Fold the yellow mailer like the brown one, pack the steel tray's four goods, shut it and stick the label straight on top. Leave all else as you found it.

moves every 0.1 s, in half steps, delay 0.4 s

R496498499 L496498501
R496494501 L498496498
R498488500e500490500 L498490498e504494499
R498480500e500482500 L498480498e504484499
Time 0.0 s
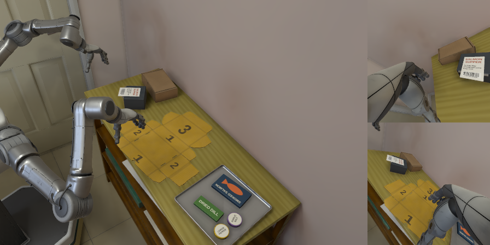C543 R446712462499600500563500578104t509490633i525612635m507613635r489613631e408725387 L388718590500600500437500422104t509510633i525388635m506387635r489387631e292680602

R496472499e500474500 L496472501e502474500
R496464499e500466500 L496464501e504468499
R496454499e500456500 L496456499e504460499
R498446500e500448500 L496448499e504454497
R498444500e500446502 L496444499e503454495
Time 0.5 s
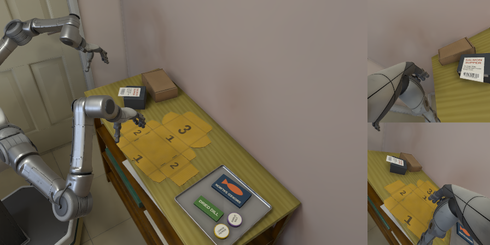C543 R446710462499600501563500578104t509490633i525612635m507613635r489613631e408723387 L389716590500600500437500422104t509510633i525388635m506387635r489387631e292678602

R496450499e500452502 L498448500e504458497
R496452499e500456502 L498452500e504458497
R496456501e500458500 L498458500e504460499
R498456500e500456500 L496456499e504460499
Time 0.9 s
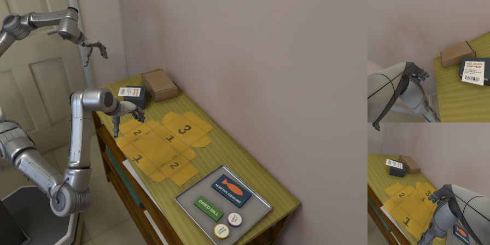C543 R446701462499600501563500578104t509490633i525612635m507613635r489613631e408714387 L388707590500600500437500422104t509510633i525388635m506387635r489387631e292670602

R496454501e500456500 L496456499e504458499
R496452499e500454500 L496454501e504456499
R496452499e500454500 L496452501e504456499
R496454499e500456500 L496454501e504458499
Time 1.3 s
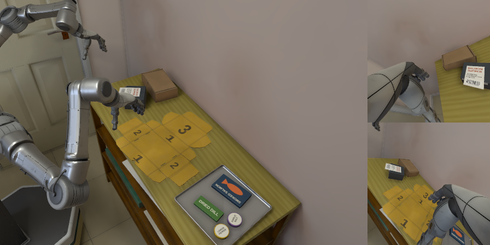C543 R446691462499600501563500578104t509490633i525612635m507613635r489613631e408705387 L389697590500600500437500422104t509510633i525388635m506387635r489387631e292661602

R496454501e500454500 L496454499e504458497
R498458500e500458500 L498458498e504460499
R498456498e500456500 L498456498e504458499
R496452499e500454500 L498452500e504456499
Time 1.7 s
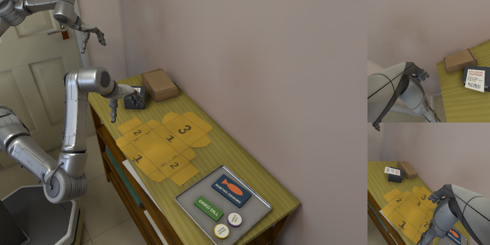C543 R446682462499600500563500578104t509490633i525612635m507613635r489613631e408696387 L388688590500600500437500422104t509510633i525388635m506387635r489387631e292652602

R496450499e500452500 L496450501e504456499
R496450501e500452500 L496450499e504456499
R496450501e500452500 L496452499e504456499
R496448501e500450502 L496450499e504454497
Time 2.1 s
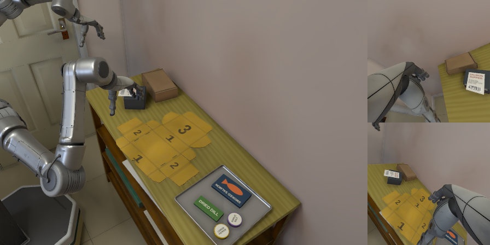C543 R446673462499600500563500578104t509490633i525612635m507613635r489613631e408687387 L389679590500600500437500422104t509510633i525388635m506387635r489387631e292643602

R496454499e500456500 L496456501e504458499
R496454499e500454500 L496454501e504456499
R496450499e500452500 L496450501e504454499
R496448501e500448500 L496448499e504452497
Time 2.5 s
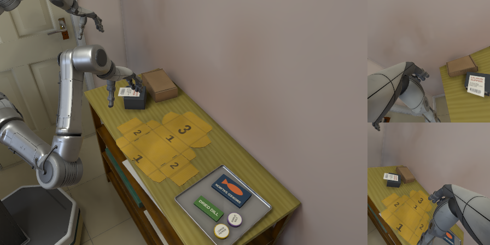C543 R446664462499600501563500578104t509490633i525612635m507613635r489613631e408677387 L389669590500600500437500422104t509510633i525388635m506387635r489387631e292633602

R496450499e500452500 L496452499e504456497
R496454499e500456500 L496456499e506460499
R496456499e500456500 L496456501e506460499
R496460501e500460500 L496460499e504460499
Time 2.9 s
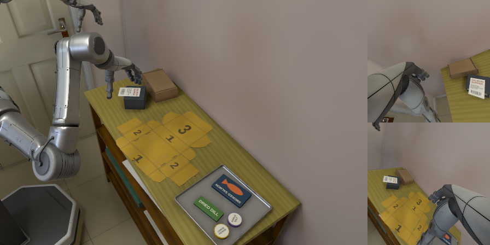C543 R446654462499600500563500578104t509490633i525612635m507613635r489613631e408668387 L389660590500600500437500422104t509510633i525388635m506387635r489387631e292623602

R496466501e500466498 L496466499e504464501
R496474501e500474498 L496474499e504474501
R498484498e500484500 L498486500
Re500494500
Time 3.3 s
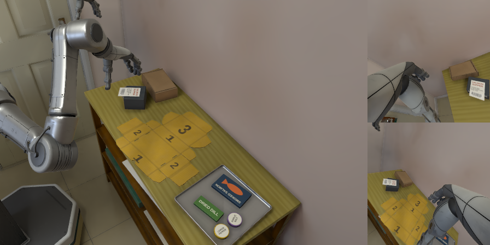C543 R446645462499600500563500578104t509490633i525612635m507613635r489613631e408658387 L388651590500600500437500422104t509510633i525388635m506387635r489387631e292614602

hold
R496496501 L496496499
hold
hold
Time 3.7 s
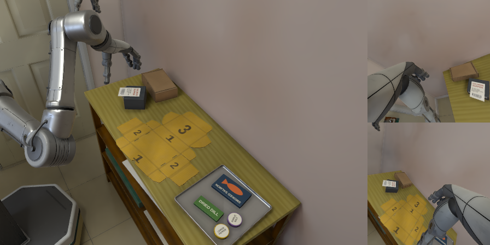C543 R446640462499600500563500578104t509490633i525612635m507613635r489613631e408653387 L388646590500600500437500422104t509510633i525388635m506387635r489387631e292608603

B500499500
B500495499
B500489498
B500482497
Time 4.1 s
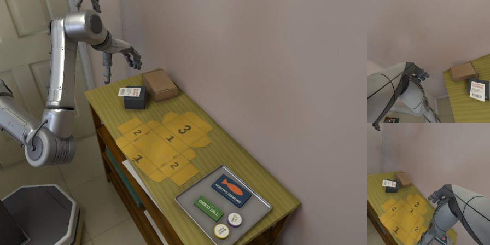C543 R446640462499600500563500578104t509490633i525612635m507613635r489613631e408653387 L389646590500600500437500422104t509510633i525388635m506387635r489387631e292608603

B500475496
B500468495
B500461494
B500456493
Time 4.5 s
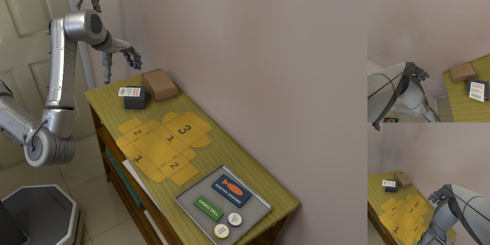C543 R447639461500600500563500577104t509490633i525612635m507613635r489613631e409653385 L390646589500600499437500423104t509510633i525388635m506387635r489387631e294608601

B499451492
B499447491
B499443490
B500440490
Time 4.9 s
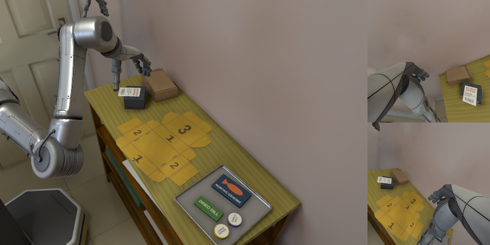C543 R456640450499600500564500577104t509490633i525612635m507613635r489613631e417653375 L401646579500600500436500423104t509510633i525388635m506387635r489387631e305608593

B500438490
B500436490
B499435489
B499435489
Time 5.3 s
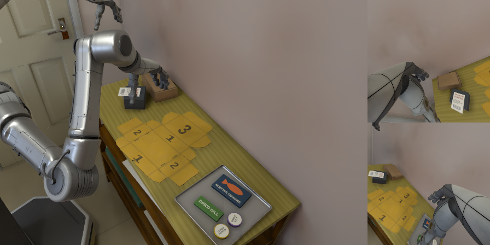C543 R472640432499600500566500575104t509490633i525612635m507613635r489613631e431653358 L420646562500600500434500425104t509510633i525388635m506387635r489387631e324608578

B499436489
B499437490
B500439490
B500443491
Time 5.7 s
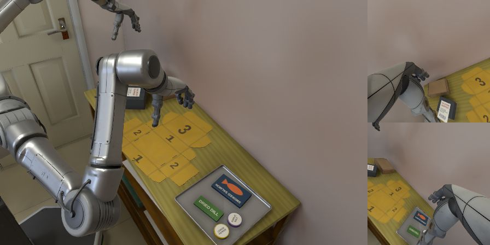C543 R491640409499600500568500573104t509490633i525612635m507613635r489613631e448653337 L443646541500600500432500427104t509510633i525388635m506387635r489387631e347608560

B500447491
B499451492
B500456492
B500461493
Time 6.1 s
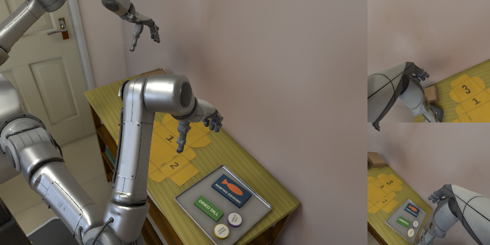C543 R509640386499600501571500571104t509490633i525612635m507613635r489613631e463653315 L464646519500600500430500429104t509510633i525388635m506387635r489387631e369608542

B500467495
B499473496
B500480497
B500487498
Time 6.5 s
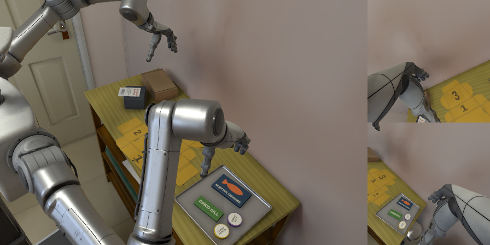C543 R522640368499600501572500569104t509490633i525612635m507613635r489613631e475653298 L481646502500600500428500431104t509510633i525388635m506387635r489387631e386608527

hold
hold
hold
R496498501
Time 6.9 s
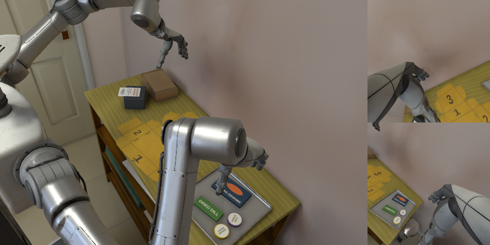C543 R530640357499600501573500568104t509490633i525612635m507613635r489613631e482653288 L491646491500600500427500432104t509510633i525388635m506387635r489387631e396608518

R502506500500498500500
R509514505502496502500
R512524514503492504500e509514507
R516536526503488504500e514524514
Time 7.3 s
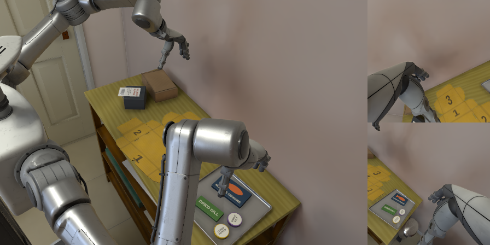C543 R530639356500600500573500568104t509490633i525612635m507613635r489613631e483653287 L491646491500600500427500432104t509510633i525388635m506387635r489387631e397608517

R520548537505484505500e519532519
R524560547507480505500e520536521
R526570559509478505500e520542523
R528580570509474505500e528546534
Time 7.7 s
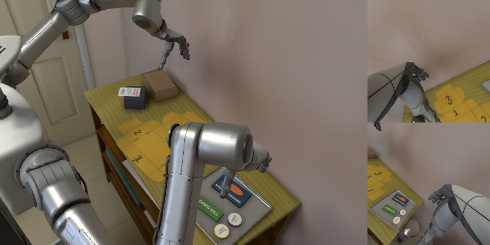C543 R532643357498600501571500570104t509490633i525612635m507613635r489613631e483654287 L492646490500600500427500432104t509510633i525388635m506387635r489387631e398608516

R524590583509470507500e531554541
R518596598511468504500e535554549
R511600614511466502500e535554555
R501602626512462500500e537554563
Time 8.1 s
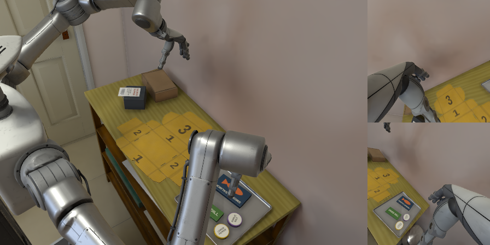C543 R538655367494600505561500579104t509490633i525612635m507613635r489613631e487661291 L492646491500600500427500432104t509510633i525388635m506387635r489387631e397608516

R490600635512460500500e538548571
R477602644512460498500e540546581
R465598646512460496500e538540583
R453594644511460494500e534534586
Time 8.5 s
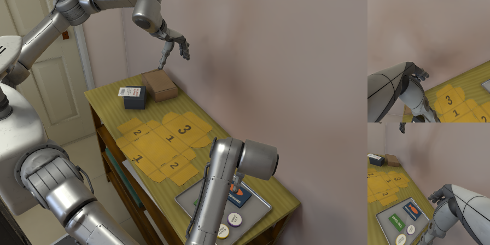C543 R543675386488599508542497591104t509490633i525612635m507613635r489613631e494671300 L492646490500600500427500432104t509510633i525388635m506387635r489387631e397608516

R446586639509460492500e533526586
R436580630509460490500e531518586
R435572618509464490500e526514583
R435564606508466488500e521508578
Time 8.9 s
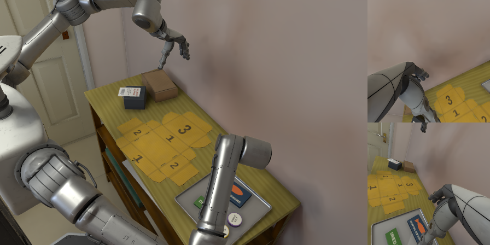C543 R539696415485598511515491599104t509490633i525612635m507613635r489613631e502679315 L492646490500600500427500432104t509510633i525388635m506387635r489387631e397608516

R436558592506468489500e518504572
R441550575504472489500e515500564
R449542559505478491500e511500555
R457532548505482491500e510496545
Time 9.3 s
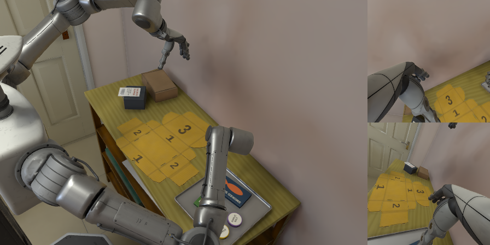C543 R528713442487598512487487598104t509490633i525612635m507613635r489613631e508683332 L492646491500600500427500432104t509510633i525388635m506387635r489387631e397608516

R467524534503486493500e506498536
R477514520501490496500e504498526
R487506508
R494498503
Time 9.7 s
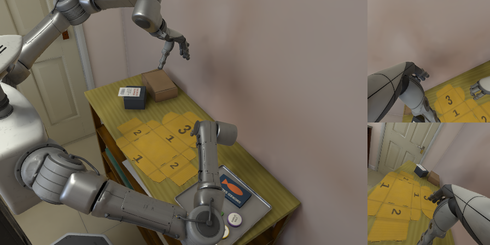C543 R517724458492599512466486593104t509490633i525612635m507613635r489613631e511683345 L492646491500600500427500432104t509510633i525388635m506387635r489387631e397608516

hold
hold
hold
hold
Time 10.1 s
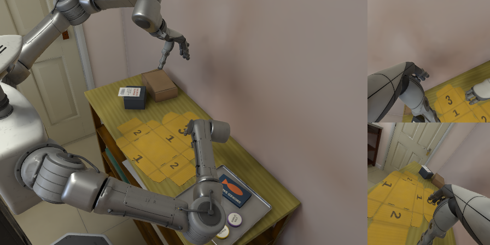C543 R513728463494599512459486590104t509490633i525612635m507613635r489613631e512682349 L492646491500600500427500432104t509510633i525388635m506387635r489387631e398608516

hold
R496496499
hold
hold
R496498499
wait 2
L497500496498502500500
L498502488494504499500
L500506478487506496500e499510506
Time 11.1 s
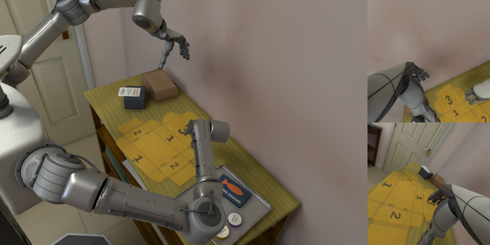C543 R513728463494599513459486590104t509490633i525612635m507613635r489613631e512682349 L492646490500600500427500432104t509510633i525388635m506387635r489387631e397608516

L503508467479510493500e495510509
L505508455468514491500e492514513
L505504442460516488500e491520518
L505496432451516484500e487524522
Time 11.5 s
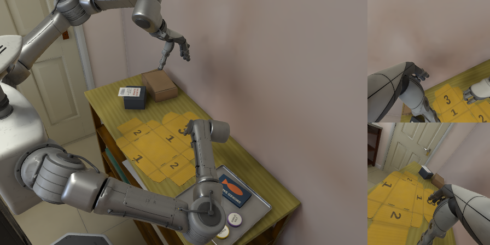C543 R513728463494599513459486590104t509490633i525612635m507613635r489613631e512682349 L492646489500600497426498433104t509510633i525388635m506387635r489387631e398609516

L503486422442516481500e486528525
L505470420434514479500e482532527
L506450424425508476500e482534527
L505428434417502475500e477538530
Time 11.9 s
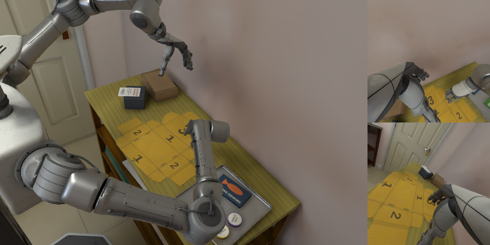C543 R513727463494599513459486590104t509490633i525612635m507613635r489613631e512682349 L494648478505596474419489442104t509510633i525388635m506387635r489387631e396610519

L504414449406494481500e477546532
L502412463391482494500e481556532
L505420483378474512500e487562529
L512430508371470528500e485570529
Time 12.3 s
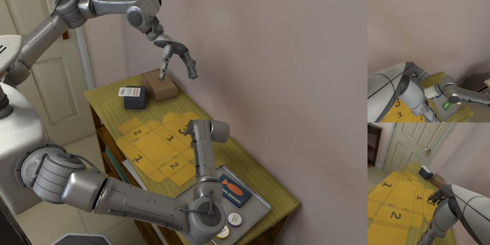C543 R513728463494599513459486590104t509490633i525612635m507613635r489613631e512682349 L496640460514573433412477458104t509510633i525388635m506387635r489387631e392615524

L521444543366466538500e486574527
L533468578366462547500e486578525
L540500605363460555500e485574521
L541534613357460568500e485576519
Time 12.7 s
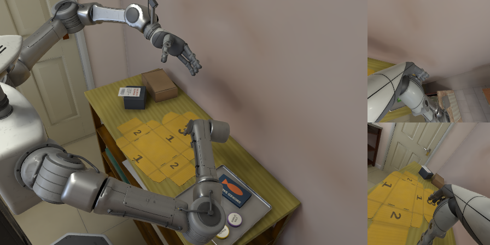C543 R513727463494599513459486590104t509490633i525612635m507613635r489613631e512682349 L498620452526508404418450474104t509510633i525388635m506387635r489387631e387623530

L535568600347466580500
L524596571340472587500
L513624544343478591500
L497646529349478592500
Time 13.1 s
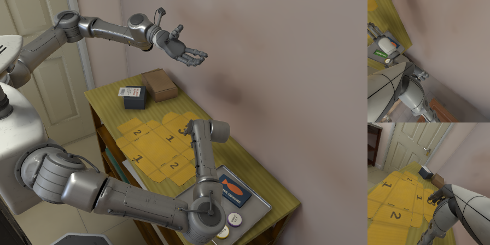C543 R513728463494599513459486590104t509490633i525612635m507613635r489613631e512682349 L507613470558445441445419520104t509510633i525388635m506387635r489387631e384636534

L476672538357468593500e480588503
L447698570376454594500e457594507
L415712589396446594500e435588511
L389706579413446589500e425572510
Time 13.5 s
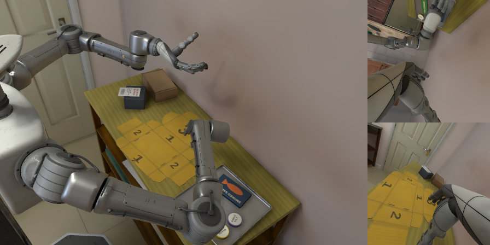C543 R513728463494599513459486590104t509490633i525612635m507613635r489613631e512682349 L514636486595471510478459589104t509510633i525388635m506387635r489387631e382651537

L375688551427452585500e430564506
L368662524438458579500e434552503
L371636505447466572500e441544500
L378610498458472562500e447532499
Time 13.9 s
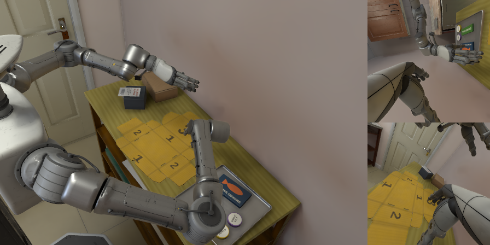C543 R513728463494599513459486590104t509490633i525612635m507613635r489613631e512682349 L502680501579553531454518587104t509510633i525388635m506387635r489387631e373669538

L392584496468478552500e455522499
L409562499477482542500e465518498
L429544500485488533500e475514498
L454526502491492522500e486506498
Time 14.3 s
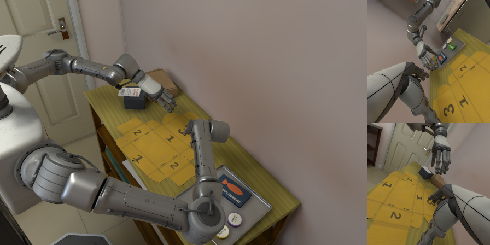C543 R513727463494599513459486590104t509490633i525612635m507613635r489613631e512682349 L474714505531594514422517561104t509510633i525388635m506387635r489387631e358681539

L476510502496496511500e496500501
L492500501e502498500
hold
hold
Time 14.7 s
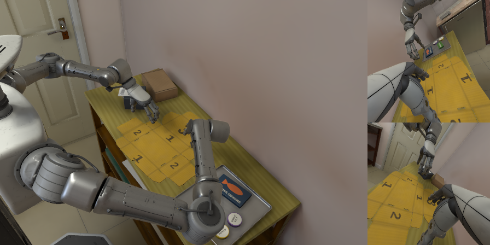C543 R513727463494599513459486590104t509490633i525612635m507613635r489613631e512682349 L455727504503600501413502550104t509510633i525388635m506387635r489387631e349686539

hold
hold
hold
L498498498
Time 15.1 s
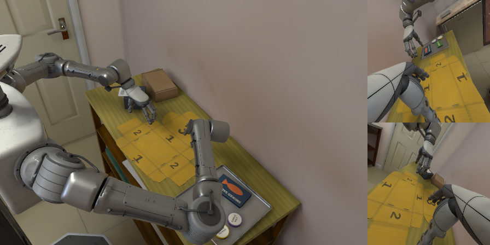C543 R513727463494599513459486590104t509490633i525612635m507613635r489613631e512682349 L453728504500600500413500549104t509510633i525388635m506387635r489387631e348686539

L497496496
hold
L498498498
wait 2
Ri499500500m500495500r500499500
Ri496500500m499469495r499481501
Ri494500500m499443473r499449488
Ri493500500m500447455r500435456
Ri497500500m500472455r501456447
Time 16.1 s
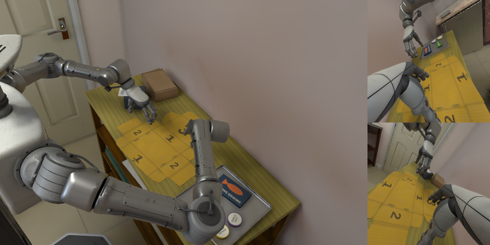C543 R513728463494599513459486590104t509490633i525612635m507612635r489613631e512682349 L453728504500600500413500549104t509510633i525388635m506387635r489387631e348686539

Ri497501499m501492478r502485461
Rm501498492
Rm501499496r501500494
Rm500500496r500501495
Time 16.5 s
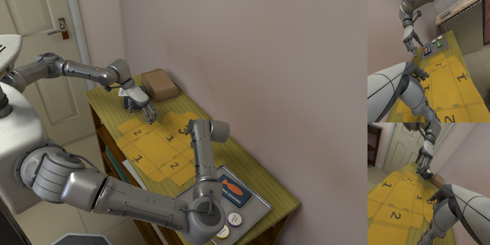C543 R513727463494599513459486590075t509490633i518611635m506551598r488548601e512682349 L453728504500600500413500549104t509510633i525388635m506387635r489387631e348686539

hold
hold
Lm500501500
Li498500500m499513501r500507501
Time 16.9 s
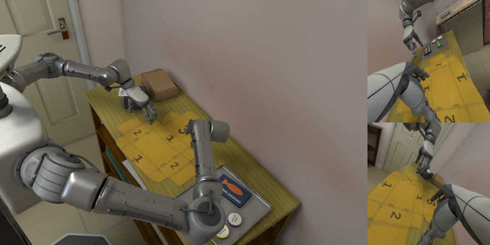C543 R513728463494599513459486590074t509490633i516612634m507547582r490543574e512682349 L453728504500600500413500549104t509510633i525388635m506387635r489387631e348686539

Li495500500m499546486r499535497
Li493500500m499556464r499564471
Li494500500m501544452r500557450
Li498500500m500517465r500527448
Li498500500m501505482
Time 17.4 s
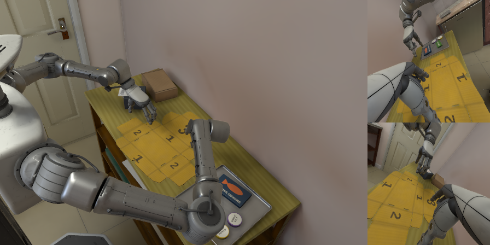C543 R513727463494599513459486590074t509490633i516612634m506547580r489543571e512682349 L453728504500600500413500549101t509510633i524388635m506398636r489393632e348686539

Li499500500m501502493r501500490
Lm501501496r501500497
hold
hold
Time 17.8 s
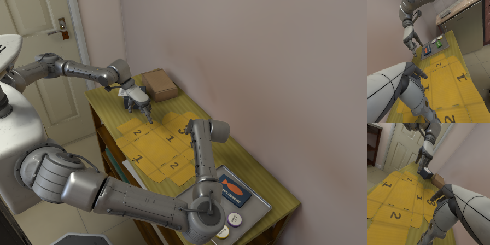C543 R513727463494599513459486590074t509490633i516612634m506547580r489543571e512682349 L453728504500600500413500549074t509510633i517388634m506452585r488457577e348686539

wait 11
R498504502t500504501i500493502 L501506496t501496501i500502501
R499510506502500500500t501507501i500490502 L505516491t501493501i500505501
R500518512t501509500i500488501 L510526486t502491501i500508501
R502520514502500500500t501510500i500489500 L514530486t502490500i500509500
R500522514t501510500i500490497 L513532484t502491500i500509500
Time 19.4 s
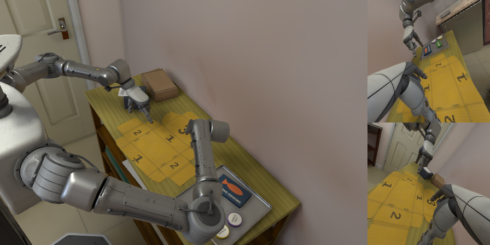C543 R513727463494599513459486590074t509490633i516612634m506547580r489543571e512682349 L453728504500600500413500549073t509510633i516388634m507453580r490457571e348686539

R500522514502500500500t502510497i500490494 L512532484t502491497i500509498
R500522514502500502500t502510493i500491490 L513532482t502491494i500510495
R500522514t502510490i500493492 L513532484502500500500t503491491i500510492
R502522514502500500500t502507493 L513534482t502492491i500510490
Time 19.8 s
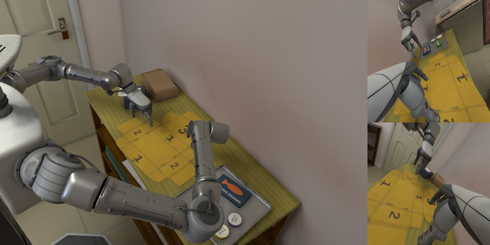C543 R513731466494599513459485590056t510500634i516598636m506547580r489543571e512684351 L456732502500600500413500549058t510499634i516398636m507453580r490457571e350690537

R500522514504500499500t501504496i500497498 L513534482t501496495i500504495
R500522514t500502498 L513532482500500500500t501498497i500503497
R500522514 L512532484t500498499
R500522514502500500500t500501502i501497499 L512532484t500499500i499500500
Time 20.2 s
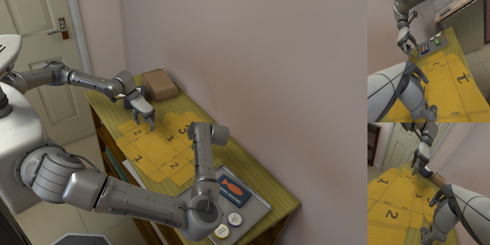C543 R514736469493599514459484590035t513515627i516584626m506547580r489543571e511687354 L459739499500600500413500549038t513486628i517412630m507453580r490457571e353694535

R500524514502500502500t500508500i501491497m500500497r500500498 L512534486t500495502i501507498m500500499r500500499
R502524514502500502500t500501499i500501500m500499500r499500500 L510534486t500501501i500501500m499500500r499500500
R501522516m500500501r500500501 L508536488t500497499i500502499
R500520514502500500500 L505538493t500501499i500497501m500500501r500500501
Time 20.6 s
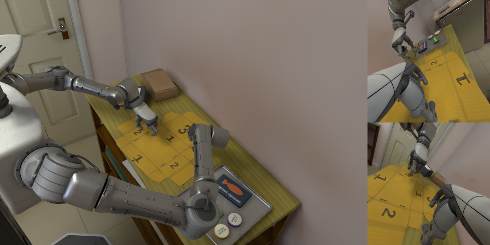C543 R515741472493598516459482589030t514518623i516582624m506547580r489543571e510690357 L462747495499600500413499549030t514482622i517418624m507453580r490457571e357699532

R500520514 L500538498i500498500
R500516510502500500500 L498530498
R499510508 L498522498
R499504504 L498520498
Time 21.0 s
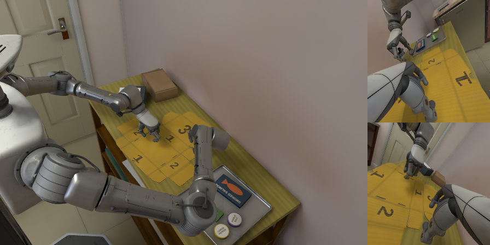C543 R515746475492598517459481589027t515521623i517580623m506547580r489543571e509694361 L464754493499600500413499549027t515480623i517421623m506453580r489457571e359703529

L498524498
L498526498
R498498498 L498524500
L496524501
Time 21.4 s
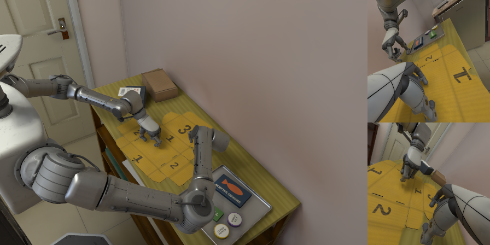C543 R516750478491598519459480589029t515520622i517582623m506547581r489543572e508696364 L465761492500600500413500549028t515480623i517419623m507453580r489457572e359707526

L496524501i499498502
Lt500498502
Li499498503
Lt500497502i499497503
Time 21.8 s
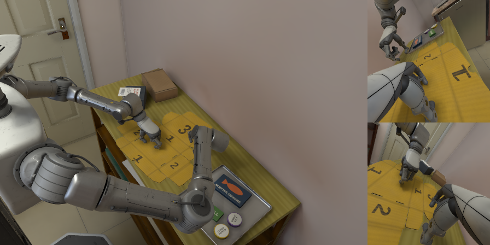C543 R515750478492598519459480589029t515520622i517582623m506547581r489543572e507696364 L465764492500600500413500549029t515481621i517420622m507453580r489457572e359708525

hold
R502500500 Li499496504
R504500501 Lt500496503
hold
Li499495504
hold
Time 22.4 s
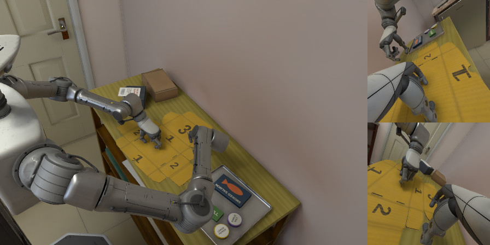C543 R515750478492598519459480589029t515520622i517582623m506547581r489543572e507696365 L465764492500600500413500549029t514482621i517420622m507453580r489457572e359708525

Lt501496502
R498522502 Li499494503
R495562505 Lt501495502
R493578505 Li499493503
R495556505
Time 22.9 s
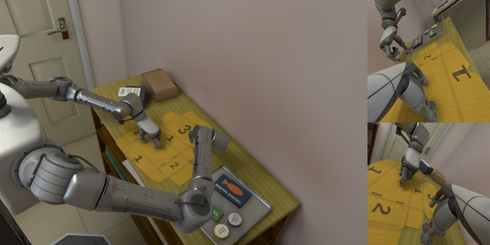C543 R516750478492598519459480589029t515520622i517582623m506547581r489543572e507696365 L465763492501600500413500549029t514481622i517420623m507453580r489457572e359708525

R499524504
R498508502
R495502505 Li498493504
R491500510
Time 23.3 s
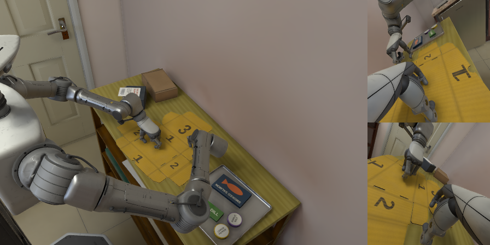C543 R515760479491598518459480589029t515520622i517582623m506547581r489543572e505701367 L465763492500600500413500549028t515481622i517419623m507453580r489457572e359708525

R490500512
R490502512
R491502510 Li499492503
R493502507t501504500 Lt501495501
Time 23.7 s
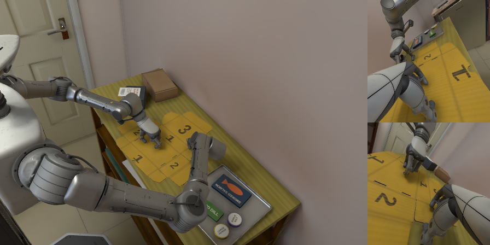C543 R514763479492598519459480589029t515520622i517582623m506547581r489543572e504702368 L465763492500600500413500549028t515481622i517419623m507453580r489457572e359708525

R495500505502500502500t501506500 Li499491503
R496496503504500501500t501508500 Li498491503
R496492501509500505500t502509499
R498488500513500508500t502510499 Li498490503
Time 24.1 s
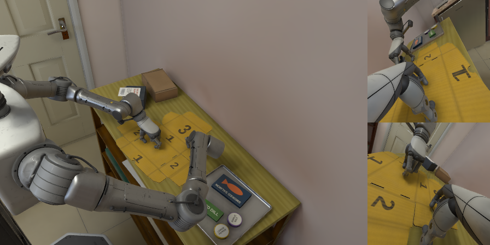C543 R513763481492598518459480589033t514515622i517582623m506547581r489543572e504703369 L465763492501600500413501549028t515481623i517420624m507453580r489457572e359708525

R498484500520500511500t502511499
R496482499526500512500t502512498
R496478499531500515500 Lt501495501
R494472501531500517500t502513498 Li498490503
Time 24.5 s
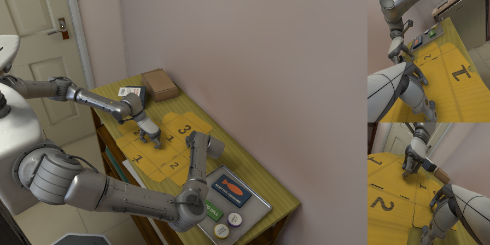C543 R513762481491597521459477588034t514514623i517582623m506547581r489543572e503703368 L465763492501600500413501549028t515481622i517419623m507453580r489457572e359708525

R489470508522500513500t503514498e490516489 Li498489503
R484472515505500503500e506492501 Lt501494501
R482474523489500496500t502512499e518472513
R476478528483500493500e522464523 Li498489503
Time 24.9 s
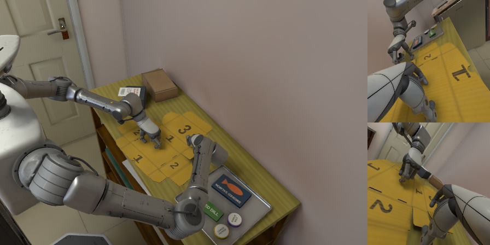C543 R513758481484592536461460583033t514515622i517582623m506547581r489543572e501707364 L465763492501600500413500549028t515481622i517419623m507453580r489457572e359708525

R475490533476500490500t501506500
R474504537472500488500t500501501 Li498489503
R472506541469500487500t500498501
R468504542469502485500t499496501 Lt501496501
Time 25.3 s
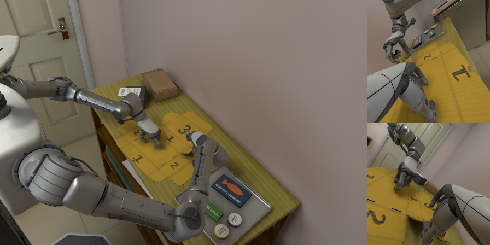C543 R511751482482589541462455581025t515524620i517582623m506547581r489543572e502706363 L465763492501600500413500549028t515480622i517419623m507453580r489457572e359708526

R464506542473502484500t499495501
R463514543478500487500t499495501
R468526538487500492500t499496501
R473534531493500497500
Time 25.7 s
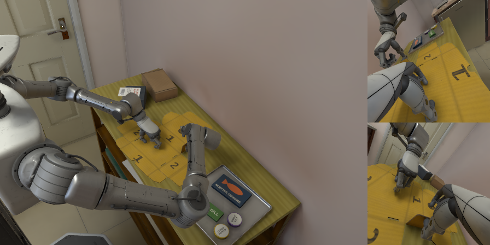C543 R506751489489597523459474588021t516528621i517582623m506547581r489543572e506699372 L465763492501600500413501549028t515479622i517418623m507453580r489457572e359708526

R481540519t500498500
R489540510 Lt500497501
R494534503
hold
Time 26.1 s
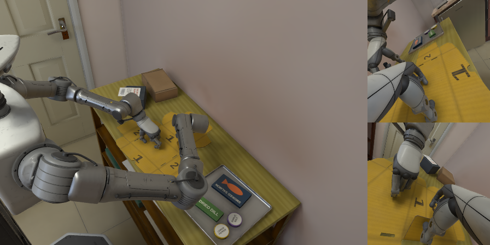C543 R499754497497600507458492590027t515521622i517582623m506547581r489543572e504696385 L465763492501600500413501550028t515479622i517418623m507453580r489457572e359708526

R500506498
Rt500500501 Li497490504
Lt500498502
hold
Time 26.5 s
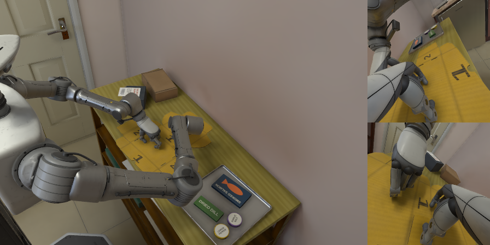C543 R496762500497600506458494591029t515520622i517582623m506547581r489543572e501700389 L465763492501600500413501550028t515479622i517418623m507453580r489457572e359708526

hold
R505482495
R511458490t500500502 Lt500498501
R522434476t500500501
R526428461
R517440459t500500499e528466459
R502460463e520476464
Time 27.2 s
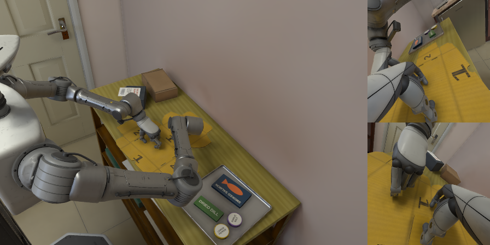C543 R496761499497600506458494591029t515520622i517582623m506547581r489543572e501699389 L465763492501600500413501550028t515480622i516419623m507453580r489457572e359708525

R489480459
R479494449 Li497488503
R470502430
R464502417
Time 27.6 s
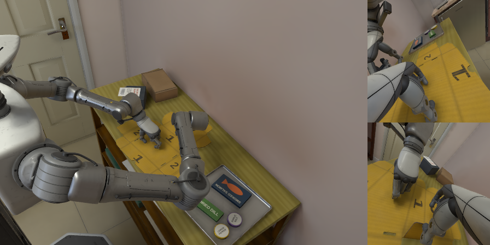C543 R500748493498600507458493591029t515519623i517582623m506547581r489543572e507693381 L465763492501600500413501549028t515480622i516419623m507453580r489457572e359708526

R460502407
R460502407
R460504407
R460506407
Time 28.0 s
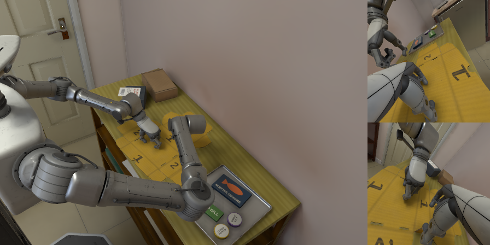C543 R496745483498600506458493591029t515519622i517582623m506547581r489543572e509692370 L465763492501600500413501550028t515480622i516419623m507453580r489457572e359708526

R459512410503500504500
R462522415509500505500
R471546434515500508500
R483568458518498511500 Li497488504
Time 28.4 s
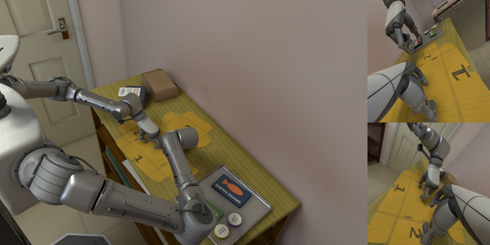C543 R488745464498600507458493591029t515519622i517582623m506547581r489543572e509693352 L465763492501600500413501549028t515480622i516419623m507453580r489457572e359708526

R493570481513498508500
R497556496 Lt500498502
R498538502 Li497487504
R500526502 Li497487503
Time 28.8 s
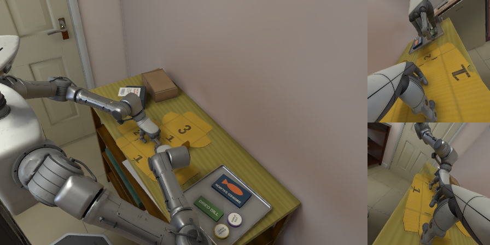C543 R480750447496599513459486590029t515519622i517582623m506547581r489543572e503695333 L465763492501600500413501549028t515480622i516419623m507453580r489457572e359708526

R498514502
R497506505 Li497487503
R495502507
R491502510
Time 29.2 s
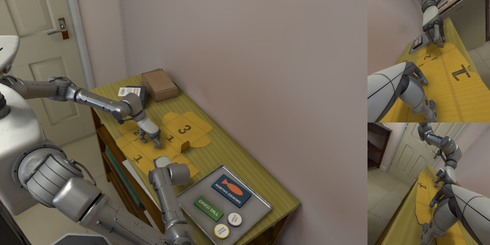C543 R478761445492598519459479589029t515519622i517582623m506547581r489543572e499700329 L465763492501600500413501549028t515480622i516419623m507453580r489457572e359708526

R490502512t500501500 Lt500499501i497486503
R490502512
hold
R495502505t501506500
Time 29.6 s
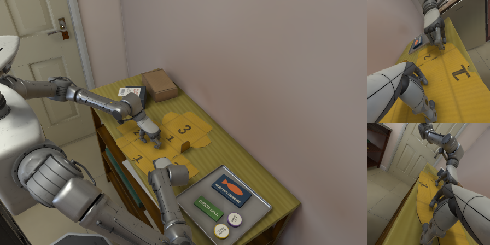C543 R478763446492598519459480589029t515519622i517582623m506547581r489543572e499701330 L465763492501600500413501549028t515480622i516419623m507453580r489457572e359708526

R497498505503500504500t501508500
R496494503505500505500t502509500
R496490503511500506500t502511500
R496486501518502509500t502512499 Li497485503
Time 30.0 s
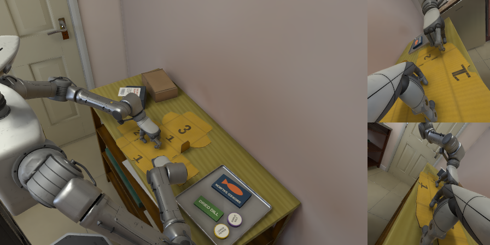C543 R476763447493598518458480589034t514514622i517582623m506547581r489543572e499703331 L465763492501600500413501549028t515480622i517419623m507453580r489457572e359708526

R498482498524500512500t502513499
R496478499529500513500t503514498 Lt500498502
R496474501531500515500t503515498
R494470503529500515500t503516497
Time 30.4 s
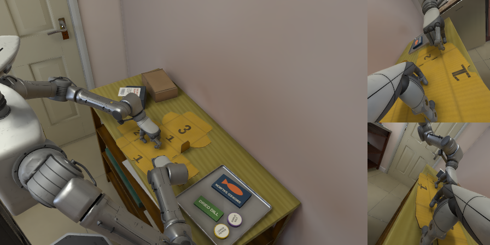C543 R476762448490597521459477588035t514514623i517582623m506547581r489543572e499702330 L465763492501600500413501549028t515481622i517419623m507453580r489457572e359708526

R492470512515502508500t503516497e519466505
R483472521498502500500t503516498e515484518
R476474528485500494500
R475482533478500491500t501508500 Li497486504
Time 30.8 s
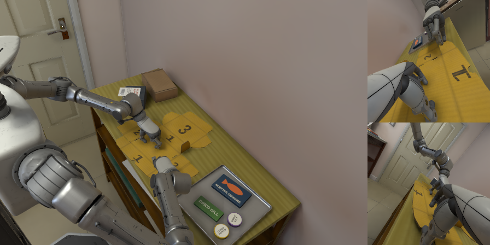C543 R476757447483591538461458582034t514515623i517582623m506547581r489543572e499697325 L465763492501600500413501549029t515480622i516418623m507453580r489457572e359708526

R474496537474500488500t500503501
R476504538471502487500t500498501 Li497487504
R470506541471502485500t499496501
R467506544471500485500t499495501 Lt500499501
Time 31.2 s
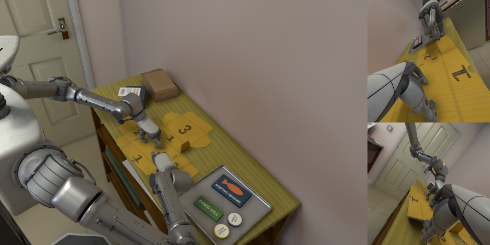C543 R474751449482590540462456582021t516528620i517582623m506547581r489543572e502693326 L465763492501600500413501549029t515480622i516417623m507453580r489457572e359708526

R463510545475500486500t499494501
R464518542480500489500t499495501 Li497488503
R469530534t499496501 Lt500499501
R476536524496500499500t500497501 Li498488503
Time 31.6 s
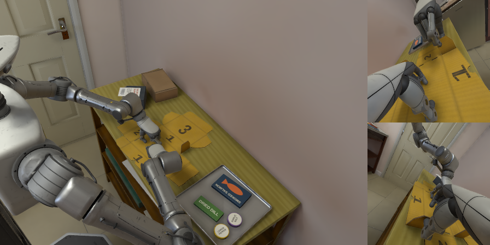C543 R469752456490597521459477588021t516528621i517582623m506547581r489543572e501702338 L465763492501600500413501550028t515480622i516417624m507453580r489457572e359708526

R484542513
R491538508 Li498489503
R496526503t500499500
Lt500500501
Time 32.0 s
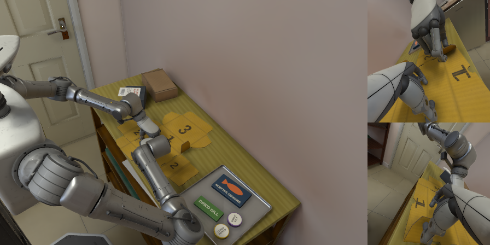C543 R462755464497600507458493590028t515521622i517582623m506547581r489543572e500708355 L465763492501600500413501550028t515480622i516417623m507453580r489457572e359708526

R500508498
hold
Rt500501501 Li498490504
hold
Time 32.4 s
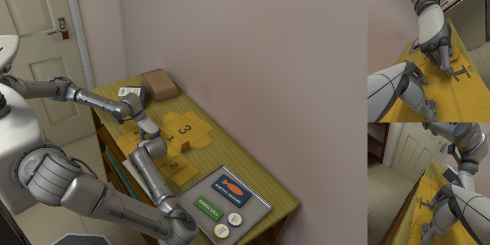C543 R460762466498600506458494591030t514519622i517582623m506547581r489543572e498712357 L465763492501600500413501550028t515480622i516417623m507453580r489457572e359708526

Rt500501501
Lt500499502
R500502498t500501501 L496522499
R505484495 L496506499
R512460490t500501501 L494484501
R525434480t500501501 L488462504i499495502
R534426472 L477444508t500493498i502513497m500500498r500500498
R535436480t500500499 L449436512499500496500t501482495i504527491m500500496r500500497
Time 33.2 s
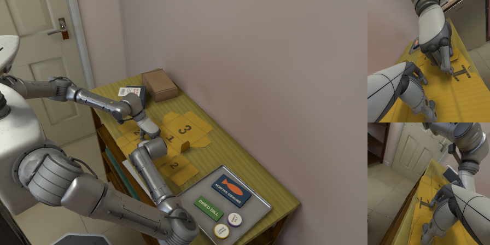C543 R460762466498600505458494590029t515519622i517582623m506547581r489543572e498712357 L465763492501600500413501550028t515480623i516417624m507453580r489457572e359708526

R530458497 L424442519495500493500t502473490i506532486r500500497
R522476521 L403468524492500489500t499509500i499493500m500500502r500500501
R515490542 L391490526489500486500m500500502
R514498562 L386504523489500484500i497481506m500500502r500500502
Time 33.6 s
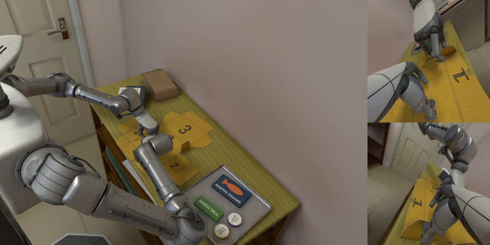C543 R466749462497600506458493591028t515520623i517582623m506547581r489543572e503705353 L462755494500600500413500549022t515475623i516420625m507453579r489457571e357705528

R514504573498500498500 L390506522491500483500m500500501
R508520574495500497500 L412504517492500487500
R501538569493500495500 L437502510494500491500
R497556553493500495500 L468502503
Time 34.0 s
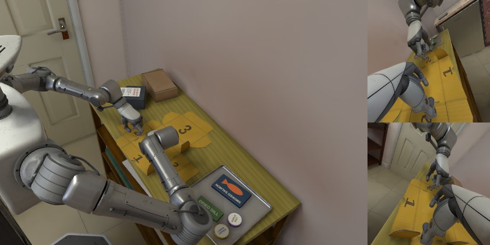C543 R470745467497600506458493590029t515520622i517582623m506547581r489543572e506699356 L443749498509599495413511549023t515477622i517421623m507453579r489457571e335700532

R496566537495502495500 L488502502
R497560517
R498548502500500498500
R499536496
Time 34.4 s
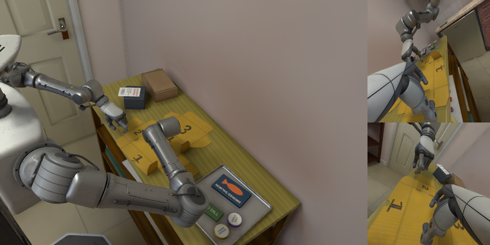C543 R472750482499600502458498591029t515520622i517582623m506547581r489543572e505700372 L427750502518598491415520548028t515480622i517418624m507453580r489457571e313694531

R499532496
R500530498
R499534496
R501534494 L502500498
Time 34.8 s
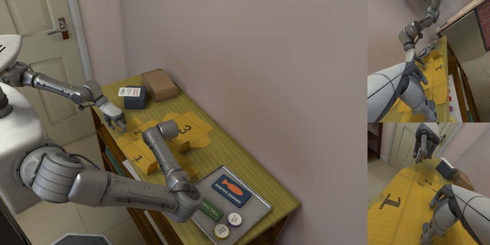C543 R472762486500600499458501591029t515520622i517582623m506547581r489543572e501705378 L426750502518598490415520548028t515480622i517418624m507453580r489457571e311693531

Rt500501502i499502503
Rt500502503i499503504
hold
Rt500503504i499504505
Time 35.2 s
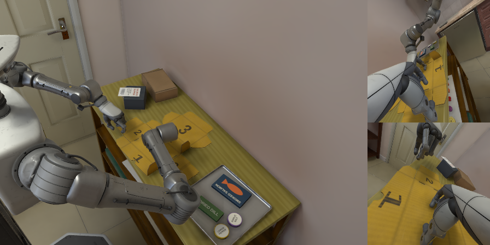C543 R471764487501600501458499591029t515518620i517580621m506547581r489543572e499707378 L426750502518598491415520548028t515480622i517418624m507453580r489457571e311693531

hold
Rt500503504i499505505 L504500501
L504502501498500500500
Ri499506504
Rt500503503
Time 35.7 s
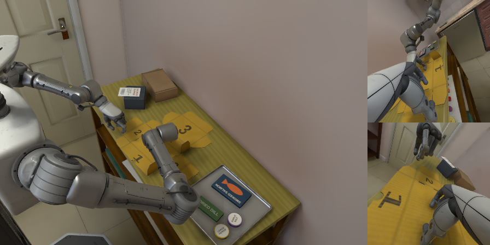C543 R471764487501600501458499591029t515518621i517580621m506547581r489543572e499707378 L426750501518598491415520548028t515480622i517418624m507453580r489457571e311694531

Ri498507504
hold
Ri498508504 L506522501500502500500
R501536494t500503503 L515562504
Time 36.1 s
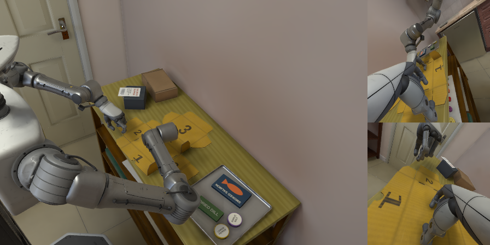C543 R471764487501600501458499591029t515519622i517580623m506547581r489543572e500707378 L426750502518598490415521548028t515480622i517418624m507453580r489457571e312694531

L517576503
Ri498508504 L511554502
Ri498509504 L504526499
L502508498
Rt500503503i498510504 L505502495
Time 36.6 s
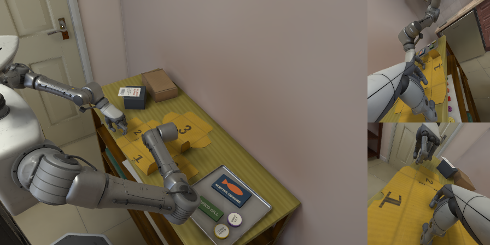C543 R471764486501600501458499591028t515519622i517580623m506547581r489543572e500707379 L428756502518598490415521549028t515480622i517418624m507453580r489457571e314696530

L509502492t500500501
L511502490
Ri498510504 L511502490
Ri498511504 L509502490
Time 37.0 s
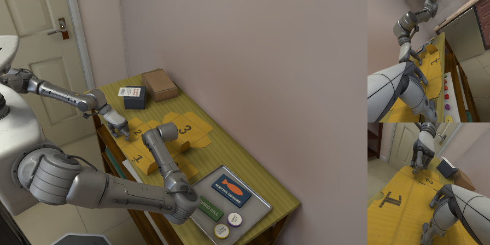C543 R471764486501600501458499591028t515520622i517580623m506547581r489543572e500707379 L429763502518598490415521549028t515480621i517418624m507453580r489457571e315701529

hold
L504502497
L504498497497500496500
Ri498512505 L502492498495500493500t501496501
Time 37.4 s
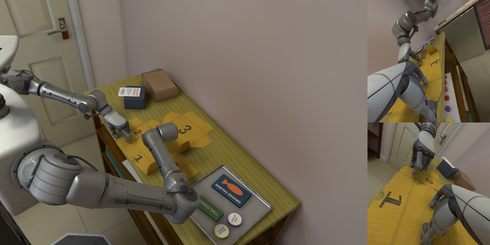C543 R471763486501600501458499591028t515520622i517580623m506547581r489543572e500707379 L431763500518598490415520549029t515481622i517418624m507453580r489457571e317702528

L500488500492500487500
Ri498513504 L498484500489500482500t501494500
L496482501486500476500
L496478501483500470500t501493499
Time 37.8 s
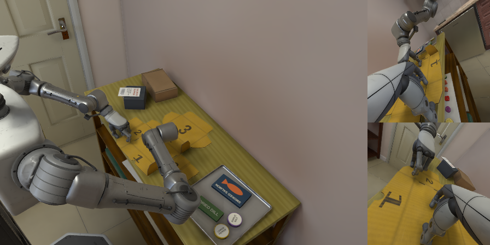C543 R471763486501600501458499591028t515520622i517580623m506547581r489543572e500707379 L431762499518598490415521549031t514483622i517418624m507453580r489457571e317702528

L498474500481500469500t502492498
L504470497487498480500t502491498
Rt500502502i497514504 L512470490497498496500t502491498e506478513
L521472480506500511500e526476522
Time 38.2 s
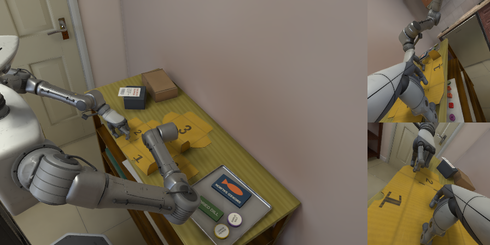C543 R471763486501600501458499591028t515520623i517580623m506547581r489543572e500707378 L431759499529594483419534547032t514484624i517418624m507453580r489457571e313700528

L526476475509502519500t502492499e535492516
Ri497515504 L532486472512500522500e543520503
L537502469514500526500t501493501
L541512467515498528500t501495502
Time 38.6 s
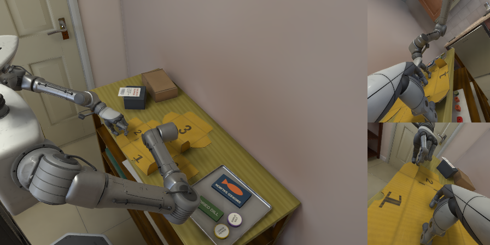C543 R471763486501600501458499591028t515520623i517580623m506547581r489543572e500707378 L431753499541588477424548544030t514482622i517418624m507453580r489457571e310696529

Ri497516503 L546520462515498530500
L550530457514498526500t500500504
Rt500501501 L548538462514500522500t498508506
L539532465508500513500t499507503
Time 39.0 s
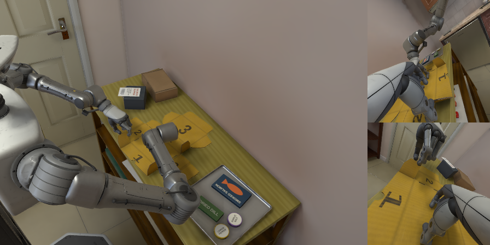C543 R471763486501600501457499590028t515520623i517581623m506547581r489543572e500707378 L435749495527595485418531548026t515478619i517418624m507453580r489457571e318696532

Rt500500502 L528532471t499506501
L517538479t499504500
L510540486t500503500
Ri497515504 L505532493
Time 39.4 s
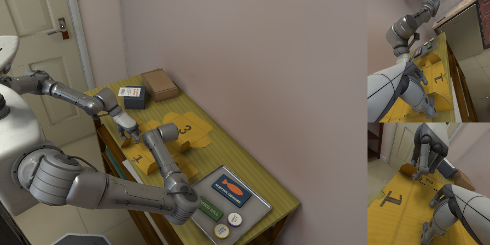C543 R472764486500600501457499590028t515521622i517582623m506547581r489543572e500707378 L443753486508600495414510550023t515475623i517418624m507453580r489457571e336704530

Rt500500502 L500518498500500500500
Lt500501500
Lt500501500
Rt500499502 Lt500500501
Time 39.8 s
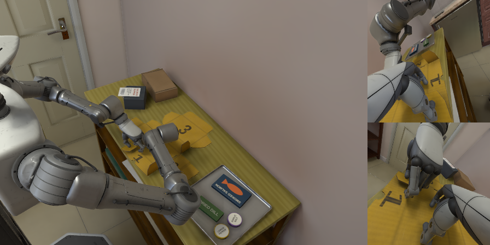C543 R472764486500600502457499590028t515521622i517582623m506547581r489543572e500707378 L447760482506600497413507550029t514481623i517418624m507453580r489457571e342710526

Lt500500501
Lt500499501
hold
hold
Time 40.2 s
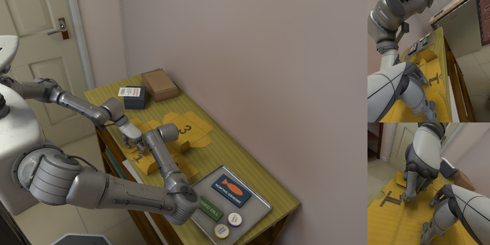C543 R471764486500600502457499590028t515521622i517582623m506547581r489543572e500707378 L448762481505600497414506550030t514482622i517418624m507453580r489457571e342711526

Ri497515504 L494490503t500497501i500504500
L488474504t501495501i501505500
L484464511i501505500
L481466517i500505500
L480470524t500497500i500505500
L478478526t501495499i501505500
L478488524498504498500t501495499i501505500
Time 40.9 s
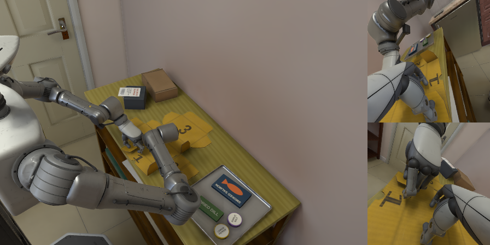C543 R471764486500600502457498590028t515520621i517581623m506547581r489543572e500707378 L447759481505600497414506550025t515479623i517421624m507453580r489457571e341710527

Ri497514504 L479498520497506494500t501495500i501505500
Rt500499502 L481502517495506495500t501496500i500505500
L482504515495506495500t501496500i500505500
L484504515495508495500t501495500i500505500
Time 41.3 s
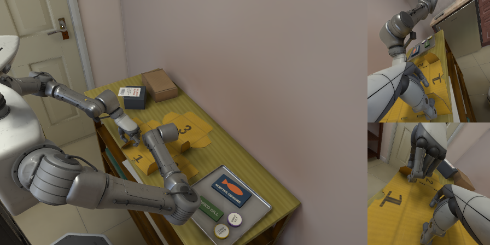C543 R471764486500600502457498590028t515520621i517581623m506547581r489543572e500707378 L442753485506600497413507550018t516475622i518428624m507453580r489457571e336704530

L482506515495508495500i501505500
L482504515495508495500t501496500i501505500
L482504515497506494500t501496500i501505500
L489502510497504496500t501496500i500505500
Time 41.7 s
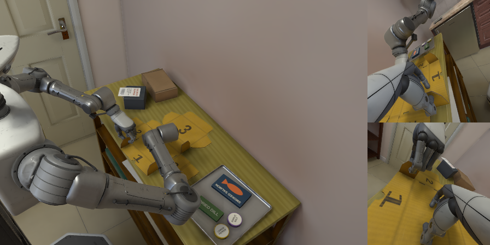C543 R471764486500600502457498590028t515520621i517581623m506547581r489543572e500707378 L438753489509599494416511553009t516469622i518434624m507453580r489457571e330700532

Lt501496500i500505499
Lt501496500
Lt500496501i500502500
L500502502t500497499i501504498
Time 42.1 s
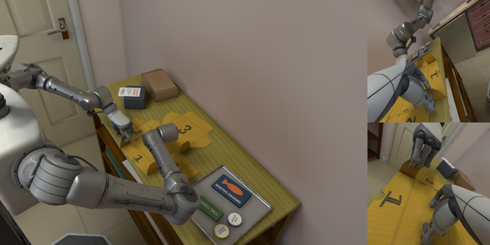C543 R471764486500600502457498590028t515520621i517581623m506547581r489543572e500707378 L435753491513599491420516557001t517463622i520440624m507453580r489457571e326696533

Lt500491496i502511494m500500497r500500498
L502502502t502484492i504517489r500500497
L507498505t502483492i504517489m500500496r500500497
L512492510t502482492i504517489m500500497r500500497
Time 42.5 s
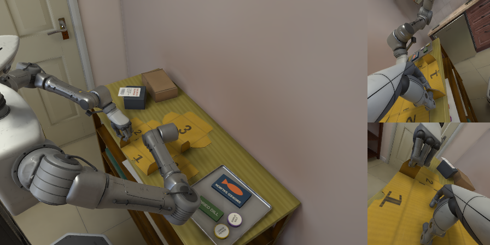C543 R471764486500600502457498590028t515520621i517581623m506547581r489543572e500707378 L434753492514599490420517558000t518459623i519443624m507453580r489457571e325696533

L517490517t502482492m500500497r500500497
L524490522t502482492m500500497r500500497
L529492526t502482492m500500497r500499497
L531496525t502482492m500500497r500499497
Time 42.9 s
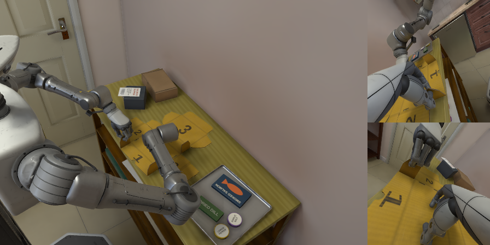C543 R471764486500600502457498590028t515520621i517581623m506547581r489543572e500707378 L435753492514599490420517558000t518459622i520445623m507453576r489457568e325696534

Rt499498503 L531504525t502482492m500500497r500499497
L531508525t502482492m500500497
L531514525t502481493m500499498r500499498
L530520523t502481493m500499498
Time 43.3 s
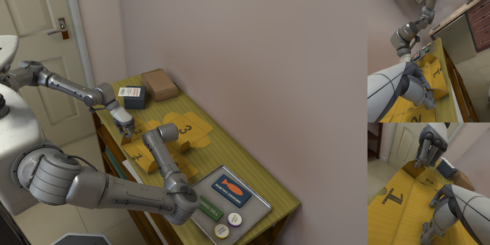C543 R472764486500600502458498591028t515521621i517582623m506547581r489543572e500707378 L438751495513599490420517558000t518459621i520445623m507453572r489456564e329694535

Rt499497502 L528524522t502481493m500499499r500498499
Ri497513504 L524528520t502481493
Rt499496502 L521532517t502481493
Ri497512505 L519534515t502481493
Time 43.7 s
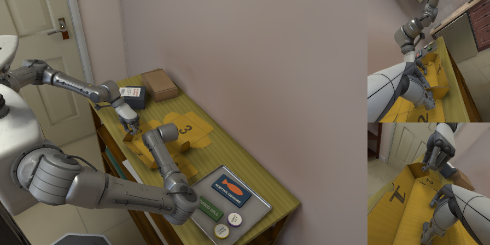C543 R472764486500600502458498591028t515521622i516582623m506547581r489543572e499707378 L443751499513599490420517558000t518459621i520445623m507453569r489455561e334693536

L514532510t502481493
L509528507t502481493
L504522501t502481493
L502520500t502481493
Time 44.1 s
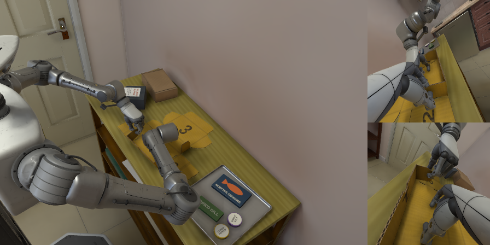C543 R472764487500600502458498591028t515521621i516582623m506547581r489543572e500707378 L448754504513599490420517558000t518459621i520445623m507452568r489453560e338694536

Lt502481493
Lt501486495i502513493
Lt500495499i501505498
L498512498t500501500i499500500
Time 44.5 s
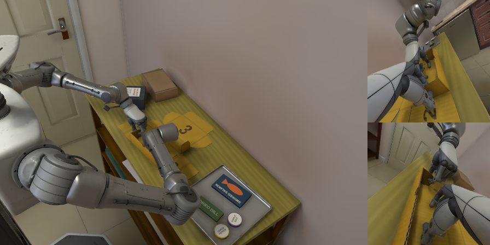C543 R472764487500600502458498591028t515520621i517581623m506547581r489543572e499707378 L451758505513599490420517558000t518459621i520445623m507452568r489453560e341695535

L498510498i499499500
L498506500t500501500
Rt499496502 L500500500t500501500i500499500
L503496504t499503500i499497500
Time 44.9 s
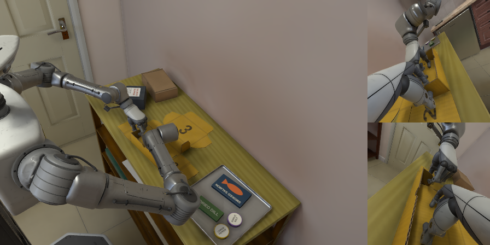C543 R472764487500600502458498591028t515520621i516581623m506547581r489543572e499707378 L451758505513599490420517558000t518459621i521445623m507452568r489453560e341696535

Ri497513504 L512488512t499508500i498490500m500502503r500501503
L522478525t498511500i498487500m500501506r500503506
L525472530t498512500i498486500m500501508r500503507
Ri498514504 L523470531t498511501i498488501m500500507r500502507
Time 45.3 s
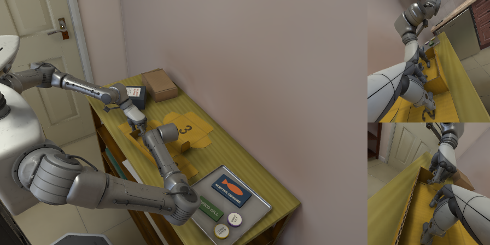C543 R472764487500600502458498591028t515520621i516581623m506547581r489543572e499707378 L451759505514599490420517558000t518461621i520443623m507451568r489453560e340696535

L519472531t498511502i499489500m500500506
L520474535t499507502r500500503
L522486559500494498500t500503501
L526496585497488496500t500499499
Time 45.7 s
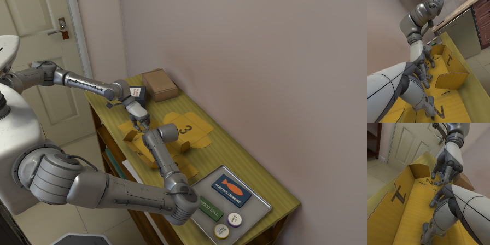C543 R472764487500600502458498591028t515520621i517581623m506547581r489543572e499707378 L454755509514599490420517558015t516472621i518430623m507453574r489456566e343694536

Rt499495503 L527502601497486496500
L527502599497486496500
L517502564
hold
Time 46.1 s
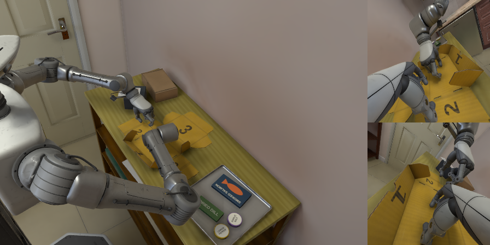C543 R472764487500600502458498591028t515521621i516581623m506547581r489543572e499707378 L458750517514598490419517557030t514482624i517419623m507453580r489457571e347690537

hold
hold
L500502502
hold
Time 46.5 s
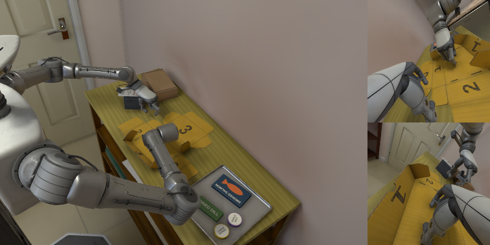C543 R472764487500600502458498591028t515520622i517581623m506547581r489543572e499707378 L463750535517598489415520549029t515481622i517419623m507453580r489457571e352691537

Rt499494502 L506522501
L512562500500502500500e526528484
L514578498e531534481
L510556498500502500500
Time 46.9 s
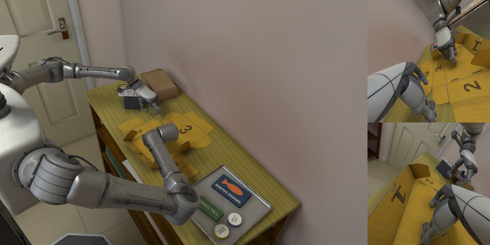C543 R472764487500600502458498591028t515521622i516581623m506547581r489543572e499707378 L463750535517598490415520549029t515481622i517419623m507453580r489457571e352691537

Rt499494503 L504526497
L502508498
L505504495
L509502490
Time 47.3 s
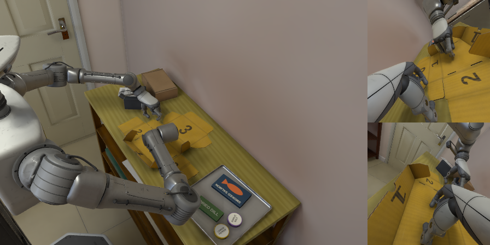C543 R472764487500600502458498591028t515520621i517581623m506547581r489543572e499707378 L466761535517598489416520550029t515481622i517419623m507453580r489457571e355695534

L510502488t500499500
L512502488
L509502490
L505502495
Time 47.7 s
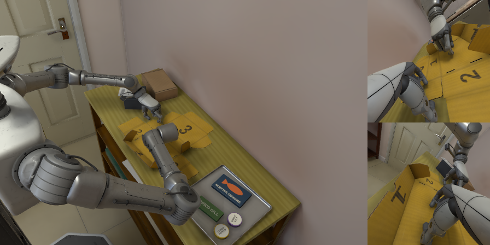C543 R472764487500600502458498591028t515520622i517581623m506547581r489543572e500707378 L466763535517598489416520550029t515481622i517419623m507453580r489457571e357696533

Rt499493503 L504500497500500498500
L502496498497500496500t501496501
L500492500495500493500t501495501
L500488500492500487500t501494500
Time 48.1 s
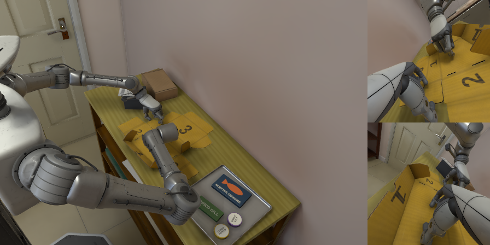C543 R472764487500600502458498591028t515520622i517581623m506547581r489543572e500707378 L468763533517598490416520550031t514483622i517419623m507453580r489457571e358697533

L498484500489500482500
L498482500486500474500t501493499
L498478500483500470500
L500474498481500471500t502492499
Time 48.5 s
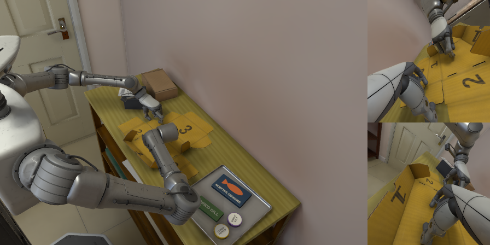C543 R472764487500600502458498591028t515520622i517581623m506547581r489543572e500707378 L468762533520597488417524550031t514483623i517419623m507453580r489457571e357697533

L505470493487500480500
L512470488497500494500t502491498
L521474480506500509500e511468516
L525478478511500518500t501493499e522452525
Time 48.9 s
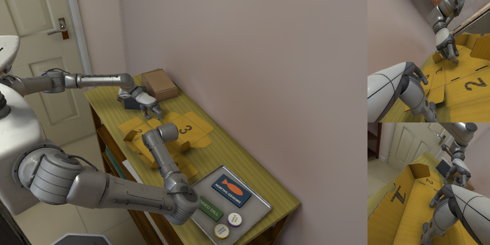C543 R472764487500600502458498591028t515520622i517581623m506547581r489543572e500707378 L467757533536591479422542547031t514483623i517419623m507453580r489457571e352702531

L528486473512500524500t501495500
Ri498515504 L534500472515500528500
L539510467517500530500t500498501
L542510461517500530500t500500501
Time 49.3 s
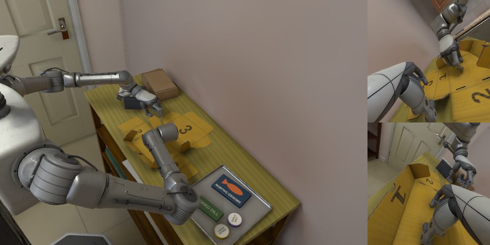C543 R472764487500600502458498591028t515520622i517581623m506547581r489543572e500707378 L469751530537590478423543547026t515478621i517419623m507453580r489457571e351702531

L542508459516500526500t500502501
L538516459515500520500
L535526464511500514500t500502501
L527534469t500502501
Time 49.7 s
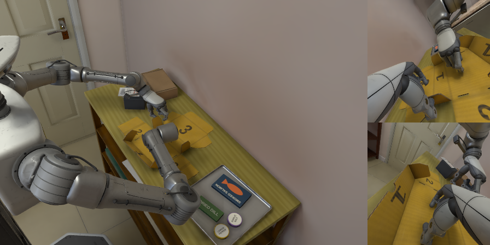C543 R472764487500600502458498591028t515520622i517581623m506547581r489543572e500707378 L475752525519597488417522550023t516475621i517419623m507453580r489457571e360692534

L519540479t500502501e527514481
Rt499492502 L508544487t500502500
L503532493
L500518498t500502500
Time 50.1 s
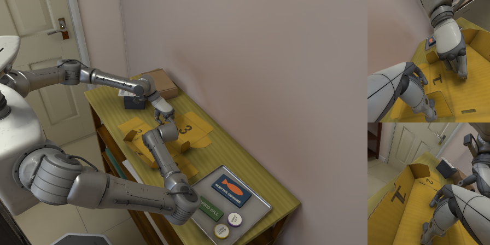C543 R472764487500600502458498591028t515520622i517581623m506547581r489543572e500707378 L482755517505600496415506552026t515478622i517419623m507453580r489457571e373689532

hold
hold
hold
hold
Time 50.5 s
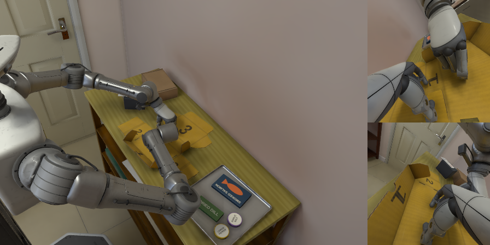C543 R472764487500600502458498591028t515520621i517581623m506547581r489543572e499707378 L484762514505600497415506552028t515480622i517419623m507453580r489457571e377692529

Rt498492503 L497490505t500497501i500503500
L493474509t501495501i500505501
L490464516i500505500
L485466521t501495500i501505500
L480470524t501495500i501505500
L476476528t501495500i501505500
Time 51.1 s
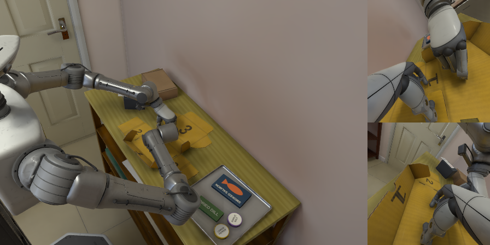C543 R472764487500600502458498591028t515520621i517581623m506547581r489543572e499707378 L484761514505600497415506552027t515480622i517419623m507453580r489457571e377692529

L478488524499502496500t501495500i500505500
Rt498491503 L479498520499502494500t501495500i500505500
L482504513499504492500t501495500i500505500
L482504515501504492500t501495500i501505500
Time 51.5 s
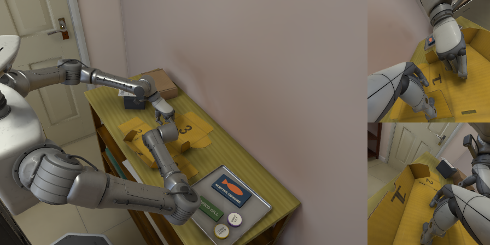C543 R472764487500600502458498591028t515520621i517581623m506547581r489543572e499707378 L481754518506600497415506552017t516474622i518426624m507453580r489457571e373688532

L482504515501504492500t501495500i501505500
L482504515501504492500t501495500i501505500
L482504515498504490500t501495500i500505500
L484504513499504492500t501495500i500505500
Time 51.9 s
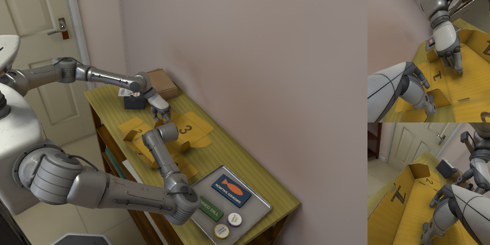C543 R472764487500600502458498591028t515520622i517581623m506547581r489543572e499707378 L477753522509599497416510553008t517467622i518433624m507453580r489457571e367688534

L489502508t501495500i501505500
L496500503500502498500t501495500i501505500
Lt501494498i501506497
L500502500500500500500t502483491i503517488m500500498r500500497
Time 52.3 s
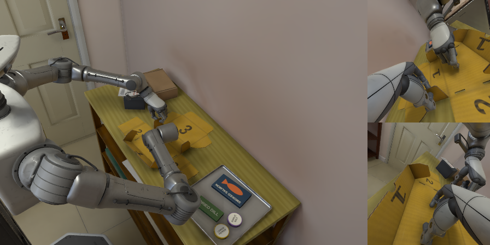C543 R472764487500600502458498591028t515520622i517581623m506547581r489543572e499707378 L473753525516599497418515555000t518461622i519439624m507453580r489457571e362690535

Lt504473484i506526480m500500496
Lt504470482i506527478r500500497
Lt504469482i506528478m500500497r500500497
Lt504469482m500500497r500500497
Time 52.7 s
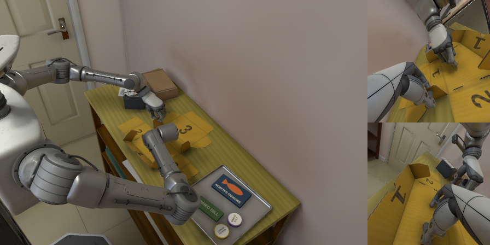C543 R472764487500600502458498591028t515520622i517581623m506547581r489543572e499707378 L472753526518598496419517557000t518457623i520442625m507453580r489457571e360690535

L500498498t504469482m500500497r500500497
L495494493502500500500t504469482m500500497r500499497
L488492486504500499500t504470482m500500497r500499497e485488509
L481490481504500499500t504469481m500500497r500499497
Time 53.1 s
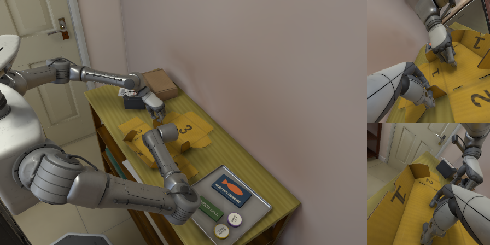C543 R472764487500600502458498591028t515520622i517581623m506547581r489543572e499707378 L472754526518598496419517557000t518457622i520443623m507453575r489456567e360690535

L478490475504500499500t504469481m500500497r500499498
Rt498491503 L475494474504502499500t504469481m500499498
L473500472504502499500t504469481r500498499
Rt498491503i498516504 L473504470504502499500t504469481i506527479m500499499
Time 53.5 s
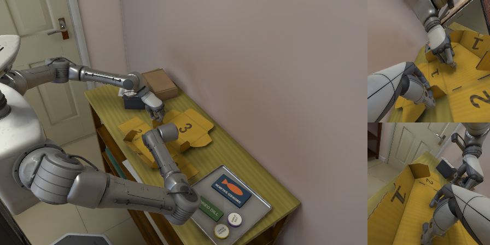C543 R472764487500600502458498591028t515520622i517581623m506547581r489543572e499707378 L471753525518598498420516558000t518457623i520443623m507453571r489456563e358689536

L473510470504502501500t504469481
L475514472504500501500t504469481
L475518474504500501500t504469481
L475524474504502499500t504469481
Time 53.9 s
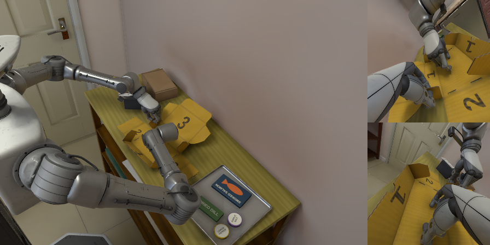C543 R471764487500600502458498591028t515520622i517581623m506547581r489543572e500707378 L467751521520598502421515559000t518457623i520443623m507452568r489454561e353688537

L478528475504502499500t504469481
Ri497516504 L480530477504502501500t504469481
L485530480504502501500t504469481
L487526484t504469482
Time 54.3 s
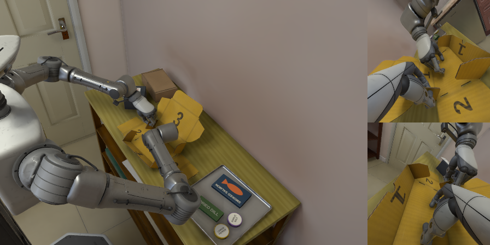C543 R471764487500600502458498591028t515520622i517581623m506547581r489543572e500707378 L462752516520598506421512561000t518457622i520443623m507452568r489453560e349690537

L492526489t504469482
L497528492t504469482
L499526496t504470482
Lt504470483
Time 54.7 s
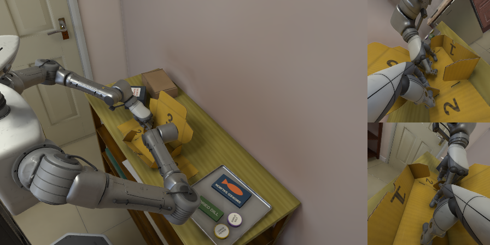C543 R471764487500600502458498591028t515520622i517581623m506547581r489543572e500707378 L459756512521597510422510562000t519456622i520443623m507452568r489453560e346693536

Lt504470483i506527479
Ri497517504 L498524498t504470484
Lt504469484
R501524494 Lt504469484
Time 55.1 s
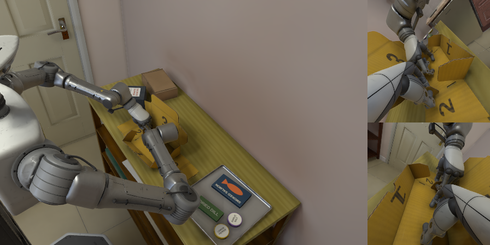C543 R471764487500600502457498590028t515520622i517581623m506547581r489543572e500707378 L458758511522597511423511562000t519457621i520443623m507451567r489453560e345695535

R501504494 Lt504470483
R503482493t500501501i500501502 Lt504469483
R503464493t502510499i501490499 Lt504469483
R505438493t502514498i502484497 Lt504469484
R507418491t502509499i502490499 Lt504469484
R509410482500500502500t501503499i501494499 Lt504469483
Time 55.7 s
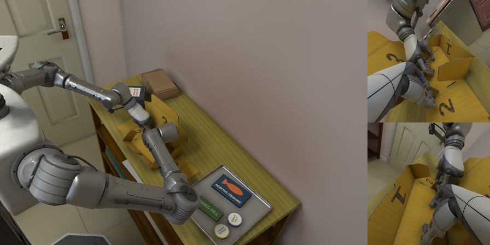C543 R471763486500600501458499591035t514516624i516585625m506547581r489543572e500707378 L458758511522597510423511562000t519457621i520444623m507451567r489453560e345695535

R512412472502498502500 Lt504469483
R516434451505496503500t500501500i500498500 Lt504469483
R520464428509492507500t500504499i500495498m500500499r500500499 Lt504469483
R524494411514490510500t501516495i503483493m500500497r500500497 Lt504469483
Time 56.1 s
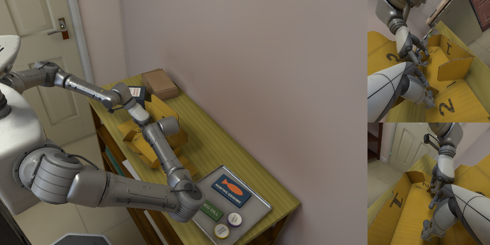C543 R472752485501600500458500591018t516527622i517575624m506547581r489543572e504701377 L458758511522597510423511562000t519457621i520443623m507451567r489453560e344695535

R525510405514488510500t500501500i500500501m500500501r499500500 Lt504469483
R518522426511490506500t499497502i499506503m500500501r500500501 Lt504469483
R510534460 Lt504469483
R502542488500498502500 L498524498t504469483
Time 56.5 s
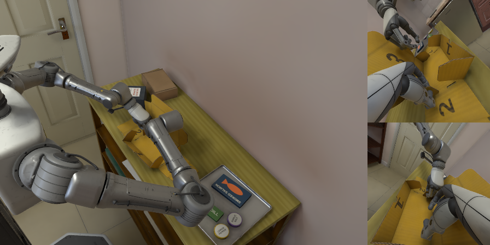C543 R475738476499600504455496589014t516529622i518570623m507547580r489543571e509694367 L458758511522597510423511562000t519457621i520443623m507451567r489453560e344695535

R500546500 Lt504469483
R500546500 Lt504469483
R500544500 Lt504469483
R500534500 Lt504469483
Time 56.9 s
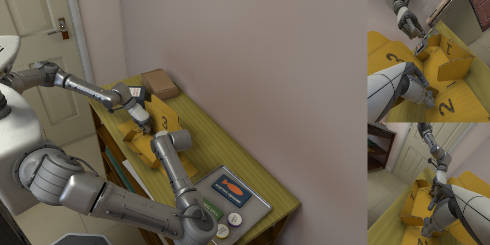C543 R478742461494599513450486586011t517531622i518570624m507547580r489543571e508693348 L458758511522597510422510562000t519457621i520444623m507451567r489453560e344695535

R500518500 Lt504469483
Lt504469483
Lt504469483
Rt501504500i500496500 Lt504469483
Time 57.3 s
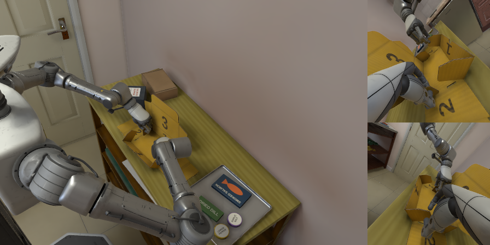C543 R478751461493599512450486586012t516531622i518571624m507547580r489543571e506697348 L458758511522597510423511562000t519457621i520444623m507451567r489453560e344695535

Rt501505500i500495500 Lt504469483
Rt501506500i501495500 Lt504469483
Rt501505500i501494500 Lt504469483
Rt501505500i501495500 Lt504469483
Rt501505500i500494500 Lt504469483
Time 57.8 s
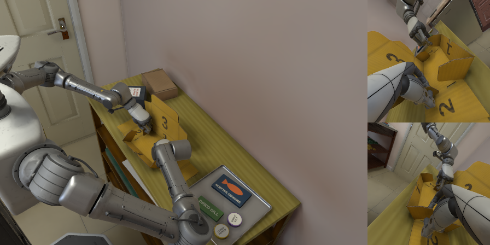C543 R478753461494599512450486586011t517532623i518570624m507547580r489543571e506698348 L458758511522597510423511562000t519457621i520444623m507451567r489453560e344695535

Rt501505500i500494500 Lt504469483
Rt501505500i500494500 Lt504469483
Rt500506498i501494497 Lt504469483
Rt502517492i504483489m500500497r500500497 Lt504469483
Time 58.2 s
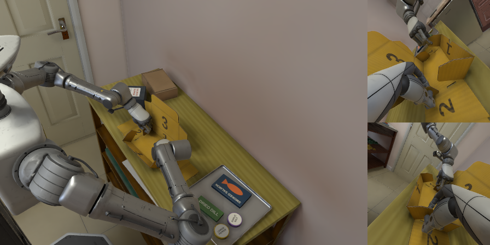C543 R478753461494599512450486586000t518539623i519563624m507547580r489543571e506698348 L458758511522597510423511562000t519457621i520444623m507451567r489453560e344695535

Rt503528484i506475480 Lt504469483
Rt504530482i507473479m500500496r500500497 Lt504469483
Rt504531482i507473479m500500497r500500497 Lt504469483
Rt504531482m500500497r500500497 Lt504469483
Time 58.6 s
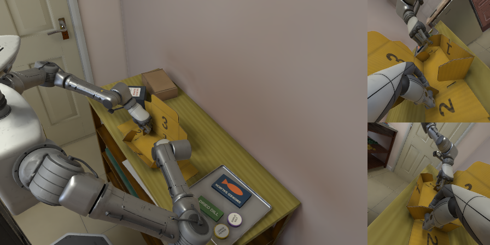C543 R478753461494599512450486586000t518543623i519558625m507547580r489543571e506698348 L458758511522597510423511562000t519457621i520444623m507451567r489453560e344695535

Rt504531482m500500497r500500497 Lt504469483
R501504504502498502500t504531482m500500497r500501497 Lt504469483
R503510508505496505500t504531482m500500497r500501497 Lt504469483
R510518511510492511500t504531482m500500497r500501497 Lt504469483
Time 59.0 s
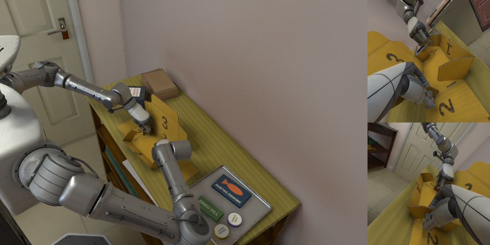C543 R479753461494599512450487586000t518543622i520557623m507547575r489544567e506698348 L458758511522597510423511562000t519457621i520444623m507451567r489453560e344695535

R517524515516488513500t504531482m500500497 Lt504469483
R519530519519486517500t504531483m500501498r500501498 Lt504469483
R519534517521484517500t504531483m500501498r499502499 Lt504469483
R516534513519484515500t504531483m500501499 Lt504469483
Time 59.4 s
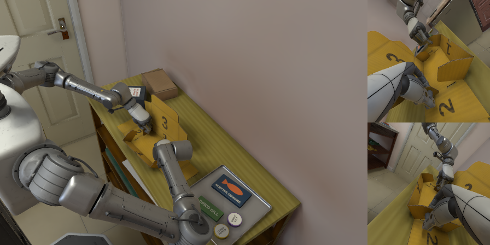C543 R479753461492599513449485584000t519544622i519557623m507547571r489544563e506698348 L458758511522597510423511562000t519457621i520444623m507451567r489453560e344695535

R512528510516488512500t504530483i507471478 Lt504469483
R507522505512492508500t503529484 Lt504469483
R502516502t503529485 Lt504469483
R502516500t503528485i507469477 Lt504469483
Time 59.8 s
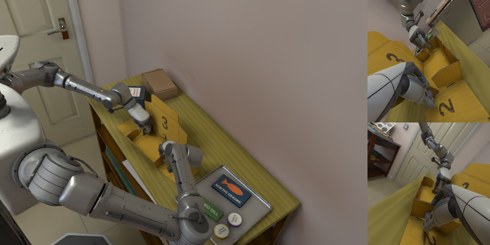C543 R482757465481595523443470577000t519544621i519558624m507548568r489546560e506699351 L458758511522597510423511562000t519457621i520444623m507451567r489453560e345695535

R502522498t503528485i508468475 Lt504469483
R502528498t501514494i503482490 Lt504469483
R502534498t500499500i500499500 Lt504469483
R502538498i499500500 Lt504469483
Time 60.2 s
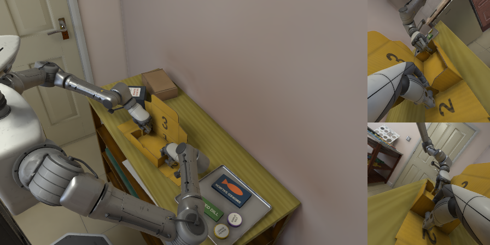C543 R484760467473592529441461571000t519546621i519560625m507549568r488547560e503703353 L458758511522597510423511562000t519457621i520444623m507451567r489453560e345695535

Ri499500500 Lt504469483
Rt500498500i500500499 Lt504469483
Ri500500499m500499501 Lt504469483
Rt499496500i499503499 Lt504469483
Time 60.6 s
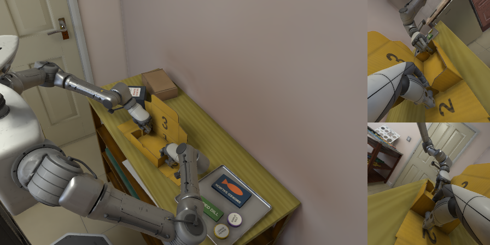C543 R484761467474592530441460570000t519546620i520561625m507549567r488547560e503704353 L458758511522597510423511562000t519457621i520443623m507451567r489453560e345695535

Ri499503499 Lt504469483
R501536496i499503499m500498501 Lt504469483
Ri500501500 L498520498t502484493i503515491
L498514498t500501500i500501500
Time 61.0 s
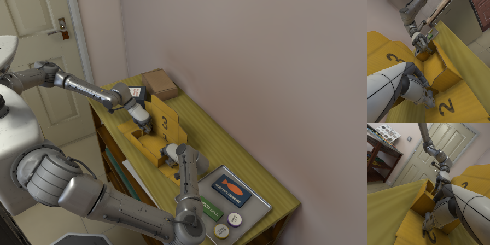C543 R484761467475591532440460569000t519543620i519563625m507550566r488547560e502705352 L458758511522597510423511562000t519457621i520443623m507451567r489453560e345695535

Rm500497501r501499500 L498508498i500499500
Ri500499500 L498504498
Rm500497502 L500502500t500501500i500499500
Rm500496502 L500498500500500500500
L502482500t499505500i499495500
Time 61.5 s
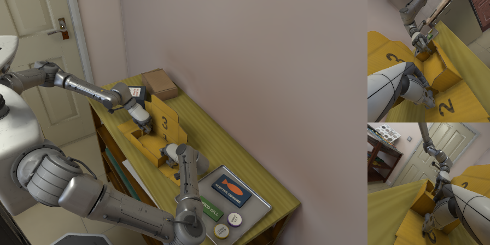C543 R484761467475591532440459569002t518541620i518566624m507551567r488547560e502705352 L458759511521597510423511562000t518458621i520443623m507451567r489453560e345695535

Rr500500501 L502456500t499509500i499490500m500501506r500502505
L502436502t499509500i499489500
L502430502i499493500m499500506r500501506
Rr500500501 L491444510494500503500t500501501i500498500m499500506r500501506
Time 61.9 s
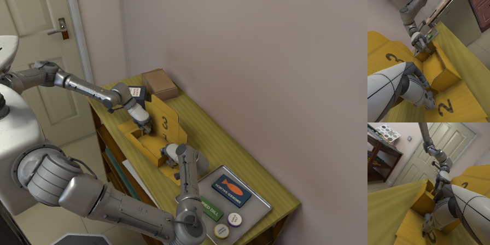C543 R484761467475591532440460569000t518541620i518565624m507549567r489546560e502705352 L457758511521597510423510563000t518460622i520441623m507451568r489453560e345695535

L473468521487502504500t499503501i499497500m500500506
L452488538479502506500t499506500i499494500m500500502r500501503
L432500556471502507500t499510500i499491500m500500502
L424510565471502507500t499509500i499492500
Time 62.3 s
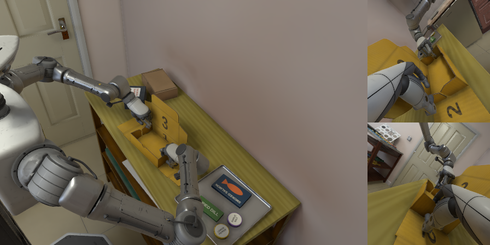C543 R484761467475591532440460569000t518541620i518565624m507548568r489547560e502705352 L457747511521597510423510562011t517469621i518430623m507452574r489455566e344689538

L424528569480502503500r500500501
L439538563490502502500
L456538550
L477526530
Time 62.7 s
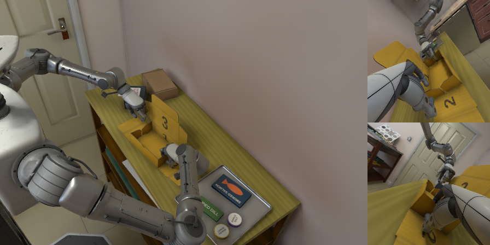C543 R484761467475591532440459569000t518541620i518565624m507548568r488547560e502705352 L448743517518598497423516562020t516475622i517423623m507453579r489456571e336681541

Rm500498501
L500504502
hold
Rm500498500
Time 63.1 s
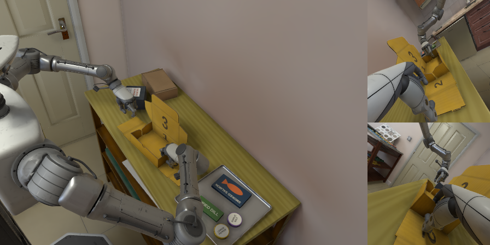C543 R484761467475591532440460569000t518541620i518565624m507548568r488547560e502705352 L435749530517598488423521561028t515480622i517419623m507453580r489456571e327682540

hold
hold
L504502499
hold
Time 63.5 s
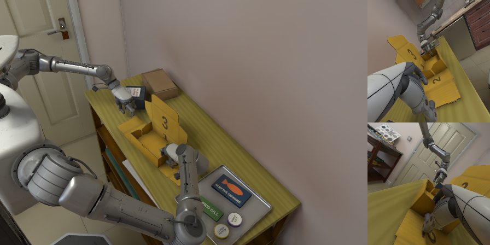C543 R484761467475591532440460569000t518541620i518565624m507548567r488547560e502705352 L433750531516598488423521561028t515480622i517419623m507453580r489456572e327682539

Rm500498501
L504500499
hold
L504504499
L504518499498506500500
L504536497498510500500
L504548497498508500500e521524494
L504552497
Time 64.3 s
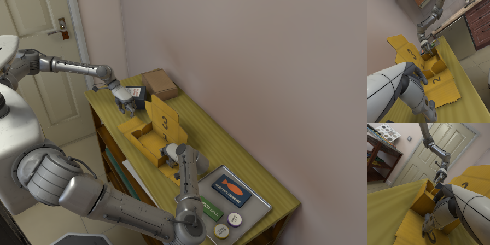C543 R484761467475591532440460569000t518541620i518565624m507548567r488547560e502705352 L434750531516598488423520561028t515480622i517419623m507453580r489456572e327682539

L504542499
L504530497
Rm500499501 L506512497
L506504497
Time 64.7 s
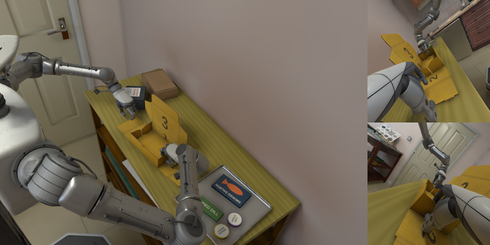C543 R484761467475591532440460569000t518541620i518565624m507548567r488547560e502705352 L434757531516598486426521564028t515480622i517419623m507453580r489456572e330686538

L509502492
L512502490
L514502488
L514502488
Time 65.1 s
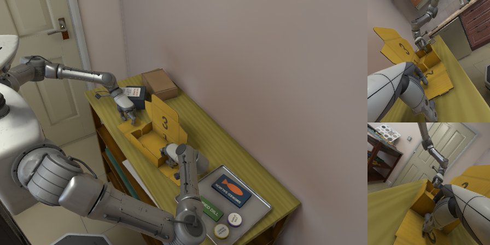C543 R484761467475591532440460569000t518541620i518565624m507548567r488547560e502704352 L434763531516598486426521564028t515480622i517419623m507453580r489456572e331689537

L509502490
hold
Rm499498501 L503500495498502498500t501496501
L504494497497502496500t501495501
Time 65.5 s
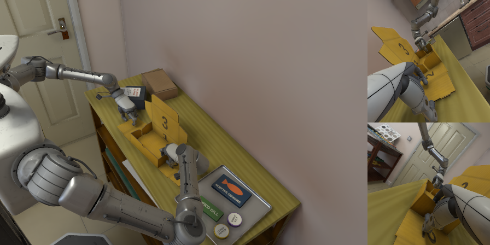C543 R484761467475591532440460569000t518541620i518565624m507549567r488547560e502705352 L436763529516598486426521564029t515481622i517419623m507453580r489456572e332690537

L502490498493500493500t501494500
Rr501499500 L502488500488500488500t501493500
Rm500498501 L500484500483500481500t501493499
L500480500478500475500t501492499
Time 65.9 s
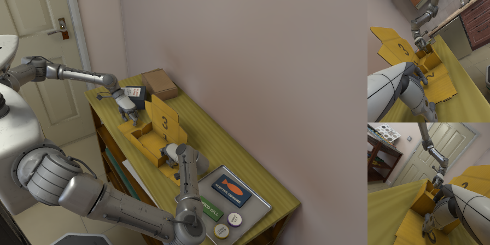C543 R484761467475591532440459569000t518541620i518565624m507549567r488547560e502705352 L436762528516598486427521565032t514484622i517419623m507453580r489456572e333690537

Rm501498501 L500474500477500473500t502491498
Rr500500501 L504470497478500475500
Rm501498502 L510470488488500488500t502490498e496504499
L519470481500500502500
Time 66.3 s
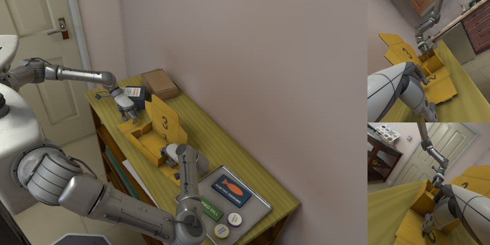C543 R484761467476591532440460569000t518541620i518565624m506549567r489546560e502705352 L436760528523595479429532563032t514484623i517419623m507453580r489456572e330692536

Rm500498502 L526474473511500514500t502490499
L529478469515500518500
Rr500500501 L533494466517500519500t502491500
L533512468515500518500t501492501
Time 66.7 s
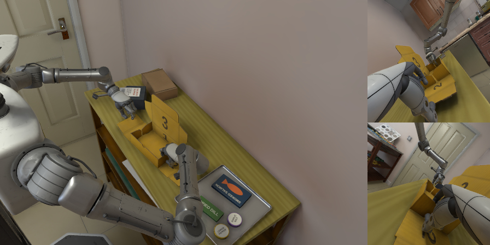C543 R484761467476591532440460569000t518541620i518565624m507548567r489546560e502705352 L436754528537587467435549557031t514483622i517419623m507453580r489456572e327697533

Rm499498502 L526532473508500511500
L519546481t500499503i500502500
L508556488i501505500
L503552493498500498500t498510505
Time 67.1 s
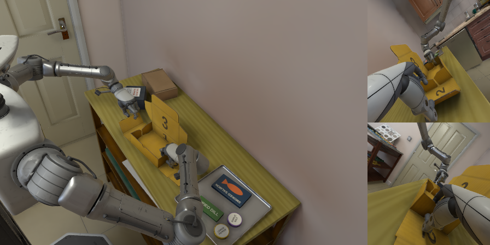C543 R484761467475591532440460569000t518541620i518565624m507548567r489546560e502705352 L440749524526594477430535562026t515478620i517419623m507453580r489456572e330688538

Rm500498501 L504500497490500488500t500502501i501505500
L505472493480500479500t500497500i500502499r500500502e482520489
L512452486483500483500t501490498i501508497m500500497r500500498
Rm500498501 L518442475t501483496i502513495r500500497
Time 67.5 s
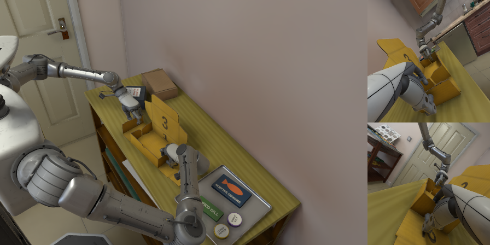C543 R484761467475591532440459569000t518541620i518565624m507548568r488547561e502705352 L444755520521596480428529563018t516471621i517421623m507453580r489456572e335689538

L528442461498498498500t502481495i502512496m500500497r500500497
Rr501500500 L533446456500498500500t499505501i499494503m500500502r500500502
L537454453t497514503
L537464453t497512503
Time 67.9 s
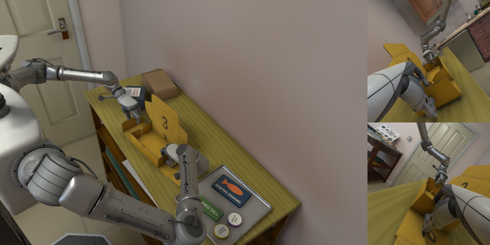C543 R484761467475591532440459569000t518541620i518565624m507548568r488547561e502705352 L445751519531591472432542560018t516474622i518427622m507452579r489456570e333692536

Rm501498500 L535476456500498500500t499504501m500500501e528484508
L530482463e523486506
L518490477t500499500e515492504
Rr499500500 Le506498501
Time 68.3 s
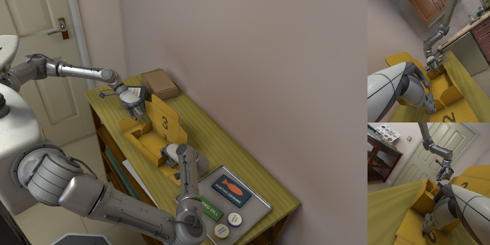C543 R484761467475591532440459569000t518541620i518565624m507548568r489547560e502705352 L450740511532591472432542559012t517469621i518429623m507453579r489456570e335687538

hold
Rm499499501
hold
Rr501500501
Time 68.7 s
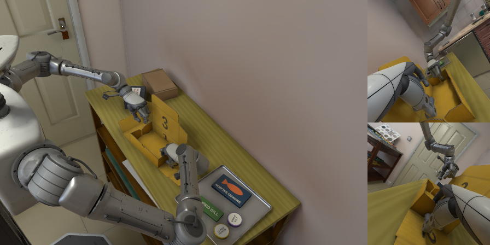C543 R484761467475591532440459569000t518541620i518565624m508548567r489547560e502705352 L456736503532591473431542559017t516473622i518426623m507453580r489456571e340684540

hold
hold
Rm500498500 L491490520t499504500i499497500
Rr501499501 L481480542501500504500t499507500i499493500
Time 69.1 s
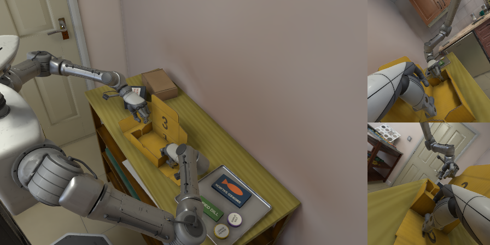C543 R485761467475591532440460569000t518541620i518565624m507549568r488547560e502705352 L456736503532591473431542559016t516472622i518426623m507453580r489456571e340684540

L462484563508500511500t499507500i499493500
L447498574513502516500
L440514577518502521500e471460509
L439530573518502521500e479464508
Rr500500502 L448554563513502516500
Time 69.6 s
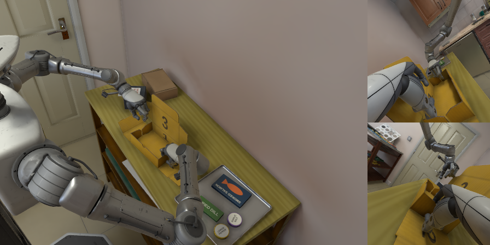C543 R485761467476591533440459569000t518541620i518565624m507549568r488547560e502705352 L454734507532591473431542559022t515476622i517423623m507453580r489456571e337683540

L456572550508502509500
L469570535
L482550523
L494526511500500502500
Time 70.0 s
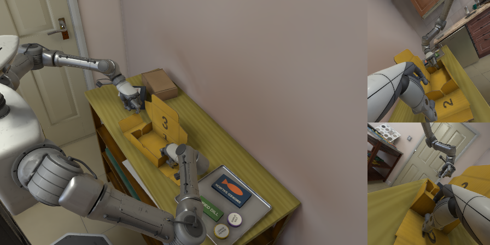C543 R484761467476591532440460569000t518541620i518565624m507548567r489547560e502705352 L442736522520597483427526563028t515480622i516418623m507453580r489456571e332676542

L500510502
Rr501499500
hold
L502508500
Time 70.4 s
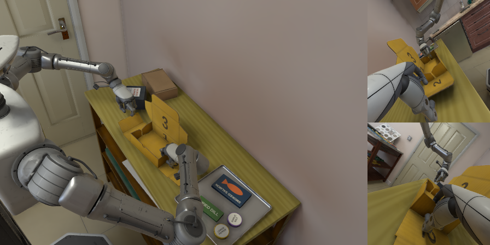C543 R484761467476591532440460569000t518541620i518565624m507548567r488547561e502705352 L434749531516598486427522565028t515480622i516418623m507453580r489456571e329680540

Rr500499500 L502542498500498500500
Rm499499501 L503574495502498500500e512536490
L503570495
L504542497
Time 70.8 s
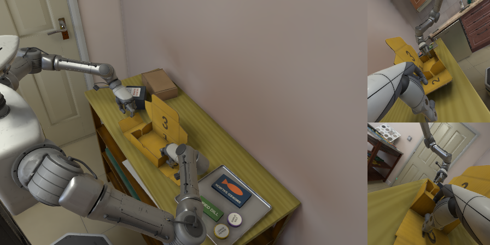C543 R484761467476591533440460569000t518541620i518565624m507548567r489547561e502705352 L434750531515598486427521565028t515480622i516418623m507453580r489456571e329681540

L504518497
L505506495
Rr501500501 L509504490
Rm500498500 L512504488
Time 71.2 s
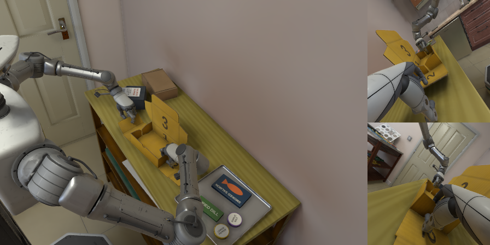C543 R485761467476591532440460569000t518541620i518565624m507548568r488546560e502705352 L434761531516598486426521564028t515480622i516418623m507453580r489456571e331686538

L514504486
L514504488t500501501
hold
L505502495
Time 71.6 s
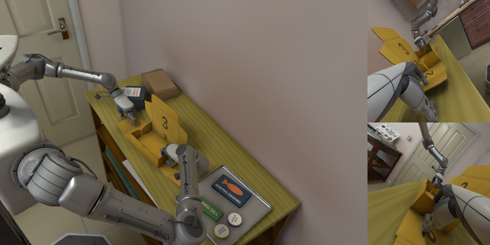C543 R485761467476591532440460569000t518541620i518565624m507549568r488546560e502705352 L434763530516598487426520564028t515480622i516418623m507453580r489456571e332687538

L502498498498500498500
Rm500499500 L502492498495500497500
L500488500492500491500
Rr500500502 L500486502488500488500
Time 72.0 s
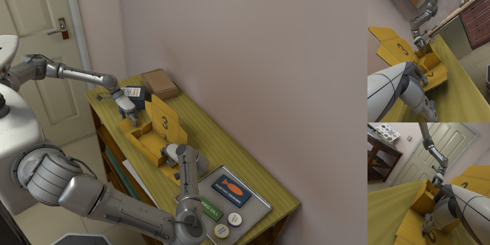C543 R485761467476591533440460569000t518541620i518565624m507548568r489546560e502705352 L436763528515598487426520564029t515481622i516418623m507453580r489456571e333688538

L497484505483500483500t500499500
Rm500498500 L499480504480500477500
Rr500500501 L498476502477500473500
L502472500478500475500e485528484
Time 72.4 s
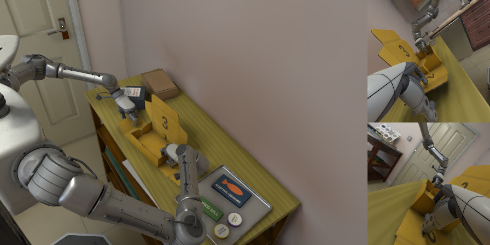C543 R485761467476591533440460569000t518541620i518565624m507549567r489546560e502705352 L437761527518597485427524564029t514481623i516418623m507453580r489456571e332688538

Rr501500500 L507470493490500489500
L514472486503500504500
L521474480512500514500
L526480475515500520500
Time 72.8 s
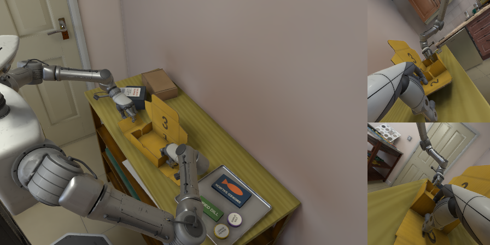C543 R484761467476591533440460569000t518541620i518565624m507549567r488547561e502705352 L436757528532590472432543559028t515480623i516418623m507453580r489456571e328694535

L528492473518500521500
L530506473515500518500
L523522480510500511500t500500499
L516532487t500501500i500502500e522506500
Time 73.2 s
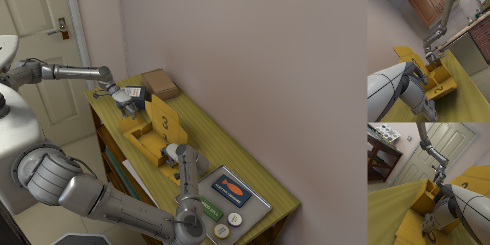C543 R484761467476591532440460569000t518541620i518565624m507548567r489547560e502705352 L438751526534590471432544559028t515480623i516418623m507453580r489456571e328691536

Rr500499500 L507534495i501505500
L504524497498500498500
Rm500499501 L504498497490500489500i501505500
L505470495483500481500t500496499i500503499
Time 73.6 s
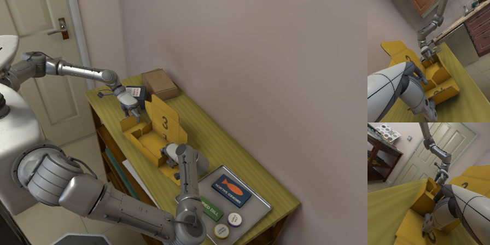C543 R484761467476591532440460569000t518541620i518565624m507548567r489547560e502705352 L443752521522596480428530563029t515481622i516418623m507453580r489456571e334685539

L510450486485498484500t501486497i501511496m500500498r500500498
L518442475t502475493i504521491m500500496r500500497
Rm499498501 L528440463500498498500t503469490i505525487r500500497
Rr501500501 L533448454t502475492i503514493m500500497r500500497e516468513
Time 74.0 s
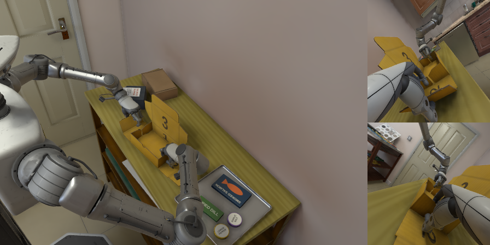C543 R484761467476591532440460569000t518541620i518565624m507549567r488547560e502705352 L444756520525594478429533562027t514482623i517424623m507453580r489456571e335689538

L536458449t499506503i496481509m500501504r500500503e524472512
L536466449t498511504i496477510m500501504e528476510
L535474452498498500500t497512504i495480508m500500504r500501504
Rr500499502 L530482461i498495502r500502503
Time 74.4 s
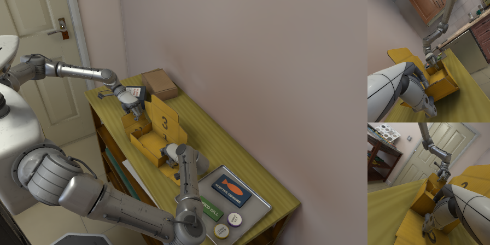C543 R484761467476591532440460569000t518541620i518565624m507549567r488547560e502705352 L447745516532591473431542559001t517467619i521445614m507453576r489455568e333687538

L520490472
Rm501499501 Lt501495499r500502501
Lt502491499i500501500
Rr500500501 Lt502488498r500501499
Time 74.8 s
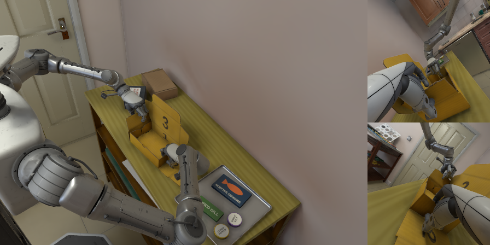C543 R485761467476591533440459569000t518541620i518565624m507548567r489547559e502705352 L454737506532591473431542559021t515477623i518426623m507454580r489455571e338682540

Rm500499502 Lt502486498
Lt503484497r500501498
Rr501500501 Lt503482497r500501498
Lt503481496r500501497
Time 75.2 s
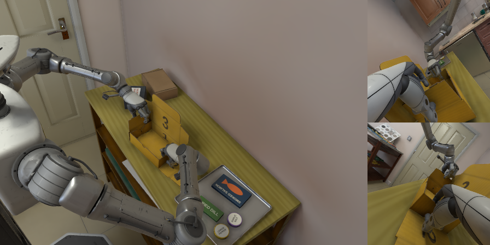C543 R485761467476591533440459569000t518541620i518565624m507548567r489546560e502705351 L456736503532591473431542559027t514483624i517426624m507453580r489457574e340681541

Lt504479496
Rm499499503 Lt504480495
Rr500501501 Lt504479495r501501498
Lt504479494
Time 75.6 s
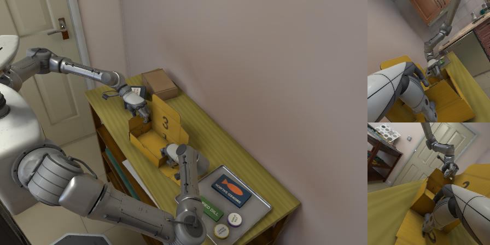C543 R485761467476591533440459569000t518541620i518565624m507548567r488546560e502705351 L456736503532591474431542559026t514482624i517426624m507453580r489457573e340681541

Lt504478494
Lt504478494
Rr500499501 Lt504477494
Lt504476494r500502500
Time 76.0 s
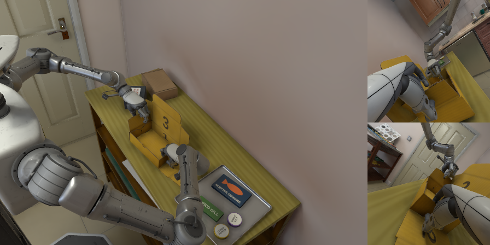C543 R485761467476591533440459569000t518541620i518565624m507548567r489547560e502705351 L455736504532591474431541559022t515478623i517426624m507453580r489456571e340681541

Lt505476493
Rm501499503 Lt505475493
Lr500503501
Ri500500501r500499500 Lt505475492
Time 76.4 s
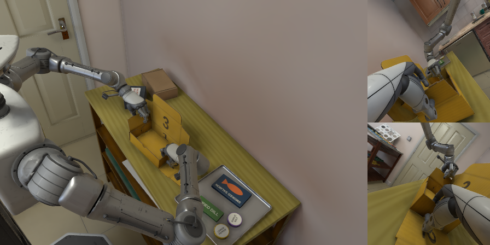C543 R485761467475591533440459569000t518541620i518565624m507548567r489547560e502705351 L455736504532591474430541559021t515477623i517426624m507453580r490456570e340681541

L509504492
hold
Rm499500501 Lt505475492
Ri500499499 Lt505476492i500499500r500502502
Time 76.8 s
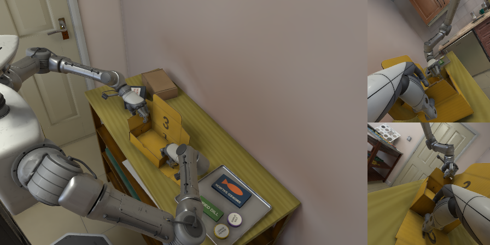C543 R485761467475591533440459569000t518541620i518566624m507548568r488547561e502705352 L455736504532591474430541559020t515476623i517426624m507453580r489456570e340681541

L487500508t504479493i499495500r501502503
Rm500499501 L451494533t504481494
L422494556t503486495i500496500
L413496573t501494497e420490493
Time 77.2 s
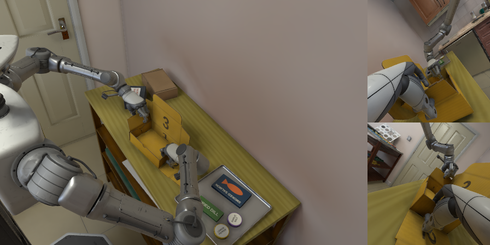C543 R485761467475591533440459569000t518541620i518566625m507548568r488546560e502705352 L455736504532591474430541559019t515475622i517426624m507453580r489457570e340680541

Ri501498499r501501501 L418508579t500499499e434492491
L424520580t500503500r499501501e445500489
Rm500498501r500500502 L443550560t499509502r499499499e467522485
L469584534t498514504r499498499e495546485
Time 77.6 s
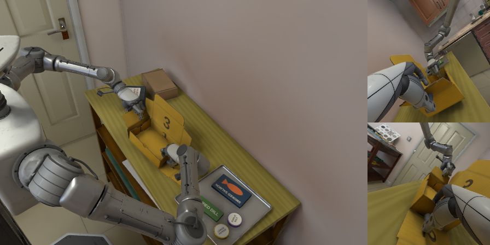C543 R485761466475591533441459569001t518541620i518567625m507549567r488546559e502705351 L447735510532591474431541559009t518463619i517421624m507453580r490458572e330680540

R499528494 L507578495t498512503e518546489
R499518494m500498499 L542540459t499508502r500499499e532526499
R497510494i499498500 L563496439e542504507
R497506496m500499498r501500502 L563474431e544492511
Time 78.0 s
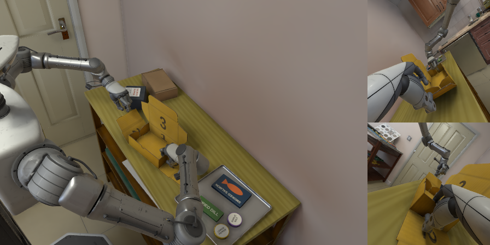C543 R485761467476591533440460569000t518541620i519566624m507549569r489547559e502705352 L431739525533591473431542558012t517465619i517420624m507453580r489459573e318680538

R497506496i499500500 L562472431503500504500t500501500e551482514
Ri500501500 L561480429507498507500t500499500i500501500e564474518
L557494440510502512500t500498500i500502500e574472516
Rm499500500 L546506458513506518500t501493499i501507498m500500498r500500499
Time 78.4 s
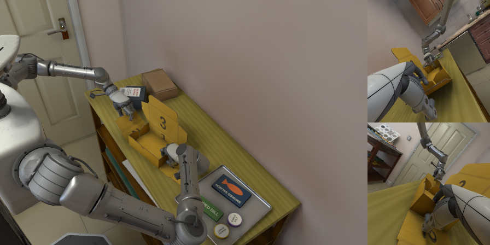C543 R485761467475592531441460570000t518541620i519565624m507548569r488547560e503704351 L437749520532591473430542558024t515477622i517420624m507453580r489457571e324687537

L532520474518506523500t501485497i502514495m500500496r500500497
Rm500501500r500500499 L519530483520504525500t502475493i504522491r500500497
L510530488523502527500t502478493m500500497r500500497
Rr499499499 L507528491525500528500t500485496i501508497m500500497r500500497
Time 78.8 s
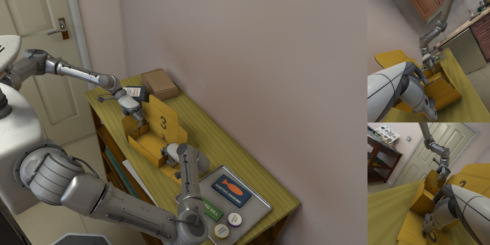C543 R485760467474592530441460570000t518541620i518565625m507548567r489547562e503704352 L449745506527593476428536560025t515478622i517421624m507453580r489457571e336682540

R498506498m500500501 L503534493525498530500t499490498i499499502m500500497r500499497
L503540493525498530500t499491498m500500497
L501544496523498529500t499493499i499497502m500500497r500500498
Rr500501500 L501544496520498525500t499493499i500499500m500500497e553502489
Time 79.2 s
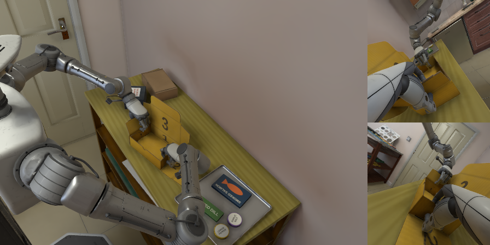C543 R485760467474592530441460570000t518541620i518565625m507549567r489547561e503704352 L453749503510599489426515566000t518463618i521443615m507453576r489455567e350676542

Rm500499500 L498542498513498516500t499492499i500500499m500499497
L496540501503498508500t499490500i500502499
L492538503494498499500t501481497i502510497m500500499
Rm500499499 L490536504488498492500t501480497r500501499
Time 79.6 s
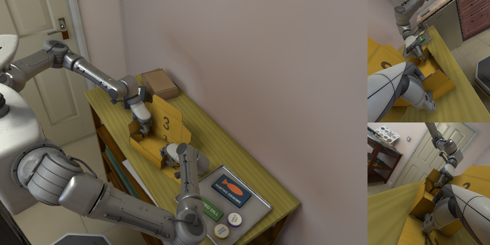C543 R484760466474592530441460570000t518541620i518565625m507549568r488546560e503704353 L453750503491599507426488567000t518462617i520442617m507453573r489452565e361671541

L491536506486498488500t501479496i501508497
L491534506488496488500t502478495i501508496
L492534503490496491500t502478495i501509495m500501499
Rr501499500 Lt502477494i502511493
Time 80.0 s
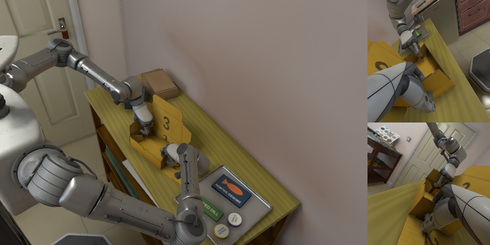C543 R484760466473592530441460570000t518541620i518565625m507549568r488547560e503704353 L453750503485598512427481566000t518463617i521445616m507451570r489452565e365670541

L494536503t502476494m500501498r500501499
Lt502475493i503512492
Lt502475493i502513492m500501498
Lt502474492
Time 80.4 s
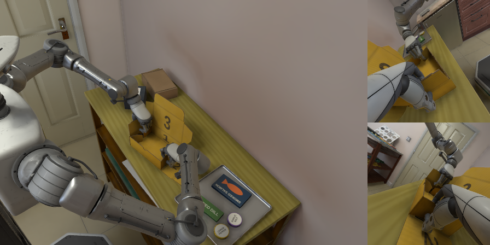C543 R485760466474592530441460570000t518541620i518565625m507549568r488547560e503704352 L453750503494600505426492567000t518461617i521446617m507451571r489451565e360671541

L496532503t502473492i503514491m500501498
Rr499500501 L496524501t502474492r500501498
L500516500500498500500t502474492
L502508500500500500500t502473491m500501498
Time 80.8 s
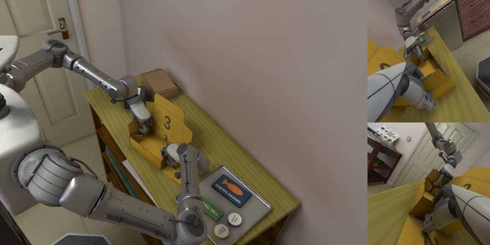C543 R485760466474592530441460570000t518541620i518565625m507549568r489546560e503704352 L453750503494600505426493567000t518461617i521446618m507450570r489451565e359671542

L500506502t502473491i503515490r500501498
L497506505t502473490
Rr500500501 L493506507t503472490i504516489
L491506508t503473490
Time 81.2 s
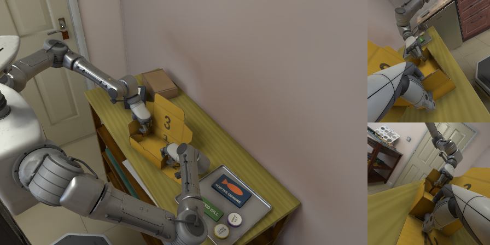C543 R484760466474592530441460570000t518541620i518565625m507548568r488546560e503704352 L453750503494600505427492568000t518461618i521446618m507450571r489451565e359671542

L489506510t503473490i504517488
Rr501500500 L489508510t503472489
R498512498m500500501 L491506508t503472489
R498518498e497504509 Lt503474489i504516488m500500498r500501499
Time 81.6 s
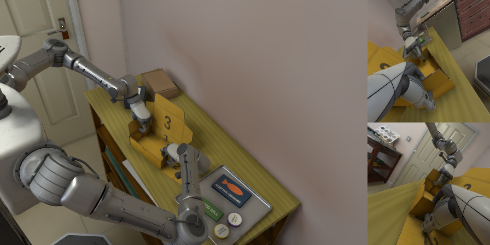C543 R485760466474592530441460570000t518541620i518565625m507548567r488547560e503704352 L453750504494600505427492568000t518460619i521446619m507450571r488451565e359671542

R498524498r500500501 Lt501487496i502508495m500500499r500500499
R497528496 L498502502t500501500i500501500m500501500r501500500
R497530496m500499499 L498500502i500499500m500501500r500501500
R499530496 L500498502r500501500
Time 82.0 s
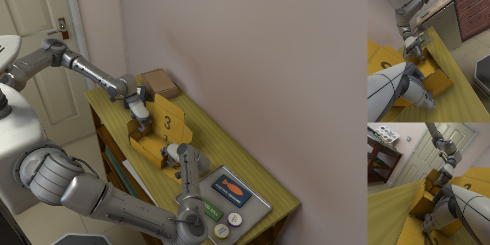C543 R485760467474592530441460570000t518541620i518565625m507549568r489547560e503704352 L451750505494600504427493568000t518460619i520446619m507450570r488451565e357670542

R499530496m500498499r499500502 L500494500t500500499i500498500
Rr499500503 L502492500t500500499i500498500
Rm500497499 L498486500497496492500t499505500i499494501m500500501
L490476504487492484500t498512502i498485503m500500502r500503503
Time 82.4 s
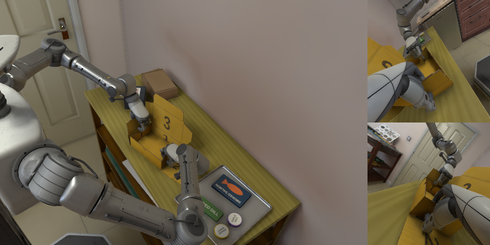C543 R484761467475592531441460570001t518541620i518565625m507550568r489547559e503704352 L451750505494600504427493568000t518463619i520445619m507450570r489451566e357670542

L485468505482490477500t497518502i497482503m500503505
Rm500497498r500499503 L483466505479490473500t497519502i498484502m500501505r500502503
L482468503479490473500t498511502i498491501m500501506r501502503
L484468503478490475500t500501501i499496501m500500505r501502503
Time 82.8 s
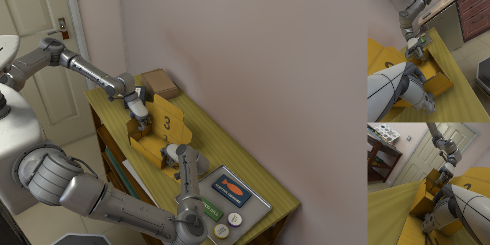C543 R485761467475592532441460570001t518541620i518565625m507549568r488547560e503704352 L451747505497600503425496566005t517466619i520440620m507450571r489451566e355670542

Rm499498498 L483466507478492475500
L478462512479494473500t501496500
L464472526484496476500
L445488546488498486500
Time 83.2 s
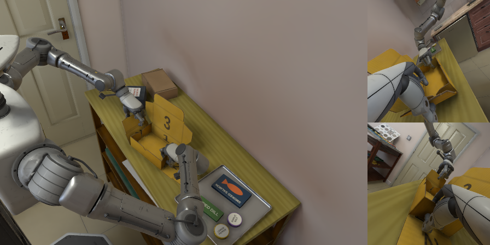C543 R484761467476592532441460570000t518541620i518565625m507548568r488547560e503704352 L447740506516598489422519559033t514486623i517422623m507452578r489455570e341671543

Rm500498498 L433502560493500493500e430510483
L428510567
L428514567t500498500
L428518565
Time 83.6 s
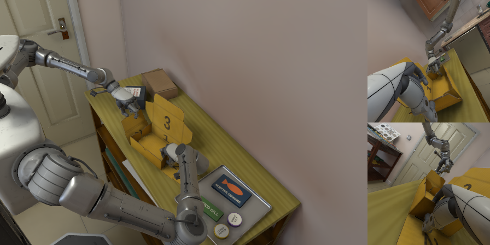C543 R484761467476592532440460570000t518541620i518565625m507548568r488547560e503704352 L442733509533592478425540553029t514482623i517421623m507453580r490456571e327672542

L447512547t501497500
L476506524
Rr500499503 L497502505
hold
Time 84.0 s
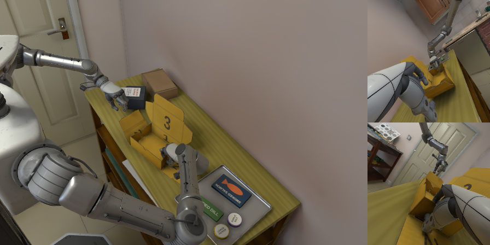C543 R484761467476592532440460570000t518541620i518565625m507548568r488547560e503704352 L427735523535590476426543552028t515481623i517421623m507453580r490456571e312673538

hold
Rm500499498
L504508499
L506538499e512520500
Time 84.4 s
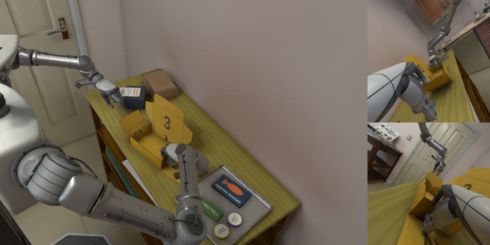C543 R484761467476592532440460570000t518541620i518565625m507548568r488547560e503704352 L421736528535591476426542552025t515478623i517421623m507453580r490456571e308674536

L511564494e520540497
L522568484e524544496
Rr500499504 L536554470e532538499
Rm500498499 L549526455e537520506
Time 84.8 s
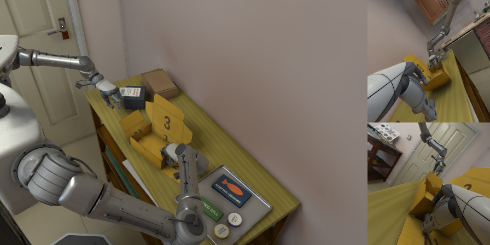C543 R484761467476592532440460570000t518541620i518565625m507549567r488547560e503704352 L421738528535591476426542552025t515478623i517421623m507453580r490456571e308674536

L558500448e542504511
L558482448e541492513
L555474450i500499500e539486514
Rm500498499r500499503 L551474451e541486513
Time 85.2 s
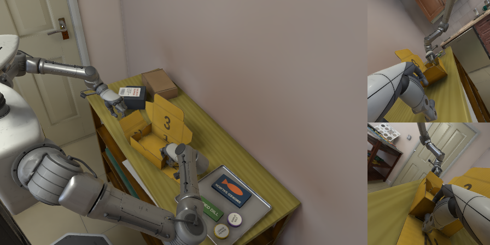C543 R484761467476592532440460570000t518541620i518565625m507549567r488547560e503704352 L426750524534591475426542552025t515478623i517421623m507453580r490456571e313682536

L551478453502502502500e547482514
L553486453505504505500e560478516
R501530494 L553496455508506509500t500498499i500502500e572474516
R501524494 L548506462511508516500t500497499i500503499r500500499e577474514
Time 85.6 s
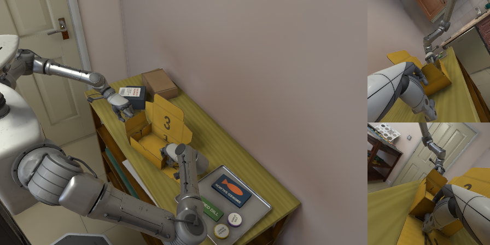C543 R484761467476592532440460570000t518541620i518565625m507549568r488547560e503704352 L437747514534591476426542552025t515478623i517421623m507453580r490456571e321682538

R501516494r500499502 L542516471514508524500t500490498i501509498m500500497r500500497e585472510
R501512494 L529526481517506528500t502480495i503517494
R499510496 L516530487521502527500t502479494i503517494m500500497r500500497
R499510496 L505534493523500529500t501478493i503519493m500500497r500500497
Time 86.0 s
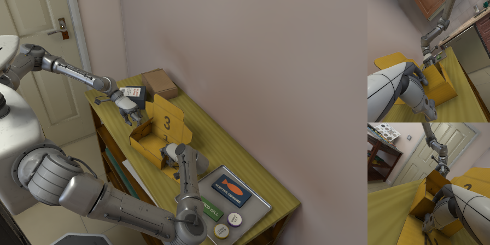C543 R484761467476592532440460570000t518541620i518565625m507549568r488547560e503704352 L447745505529593478426537556024t515477622i517422623m507453580r490456571e333677541

R497510496m499499499 L501532494523500529500t498510504i497489508m500500502r500501503
L501530494515500520500t498512505i497484510m500501504
Lt497515505i495478512
Rr501500500 Lt499505502i495475514
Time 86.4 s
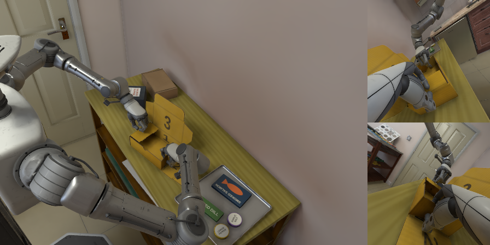C543 R485760467475592531441460570000t518541620i518565625m507548567r489546561e503703352 L452749502511599489423515562000t518461617i520440615m507453576r490456568e348672543

Rm500500499r501500500 Lt500499500i495475511
Rm501500500r500501500
Rr499500501 L496502501i499496502
Rm500500501r499500501 Li500503500
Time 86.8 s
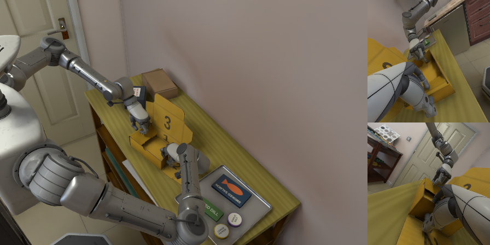C543 R485760467474592530441460570000t518541620i518565625m506547567r489546561e503703352 L452751501500600498422501562015t516473622i518430622m507454580r490457571e355670542

Li501507499
Rm500500501 Li501509497
Li502511497
Li502510497
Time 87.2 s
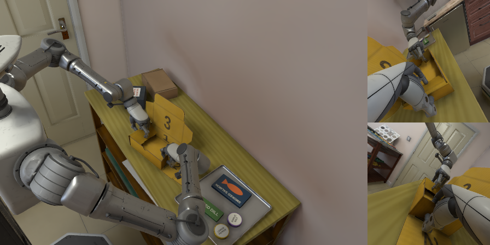C543 R485760467474592530441460570000t518541620i518565625m507548567r489547560e503703352 L452753501500600498422501562021t516471622i515414628m507454580r490457571e355671542

Li502510497
Li501509497
Li501508497
Li501507498
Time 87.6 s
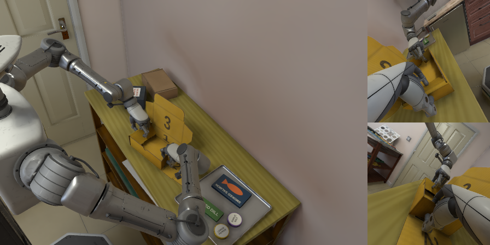C543 R485760466474592530441460570000t518541620i518565625m507549568r488547560e503703352 L452753501500600498422501562017t516471622i517421626m507454580r490457571e355671542

R496510499m499500499 Li501507498
hold
hold
hold
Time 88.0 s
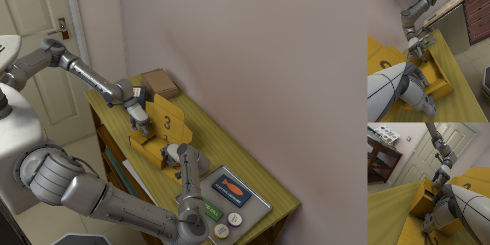C543 R485760466474592530441460570000t518541620i518565625m507549568r488547560e503703352 L452753501500600498422501562014t516471622i517427624m507454580r490457571e355671542

hold
R498508498m501499500 L499510496510500512500t500497500i500501500
R498506498 L501516494518498523500t501495500i500501500
L503514495520498525500i500499500
L502508498518500521500t500499500
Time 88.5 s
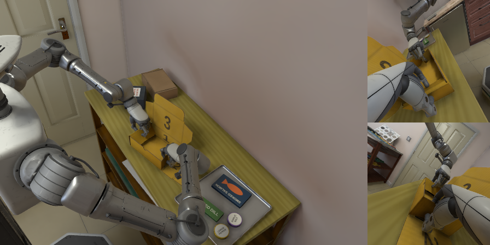C543 R485760467474592530441460570001t518541620i518565625m506549568r488547560e503703352 L452753501500600498422501562014t516471622i518428623m507454580r490457571e355671542

L498504500t501489497i502512496m500499499r500499499
R496506499 L496500501500500502500t502478491i504523489m500500497r500500497
Rr501499500 L494498503495500493500t503469486i506530483m500500496r500500497e485496505
L494496503490500488500t503471486i504519489m500500497r500500497
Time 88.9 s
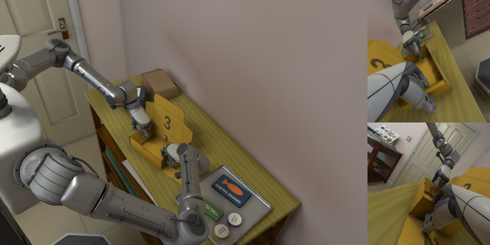C543 R485760467474592530441460570000t518541620i518565625m507548568r488547560e503703352 L452755501488599507422486561011t517468622i518428623m507454579r490457571e362670541

L493494505489498486500t504468485i503515494m500500497r500500497
Rm499500500 L495494505489498486500t504468485m500500497r500500497
Lt504469484i503516492m500500497r500500497
Rr499500501 Lt504470483i504518490m500500497r500499497
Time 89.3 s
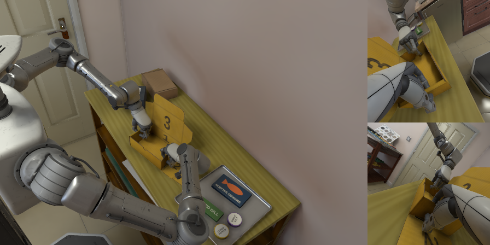C543 R485760467474592530441460570000t518541620i518565625m507548568r489547560e503703352 L452755501485598510423482561001t517464621i520442617m507451578r490457569e364669541

Lt504471483i504519489m500500497r500499497
Rr499501501 Lt504471483m500500497
L498500500498500498500t504471483i504518489m500500497r499499498
L496500503490500488500t504471483
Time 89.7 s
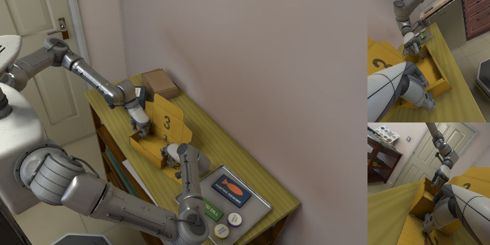C543 R485760467474592530441460570000t518541620i518565625m507549568r489546560e503703352 L451754501493600504422492562000t518461622i520441620m507450574r490457565e359670542

Rm501500500 L492502503482502477500t504471483m500501498r500498499
L490510504479502473500t504471483
L492518503480500475500t504471483m500501498
L496526501485500480500t503472484
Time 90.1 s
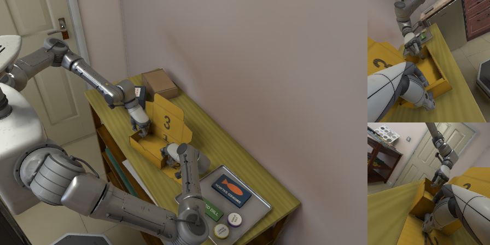C543 R485760467474592530441460570000t518541620i518565625m507549568r488547560e503703352 L451755502494600503422494562000t518461622i520441620m507450570r489455562e358670542

Rm500499500r501499500 L499530496490500488500t503473486i504521488
L501534494t503474488i505523486
L503538493496500501500t503474489m500501500
Rm499499499 L503538493t502474490
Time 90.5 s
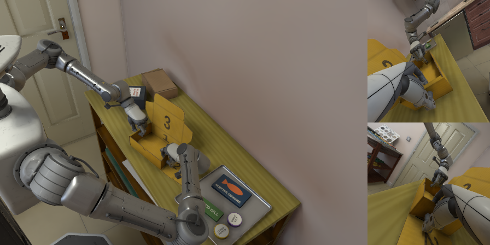C543 R485760466474592530441460570001t518541620i518565625m507549568r488547561e503703352 L451755502511599489423515562000t518459620i519438621m507451568r489453560e349674542

Lt503474490
Lt503474490
Lt503474490
L501536494t503473491
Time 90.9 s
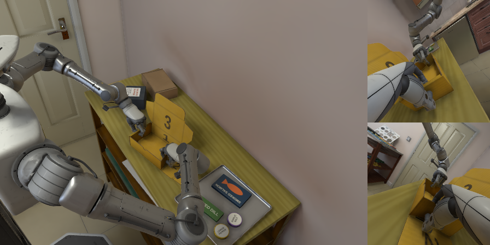C543 R484760466474592530441460570000t518541620i518565625m508549568r489546561e503703353 L451755502517597486424522561000t518460618i520438621m507450567r489453560e347676542

Lt503473491
Rr499501500 L501528496t503473490
Rm500499499 L502518498498500502500t503473490
L502510498500500500500t503473490
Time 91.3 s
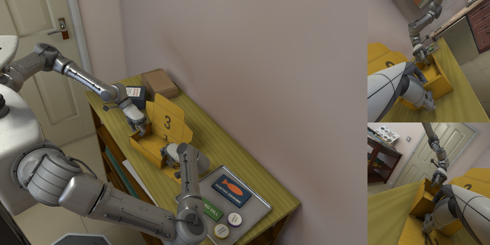C543 R484760467474592530441460570000t518541620i518565625m507549568r489546561e503703353 L451756502518597486424522561000t518460618i520439620m507450567r489453560e347677542

Rt500498501i500502500m500499501r500499502 L500502500t503473490
R498498498t499493501i500505499m500499504r501497506 L492502503t503473489e496496501
R496490499t498491501i499505499m500498506r501498506 L486502511t503474488
R491488506t499493501m500499510r501498509 L480504513t502475487i505524484
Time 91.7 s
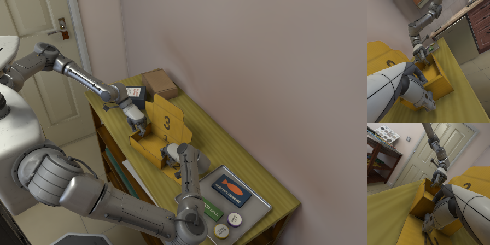C543 R485760467473592530441460570000t518541620i518565625m507548568r488547560e503704353 L451755502517598486424522561000t518460619i520439620m507450567r489453560e347676542

R484490511r500500508 L478504514t502474487
R480492513m500500503r500499507 L476504514t503474487
R482492513m500501502r500499506 L476504514t503474487
R482492515 L478504514t503474487
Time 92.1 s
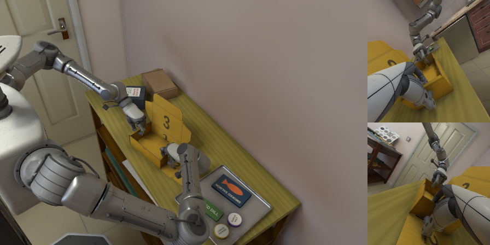C543 R485759466473592530441460570009t517533622i518570624m507546573r489545566e504703352 L450755504517598487424522561000t518459620i519438621m507451567r489453560e346675542

R484490515 L480504511t502480491i504519489
R489470510r500500502 L485504507t500493498i501507497
R494448503e516472501 Lt500501500i501500500
R498434498r500500498 Li500499500
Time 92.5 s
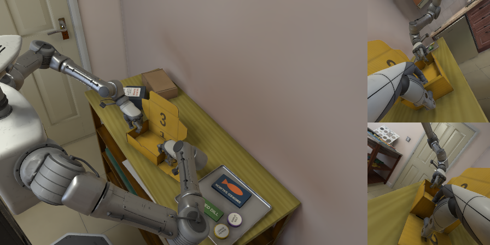C543 R481758469473592529441460570012t517531622i518571624m507546579r489543575e504703354 L446755508517598487424522561000t518459620i520438621m507451567r489453560e342674543

R503436495t500498500i500501500r500500495
R521456490495504495500t499494500i499505500r500500495 Lt500501500i500499500
R542476483488506490500t499491500i499508500 L497496494500500502500t500503500i500497500
R562492473483508485500t498491500i499509500 L497474494505498507500t498509501i499492501m500502503r500501503
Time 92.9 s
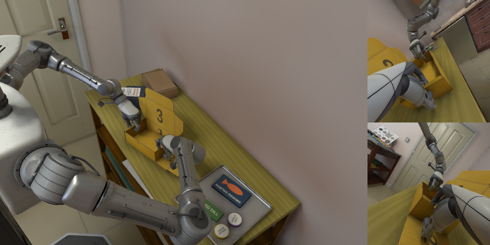C543 R480750471474592529441460570012t516531622i518571624m507547580r489543577e505700355 L444755509517598486424522561000t518460621i520437621m507451567r489453560e339674543

R579500463481508481500 L499446496510496512500t498513501i498488501m500501507r500501506e518442511
R581518450485506484500 L500430498513496516500t498513501i498489501m500500508r500501506
R576532443492504491500 L501430496513496516500t499502501i499499501m500500507r500501506
R555536450e496500478 L515452481511492514500t500502501i500500501m500501505r500502505
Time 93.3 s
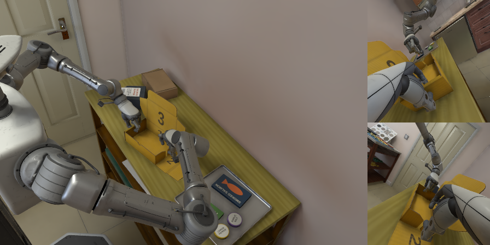C543 R486743469479594525441467574022t515524622i517578624m507547580r489543572e509692353 L444755509516598486424521561003t518462621i519434622m507451568r489453561e339674543

R537528464 L535476466508486509500t499504500i499497500m500501504
R517516481 L553490451505478507500t499507500i499494500
L562496445503474506500
R498498500498500500500 L555524452503478506500
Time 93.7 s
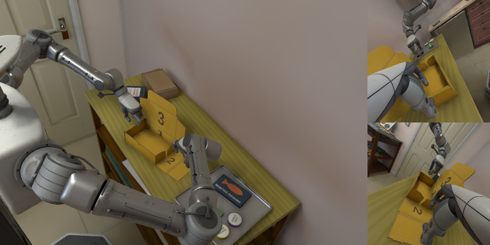C543 R502747459488598518442479579029t515520622i516582624m507547580r489543572e511687348 L444742509506600495420508560019t516473622i517425623m507453577r489455569e342662545

L539558469503486504500i500499500
L518584485502492500500
L506590497
L498576500
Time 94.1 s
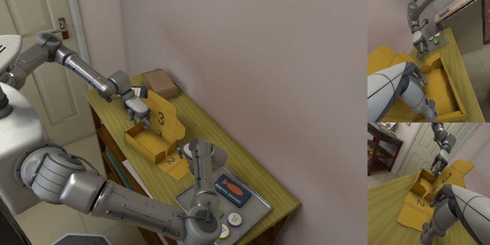C543 R505751455488598517442479579029t515520622i516582624m507547580r489543572e510687345 L455740499501600499412501547027t515480622i517419624m507453580r489457571e352665544

L496556501
L498540498
L498534498
L498530498500500500500
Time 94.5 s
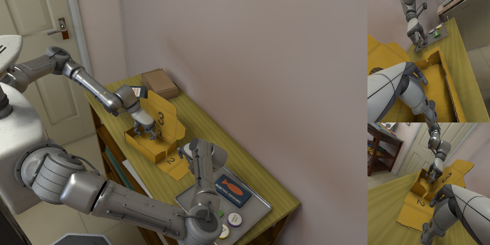C543 R506750455488598517442479579029t515520622i516582624m507547580r489543572e510687345 L459757497499600500410499543028t515480622i517419624m507453580r489457571e358679540

L494536501
L494536501
Lt500498502i499498503
hold
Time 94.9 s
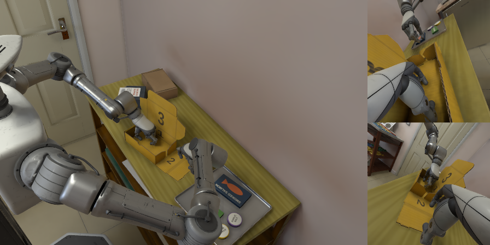C543 R505750455488598517442479579029t515520622i516582624m507547580r489543572e510687345 L459763497501600500410500543028t515481622i517420622m507453580r489457571e358686538

Lt500497503i499497504
Li499496504
Lt500496504i499496505
R503522504 Li499495505
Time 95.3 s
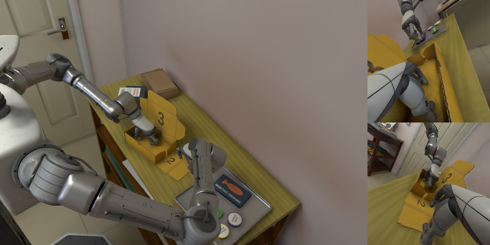C543 R505750455488598517442479579029t515520622i516582624m507547580r489543572e510687346 L460764497501600500410501543029t514482620i517420621m507453580r489457571e359686537

R505560507500498500500 Lt501495504
R503576508 Li499494504
R501556506 Lt501495504i499494504
R499526504
Li498493505
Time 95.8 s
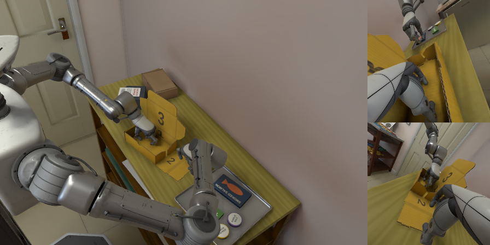C543 R505753455488598517442479579029t515520622i516582624m507547580r489543572e510688346 L460764497501600500410501543029t514482621i517420622m507453580r489457571e359686537

R495502505
R491502510
R490502514 Li499492504
R490502514 Lt501495503
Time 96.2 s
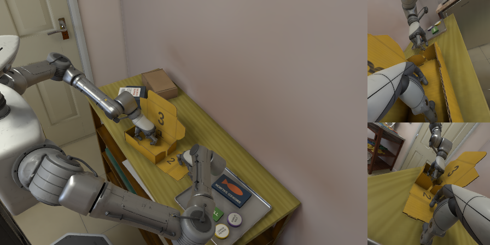C543 R505763456487598517441479578029t515520622i516582624m507547580r489543572e508694350 L459763497501600500410501543028t515481622i517420623m507453580r489457571e359686537

R492502512 Li499491504
hold
R497500505
R499496504502500502500t501505501 Li498490503
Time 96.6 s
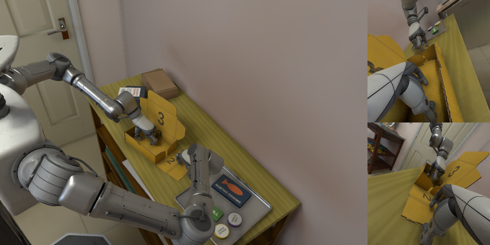C543 R504763458488598517441479578030t515519622i516582624m507547580r489543572e508695351 L459763497501600500410501543028t514481622i517420624m507453580r489457571e359686537

R498490502507500505500t501506501
R500488502512500510500t501507500
R500484500517500515500t501508499e494510487 Li498490503
R502482500523500518500t502509499 Li498489503
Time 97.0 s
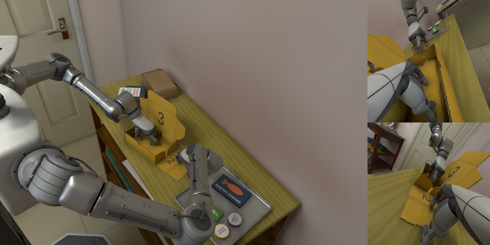C543 R503763458488598517441480578033t514515622i516582624m507547580r489543572e508695351 L459763497501600500410501543028t515481623i517420624m507453580r489457571e359686537

R500476500528500520500t502510499 Lt500495502
R498472500528500522500t502511498
R493470505519500517500t502512498
R486470514505500505500t502513498 Li498489503
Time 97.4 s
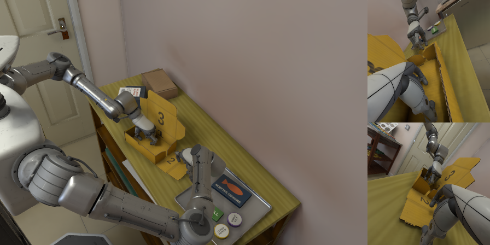C543 R503760458481595525443469576033t514515623i516582624m507547580r489543572e507696349 L459763497500600500410500543028t515480623i517419623m507453580r489457571e359686537

R478472524491500495500t502512498 Li498488504
R472474529484500488500t502512498
R469486534482500487500t502512499
R467504536479500485500e520466537
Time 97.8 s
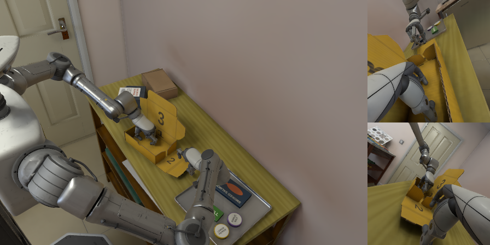C543 R503754458471587539448451570032t514517622i516582624m507547580r489543572e503701345 L459763497500600500410500543028t515480622i517419623m507453580r489457571e359685537

R473522531484500488500t501505502e512482537 Lt501495502i498487504
R481538521t500499503e500506526
R492550512t499496505i500498500
R499552504t498491505i500496500
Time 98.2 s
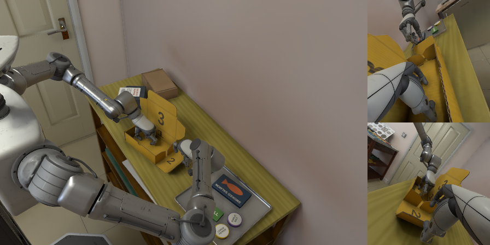C543 R499749462479594529444465575022t516526619i516582624m507547580r489543572e508694348 L459763497501600500410500543028t515480622i517419623m507453580r489457571e359686537

R500514502507500505500
R496484501519500515500i501495500
R489462506521500517500t500503499i500498499r500500501 Lt500497502
R480446513514498510500t501510498i501492498m500500498r500501498
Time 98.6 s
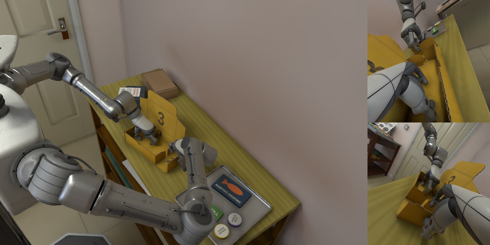C543 R495756466483596523442471577019t516529622i516581624m507547580r489543572e509693354 L459763497501600500410501543027t515479622i517418623m507453580r489457571e359686537

R469440521t502517495i502488495m500500496r500500497
R461442531500498502500t501515496i502489496r500500497e515472518
R457452534500498502500t499494501i499504502m500500502r500500502e514474526 Li497487504
R455460536t498487503m500500502
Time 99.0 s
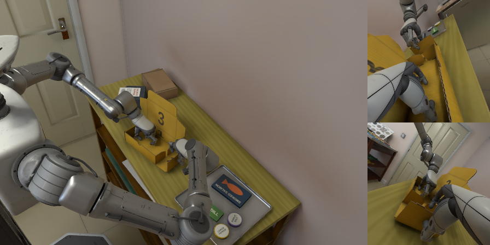C543 R494751467476591533445459573020t516525623i517576623m507547580r489543571e507697351 L459763497501600500410501543027t515480622i517418623m507453580r489457571e359686537

R457470535500498500500t498489503m500500502
R459480533m500500502
R470488525500498500500
Rm500500501
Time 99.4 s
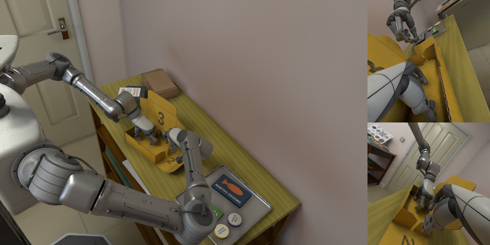C543 R486740473474591534444458571008t517534621i518570622m507547578r489543570e509692354 L459763497501600500410501543027t515480622i517418623m507453580r489457571e359686537

R500498502 Lt500497501
hold
hold
Lt500497502
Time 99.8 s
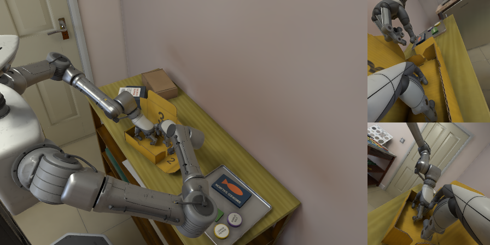C543 R478736479474591533443458571017t516527623i517574623m507547580r489544572e510691359 L459763497501600500410501543027t515480622i516418623m507453580r489457571e359686537

hold
R504504501
Li497486504
hold
hold
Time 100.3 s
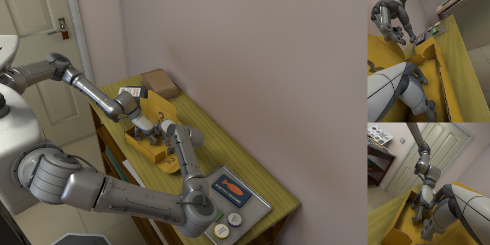C543 R478736479474591533443458571017t516527623i517574623m507547580r489544572e510691360 L459763497502600500410502543028t515480622i517419623m507453580r489457571e359686537

R520502485t500501499
R539500467t501506499i501495499m500500499r500500499
R560500447t500502500i500499500m499500500r500500499 Lt500498502
R571500440500500502500t500504499i500497499m500500499
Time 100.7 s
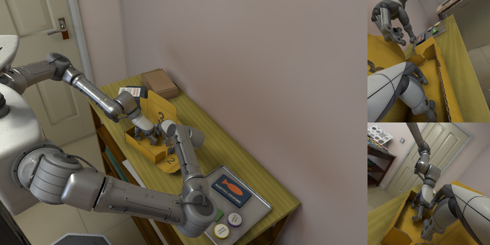C543 R478736479474591533443458571017t516527623i517574623m507547580r489544572e510691360 L459763497502600500410502543028t515480622i517419623m507453580r489457571e359686537

R576508435503498504500t500499501i500501501m500500501r500500501e496498450
R577520437505498507500e490510455
R571538440510496511500e482530466
R565550442514494514500t500499500
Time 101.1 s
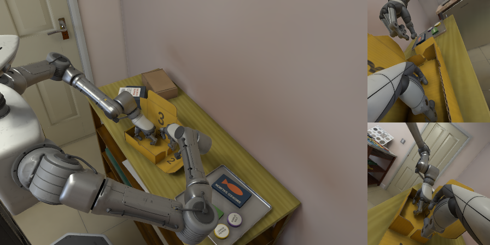C543 R487736471475591533443458571013t516530622i518571623m506547580r489544571e510690354 L459763497502600500410502543028t515480622i517419623m507453580r489457571e359686537

R549548455514494512500
R534538470510496509500t500502500i500498500
R514528489t500504499i500497499m500500499r500500499
R499524504t501508498i501493497m500500497r500500497
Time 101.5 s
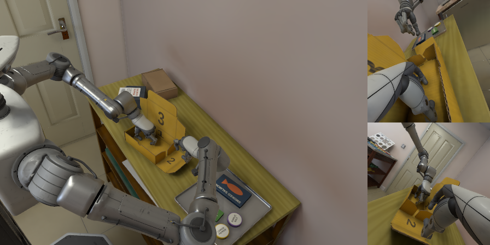C543 R501741458469587538444451567014t516530623i518572624m507547581r489544572e508692344 L459763497502600500410502543028t515480622i517419623m507453580r489457571e359686537

R490528512t500501500i500499500m500501500r500500499
R488534514t500498500m500500501r500500501
R485536517
R483532519t500498500
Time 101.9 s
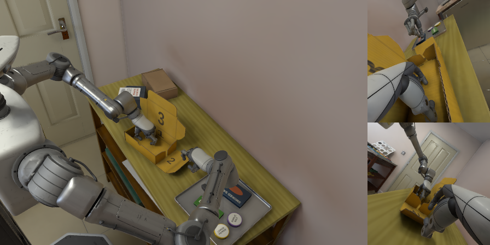C543 R507747453464583543446444562010t517532622i518570623m507547580r489544571e504700343 L459763497502600500410502543028t515480622i517419623m507453580r489457571e359686537

R486524514
R492518512e498504511
R497510505
hold
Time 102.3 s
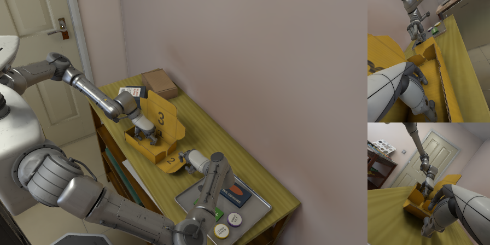C543 R504754456464583542445444563010t517532622i518570624m507547580r489544571e502703346 L459763497502600500410502543028t515480622i517419623m507453580r489457571e359686537

Lt500498502
Rt500501500i500498500
Rt501504500i501495500
hold
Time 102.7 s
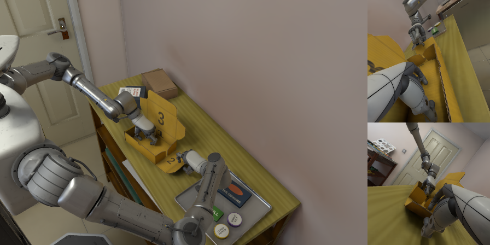C543 R502757458464583542445444563011t517532622i518570624m507547580r489544571e502705348 L459763497502600500410502543028t515480622i517419623m507453580r489457571e359686537

Rt500504500i500495500
Rt501504500i500495500
Rt500504500i500495500
Rt501504501i501495500
Rt501504501i501495500
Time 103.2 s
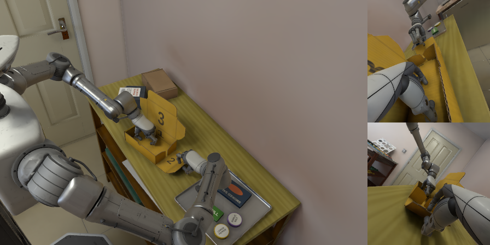C543 R502757457464583542445444563005t517535622i519565624m507547580r489544571e502705348 L459763497502600500410502543028t515480622i517419623m507453580r489457571e359686537

Rt501505500i501495499
Rt501503500i500499500
Rt501507497i501493496m500500499r500500499
Rt501514494i502486492m500500497r500500497
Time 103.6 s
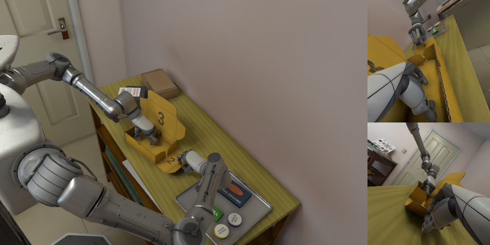C543 R502757457464583542445444563000t518540623i519560624m507547580r489544571e502705348 L459763497502600500410502543028t515480622i517419623m507453580r489457571e359686537

Rt502519491i504481488m500500496 Lt500499502
Rt502518491r500500497
Rt502518491i501481488m500500497r500500497
Rt502519491m500500497r500500497
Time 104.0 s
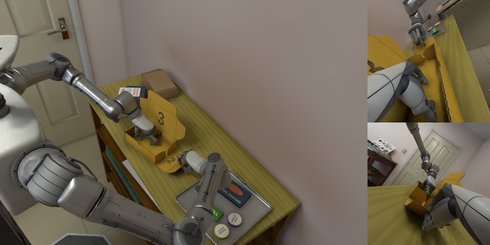C543 R502757457464583542445444563000t518542622i520558624m507547579r489544571e502705348 L459763497502600500410502543028t515480622i517419623m507453580r489457571e359686537

Rt502519491m500500497r500500497
Rt502519491m500500497r500501497 Li497485504
Rt502519491m500500497r500501497
R502500502t502519491m500500497r500501497
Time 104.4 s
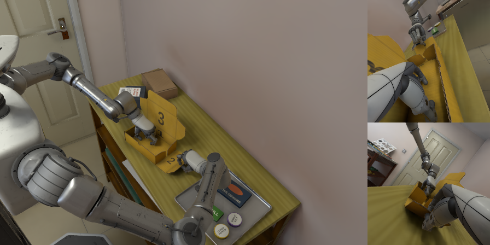C543 R501757458464583542445444563000t518543622i520557624m507547575r489544566e501705348 L459763497502600500410502543028t515480622i517419623m507453580r489457571e359686537

R499488504495502497500t502519491m500501497r500501498
R493474509491502493500t502519491
R486458514488500488500t502518491m500501498r500502499
R477450520486500486500t502518491m500501499
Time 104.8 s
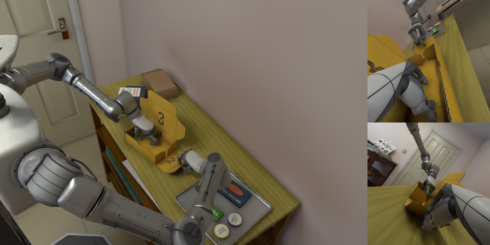C543 R501757458464583542445444562000t518543622i520557624m507547571r489545563e501705348 L459763497502600500410502543028t515480622i517419623m507453580r489457571e359686537

R470450525484500487500t502518491
R464454530484500487500t502518491e530444519
R459460533484500487500t502519491
R456466538486500486500t502519492
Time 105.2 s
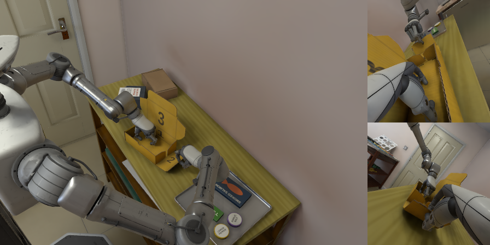C543 R499751460469587537443451566000t519543622i519557624m507548568r489547561e504701347 L459763497502600500410502543028t515480622i517419623m507453580r489457571e359686537

R452474540486500488500t502519492
R448480541486500488500t502519492
R446490541484500488500t502519492 Lt500498502
R448500541484500488500t502519492i505480486
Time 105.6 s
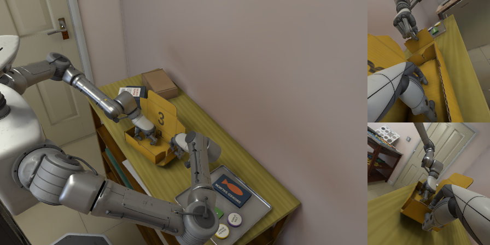C543 R493742465478594526439466571000t518543622i519557624m507549567r489547560e510690351 L459763497502600500410502543028t515480621i517419623m507453580r489457571e359686537

R457506534488500492500t502519493
R467508524493500493500t502519493e500494538
R482510511t501518493e499498520
Rt501519493i505478485
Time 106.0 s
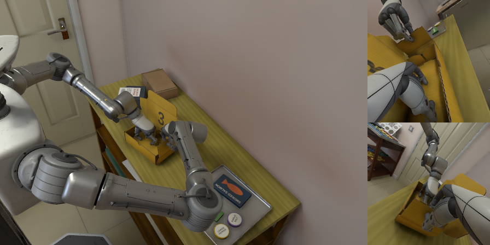C543 R484738473487598516436480574000t518542621i519558625m507549567r489547560e513683361 L459763497502600500410502543028t515480621i517419623m507453580r489457571e359686537

R494506499t501519493
R494506499500500502500t501519493
Rt501519493i505478484
R494504499t501514496i504483489
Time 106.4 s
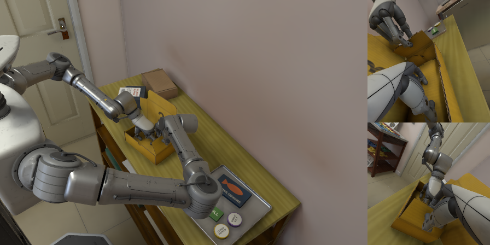C543 R480739477492599510435487575000t518542621i519559626m507549567r489547560e513681369 L459763497502600500410502544028t515480621i517419623m507453580r489457571e359686537

R498502498t500505499i501494497
R500500498t500499500i500501500
R504500497
R509496494503500504500t500499500 Lt500498502
R519486483512502512500t500499500i500501500
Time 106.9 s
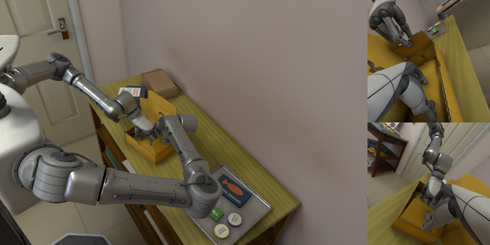C543 R480739477492599510435487575000t518542621i519559626m507549567r489547560e513681369 L459763497502600500410502544028t515480621i517419623m507453580r489457571e359686537

R531480465524504520500t500498499i500503499
R548480445526506524500t499493500i499508499m500499504r500498503
R560486433524506522500t498489500i499510498m500499506r500497507
R573496427517504515500t498488501i499510499m500500506r500497507
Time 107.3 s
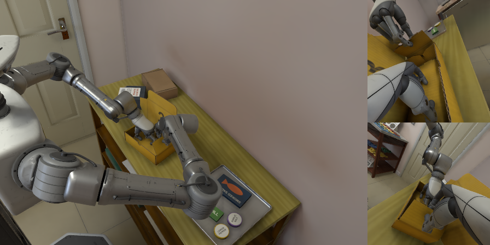C543 R480738477491599511435486575000t518540622i519561626m507549567r489547560e513681368 L459763497502600500410502544028t515480621i517418623m507453580r489457571e359686537

R580506422510500509500t498489501i499509499m500500507r500499506
R582516419505498505500t498490500i499508499m500500506r500500504
R579528424503498504500t499494500m500499505r500500503e489504455
R554562448501500504500t500498500
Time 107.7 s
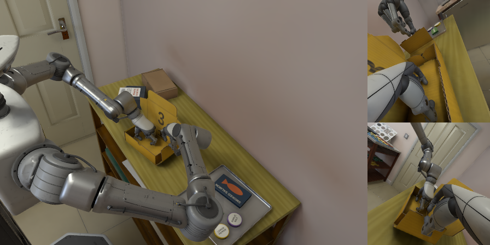C543 R488733468479594528441465573009t517533621i518568625m507548571r489545564e512684351 L459763497502600500410502544028t515480621i517418623m507453580r489457571e359686537

R525588480t500501500
R477576522t500502500
R444538556e498526539
R434502564e506506537
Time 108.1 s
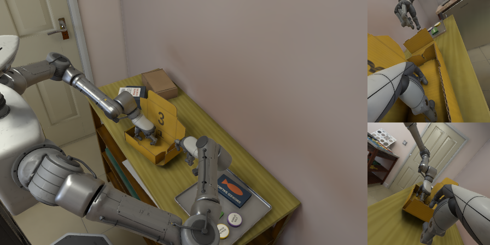C543 R503736452475591533443458571027t515520622i517579623m507547579r489544570e509686338 L459763497502600500410502544028t515480621i517418623m507453580r489457571e359686537

R442482554e507498529
R451476547e507496529
R453480546500500498500e510490533
R451488549497498496500
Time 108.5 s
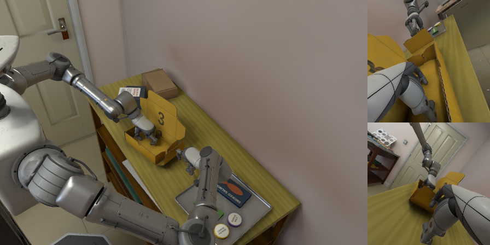C543 R501749454473591533444458571026t515521622i517580623m507547580r489544571e507693341 L459763497502600500410502544028t515480621i517419623m507453580r489457571e359686537

R452496551493496493500t500501500i500499500
R461506545484492488500t500503500i500498500
R472514539477490486500t500509498i501492498m500500497r500500498 Li497486504
R482524527475494482500t501519495i503482494m500500496r500500497
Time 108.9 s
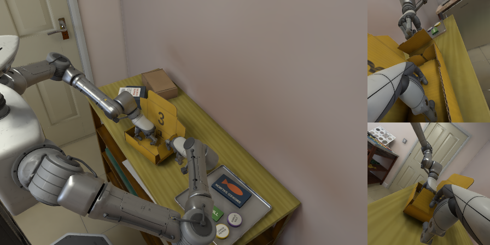C543 R490745464474591532443459571026t515522622i517579623m507547580r489544571e508692348 L459763497502600500410502544028t515480621i517419623m507453580r489457571e359686537

R488532516474498478500t502522494i504480493r500500497
R493532507474500476500t502524492i504479491m500500497r500500497
R495532505474500476500t500514497i501491498m500500497r500500497
R495530505483500485500t499507500i498502504m500500497r500500497e500490536
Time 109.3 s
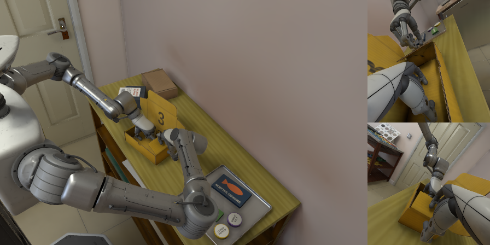C543 R482746473479595522437470572020t516525622i517575622m507547579r489544571e511689360 L459763497502600500410502544028t515480621i517419623m507453580r489457571e359686537

Rt499500502i497512510m500500497r500501497
R496524503498500500500t499496502i496518512m500500497r500501497
Rt499495502i496520513m500500497r500501497
Rt499496502m500501498r500501498
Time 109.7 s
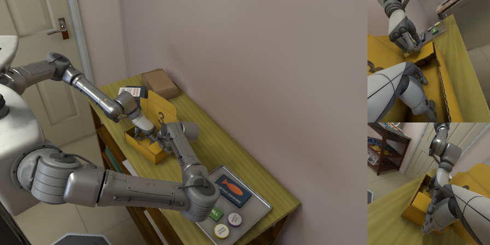C543 R481750474495600504434494575000t518538618i522552612m507547575r489544566e512684371 L459763497502600500410501543028t515480622i517419623m507453580r489457571e359686537

Rt499497501i497515509m500501501r500500501
Rt499498501i499504502m500500503r500500503
Rt499500500i500499499m500500504r500499504
Rt500502500i501495498
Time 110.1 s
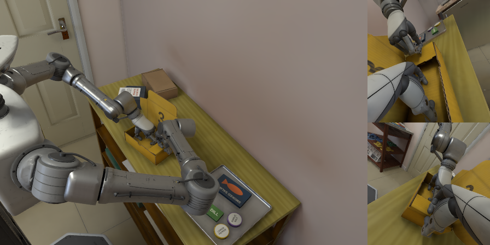C543 R480750475498600500434498575004t517532621i521557614m507547571r489545562e512683373 L459763497502600500410502544028t515480621i517418623m507453580r489457571e359686537

Rt500503500
Rt500504500 Lt500499502
Rt500504500i501495499
Rt500505499i501494498m500500499r500500499
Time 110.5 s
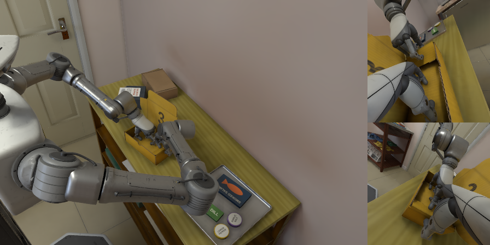C543 R480752475498600500434498575015t516529622i518572622m507547573r489545565e512684373 L459763497502600500410502544028t515480621i517418623m507453580r489457571e359686537

Rt500506499i501493498m500500498r500501498
Rt500507499m500500497
Rt500505499i500497499m500500497r500501497
Rt500504500i500500501m500501497
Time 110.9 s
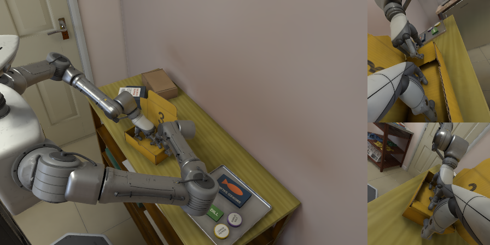C543 R480753475498600500434498575013t516529622i519569621m507548574r489544566e512684373 L459763497502600500410502544028t515480621i517418623m507453580r489457571e359686537

Rt500502500m500500499 Li497487504
R502498500t500501500m500500501r500500501
R502490500t500499500i500499499
R500484502i500500499
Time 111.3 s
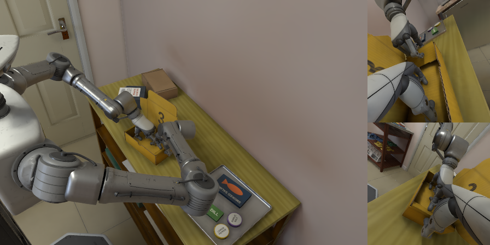C543 R480753475497600500434498575010t516531622i519565621m507548571r489545563e512684373 L459763497502600500410502544028t515480621i517418623m507453580r489457571e359686537

R501480504502500502500t500500499i500500499
R501480504t500500499i500501500
R502482502t500499499i500502500
R500492502t499495500i499507501m500499502r500499502
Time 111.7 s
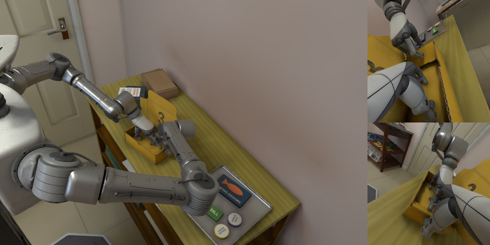C543 R480752474497600500434498575011t516530623i519566621m507548571r489545563e512684373 L459763497502600500410502544028t515480621i517418623m507453580r489457571e359686537

R499504504t500499500i499506502m500499505r500499504
R499516504t500498500i498509502r500499504
R500524500498500498500t500501500i498506503m499500507r500499506
R504526497495500497500t500504499i499499501r500499504
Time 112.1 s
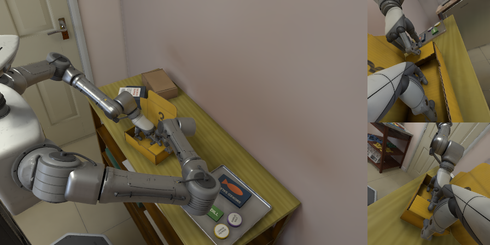C543 R480748475497600501434497575014t516528622i519567621m507548571r489546563e513682372 L459763497502600500410502544028t515480621i517418623m507453580r489457571e359686537

R506524497495500497500t501507499i501493499m500500501r500500501
R504518499t500507499i501492498m500500497r500500497
R502510500t500504499i501495499
Rt500504499i501496499m500500497r500500498 Li497488505
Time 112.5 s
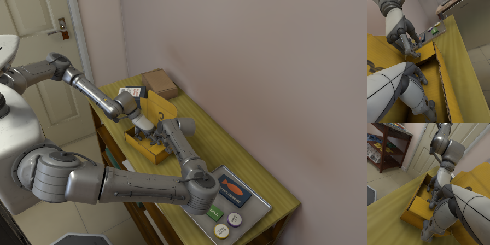C543 R480749475497600501434497575020t516525622i517576623m507547577r489544569e512683373 L459763497502600500410502544028t515480621i517418623m507453580r489457571e359686537

Rt500505499i501496499r500501498
Rt500506499i500495499m500500497r500501497
Rt500504500i500497500m500500497
Rt500502500i500498500m500500497r500501497
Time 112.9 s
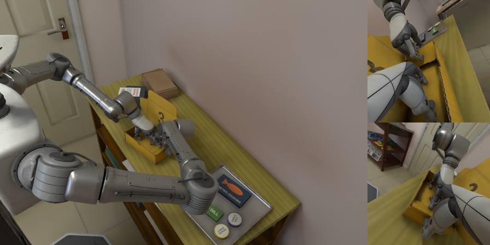C543 R480753475499600499434500575013t516530621i518571622m506547577r489544568e512684374 L459763497502600500410502544028t515480621i517418623m507453580r489457571e359686537

Rt500501500i500499500m500501498 Li497487504
R500506502495500497500t500507499i501495499m500501500r500500499
R500514502486500488500t500509498i501492497r500500501
R500518502479500481500t501511498i502491497m500500501r500499502 Lt500498502
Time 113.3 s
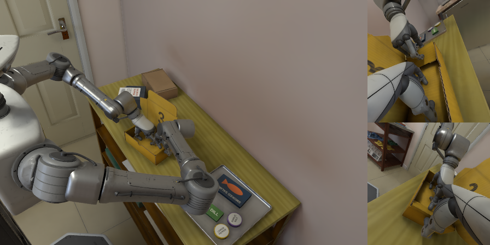C543 R480753475499600499434500575011t517531621i518569622m507547573r489545565e512684374 L459763497502600500410502543028t515480621i517419623m507453580r489457571e359686537

R500516502478500479500t500512497i501491497m500500501
R500512502483500485500t501512497i501493498 Li497486504
R502508500493500493500t501513497i501493498
R504506497500500502500t501514497
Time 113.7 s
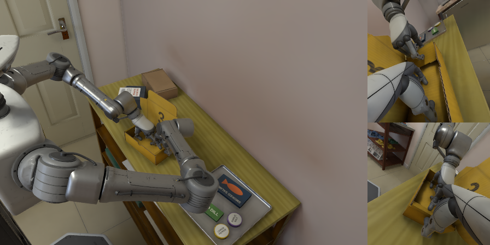C543 R481753474502600495434505575009t517533621i518567622m507548572r489545563e512683376 L459763497502600500410502543028t515480621i517419623m507453580r489457571e359686537

R506506497507500507500t501514496i501492497 Lt500498502
R505504495512500510500t501514495i502490496
R507504495512500512500t501516495i502488495
R506502497510500509500t501516495i502487494r500501499
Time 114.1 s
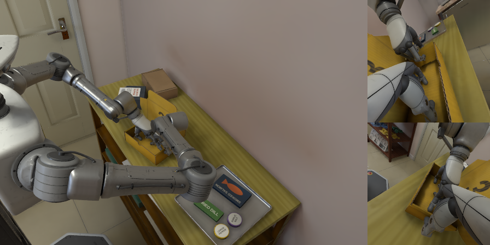C543 R481754474512598484435520573006t517534621i519564621m507548573r489544565e511681382 L459763497502600500410502543028t515480621i517419623m507453580r489457571e359686537

Rt501515495i503485493m500500499
R504504499502502502500t501516495i503484492
Rt501516495i503483492
Rt501517494i503482491
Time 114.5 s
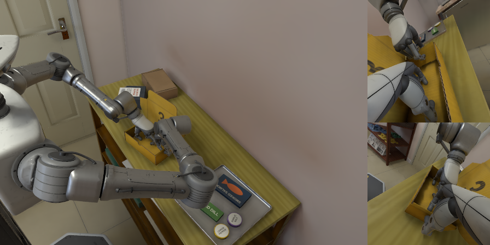C543 R481754474506599491433510574004t518537620i519565622m507548573r489544565e512683377 L459763497502600500410502544028t515480621i517419623m507453580r489457571e359686537

Rt501518494i503481490m500500499r500500499
Rt501519493i501481489
Rt502520492i498481489
Rt502521492i499481489
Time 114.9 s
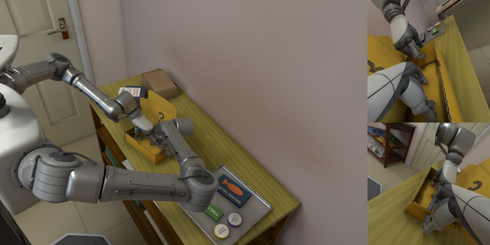C543 R481754474503600494434506575003t518538620i519565623m507548572r489545564e512683376 L459763497502600500410502544028t515480621i517418623m507453580r489457571e359686537

Rt503522491i502480489m500500499r500500499
Rt503523491
Rt503524490i504480489
Rt503524489i504480488
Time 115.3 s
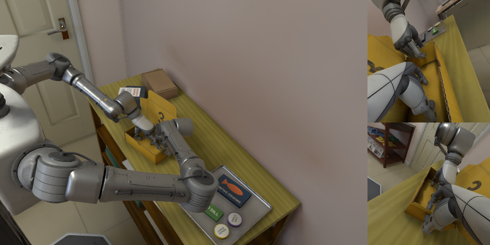C543 R481754474503600494434506575001t518538621i521563622m507548571r489545563e512683375 L459763497502600500410502544028t515480621i517418623m507453580r489457571e359686537

Rt503524489i505479487r500501499
Rt503524489i504478487m500501499
Rt503525488i504478486
R502506500498500498500t503526488i505477486
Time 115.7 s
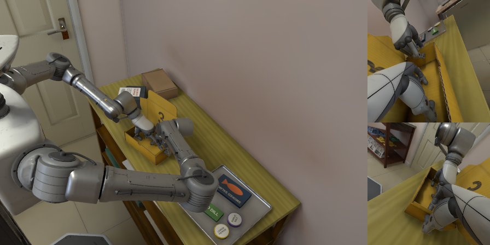C543 R481754474503600494434506574000t518538621i519562622m507548570r489545562e512683375 L459763497502600500410502544028t515480621i517418623m507453580r489457571e359686537

R500508502493500495500t503526488i504477485m500500499
R498508502488500490500t503527487i505476484
R498510502486500488500t504528486i505476484r500500499
R498510502486500488500t504528486
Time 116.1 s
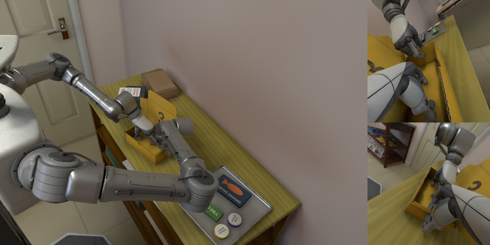C543 R482754474503600494434506575000t518539621i520562622m507549569r489546561e512683375 L459763497502600500410502544028t515480621i517418623m507453580r489457571e359686537

R498512502486502486500t504529486m500500499
R499512504486502486500t504529486
R498510502488500490500t504529486i505477486
R498510502t504529486
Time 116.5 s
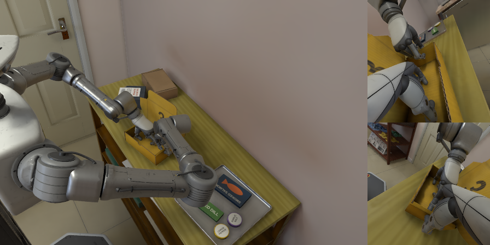C543 R482754474509599488434515573001t518538621i519562622m507548568r489546561e512682379 L459763497502600500410502544028t515480621i517418623m507453580r489457571e359686537

Rt504530485
Rt504530485
R500510500498502500500t504530485
R502508500505502505500t504530486
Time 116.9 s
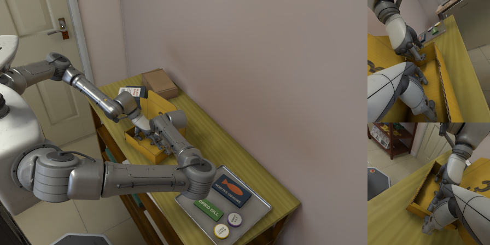C543 R482754474516597481435525572002t518537621i519561621m507548568r489546560e511680384 L459763497502600500410502544028t515480621i517418623m507453580r489457571e359686537

R502504498512500512500t504530485e506506473
R504502497517500517500t504530485 Li497487504
R504502497519500519500t504530485
R504504497522500521500t504529486
R505506495524498522500t504528486i505477484
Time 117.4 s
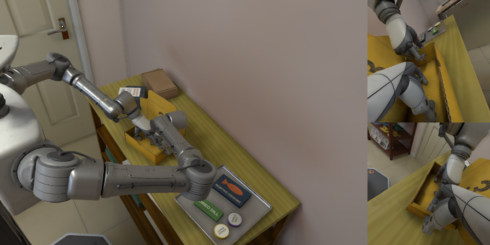C543 R481754474513598484435521573001t518538621i519561621m507548568r489546560e511681383 L459763497502600500410502544028t515480621i517418623m507453580r489457571e359686537

R503514495526498524500t503528487i505476484
R504522497524498524500t503527487i505476483
R500528500519500519500t503526488
R496536503512500512500t502526490i505474482
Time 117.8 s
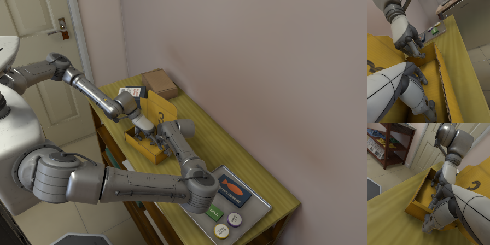C543 R482754474499600498433501574000t518540620i519562623m507548568r489546560e512683375 L459763497502600500410502543028t515480621i517419623m507453580r489457571e359686537

R494538503t502525490
R493540505t502526490i505475483
Rt503526490i505476484
R494538503t503527490
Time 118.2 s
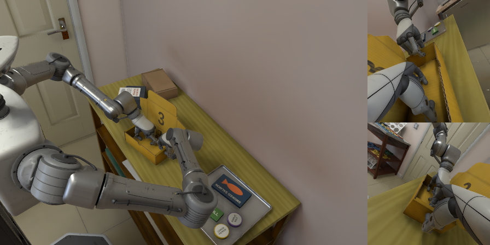C543 R482755473486598515434480572000t518540618i520562622m507548568r489546560e511689367 L459763497502600500410502543028t515480621i517418623m507453580r489457571e359686537

Rt503527490
Rt503527490
R494538503499498504500t503527490
R494540503499498508500t503527490
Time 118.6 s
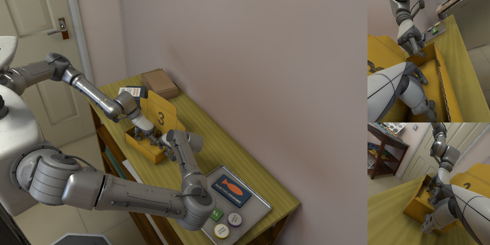C543 R482755474486598516434478572000t518539619i520560621m507550566r489546560e510691366 L459763497502600500410502543028t515480621i516418623m507453580r489457571e359686537

R493540505502498510500t503527490
R491542506504498512500t503527490
R491542508504498512500t503527490
R489544508504498513500t503528490 Li498488505
R489544508504498512500t503529489
R487544508502498510500t503529489
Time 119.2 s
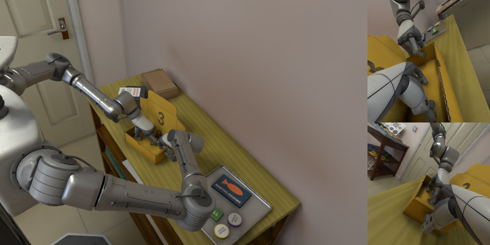C543 R482755474484597518434476571000t518538619i520560621m507550566r489546560e510692366 L459763497502600500410502543028t515480622i516418623m507453580r489457571e359686537

R489544508t503529489i505479486
Rt503529489 Li498487504
Rt503529489
R503504506500500500500t503529489
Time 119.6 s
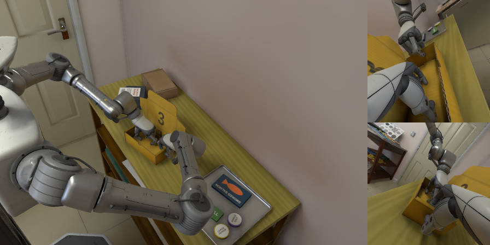C543 R482755474479595522435469570002t518537619i520559620m507550566r489546560e508694364 L459763497502600500410502543028t515480622i517419623m507453580r489457571e359686537

Rt503529489 Li498486504
R501506508t503529488i505478485 Lt500498502
Rt503529487i505478484
Rt503529487 Lt500501502
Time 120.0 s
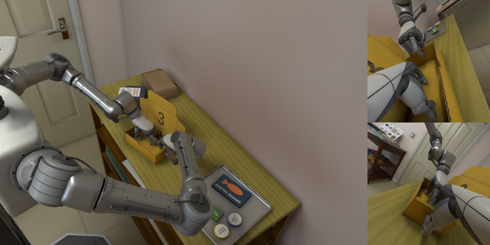C543 R482755474479595523436469570002t518537619i520559620m507550566r489546560e508695364 L459763497502600500410502543028t515480622i517419623m507453580r489457571e359686537

R500500500500500500500t503528487i505477484 Lt499502502i498491504
Rt503528487 Lt499503502
Rt503528487i505477483 L490538500i498494504
Rt503528487 Lt499504502i499495505
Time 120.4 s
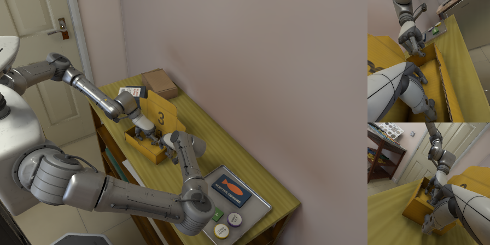C543 R482755475480595523436470570000t518538620i520559621m507549567r489546560e509694363 L460763497502600500410502543027t515477622i516415623m507453580r489457571e358686537

R498504502t502523490i504480487 Li499496505
R492522503501498506500t501509497i502492496 Lt499505502i499497504
R487542504500496510500t500499500i500499500 Li499497504
R485546505i500501500 Lt499505502i499498504
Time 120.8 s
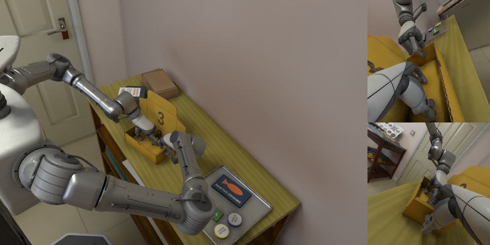C543 R482755474481596522436470571000t518539621i520560622m507549567r489546560e509694363 L460763497503600499410503543028t515477621i516413623m507453580r489457571e358687537

Rt500501500
Rt500503499i499502500 Lt499505502i499498504
Rt500502499i499503500m500500503 Li499499504
Rt500498500i499508501m500500505r500499503 Lt499506502i500500503
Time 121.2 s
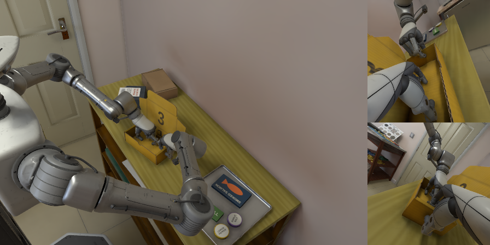C543 R482756475477595523436468570004t517535621i520560622m507550565r489546560e508695364 L460763497503600499410503543028t515479622i516415624m507453580r489457571e358687537

Rt500498500i499508501m500499509r500499506
Rt499497501i499506501m500498516r500499506 Li500500503
Rm500498515r500499506 Lt499506502i500501503
R490538500t500500501m499500521r500499505
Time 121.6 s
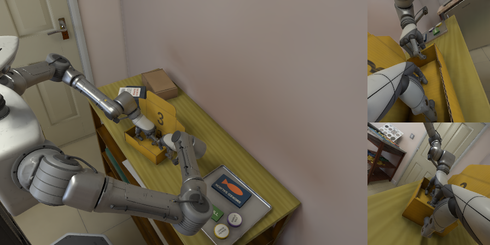C543 R481756475477594523436467569008t517532621i519563622m507549564r489546561e508696365 L460763497503600499410503542028t515479622i516415624m507453580r489457571e358687537

Rm499502521 Lt499504501i500501502
Rm499503522r500499502 Lt500497500i501505500m500500499r500500499
Rm499505522 Lt500492499i501510498m500500497r500500497
Rm499506522 Lt501490499i502512498m500500496
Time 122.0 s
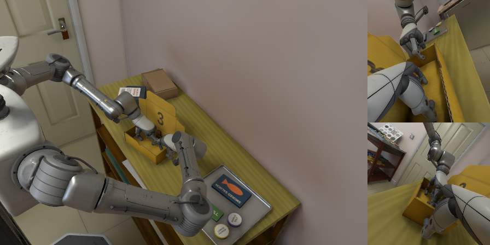C543 R482756475477594524436467569013t516530622i518570623m507546567r489544569e507696364 L460763497503600500409503542029t515480622i516416624m507453580r489457571e358687537

Rm499507523 Lt500491500m500500496r500500497
Rm499508522 Lt500496502i501506501m500500497r500500497
Rm499508523 Lt499500502i500501502m500500497r500500497
Rt500499500i500502500m499509523 Lt499502503i499499503m500500497r500500497
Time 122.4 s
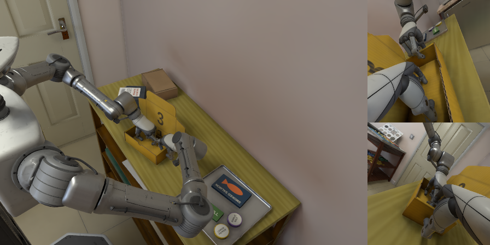C543 R482756475477594525436466569011t516530622i518570623m507544572r489543571e508696363 L460764496502600500409502542026t515478620i517418621m507453578r489457569e359687537

R485538507t499495500i499506500m499510523 Lt499503503i499498503r500499498
R487532504t499492500i499508500m498511523 Lm500499499
R492526499m498509520 Lt499504502i499495503m500499501r500499501
R492520499 Lt499505503m500500503r500500503
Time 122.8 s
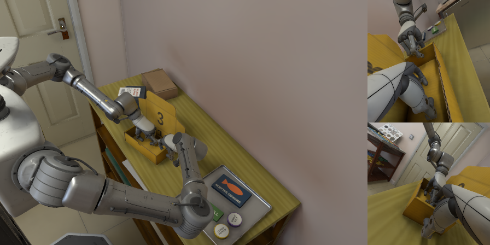C543 R482756474477594526437465569011t516530622i518570623m507544574r489543571e507697363 L460764496501600500410501543020t516474619i518423620m507453574r489457565e359687537

R492514501t500499500 Li499494504m500500503r500500503
R492506503492498499500m497508515 L492528503m500500503r500500503
R491484506484500490500m497508514 L492514503
R489458506476502480500e528432524 L492494501m500500502r500501502
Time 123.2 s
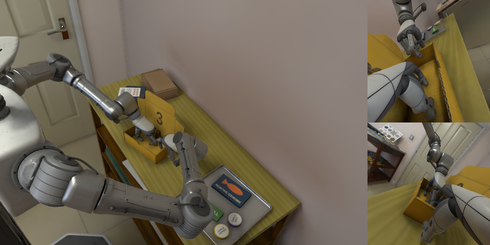C543 R482755474476594525436466569024t515523622i517578623m508547582r489543571e508696362 L460764496501600500410500543019t516475619i518426620m507453573r489455564e359687537

R491438506473504472500m501506507e532416531 L490470504
R496426499475506472500m501498493e527416528 L489444506i499495502
R502442486485512480500m500496489e517440507 L487416504t500502500m500500503r500500503
R508464474492518491500m501496490e509468482 L481402505500500500500i500499500
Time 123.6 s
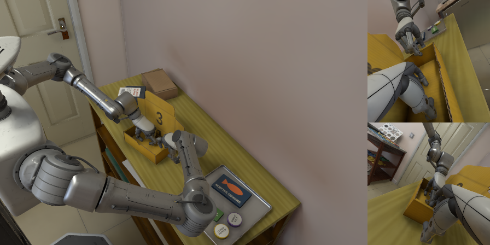C543 R482752473479596519436472571027t515523622i519582624m505551594r489543571e509693362 L459764496500600500410500543019t516475620i518425621m507453576r489456568e359686537

R510488476498514498500m501498495 L485430505
R504498489m501499497 L492472503498498502500
Rm500499495
Rm500499496
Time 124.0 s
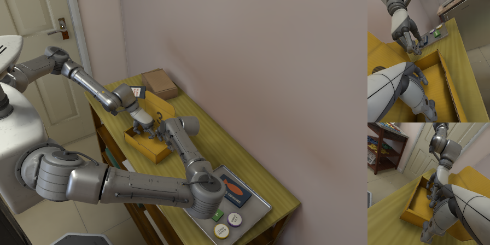C543 R483740472496600506438493578025t515523622i517579623m506549588r489543571e515678366 L457751498500600500410500543027t515480622i517419624m507453579r489457571e357680540

hold
hold
R497498496 L497498496
R493498497 L497498496
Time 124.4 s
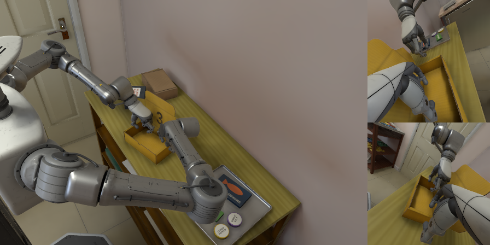C543 R484739470496600505441494581025t515523622i517579623m507548581r489543571e515676363 L456745499499600499409500542028t515480622i517419624m507453580r489456572e355673542

R493496495500502500500 L492494499
R503488479500512500500 L470472513498492498500
R516478463500526500500 L444448532492482501500
R520472452500534498500 L424446545488474502500
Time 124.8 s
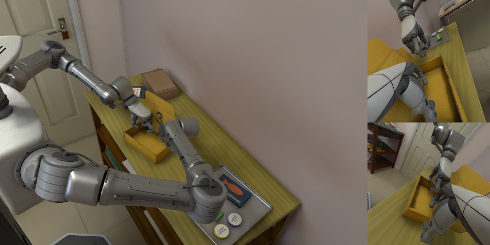C543 R484739470496600505441494581025t515523622i517579623m507547580r489543571e515676363 L456745499499600499409500542028t515480622i517419624m507453580r489456572e355673542

R520472450500534498500 L415460549487470504500
R518478461500528500500 L411472551485466505500
R514486473500520500500 L417472552485466505500
R508494487 L432478544488474504500
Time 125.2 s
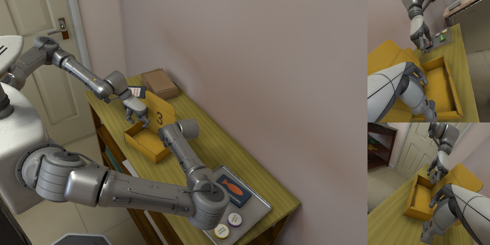C543 R486736465497600505451494587025t515523622i517579623m507547580r489543571e515675357 L449738503499600496406501534028t515480622i517419624m507453580r489456572e347669543

L452484530492482503500
R500500498500500500500 L474492512
L490498504498496500500
R498500498
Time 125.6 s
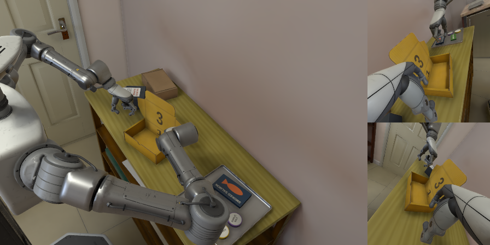C543 R490732458498600506468494594025t515523622i517579623m507547580r489543571e514673346 L432732513499599486401501512028t515480622i517419624m507453580r489456572e326661543

hold
hold
hold
L497498496
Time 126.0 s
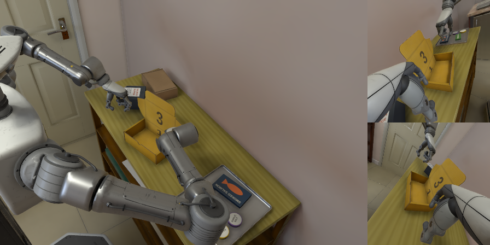C543 R490732458498600505468494595025t515523622i517579623m507547580r489543571e514673345 L427730516499599483400500506028t515480622i517419624m507453580r489456572e318658542

R495498497 L493498497
hold
hold
R498498498
L500498498
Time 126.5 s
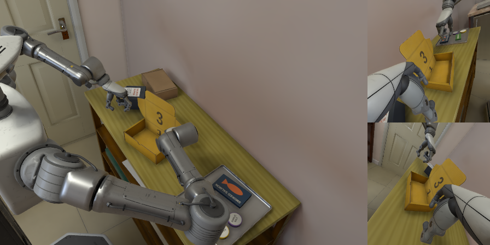C543 R490732458498600505468494595025t515523622i517579623m507547580r489543571e514673345 L427730516499599483400500506028t515480622i517419624m507453580r489456572e318658542

hold
Lt499502503i499496504
Lt497510509i498486510
Lt495521511i499476510
Lt496524507i501477505
Lt497518501i502488501
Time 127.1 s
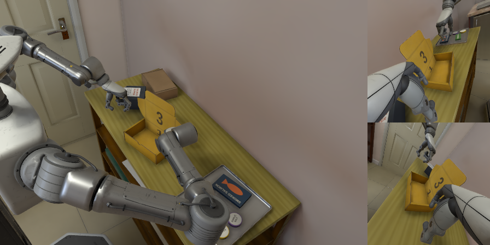C543 R489732458498600505468494595025t515523622i517579623m507547580r489543571e514673345 L427730516499599483400500506028t515480622i517419624m507453580r489456572e318657542

Li501495499
Lt499504499
hold
Li500499500
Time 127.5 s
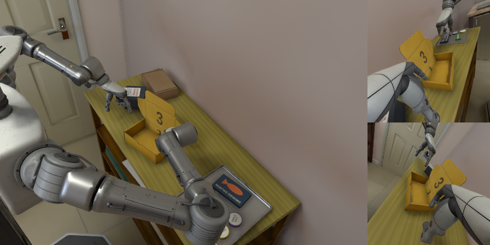C543 R489732458498600505468494595025t515523622i517579623m507547580r489543571e514673345 L427730516499599483400500506066t510504634i516391635m507453580r489456572e318657542

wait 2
Rt500499502i500502503
Rt498493507i498511509
Rt496481511i499523511
Rt495474509i500526507
Rt496478503i501519501
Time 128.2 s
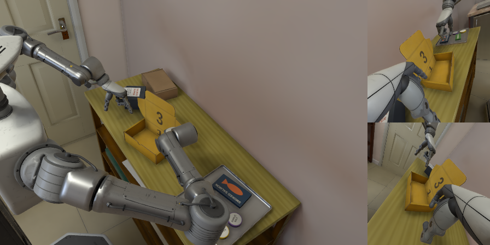C543 R489732458498600505468494595025t515523622i517579623m507547580r489543571e514673345 L427730516499599483400500506074t509510633i516388634m507453580r489456572e318657542

hold
Rt499494498
hold
hold
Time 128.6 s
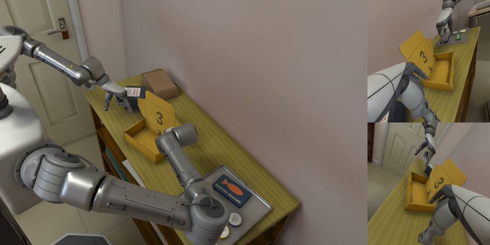C543 R489732458498600505468494595062t510499635i516608635m507547580r489543571e514673345 L427730516499599483400500506074t509510633i516388634m507453580r489456572e318657542

Rt500499500
hold
hold
hold
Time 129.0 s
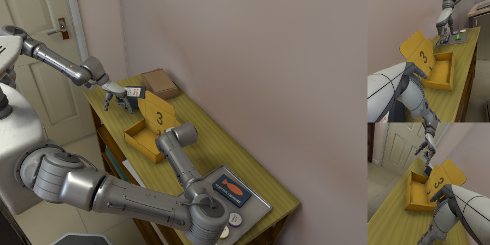C543 R489732458498600505468494595072t509490633i516610635m507547580r489543571e514673345 L427730516499599483400500506074t509510633i516388634m507453580r489456572e318657542

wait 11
R511500492500510500500t500503501i500501500 Lt501497501i500504501
R524502488498518500500t500505501i500498500 Lt501492501i500509501
R539502481498528500500t500512502i500491502m500500498r500500498 Lt502490501i500511501
R547502476500534500500t500502501i500498501m500500499r500501500 Lt502489500i500510500
R550504473500536500500t500497499i500503499m500500501r500500501 Lt502490500i500510500
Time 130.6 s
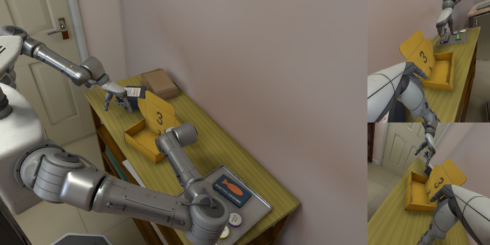C543 R489732458498600505468494595073t509490633i516610635m507547580r489543571e514673345 L427730516499599483400500506074t509510633i516388634m507453580r489456572e318657542

R551504475500536498500i500504499m500500501r500500501 Lt502490500i500510500
R553504475500538498500 Lt502490500i500510500
R551504477500538500500 Lt502490500i500510500
R551504475500536500500 Lt502489500i500511500
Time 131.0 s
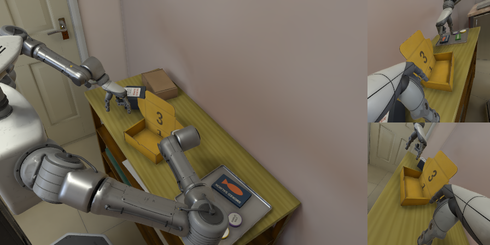C543 R497733455499600505485495599062t510498635i516604636m507547579r489543570e513675340 L427730516499599483400500506056t510499634i517400635m507453580r489456572e318657542

R551502475500536498500 Lt502491500i500511500
R551504475498538498500 Lt501492500i499505500
R551504477498538498500 Lt501494500i500504500
R551504477500536500500 Lt500494499i501511498m500500499r500500499
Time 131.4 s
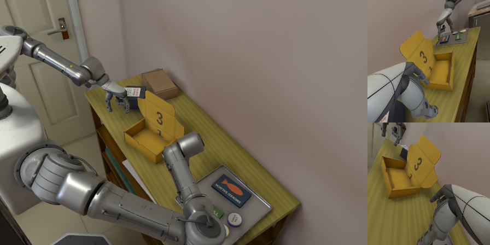C543 R507734450500600504512496599068t509493634i516608635m507547580r489543572e511677334 L427730516499599483400500506037t513486634i517414635m507453580r489456572e318657542

R553504475500536500500 Lt500502500i500501500m499500500
R558508472498536498500e497506496 Lt500501500i500499500
R562512471498536498500e498506498 Lt500493499i500506499
R573522466500534498500 Lt502477494i503523493m500500497r500500497
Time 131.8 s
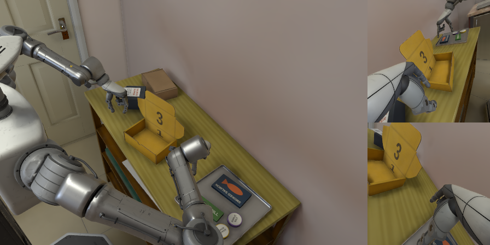C543 R518735445500600503537497593068t509493633i516608635m507547580r489543572e509679331 L427730516499599483400500506022t514476634i516423635m507453580r489456572e318657542

R581534462500528498500 Lt500500501i499497501m501500500r500500501
R583546460500518500500 Lm500500501
R579552463 Li498486503m500500502r500500502
R562546469500502498500
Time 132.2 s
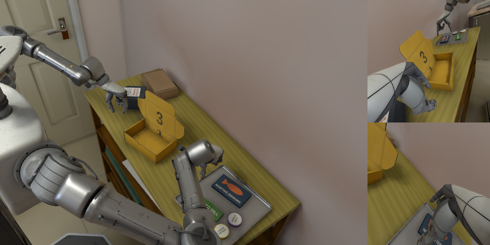C543 R530737440501600502560498580068t509493633i516608635m507547580r489543572e508681329 L427730516499599483400500506017t515473633i517428635m506453580r489456571e318657542

R543532479
R520516489
hold
hold
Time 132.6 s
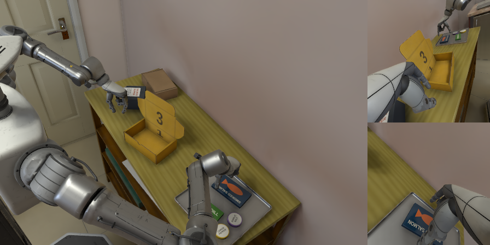C543 R547746432501600502571498571068t509493633i516608635m507547580r489543572e506683327 L427730516499599483400500506016t515472634i516426636m507453580r489457571e318657542

hold
hold
hold
R498496502
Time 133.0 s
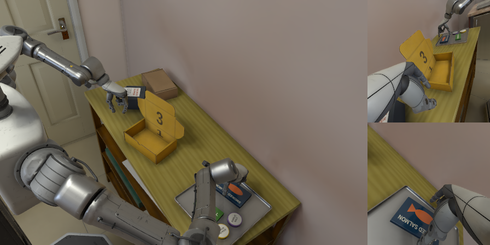C543 R553750429501600502571498571068t509493633i516608635m507547580r489543572e506684327 L427730516499599483400500506018t515473634i516426635m507453580r489457571e318657542

hold
hold
hold
R498508500t500502500i500499500
R499520504500498500500
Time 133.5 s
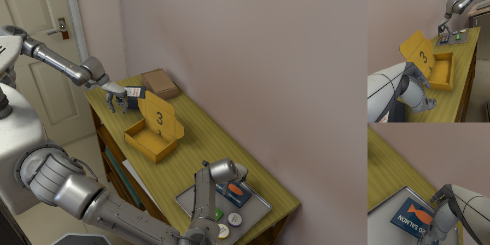C543 R553750429502600502571498571068t509493633i516608635m507547580r489543572e506685327 L427730516499599483400500506018t515473634i516426635m507453580r489457571e318657542

R499534504t500501500
R499538504500498500500
R496534503
R498524500
hold
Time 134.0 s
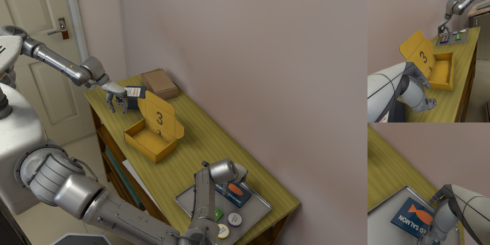C543 R553752430502600502570498571066t510495634i516607635m507547580r489543572e506686328 L427730516499599483400500506018t515473634i516426635m507453580r489457571e318657542

hold
hold
Rt500502500i500498500
Rt501506500i500495500
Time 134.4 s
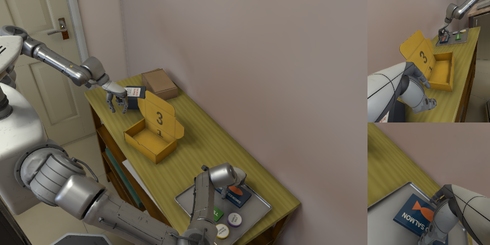C543 R553759431501600502570498572066t510495634i516607635m507547580r489543572e505690330 L427730516499599483400500506018t515473634i516426635m507453580r489457571e318657542

Ri500495500
Rt501505500i500495500
Rt500501500i500495500
Rt500499500i500495500
Rt500505501i500497501
Rt501512501i500495501m500500498r500500498
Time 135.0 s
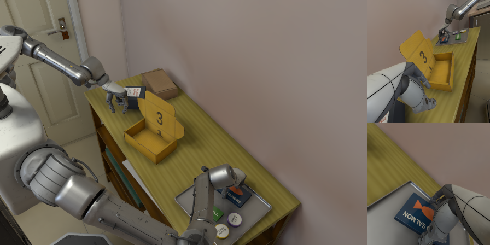C543 R553760431502600502570498572058t510500634i516602635m507547580r489543572e504691330 L427730516499599483400500506018t515473634i516426635m507453580r489457571e318657542

Rt501516501i500490501m500500496r500500497
Rt500513500r500500497
Rt500512500i500488500m500500497r500500497
Rt500511500m500500497r500500497
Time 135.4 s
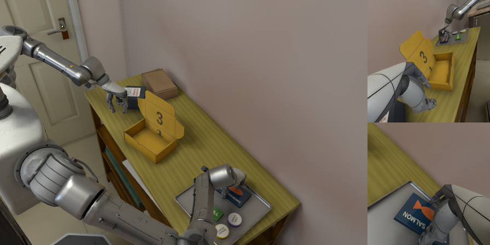C543 R553760431501600502570498572056t510501634i516599636m507547580r489543571e504691330 L427730516499599483400500506018t515473634i516426635m507453580r489457571e318657542

Rt500511500m500500497r500500497
Rt500512500i501489501m500500497r500500497
R498498498t500512500m500500497r500501497
Rt500512500m500500497r500501497
Rt500511501m500500497
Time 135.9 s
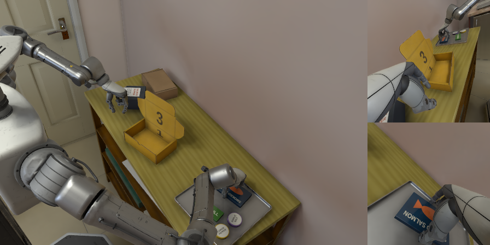C543 R553760431501600502570498572054t511503634i516599635m507547575r489544567e504691330 L427730516499599483400500506018t515473634i516426635m507453580r489457571e318657542

R498494500t499511501i500488501m500501497r500501498
R498472500t499511501e508480501
R492444501t500512500r500501499e513464496
R471420509t500512500r500501499
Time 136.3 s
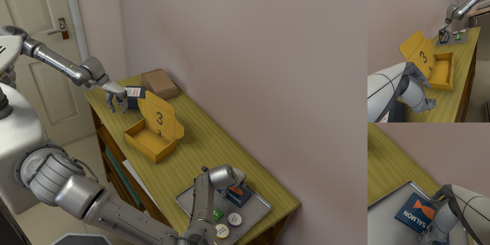C543 R553760430502600502570498572054t511504634i517599636m507547571r489544563e504691329 L427730516499599483400500506018t515473634i516426635m507453580r489457571e318657542

R446410517t500512500
R423416525t500512500
R412428529500498500500t500512500
R402450534t500512500
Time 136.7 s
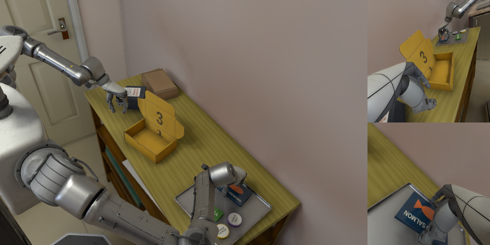C543 R553755431502600502570498572055t511503634i516599636m507548568r489545561e506687329 L427730516499599483400500506018t515473634i516426635m507453580r489457571e318657542

R397468537t500512500
R391484538500496502500t500512500e504526538
R391492538t500512500e503530544
R391498540500496500500t500512500
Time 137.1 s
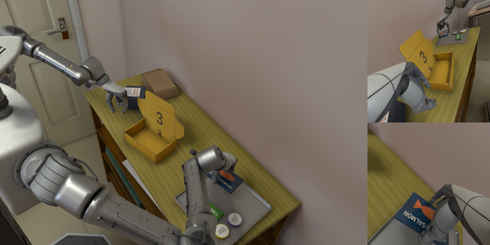C543 R540739435502600502569497572054t511503634i516599636m507548568r489546560e507682327 L427730516499599483400500506018t515473634i516426635m507453580r489457571e318657542

R392500546500496500500t500512500
R400502555t499512500
R408500566t499512500
R415500577t499512500e492540611
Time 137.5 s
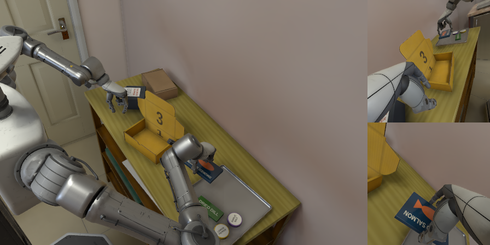C543 R519735443502600502568497573054t511503634i516599636m507548568r489546560e508686334 L427730516499599483400500506018t515473634i516426635m507453580r489457571e318657542

R418498582t499512500e489532615
R422500582t499512500e483528616
R420500582500498502500t499512500e474528614
R422500582t499512500e468522613
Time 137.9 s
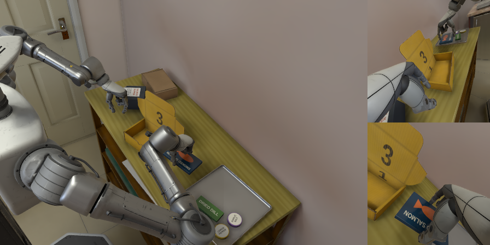C543 R498735454502600502567497574054t511503634i516599636m507548568r489546560e506697349 L427730516499599483400500506018t515473634i516426635m507453580r489457571e318657542

R422500582t499512500e461518610
R424506582t499512500e457516605
R430514577t499512500e453514595
R449524557t499512500e462514563
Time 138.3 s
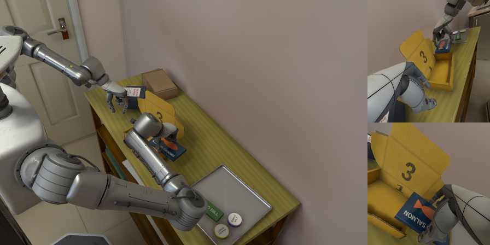C543 R482736472501600502567498574054t511503634i516599636m507548568r489546560e503704373 L427730516499599483400500506018t515473634i516426635m507453580r489457571e318658542

R471530533t499512500e473512533
R490522512502500500500t499512500
Rt499512500
Rt499512500
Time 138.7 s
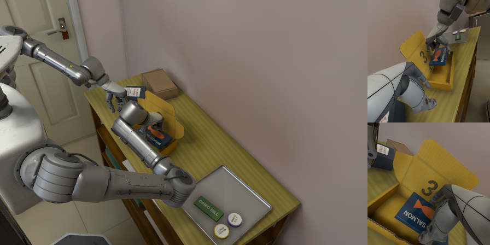C543 R467738489501600501566498575054t511503634i516599636m507548568r489546560e495707395 L427730516499599483400500506018t515473634i516426635m507453580r489457571e318657542

Rt499512500
Rt499512500
Rt499512500
R501496494t499512500
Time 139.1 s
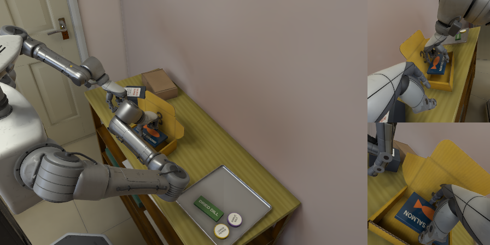C543 R463742494501600502566498575054t511503634i516599636m507548568r489546560e491709399 L427730516499599483400500506018t515473634i516426635m507453580r489457571e318657542

Rt499512500
Rt499512500
R501498496t499512500
Rt499512500
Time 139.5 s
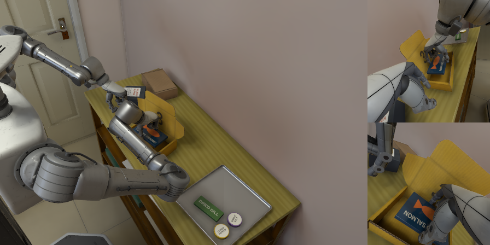C543 R463742494501600502566498575054t511503634i516599636m507548568r489546560e491709399 L426730516499599483400500506018t515473634i516426635m507453580r489457571e318657542

Rt499512500
R500508498t499512500
R500526498t499512500
R498546498t499512500
R498562500t499512500
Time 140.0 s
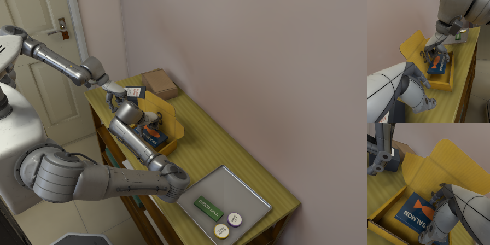C543 R463742494501600502566498575054t511503634i516599636m507548568r489546560e491709398 L427730516499599483400500506018t515473634i516426635m507453580r489457571e318657542

R500562500t499512500e487522492
R502552498502502498500t498512500e491514493
R502532498t498512500
R499520496t498512500
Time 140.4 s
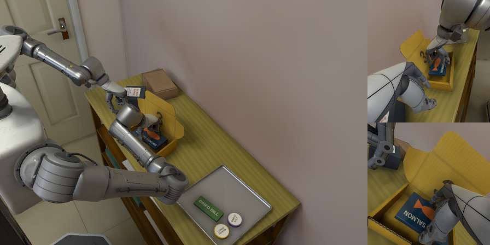C543 R463748494501600502566498575054t511503634i516599636m507548568r489546560e490711397 L427730516499599483400500506018t515473634i516426635m507453580r489457571e318657542

R499510496500500500500t498512500
Rt498512500
R500502498t499506500i500494500
Rt500499500i500499500
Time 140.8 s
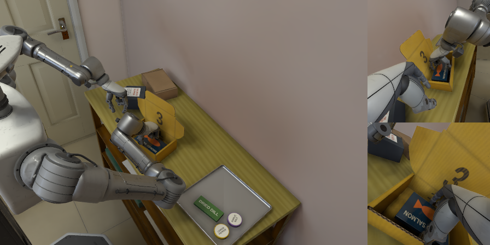C543 R463759494502600502567497574054t511503634i516599636m507548568r489546560e488715395 L427730516499599483400500506018t515473634i516426635m507453580r489457571e318657542

Ri500501500
hold
R499498496t500499500i500501500
hold
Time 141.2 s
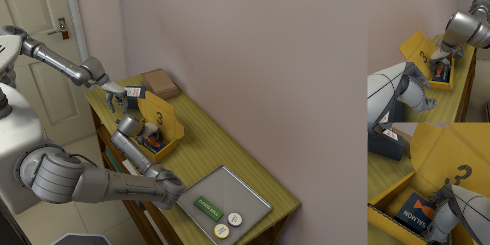C543 R463760494502600502567497574055t511503634i516600635m507548568r489546560e487715395 L426730516499599483400500506018t515473634i516426635m507453580r489457571e318657542

Rt499498500i500502500
Rt499497500
hold
Ri500499500
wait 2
R500496498i500499500
hold
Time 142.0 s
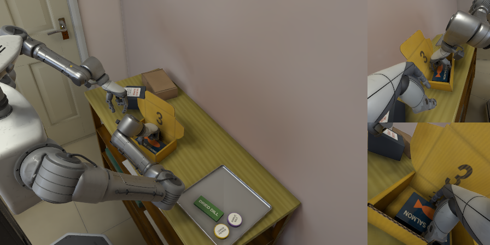C543 R463760494502600502567497574060t510499634i516602635m507548568r489546560e487716395 L427730516499599483400500506018t515473634i516426635m507453580r489457571e318657542

hold
Rt500501500
hold
R502492498m500500501r500500501
R502478500t500499500i500501500m500499506r500498505
R502460500i500502500r500499506
R502446500m500500506r500499506
R507432491m500500506r500499505e520472509
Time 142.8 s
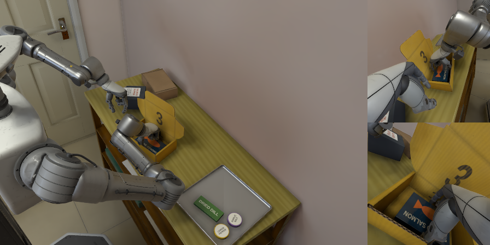C543 R463760494502600502567497574059t510500634i516601635m507548568r489546560e487715395 L427730516499599483400500506018t515473634i516426635m507453580r489457571e318657542

R514416477r500499504e530464499
R531422456t501504500i500497500m500500504r500499503e540466475
R550446433t501507500i500493500e545476442
R561470417t502509500i500491500r500500501e545482417
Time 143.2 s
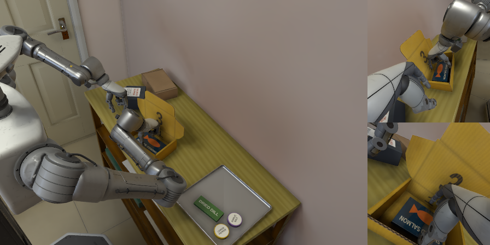C543 R464752495502600502567497574061t510499634i516603635m507547575r489545567e488713396 L427730516499599483400500506018t515473634i516426635m507453580r489457571e318657542

R568482412t502510500i500490500e541482404
R566490412t500502500i500499500e536480399
R567490414t500506500i500494500m500500498r500500499e532476397
R567492414t500502500i500498500m500499500r500500501e527472394
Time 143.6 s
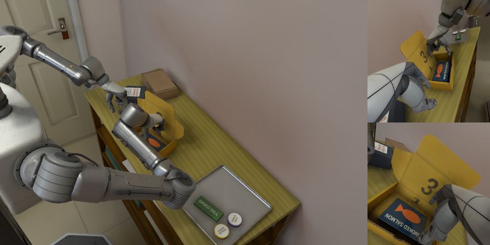C543 R471738485502600503567497574053t511504634i516598636m507547580r489543571e496707391 L427730516499598483400500506018t515473634i516426635m507453580r489457571e318658542

R566494412t501504500i500496500r500500501e523466393
R566496412498500500500i500497500r499500500
R566496412t500507500i500493500m500500498r500500497
R564500412t500501500i500499500m500501500r500500499
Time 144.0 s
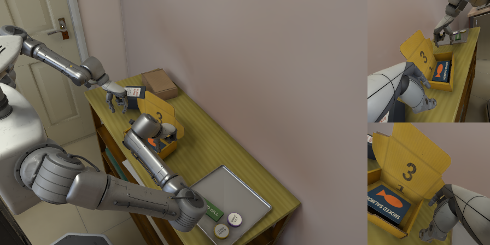C543 R485736467502600503567497574042t512511634i516590636m507547579r489543571e503703370 L427730516499599483400500506018t515473634i516426635m507453580r489457571e318657542

R564502412t500501500i500498500
R564504412t500498500i500503500r500500502
R564506412498502502500r500500501e488440403
R565514414e483442412
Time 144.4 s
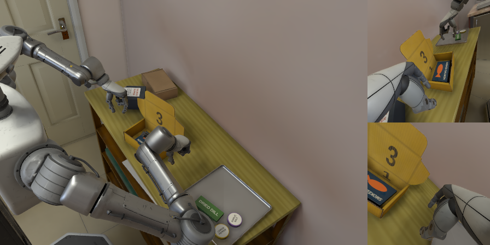C543 R499735449502600502567497574033t513516634i516585636m507547579r489543570e507696347 L427730516499599483400500506018t515473634i516426635m507453580r489457571e318657542

R563526417t500499500e479448420
R560540419e474464431
R556552424e474476443
R546550436e479486459
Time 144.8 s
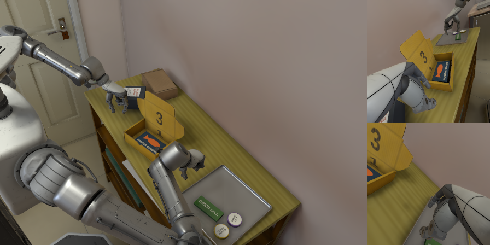C543 R512737432501600501567498574037t513515634i516587636m507547580r489543571e505686325 L427730516499599483400500506018t515473634i516426635m507453580r489457571e318657542

R535540452e486492474
R521524468
R508510487
hold
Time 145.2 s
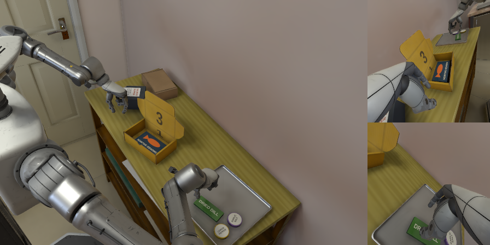C543 R524746416501600501567498574037t513514634i516588636m507547580r489543571e500677310 L427730516499599483400500506018t515473634i516426635m507453580r489456571e318657542

hold
hold
hold
hold
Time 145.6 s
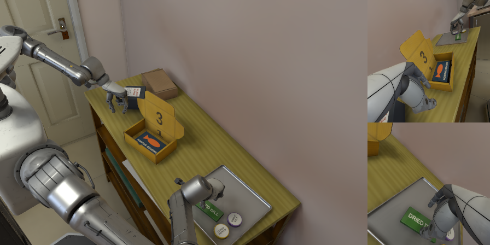C543 R528750410501600501568498574037t513514634i516588636m507547580r489543571e497675306 L427730516499599483400500506018t515473634i516426635m507453580r489457571e318657542

R496498501
hold
R496498501
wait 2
R497508494
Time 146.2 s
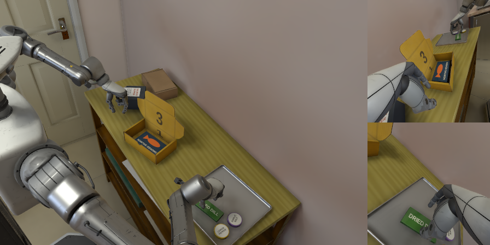C543 R528750411501600501568498574037t513514634i516588636m507547580r489543571e497675306 L427730516499599483400500506018t515473634i516426635m507453580r489457571e318657542

R496520490
R496534490
R497538492
R499536494
R498524498500500498500
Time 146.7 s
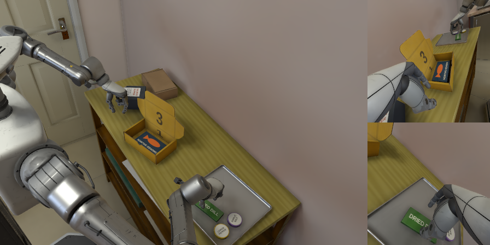C543 R528751410501600501568498574037t513514634i516588636m507547580r489543571e497676306 L427730516499599483400500506018t515473634i516426635m507453580r489457571e318657542

R498512498
hold
hold
Rt500501500i500498500
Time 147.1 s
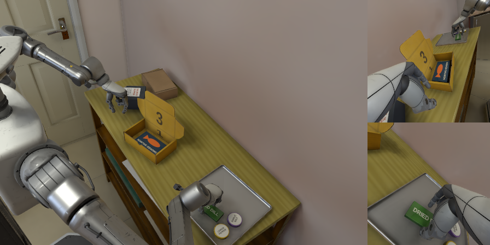C543 R527758409501600501568498574037t513514634i516588636m507547580r489543571e495681306 L427730516499599483400500506018t515473634i516426635m507453580r489457571e318657542

Rt501504500i500495500
hold
Ri500495500
Rt500502500i500495500
Rt500502500i500494500
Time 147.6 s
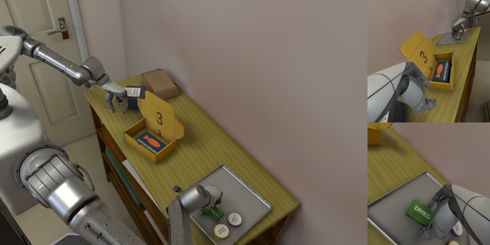C543 R527760409502600501568498574037t513514634i516587636m507547580r489543571e495683306 L427730516499599483400500506018t515473634i516426635m507453580r489456571e318657542

Rt500499500i500499500
Rt500504500i500496499m500500499r500500499
Rt501509499i501492498m500500497r500500497
Rt501512498i501489498m500500496r500500497
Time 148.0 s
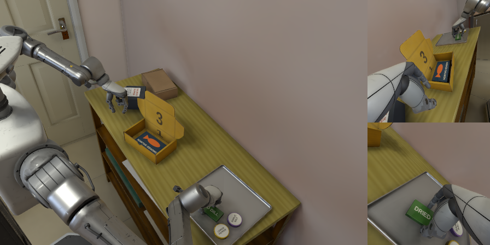C543 R527760409502600501568498574030t513518634i516581636m507547580r489543571e495683306 L427730516499599483400500506018t515473634i516426635m507453580r489457571e318657542

Rt500511498r500500497
Rt501512498i501488498m500500497r500500497
Rt500511499m500500497r500500497
Rt500511499m500500497r500500497
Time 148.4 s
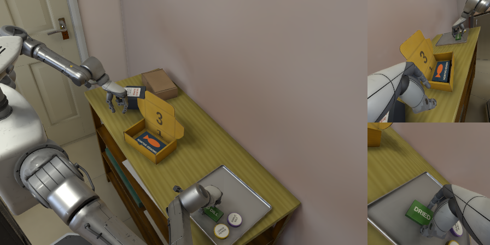C543 R527760409502600501568498574028t513519634i516578635m507547578r489544569e495683306 L427730516499599483400500506018t515473634i516426635m507453580r489457571e318657542

Rt500511498m500500497r500501497
Rt500512498i501489498m500500497r500501497
Rt500512498m500500497r500501497
R498494500t500512498m500500497r500501498
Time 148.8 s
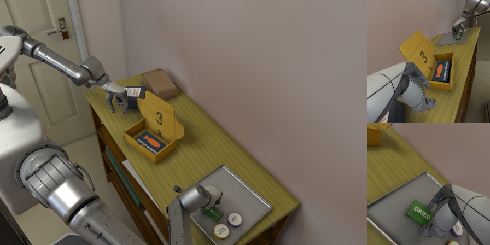C543 R527760409502600501568498574028t513519634i516578635m507547574r489544565e495683306 L427730516499599483400500506018t515473634i516426635m507453580r489457571e318657542

R498472500t500512498m500501497r500501499
R496446503t500512498r500502499
R483426519t500512498
R468418540t500512498
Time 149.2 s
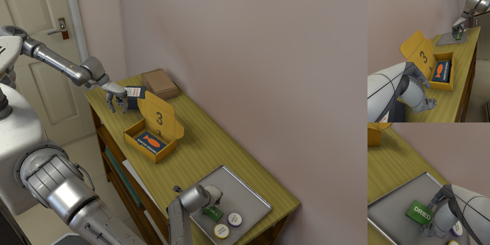C543 R527760409502600501568498574028t513519634i516578635m507548570r489545561e495683306 L427730516499599483400500506018t515473634i516426635m507453580r489457571e318657542

R455420556t500512498e529486538
R448430567t500512498e531506552
R441448575t500512498e532528568
R438466579t500512498e530546580
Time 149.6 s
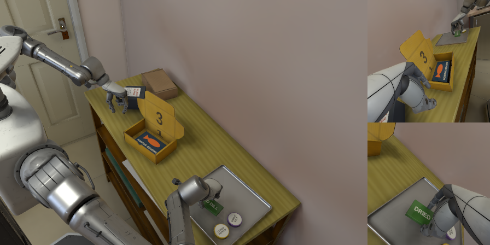C543 R525749412502600501568498574028t513519634i516578635m507549568r489547560e497677306 L427730516499599483400500506018t515473634i516426635m507453580r489456571e318657542

R435480584t500512498e525558591
R433490586500498500500t500512498e520562598
R433496586t500512498e513562605
R433500586t500512498e508556610
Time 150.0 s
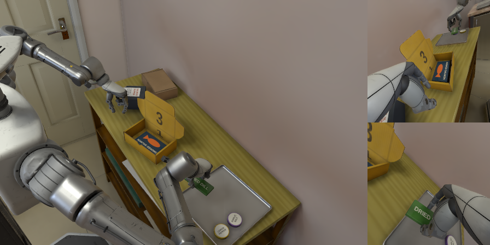C543 R515737426502600501568498574028t513519634i516578635m507549568r489547560e502678315 L427730516499599483400500506018t515473634i516426635m507453580r489457571e318657542

R433500586t500512498e503550613
R433500584t500512498e497546614
R433500584t500512498e490540613
R433500584502498500500t500512498e484534612
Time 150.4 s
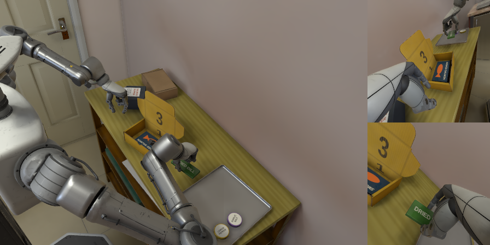C543 R502735443502600501567498574028t513519634i516578635m507549568r489547560e506690335 L427730516499599483400500506018t515473634i516426635m507453580r489457571e318657542

R433500584t500512498e480528611
R433502582t500512498e474524610
R433500584t500512498e467518609
R433500584t500512498e463514606
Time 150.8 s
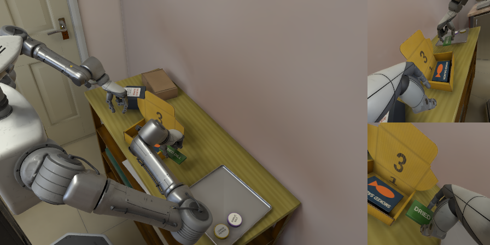C543 R489735461502600501567498574028t513519634i516578635m507549568r489547560e506699358 L427730516499599483400500506018t515473634i516426635m507453580r489457571e318657542

R435508582t500512498e460512600
R439516575t500512498e458512586
R457524556t500512498e463512561
R475530533t500512498e475512531
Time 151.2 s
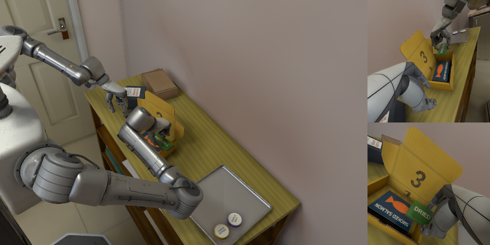C543 R475736479502600501566498575028t513519634i516578635m507549568r489547560e501704381 L427730516499599483400500506018t515473634i516426635m507453580r489457571e318657542

R490522512t499511498
Rt499512498
Rt499512498
Rt499512498
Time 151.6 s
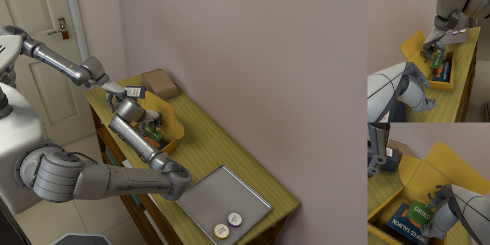C543 R464740494502600500566498575028t513519634i516578635m507549568r489547560e493707398 L426730516499599483400500506018t515473634i516426635m507453580r489457571e318657542

Rt499512498
Rt499512498
R501498496t499512498
R503498493t499512498
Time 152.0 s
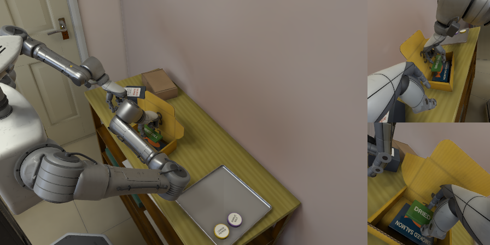C543 R464742495502600501566498575028t513519634i516578635m507549568r489547560e491708400 L427730516499599483400500506018t515473634i516426635m507453580r489456571e318657542

Rt499512498
Rt499512498
Rt499512498
Rt499512498
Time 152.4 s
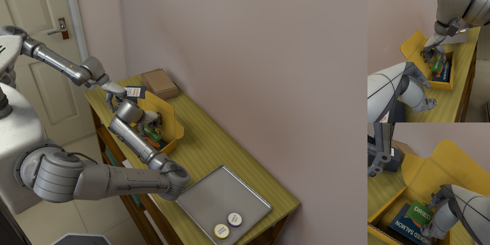C543 R464742495502600501566498575028t513519634i516578635m507549568r489547560e491708399 L427730516499599483400500506018t515473634i516426635m507453580r489457571e318657542

R500512498500502500500t499512498
R500536498t499512498
R500556498t499512498
R497564496t499512498
R499552496t499512498e490516489
R499534496t499512498
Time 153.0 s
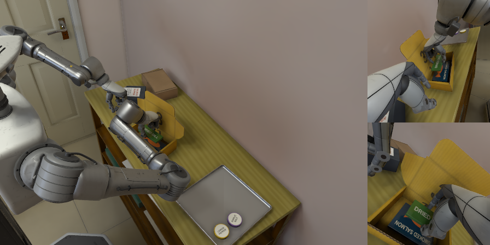C543 R464743495502600501567498575028t513519634i516578635m507549568r489547560e491708399 L427730516499599483400500506018t515473634i516426635m507453580r489457571e318657542

R502514498t499512498
Rt499512498
Rt499506499i501494499
Rt500499500i500499500
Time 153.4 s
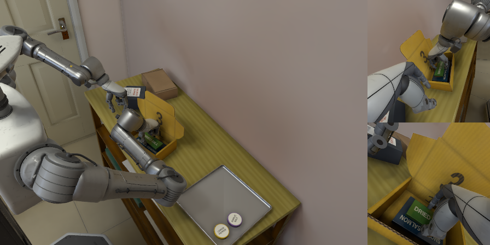C543 R464755494502600501567498574028t513519634i516578635m507549568r489547560e489713397 L427730516499599483400500506018t515473634i516426635m507453580r489457571e318657542

Ri500501500
hold
Rt500499500i500501500
Ri500501500
Rt500497500i500503500
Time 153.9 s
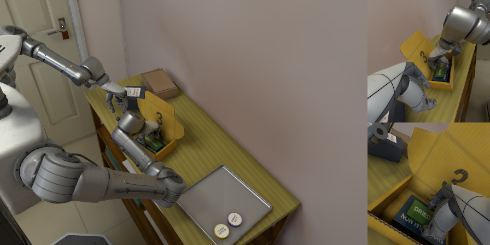C543 R464757495502600501567498574030t513518634i516579635m507549568r489547560e488714396 L427730516499599483400500506018t515473634i516426635m507453580r489457571e318657542

hold
Rt500499500i500503500m500499502r500499502
hold
Rm500500502
R500496498t500501500i500501500m500500503r500499503
Rm500499505r500498505
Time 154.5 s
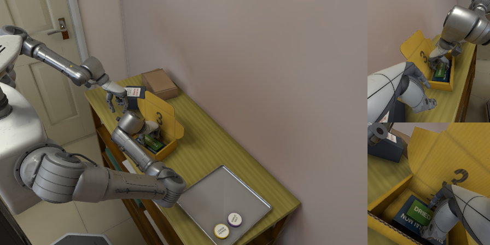C543 R464757495502600501567498574035t513515634i516583635m507548568r489547560e488714396 L427730516499599483400500506018t515473634i516426635m507453580r489457571e318657542

Rt500501500m500500506r500499505
Rm500500506r500499505
R499498496m500500505r500499504
hold
R499484496i500501500m500500502
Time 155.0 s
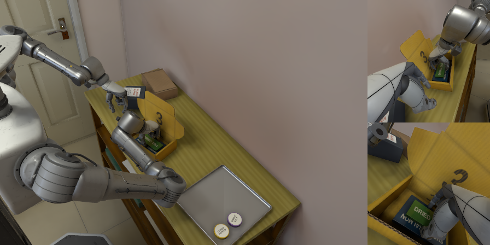C543 R464757495502600501567498574034t513516634i516584635m507547572r489545565e488714396 L427730516499599483400500506018t515473634i516426635m507453580r489457571e318657542

R500458498r500500501
R505432491
R516416477e532464499
R533422454t499496500i500504500
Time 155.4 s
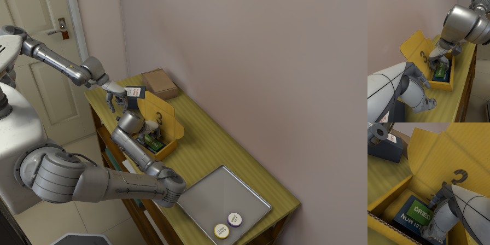C543 R464757494502600501567498574034t513516634i516584635m507547579r489543570e488714396 L427730516499599483400500506018t515473634i516426635m507453580r489457571e318657542

R552444433t499493500i500508500
R563470415t499493500
R568484410e542480402
R568488410e539474396
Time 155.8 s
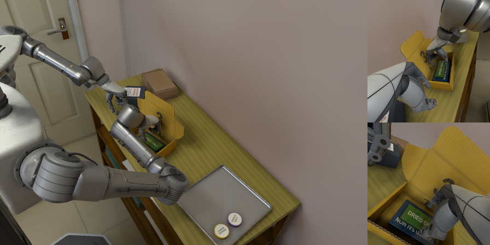C543 R465745493502600501567498574034t513516634i516585635m507547580r489543571e492710396 L426730516499598483400500506018t515473634i516426635m507453580r489457571e318657542

R568490410e535470393
R570492411498496502500
R571492413498492502500
R573494415500488500500
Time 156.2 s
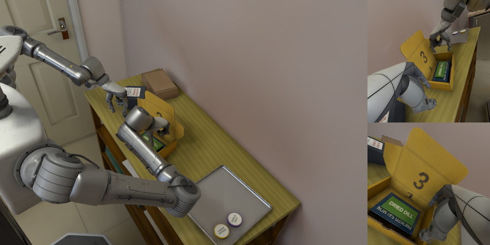C543 R477737478502600502567498574045t512509634i516593635m507547580r489543571e501705381 L427730516499599483400500506018t515473634i516426635m507453580r489457571e318657542

R575498415500484500500
R575500417500480500500e507430381
R578500418500478500500
R578500418500478500500
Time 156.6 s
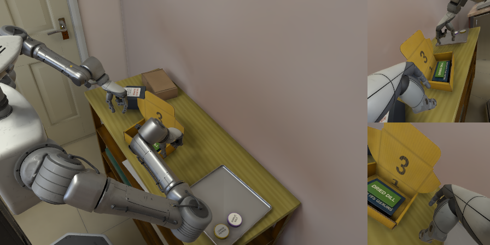C543 R491735460501600501565499576046t512509634i516593635m507547580r489543571e507699357 L427730516499599483400500506018t515473634i516426635m507453580r489457571e318657542

R576500418500478500500
R576500418500476500500
R576500418500476500500
R576502418500478500500
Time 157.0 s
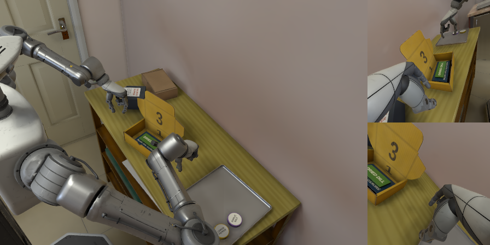C543 R507736443501600502554498584046t512509634i516593635m507547580r489543571e508685332 L427730516499599483400500506018t515473634i516426635m507453580r489457571e318657542

R576504420500480500500
R574512423500482500500
R572524423498486500500
R569538426498492500500
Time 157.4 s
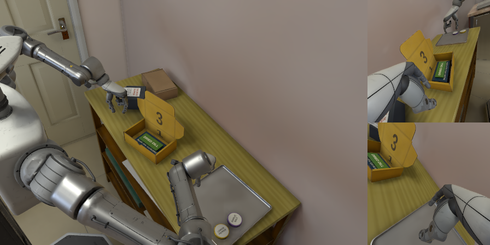C543 R522736426501600502539498592046t512509634i516593635m507547580r489543571e504668315 L427730516499599483400500506018t515473634i516426635m507453580r489457571e318657542

R565550430500496500500
R555552440
R539540455
R524522474
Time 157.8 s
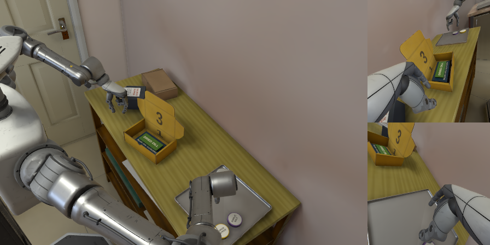C543 R538739410500600502527498596046t512509634i516593635m507547580r489543571e502655309 L427730516499599483400500506018t515473634i516426635m507453580r489457571e318657542

R508508488
hold
hold
hold
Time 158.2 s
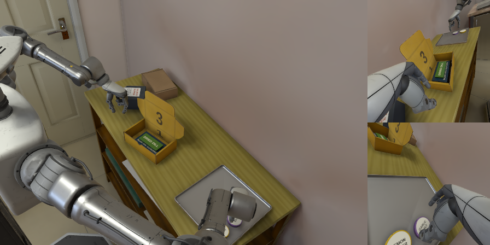C543 R550749398500600502525498597046t512509634i516593635m507547580r489543571e502655309 L427730516499599483400500506018t515473634i516426635m507453580r489457571e318657542

hold
hold
R496498501
hold
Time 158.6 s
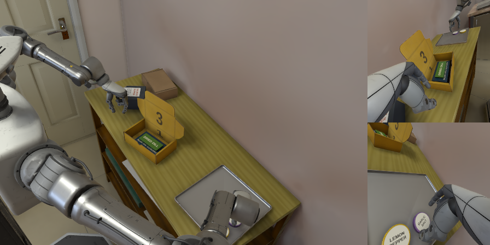C543 R551750396500600502525498597046t512509634i516593635m507547580r489543571e502656309 L427730516499599483400500506018t515473634i516426635m507453580r489456571e318657542

R496498501
R496498501
hold
R495498497
R484500487
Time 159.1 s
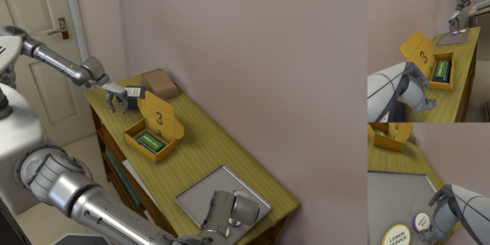C543 R551750397500600502525498597046t512509634i516593635m507547580r489543571e502656309 L427730516499599483400500506018t515473634i516426635m507453580r489456571e318657542

R467502471
R452504455
R443504449
R450504456
R462504468
R479502483
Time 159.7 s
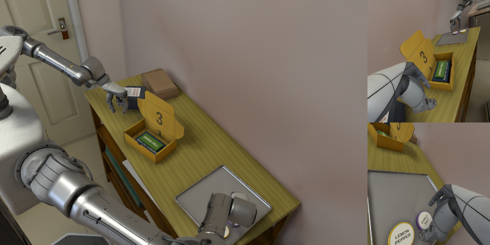C543 R548751394501600502525498597046t512509634i516593635m507547580r489543571e500654307 L427730516499599483400500506018t515473634i516426635m507453580r489457571e318657542

hold
hold
hold
R495514497t500501500
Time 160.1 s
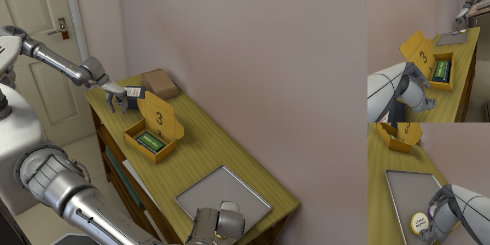C543 R539752385501600502525498597046t512509634i516593635m507547580r489543571e495649300 L427730516499599483400500506018t515473634i516426635m507453580r489456571e318657542

R495528497
R495538497
R498536498
R498522498
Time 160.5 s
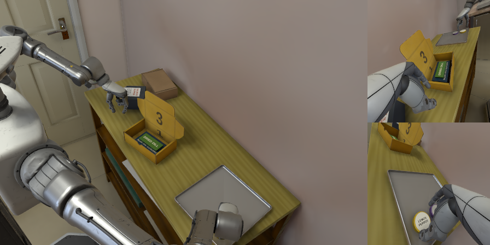C543 R538752385500600502525498597046t512509634i516593635m507547580r489543571e495648300 L427730516499599483400500506018t515473634i516426635m507453580r489456571e318657542

hold
hold
Ri500498500
R498498500t500504500i500495500
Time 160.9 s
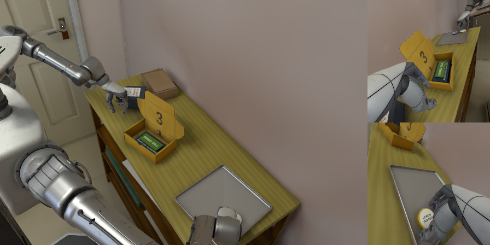C543 R538759384500600502525498597045t512509634i516593635m507547580r489543571e496654301 L427730516499599483400500506018t515473634i516426635m507453580r489456571e318657542

Ri500495500
Ri500495500
Rt500503500i500495500
Ri500495500
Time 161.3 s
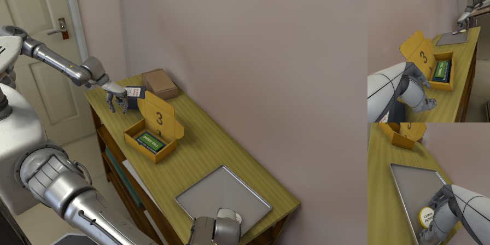C543 R538760384500600502525498597045t512509634i516593635m507547580r489543571e496655301 L427730516499599483400500506018t515473634i516426635m507453580r489457571e318657542

Rt500503500i500495500
Rt499499500i500499500
Rt500504500i501495500m500500499r500500499
Rt500509499i501491499m500500496r500500497
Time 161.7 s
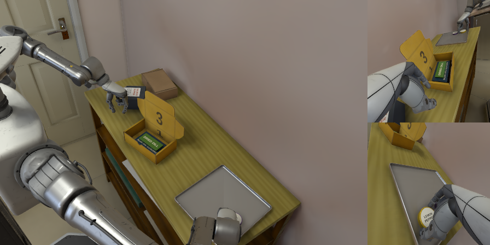C543 R538760384500600502525498597037t512513634i516586635m507547580r489543571e496655301 L427730516499599483400500506018t515473634i516426635m507453580r489457571e318657542

Rt500511499i501490499
Rt500510499m500500497r500500497
Rt501512499i501488498m500500497r500500497
Rt501512499m500500497r500500497
Rt501512499m500500497r500500497
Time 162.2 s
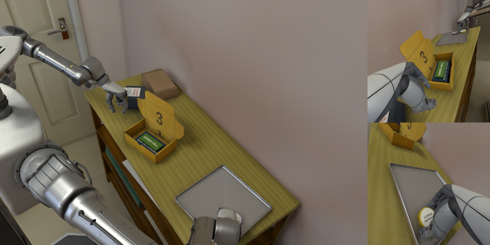C543 R538760384500600502525498597035t513514634i516583636m507547578r489543570e496655301 L427730516499599483400500506018t515473634i516426635m507453580r489457571e318657542

Rt501512499m500500497r500501497
Rt501513499m500500497r500501497
R496492501t501513499m500500497r500501497
R496470501t501512499m500501497r500501498
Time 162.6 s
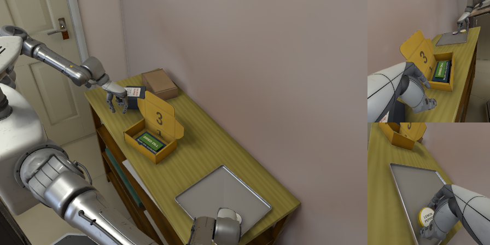C543 R538760384500600502525498597034t513515634i516582635m507547574r489543566e496655301 L427730516499599483400500506018t515473634i516426635m507453580r489457571e318657542

R493442505t501512499
R480420526t501512499r500502499e496450499
R465412548t501512499
R452418567t501512499
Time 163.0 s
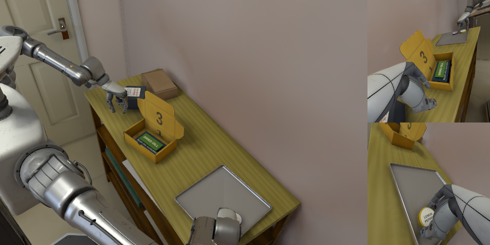C543 R538760384500600502525498597034t513515634i516582635m507547570r489545562e496655301 L427730516499599483400500506018t515473634i516426635m507453580r489457571e318657542

R444432576
R437452585500502500500
R434472592500504500500
R433488596500506500500
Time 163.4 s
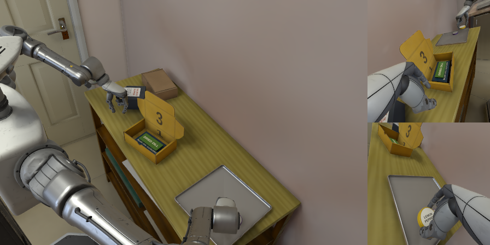C543 R535746389501600502525498597034t513515634i516582635m507548568r489547560e495646300 L427730516499599483400500506018t515473634i516426635m507453580r489457571e318657542

R433494596502506500500
R433498596502506500500
R433500594502506500500
R431498597502506500500
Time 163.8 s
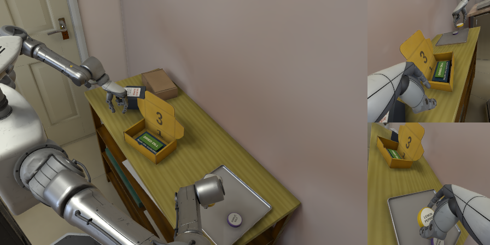C543 R523735406501600501527499596034t513515634i516582635m507548568r489547560e497650302 L427730516499599483400500506018t515473634i516426635m507453580r489457571e318657542

R431498597502506500500e527584599
R431498597500506500500
R431498595500506500500
R430500593
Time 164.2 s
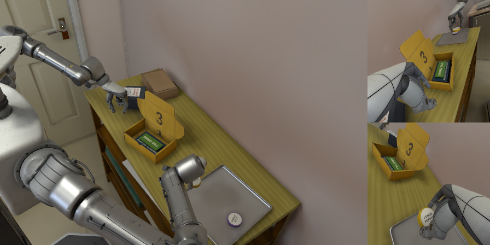C543 R510735426501600501531499595034t513515634i516582635m507548568r489547560e503670314 L427730516499599483400500506018t515473634i516426635m507453580r489457571e318657542

R430500593502502500500
R430500593
R428500591e490540623
R428500591
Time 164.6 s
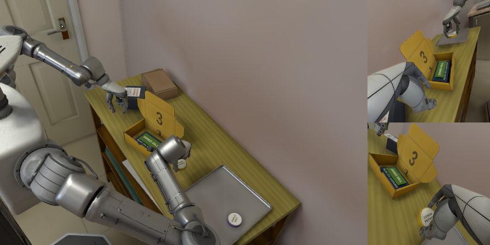C543 R496735446500600501535499593034t513515634i516582635m507548568r489547560e508686335 L427730516499599483400500506018t515473634i516426635m507453580r489457571e318657542

R430500591
R430500591
R430500591
R430506591e458512612
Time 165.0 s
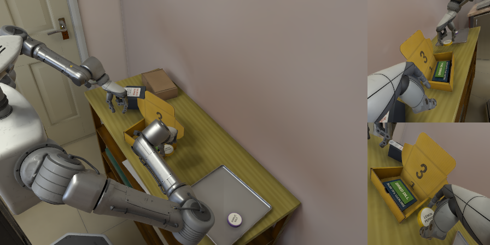C543 R482736466500600501536499593034t513515634i516582635m507548568r489547560e507697359 L427730516499599483400500506018t515473634i516426635m507453580r489456571e318657542

R433514584e456510601
R449526561
R471532535
R490522512
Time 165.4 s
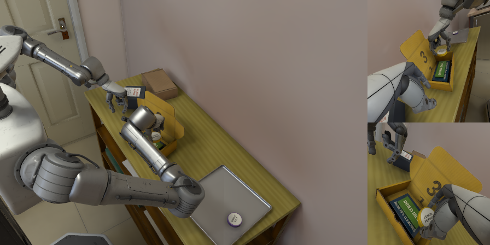C543 R468736485500600501536499593034t513515634i516582635m507548568r489547560e501703384 L427730516499599483400500506018t515473634i516426635m507453580r489457571e318657542

R498508500
hold
hold
hold
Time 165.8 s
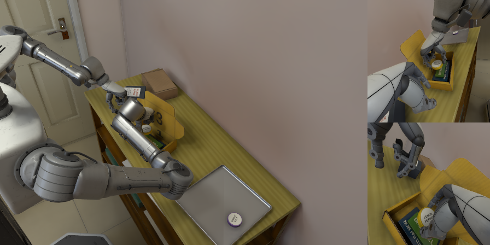C543 R457741499501600501536499593034t513515634i516582635m507548568r489547560e494706399 L426730517499599483400500506018t515473634i516426635m507453580r489457571e318657542

hold
R503498495500502500500
hold
hold
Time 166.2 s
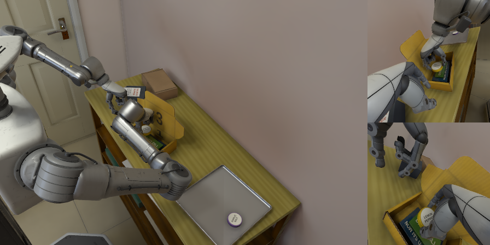C543 R457742499500600501536498593034t513515634i516582635m507548568r489547560e493707399 L427730516499599483400500506018t515473634i516426635m507453580r489456571e318657542

R501498496
hold
hold
R500516498
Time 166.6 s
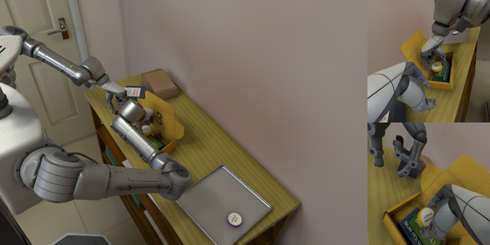C543 R457742499500600501537499593034t513515634i516582635m507548568r489547560e493707399 L427730516499599483400500506018t515473634i516426635m507453580r489457571e318657542

R500536498
R498548498500498500500
R500544498
R500532498
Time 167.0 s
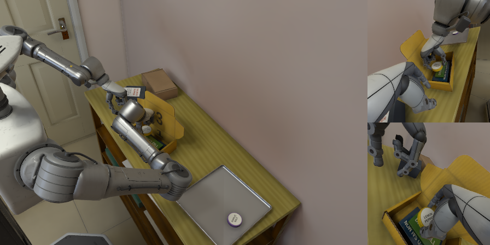C543 R458742499500600501537499593034t513515634i516582635m507548568r489547560e493707399 L427730516499599483400500506018t515473634i516426635m507453580r489457571e318657542

R499518496
R499508496
Rt502510499i501491499
Rt501503500i500497500
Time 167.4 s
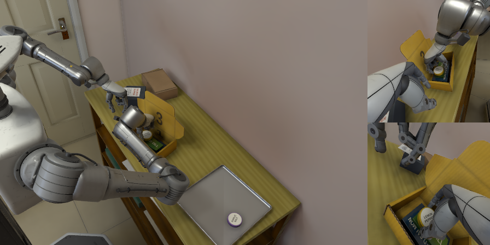C543 R458752499500600501536499593034t513515634i516582635m507548568r489547560e491711397 L427730516499599483400500506018t515473634i516426635m507453580r489456571e318657542

Rt500499500i500501500
hold
Rt500499500
Rt500499500i500501500
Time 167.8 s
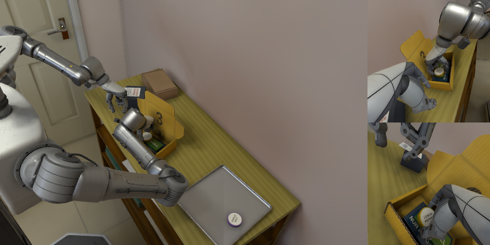C543 R458754499500600501536499593035t513515634i517582635m507548568r489547560e490712396 L427730516499599483400500506018t515473634i516426635m507453580r489457571e318657542

Rt500497500i500503500
hold
Rt500499500i500504500m500499503r500499503
R500496498t500501500m500499506r500498506
Rt500502500m500500506r500497507
Rm500500507r500498506
Rm500500506r500499505
hold
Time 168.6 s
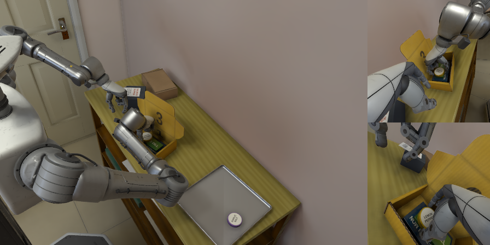C543 R458754499500600501536499593041t512511634i516588635m507547570r489546562e490712396 L427730516499599483400500506018t515473634i516426635m507453580r489457571e318657542

hold
R499470496m500500501e510482509
R503442493e518470509
R520426474e531464493
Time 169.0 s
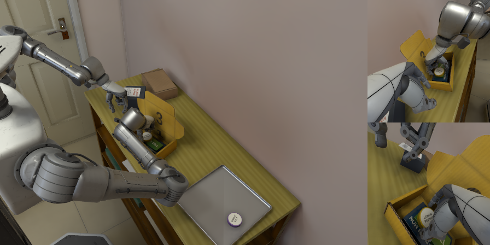C543 R458753499500600501536499593040t512512634i516589635m507547579r489543570e490712396 L427730516499599483400500506018t515473634i516426635m507453580r489457571e318657542

R538430451t500497500i500503500e543464465
R557450428t499496500i500505500e550470433
R569470416e548474411
R574488409e542478398
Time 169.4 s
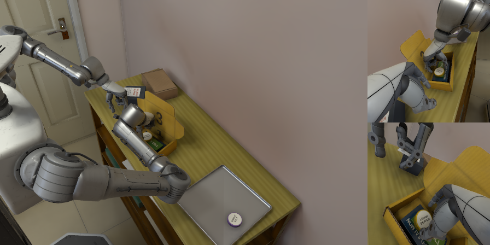C543 R458746499500600501536498593040t512512634i516589635m507547580r489543571e492709397 L427730516499599483400500506018t515473634i516426635m507453580r489456571e318657542

R574490409e537474392
R574492409e532470389
R574490409e526462390
R574492411
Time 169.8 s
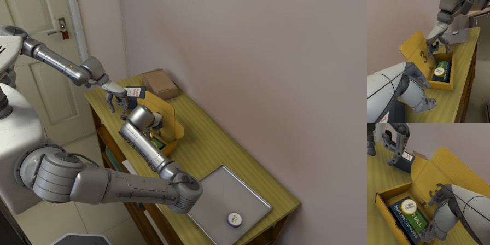C543 R470737485501600502536498593046t512509634i516593635m507547580r489543571e501703384 L427730516499599483400500506018t515473634i516426635m507453580r489457571e318658542

R574494411
R577496414
R579498416500498500500
R579498416
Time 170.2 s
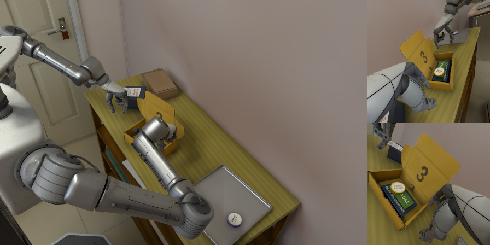C543 R485736466501600502536498593046t512509634i516594635m507547580r489543571e507697361 L427730516499599483400500506018t515473634i516426635m507453580r489457571e318657542

R579500416
R581500416500498500500e490428418
R582500418
R580498418500498498500
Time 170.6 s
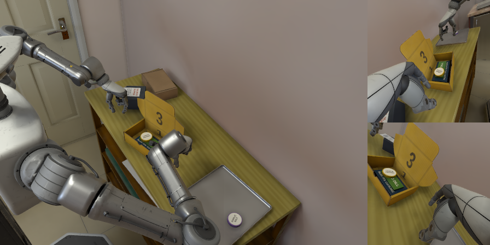C543 R501735449501600502535498594046t512509634i516594635m507547580r489543571e509688339 L427730516499599483400500506018t515473634i516426635m507453580r489457571e318657542

R579502416498498500500
R579504416
R580508418
R576518420500498498500
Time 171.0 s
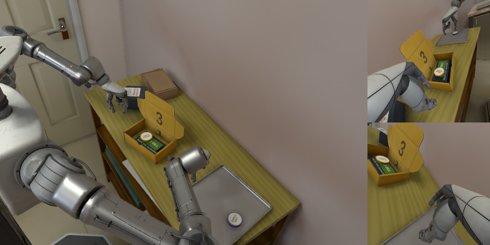C543 R518736432500600502534498594046t512509634i516594635m507547580r489543571e506673321 L427730516499599483400500506018t515473634i516426635m507453580r489457571e318657542

R574530423
R569544426
R563552431
R550548445
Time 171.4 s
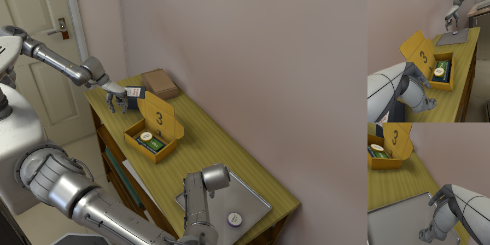C543 R534737415500600502533498594046t512509634i516594635m507547580r489543571e502660310 L427730516499599483400500506018t515473634i516426635m507453580r489457571e318657542

R534534462
R517516481
hold
hold
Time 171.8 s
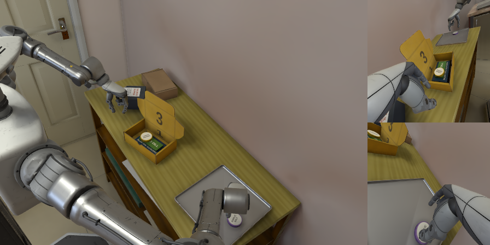C543 R549747400501600502532498595046t512509634i516594635m507547580r489543571e501656307 L427730516499599483400500506018t515473634i516426635m507453580r489457571e318657542

hold
hold
hold
R494498503
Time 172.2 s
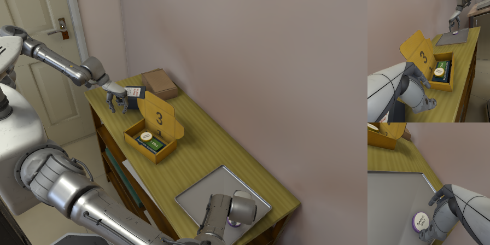C543 R552750397501600502532498595046t512509634i516594635m507547580r489543571e501657308 L427730516499599483400500506018t515473634i516426635m507453580r489457571e318657542

hold
hold
hold
R496508499500500502500t500501500i500499500
R496522499t500502500i500495500m500500499
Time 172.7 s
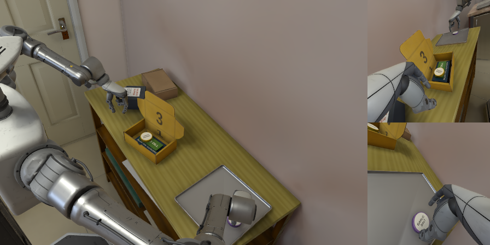C543 R552750397501600502533498595046t512509634i516594635m507547580r489543571e501657308 L427730516499599483400500506018t515473634i516426635m507453580r489457571e318657542

R498534498t500499500i500499500m499500500
R498538498t500501500i500498500m499500500
R498532498t500499500i500502500m500500501
R496524499
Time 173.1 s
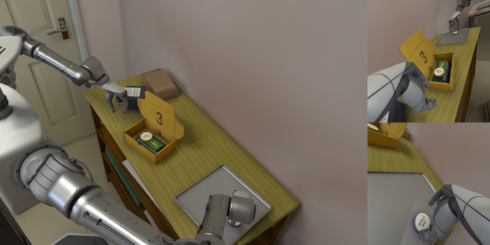C543 R551751397500600502533498595045t512509634i516593635m507547580r489543571e501658308 L427730516499599483400500506018t515473634i516426635m507453580r489457571e318657542

R498510500
hold
hold
Rt500499500i500498500
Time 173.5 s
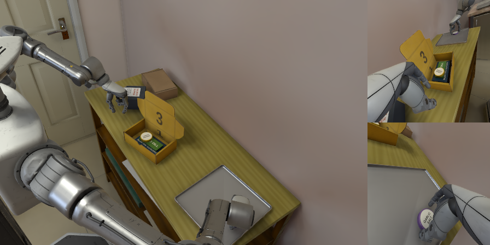C543 R552759397500600502533498595044t512509634i516592635m506547580r489543571e502663309 L427730516499599483400500506018t515473634i516426635m507453580r489456571e318657542

Rt501502500i500495500
hold
Ri500495500
Rt501502500i500495500
Ri500495500
Rt501502500i500495500
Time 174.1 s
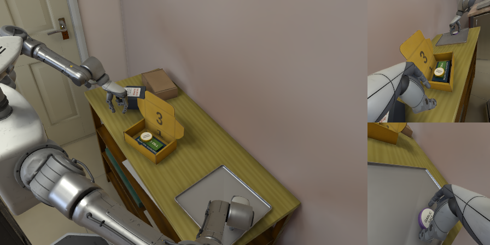C543 R552760397500600502533498595044t512509634i516590635m507547581r489543571e502664310 L427730516499599483400500506018t515473634i516426635m507453580r489457571e318657542

Rt501502500i500495500
Rt501503500i500495500
Rt500502500i500497500m500500499
Rt500507500i500493499m500500497r500500498
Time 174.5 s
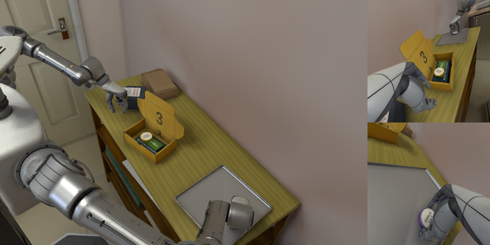C543 R552760397500600502533498595038t512512634i516584635m507547581r489543571e502664310 L427730516499599483400500506018t515473634i516426635m507453580r489457571e318657542

Rt500511499i501489498m500500496r500500497
Rt500511499r500500497
Rt500513499i501488498m500500497r500500497
Rt500513499m500500497r500500497
Rt500512499m500500497r500500497
Rt500512499m500500497r500501497
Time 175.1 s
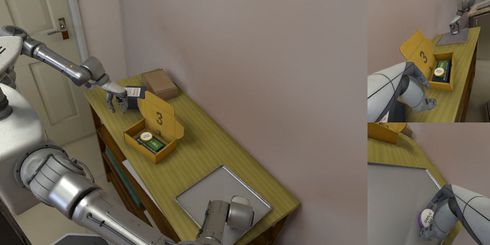C543 R552760397500600502533498595035t512513634i516580635m507547578r489543569e502664310 L427730516499599483400500506018t515473634i516426635m507453580r489456571e318657542

Rt500512499m500500497r500501497
Rt500512499m500500497r500501497
R496494499t500512499m500500497
R496472501t500512499m500501497r500501498e505478503
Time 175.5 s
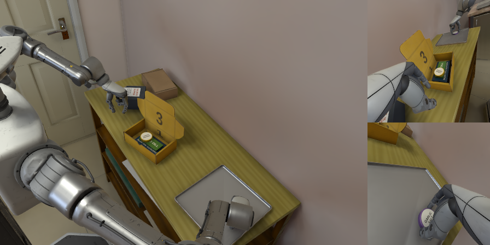C543 R552760397500600502533498595034t512513634i516580635m507547573r489544565e502664310 L427730516499599483400500506018t515473634i516426635m507453580r489457571e318657542

R493444505t500512499e502462498
R477420522t500512499r500502499
R458412537t500512499
R444418554t500512499
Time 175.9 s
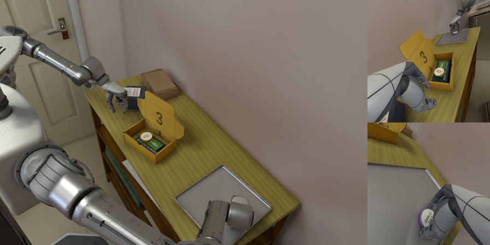C543 R551759397500600502533498595035t512513634i516580635m507547569r489545561e502664309 L427730516499599483400500506018t515473634i516426635m507453580r489457571e318657542

R436432563t500512499
R429452573t500512499
R424470580500502500500t500512499
R420484580t500512499
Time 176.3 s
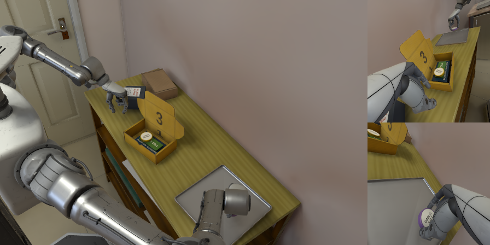C543 R546744402501600502533498595035t512513634i516580635m507548568r489547560e501656308 L427730516499599483400500506018t515473634i516426635m507453580r489457571e318657542

R418494582t500512499
R420498580502502500500t500512499
R420498582t500512499
R420498580t500512499
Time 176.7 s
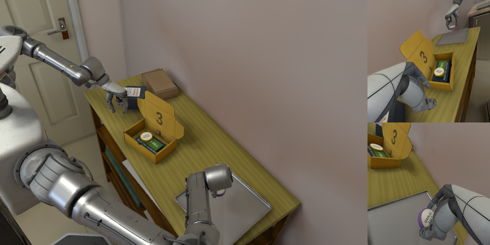C543 R532735418501600501533499594035t512513634i516580635m507548568r489547560e502658310 L427730516499599483400500506018t515473634i516426635m507453580r489457571e318657542

R418500581500502500500t500512499e518566584
R418500582t500512499e515564593
R418500582t499512499e512560597
R420498582502502500500t499512499e505560601
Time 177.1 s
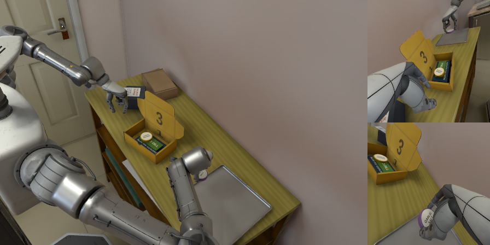C543 R516735434501600502535498594035t512513634i516580635m507548568r489547560e506671320 L427730516499599483400500506018t515473634i516426635m507453580r489457571e318657542

R422498582t499512499e500554608
R425500583t499513499
R425502585t499513499
R425502585t499512499
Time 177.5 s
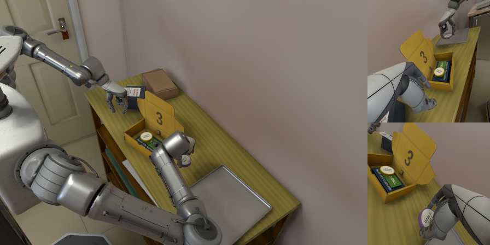C543 R500735452501600501536499593035t512513634i516580635m507548568r489547560e509685337 L427730516499599483400500506018t515473634i516426635m507453580r489457571e318657542

R427500587t499512499
R429508585t499512499e472524610
R434516580t499512499e468522601
R451526559t499512499
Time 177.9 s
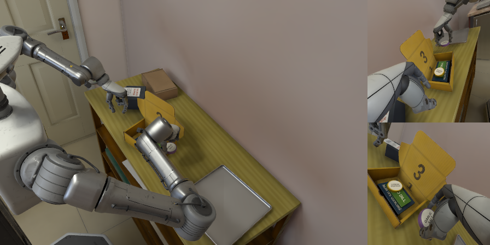C543 R485736469501600502537498593035t512513634i516580635m507548568r489547560e508695359 L427730516499599483400500506018t515473634i516426635m507453580r489457571e318657542

R471530535t499512499
R490520512t499512499
R498508498t499512499
Rt499512499
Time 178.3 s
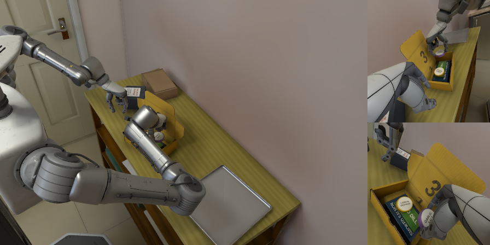C543 R471738487501600501536499593035t512513634i516580635m507548568r489547560e503701382 L427730516499599483400500506018t515473634i516426635m507453580r489457571e318657542

Rt499512499
Rt499512499
Rt499512499i502488498
R501498496t499512498
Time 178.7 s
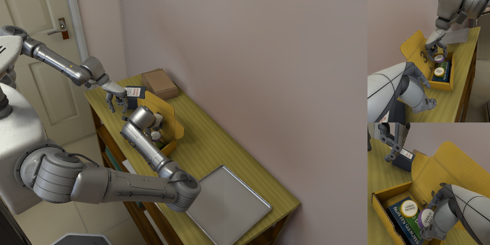C543 R469742490501600502536498593035t512513634i516580635m507548568r489547560e500704387 L427730516499599483400500506018t515473634i516426635m507453580r489457571e318657542

R503498495t498512499
Rt499512499
R501498496t499512499
Rt499512499
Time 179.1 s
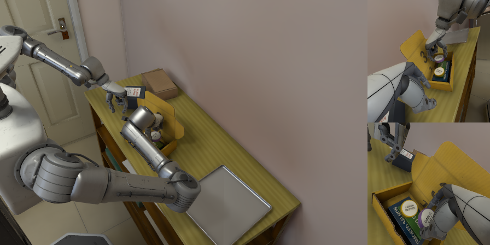C543 R469742490501600502536498593035t512513634i517580635m507548568r489547560e500704387 L427730516499599483400500506018t515473634i516426635m507453580r489457571e318657542

Rt499512499
R500508498t499512499
R500528498t499512499
R500542498t499512499
R502548498t499512499
R502540498t499512499
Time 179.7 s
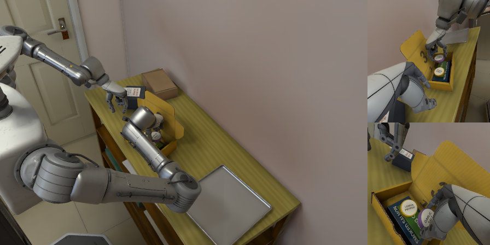C543 R469742490501600502536498593035t512513634i517580636m507548568r489547560e500704386 L427730516499599483400500506018t515473634i516426635m507453580r489457571e318657542

R501526496t499512499
R499512496t499512499
R499504496t499512499
R500500498t499506499i500494499
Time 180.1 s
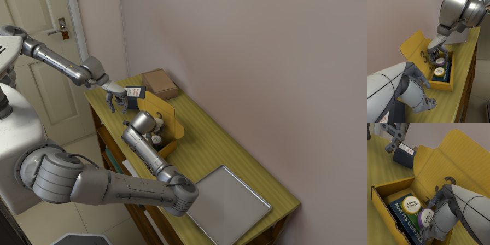C543 R469750490500600502536498593035t512513634i517580636m507548568r489547560e498708385 L427730516499599483400500506018t515473634i516426635m507453580r489457571e318657542

Rt500499500i500499500
Ri500501500
hold
Rt500499500i500501500
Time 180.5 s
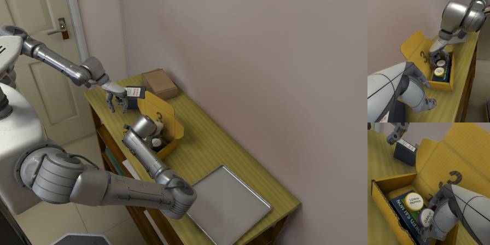C543 R469754490501600502536498593035t512513634i517580636m507548568r489547560e496710384 L427730516499599483400500506018t515473634i516426635m507453580r489457571e318657542

Ri500501500
Rt499496500i500504500
hold
Rt500499500i500506500m500499504r500498504
Rt500502500m500498508r500497507
Rt500503500m500498508r500497507
Rt500503500i499501500m500500507r500499506
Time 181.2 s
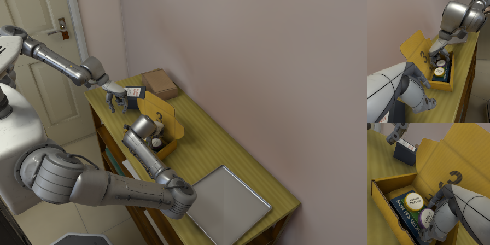C543 R469754490501600502536498593042t512509634i517584636m507548568r489547560e496710384 L427730516499599483400500506018t515473634i516426635m507453580r489457571e318657542

R499496496r500500504
Rm500501503r500500503
Rt500501500
hold
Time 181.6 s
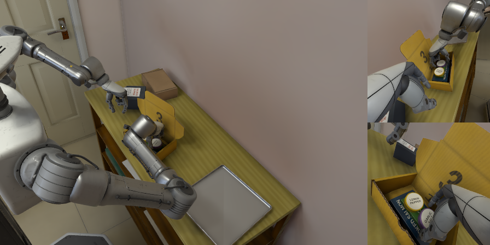C543 R469754490501600502536498593041t512510634i517589636m507546576r489543567e496710384 L427730516499599483400500506018t515473634i516426635m507453580r489457571e318657542

hold
R500472498t500502500i501497500e510480509 L500496502494494499500
R501442496t500499500i500501500e520466511 L499496506489486496500
R511416480t500499500 L498494512482480491500
R524410460t500499500i500498500 L498496514478476489500
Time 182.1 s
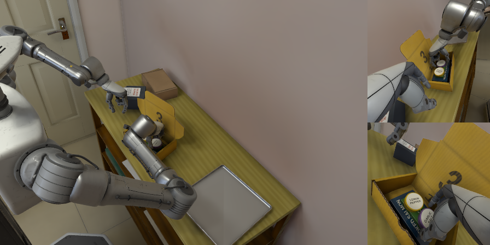C543 R469753490501600502536498593041t512511634i516589636m507547580r489543571e497710384 L427730516499599483400500506018t515473634i516426635m507453580r489457571e318657542

R540420435t501504500i500493500 L499494516476472490500
R551438418501502504500t501507500i500490500 L500494514478472489500
R560458419506506513500t502510500i500490500 L500494514478472487500
R560468433514510522500t501508500i500494500e520476391 L500496514476472488500
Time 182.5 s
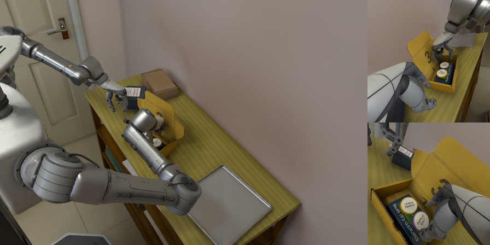C543 R471742488501600502537498593041t512511634i516589636m507547580r489543571e500705384 L427730518505596474400504495018t515473634i516426635m507453580r489456571e315658541

R553480453517512530500t501508500i500495500 L498498514476474488500
R545486468519514531500t499499500i500496499 L498498514478474489500
R539492477519514531500t500503499i501491498m500500498r500500498 L498498514478472489500
R537494482519514531500t500501500i500499500m500500501r500500501 L498496514476472488500
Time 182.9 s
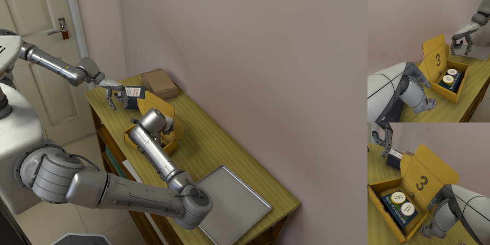C543 R481730473495600506539497592027t513520634i516578636m507547580r489543571e507697369 L427728521519590460404509475018t515473634i516426635m507453580r489456571e309660539

R536496484519514531500t500501500m500500501r500500501 L498496514476472488500
R532498487521514531500t500504500i500499500m500500501r500501500 L500496514476474488500
R530500487521514531500t500501500i499501500r500500499 L502498514476474488500
R531500489521514531500t500501500i499500500r500499500 L505498515478472487500
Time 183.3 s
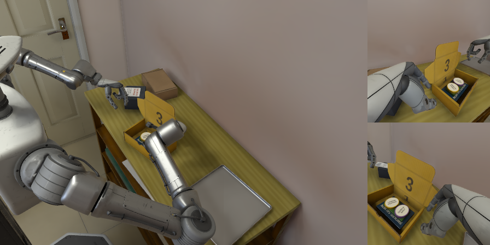C543 R489727468475595520548494587019t514524634i517571634m507547579r489543570e507696350 L428727524534580451411510455018t515473634i516426635m507453580r489457571e303666536

R531500489519514531500t500501500i499502500r500499501 L507498515478472489500
R531500491519514531500 L509498517478472489500
R531500493519514531500i500501500 L520496523478474489500
R532500499521514531500 L533498529480476489500
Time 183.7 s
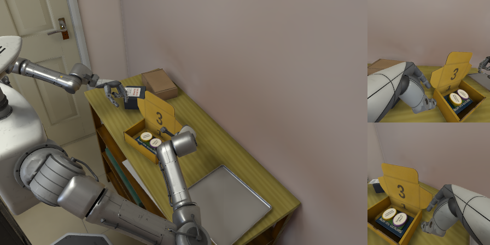C543 R495726466458583536558494581018t515526634i516573635m507547580r489544571e504698339 L429726528550568446422508438018t515473634i516426635m507453580r489456571e298676532

R537500514519514529500 L543498527487486492500
R537502530516512526500 L542500521495494497500
R531500541511508516500 L528498512
R519498543
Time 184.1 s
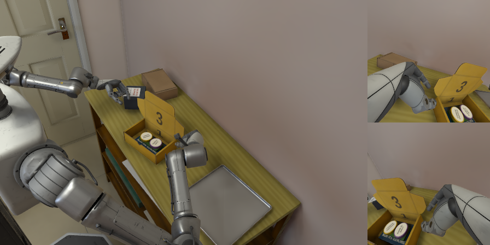C543 R501726465445566552567497574018t515527634i516574635m507547580r489543572e500701332 L432725533564555447436502424018t515473634i516426635m507453580r489457571e296692525

R507496527
R499496508 L495496497
R498498498
hold
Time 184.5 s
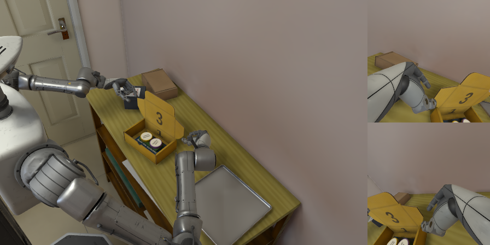C543 R509726472440551562572501569018t515527634i516574635m507547580r489543572e499705336 L440726537568551448439500421018t515473634i516426635m507453580r489457571e303698525

hold
hold
hold
R498498498
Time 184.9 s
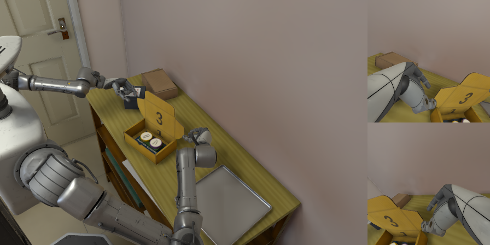C543 R509725475440551562572501569018t515527634i516574635m507547580r489543572e500706339 L440725536568551448439500421018t515473634i516426635m507453580r489457571e303699525

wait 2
R490502502500506498500t500503500i500497500 L508506488500494500500t501495500i500503500
R485506507502512498500t501504500i500496500 L519514481500488500500t501494500i500504500
R476512512502516500500t501504500i500496500 L530522473500488500500i500504500e535572466
R475516518502516500500t500499500i500499500 L536522472t500497499
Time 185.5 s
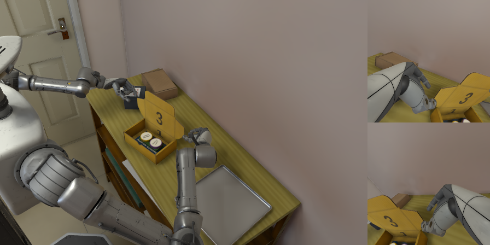C543 R509726475440551562572501569018t515527634i516574635m507547580r489543572e500706339 L440725536568551448439500421018t515473634i516426635m507453580r489457571e303699525

R473520523500512500500t500504499i500496499m500500499r500501499 L533522476500496500500t501493498i501507498m500500498r500500498
R476520526t500500501i500499500m499500500 L521516482t500499500i500502500m500501500r499500500
R479516522t500499500m500500501 L511508490t500499501i500503501m500500501r500500501
R484512515t500504499i501495499m500500499r500500499 Lt500499501r500500501
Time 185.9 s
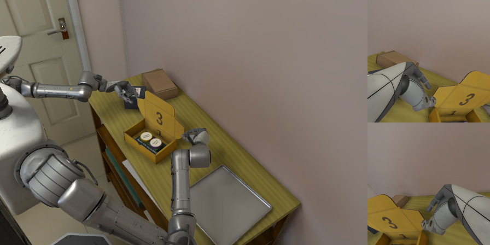C543 R507727477445551566577500564012t515531634i516571635m507547580r489543572e494714341 L443728534571551452444500417011t515468634i517429635m507453580r489456571e306709520

Rt500501500i499500500m500501500r500500501 Lt500497500i500505500
Rt500503500i500498500 Lt501495500i501506500
R500498498t500507498i500494498m500500498r500500498 Li501506500
Rt500501500i500499500m500500501r500499500 Lt501496500i501506500
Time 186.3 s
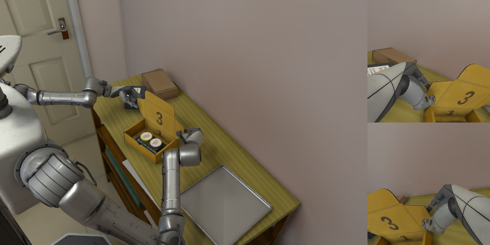C543 R502731482448551568580500560011t515531634i517569635m506547580r489544571e488722347 L448732530572552453445500416006t516465634i517432635m507453580r489457571e311715517

Rt500501501i500499501r500500501 Lt501496500i501506499
Lt500496500i500505499
Rt500503501i500497501 Lt500499499
Rt501504500i501495500 Lt500493497i501508497m500500498r500500498
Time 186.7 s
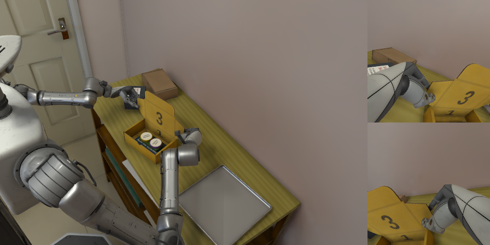C543 R501732483448552568580500560005t516535633i517565634m507547579r489544571e487723347 L448732530572551453445500416000t517460634i518439636m507453581r489457572e311715517

Rt501505500i501494500 Lt501488495i502513495m500500496r500500497
Rt501505500i501494500 Lt501486495i502514494r500500497
Rt501504500i501495500 Lt501486495m500500497r500500497
Rt501504500i500497500 Lt501486495m500500497r500500497
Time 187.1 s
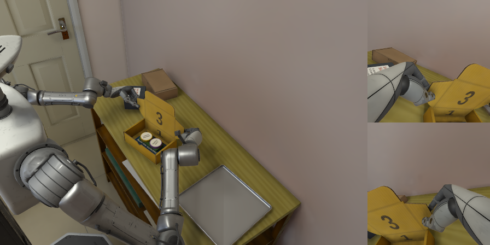C543 R501732483448552568580500560003t516537634i517564636m507547581r489544572e487723348 L448732530572551453445500416000t517458635i518442636m507453581r489457572e311715517

Rt500504499i500494498m500500499r500500499 Lt501486495m500500497r500500497
Rt501509497i502489496m500500497r500500497 Lt501486495m500500497r500499497
Rt502515494i503486494m500500496r500500497 Lt501486495m500500497r500499497
Rt502517493i502488495r500500497 Lt501486495m500500497r500499497
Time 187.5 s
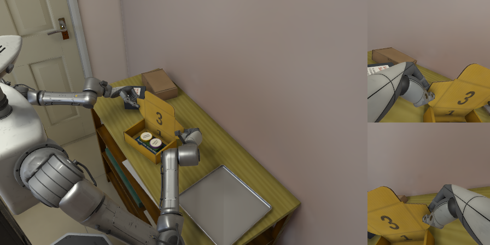C543 R502732483448552568580500560000t517542635i518559636m507547581r489544572e487723347 L449732530572552453445500416000t517458634i518444635m507453576r489456568e311715517

Rt502516494i501490495m500500497r500500497 Lt501486495m500500497r500499497
Rt502516494m500500497r500500497 Lt501486495m500500497
Lt501486495m500499498r500499499
Rt502517494i502491496m500500497r500501497 Lt501486495m500499498r500499499
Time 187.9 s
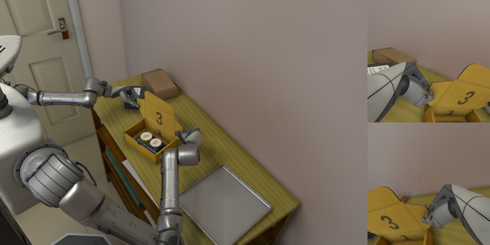C543 R502732483448552568580500560000t517540635i519554635m507547578r489544569e487723347 L448732530572552453445500416000t517458634i518444635m507453572r489456564e311715517

Lt501486495e501482518
Rt502517494m500500497r500501497e506496501 Lt501486495e498454537
Lt501486495e498434549
Rt502517494i501491496m500500497r500501498 Lt501486495e502430548
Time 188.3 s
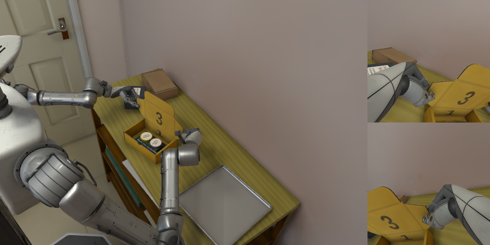C543 R502732483448552568580500560000t517540635i518554635m507547574r489544565e487723347 L448732530572551453445500416000t517458634i518444635m507452569r489454561e311715517

L498498498t501486495e505436542
Lt501486495e508442537
Rt503517494m500501499r500501499 Lt500486495e514444534
Lt500486495e513448530
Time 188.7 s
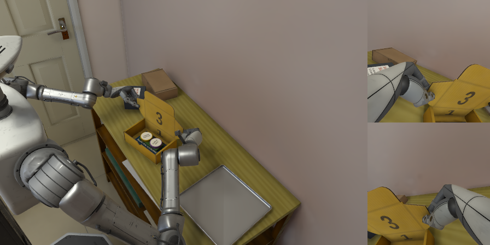C543 R502732483448552568580500560000t517540635i519554635m507547570r489545562e488723347 L449732530572552453445500416000t517458634i518444635m507452568r489454560e311708523

Lt500486495e512452526
Lt500486495i502513495e516456524
R495502497500504498500 L497502496500496500500t500486495
R493508495502512498500 L495508495500488500500t500486495e505498503
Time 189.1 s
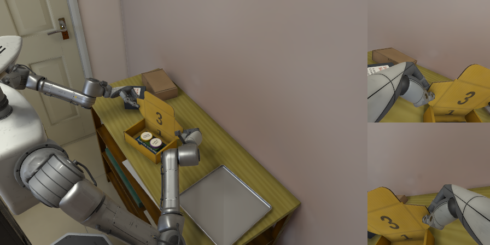C543 R501732483448552568580500560000t517540635i518554635m507548568r489547561e488723347 L449732530572552453445500416000t517458634i518444635m507452568r489454560e311696530

R487508492500522500500 L492508487500476500500t500486495e501514496
R482508489500530500500 L489508482500468500500t500487495e505520493
R480508489500536500500 L490506479498464502500t500487495e511530490
R476506492500538500500 L492506477498462502500t500487496e518538489
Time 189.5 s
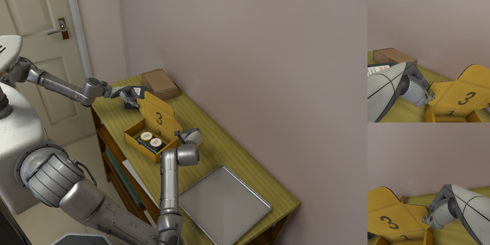C543 R501732483450552569581499559000t517540635i518554635m507548568r489547560e487723347 L449732530573552455447500415000t517457634i518444635m507452568r489454560e313688534

R473506494500538500500 L493506473500460500500t500487496e526548486
R471506497500536500500 L495506470500460500500t500487496
R469504497500536500500 L501506467498462500500t500488495
R468504501500536500500e406534546 L502506465498464502500t500488495
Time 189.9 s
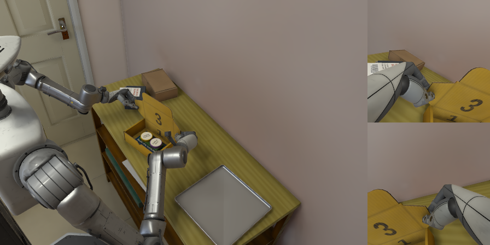C543 R499733480466552578591499541000t517540634i518554635m507548568r489547560e473735349 L447732528581552472467500406000t517457634i518443635m507452568r489454560e313691533

R466504504500536500500e428522540 L506506463500464502500t500489496i503515494
R466504506500534500500e447514535 L510506464500464502500t500488496
R469506507500532502500e459508533 L513506465498466500500t500488496
R469506509500530502500e469504534 L515504467498466500500t500488496
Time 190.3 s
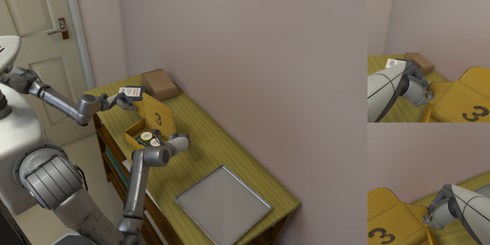C543 R495733479486552584599499516000t517541634i518554635m507548568r489547560e452746357 L445733524586551495494500400000t517456633i518443636m507452568r489454560e318701530

R471506511500530500500e479502534 L517504469500466502500t500488495
R472504513500528500500e488500536 L519504468500468502500t500487495
R472504515500522500500e493498534 L522504472498474502500t500487495
R475504518500514500500e501496528 L520504476498482500500t500487495
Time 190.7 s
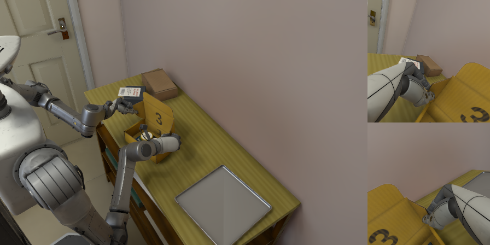C543 R490733480507552585600500492000t517540634i518554635m507548568r489547560e440749364 L446733519585551515518500402000t517457634i519443636m507452568r489454560e330714523

R475504520500506500500e508496523 L521504478498490500500t500487495
R477506522e515496516 L523504480t500487496e530518475
R483504517e514496510 L520504485t500487496e517514481
R488504512500496502500e509498507 L512504490t500487496
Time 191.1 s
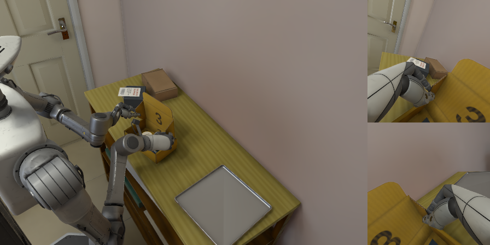C543 R486734481523552583596499474000t517540634i518556636m507548568r489547560e437749370 L449733515579551533538500408000t517458634i518442636m507452568r489454560e344724514

Re505500503 Lt501486495
Lt501486495
Lt501486495
R488510504506496499500e510498488 L502512489501508496500t501487495e482510489
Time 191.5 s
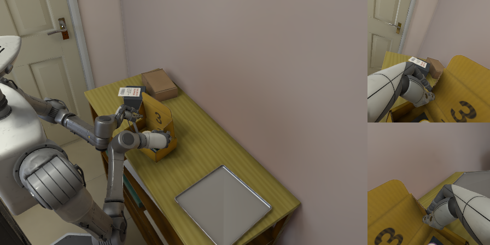C543 R484734484526552582595499470000t517541634i517559636m507548568r489547560e438749373 L452734513578551536542500409000t517459635i518437637m507452568r489454560e350728510

R484518499514500498500t504517494i503485494e518498473 L497520484504510489500t500487495e462522476
R481526493520500497500e512502464 L493530481506512485500t500487495i503522492e449532464
R481530493522498496500e500504462 L493534481505510481500t501486495e448534458
R483532495519496495500e495504460 L491538485507508481500t501486495e450534454
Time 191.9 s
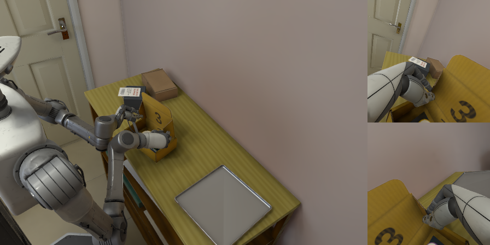C543 R484734484527551582595499470000t517541634i517559636m507548568r489547560e439749374 L452734513578551537542500409000t517459635i518437637m507452568r489454560e351728509

R485534494519496495500e496502462 L488542492507506481500t501485495e449530452
R491538493519496495500 L482544501505504481500t501485495e445528452
R492538491519494495500 L477544508505504481500t501485495e440530443
R495528493514494498500 L481532507t501485495e453522451
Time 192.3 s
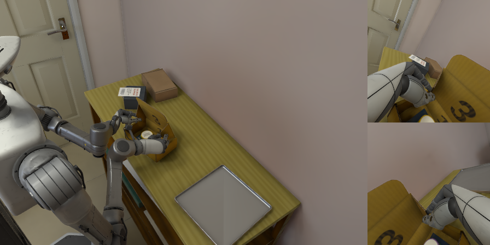C543 R482738481531539587594499467000t517540635i519558636m507548568r489547560e440749367 L449737510585539536539500408000t517460635i517437637m507452568r489454560e342734503

L490518502501502496500t502484494i503518493
Lt501485495
Lt501486495
Lt501488496i501515495r499500501
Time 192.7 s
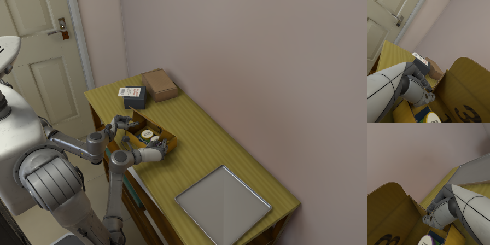C543 R481743479532525591594498467000t517541634i519557636m507548568r489547560e439750360 L446743511590525537538500407000t517460635i518440636m507452568r490453559e331740493

L498512498t500495498i500506498e494504491
L496510501t500500499i501500500r500500501e491508483
L494510503t500501500i501499500r500501500e489508480
R494506501t505517494i501487495 L494510503r500501500e488508478
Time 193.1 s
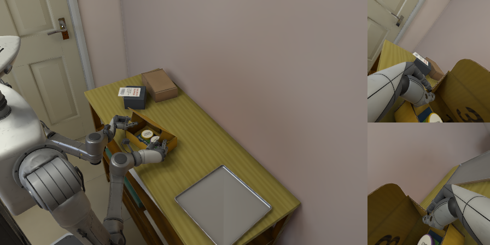C543 R481744479532524592594499467000t517541634i519557636m507548568r489547560e439750358 L445744511590525536537500407000t517459634i519440636m507452568r490453559e329741490

Rt505517494i501487495 L493508505i500499500r499500500e488508478
Rt505517494i501487495 L492504503t500502500i500498500e488510476
Rt505517494i501487495 L477498482t499505500i498493499m500501503r500501502e476516453
Rt505517494 L456490457t499508500i498490498m500501506r500502508e457520422
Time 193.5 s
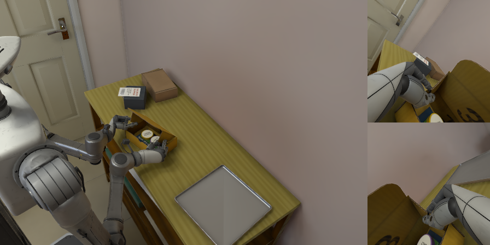C543 R481744479532524592595499467000t517541634i519557636m507548568r489547560e439750358 L444744512590526536537500407000t517461634i519439637m507452568r490453559e327742488

Rt505517494 L439482449i498492498m500501504e443514426
Rt505517494i502490496 L435478460t500503500i498495498m500500507r499501506e440500457
R499506496t505517494i502490496 L435478497i499501500r500501505e435486488
R501508496t505517494i502490496 L438478531t500504500i500499501m500500505r500501504e433482489
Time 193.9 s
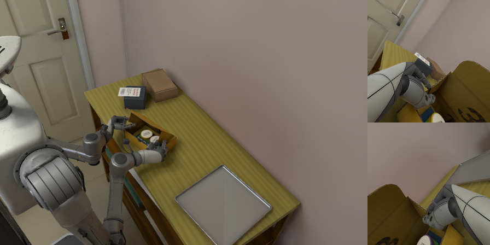C543 R481744479531524592595499468000t517541634i518556636m507548568r489547560e439750358 L441745510590525536537500407005t516464634i518433636m507452569r490454560e324744482

R499512494t505517494i501490496 L458476539499506504500t499507500i500496501e449484500
R499518494t505517494i501490496 L484470525498512511500t499508500i500494500m500500502r500500502e475486520
R501522496t505517494i501490496 L505460517499518516500m500500502r500500501e494482548
R501526496t506518494 L513452518497522521500i500498500e501474569
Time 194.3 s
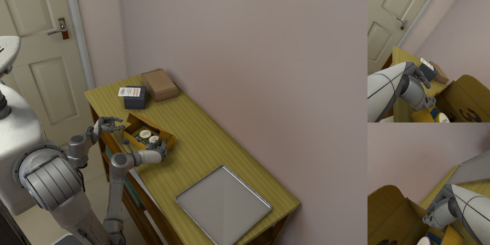C543 R480744479531524592595499468000t517541634i519555636m507548568r489547560e439750358 L428740505590525536537500407012t515469634i516427635m507453577r489456569e311744472

Rt506519494i501492497 L514450522496526525500
R502514498t506519494i501493497 L514448522496526527500
Rt506519494 L513448518496526525500
Rt506519493 L515448516496526525500e516444599
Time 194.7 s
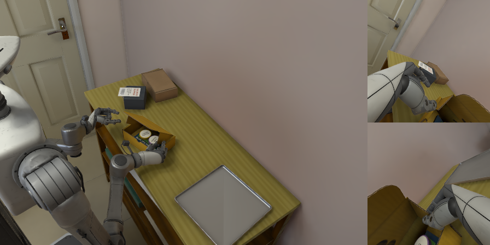C543 R480746479531524592595499469000t517539635i518554635m507548568r489547560e439750357 L425734511591533527528501404023t514477634i516422635m507453580r489456571e305741476

Rt506519493 L518452513498528527500e521436602
Rt506519493 L524456508502528526500e528436595
R502510498t506519494 L529462501504528526500e536440583
Rt506519494 L532466495504526526500e543442576
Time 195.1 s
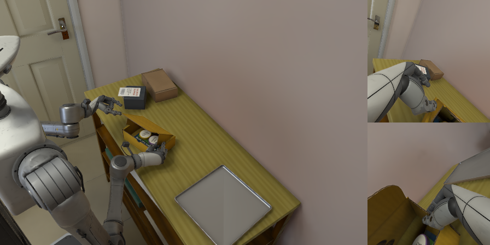C543 R480747479531524592595499469000t517539635i518554635m507548568r489547560e439749357 L428724515587549509509502400024t514477634i516421635m507453580r489456571e306733493

Rt506519494 L537470488506528525500e550446567
Rt506519493 L540476483510528523500e554450558
Rt506519493 L541480481512528522500e558452553
Rt506519493 L543480479512526522500e563454548
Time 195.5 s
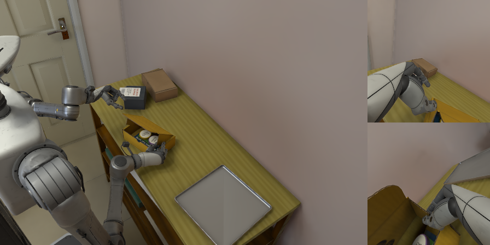C543 R480747479531524592595499469000t517539635i518554635m507548568r489547560e439749356 L433717516577564493489503401024t514477634i516421635m507453580r489456571e312721512

Rt506519494 L547482476512528522500
Rt506519494 L548484474512528522500
Rt506519494 L548488470511528520500
Rt506519493 L549490464513528518500
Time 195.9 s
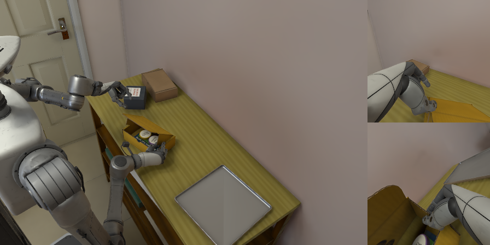C543 R480747479531524592595499469000t517539634i518554635m507548568r489547560e439750356 L440713512563576485469506405024t514477634i516421635m507453580r489456571e323710525

Rt506519493 L552500459515530516500
Rt506519493 L557506450516530513500e576478508
Rt506519494 L558512446516530512500e575482502
Rt506519494 L557516442516530510500e574488496
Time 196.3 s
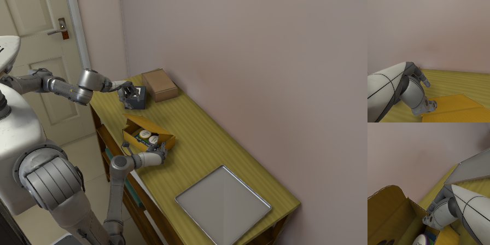C543 R480747479531524592595499469000t517539635i518554635m507548568r489547560e439750356 L449711506547586481450508414024t514477634i516421635m507453580r489456571e337702532

Rt506519494 L548516449513526508500
Rt506520493 L534512462511520504500
Rt506520493 L519504479507512503500
Rt506520493
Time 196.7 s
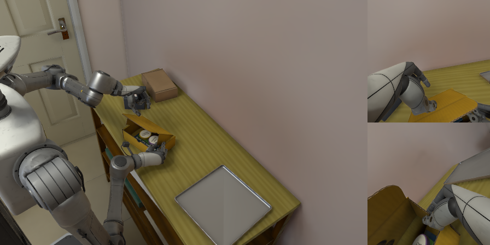C543 R480747479531524592595499469000t517539635i518554635m507548568r489547560e439750356 L460713497535592483432512427024t514477634i516421635m507453580r489456571e353698533

Rt506520493
Rt506520493
Rt506519493 L498502498
Rt506519493 L486514490500494498500
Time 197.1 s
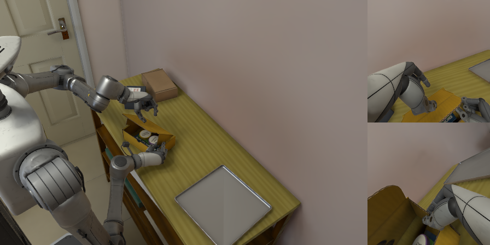C543 R480747479531524592595499468000t517539635i518554635m507548568r489547560e439750357 L466715490529594485424514437024t514477634i516421635m507453580r489456571e363697532

Rt506519493 L472532478500488498500
Rt506520493 L471538474500490500500
Rt506520493 L481536481
Rt506520493 L492536489500498502500
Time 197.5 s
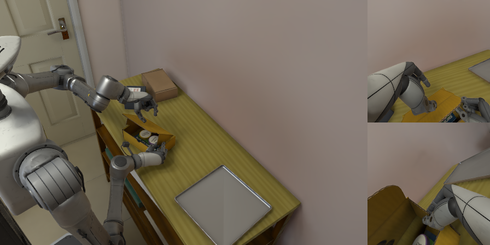C543 R480747479531524592595499469000t517539634i518554635m507548568r489547560e439750356 L466715490530594485424514437024t514477634i516421635m507453580r489456571e363697532

Rt506520493 L497540494t499507501e488516492
Rt506520493 L502540502t499509501e487514494
Rt506520493 L505540505t498509501e487514494
Rt506520493 L510538509t498510502e489514494
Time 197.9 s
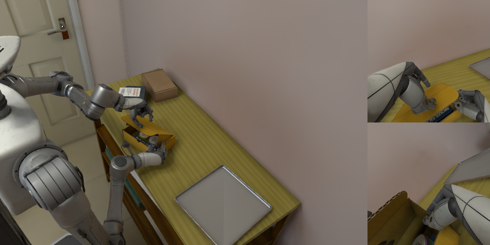C543 R480747479531523592595499468000t517539635i519554635m507548568r489547560e439750357 L461721486531594487428514433018t515471633i516421635m507453580r489456571e361703529

Rt506520493 L510532512t499505501e491510495
Rt506520493 L508520513502500498500t501495500i500504500e491506497
Rt506520493 L503510508503500495500t501497500
Rt506520493 L501506504509500490500t500496500i500501500
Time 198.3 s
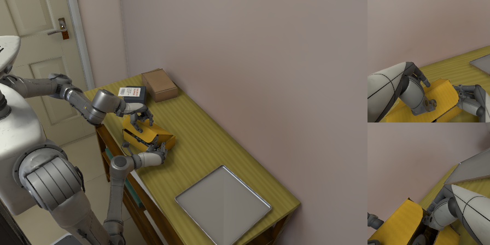C543 R480747479531523592595499468000t517539634i519554635m507548568r489547560e439750357 L461728487530594487428514432024t514477634i516421635m507453580r489456571e359706528

Rt506520493 L501510504514500486500t501490499i501505499m500500498r500500498
Rt506520493 L503512506517500483500t501490498m500500497r500500497
Rt506520493 L503512506519500483500t500492498i500504499m500500497
Rt506520493 L503512506515500483500t500493499m500500497r500499498
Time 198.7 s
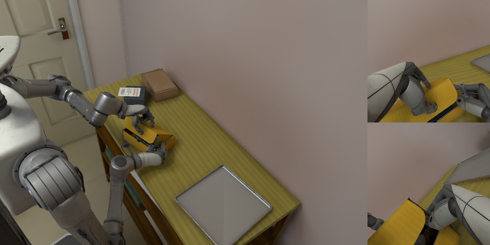C543 R480747479531523592595499468000t517539634i518554635m507548568r489547560e439750357 L463731488532594487428516432026t513481634i516423635m507453580r489456571e357707527

Rt506520493 L505510505512500486500t500494499
Rt506520493 L505508505511500490500t500495500e491508495
Rt506520493 L505506503509500492500t499496500r500500499e495504497
Rt506520493 L505506503505500495500t499497500
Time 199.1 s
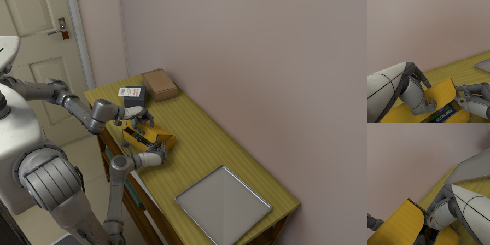C543 R480747479531523592595499468000t517539634i518554635m507548568r489547560e439750357 L463732489543590498431531435020t514476633i517427634m507453577r489456568e354711525

Rt506520493
Rt506520493 Lt500497499
Rt506520493 Lt500497499
Rt506520493 Lt500497500
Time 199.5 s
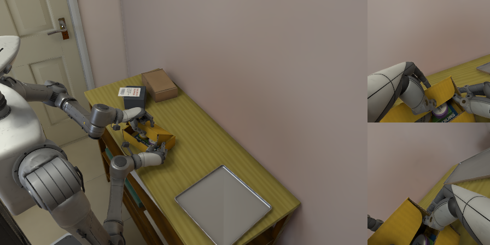C543 R480747479531523592595499468000t517539634i518554635m507548568r489547560e439749357 L464733490549587503433540438017t515474634i517428634m507453575r489456567e352714523

Rt506520493 Lt500497500
Rt505517495i501494498 Lt500497500
R500506500t502507498i500498499 Lt500497500
R498502502t500499500i500501500 Lt500497500
R494498503
R492494503 Lt500497499
R490490504t500501500i499502501 Lt500496499
R490486502t500499499i499503501 L500502500t500496499
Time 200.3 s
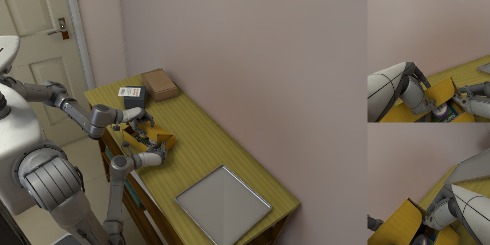C543 R480747479531524592595499468000t516538635i519554635m507548568r489547560e439749357 L464733490549587504433540438018t515474634i517428634m507453575r489456567e351714523

R475484482t499495499i499507501m500499502r500499502 Lt500494500i500503500
R458482454t499492499i498516500m500499506r500497504 Lt500494500
R456482432t498489500i498517497m500498508r500499506e474502441 Lt500493499
R472480428t499494500i499513497m500498505r500499506e485498436 L500502498502500498500t500493499i500505499
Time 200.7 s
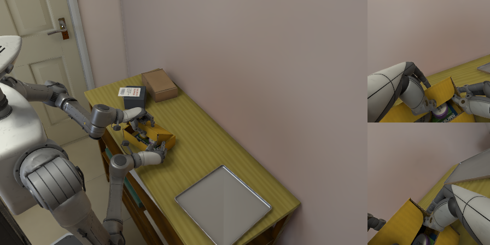C543 R480747479531525592595499468000t516536635i518556636m507548568r489547560e439750357 L464733490549587504433540438018t514475633i517428634m507453575r489456567e351714523

R507480434t500499500i500503499m500499504r500499506e506492440 L497510494509500490500t500493499
R541478442t500502500i500497501e527486445 L492518489515500483500t500494499i501506499
R552476459496490501500t500503500i500495501m500500502r500499503 L489526486521500478500t500494499
R540474475488480502500t500503500m500501502 L489530486522500476500t500494499
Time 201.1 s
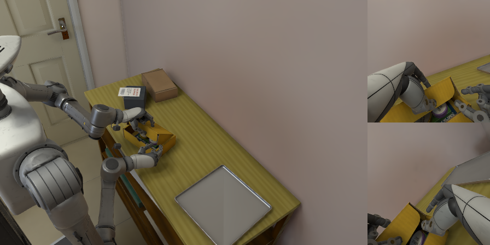C543 R472743470531525592595499469016t515527634i516572635m507546575r489545565e434750351 L464733490549587504433540438017t515474634i517427635m507453575r489456567e351714523

R532474487484474501500t500503500 L489532486522500476500e473532472
R529474489484472501500t500503500m500501502 L492532487520500476500e478526475
R529474489482470501500 L495524493515500483500
R529474489482470501500
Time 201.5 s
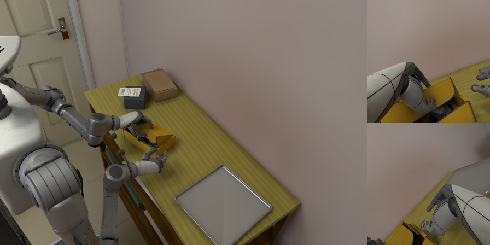C543 R479739460526527593596499473014t515528634i516571636m507546578r489543571e438748339 L462736489559580513439554443017t515473634i517427635m507453575r489456567e347718520

R529474489482470501500e604436468
R527476491482472503500e603428471
R517482493488480502500e572446482
R508490497 Lt500494499i501507498
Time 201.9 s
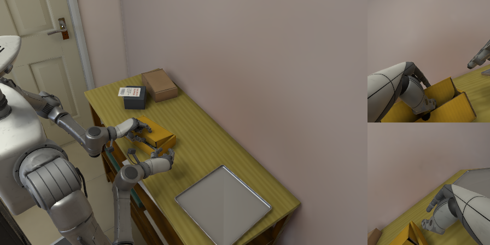C543 R484734458507538592600498493011t515531634i516570636m507547580r489543571e454740331 L461741487568569523447569450017t515473634i517427635m507453575r489456567e343724515

Lt500494499
Lt500494499
Lt500494499
R498500498 Lt500494499i500507499
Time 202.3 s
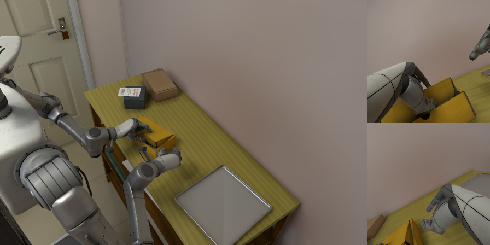C543 R489731456491547588599500510011t515532634i516570636m507547580r489543571e473728325 L462742487568569523447569450017t515473634i517427635m507453575r489456567e342724515

Lt500494499
R498500498 Lt500494499
Lt500494499
Lt500494499m500500499
Lt500494499r500500499
Lt500494499m500499498r500500498
R498498500498496498500 L500496500496500503500t500496499i501504499m500500499r500500499
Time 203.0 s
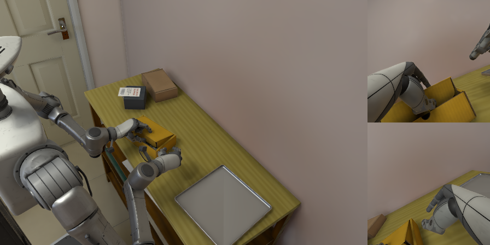C543 R489730456491547588599500510011t515532634i516570636m507547580r489543571e473728325 L462741487569569522447569450017t515473634i516427635m507453575r489456567e342724515

R503498506495490497500 L500490500486502512500t500499500i500501500m500500501r500500501
R508496513493482495500 L500486500479502522500t500501500i500499500
R513496518489472494500 L500486498478500528500e526478520
R513494520487468492500 L497492496481496530500t500499500i500500499e535478516
R515494520487466492500 L497494494483496531500t500499500i500501500
R516494522487466492500 L495494495483496531500t500501500i500499500
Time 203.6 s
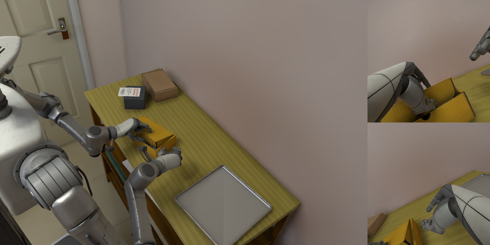C543 R489730457489548587599499513011t515532634i516570636m507547580r489543571e475726325 L462741487566572519444565448018t514475634i517427635m507453574r489456566e343724515

R514492522485464492500 L495494497483498531500
R514492522484466490500 L497498496484498527500i501501499
R514492522486466490500e566406532 L497508494491498522500
R514494522487466492500 L495516495496498515500i501504499
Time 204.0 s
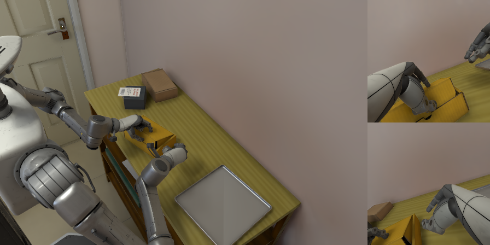C543 R491730461474556579594496534011t515532634i516570636m507547580r489543571e488714326 L461740486550586508434544439022t514476634i516422635m507453575r489456566e348719519

R514492522485466492500 L495522495500498512500e516496499
R512492522485466492500 L495526495502498510500i500506500e512500498
R512492524484466490500 L497526496503498508500e509504494
R512494522487468492500 L497526496505500505500i500506500e507508493
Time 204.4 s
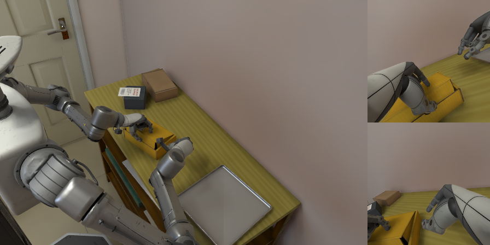C543 R494730465460565565583495556011t515532634i516570636m507547580r489543571e502697330 L460740485533594500429525434026t514478634i516419635m507453575r489456566e355717520

R509492517489476494500 L498520498505500503500e505504495
R506494509493484495500 L496512499502498502500i500505499
L496508499500498502500
Li500504499
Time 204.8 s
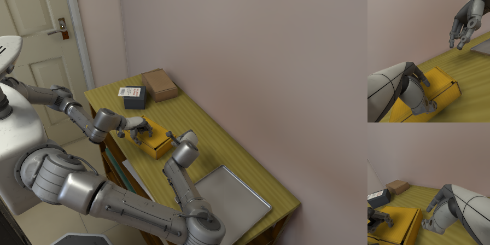C543 R496729469450573547567498574011t515532634i516570636m507547580r489543571e512677340 L460745485526596501428521434025t514478634i516421635m507453575r489456566e358717519

L498506500
hold
hold
L496506501
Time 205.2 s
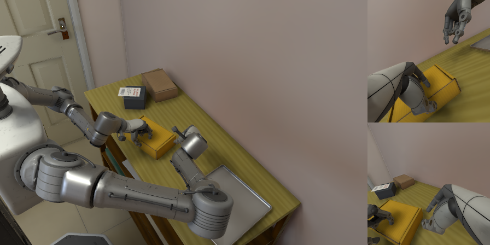C543 R498728471447576537557499582011t515532634i516570636m507547580r489543571e516665347 L460747484525597504428522434025t514478634i516422635m507453575r489456566e359718518

R496498503
Li501504500
R496496503
hold
Li500504500
hold
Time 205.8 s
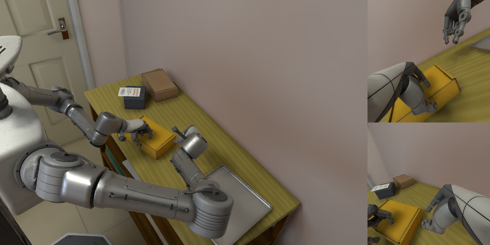C543 R498729471447577537557500582011t515532634i516570636m507547580r489543571e516665347 L460747484525597504428522434025t514478634i516422635m507453575r489456566e359718518

L496490499
L495470497
L496466499i500501500r500500501
Li499496500m500500503r500501503
Lm500500504r500501503
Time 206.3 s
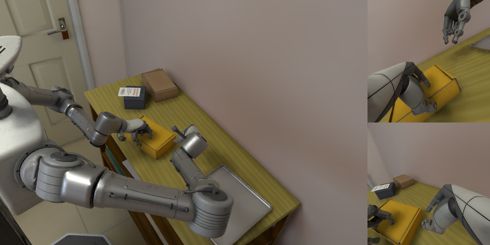C543 R498728471447577537557500582011t515532634i516570636m507547580r489543571e516665347 L460747484525597504428522434025t514478634i517422635m507453575r489456566e359718518

Li500497500m499500504r500501503
L498498500i500498500r500500502
hold
Lm500500501
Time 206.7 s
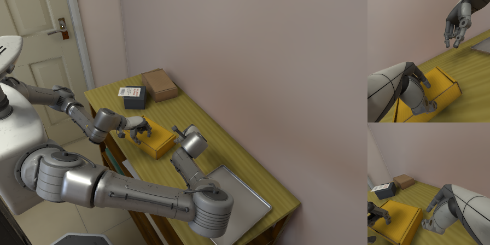C543 R498728472447577537557500582011t515532634i516570636m507547580r489543571e516665347 L459743484524597504428521434024t514478634i517424635m507453576r489456568e360717519

L498496500
hold
hold
hold
R496496501 L498496500
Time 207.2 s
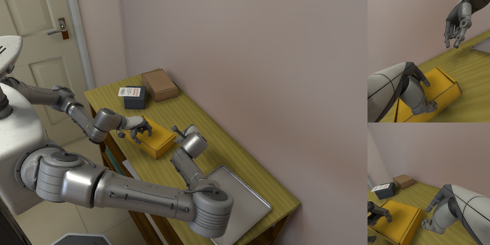C543 R498728472447577537557500582011t515532634i516570636m507547580r489543571e516665347 L459743484524597504428521434025t514478634i516420635m506453580r489456571e360717519

R496486501e501486508 L498486500e501482506
R498470500e501470506 L498472500e501466504
R498454500e501454506 L496456501e500454502
R496444499e501446506 L496444499e502452502
R496442499e503444506 L496442499e505450503
R498450498e501452506 L498450500e502454502
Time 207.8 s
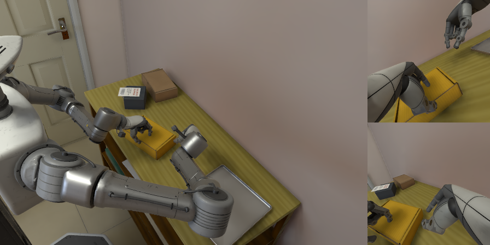C543 R497728472447577537557500582011t515532634i516570636m507547580r489543571e516664347 L459742484524597504428521434025t514478634i516420635m507453580r489456571e360716519

R498456500e501456506 L498456500e500456502
R496456501e501458506 L498456500e500456500
R496456501e501458506 L498456500e500456500
R496456499e501458506 L498456500e500456500
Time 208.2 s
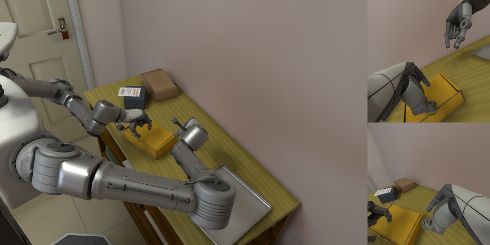C543 R498717472447577537557499582011t515532634i516570636m507547580r489543571e516653347 L459731484524597504428521434025t514478634i516420635m507453580r489456571e361706520

R496464499e501464506 L496464499e498458500
R496478499e499476506 L496478499e496468499
Re501490504
R498498500
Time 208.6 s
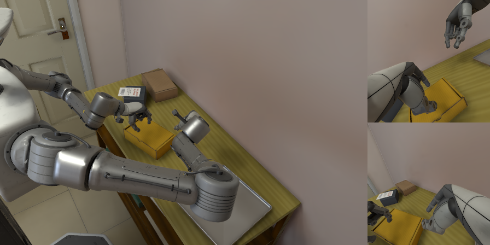C543 R498708472447577537557500582011t515532634i516570636m507547580r489543571e516644347 L459722484524597504428521434025t514478634i516420635m507453580r489456571e361697520

hold
hold
R496498501500498498500t500499500i500499500 L494500501t500499500
R499506504499492496500 L477512508t501495500i500503500
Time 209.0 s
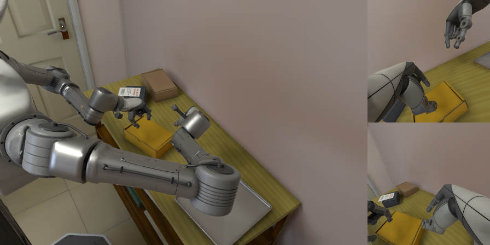C543 R497703471447577537557500582011t515532634i516570636m507547580r489543571e516639347 L459717484524597504428521434025t514478634i516420635m507453580r489456571e360691519

R502516512498484490500t500507499i501492498m500500499r500500499 L459526519t501494500i500504500
R504526522498474486500t500501500i500499500m500501500r500501500 L439538538502504498500t501495500i500504500e414492518
R502532526497468482500t500503499i500497499r500501500 L428540555503506495500t501496500i500504500e391478526
R505534528499468480500t500498501i500503501m500500501r500500501 L425534571505510491500i500504500e375462531
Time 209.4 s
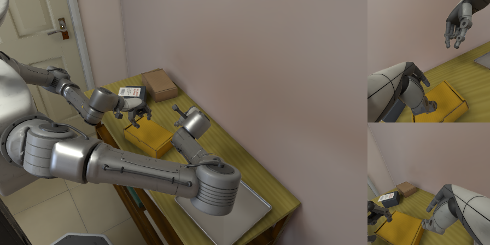C543 R498704472447577537557499582011t515532634i516570636m507547580r489543571e516639347 L459718484524597504428521434025t514478634i516420635m507453580r489456571e360692519

R506536525499468480500 L430524581506516487500t500500499i500502500e371450530
R506536523497466480500 L437514585510520484500t501491498i501508498m500500499r500500499e374440525
R508534523497466480500i499501500 L442508591512520484500t500499500i499501500m500500501r500500501e383436517
R508534523497466480500 L444506592511520482500t500498500i500504500m500499500r500500501e391440506
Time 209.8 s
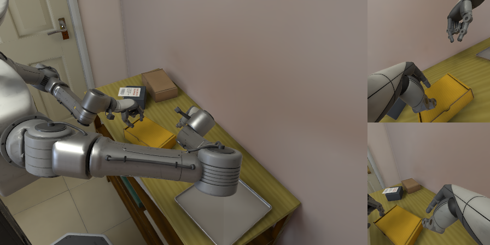C543 R499709475449581527542496591007t516534634i517566635m507547580r489544571e518632358 L449724491526597505427523436017t515472634i517424635m507453580r489456571e344690523

R508536523497468480500 L444506592509522482500t501488496i502514496m500500498r500500498
R506536523499468480500 L444506592509522482500t500501500i500501500m500499500r499500500
R506534521499468480500 L444506590511522482500t499506501i499494501m500500501r500500501
R505526515497474484500 L448506588511522482500r500500501
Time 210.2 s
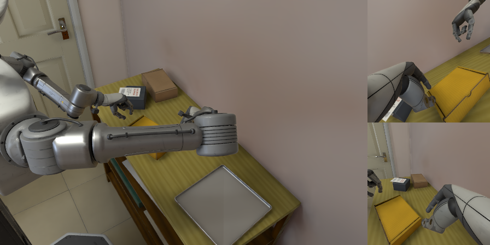C543 R501717480455588515519493598009t516533635i517568636m507547580r489544572e517623376 L437728509536593507422534447009t516466633i517430634m507453580r489456571e319679528

R502518510498482488500 L448508590511522482500t499504501
R501508504499490494500 L444510592510520484500
L439512595510518484500
L442508593511520482500
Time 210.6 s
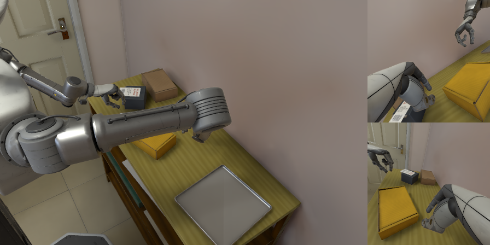C543 R503725485466594504495493600009t516533635i516568635m507547580r489544572e513621393 L426729528548588507420547462008t516466633i517432635m507452580r489457571e299672524

L446508590511520482500
R500500498 L448506592511520482500
L452506589510520484500
L461502571508516487500
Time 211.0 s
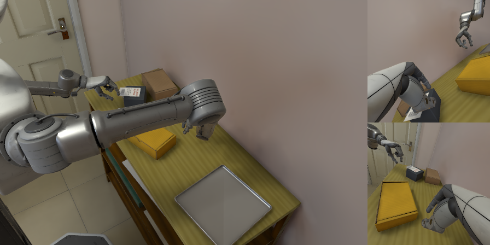C543 R504728486471596500485495599009t516533635i516568635m507547580r489544572e511621399 L415731548557582505421557478013t515470634i517429635m507453580r489456571e291692503

L474500549507512491500
L487498522
L499496504502502500500
hold
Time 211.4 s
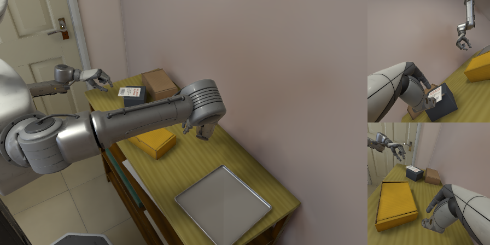C543 R504728486471596500485495599009t516533635i516568635m507547580r489544572e511621399 L404733566568574501427568494013t515470634i517429635m507453580r489456571e299699502

L502496498
hold
hold
R501500496 L501498496
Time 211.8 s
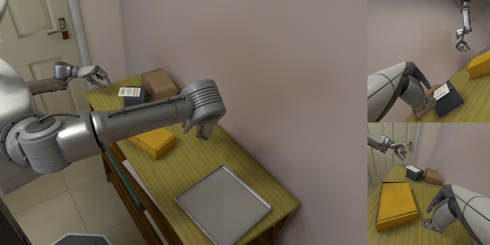C543 R504728486471596500485495599009t516533635i516568635m507547580r489544572e511621399 L400733573571570500430571500013t515470634i517429635m507453580r489456571e304698506

R503500493 L503496493
hold
hold
hold
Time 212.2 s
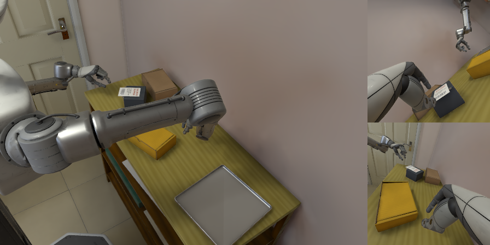C543 R504728486471596500486495599009t516533635i516568635m507547580r489544572e511621399 L400733574571571500429571500013t515470634i517429635m507453580r489456571e304698506

L506510497501500494500t500498500
L512524498500500486500t500499500
L518538497500500478500t500495499i500504499m500500499r500500499
L522544496500500476500t500499500i499499500m500501500r500500501
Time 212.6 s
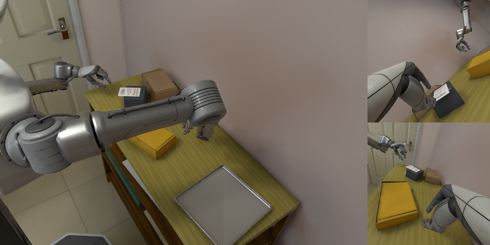C543 R504728486471596500486495599009t516533635i516568635m507547580r489544572e511621399 L401733573571571500429571500013t515470634i517429635m507453580r489456571e304698506

L530542497500500478500r500500501
L538532498501498482500t500496499i500503500m500500499r500500499
L546520496t501490497i502510498m500500496r500500497
L548510496500500498500t500502501i500499501m500499500r500501500
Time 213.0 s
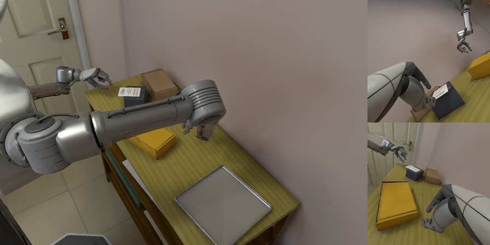C543 R504728486471596500486495599009t516533635i516568635m507547580r489544572e511621399 L403738573577564500436577500011t515468634i517430635m507453580r489456571e311702505

L540502495t499504501i499497501m500500502r500500501
L528498497t499506501
L514498498
hold
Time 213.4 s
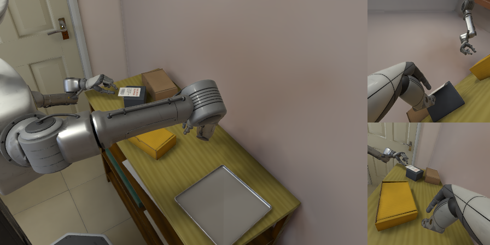C543 R504728486471596500486495599009t516533635i516568635m507547580r489544572e511621399 L411745573585553500447585500003t516463633i517433634m507453578r489456570e326707504

hold
Lt500500501i500501500
Lt500497501i500505500
hold
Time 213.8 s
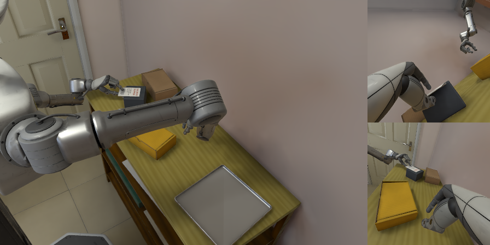C543 R504728486471596500486495599009t516533635i516568635m507547580r489544572e511621399 L417745573585553500447585500010t516468634i516430635m507453580r489457571e331706506

Lt501495500i501505500
Lt501494500i501505500
Lt501495500i501505500
Lt501495500i500505500
Lt501495500i500505500
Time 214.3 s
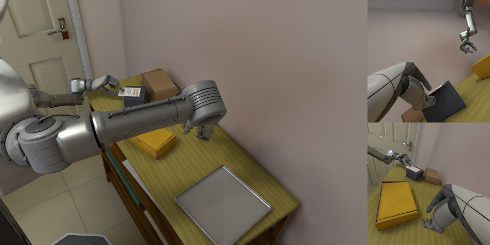C543 R504728486471596500486495599009t516533635i516568635m507547580r489544572e511621399 L417745573585553500447585500006t516466635i517434635m507453580r489457571e331706505

Lt501495500
Lt500496498i501504498
Lt501491496i502509496m500500498r500500498
Lt501487495i503515494m500500496r500500497
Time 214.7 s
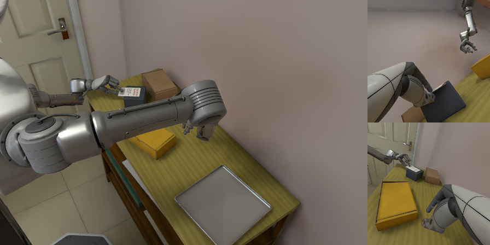C543 R504728486471596500486495599009t516533635i516568635m507547580r489544572e511621399 L417745573585553500447585500000t517460635i518440636m507453580r489457571e331706505

Lt501488496r500500497
Lt500489496i502515494m500500497r500500497
Lt501490496m500500497r500500497
Lt500490496m500500497r500500497
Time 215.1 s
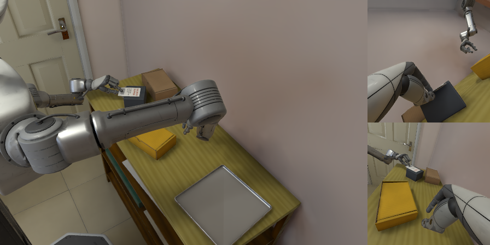C543 R504728486471596500486495599009t516533635i516568635m507547580r489544572e511621399 L417745573585553500447585500000t517457634i518441636m507453580r489456570e331706506

Lt500489496m500500497r500499497
Lt500489496m500500497r500499497
Lt500489496m500500497r500499497e520504497
Lt500489496m500500497e527508493
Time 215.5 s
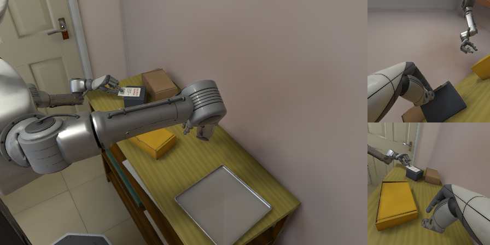C543 R504728486471596500486495599009t516533635i516568635m507547580r489544572e511621399 L417745573585553500447585500000t518456634i518442635m507453575r489456566e331706506

Lt500489496m500499497r500499498e529508493
L499498496500500500500t500489496e527506493
L501480496t500489496r500498499e511506492
L505458495t500489496
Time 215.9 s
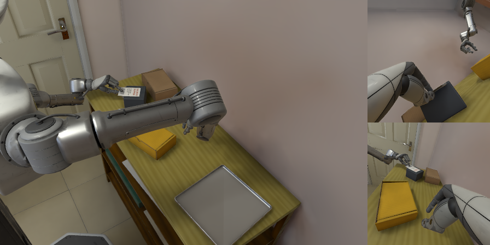C543 R504728486471596500486495599009t516533635i516568635m507547580r489544572e511621399 L417745573585553500447585500000t518456633i518442635m507453571r489455562e332707505

L508442497t500490497
L508436497t500490497
L512436496t500491497
L513440496t500491497
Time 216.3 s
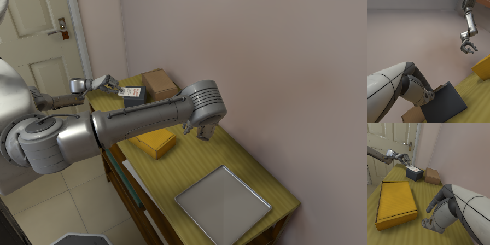C543 R504728486471596500486495599009t516533635i516568635m507547580r489544572e511621399 L417744573585553500447585500000t518456633i518443635m507452568r489454560e335709503

L516440497t500491497
L518442497t500491497
L523452478t499491497
L529464455t499491497
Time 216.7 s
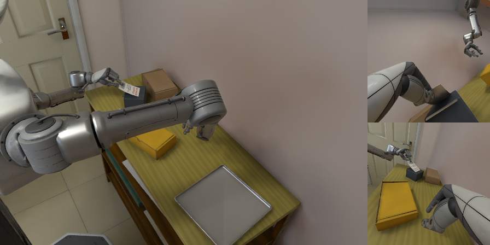C543 R504728486471596500485495599009t516533635i516568635m507547580r489544572e511621399 L419732573585553500447585500000t518455633i518443635m507452568r489453560e329709502

L538476427500492500500t499491497e493534444
L549480405500482500500t499490497
L550486396500470500500t499490497
L546490399500464500500t499491496
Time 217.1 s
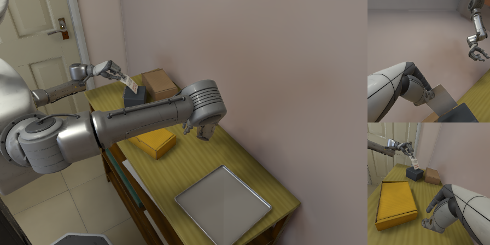C543 R504728486471596500486495599009t516533635i516568635m507547580r489544572e511621399 L423722572585553500447585500000t518455633i518443635m507452568r489453560e327709502

L543496406500462500500t499491496
L543498408500462500500t499491496
L544498410500460500500t499490497
L544498410498460500500t499490497
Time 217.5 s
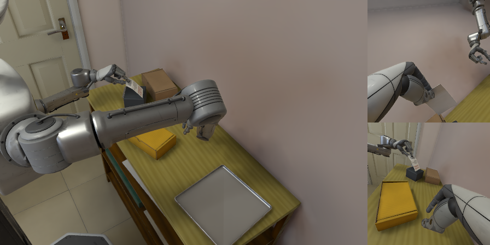C543 R504728486471596500485495599009t516533635i516568635m507547580r489544572e511621399 L432718555583554509446584494000t518455634i518443635m507452568r489453560e323717487

L544496410500462502500t499490497e499504472
L542496410500462502500t499490496e507502491
L540498412500462500500t499490496e531508481
L546502409498462500500t499491497e556512472
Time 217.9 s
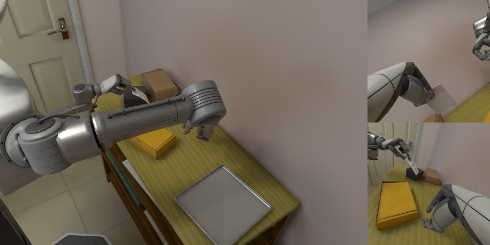C543 R504728486471596500485495599009t516533635i516568635m507547580r489544572e511621399 L441718538577555532449583478000t518455633i518444635m507452568r489453560e323723466

L549508407498466502500t499491497e566508483
L553514402499472504500t499491497e572504496
L543518418500482502500t499490496e560500508
L531516442t499490497e541498517
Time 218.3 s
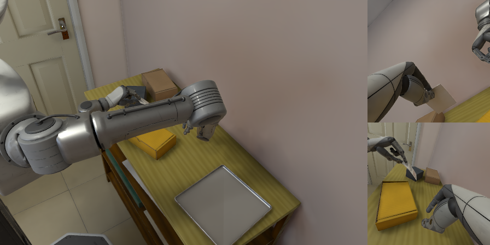C543 R504728486471596500486495599009t516533635i516568635m507547580r489544572e511621399 L450718520565556551456583465000t518455633i518443635m507452568r489453560e325725460

L513512471t499491497e521498517
Lt499491497e510498511
Lt499490496
Lt499490496
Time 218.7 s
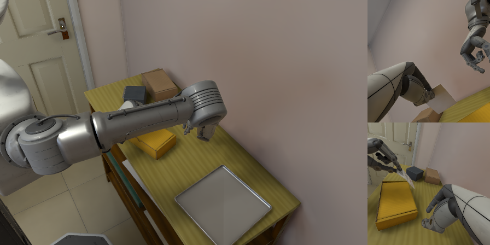C543 R505728485471596500486495599009t516533635i516568635m507547580r489544572e511621399 L460720501553557563463582457000t518455633i518443635m507452568r489453560e337726457

Lt499491497
Lt499491497
Lt499491497
L496500501t499490497
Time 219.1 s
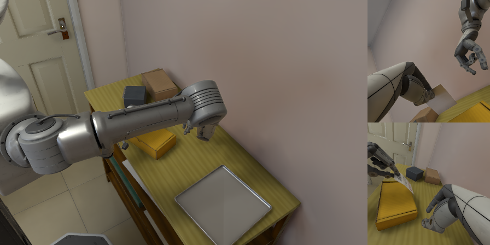C543 R504728486471596500486495599009t516533635i516568635m507547580r489544572e511621399 L462722498553557563464582456000t518455633i518443635m507452568r489453560e339726459

Lt499490497
L496500501t499491497
Lt499491496
Lt499491496
R490500504 L496504499500498500500t499491496
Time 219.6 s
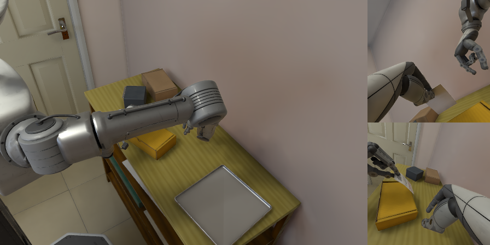C543 R504728486471596500486495599009t516533635i516568635m507547580r489544572e511621399 L462722498553557563463582456000t518455634i518443635m507452568r489453560e339726459

R476502514498496498500 L493520495t499491497
R458508527495492495500 L492532491500496498500t498490497
R444510540493490493500 L493530495t498490497
R435514545491488493500 L493526493502500498500t498490497
R433514548488486492500 L486526488504500497500t498490497
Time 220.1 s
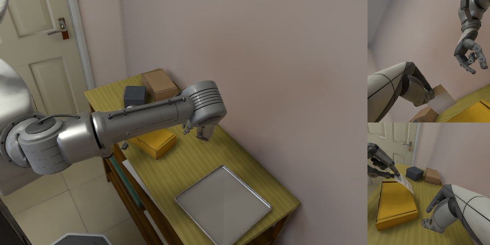C543 R504729486471596500485495599009t516533635i516568635m507547580r489544572e511621399 L461723498552557563464582456000t518455633i518444635m507452568r489453560e339726459

R431516546490488491500e445498584 L483530483506500497500t498491496
R428518542493490493500 L483532481506500497500t498491496
R429520536 L485532480505500495500t498491496
R431524534498496498500 L485536484505500495500t498490497
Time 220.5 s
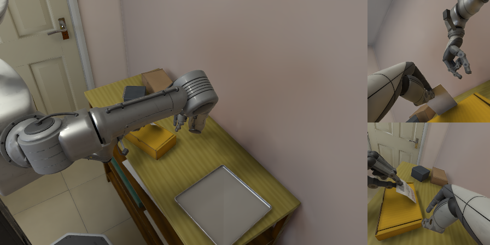C543 R493731494475596493477501597009t516533635i516568635m507547580r489544572e506621410 L460729496552556564465583456000t518455634i518444635m507452568r489453560e338726459

R439528524 L490534488505500495500t498490497
R460530515 L492526489504500497500t498490497
R481528505 L497516492t498490497
R496526499 L499508496502500500500t498490497
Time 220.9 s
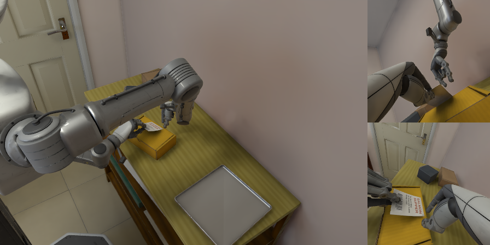C543 R479736502479597487472507596009t516533635i516568635m507547580r489544572e496621424 L457736493554552567468586459000t518455633i518444635m507452568r489453560e335726459

R498522498 L502502500t498490496
R500520498 Lt498491496
R498516498 Lt498491496
R499512496 L498498498t498491497
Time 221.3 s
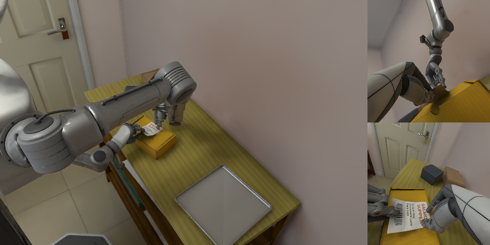C543 R472742506479597486471508595009t516533635i516568635m507547580r489544572e492627429 L456741491555549568470587461000t518455634i518444635m507452568r489453560e335726460

Lt498490497
Ri499504502 Lt498490497
Ri499505502 Lt498490496
Lt498490496
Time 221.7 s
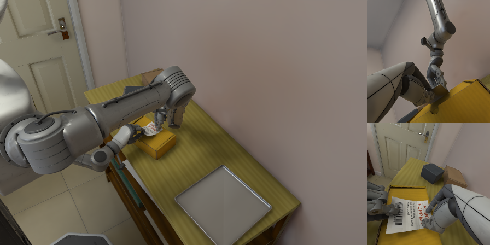C543 R472745506479597487471507595007t516533635i517565634m507547580r489544572e492631429 L456741492555548568470587462000t518455633i518444635m507452568r489453560e336725461

Ri499507502 Lt498492497i502511496
Lt499497499i501505498
Ri499508502 L500496498t500500501i500499500
Ri498509502 L500494498t500501500
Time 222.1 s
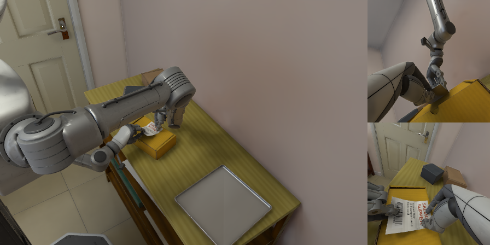C543 R472745506479597487471507595007t516533635i517565635m507547580r489544572e492631429 L456741492555549568470587462000t518455633i518444635m507452568r489453560e336725461

Ri498509501 Li500499500
Ri498510501 L500496500t500501500i500499500
L498496498t500502500i500497500
R499510494i498510502 L493496493t499507500i499493500m500500502r500501502
Ri498511503 L488496486t498512499i498490500r500503506
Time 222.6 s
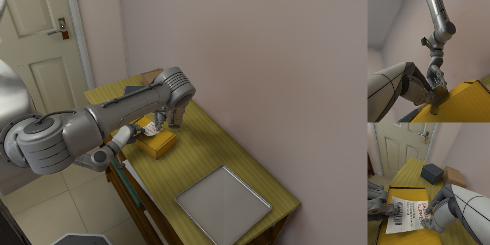C543 R472745506479597487471507596007t516533635i517565635m507547580r489544572e492631429 L456741491555549568470587462000t517457634i518442635m507452568r489453560e336725461

L482494479t498511499i498491501m500501507r500503507
Ri498512503 L477494471t499508499i499494501m500501504r500502507
Ri498511502 L482498477t499505499r500501505
Li500499500m500500502r500500503
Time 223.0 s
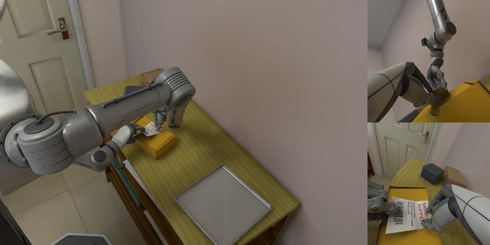C543 R472745506479597487471507595008t516533635i517566634m507547580r489544572e492632429 L456740491555549568470587462000t517462635i518439635m507452569r489453561e335726460

L500500500t500501500
Lt500499501m500500502r500500501
Lt500498501m500500502
Ri498511502 L498498500t501497501m500500502
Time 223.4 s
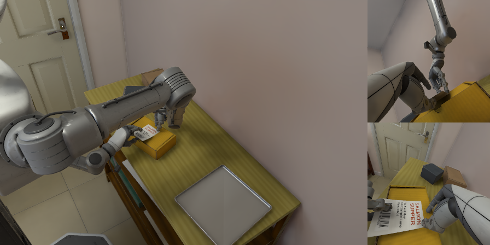C543 R472745506479597487471507596009t516533635i516568635m507547580r489544572e492631429 L452740487555549568470587462016t515473633i516430636m507453574r489457569e332726458

Lt501497501m499500502
Lt501497500m499500502
Lm500500502
Lt500498500m500500502
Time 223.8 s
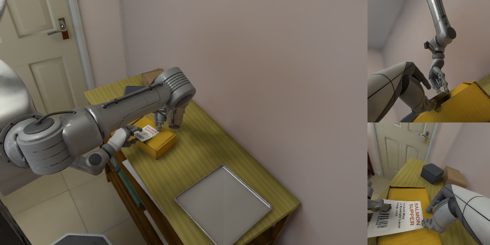C543 R472745506479597487471507596009t516533635i516568635m507547580r489544572e492632429 L452740487555549568470587462016t515473634i516429636m507453576r489457571e332726458

hold
hold
R497504494
R497494494
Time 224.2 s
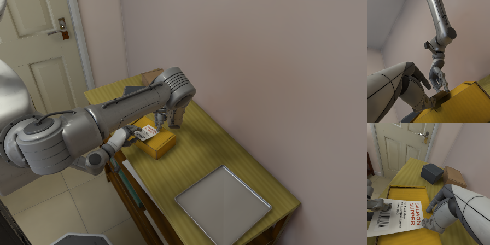C543 R472745506479597487471506596009t516533635i516568635m507547580r489544572e492632429 L452740487555549568470587462012t515470634i516429636m507453579r489457571e332726458

R495486495i498511502 L505498505
R495480497500500500500i499507501 L510496511
R495482497i501495499 L512496512
Ri501491498 L512496512
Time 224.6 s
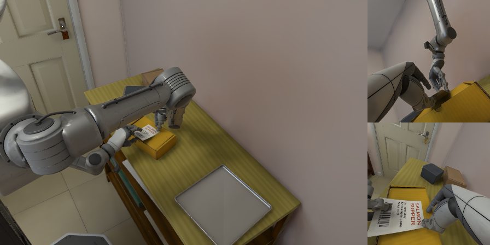C543 R472745506479597487471507596009t516533635i516569636m507547580r489544572e492631429 L452740487555549568470587462011t515469634i516429636m507454580r489457571e332726458

Ri501492499 L512496512500498500500t500501500
Ri500496499 L512496512
L507498507
hold
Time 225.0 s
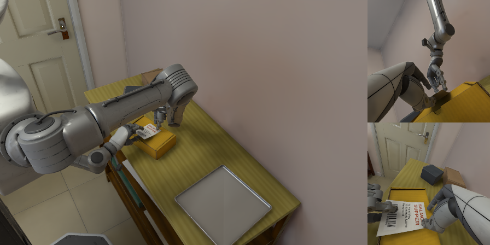C543 R471742506479597487471507596013t516533635i515577637m507547580r489544572e493628428 L454740489555549568470587462011t515469634i516429636m507454580r489457571e333726459

L498498500
Lt500500499
hold
hold
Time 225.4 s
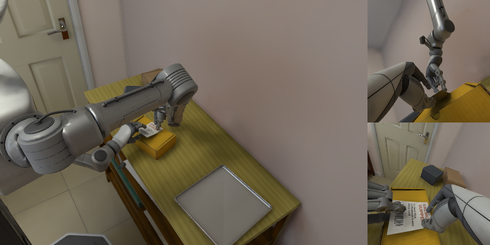C543 R471742505479597487471507595009t516533635i516569635m507547580r489544572e493628428 L457739491554549569470587462012t515469634i516429636m507454580r489457571e336726460

L500498498
L499498496
hold
Lt500500501
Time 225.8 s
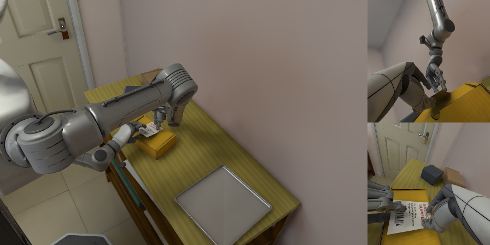C543 R471742505479597487471507595009t516533635i516569635m507547580r489544572e493628428 L456739492554549569470587462012t515469634i516429636m507454580r489457571e336726460

hold
hold
hold
hold
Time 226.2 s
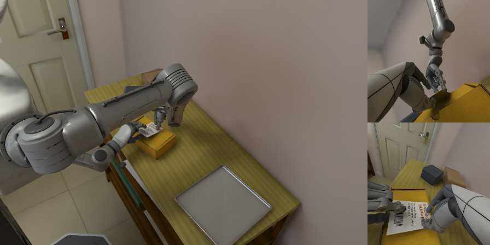C543 R471742505479597487471507595009t516533635i516569635m507547580r489544572e493628428 L457739491554549569470587462012t515470634i516429636m507454580r489457571e336726460

R497516496
R497532496
R497528496
Lt500499500i500502500
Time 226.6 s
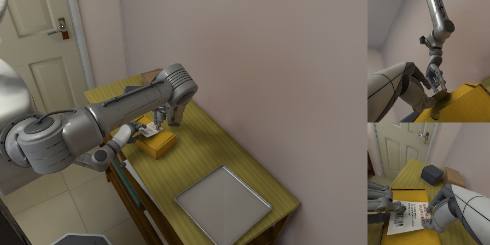C543 R471742505479597487471507595009t516533635i516569635m507547580r489544572e493628428 L457739491554549569470587462012t515470634i516429636m507454580r489457571e336726460

R499512494506500501500 Lt500498500i500503500
R501512492513500504500i499505502 Lt501494499i501505499m500499500r500500499
R500510490517500505500i499506502 L500502498t501489497i501509497m500500497r500500497
R501508492517500505500i499506502 Lt501486496i502512496r500500497
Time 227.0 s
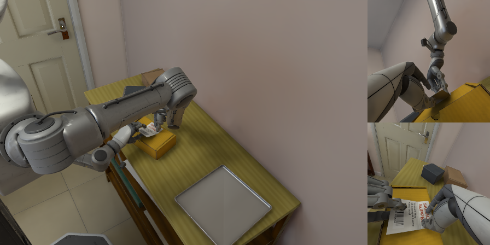C543 R471745505479597487471506596007t516533635i517565634m507547580r489544572e493632428 L457739491554549569470587462012t515470635i516429636m507454580r489457571e336726460

R499494494513500504500t500499500i499505501 L499504496t501489496i501509497m500500496r500500497
R495480493t499497500i499505501 L497502496t500491497i501506498m500500497r500500497
R477478473502492502500i500502500 L493502497t499495498m500500497r500500497
R462486454500486500500i500499499 L493502497t499495499m500500497r500500497
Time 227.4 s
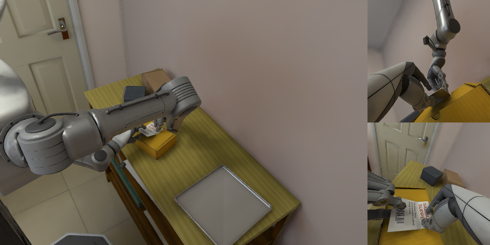C543 R471745505477597494471499596007t516534634i517566635m507547580r489544572e498636422 L456739491554549569470587462004t516465634i517435634m507453579r489457570e336726460

R467504459 Lt499495499i500504499m500500497r500499497
R485516480500496502500 L500500498t499495499m500500497r500499497
R495522495 L502502502t500495499i501505499m500500497
R498522500498498500500 Lt499496499i500503499m500500497r500499498
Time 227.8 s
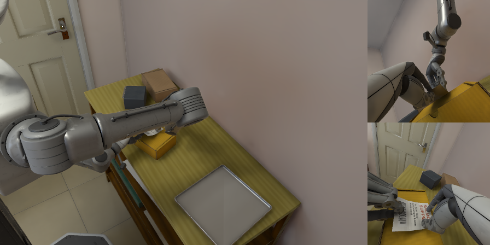C543 R470742503476597499469493595012t515532634i516572636m507547580r489544572e502638415 L457740491554549569470587462000t518457631i518443632m507453575r489457566e336726460

R496516501491500497500 Lt499498499i500501500m500499497
R496514501485500494500 Lt500498500i500499501m500499499r500498499
R496512503483500493500t500503499i501496499r500500499 Lt500498500i499496502m500499501r500499501
R498512500483500493500t500509498i501491498m500500497r500500497 Lt500498500m500500503r500500503
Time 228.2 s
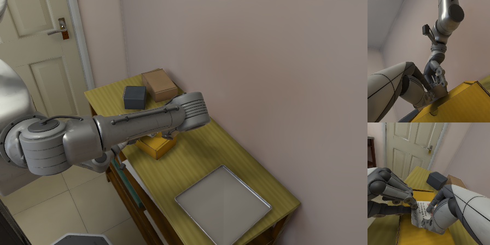C543 R466744498475597498465493593011t515532634i516569635m507547580r489544572e503640412 L456741491554549569470587462000t517458632i518442633m507453571r489456562e336726460

R500510498487500494500t501515496i502486496 Lt499504500i499493501m500501511r500504508
Rt501515495i502484495m500500496r500500497 Lt499505500i499495501r500503508
Rt498492502i498510503m499500502r500500502 Lt499506501r500501506
Rt498486504 Lr500499503
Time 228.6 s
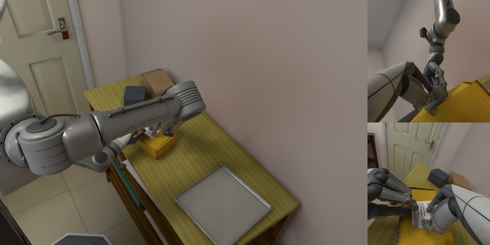C543 R466745498478597490464501593010t516532634i517568635m507547580r489544572e499635420 L457741491554549569470587462000t517461634i518441634m507452569r489454561e337726460

R498498498500500500500t497486504i497515504
Rt498489503i498515504m500500501
Rt499493501i498514503
R500504500t500500499i498515503
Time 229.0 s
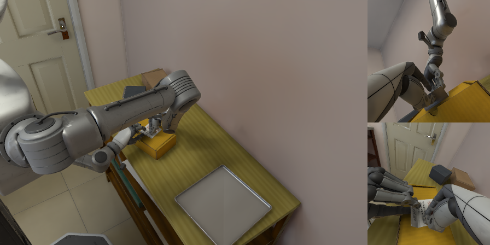C543 R466746498480597485464507593000t518543631i518557632m507547577r489544569e496631425 L456741491554549569470587462004t516464634i517435636m507453579r489457570e336726460

Rt501503499i498516503
Ri497517503
R498506502t500502500i497517503
R498508502i497518503 L501500504
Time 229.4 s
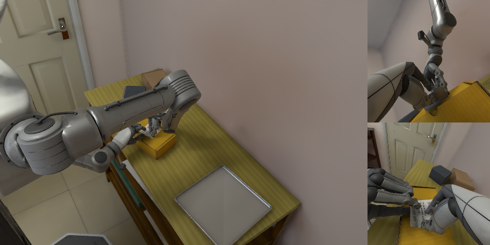C543 R466745498480597485464507593011t515528635i518563633m506547580r489544571e496631425 L456741491554549569470587462005t516465634i517435636m507453580r489456571e336726460

R498508502498502498500t500501500i497518503 Lt500501500
Ri497519503
Ri497520503 L498500502
Ri497521503
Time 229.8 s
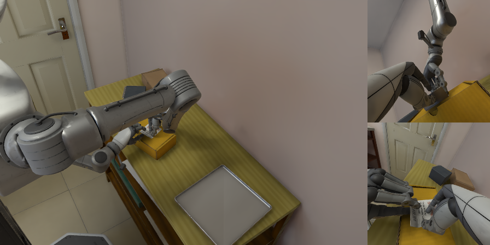C543 R466745498480597485464507593010t515531634i517565634m507547580r489544571e496631425 L456741491554549569470587462005t516465635i517435636m507453580r489456571e336726460

Ri496522503
Ri496522503
Ri496523503 Lt500501500
L498500502
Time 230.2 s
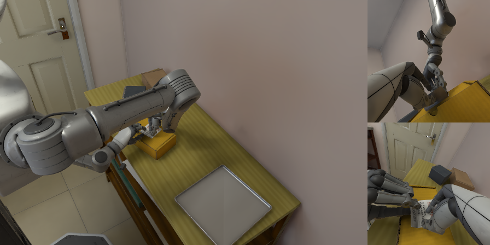C543 R466745498480597485465507593009t515531634i517565634m507547580r489544571e495631425 L457741491554549569470587462005t516465634i517435636m507453580r489456571e337726460

Ri496523503 L499500504
hold
Lt500500501
Lt500499500
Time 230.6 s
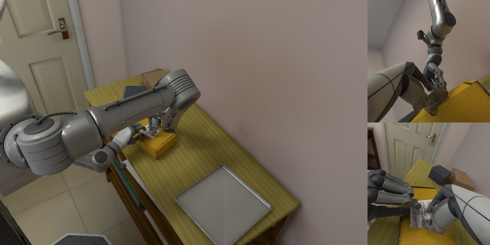C543 R466745498480597485465507593010t515531634i517567635m507547580r489544571e495630425 L457741491554549569470587462006t516466634i517435636m507453580r489456571e337726460

hold
R498506502
R498504502
R498504500 L496498503
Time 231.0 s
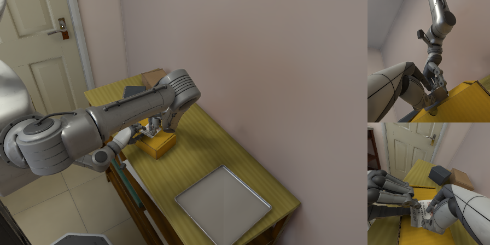C543 R466745498480597485465507593011t515531634i516569636m507547580r489544571e496630425 L457741492554548569470587462005t516465634i517435636m507453580r489456571e337726460

Ri498514500 L494496501
Ri499512500
R498504498i499509499 Lt501497499
R498494498i499506499 Lt501496499
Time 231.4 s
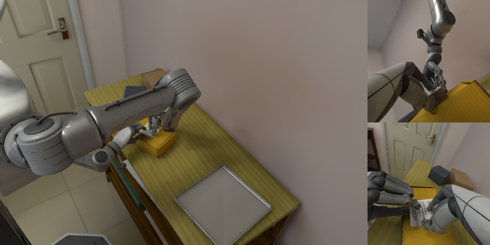C543 R466744499480597485465507593014t515531634i515576637m507547580r489544571e496630425 L457741492554549569470587462007t516467635i517435636m507453580r489456571e337726461

R498486500i499503500 L498498498
R498486498i500494500 L498500498t501496499
Ri501488499 L498504498
Ri501488499 L500504500
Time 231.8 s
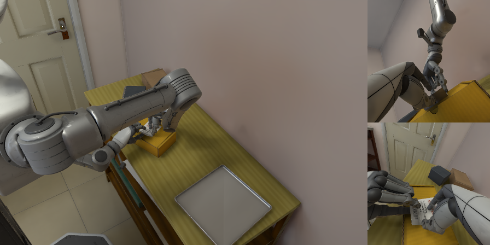C543 R466744498480597485465507593016t515531634i515579637m507547580r489544571e496630425 L456741492554549569470587462007t516467635i517435636m507453580r489456571e336726461

Ri501492499 L500504500t500499500
hold
L500502500t500502501
hold
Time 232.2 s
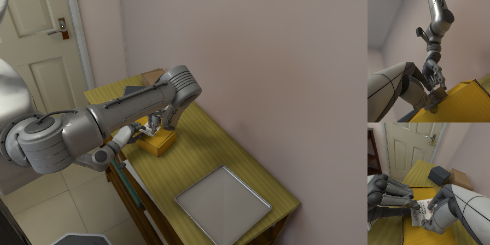C543 R466742499480597485465508593015t515531634i515578636m507547580r489544571e496627425 L456742493554549569470587462003t516463634i517435636m507453580r489456571e336726461

Lt499504501
hold
R498494498t500497500i500502500
R498484498
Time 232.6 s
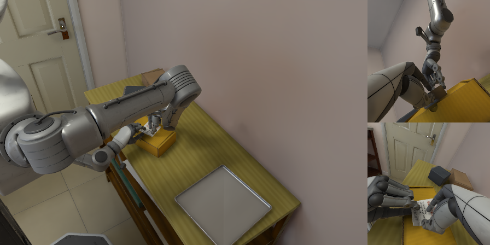C543 R466742499480597485465508593011t515531634i516570636m507547580r489544571e495627425 L456742493554549569470587462001t517461633i517435636m507453580r489456571e336725461

R503478495502504502500i500502500
R516486489505514505500t499496500i499504500
R532496483505522507500i500504500 Lt500497500i500503500
R541502477505526507500 Lt501495500i501505500
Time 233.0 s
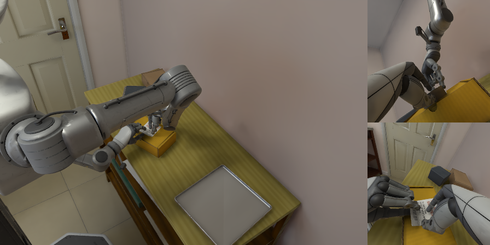C543 R466742499480597485465508593012t515531634i516571636m507547580r489544571e496627425 L456742493554549569470587462004t516464634i517435636m507453580r489456571e336725461

R541502477508526509500i500501500 Lt501495500i501506500
R539502477508526509500 Lt501495500i501506500
R535504480507524507500 L498498498t501496500i501506500
R518514489 Lt501496500
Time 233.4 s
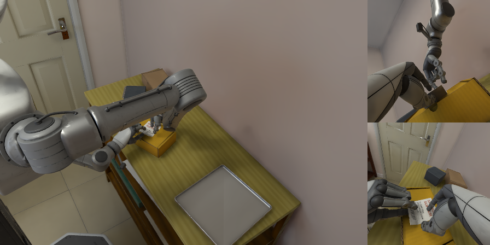C543 R469740497476597489473505596019t515526634i516575636m507547580r489544571e501628418 L456742493554549569470587462004t516464634i517435636m507453580r489456571e336725461

R503524495 L498498498t500499499
R496528501500500500500 Lt501493497i501508497m500500499r500500499
R498524500 L499496504t502487495i502513495m500500496r500500497
R498514500 L500492512496502503500t502483494i502514494
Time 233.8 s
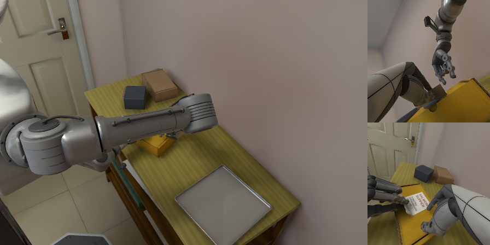C543 R477740494470595498491499600020t514526634i517576636m507547580r489544571e509636403 L456742493554549569470587462000t517459635i518441636m507453580r489456571e336725461

L503488520491504508500t502484495i502513495m500500497r500500497
L504484524489504508500t501485495i502512495m500500497r500500497
L504480524489502508500t501485495m500500497r500500497
L506478521489500510500t501486495m500500497r500500497e504500499
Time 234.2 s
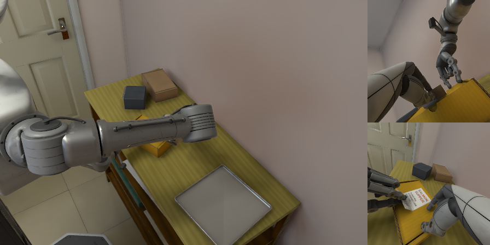C543 R478745493469595499492499600020t514525634i517575635m507547580r489544571e508642402 L456742493554549569470587462000t517459634i518445635m507453578r489456570e336725461

L505478515489500510500t501486495m500500497r500499497e507500503
Lt501487495m500500497r500499497
Ri500498500 Lt501487495m500500497r500499497
Rt500497501 Lt501487495m500499497r500499498
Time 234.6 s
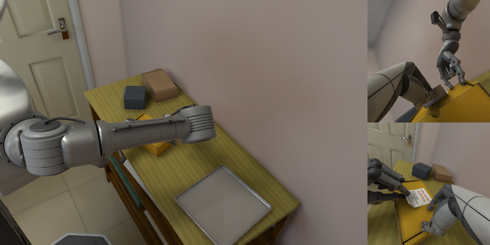C543 R478745494469595500493498600019t515527634i516576636m507547580r489544571e508642402 L457740497553556564464583456000t517457634i518445635m507453574r489456566e335725461

Lt501487495
L501496504498500500500t501487495r500499499
R497510496i499498499 L504490512494500503500t501487495e510498511
R497514496t499496500i499497499 L510484521493500507500t501487495e513498520
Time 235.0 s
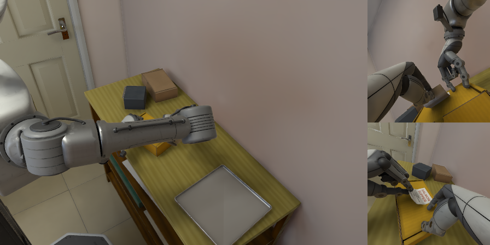C543 R478745494469595500493498600019t515527634i516577636m507547580r489544571e508643402 L458737498550562561461579453000t517457634i518445635m507453570r489455562e335725462

L512484524491502510500t501487495e518496525
Ri500499500 L512486526491502508500t500488496i502513495e518496525
Rt499495501 L512484524491500508500t500488496e519494527
L511480518493500507500t500488496e519494527
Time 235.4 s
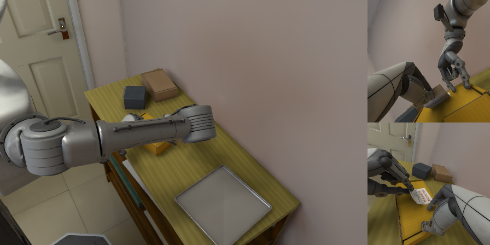C543 R478745494469595499493498600018t515527634i516576636m507547580r489544571e508642402 L458736499550563560460578451000t517457634i518445635m507452568r489454560e336725462

Ri500501500 L510474512t500487496e517494528
L508474509t500487496e512494524
Rt499495501 L503472506502500498500t500487495e509496519
Ri500501501 L500476502504500497500t500487495
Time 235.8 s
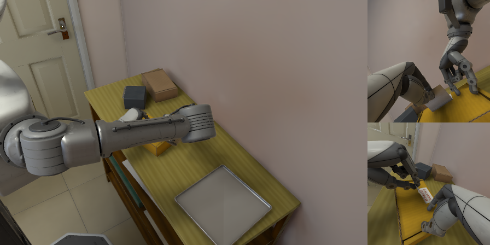C543 R478745494469595499493498600018t515526634i516574635m507547580r489544571e508642403 L461733503547569555455572447000t517457634i518445635m507452568r489454560e339724467

Ri500502501 L500484500504500497500t500487495
L500492500t500487496
Lt500487496
Rt499494502i500503501 Lt500487495
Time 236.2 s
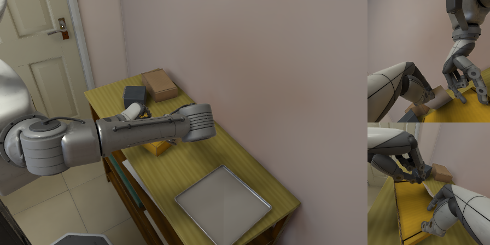C543 R478745494469595499493499600018t515527634i516574635m507547580r489544571e508642403 L463728506546571554454571446000t517456634i518445635m507452568r489454560e342723471

Lt500487495
L498498498500504500500t500488495
L497496496500508500500t500488495
Rt499493501i499502500 L497496494500510500500t500487495
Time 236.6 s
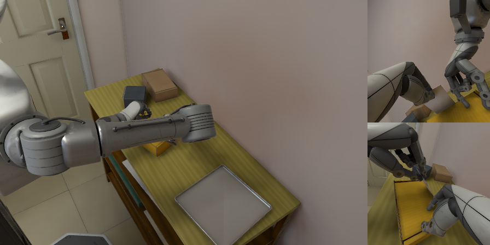C543 R478745494469595499493499600018t515526634i517574635m507547580r489544571e508642403 L463726506547569555455572447000t517456634i518445635m507452568r489454560e342723472

L497498494500510498500t500487496
Rt499492500 L495504493502506498500t500487496
L492514489505502495500t500487495
L487522484507500493500t500487495
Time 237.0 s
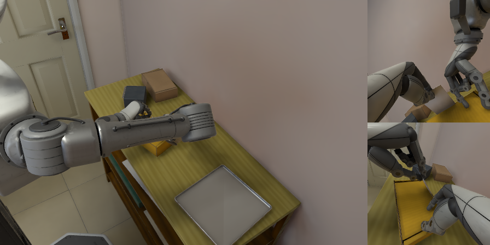C543 R478745494469595499493499600018t515527635i517575636m507547580r489544571e508642403 L463726505548569554454572448000t517456634i518445635m507452568r489454560e341723473

Rt499493501i499503500 L482526479509500490500t500487495
L482530479511500490500t500487495
L483530481511500490500t500487495
Ri499503501 L485532484511502490500t500487495
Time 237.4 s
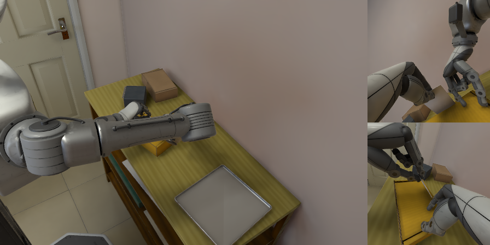C543 R478745494469595499492499600019t515526634i516575635m507547580r489544571e508642403 L462727504551568553453574452000t517456634i518445635m507452568r489454560e338723474

Rt499498500i499500500 L488532486510502488500t500487495
Rt500506499i501494499m500500498r500500498 L488534488510500488500t500487495
Rt501512498i502488498m500500496r500500497 L490532488511500490500t500487495
Rt501513497i502488497r500500497 L492526491509500492500t500487495
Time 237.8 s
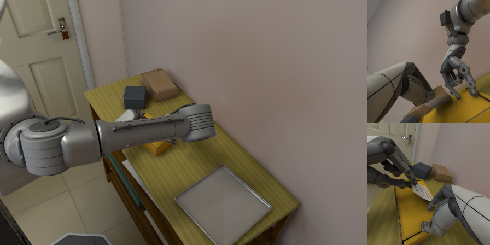C543 R478745494469595499492499600019t515526634i516575635m507547580r489544571e508642403 L459732500556560557458580457000t517456634i518445635m507452568r489454560e334723472

Rt500497501i499506501m500500499r500500499 L495518497505500495500t499487495
Rm500500502r500500503 Lt499487495
Rt498492502 Lt499487496
Ri499506501m500500502 Lt499487496
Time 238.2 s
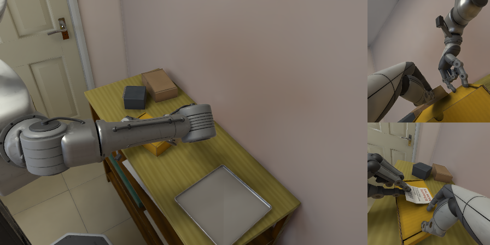C543 R478745493469595499493499600014t515528633i517570634m507547578r489544569e508642402 L456739497560551561464586463000t517456634i518445635m507452568r489454560e332723474

Rt499493501i499506501m500500502 Lt499487495
Rt499493501i499506501 L500500498t499487495
Ri498506501 Lt499487495
Rt498492502i498507501 L500500498500498500500t499487495
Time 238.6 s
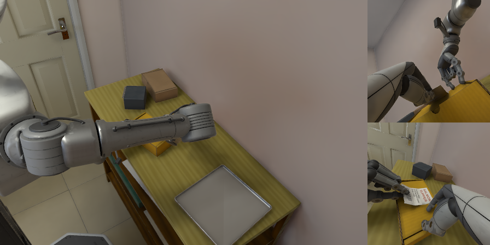C543 R478745493469595499493499600014t515529633i517571635m507547578r489544571e508642403 L456741497561548563466588466000t517456634i518445635m507452568r489454560e333722474

L502498500t499487495
Rt498491502i498507502 L504498501500496500500t499487495
Rt499494501i499505501 L506500501500496500500t499487495
R497500494t499500500i500499500 L504500499500496500500t499487495
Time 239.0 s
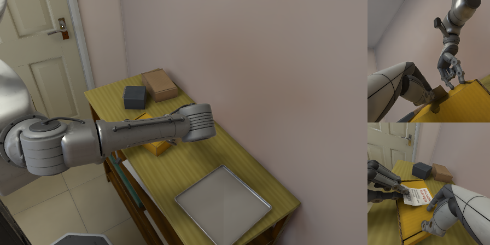C543 R478745494469595499492499600016t515528633i517573635m507547580r489544571e508642403 L456741497561548562466588465000t517456634i518445635m507452568r489454560e333723474

R497482494t501507499i501493499m500500499r500500499 Lt499487495
R489474520498494498500t501513497i502487497m500500496r500500497 Lt499487495
R480474552493484493500t501515496i502486496r500500497 Lt499487495
R474482577490476488500t499496501i499504501m500500499r500499500 Lt499487495
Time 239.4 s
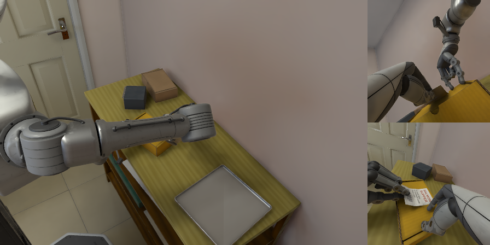C543 R478745494469595499492498600017t515527634i516575636m507547580r489544571e508642403 L457741497560548564467588465000t517456634i518445635m507452568r489454560e334723473

R480486564492480489500t499494503i499505503m500500504r500500503 Lt499487495
R491492530t499496501i499504501m500500503r500500502 Lt499487495
Rt500499500i500501500m500500502r500500501 L500498498t499487495
Ri500499500 Lt499487495
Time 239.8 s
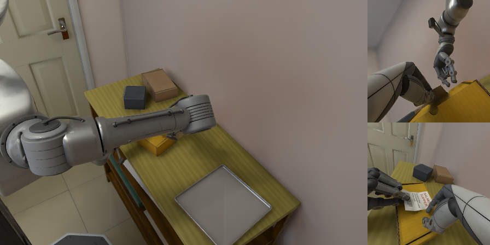C543 R477742497471596496488501599000t517539632i518563633m507547577r489544569e505635411 L457741497559548565467588464000t517456634i518445635m507452568r489454560e335723472

Rt500499501 Lt499487495
Lt499487495
Lt499487495
R495498507500498498500 Lt499487495
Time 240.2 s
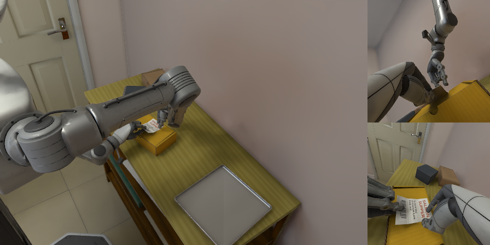C543 R475741506476597490479505598008t516534634i517568635m507547580r489543571e496628425 L457741497559548564467587464000t517456634i518445635m507452568r489454560e335723472

R491496520497494496500 L497498496t499487495
R486498527497492496500 Lt499487495
R484506525 Lt499487495
R486512514500498498500 Lt499487495
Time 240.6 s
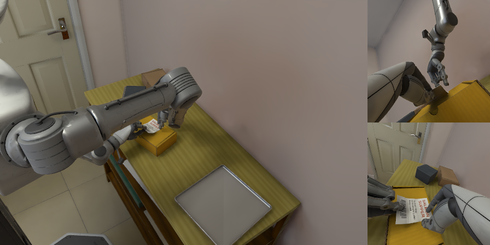C543 R475741506476597490479505598009t516533634i517568635m507547580r489543571e496629425 L457741497559548564467588464000t517456634i518445635m507452568r489454560e335723472

Lt498487495
Lt498487495
Lt498487495
Lt498487495
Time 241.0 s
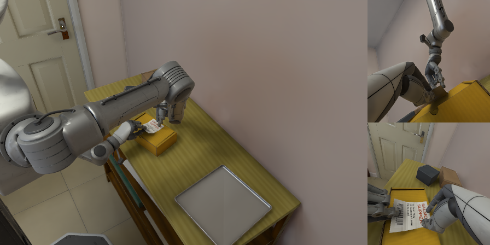C543 R473741510478597488475507597009t516533634i517568635m507547580r489543571e490628431 L457741497559548564467588464000t517456634i518445635m507452568r489454560e335723472

Lt498487495
Lt498487495
L499498496t498487495
Lt498487495
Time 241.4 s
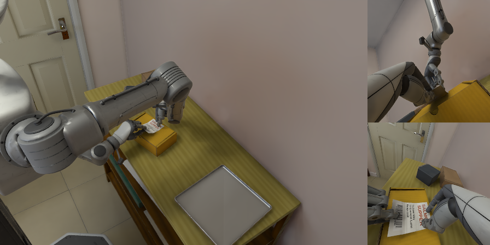C543 R472742511479597488475507597009t516533634i517568635m507547580r489543571e489629432 L457741497559548564467588464000t517456634i518445635m507452568r489454560e335723472

Lt498487495
Lt498487495
Lt498487495
R498500498 Lt498487495
R500506498 Lt498487495
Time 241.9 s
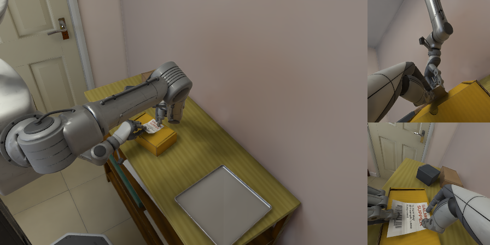C543 R472742511479597488475507597009t516533634i517568635m507547580r489543571e489629432 L457741497559548564467588464000t517456634i518445635m507452568r489454560e335723472

R499512496 L500500500t498487495
R499518496 Lt498487495
R498518498 L502498500t498487495
R498512498 L502498500495500505500t498487495
Ri499502501 L502502500488500510500t498487495
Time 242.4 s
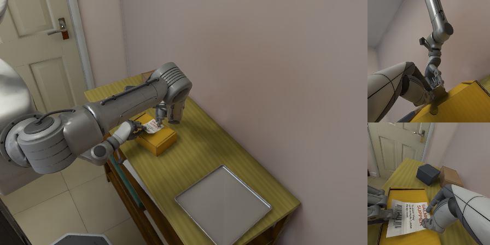C543 R473743511479597488475507597009t516533634i517568635m507547580r489543571e489630432 L457741497559548564467588464000t517456634i518445635m507452568r489454560e335723472

R499510492505500503500i499504502 L502502502484500515500t498487495
R498510490513500504500i498505502 L502504502484500515500t498487495
R500510488517500505500 L502502502486500514500t498487495
R500510488517500505500i498507502 L502502502486500514500t498487495
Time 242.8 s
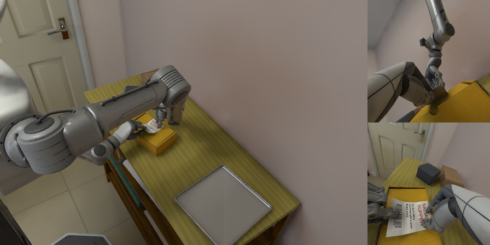C543 R472745512479597488475506597007t516533634i517565634m507547580r489543571e488632432 L457741497558551563465586462000t517456634i518445635m507452568r489454560e335723472

R499510492511500504500i499506501 L502502500489500510500t498487495
Lt498487495
Ri500500499 Lt498487495
Rt499496501i500498499 Lt498487495
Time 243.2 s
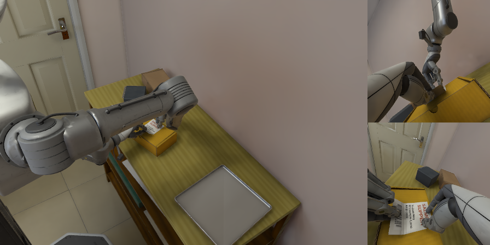C543 R473745511476597497475497597007t516534634i516567636m507547580r489543571e494637426 L457743497552564557457577453000t517456634i518445635m507452568r489454560e334724468

R498510498 Lt498487495
R498496498i500499500 L502500500t498487495
R493480497t499494501i500501500 L502504502t498487495
R469478499i500501500 Lt497487495
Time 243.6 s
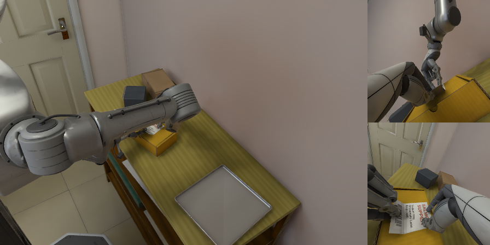C543 R473745511475597500475494597008t516535634i516570636m507547580r489543571e497640422 L457743497550567555455574451000t517456634i518445635m507452568r489454560e334725466

R445486501t500499500 Lt497487495
R451510498t500502500 Lt497487495
R475526498 Lt497487495
R492526499494500499500 Lt497487495
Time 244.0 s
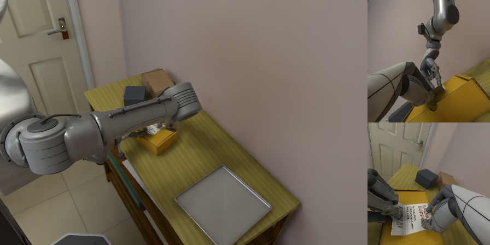C543 R472743511475597500475494597012t515530635i516569636m507547580r489543571e497639421 L458744497550567554455574450000t517456634i518445635m507452568r489454560e334725466

R498510502487500496500 Lt497487495
R496510503483498495500 Lt497487495
R497506505483500495500t500499500 Lt497487495
R500492500487500496500 Lt497487495
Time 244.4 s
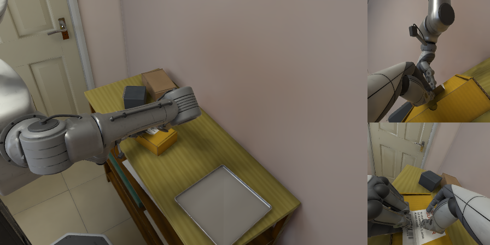C543 R465745511475597500475494597011t515531635i516569636m507547580r489543571e497642421 L458744497550567555455574451000t517457634i518445635m507452568r489454560e334725466

R501476494t500499500i499504501 Lt497487495
R507476470t500499500 Lt497487495
R511488445 Lt497487495
R510512450 Lt497487495
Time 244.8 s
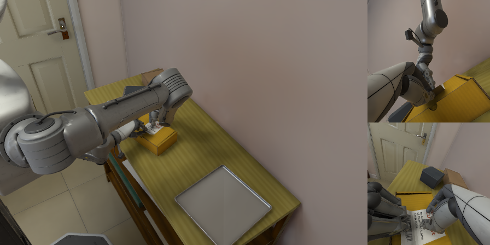C543 R464745512478597489475505597010t515531635i517567635m507547580r489543571e490634431 L458744497550567555455574451000t517457634i518445635m507452568r489454560e334724466

R504528477 Lt497487495
R497526494507500503500 Lt497487495
R496512499513500504500 Lt497487495
R496510490517500505500 Lt497487495
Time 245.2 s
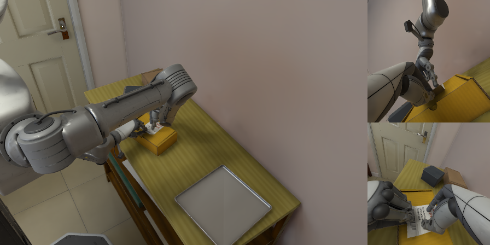C543 R466742505479597487475507597013t515530634i516571636m507547580r489543571e493629428 L458744497550567555455574451000t517457634i518445635m507452568r489454560e334725466

R498506490517500505500i500504501 Lt497487495
R499492494513500504500i500504500 Lt497487495
R496478499t500498500i500501500 Lt497487495
R489476510496498499500t500497500i500501500 Lt497487495
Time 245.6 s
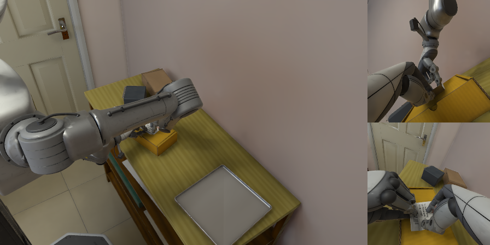C543 R466745504477597494475500597011t515530634i516568635m507547580r489543571e498636422 L458744497550567555455574451000t517457634i518445635m507452568r489454560e334724466

R481486519485494496500 Lt497487495
R478496526481492495500 Lt497487495
R480498528481494495500 Lt497487495
R488512516487496496500 Lt497487495
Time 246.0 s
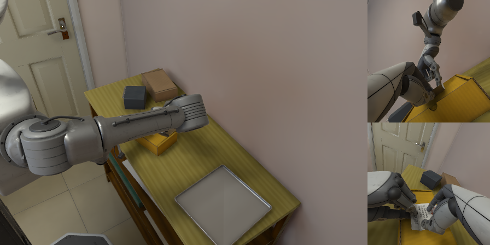C543 R466743504475597500475493597013t515530634i516572636m507547580r489543571e503642413 L458744497550567555455574451000t517457634i518445635m507452568r489454560e334725466

R495524505495498497500 Lt497487495
R497526494506498501500 Lt497487495
R501512492515500504500 Lt497487495
R500510488517500505500 Lt497487495i503513494
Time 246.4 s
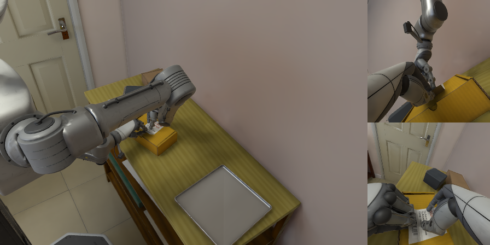C543 R463742509478597487470506595015t515529634i517572636m507547580r489543571e492630429 L458744497550567555455574451000t517457634i518445635m507452568r489454560e334725466

R500508490517500505500i499503501 Lt497487495
R501508494513500504500 Lt496487495
Lt496487495i500513495
Ri500500499 L500498498t497488495
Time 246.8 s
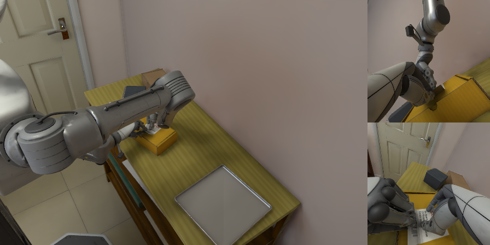C543 R462745509477597493470500595014t515529634i517571635m507547580r489543571e492634429 L458744497550567555455574451000t517457634i518445635m507452568r489454560e334724466

Lt497487496
Rt500498501 Lt497487495
R500512498 Lt497486495
R500516498 Lt497489496i502510496
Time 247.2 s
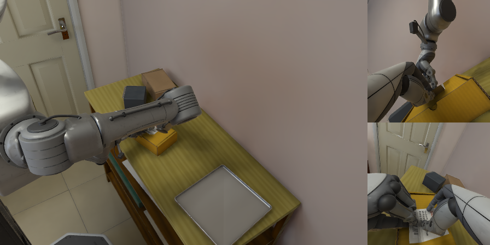C543 R463745508475597499470494595015t515530634i516573636m507547580r489543571e497641421 L458744497550567555455574451000t517457634i518445635m507452568r489454560e334724467

Lt499496499i501504499
L500496498t500501500i500499500
L500494500
Rt500497501 L500492500t500501500
L500492500i500498500
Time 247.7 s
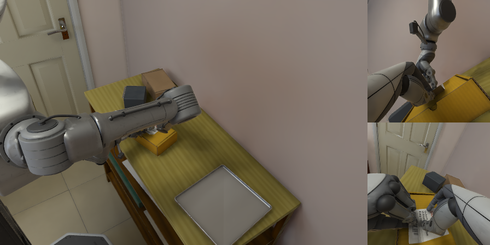C543 R463745508475597499470494595014t515529634i516573635m507547580r489543571e497641421 L458744497550567555455574451000t517457634i518445635m507452568r489454560e334724467

L498492498t500502499i500497500
Lt499505499i499492500m500500502r500501503
Rt499497502 Lt499506499i498491500m500503505r500501506
Lt499506499m500501507r500501506
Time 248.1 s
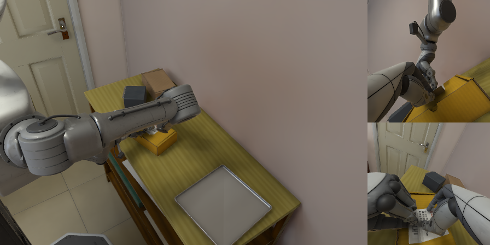C543 R463745508475597498470494595014t515530634i516573635m507547580r489543571e497641421 L458743497550567555455574451000t517460635i518444635m507452568r489454560e334725467

R499518496t499496502 Lm500500504r500501506
Rt499496501 Li500498500m500500502r500501505
L493496497m500500502
L493494495r500501502
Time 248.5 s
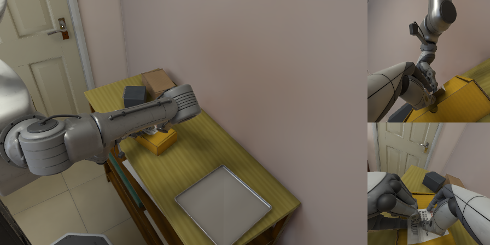C543 R463745509475597498470494595014t515529634i516573635m507547580r489543571e497641421 L458743497550567555455574451005t516466634i517438635m507453570r489455563e334725466

Rt499495501 L493494495t500499500m500500502
L493494493m499500502
Lt500498500m499500502
Rt499495500 Lm500500502
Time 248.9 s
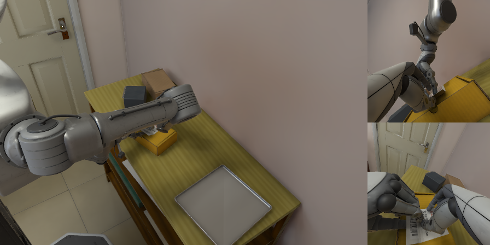C543 R463745508475597498470494595014t515530635i516573635m507547580r489543571e497640421 L458742497550567555455574451009t515469634i517434635m507453575r489456570e334725466

Lt500498500m500500502
Rt499494500
Lm500499501
L495496497
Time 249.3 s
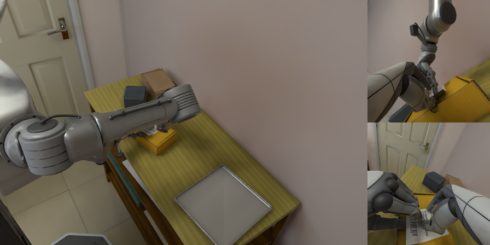C543 R463745509476597498470494595014t515529635i516573635m507547580r489543571e497640421 L457742497550567555455574451009t515469634i517433635m507453578r489457571e334725466

Rt499495502 L493496495t500499500
Rt499495502 L493498493
L492496491
Rt499494502 L493498493t500499500
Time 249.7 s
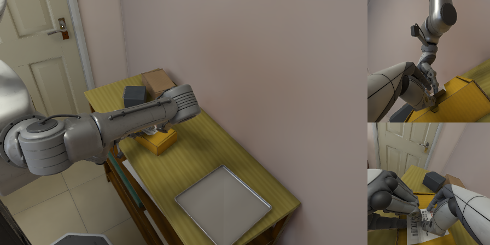C543 R463745509476597498470494595015t515529633i516573635m507547580r489543571e497641421 L457742497550567555455574451008t516467634i517433635m507453580r489457571e334725466

L495500495t500499500
L492500491
Rt499493502 L490498488
L490498489
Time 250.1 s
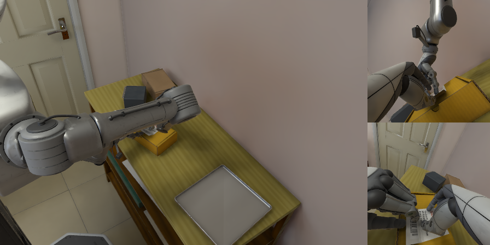C543 R463745508476597498470494595014t515529634i516573635m507547580r489543571e497641421 L456741495550567555455574451008t516467634i517433635m507453580r489457571e333725465

hold
hold
hold
Rt499493501
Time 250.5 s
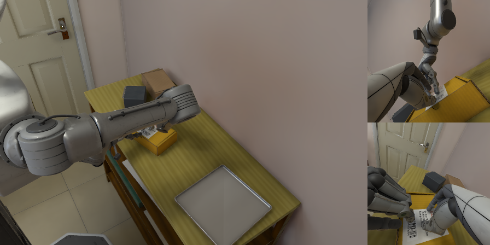C543 R463745509476597498470494595015t515529634i516573635m507547580r489543571e497641421 L454741494550567555455574451007t516466634i517433635m507453580r489457571e331725464

hold
Rt499492501 L502500502
R499518496
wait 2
R499514496 L488496486t499504500i499496501
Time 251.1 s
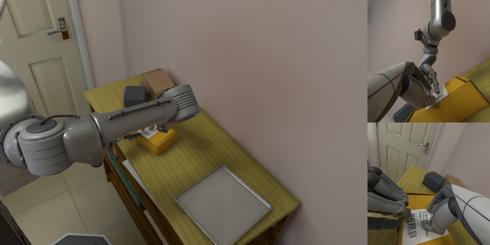C543 R463745509476597498470494595015t515529634i516573635m507547580r489543571e497641421 L454741493550567555455574451007t516466634i517433635m507453580r489457571e330725464

R499508496 L471490470t499507500i499493501
R499494496t499493501 L450478466t498510500i499490500
R497478492t499491500i500502500 L433468473498504500500t498510500i500489500e432490495
R483478481 L420468497494512499500t498510500i500489500e411478527
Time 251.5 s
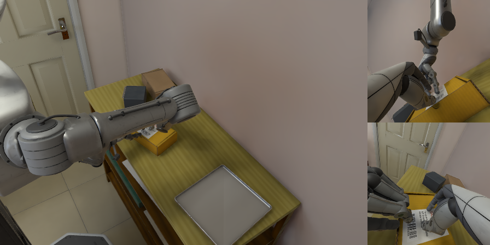C543 R462745509476597498470494595015t515529634i516573635m507547580r489543571e497641422 L454741493550567555455574451007t516466634i517433635m507453580r489457571e331725464

R468490469502502500500t501502499 L418472522490520500500t498511500i500489500
R471516474t501506500 L420476544488524498500
R488530490498500500500 L425478551486528498500t499504499
R496526499492500499500 L426480557486528498500e402420593
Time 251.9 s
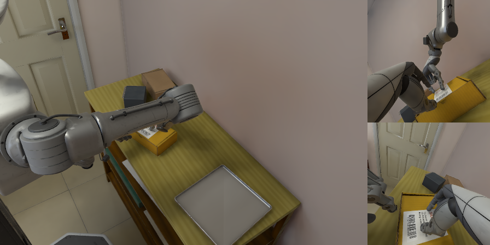C543 R462742508475597499470493595023t514521635i517574635m507547580r489543571e498639420 L443737487551568553453573451025t514478635i516421636m507453580r489457571e321724460

R496512503485500496500 L432482552486526498500e413416585
R496510503483500495500t500501500 L457490534492516499500
R498506502483500495500 L484496513
R500490498t501503499 L500498500500500500500
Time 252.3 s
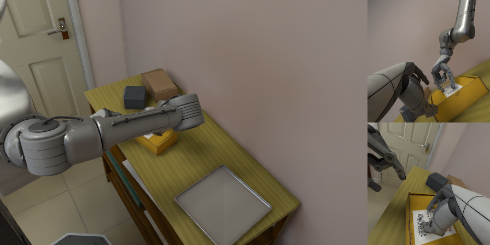C543 R458745504475597498470494595020t514525635i517575635m507547580r489543571e500644416 L428732495560572536445569453038t513486634i516412636m507453580r489457571e300715474

R502476489496498499500t500505499i500500501 L501498496500500500500
R500474474500488498500t500502499i500500501
R497488460500480498500t500497500i500502500
R497514468500484500500t499494500i500504500
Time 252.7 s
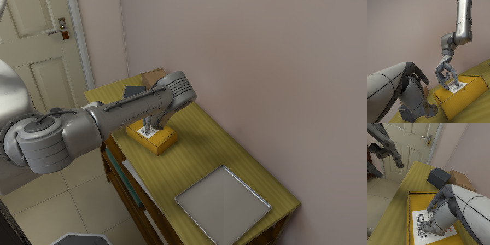C543 R458745505479597487470506595017t515527634i517573634m507547580r489543571e494634427 L420730501563573526441567455038t513487634i516412636m507453580r489457571e288703485

R498530486500492502500
R497526494507498505500
R501510494513500506500
R502508489515500508500i499504501
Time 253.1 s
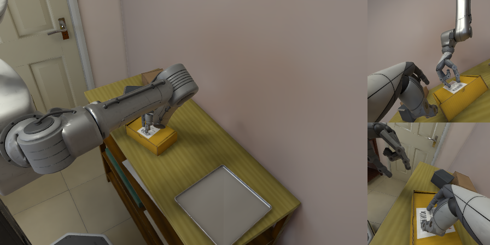C543 R458742500481597485462507592017t515528634i517575635m507547580r489543571e494628427 L421730501563573526441567455038t513487634i516412636m507453580r489457571e288703485

R503508491515500508500i499504501
R501508494511500504500t500499501i499503501
R499508496t500498501i500501500
Ri500499500 L500500500
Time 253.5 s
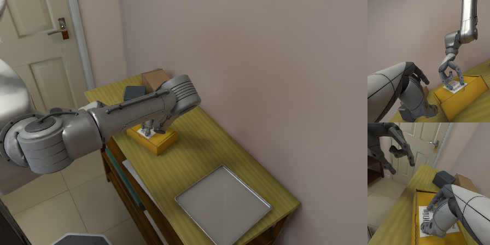C543 R458746500478597491461500592021t514524634i517575635m507547580r489543571e497634423 L420730501563573526441567455038t513487634i516412636m507453580r489457571e288703485

Rt499496501
hold
hold
Rt499496502 L501498496
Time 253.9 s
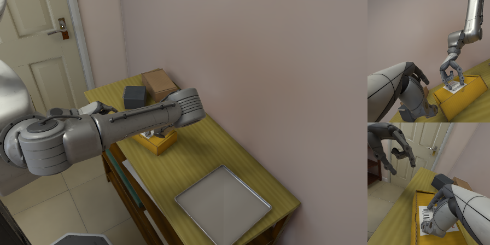C543 R458745499476597496461494592022t515525633i516579636m507547580r489543571e501640417 L420730501563573526441567455038t513487634i516412636m507453580r489457571e288703485

L501496496
hold
Rt499495501
hold
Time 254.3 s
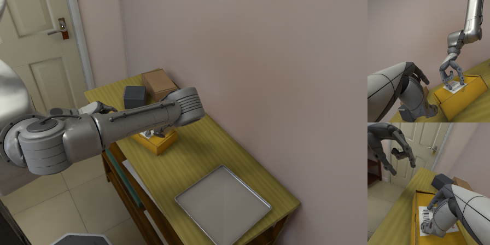C543 R458745499476597496461494592022t514525634i516578636m507547580r489543571e501640417 L421730501563573526441567455038t513487634i516412636m507453580r489457571e288703485

Rt499495500
R499502496t499493500i500501500
R499482496t498489500i500505500
R507462493t497484500i500508500
R518446485t499491499i500508499
R535442468t500498499
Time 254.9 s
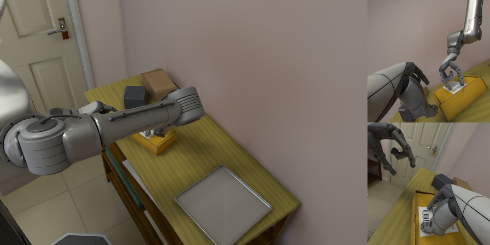C543 R458745499476597496461494592022t514524634i516578636m507547580r489543571e500639417 L421730501563573526441567455038t513487634i516412636m507453580r489457571e288703485

R553442451t500502500i500503500
R569452438t500502500
R576468431
R577478426t500501500
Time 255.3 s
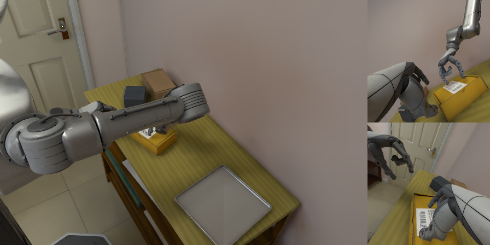C543 R460738498476597497461493592041t512510634i516587635m507547580r489543571e503634415 L421730501563573526441567455038t513487634i516412636m507453580r489457571e288703485

R579480424e517454455
R568480434
R552484449
R531492468 L498500498
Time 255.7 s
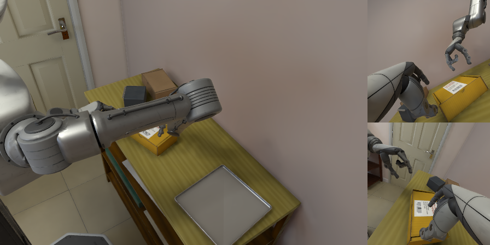C543 R474729485476597497461493592039t512513634i516589635m507547580r489543571e509623404 L421730501563573526441567455038t513487634i516412636m507453580r489457571e288703485

R512498486
hold
hold
hold
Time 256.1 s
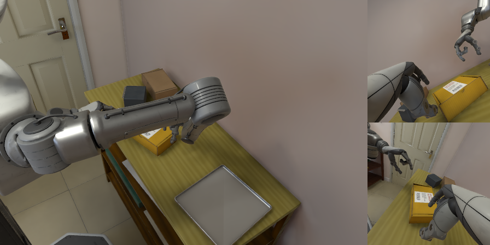C543 R487726473476597497461493592039t512513634i516589635m507547580r489543571e512615394 L421730500563573526441567455038t513487634i516412636m507453580r489457571e288703485

hold
hold
hold
R500498498
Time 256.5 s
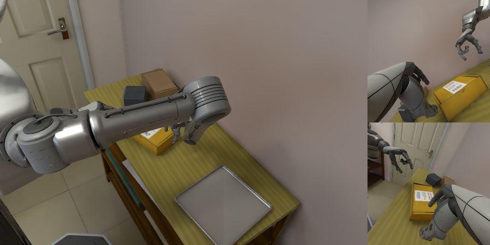C543 R488726473475597497461493592039t512513634i516589635m507547580r489543571e512614394 L421730501563573526441567455038t513487634i516412636m507453580r489457571e288703485

hold
hold
hold
hold
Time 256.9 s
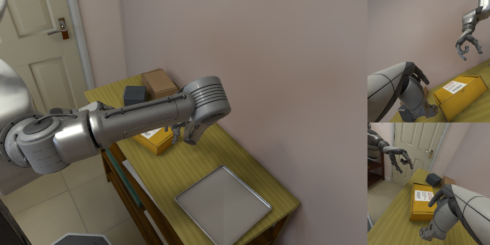C543 R488726473475597497461493592039t512513634i516589635m507547580r489543571e512614394 L421730501563573526441567455038t513487634i516412636m507453580r489457571e288703485

hold
hold
hold
hold
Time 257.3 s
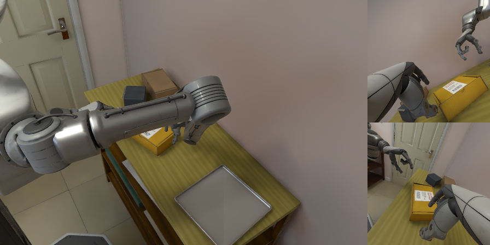C543 R488726473475597497461493592039t512513634i516589635m507547580r489543571e512614394 L421730501563573526441567455038t513487634i516412636m507453580r489457571e288703485

done
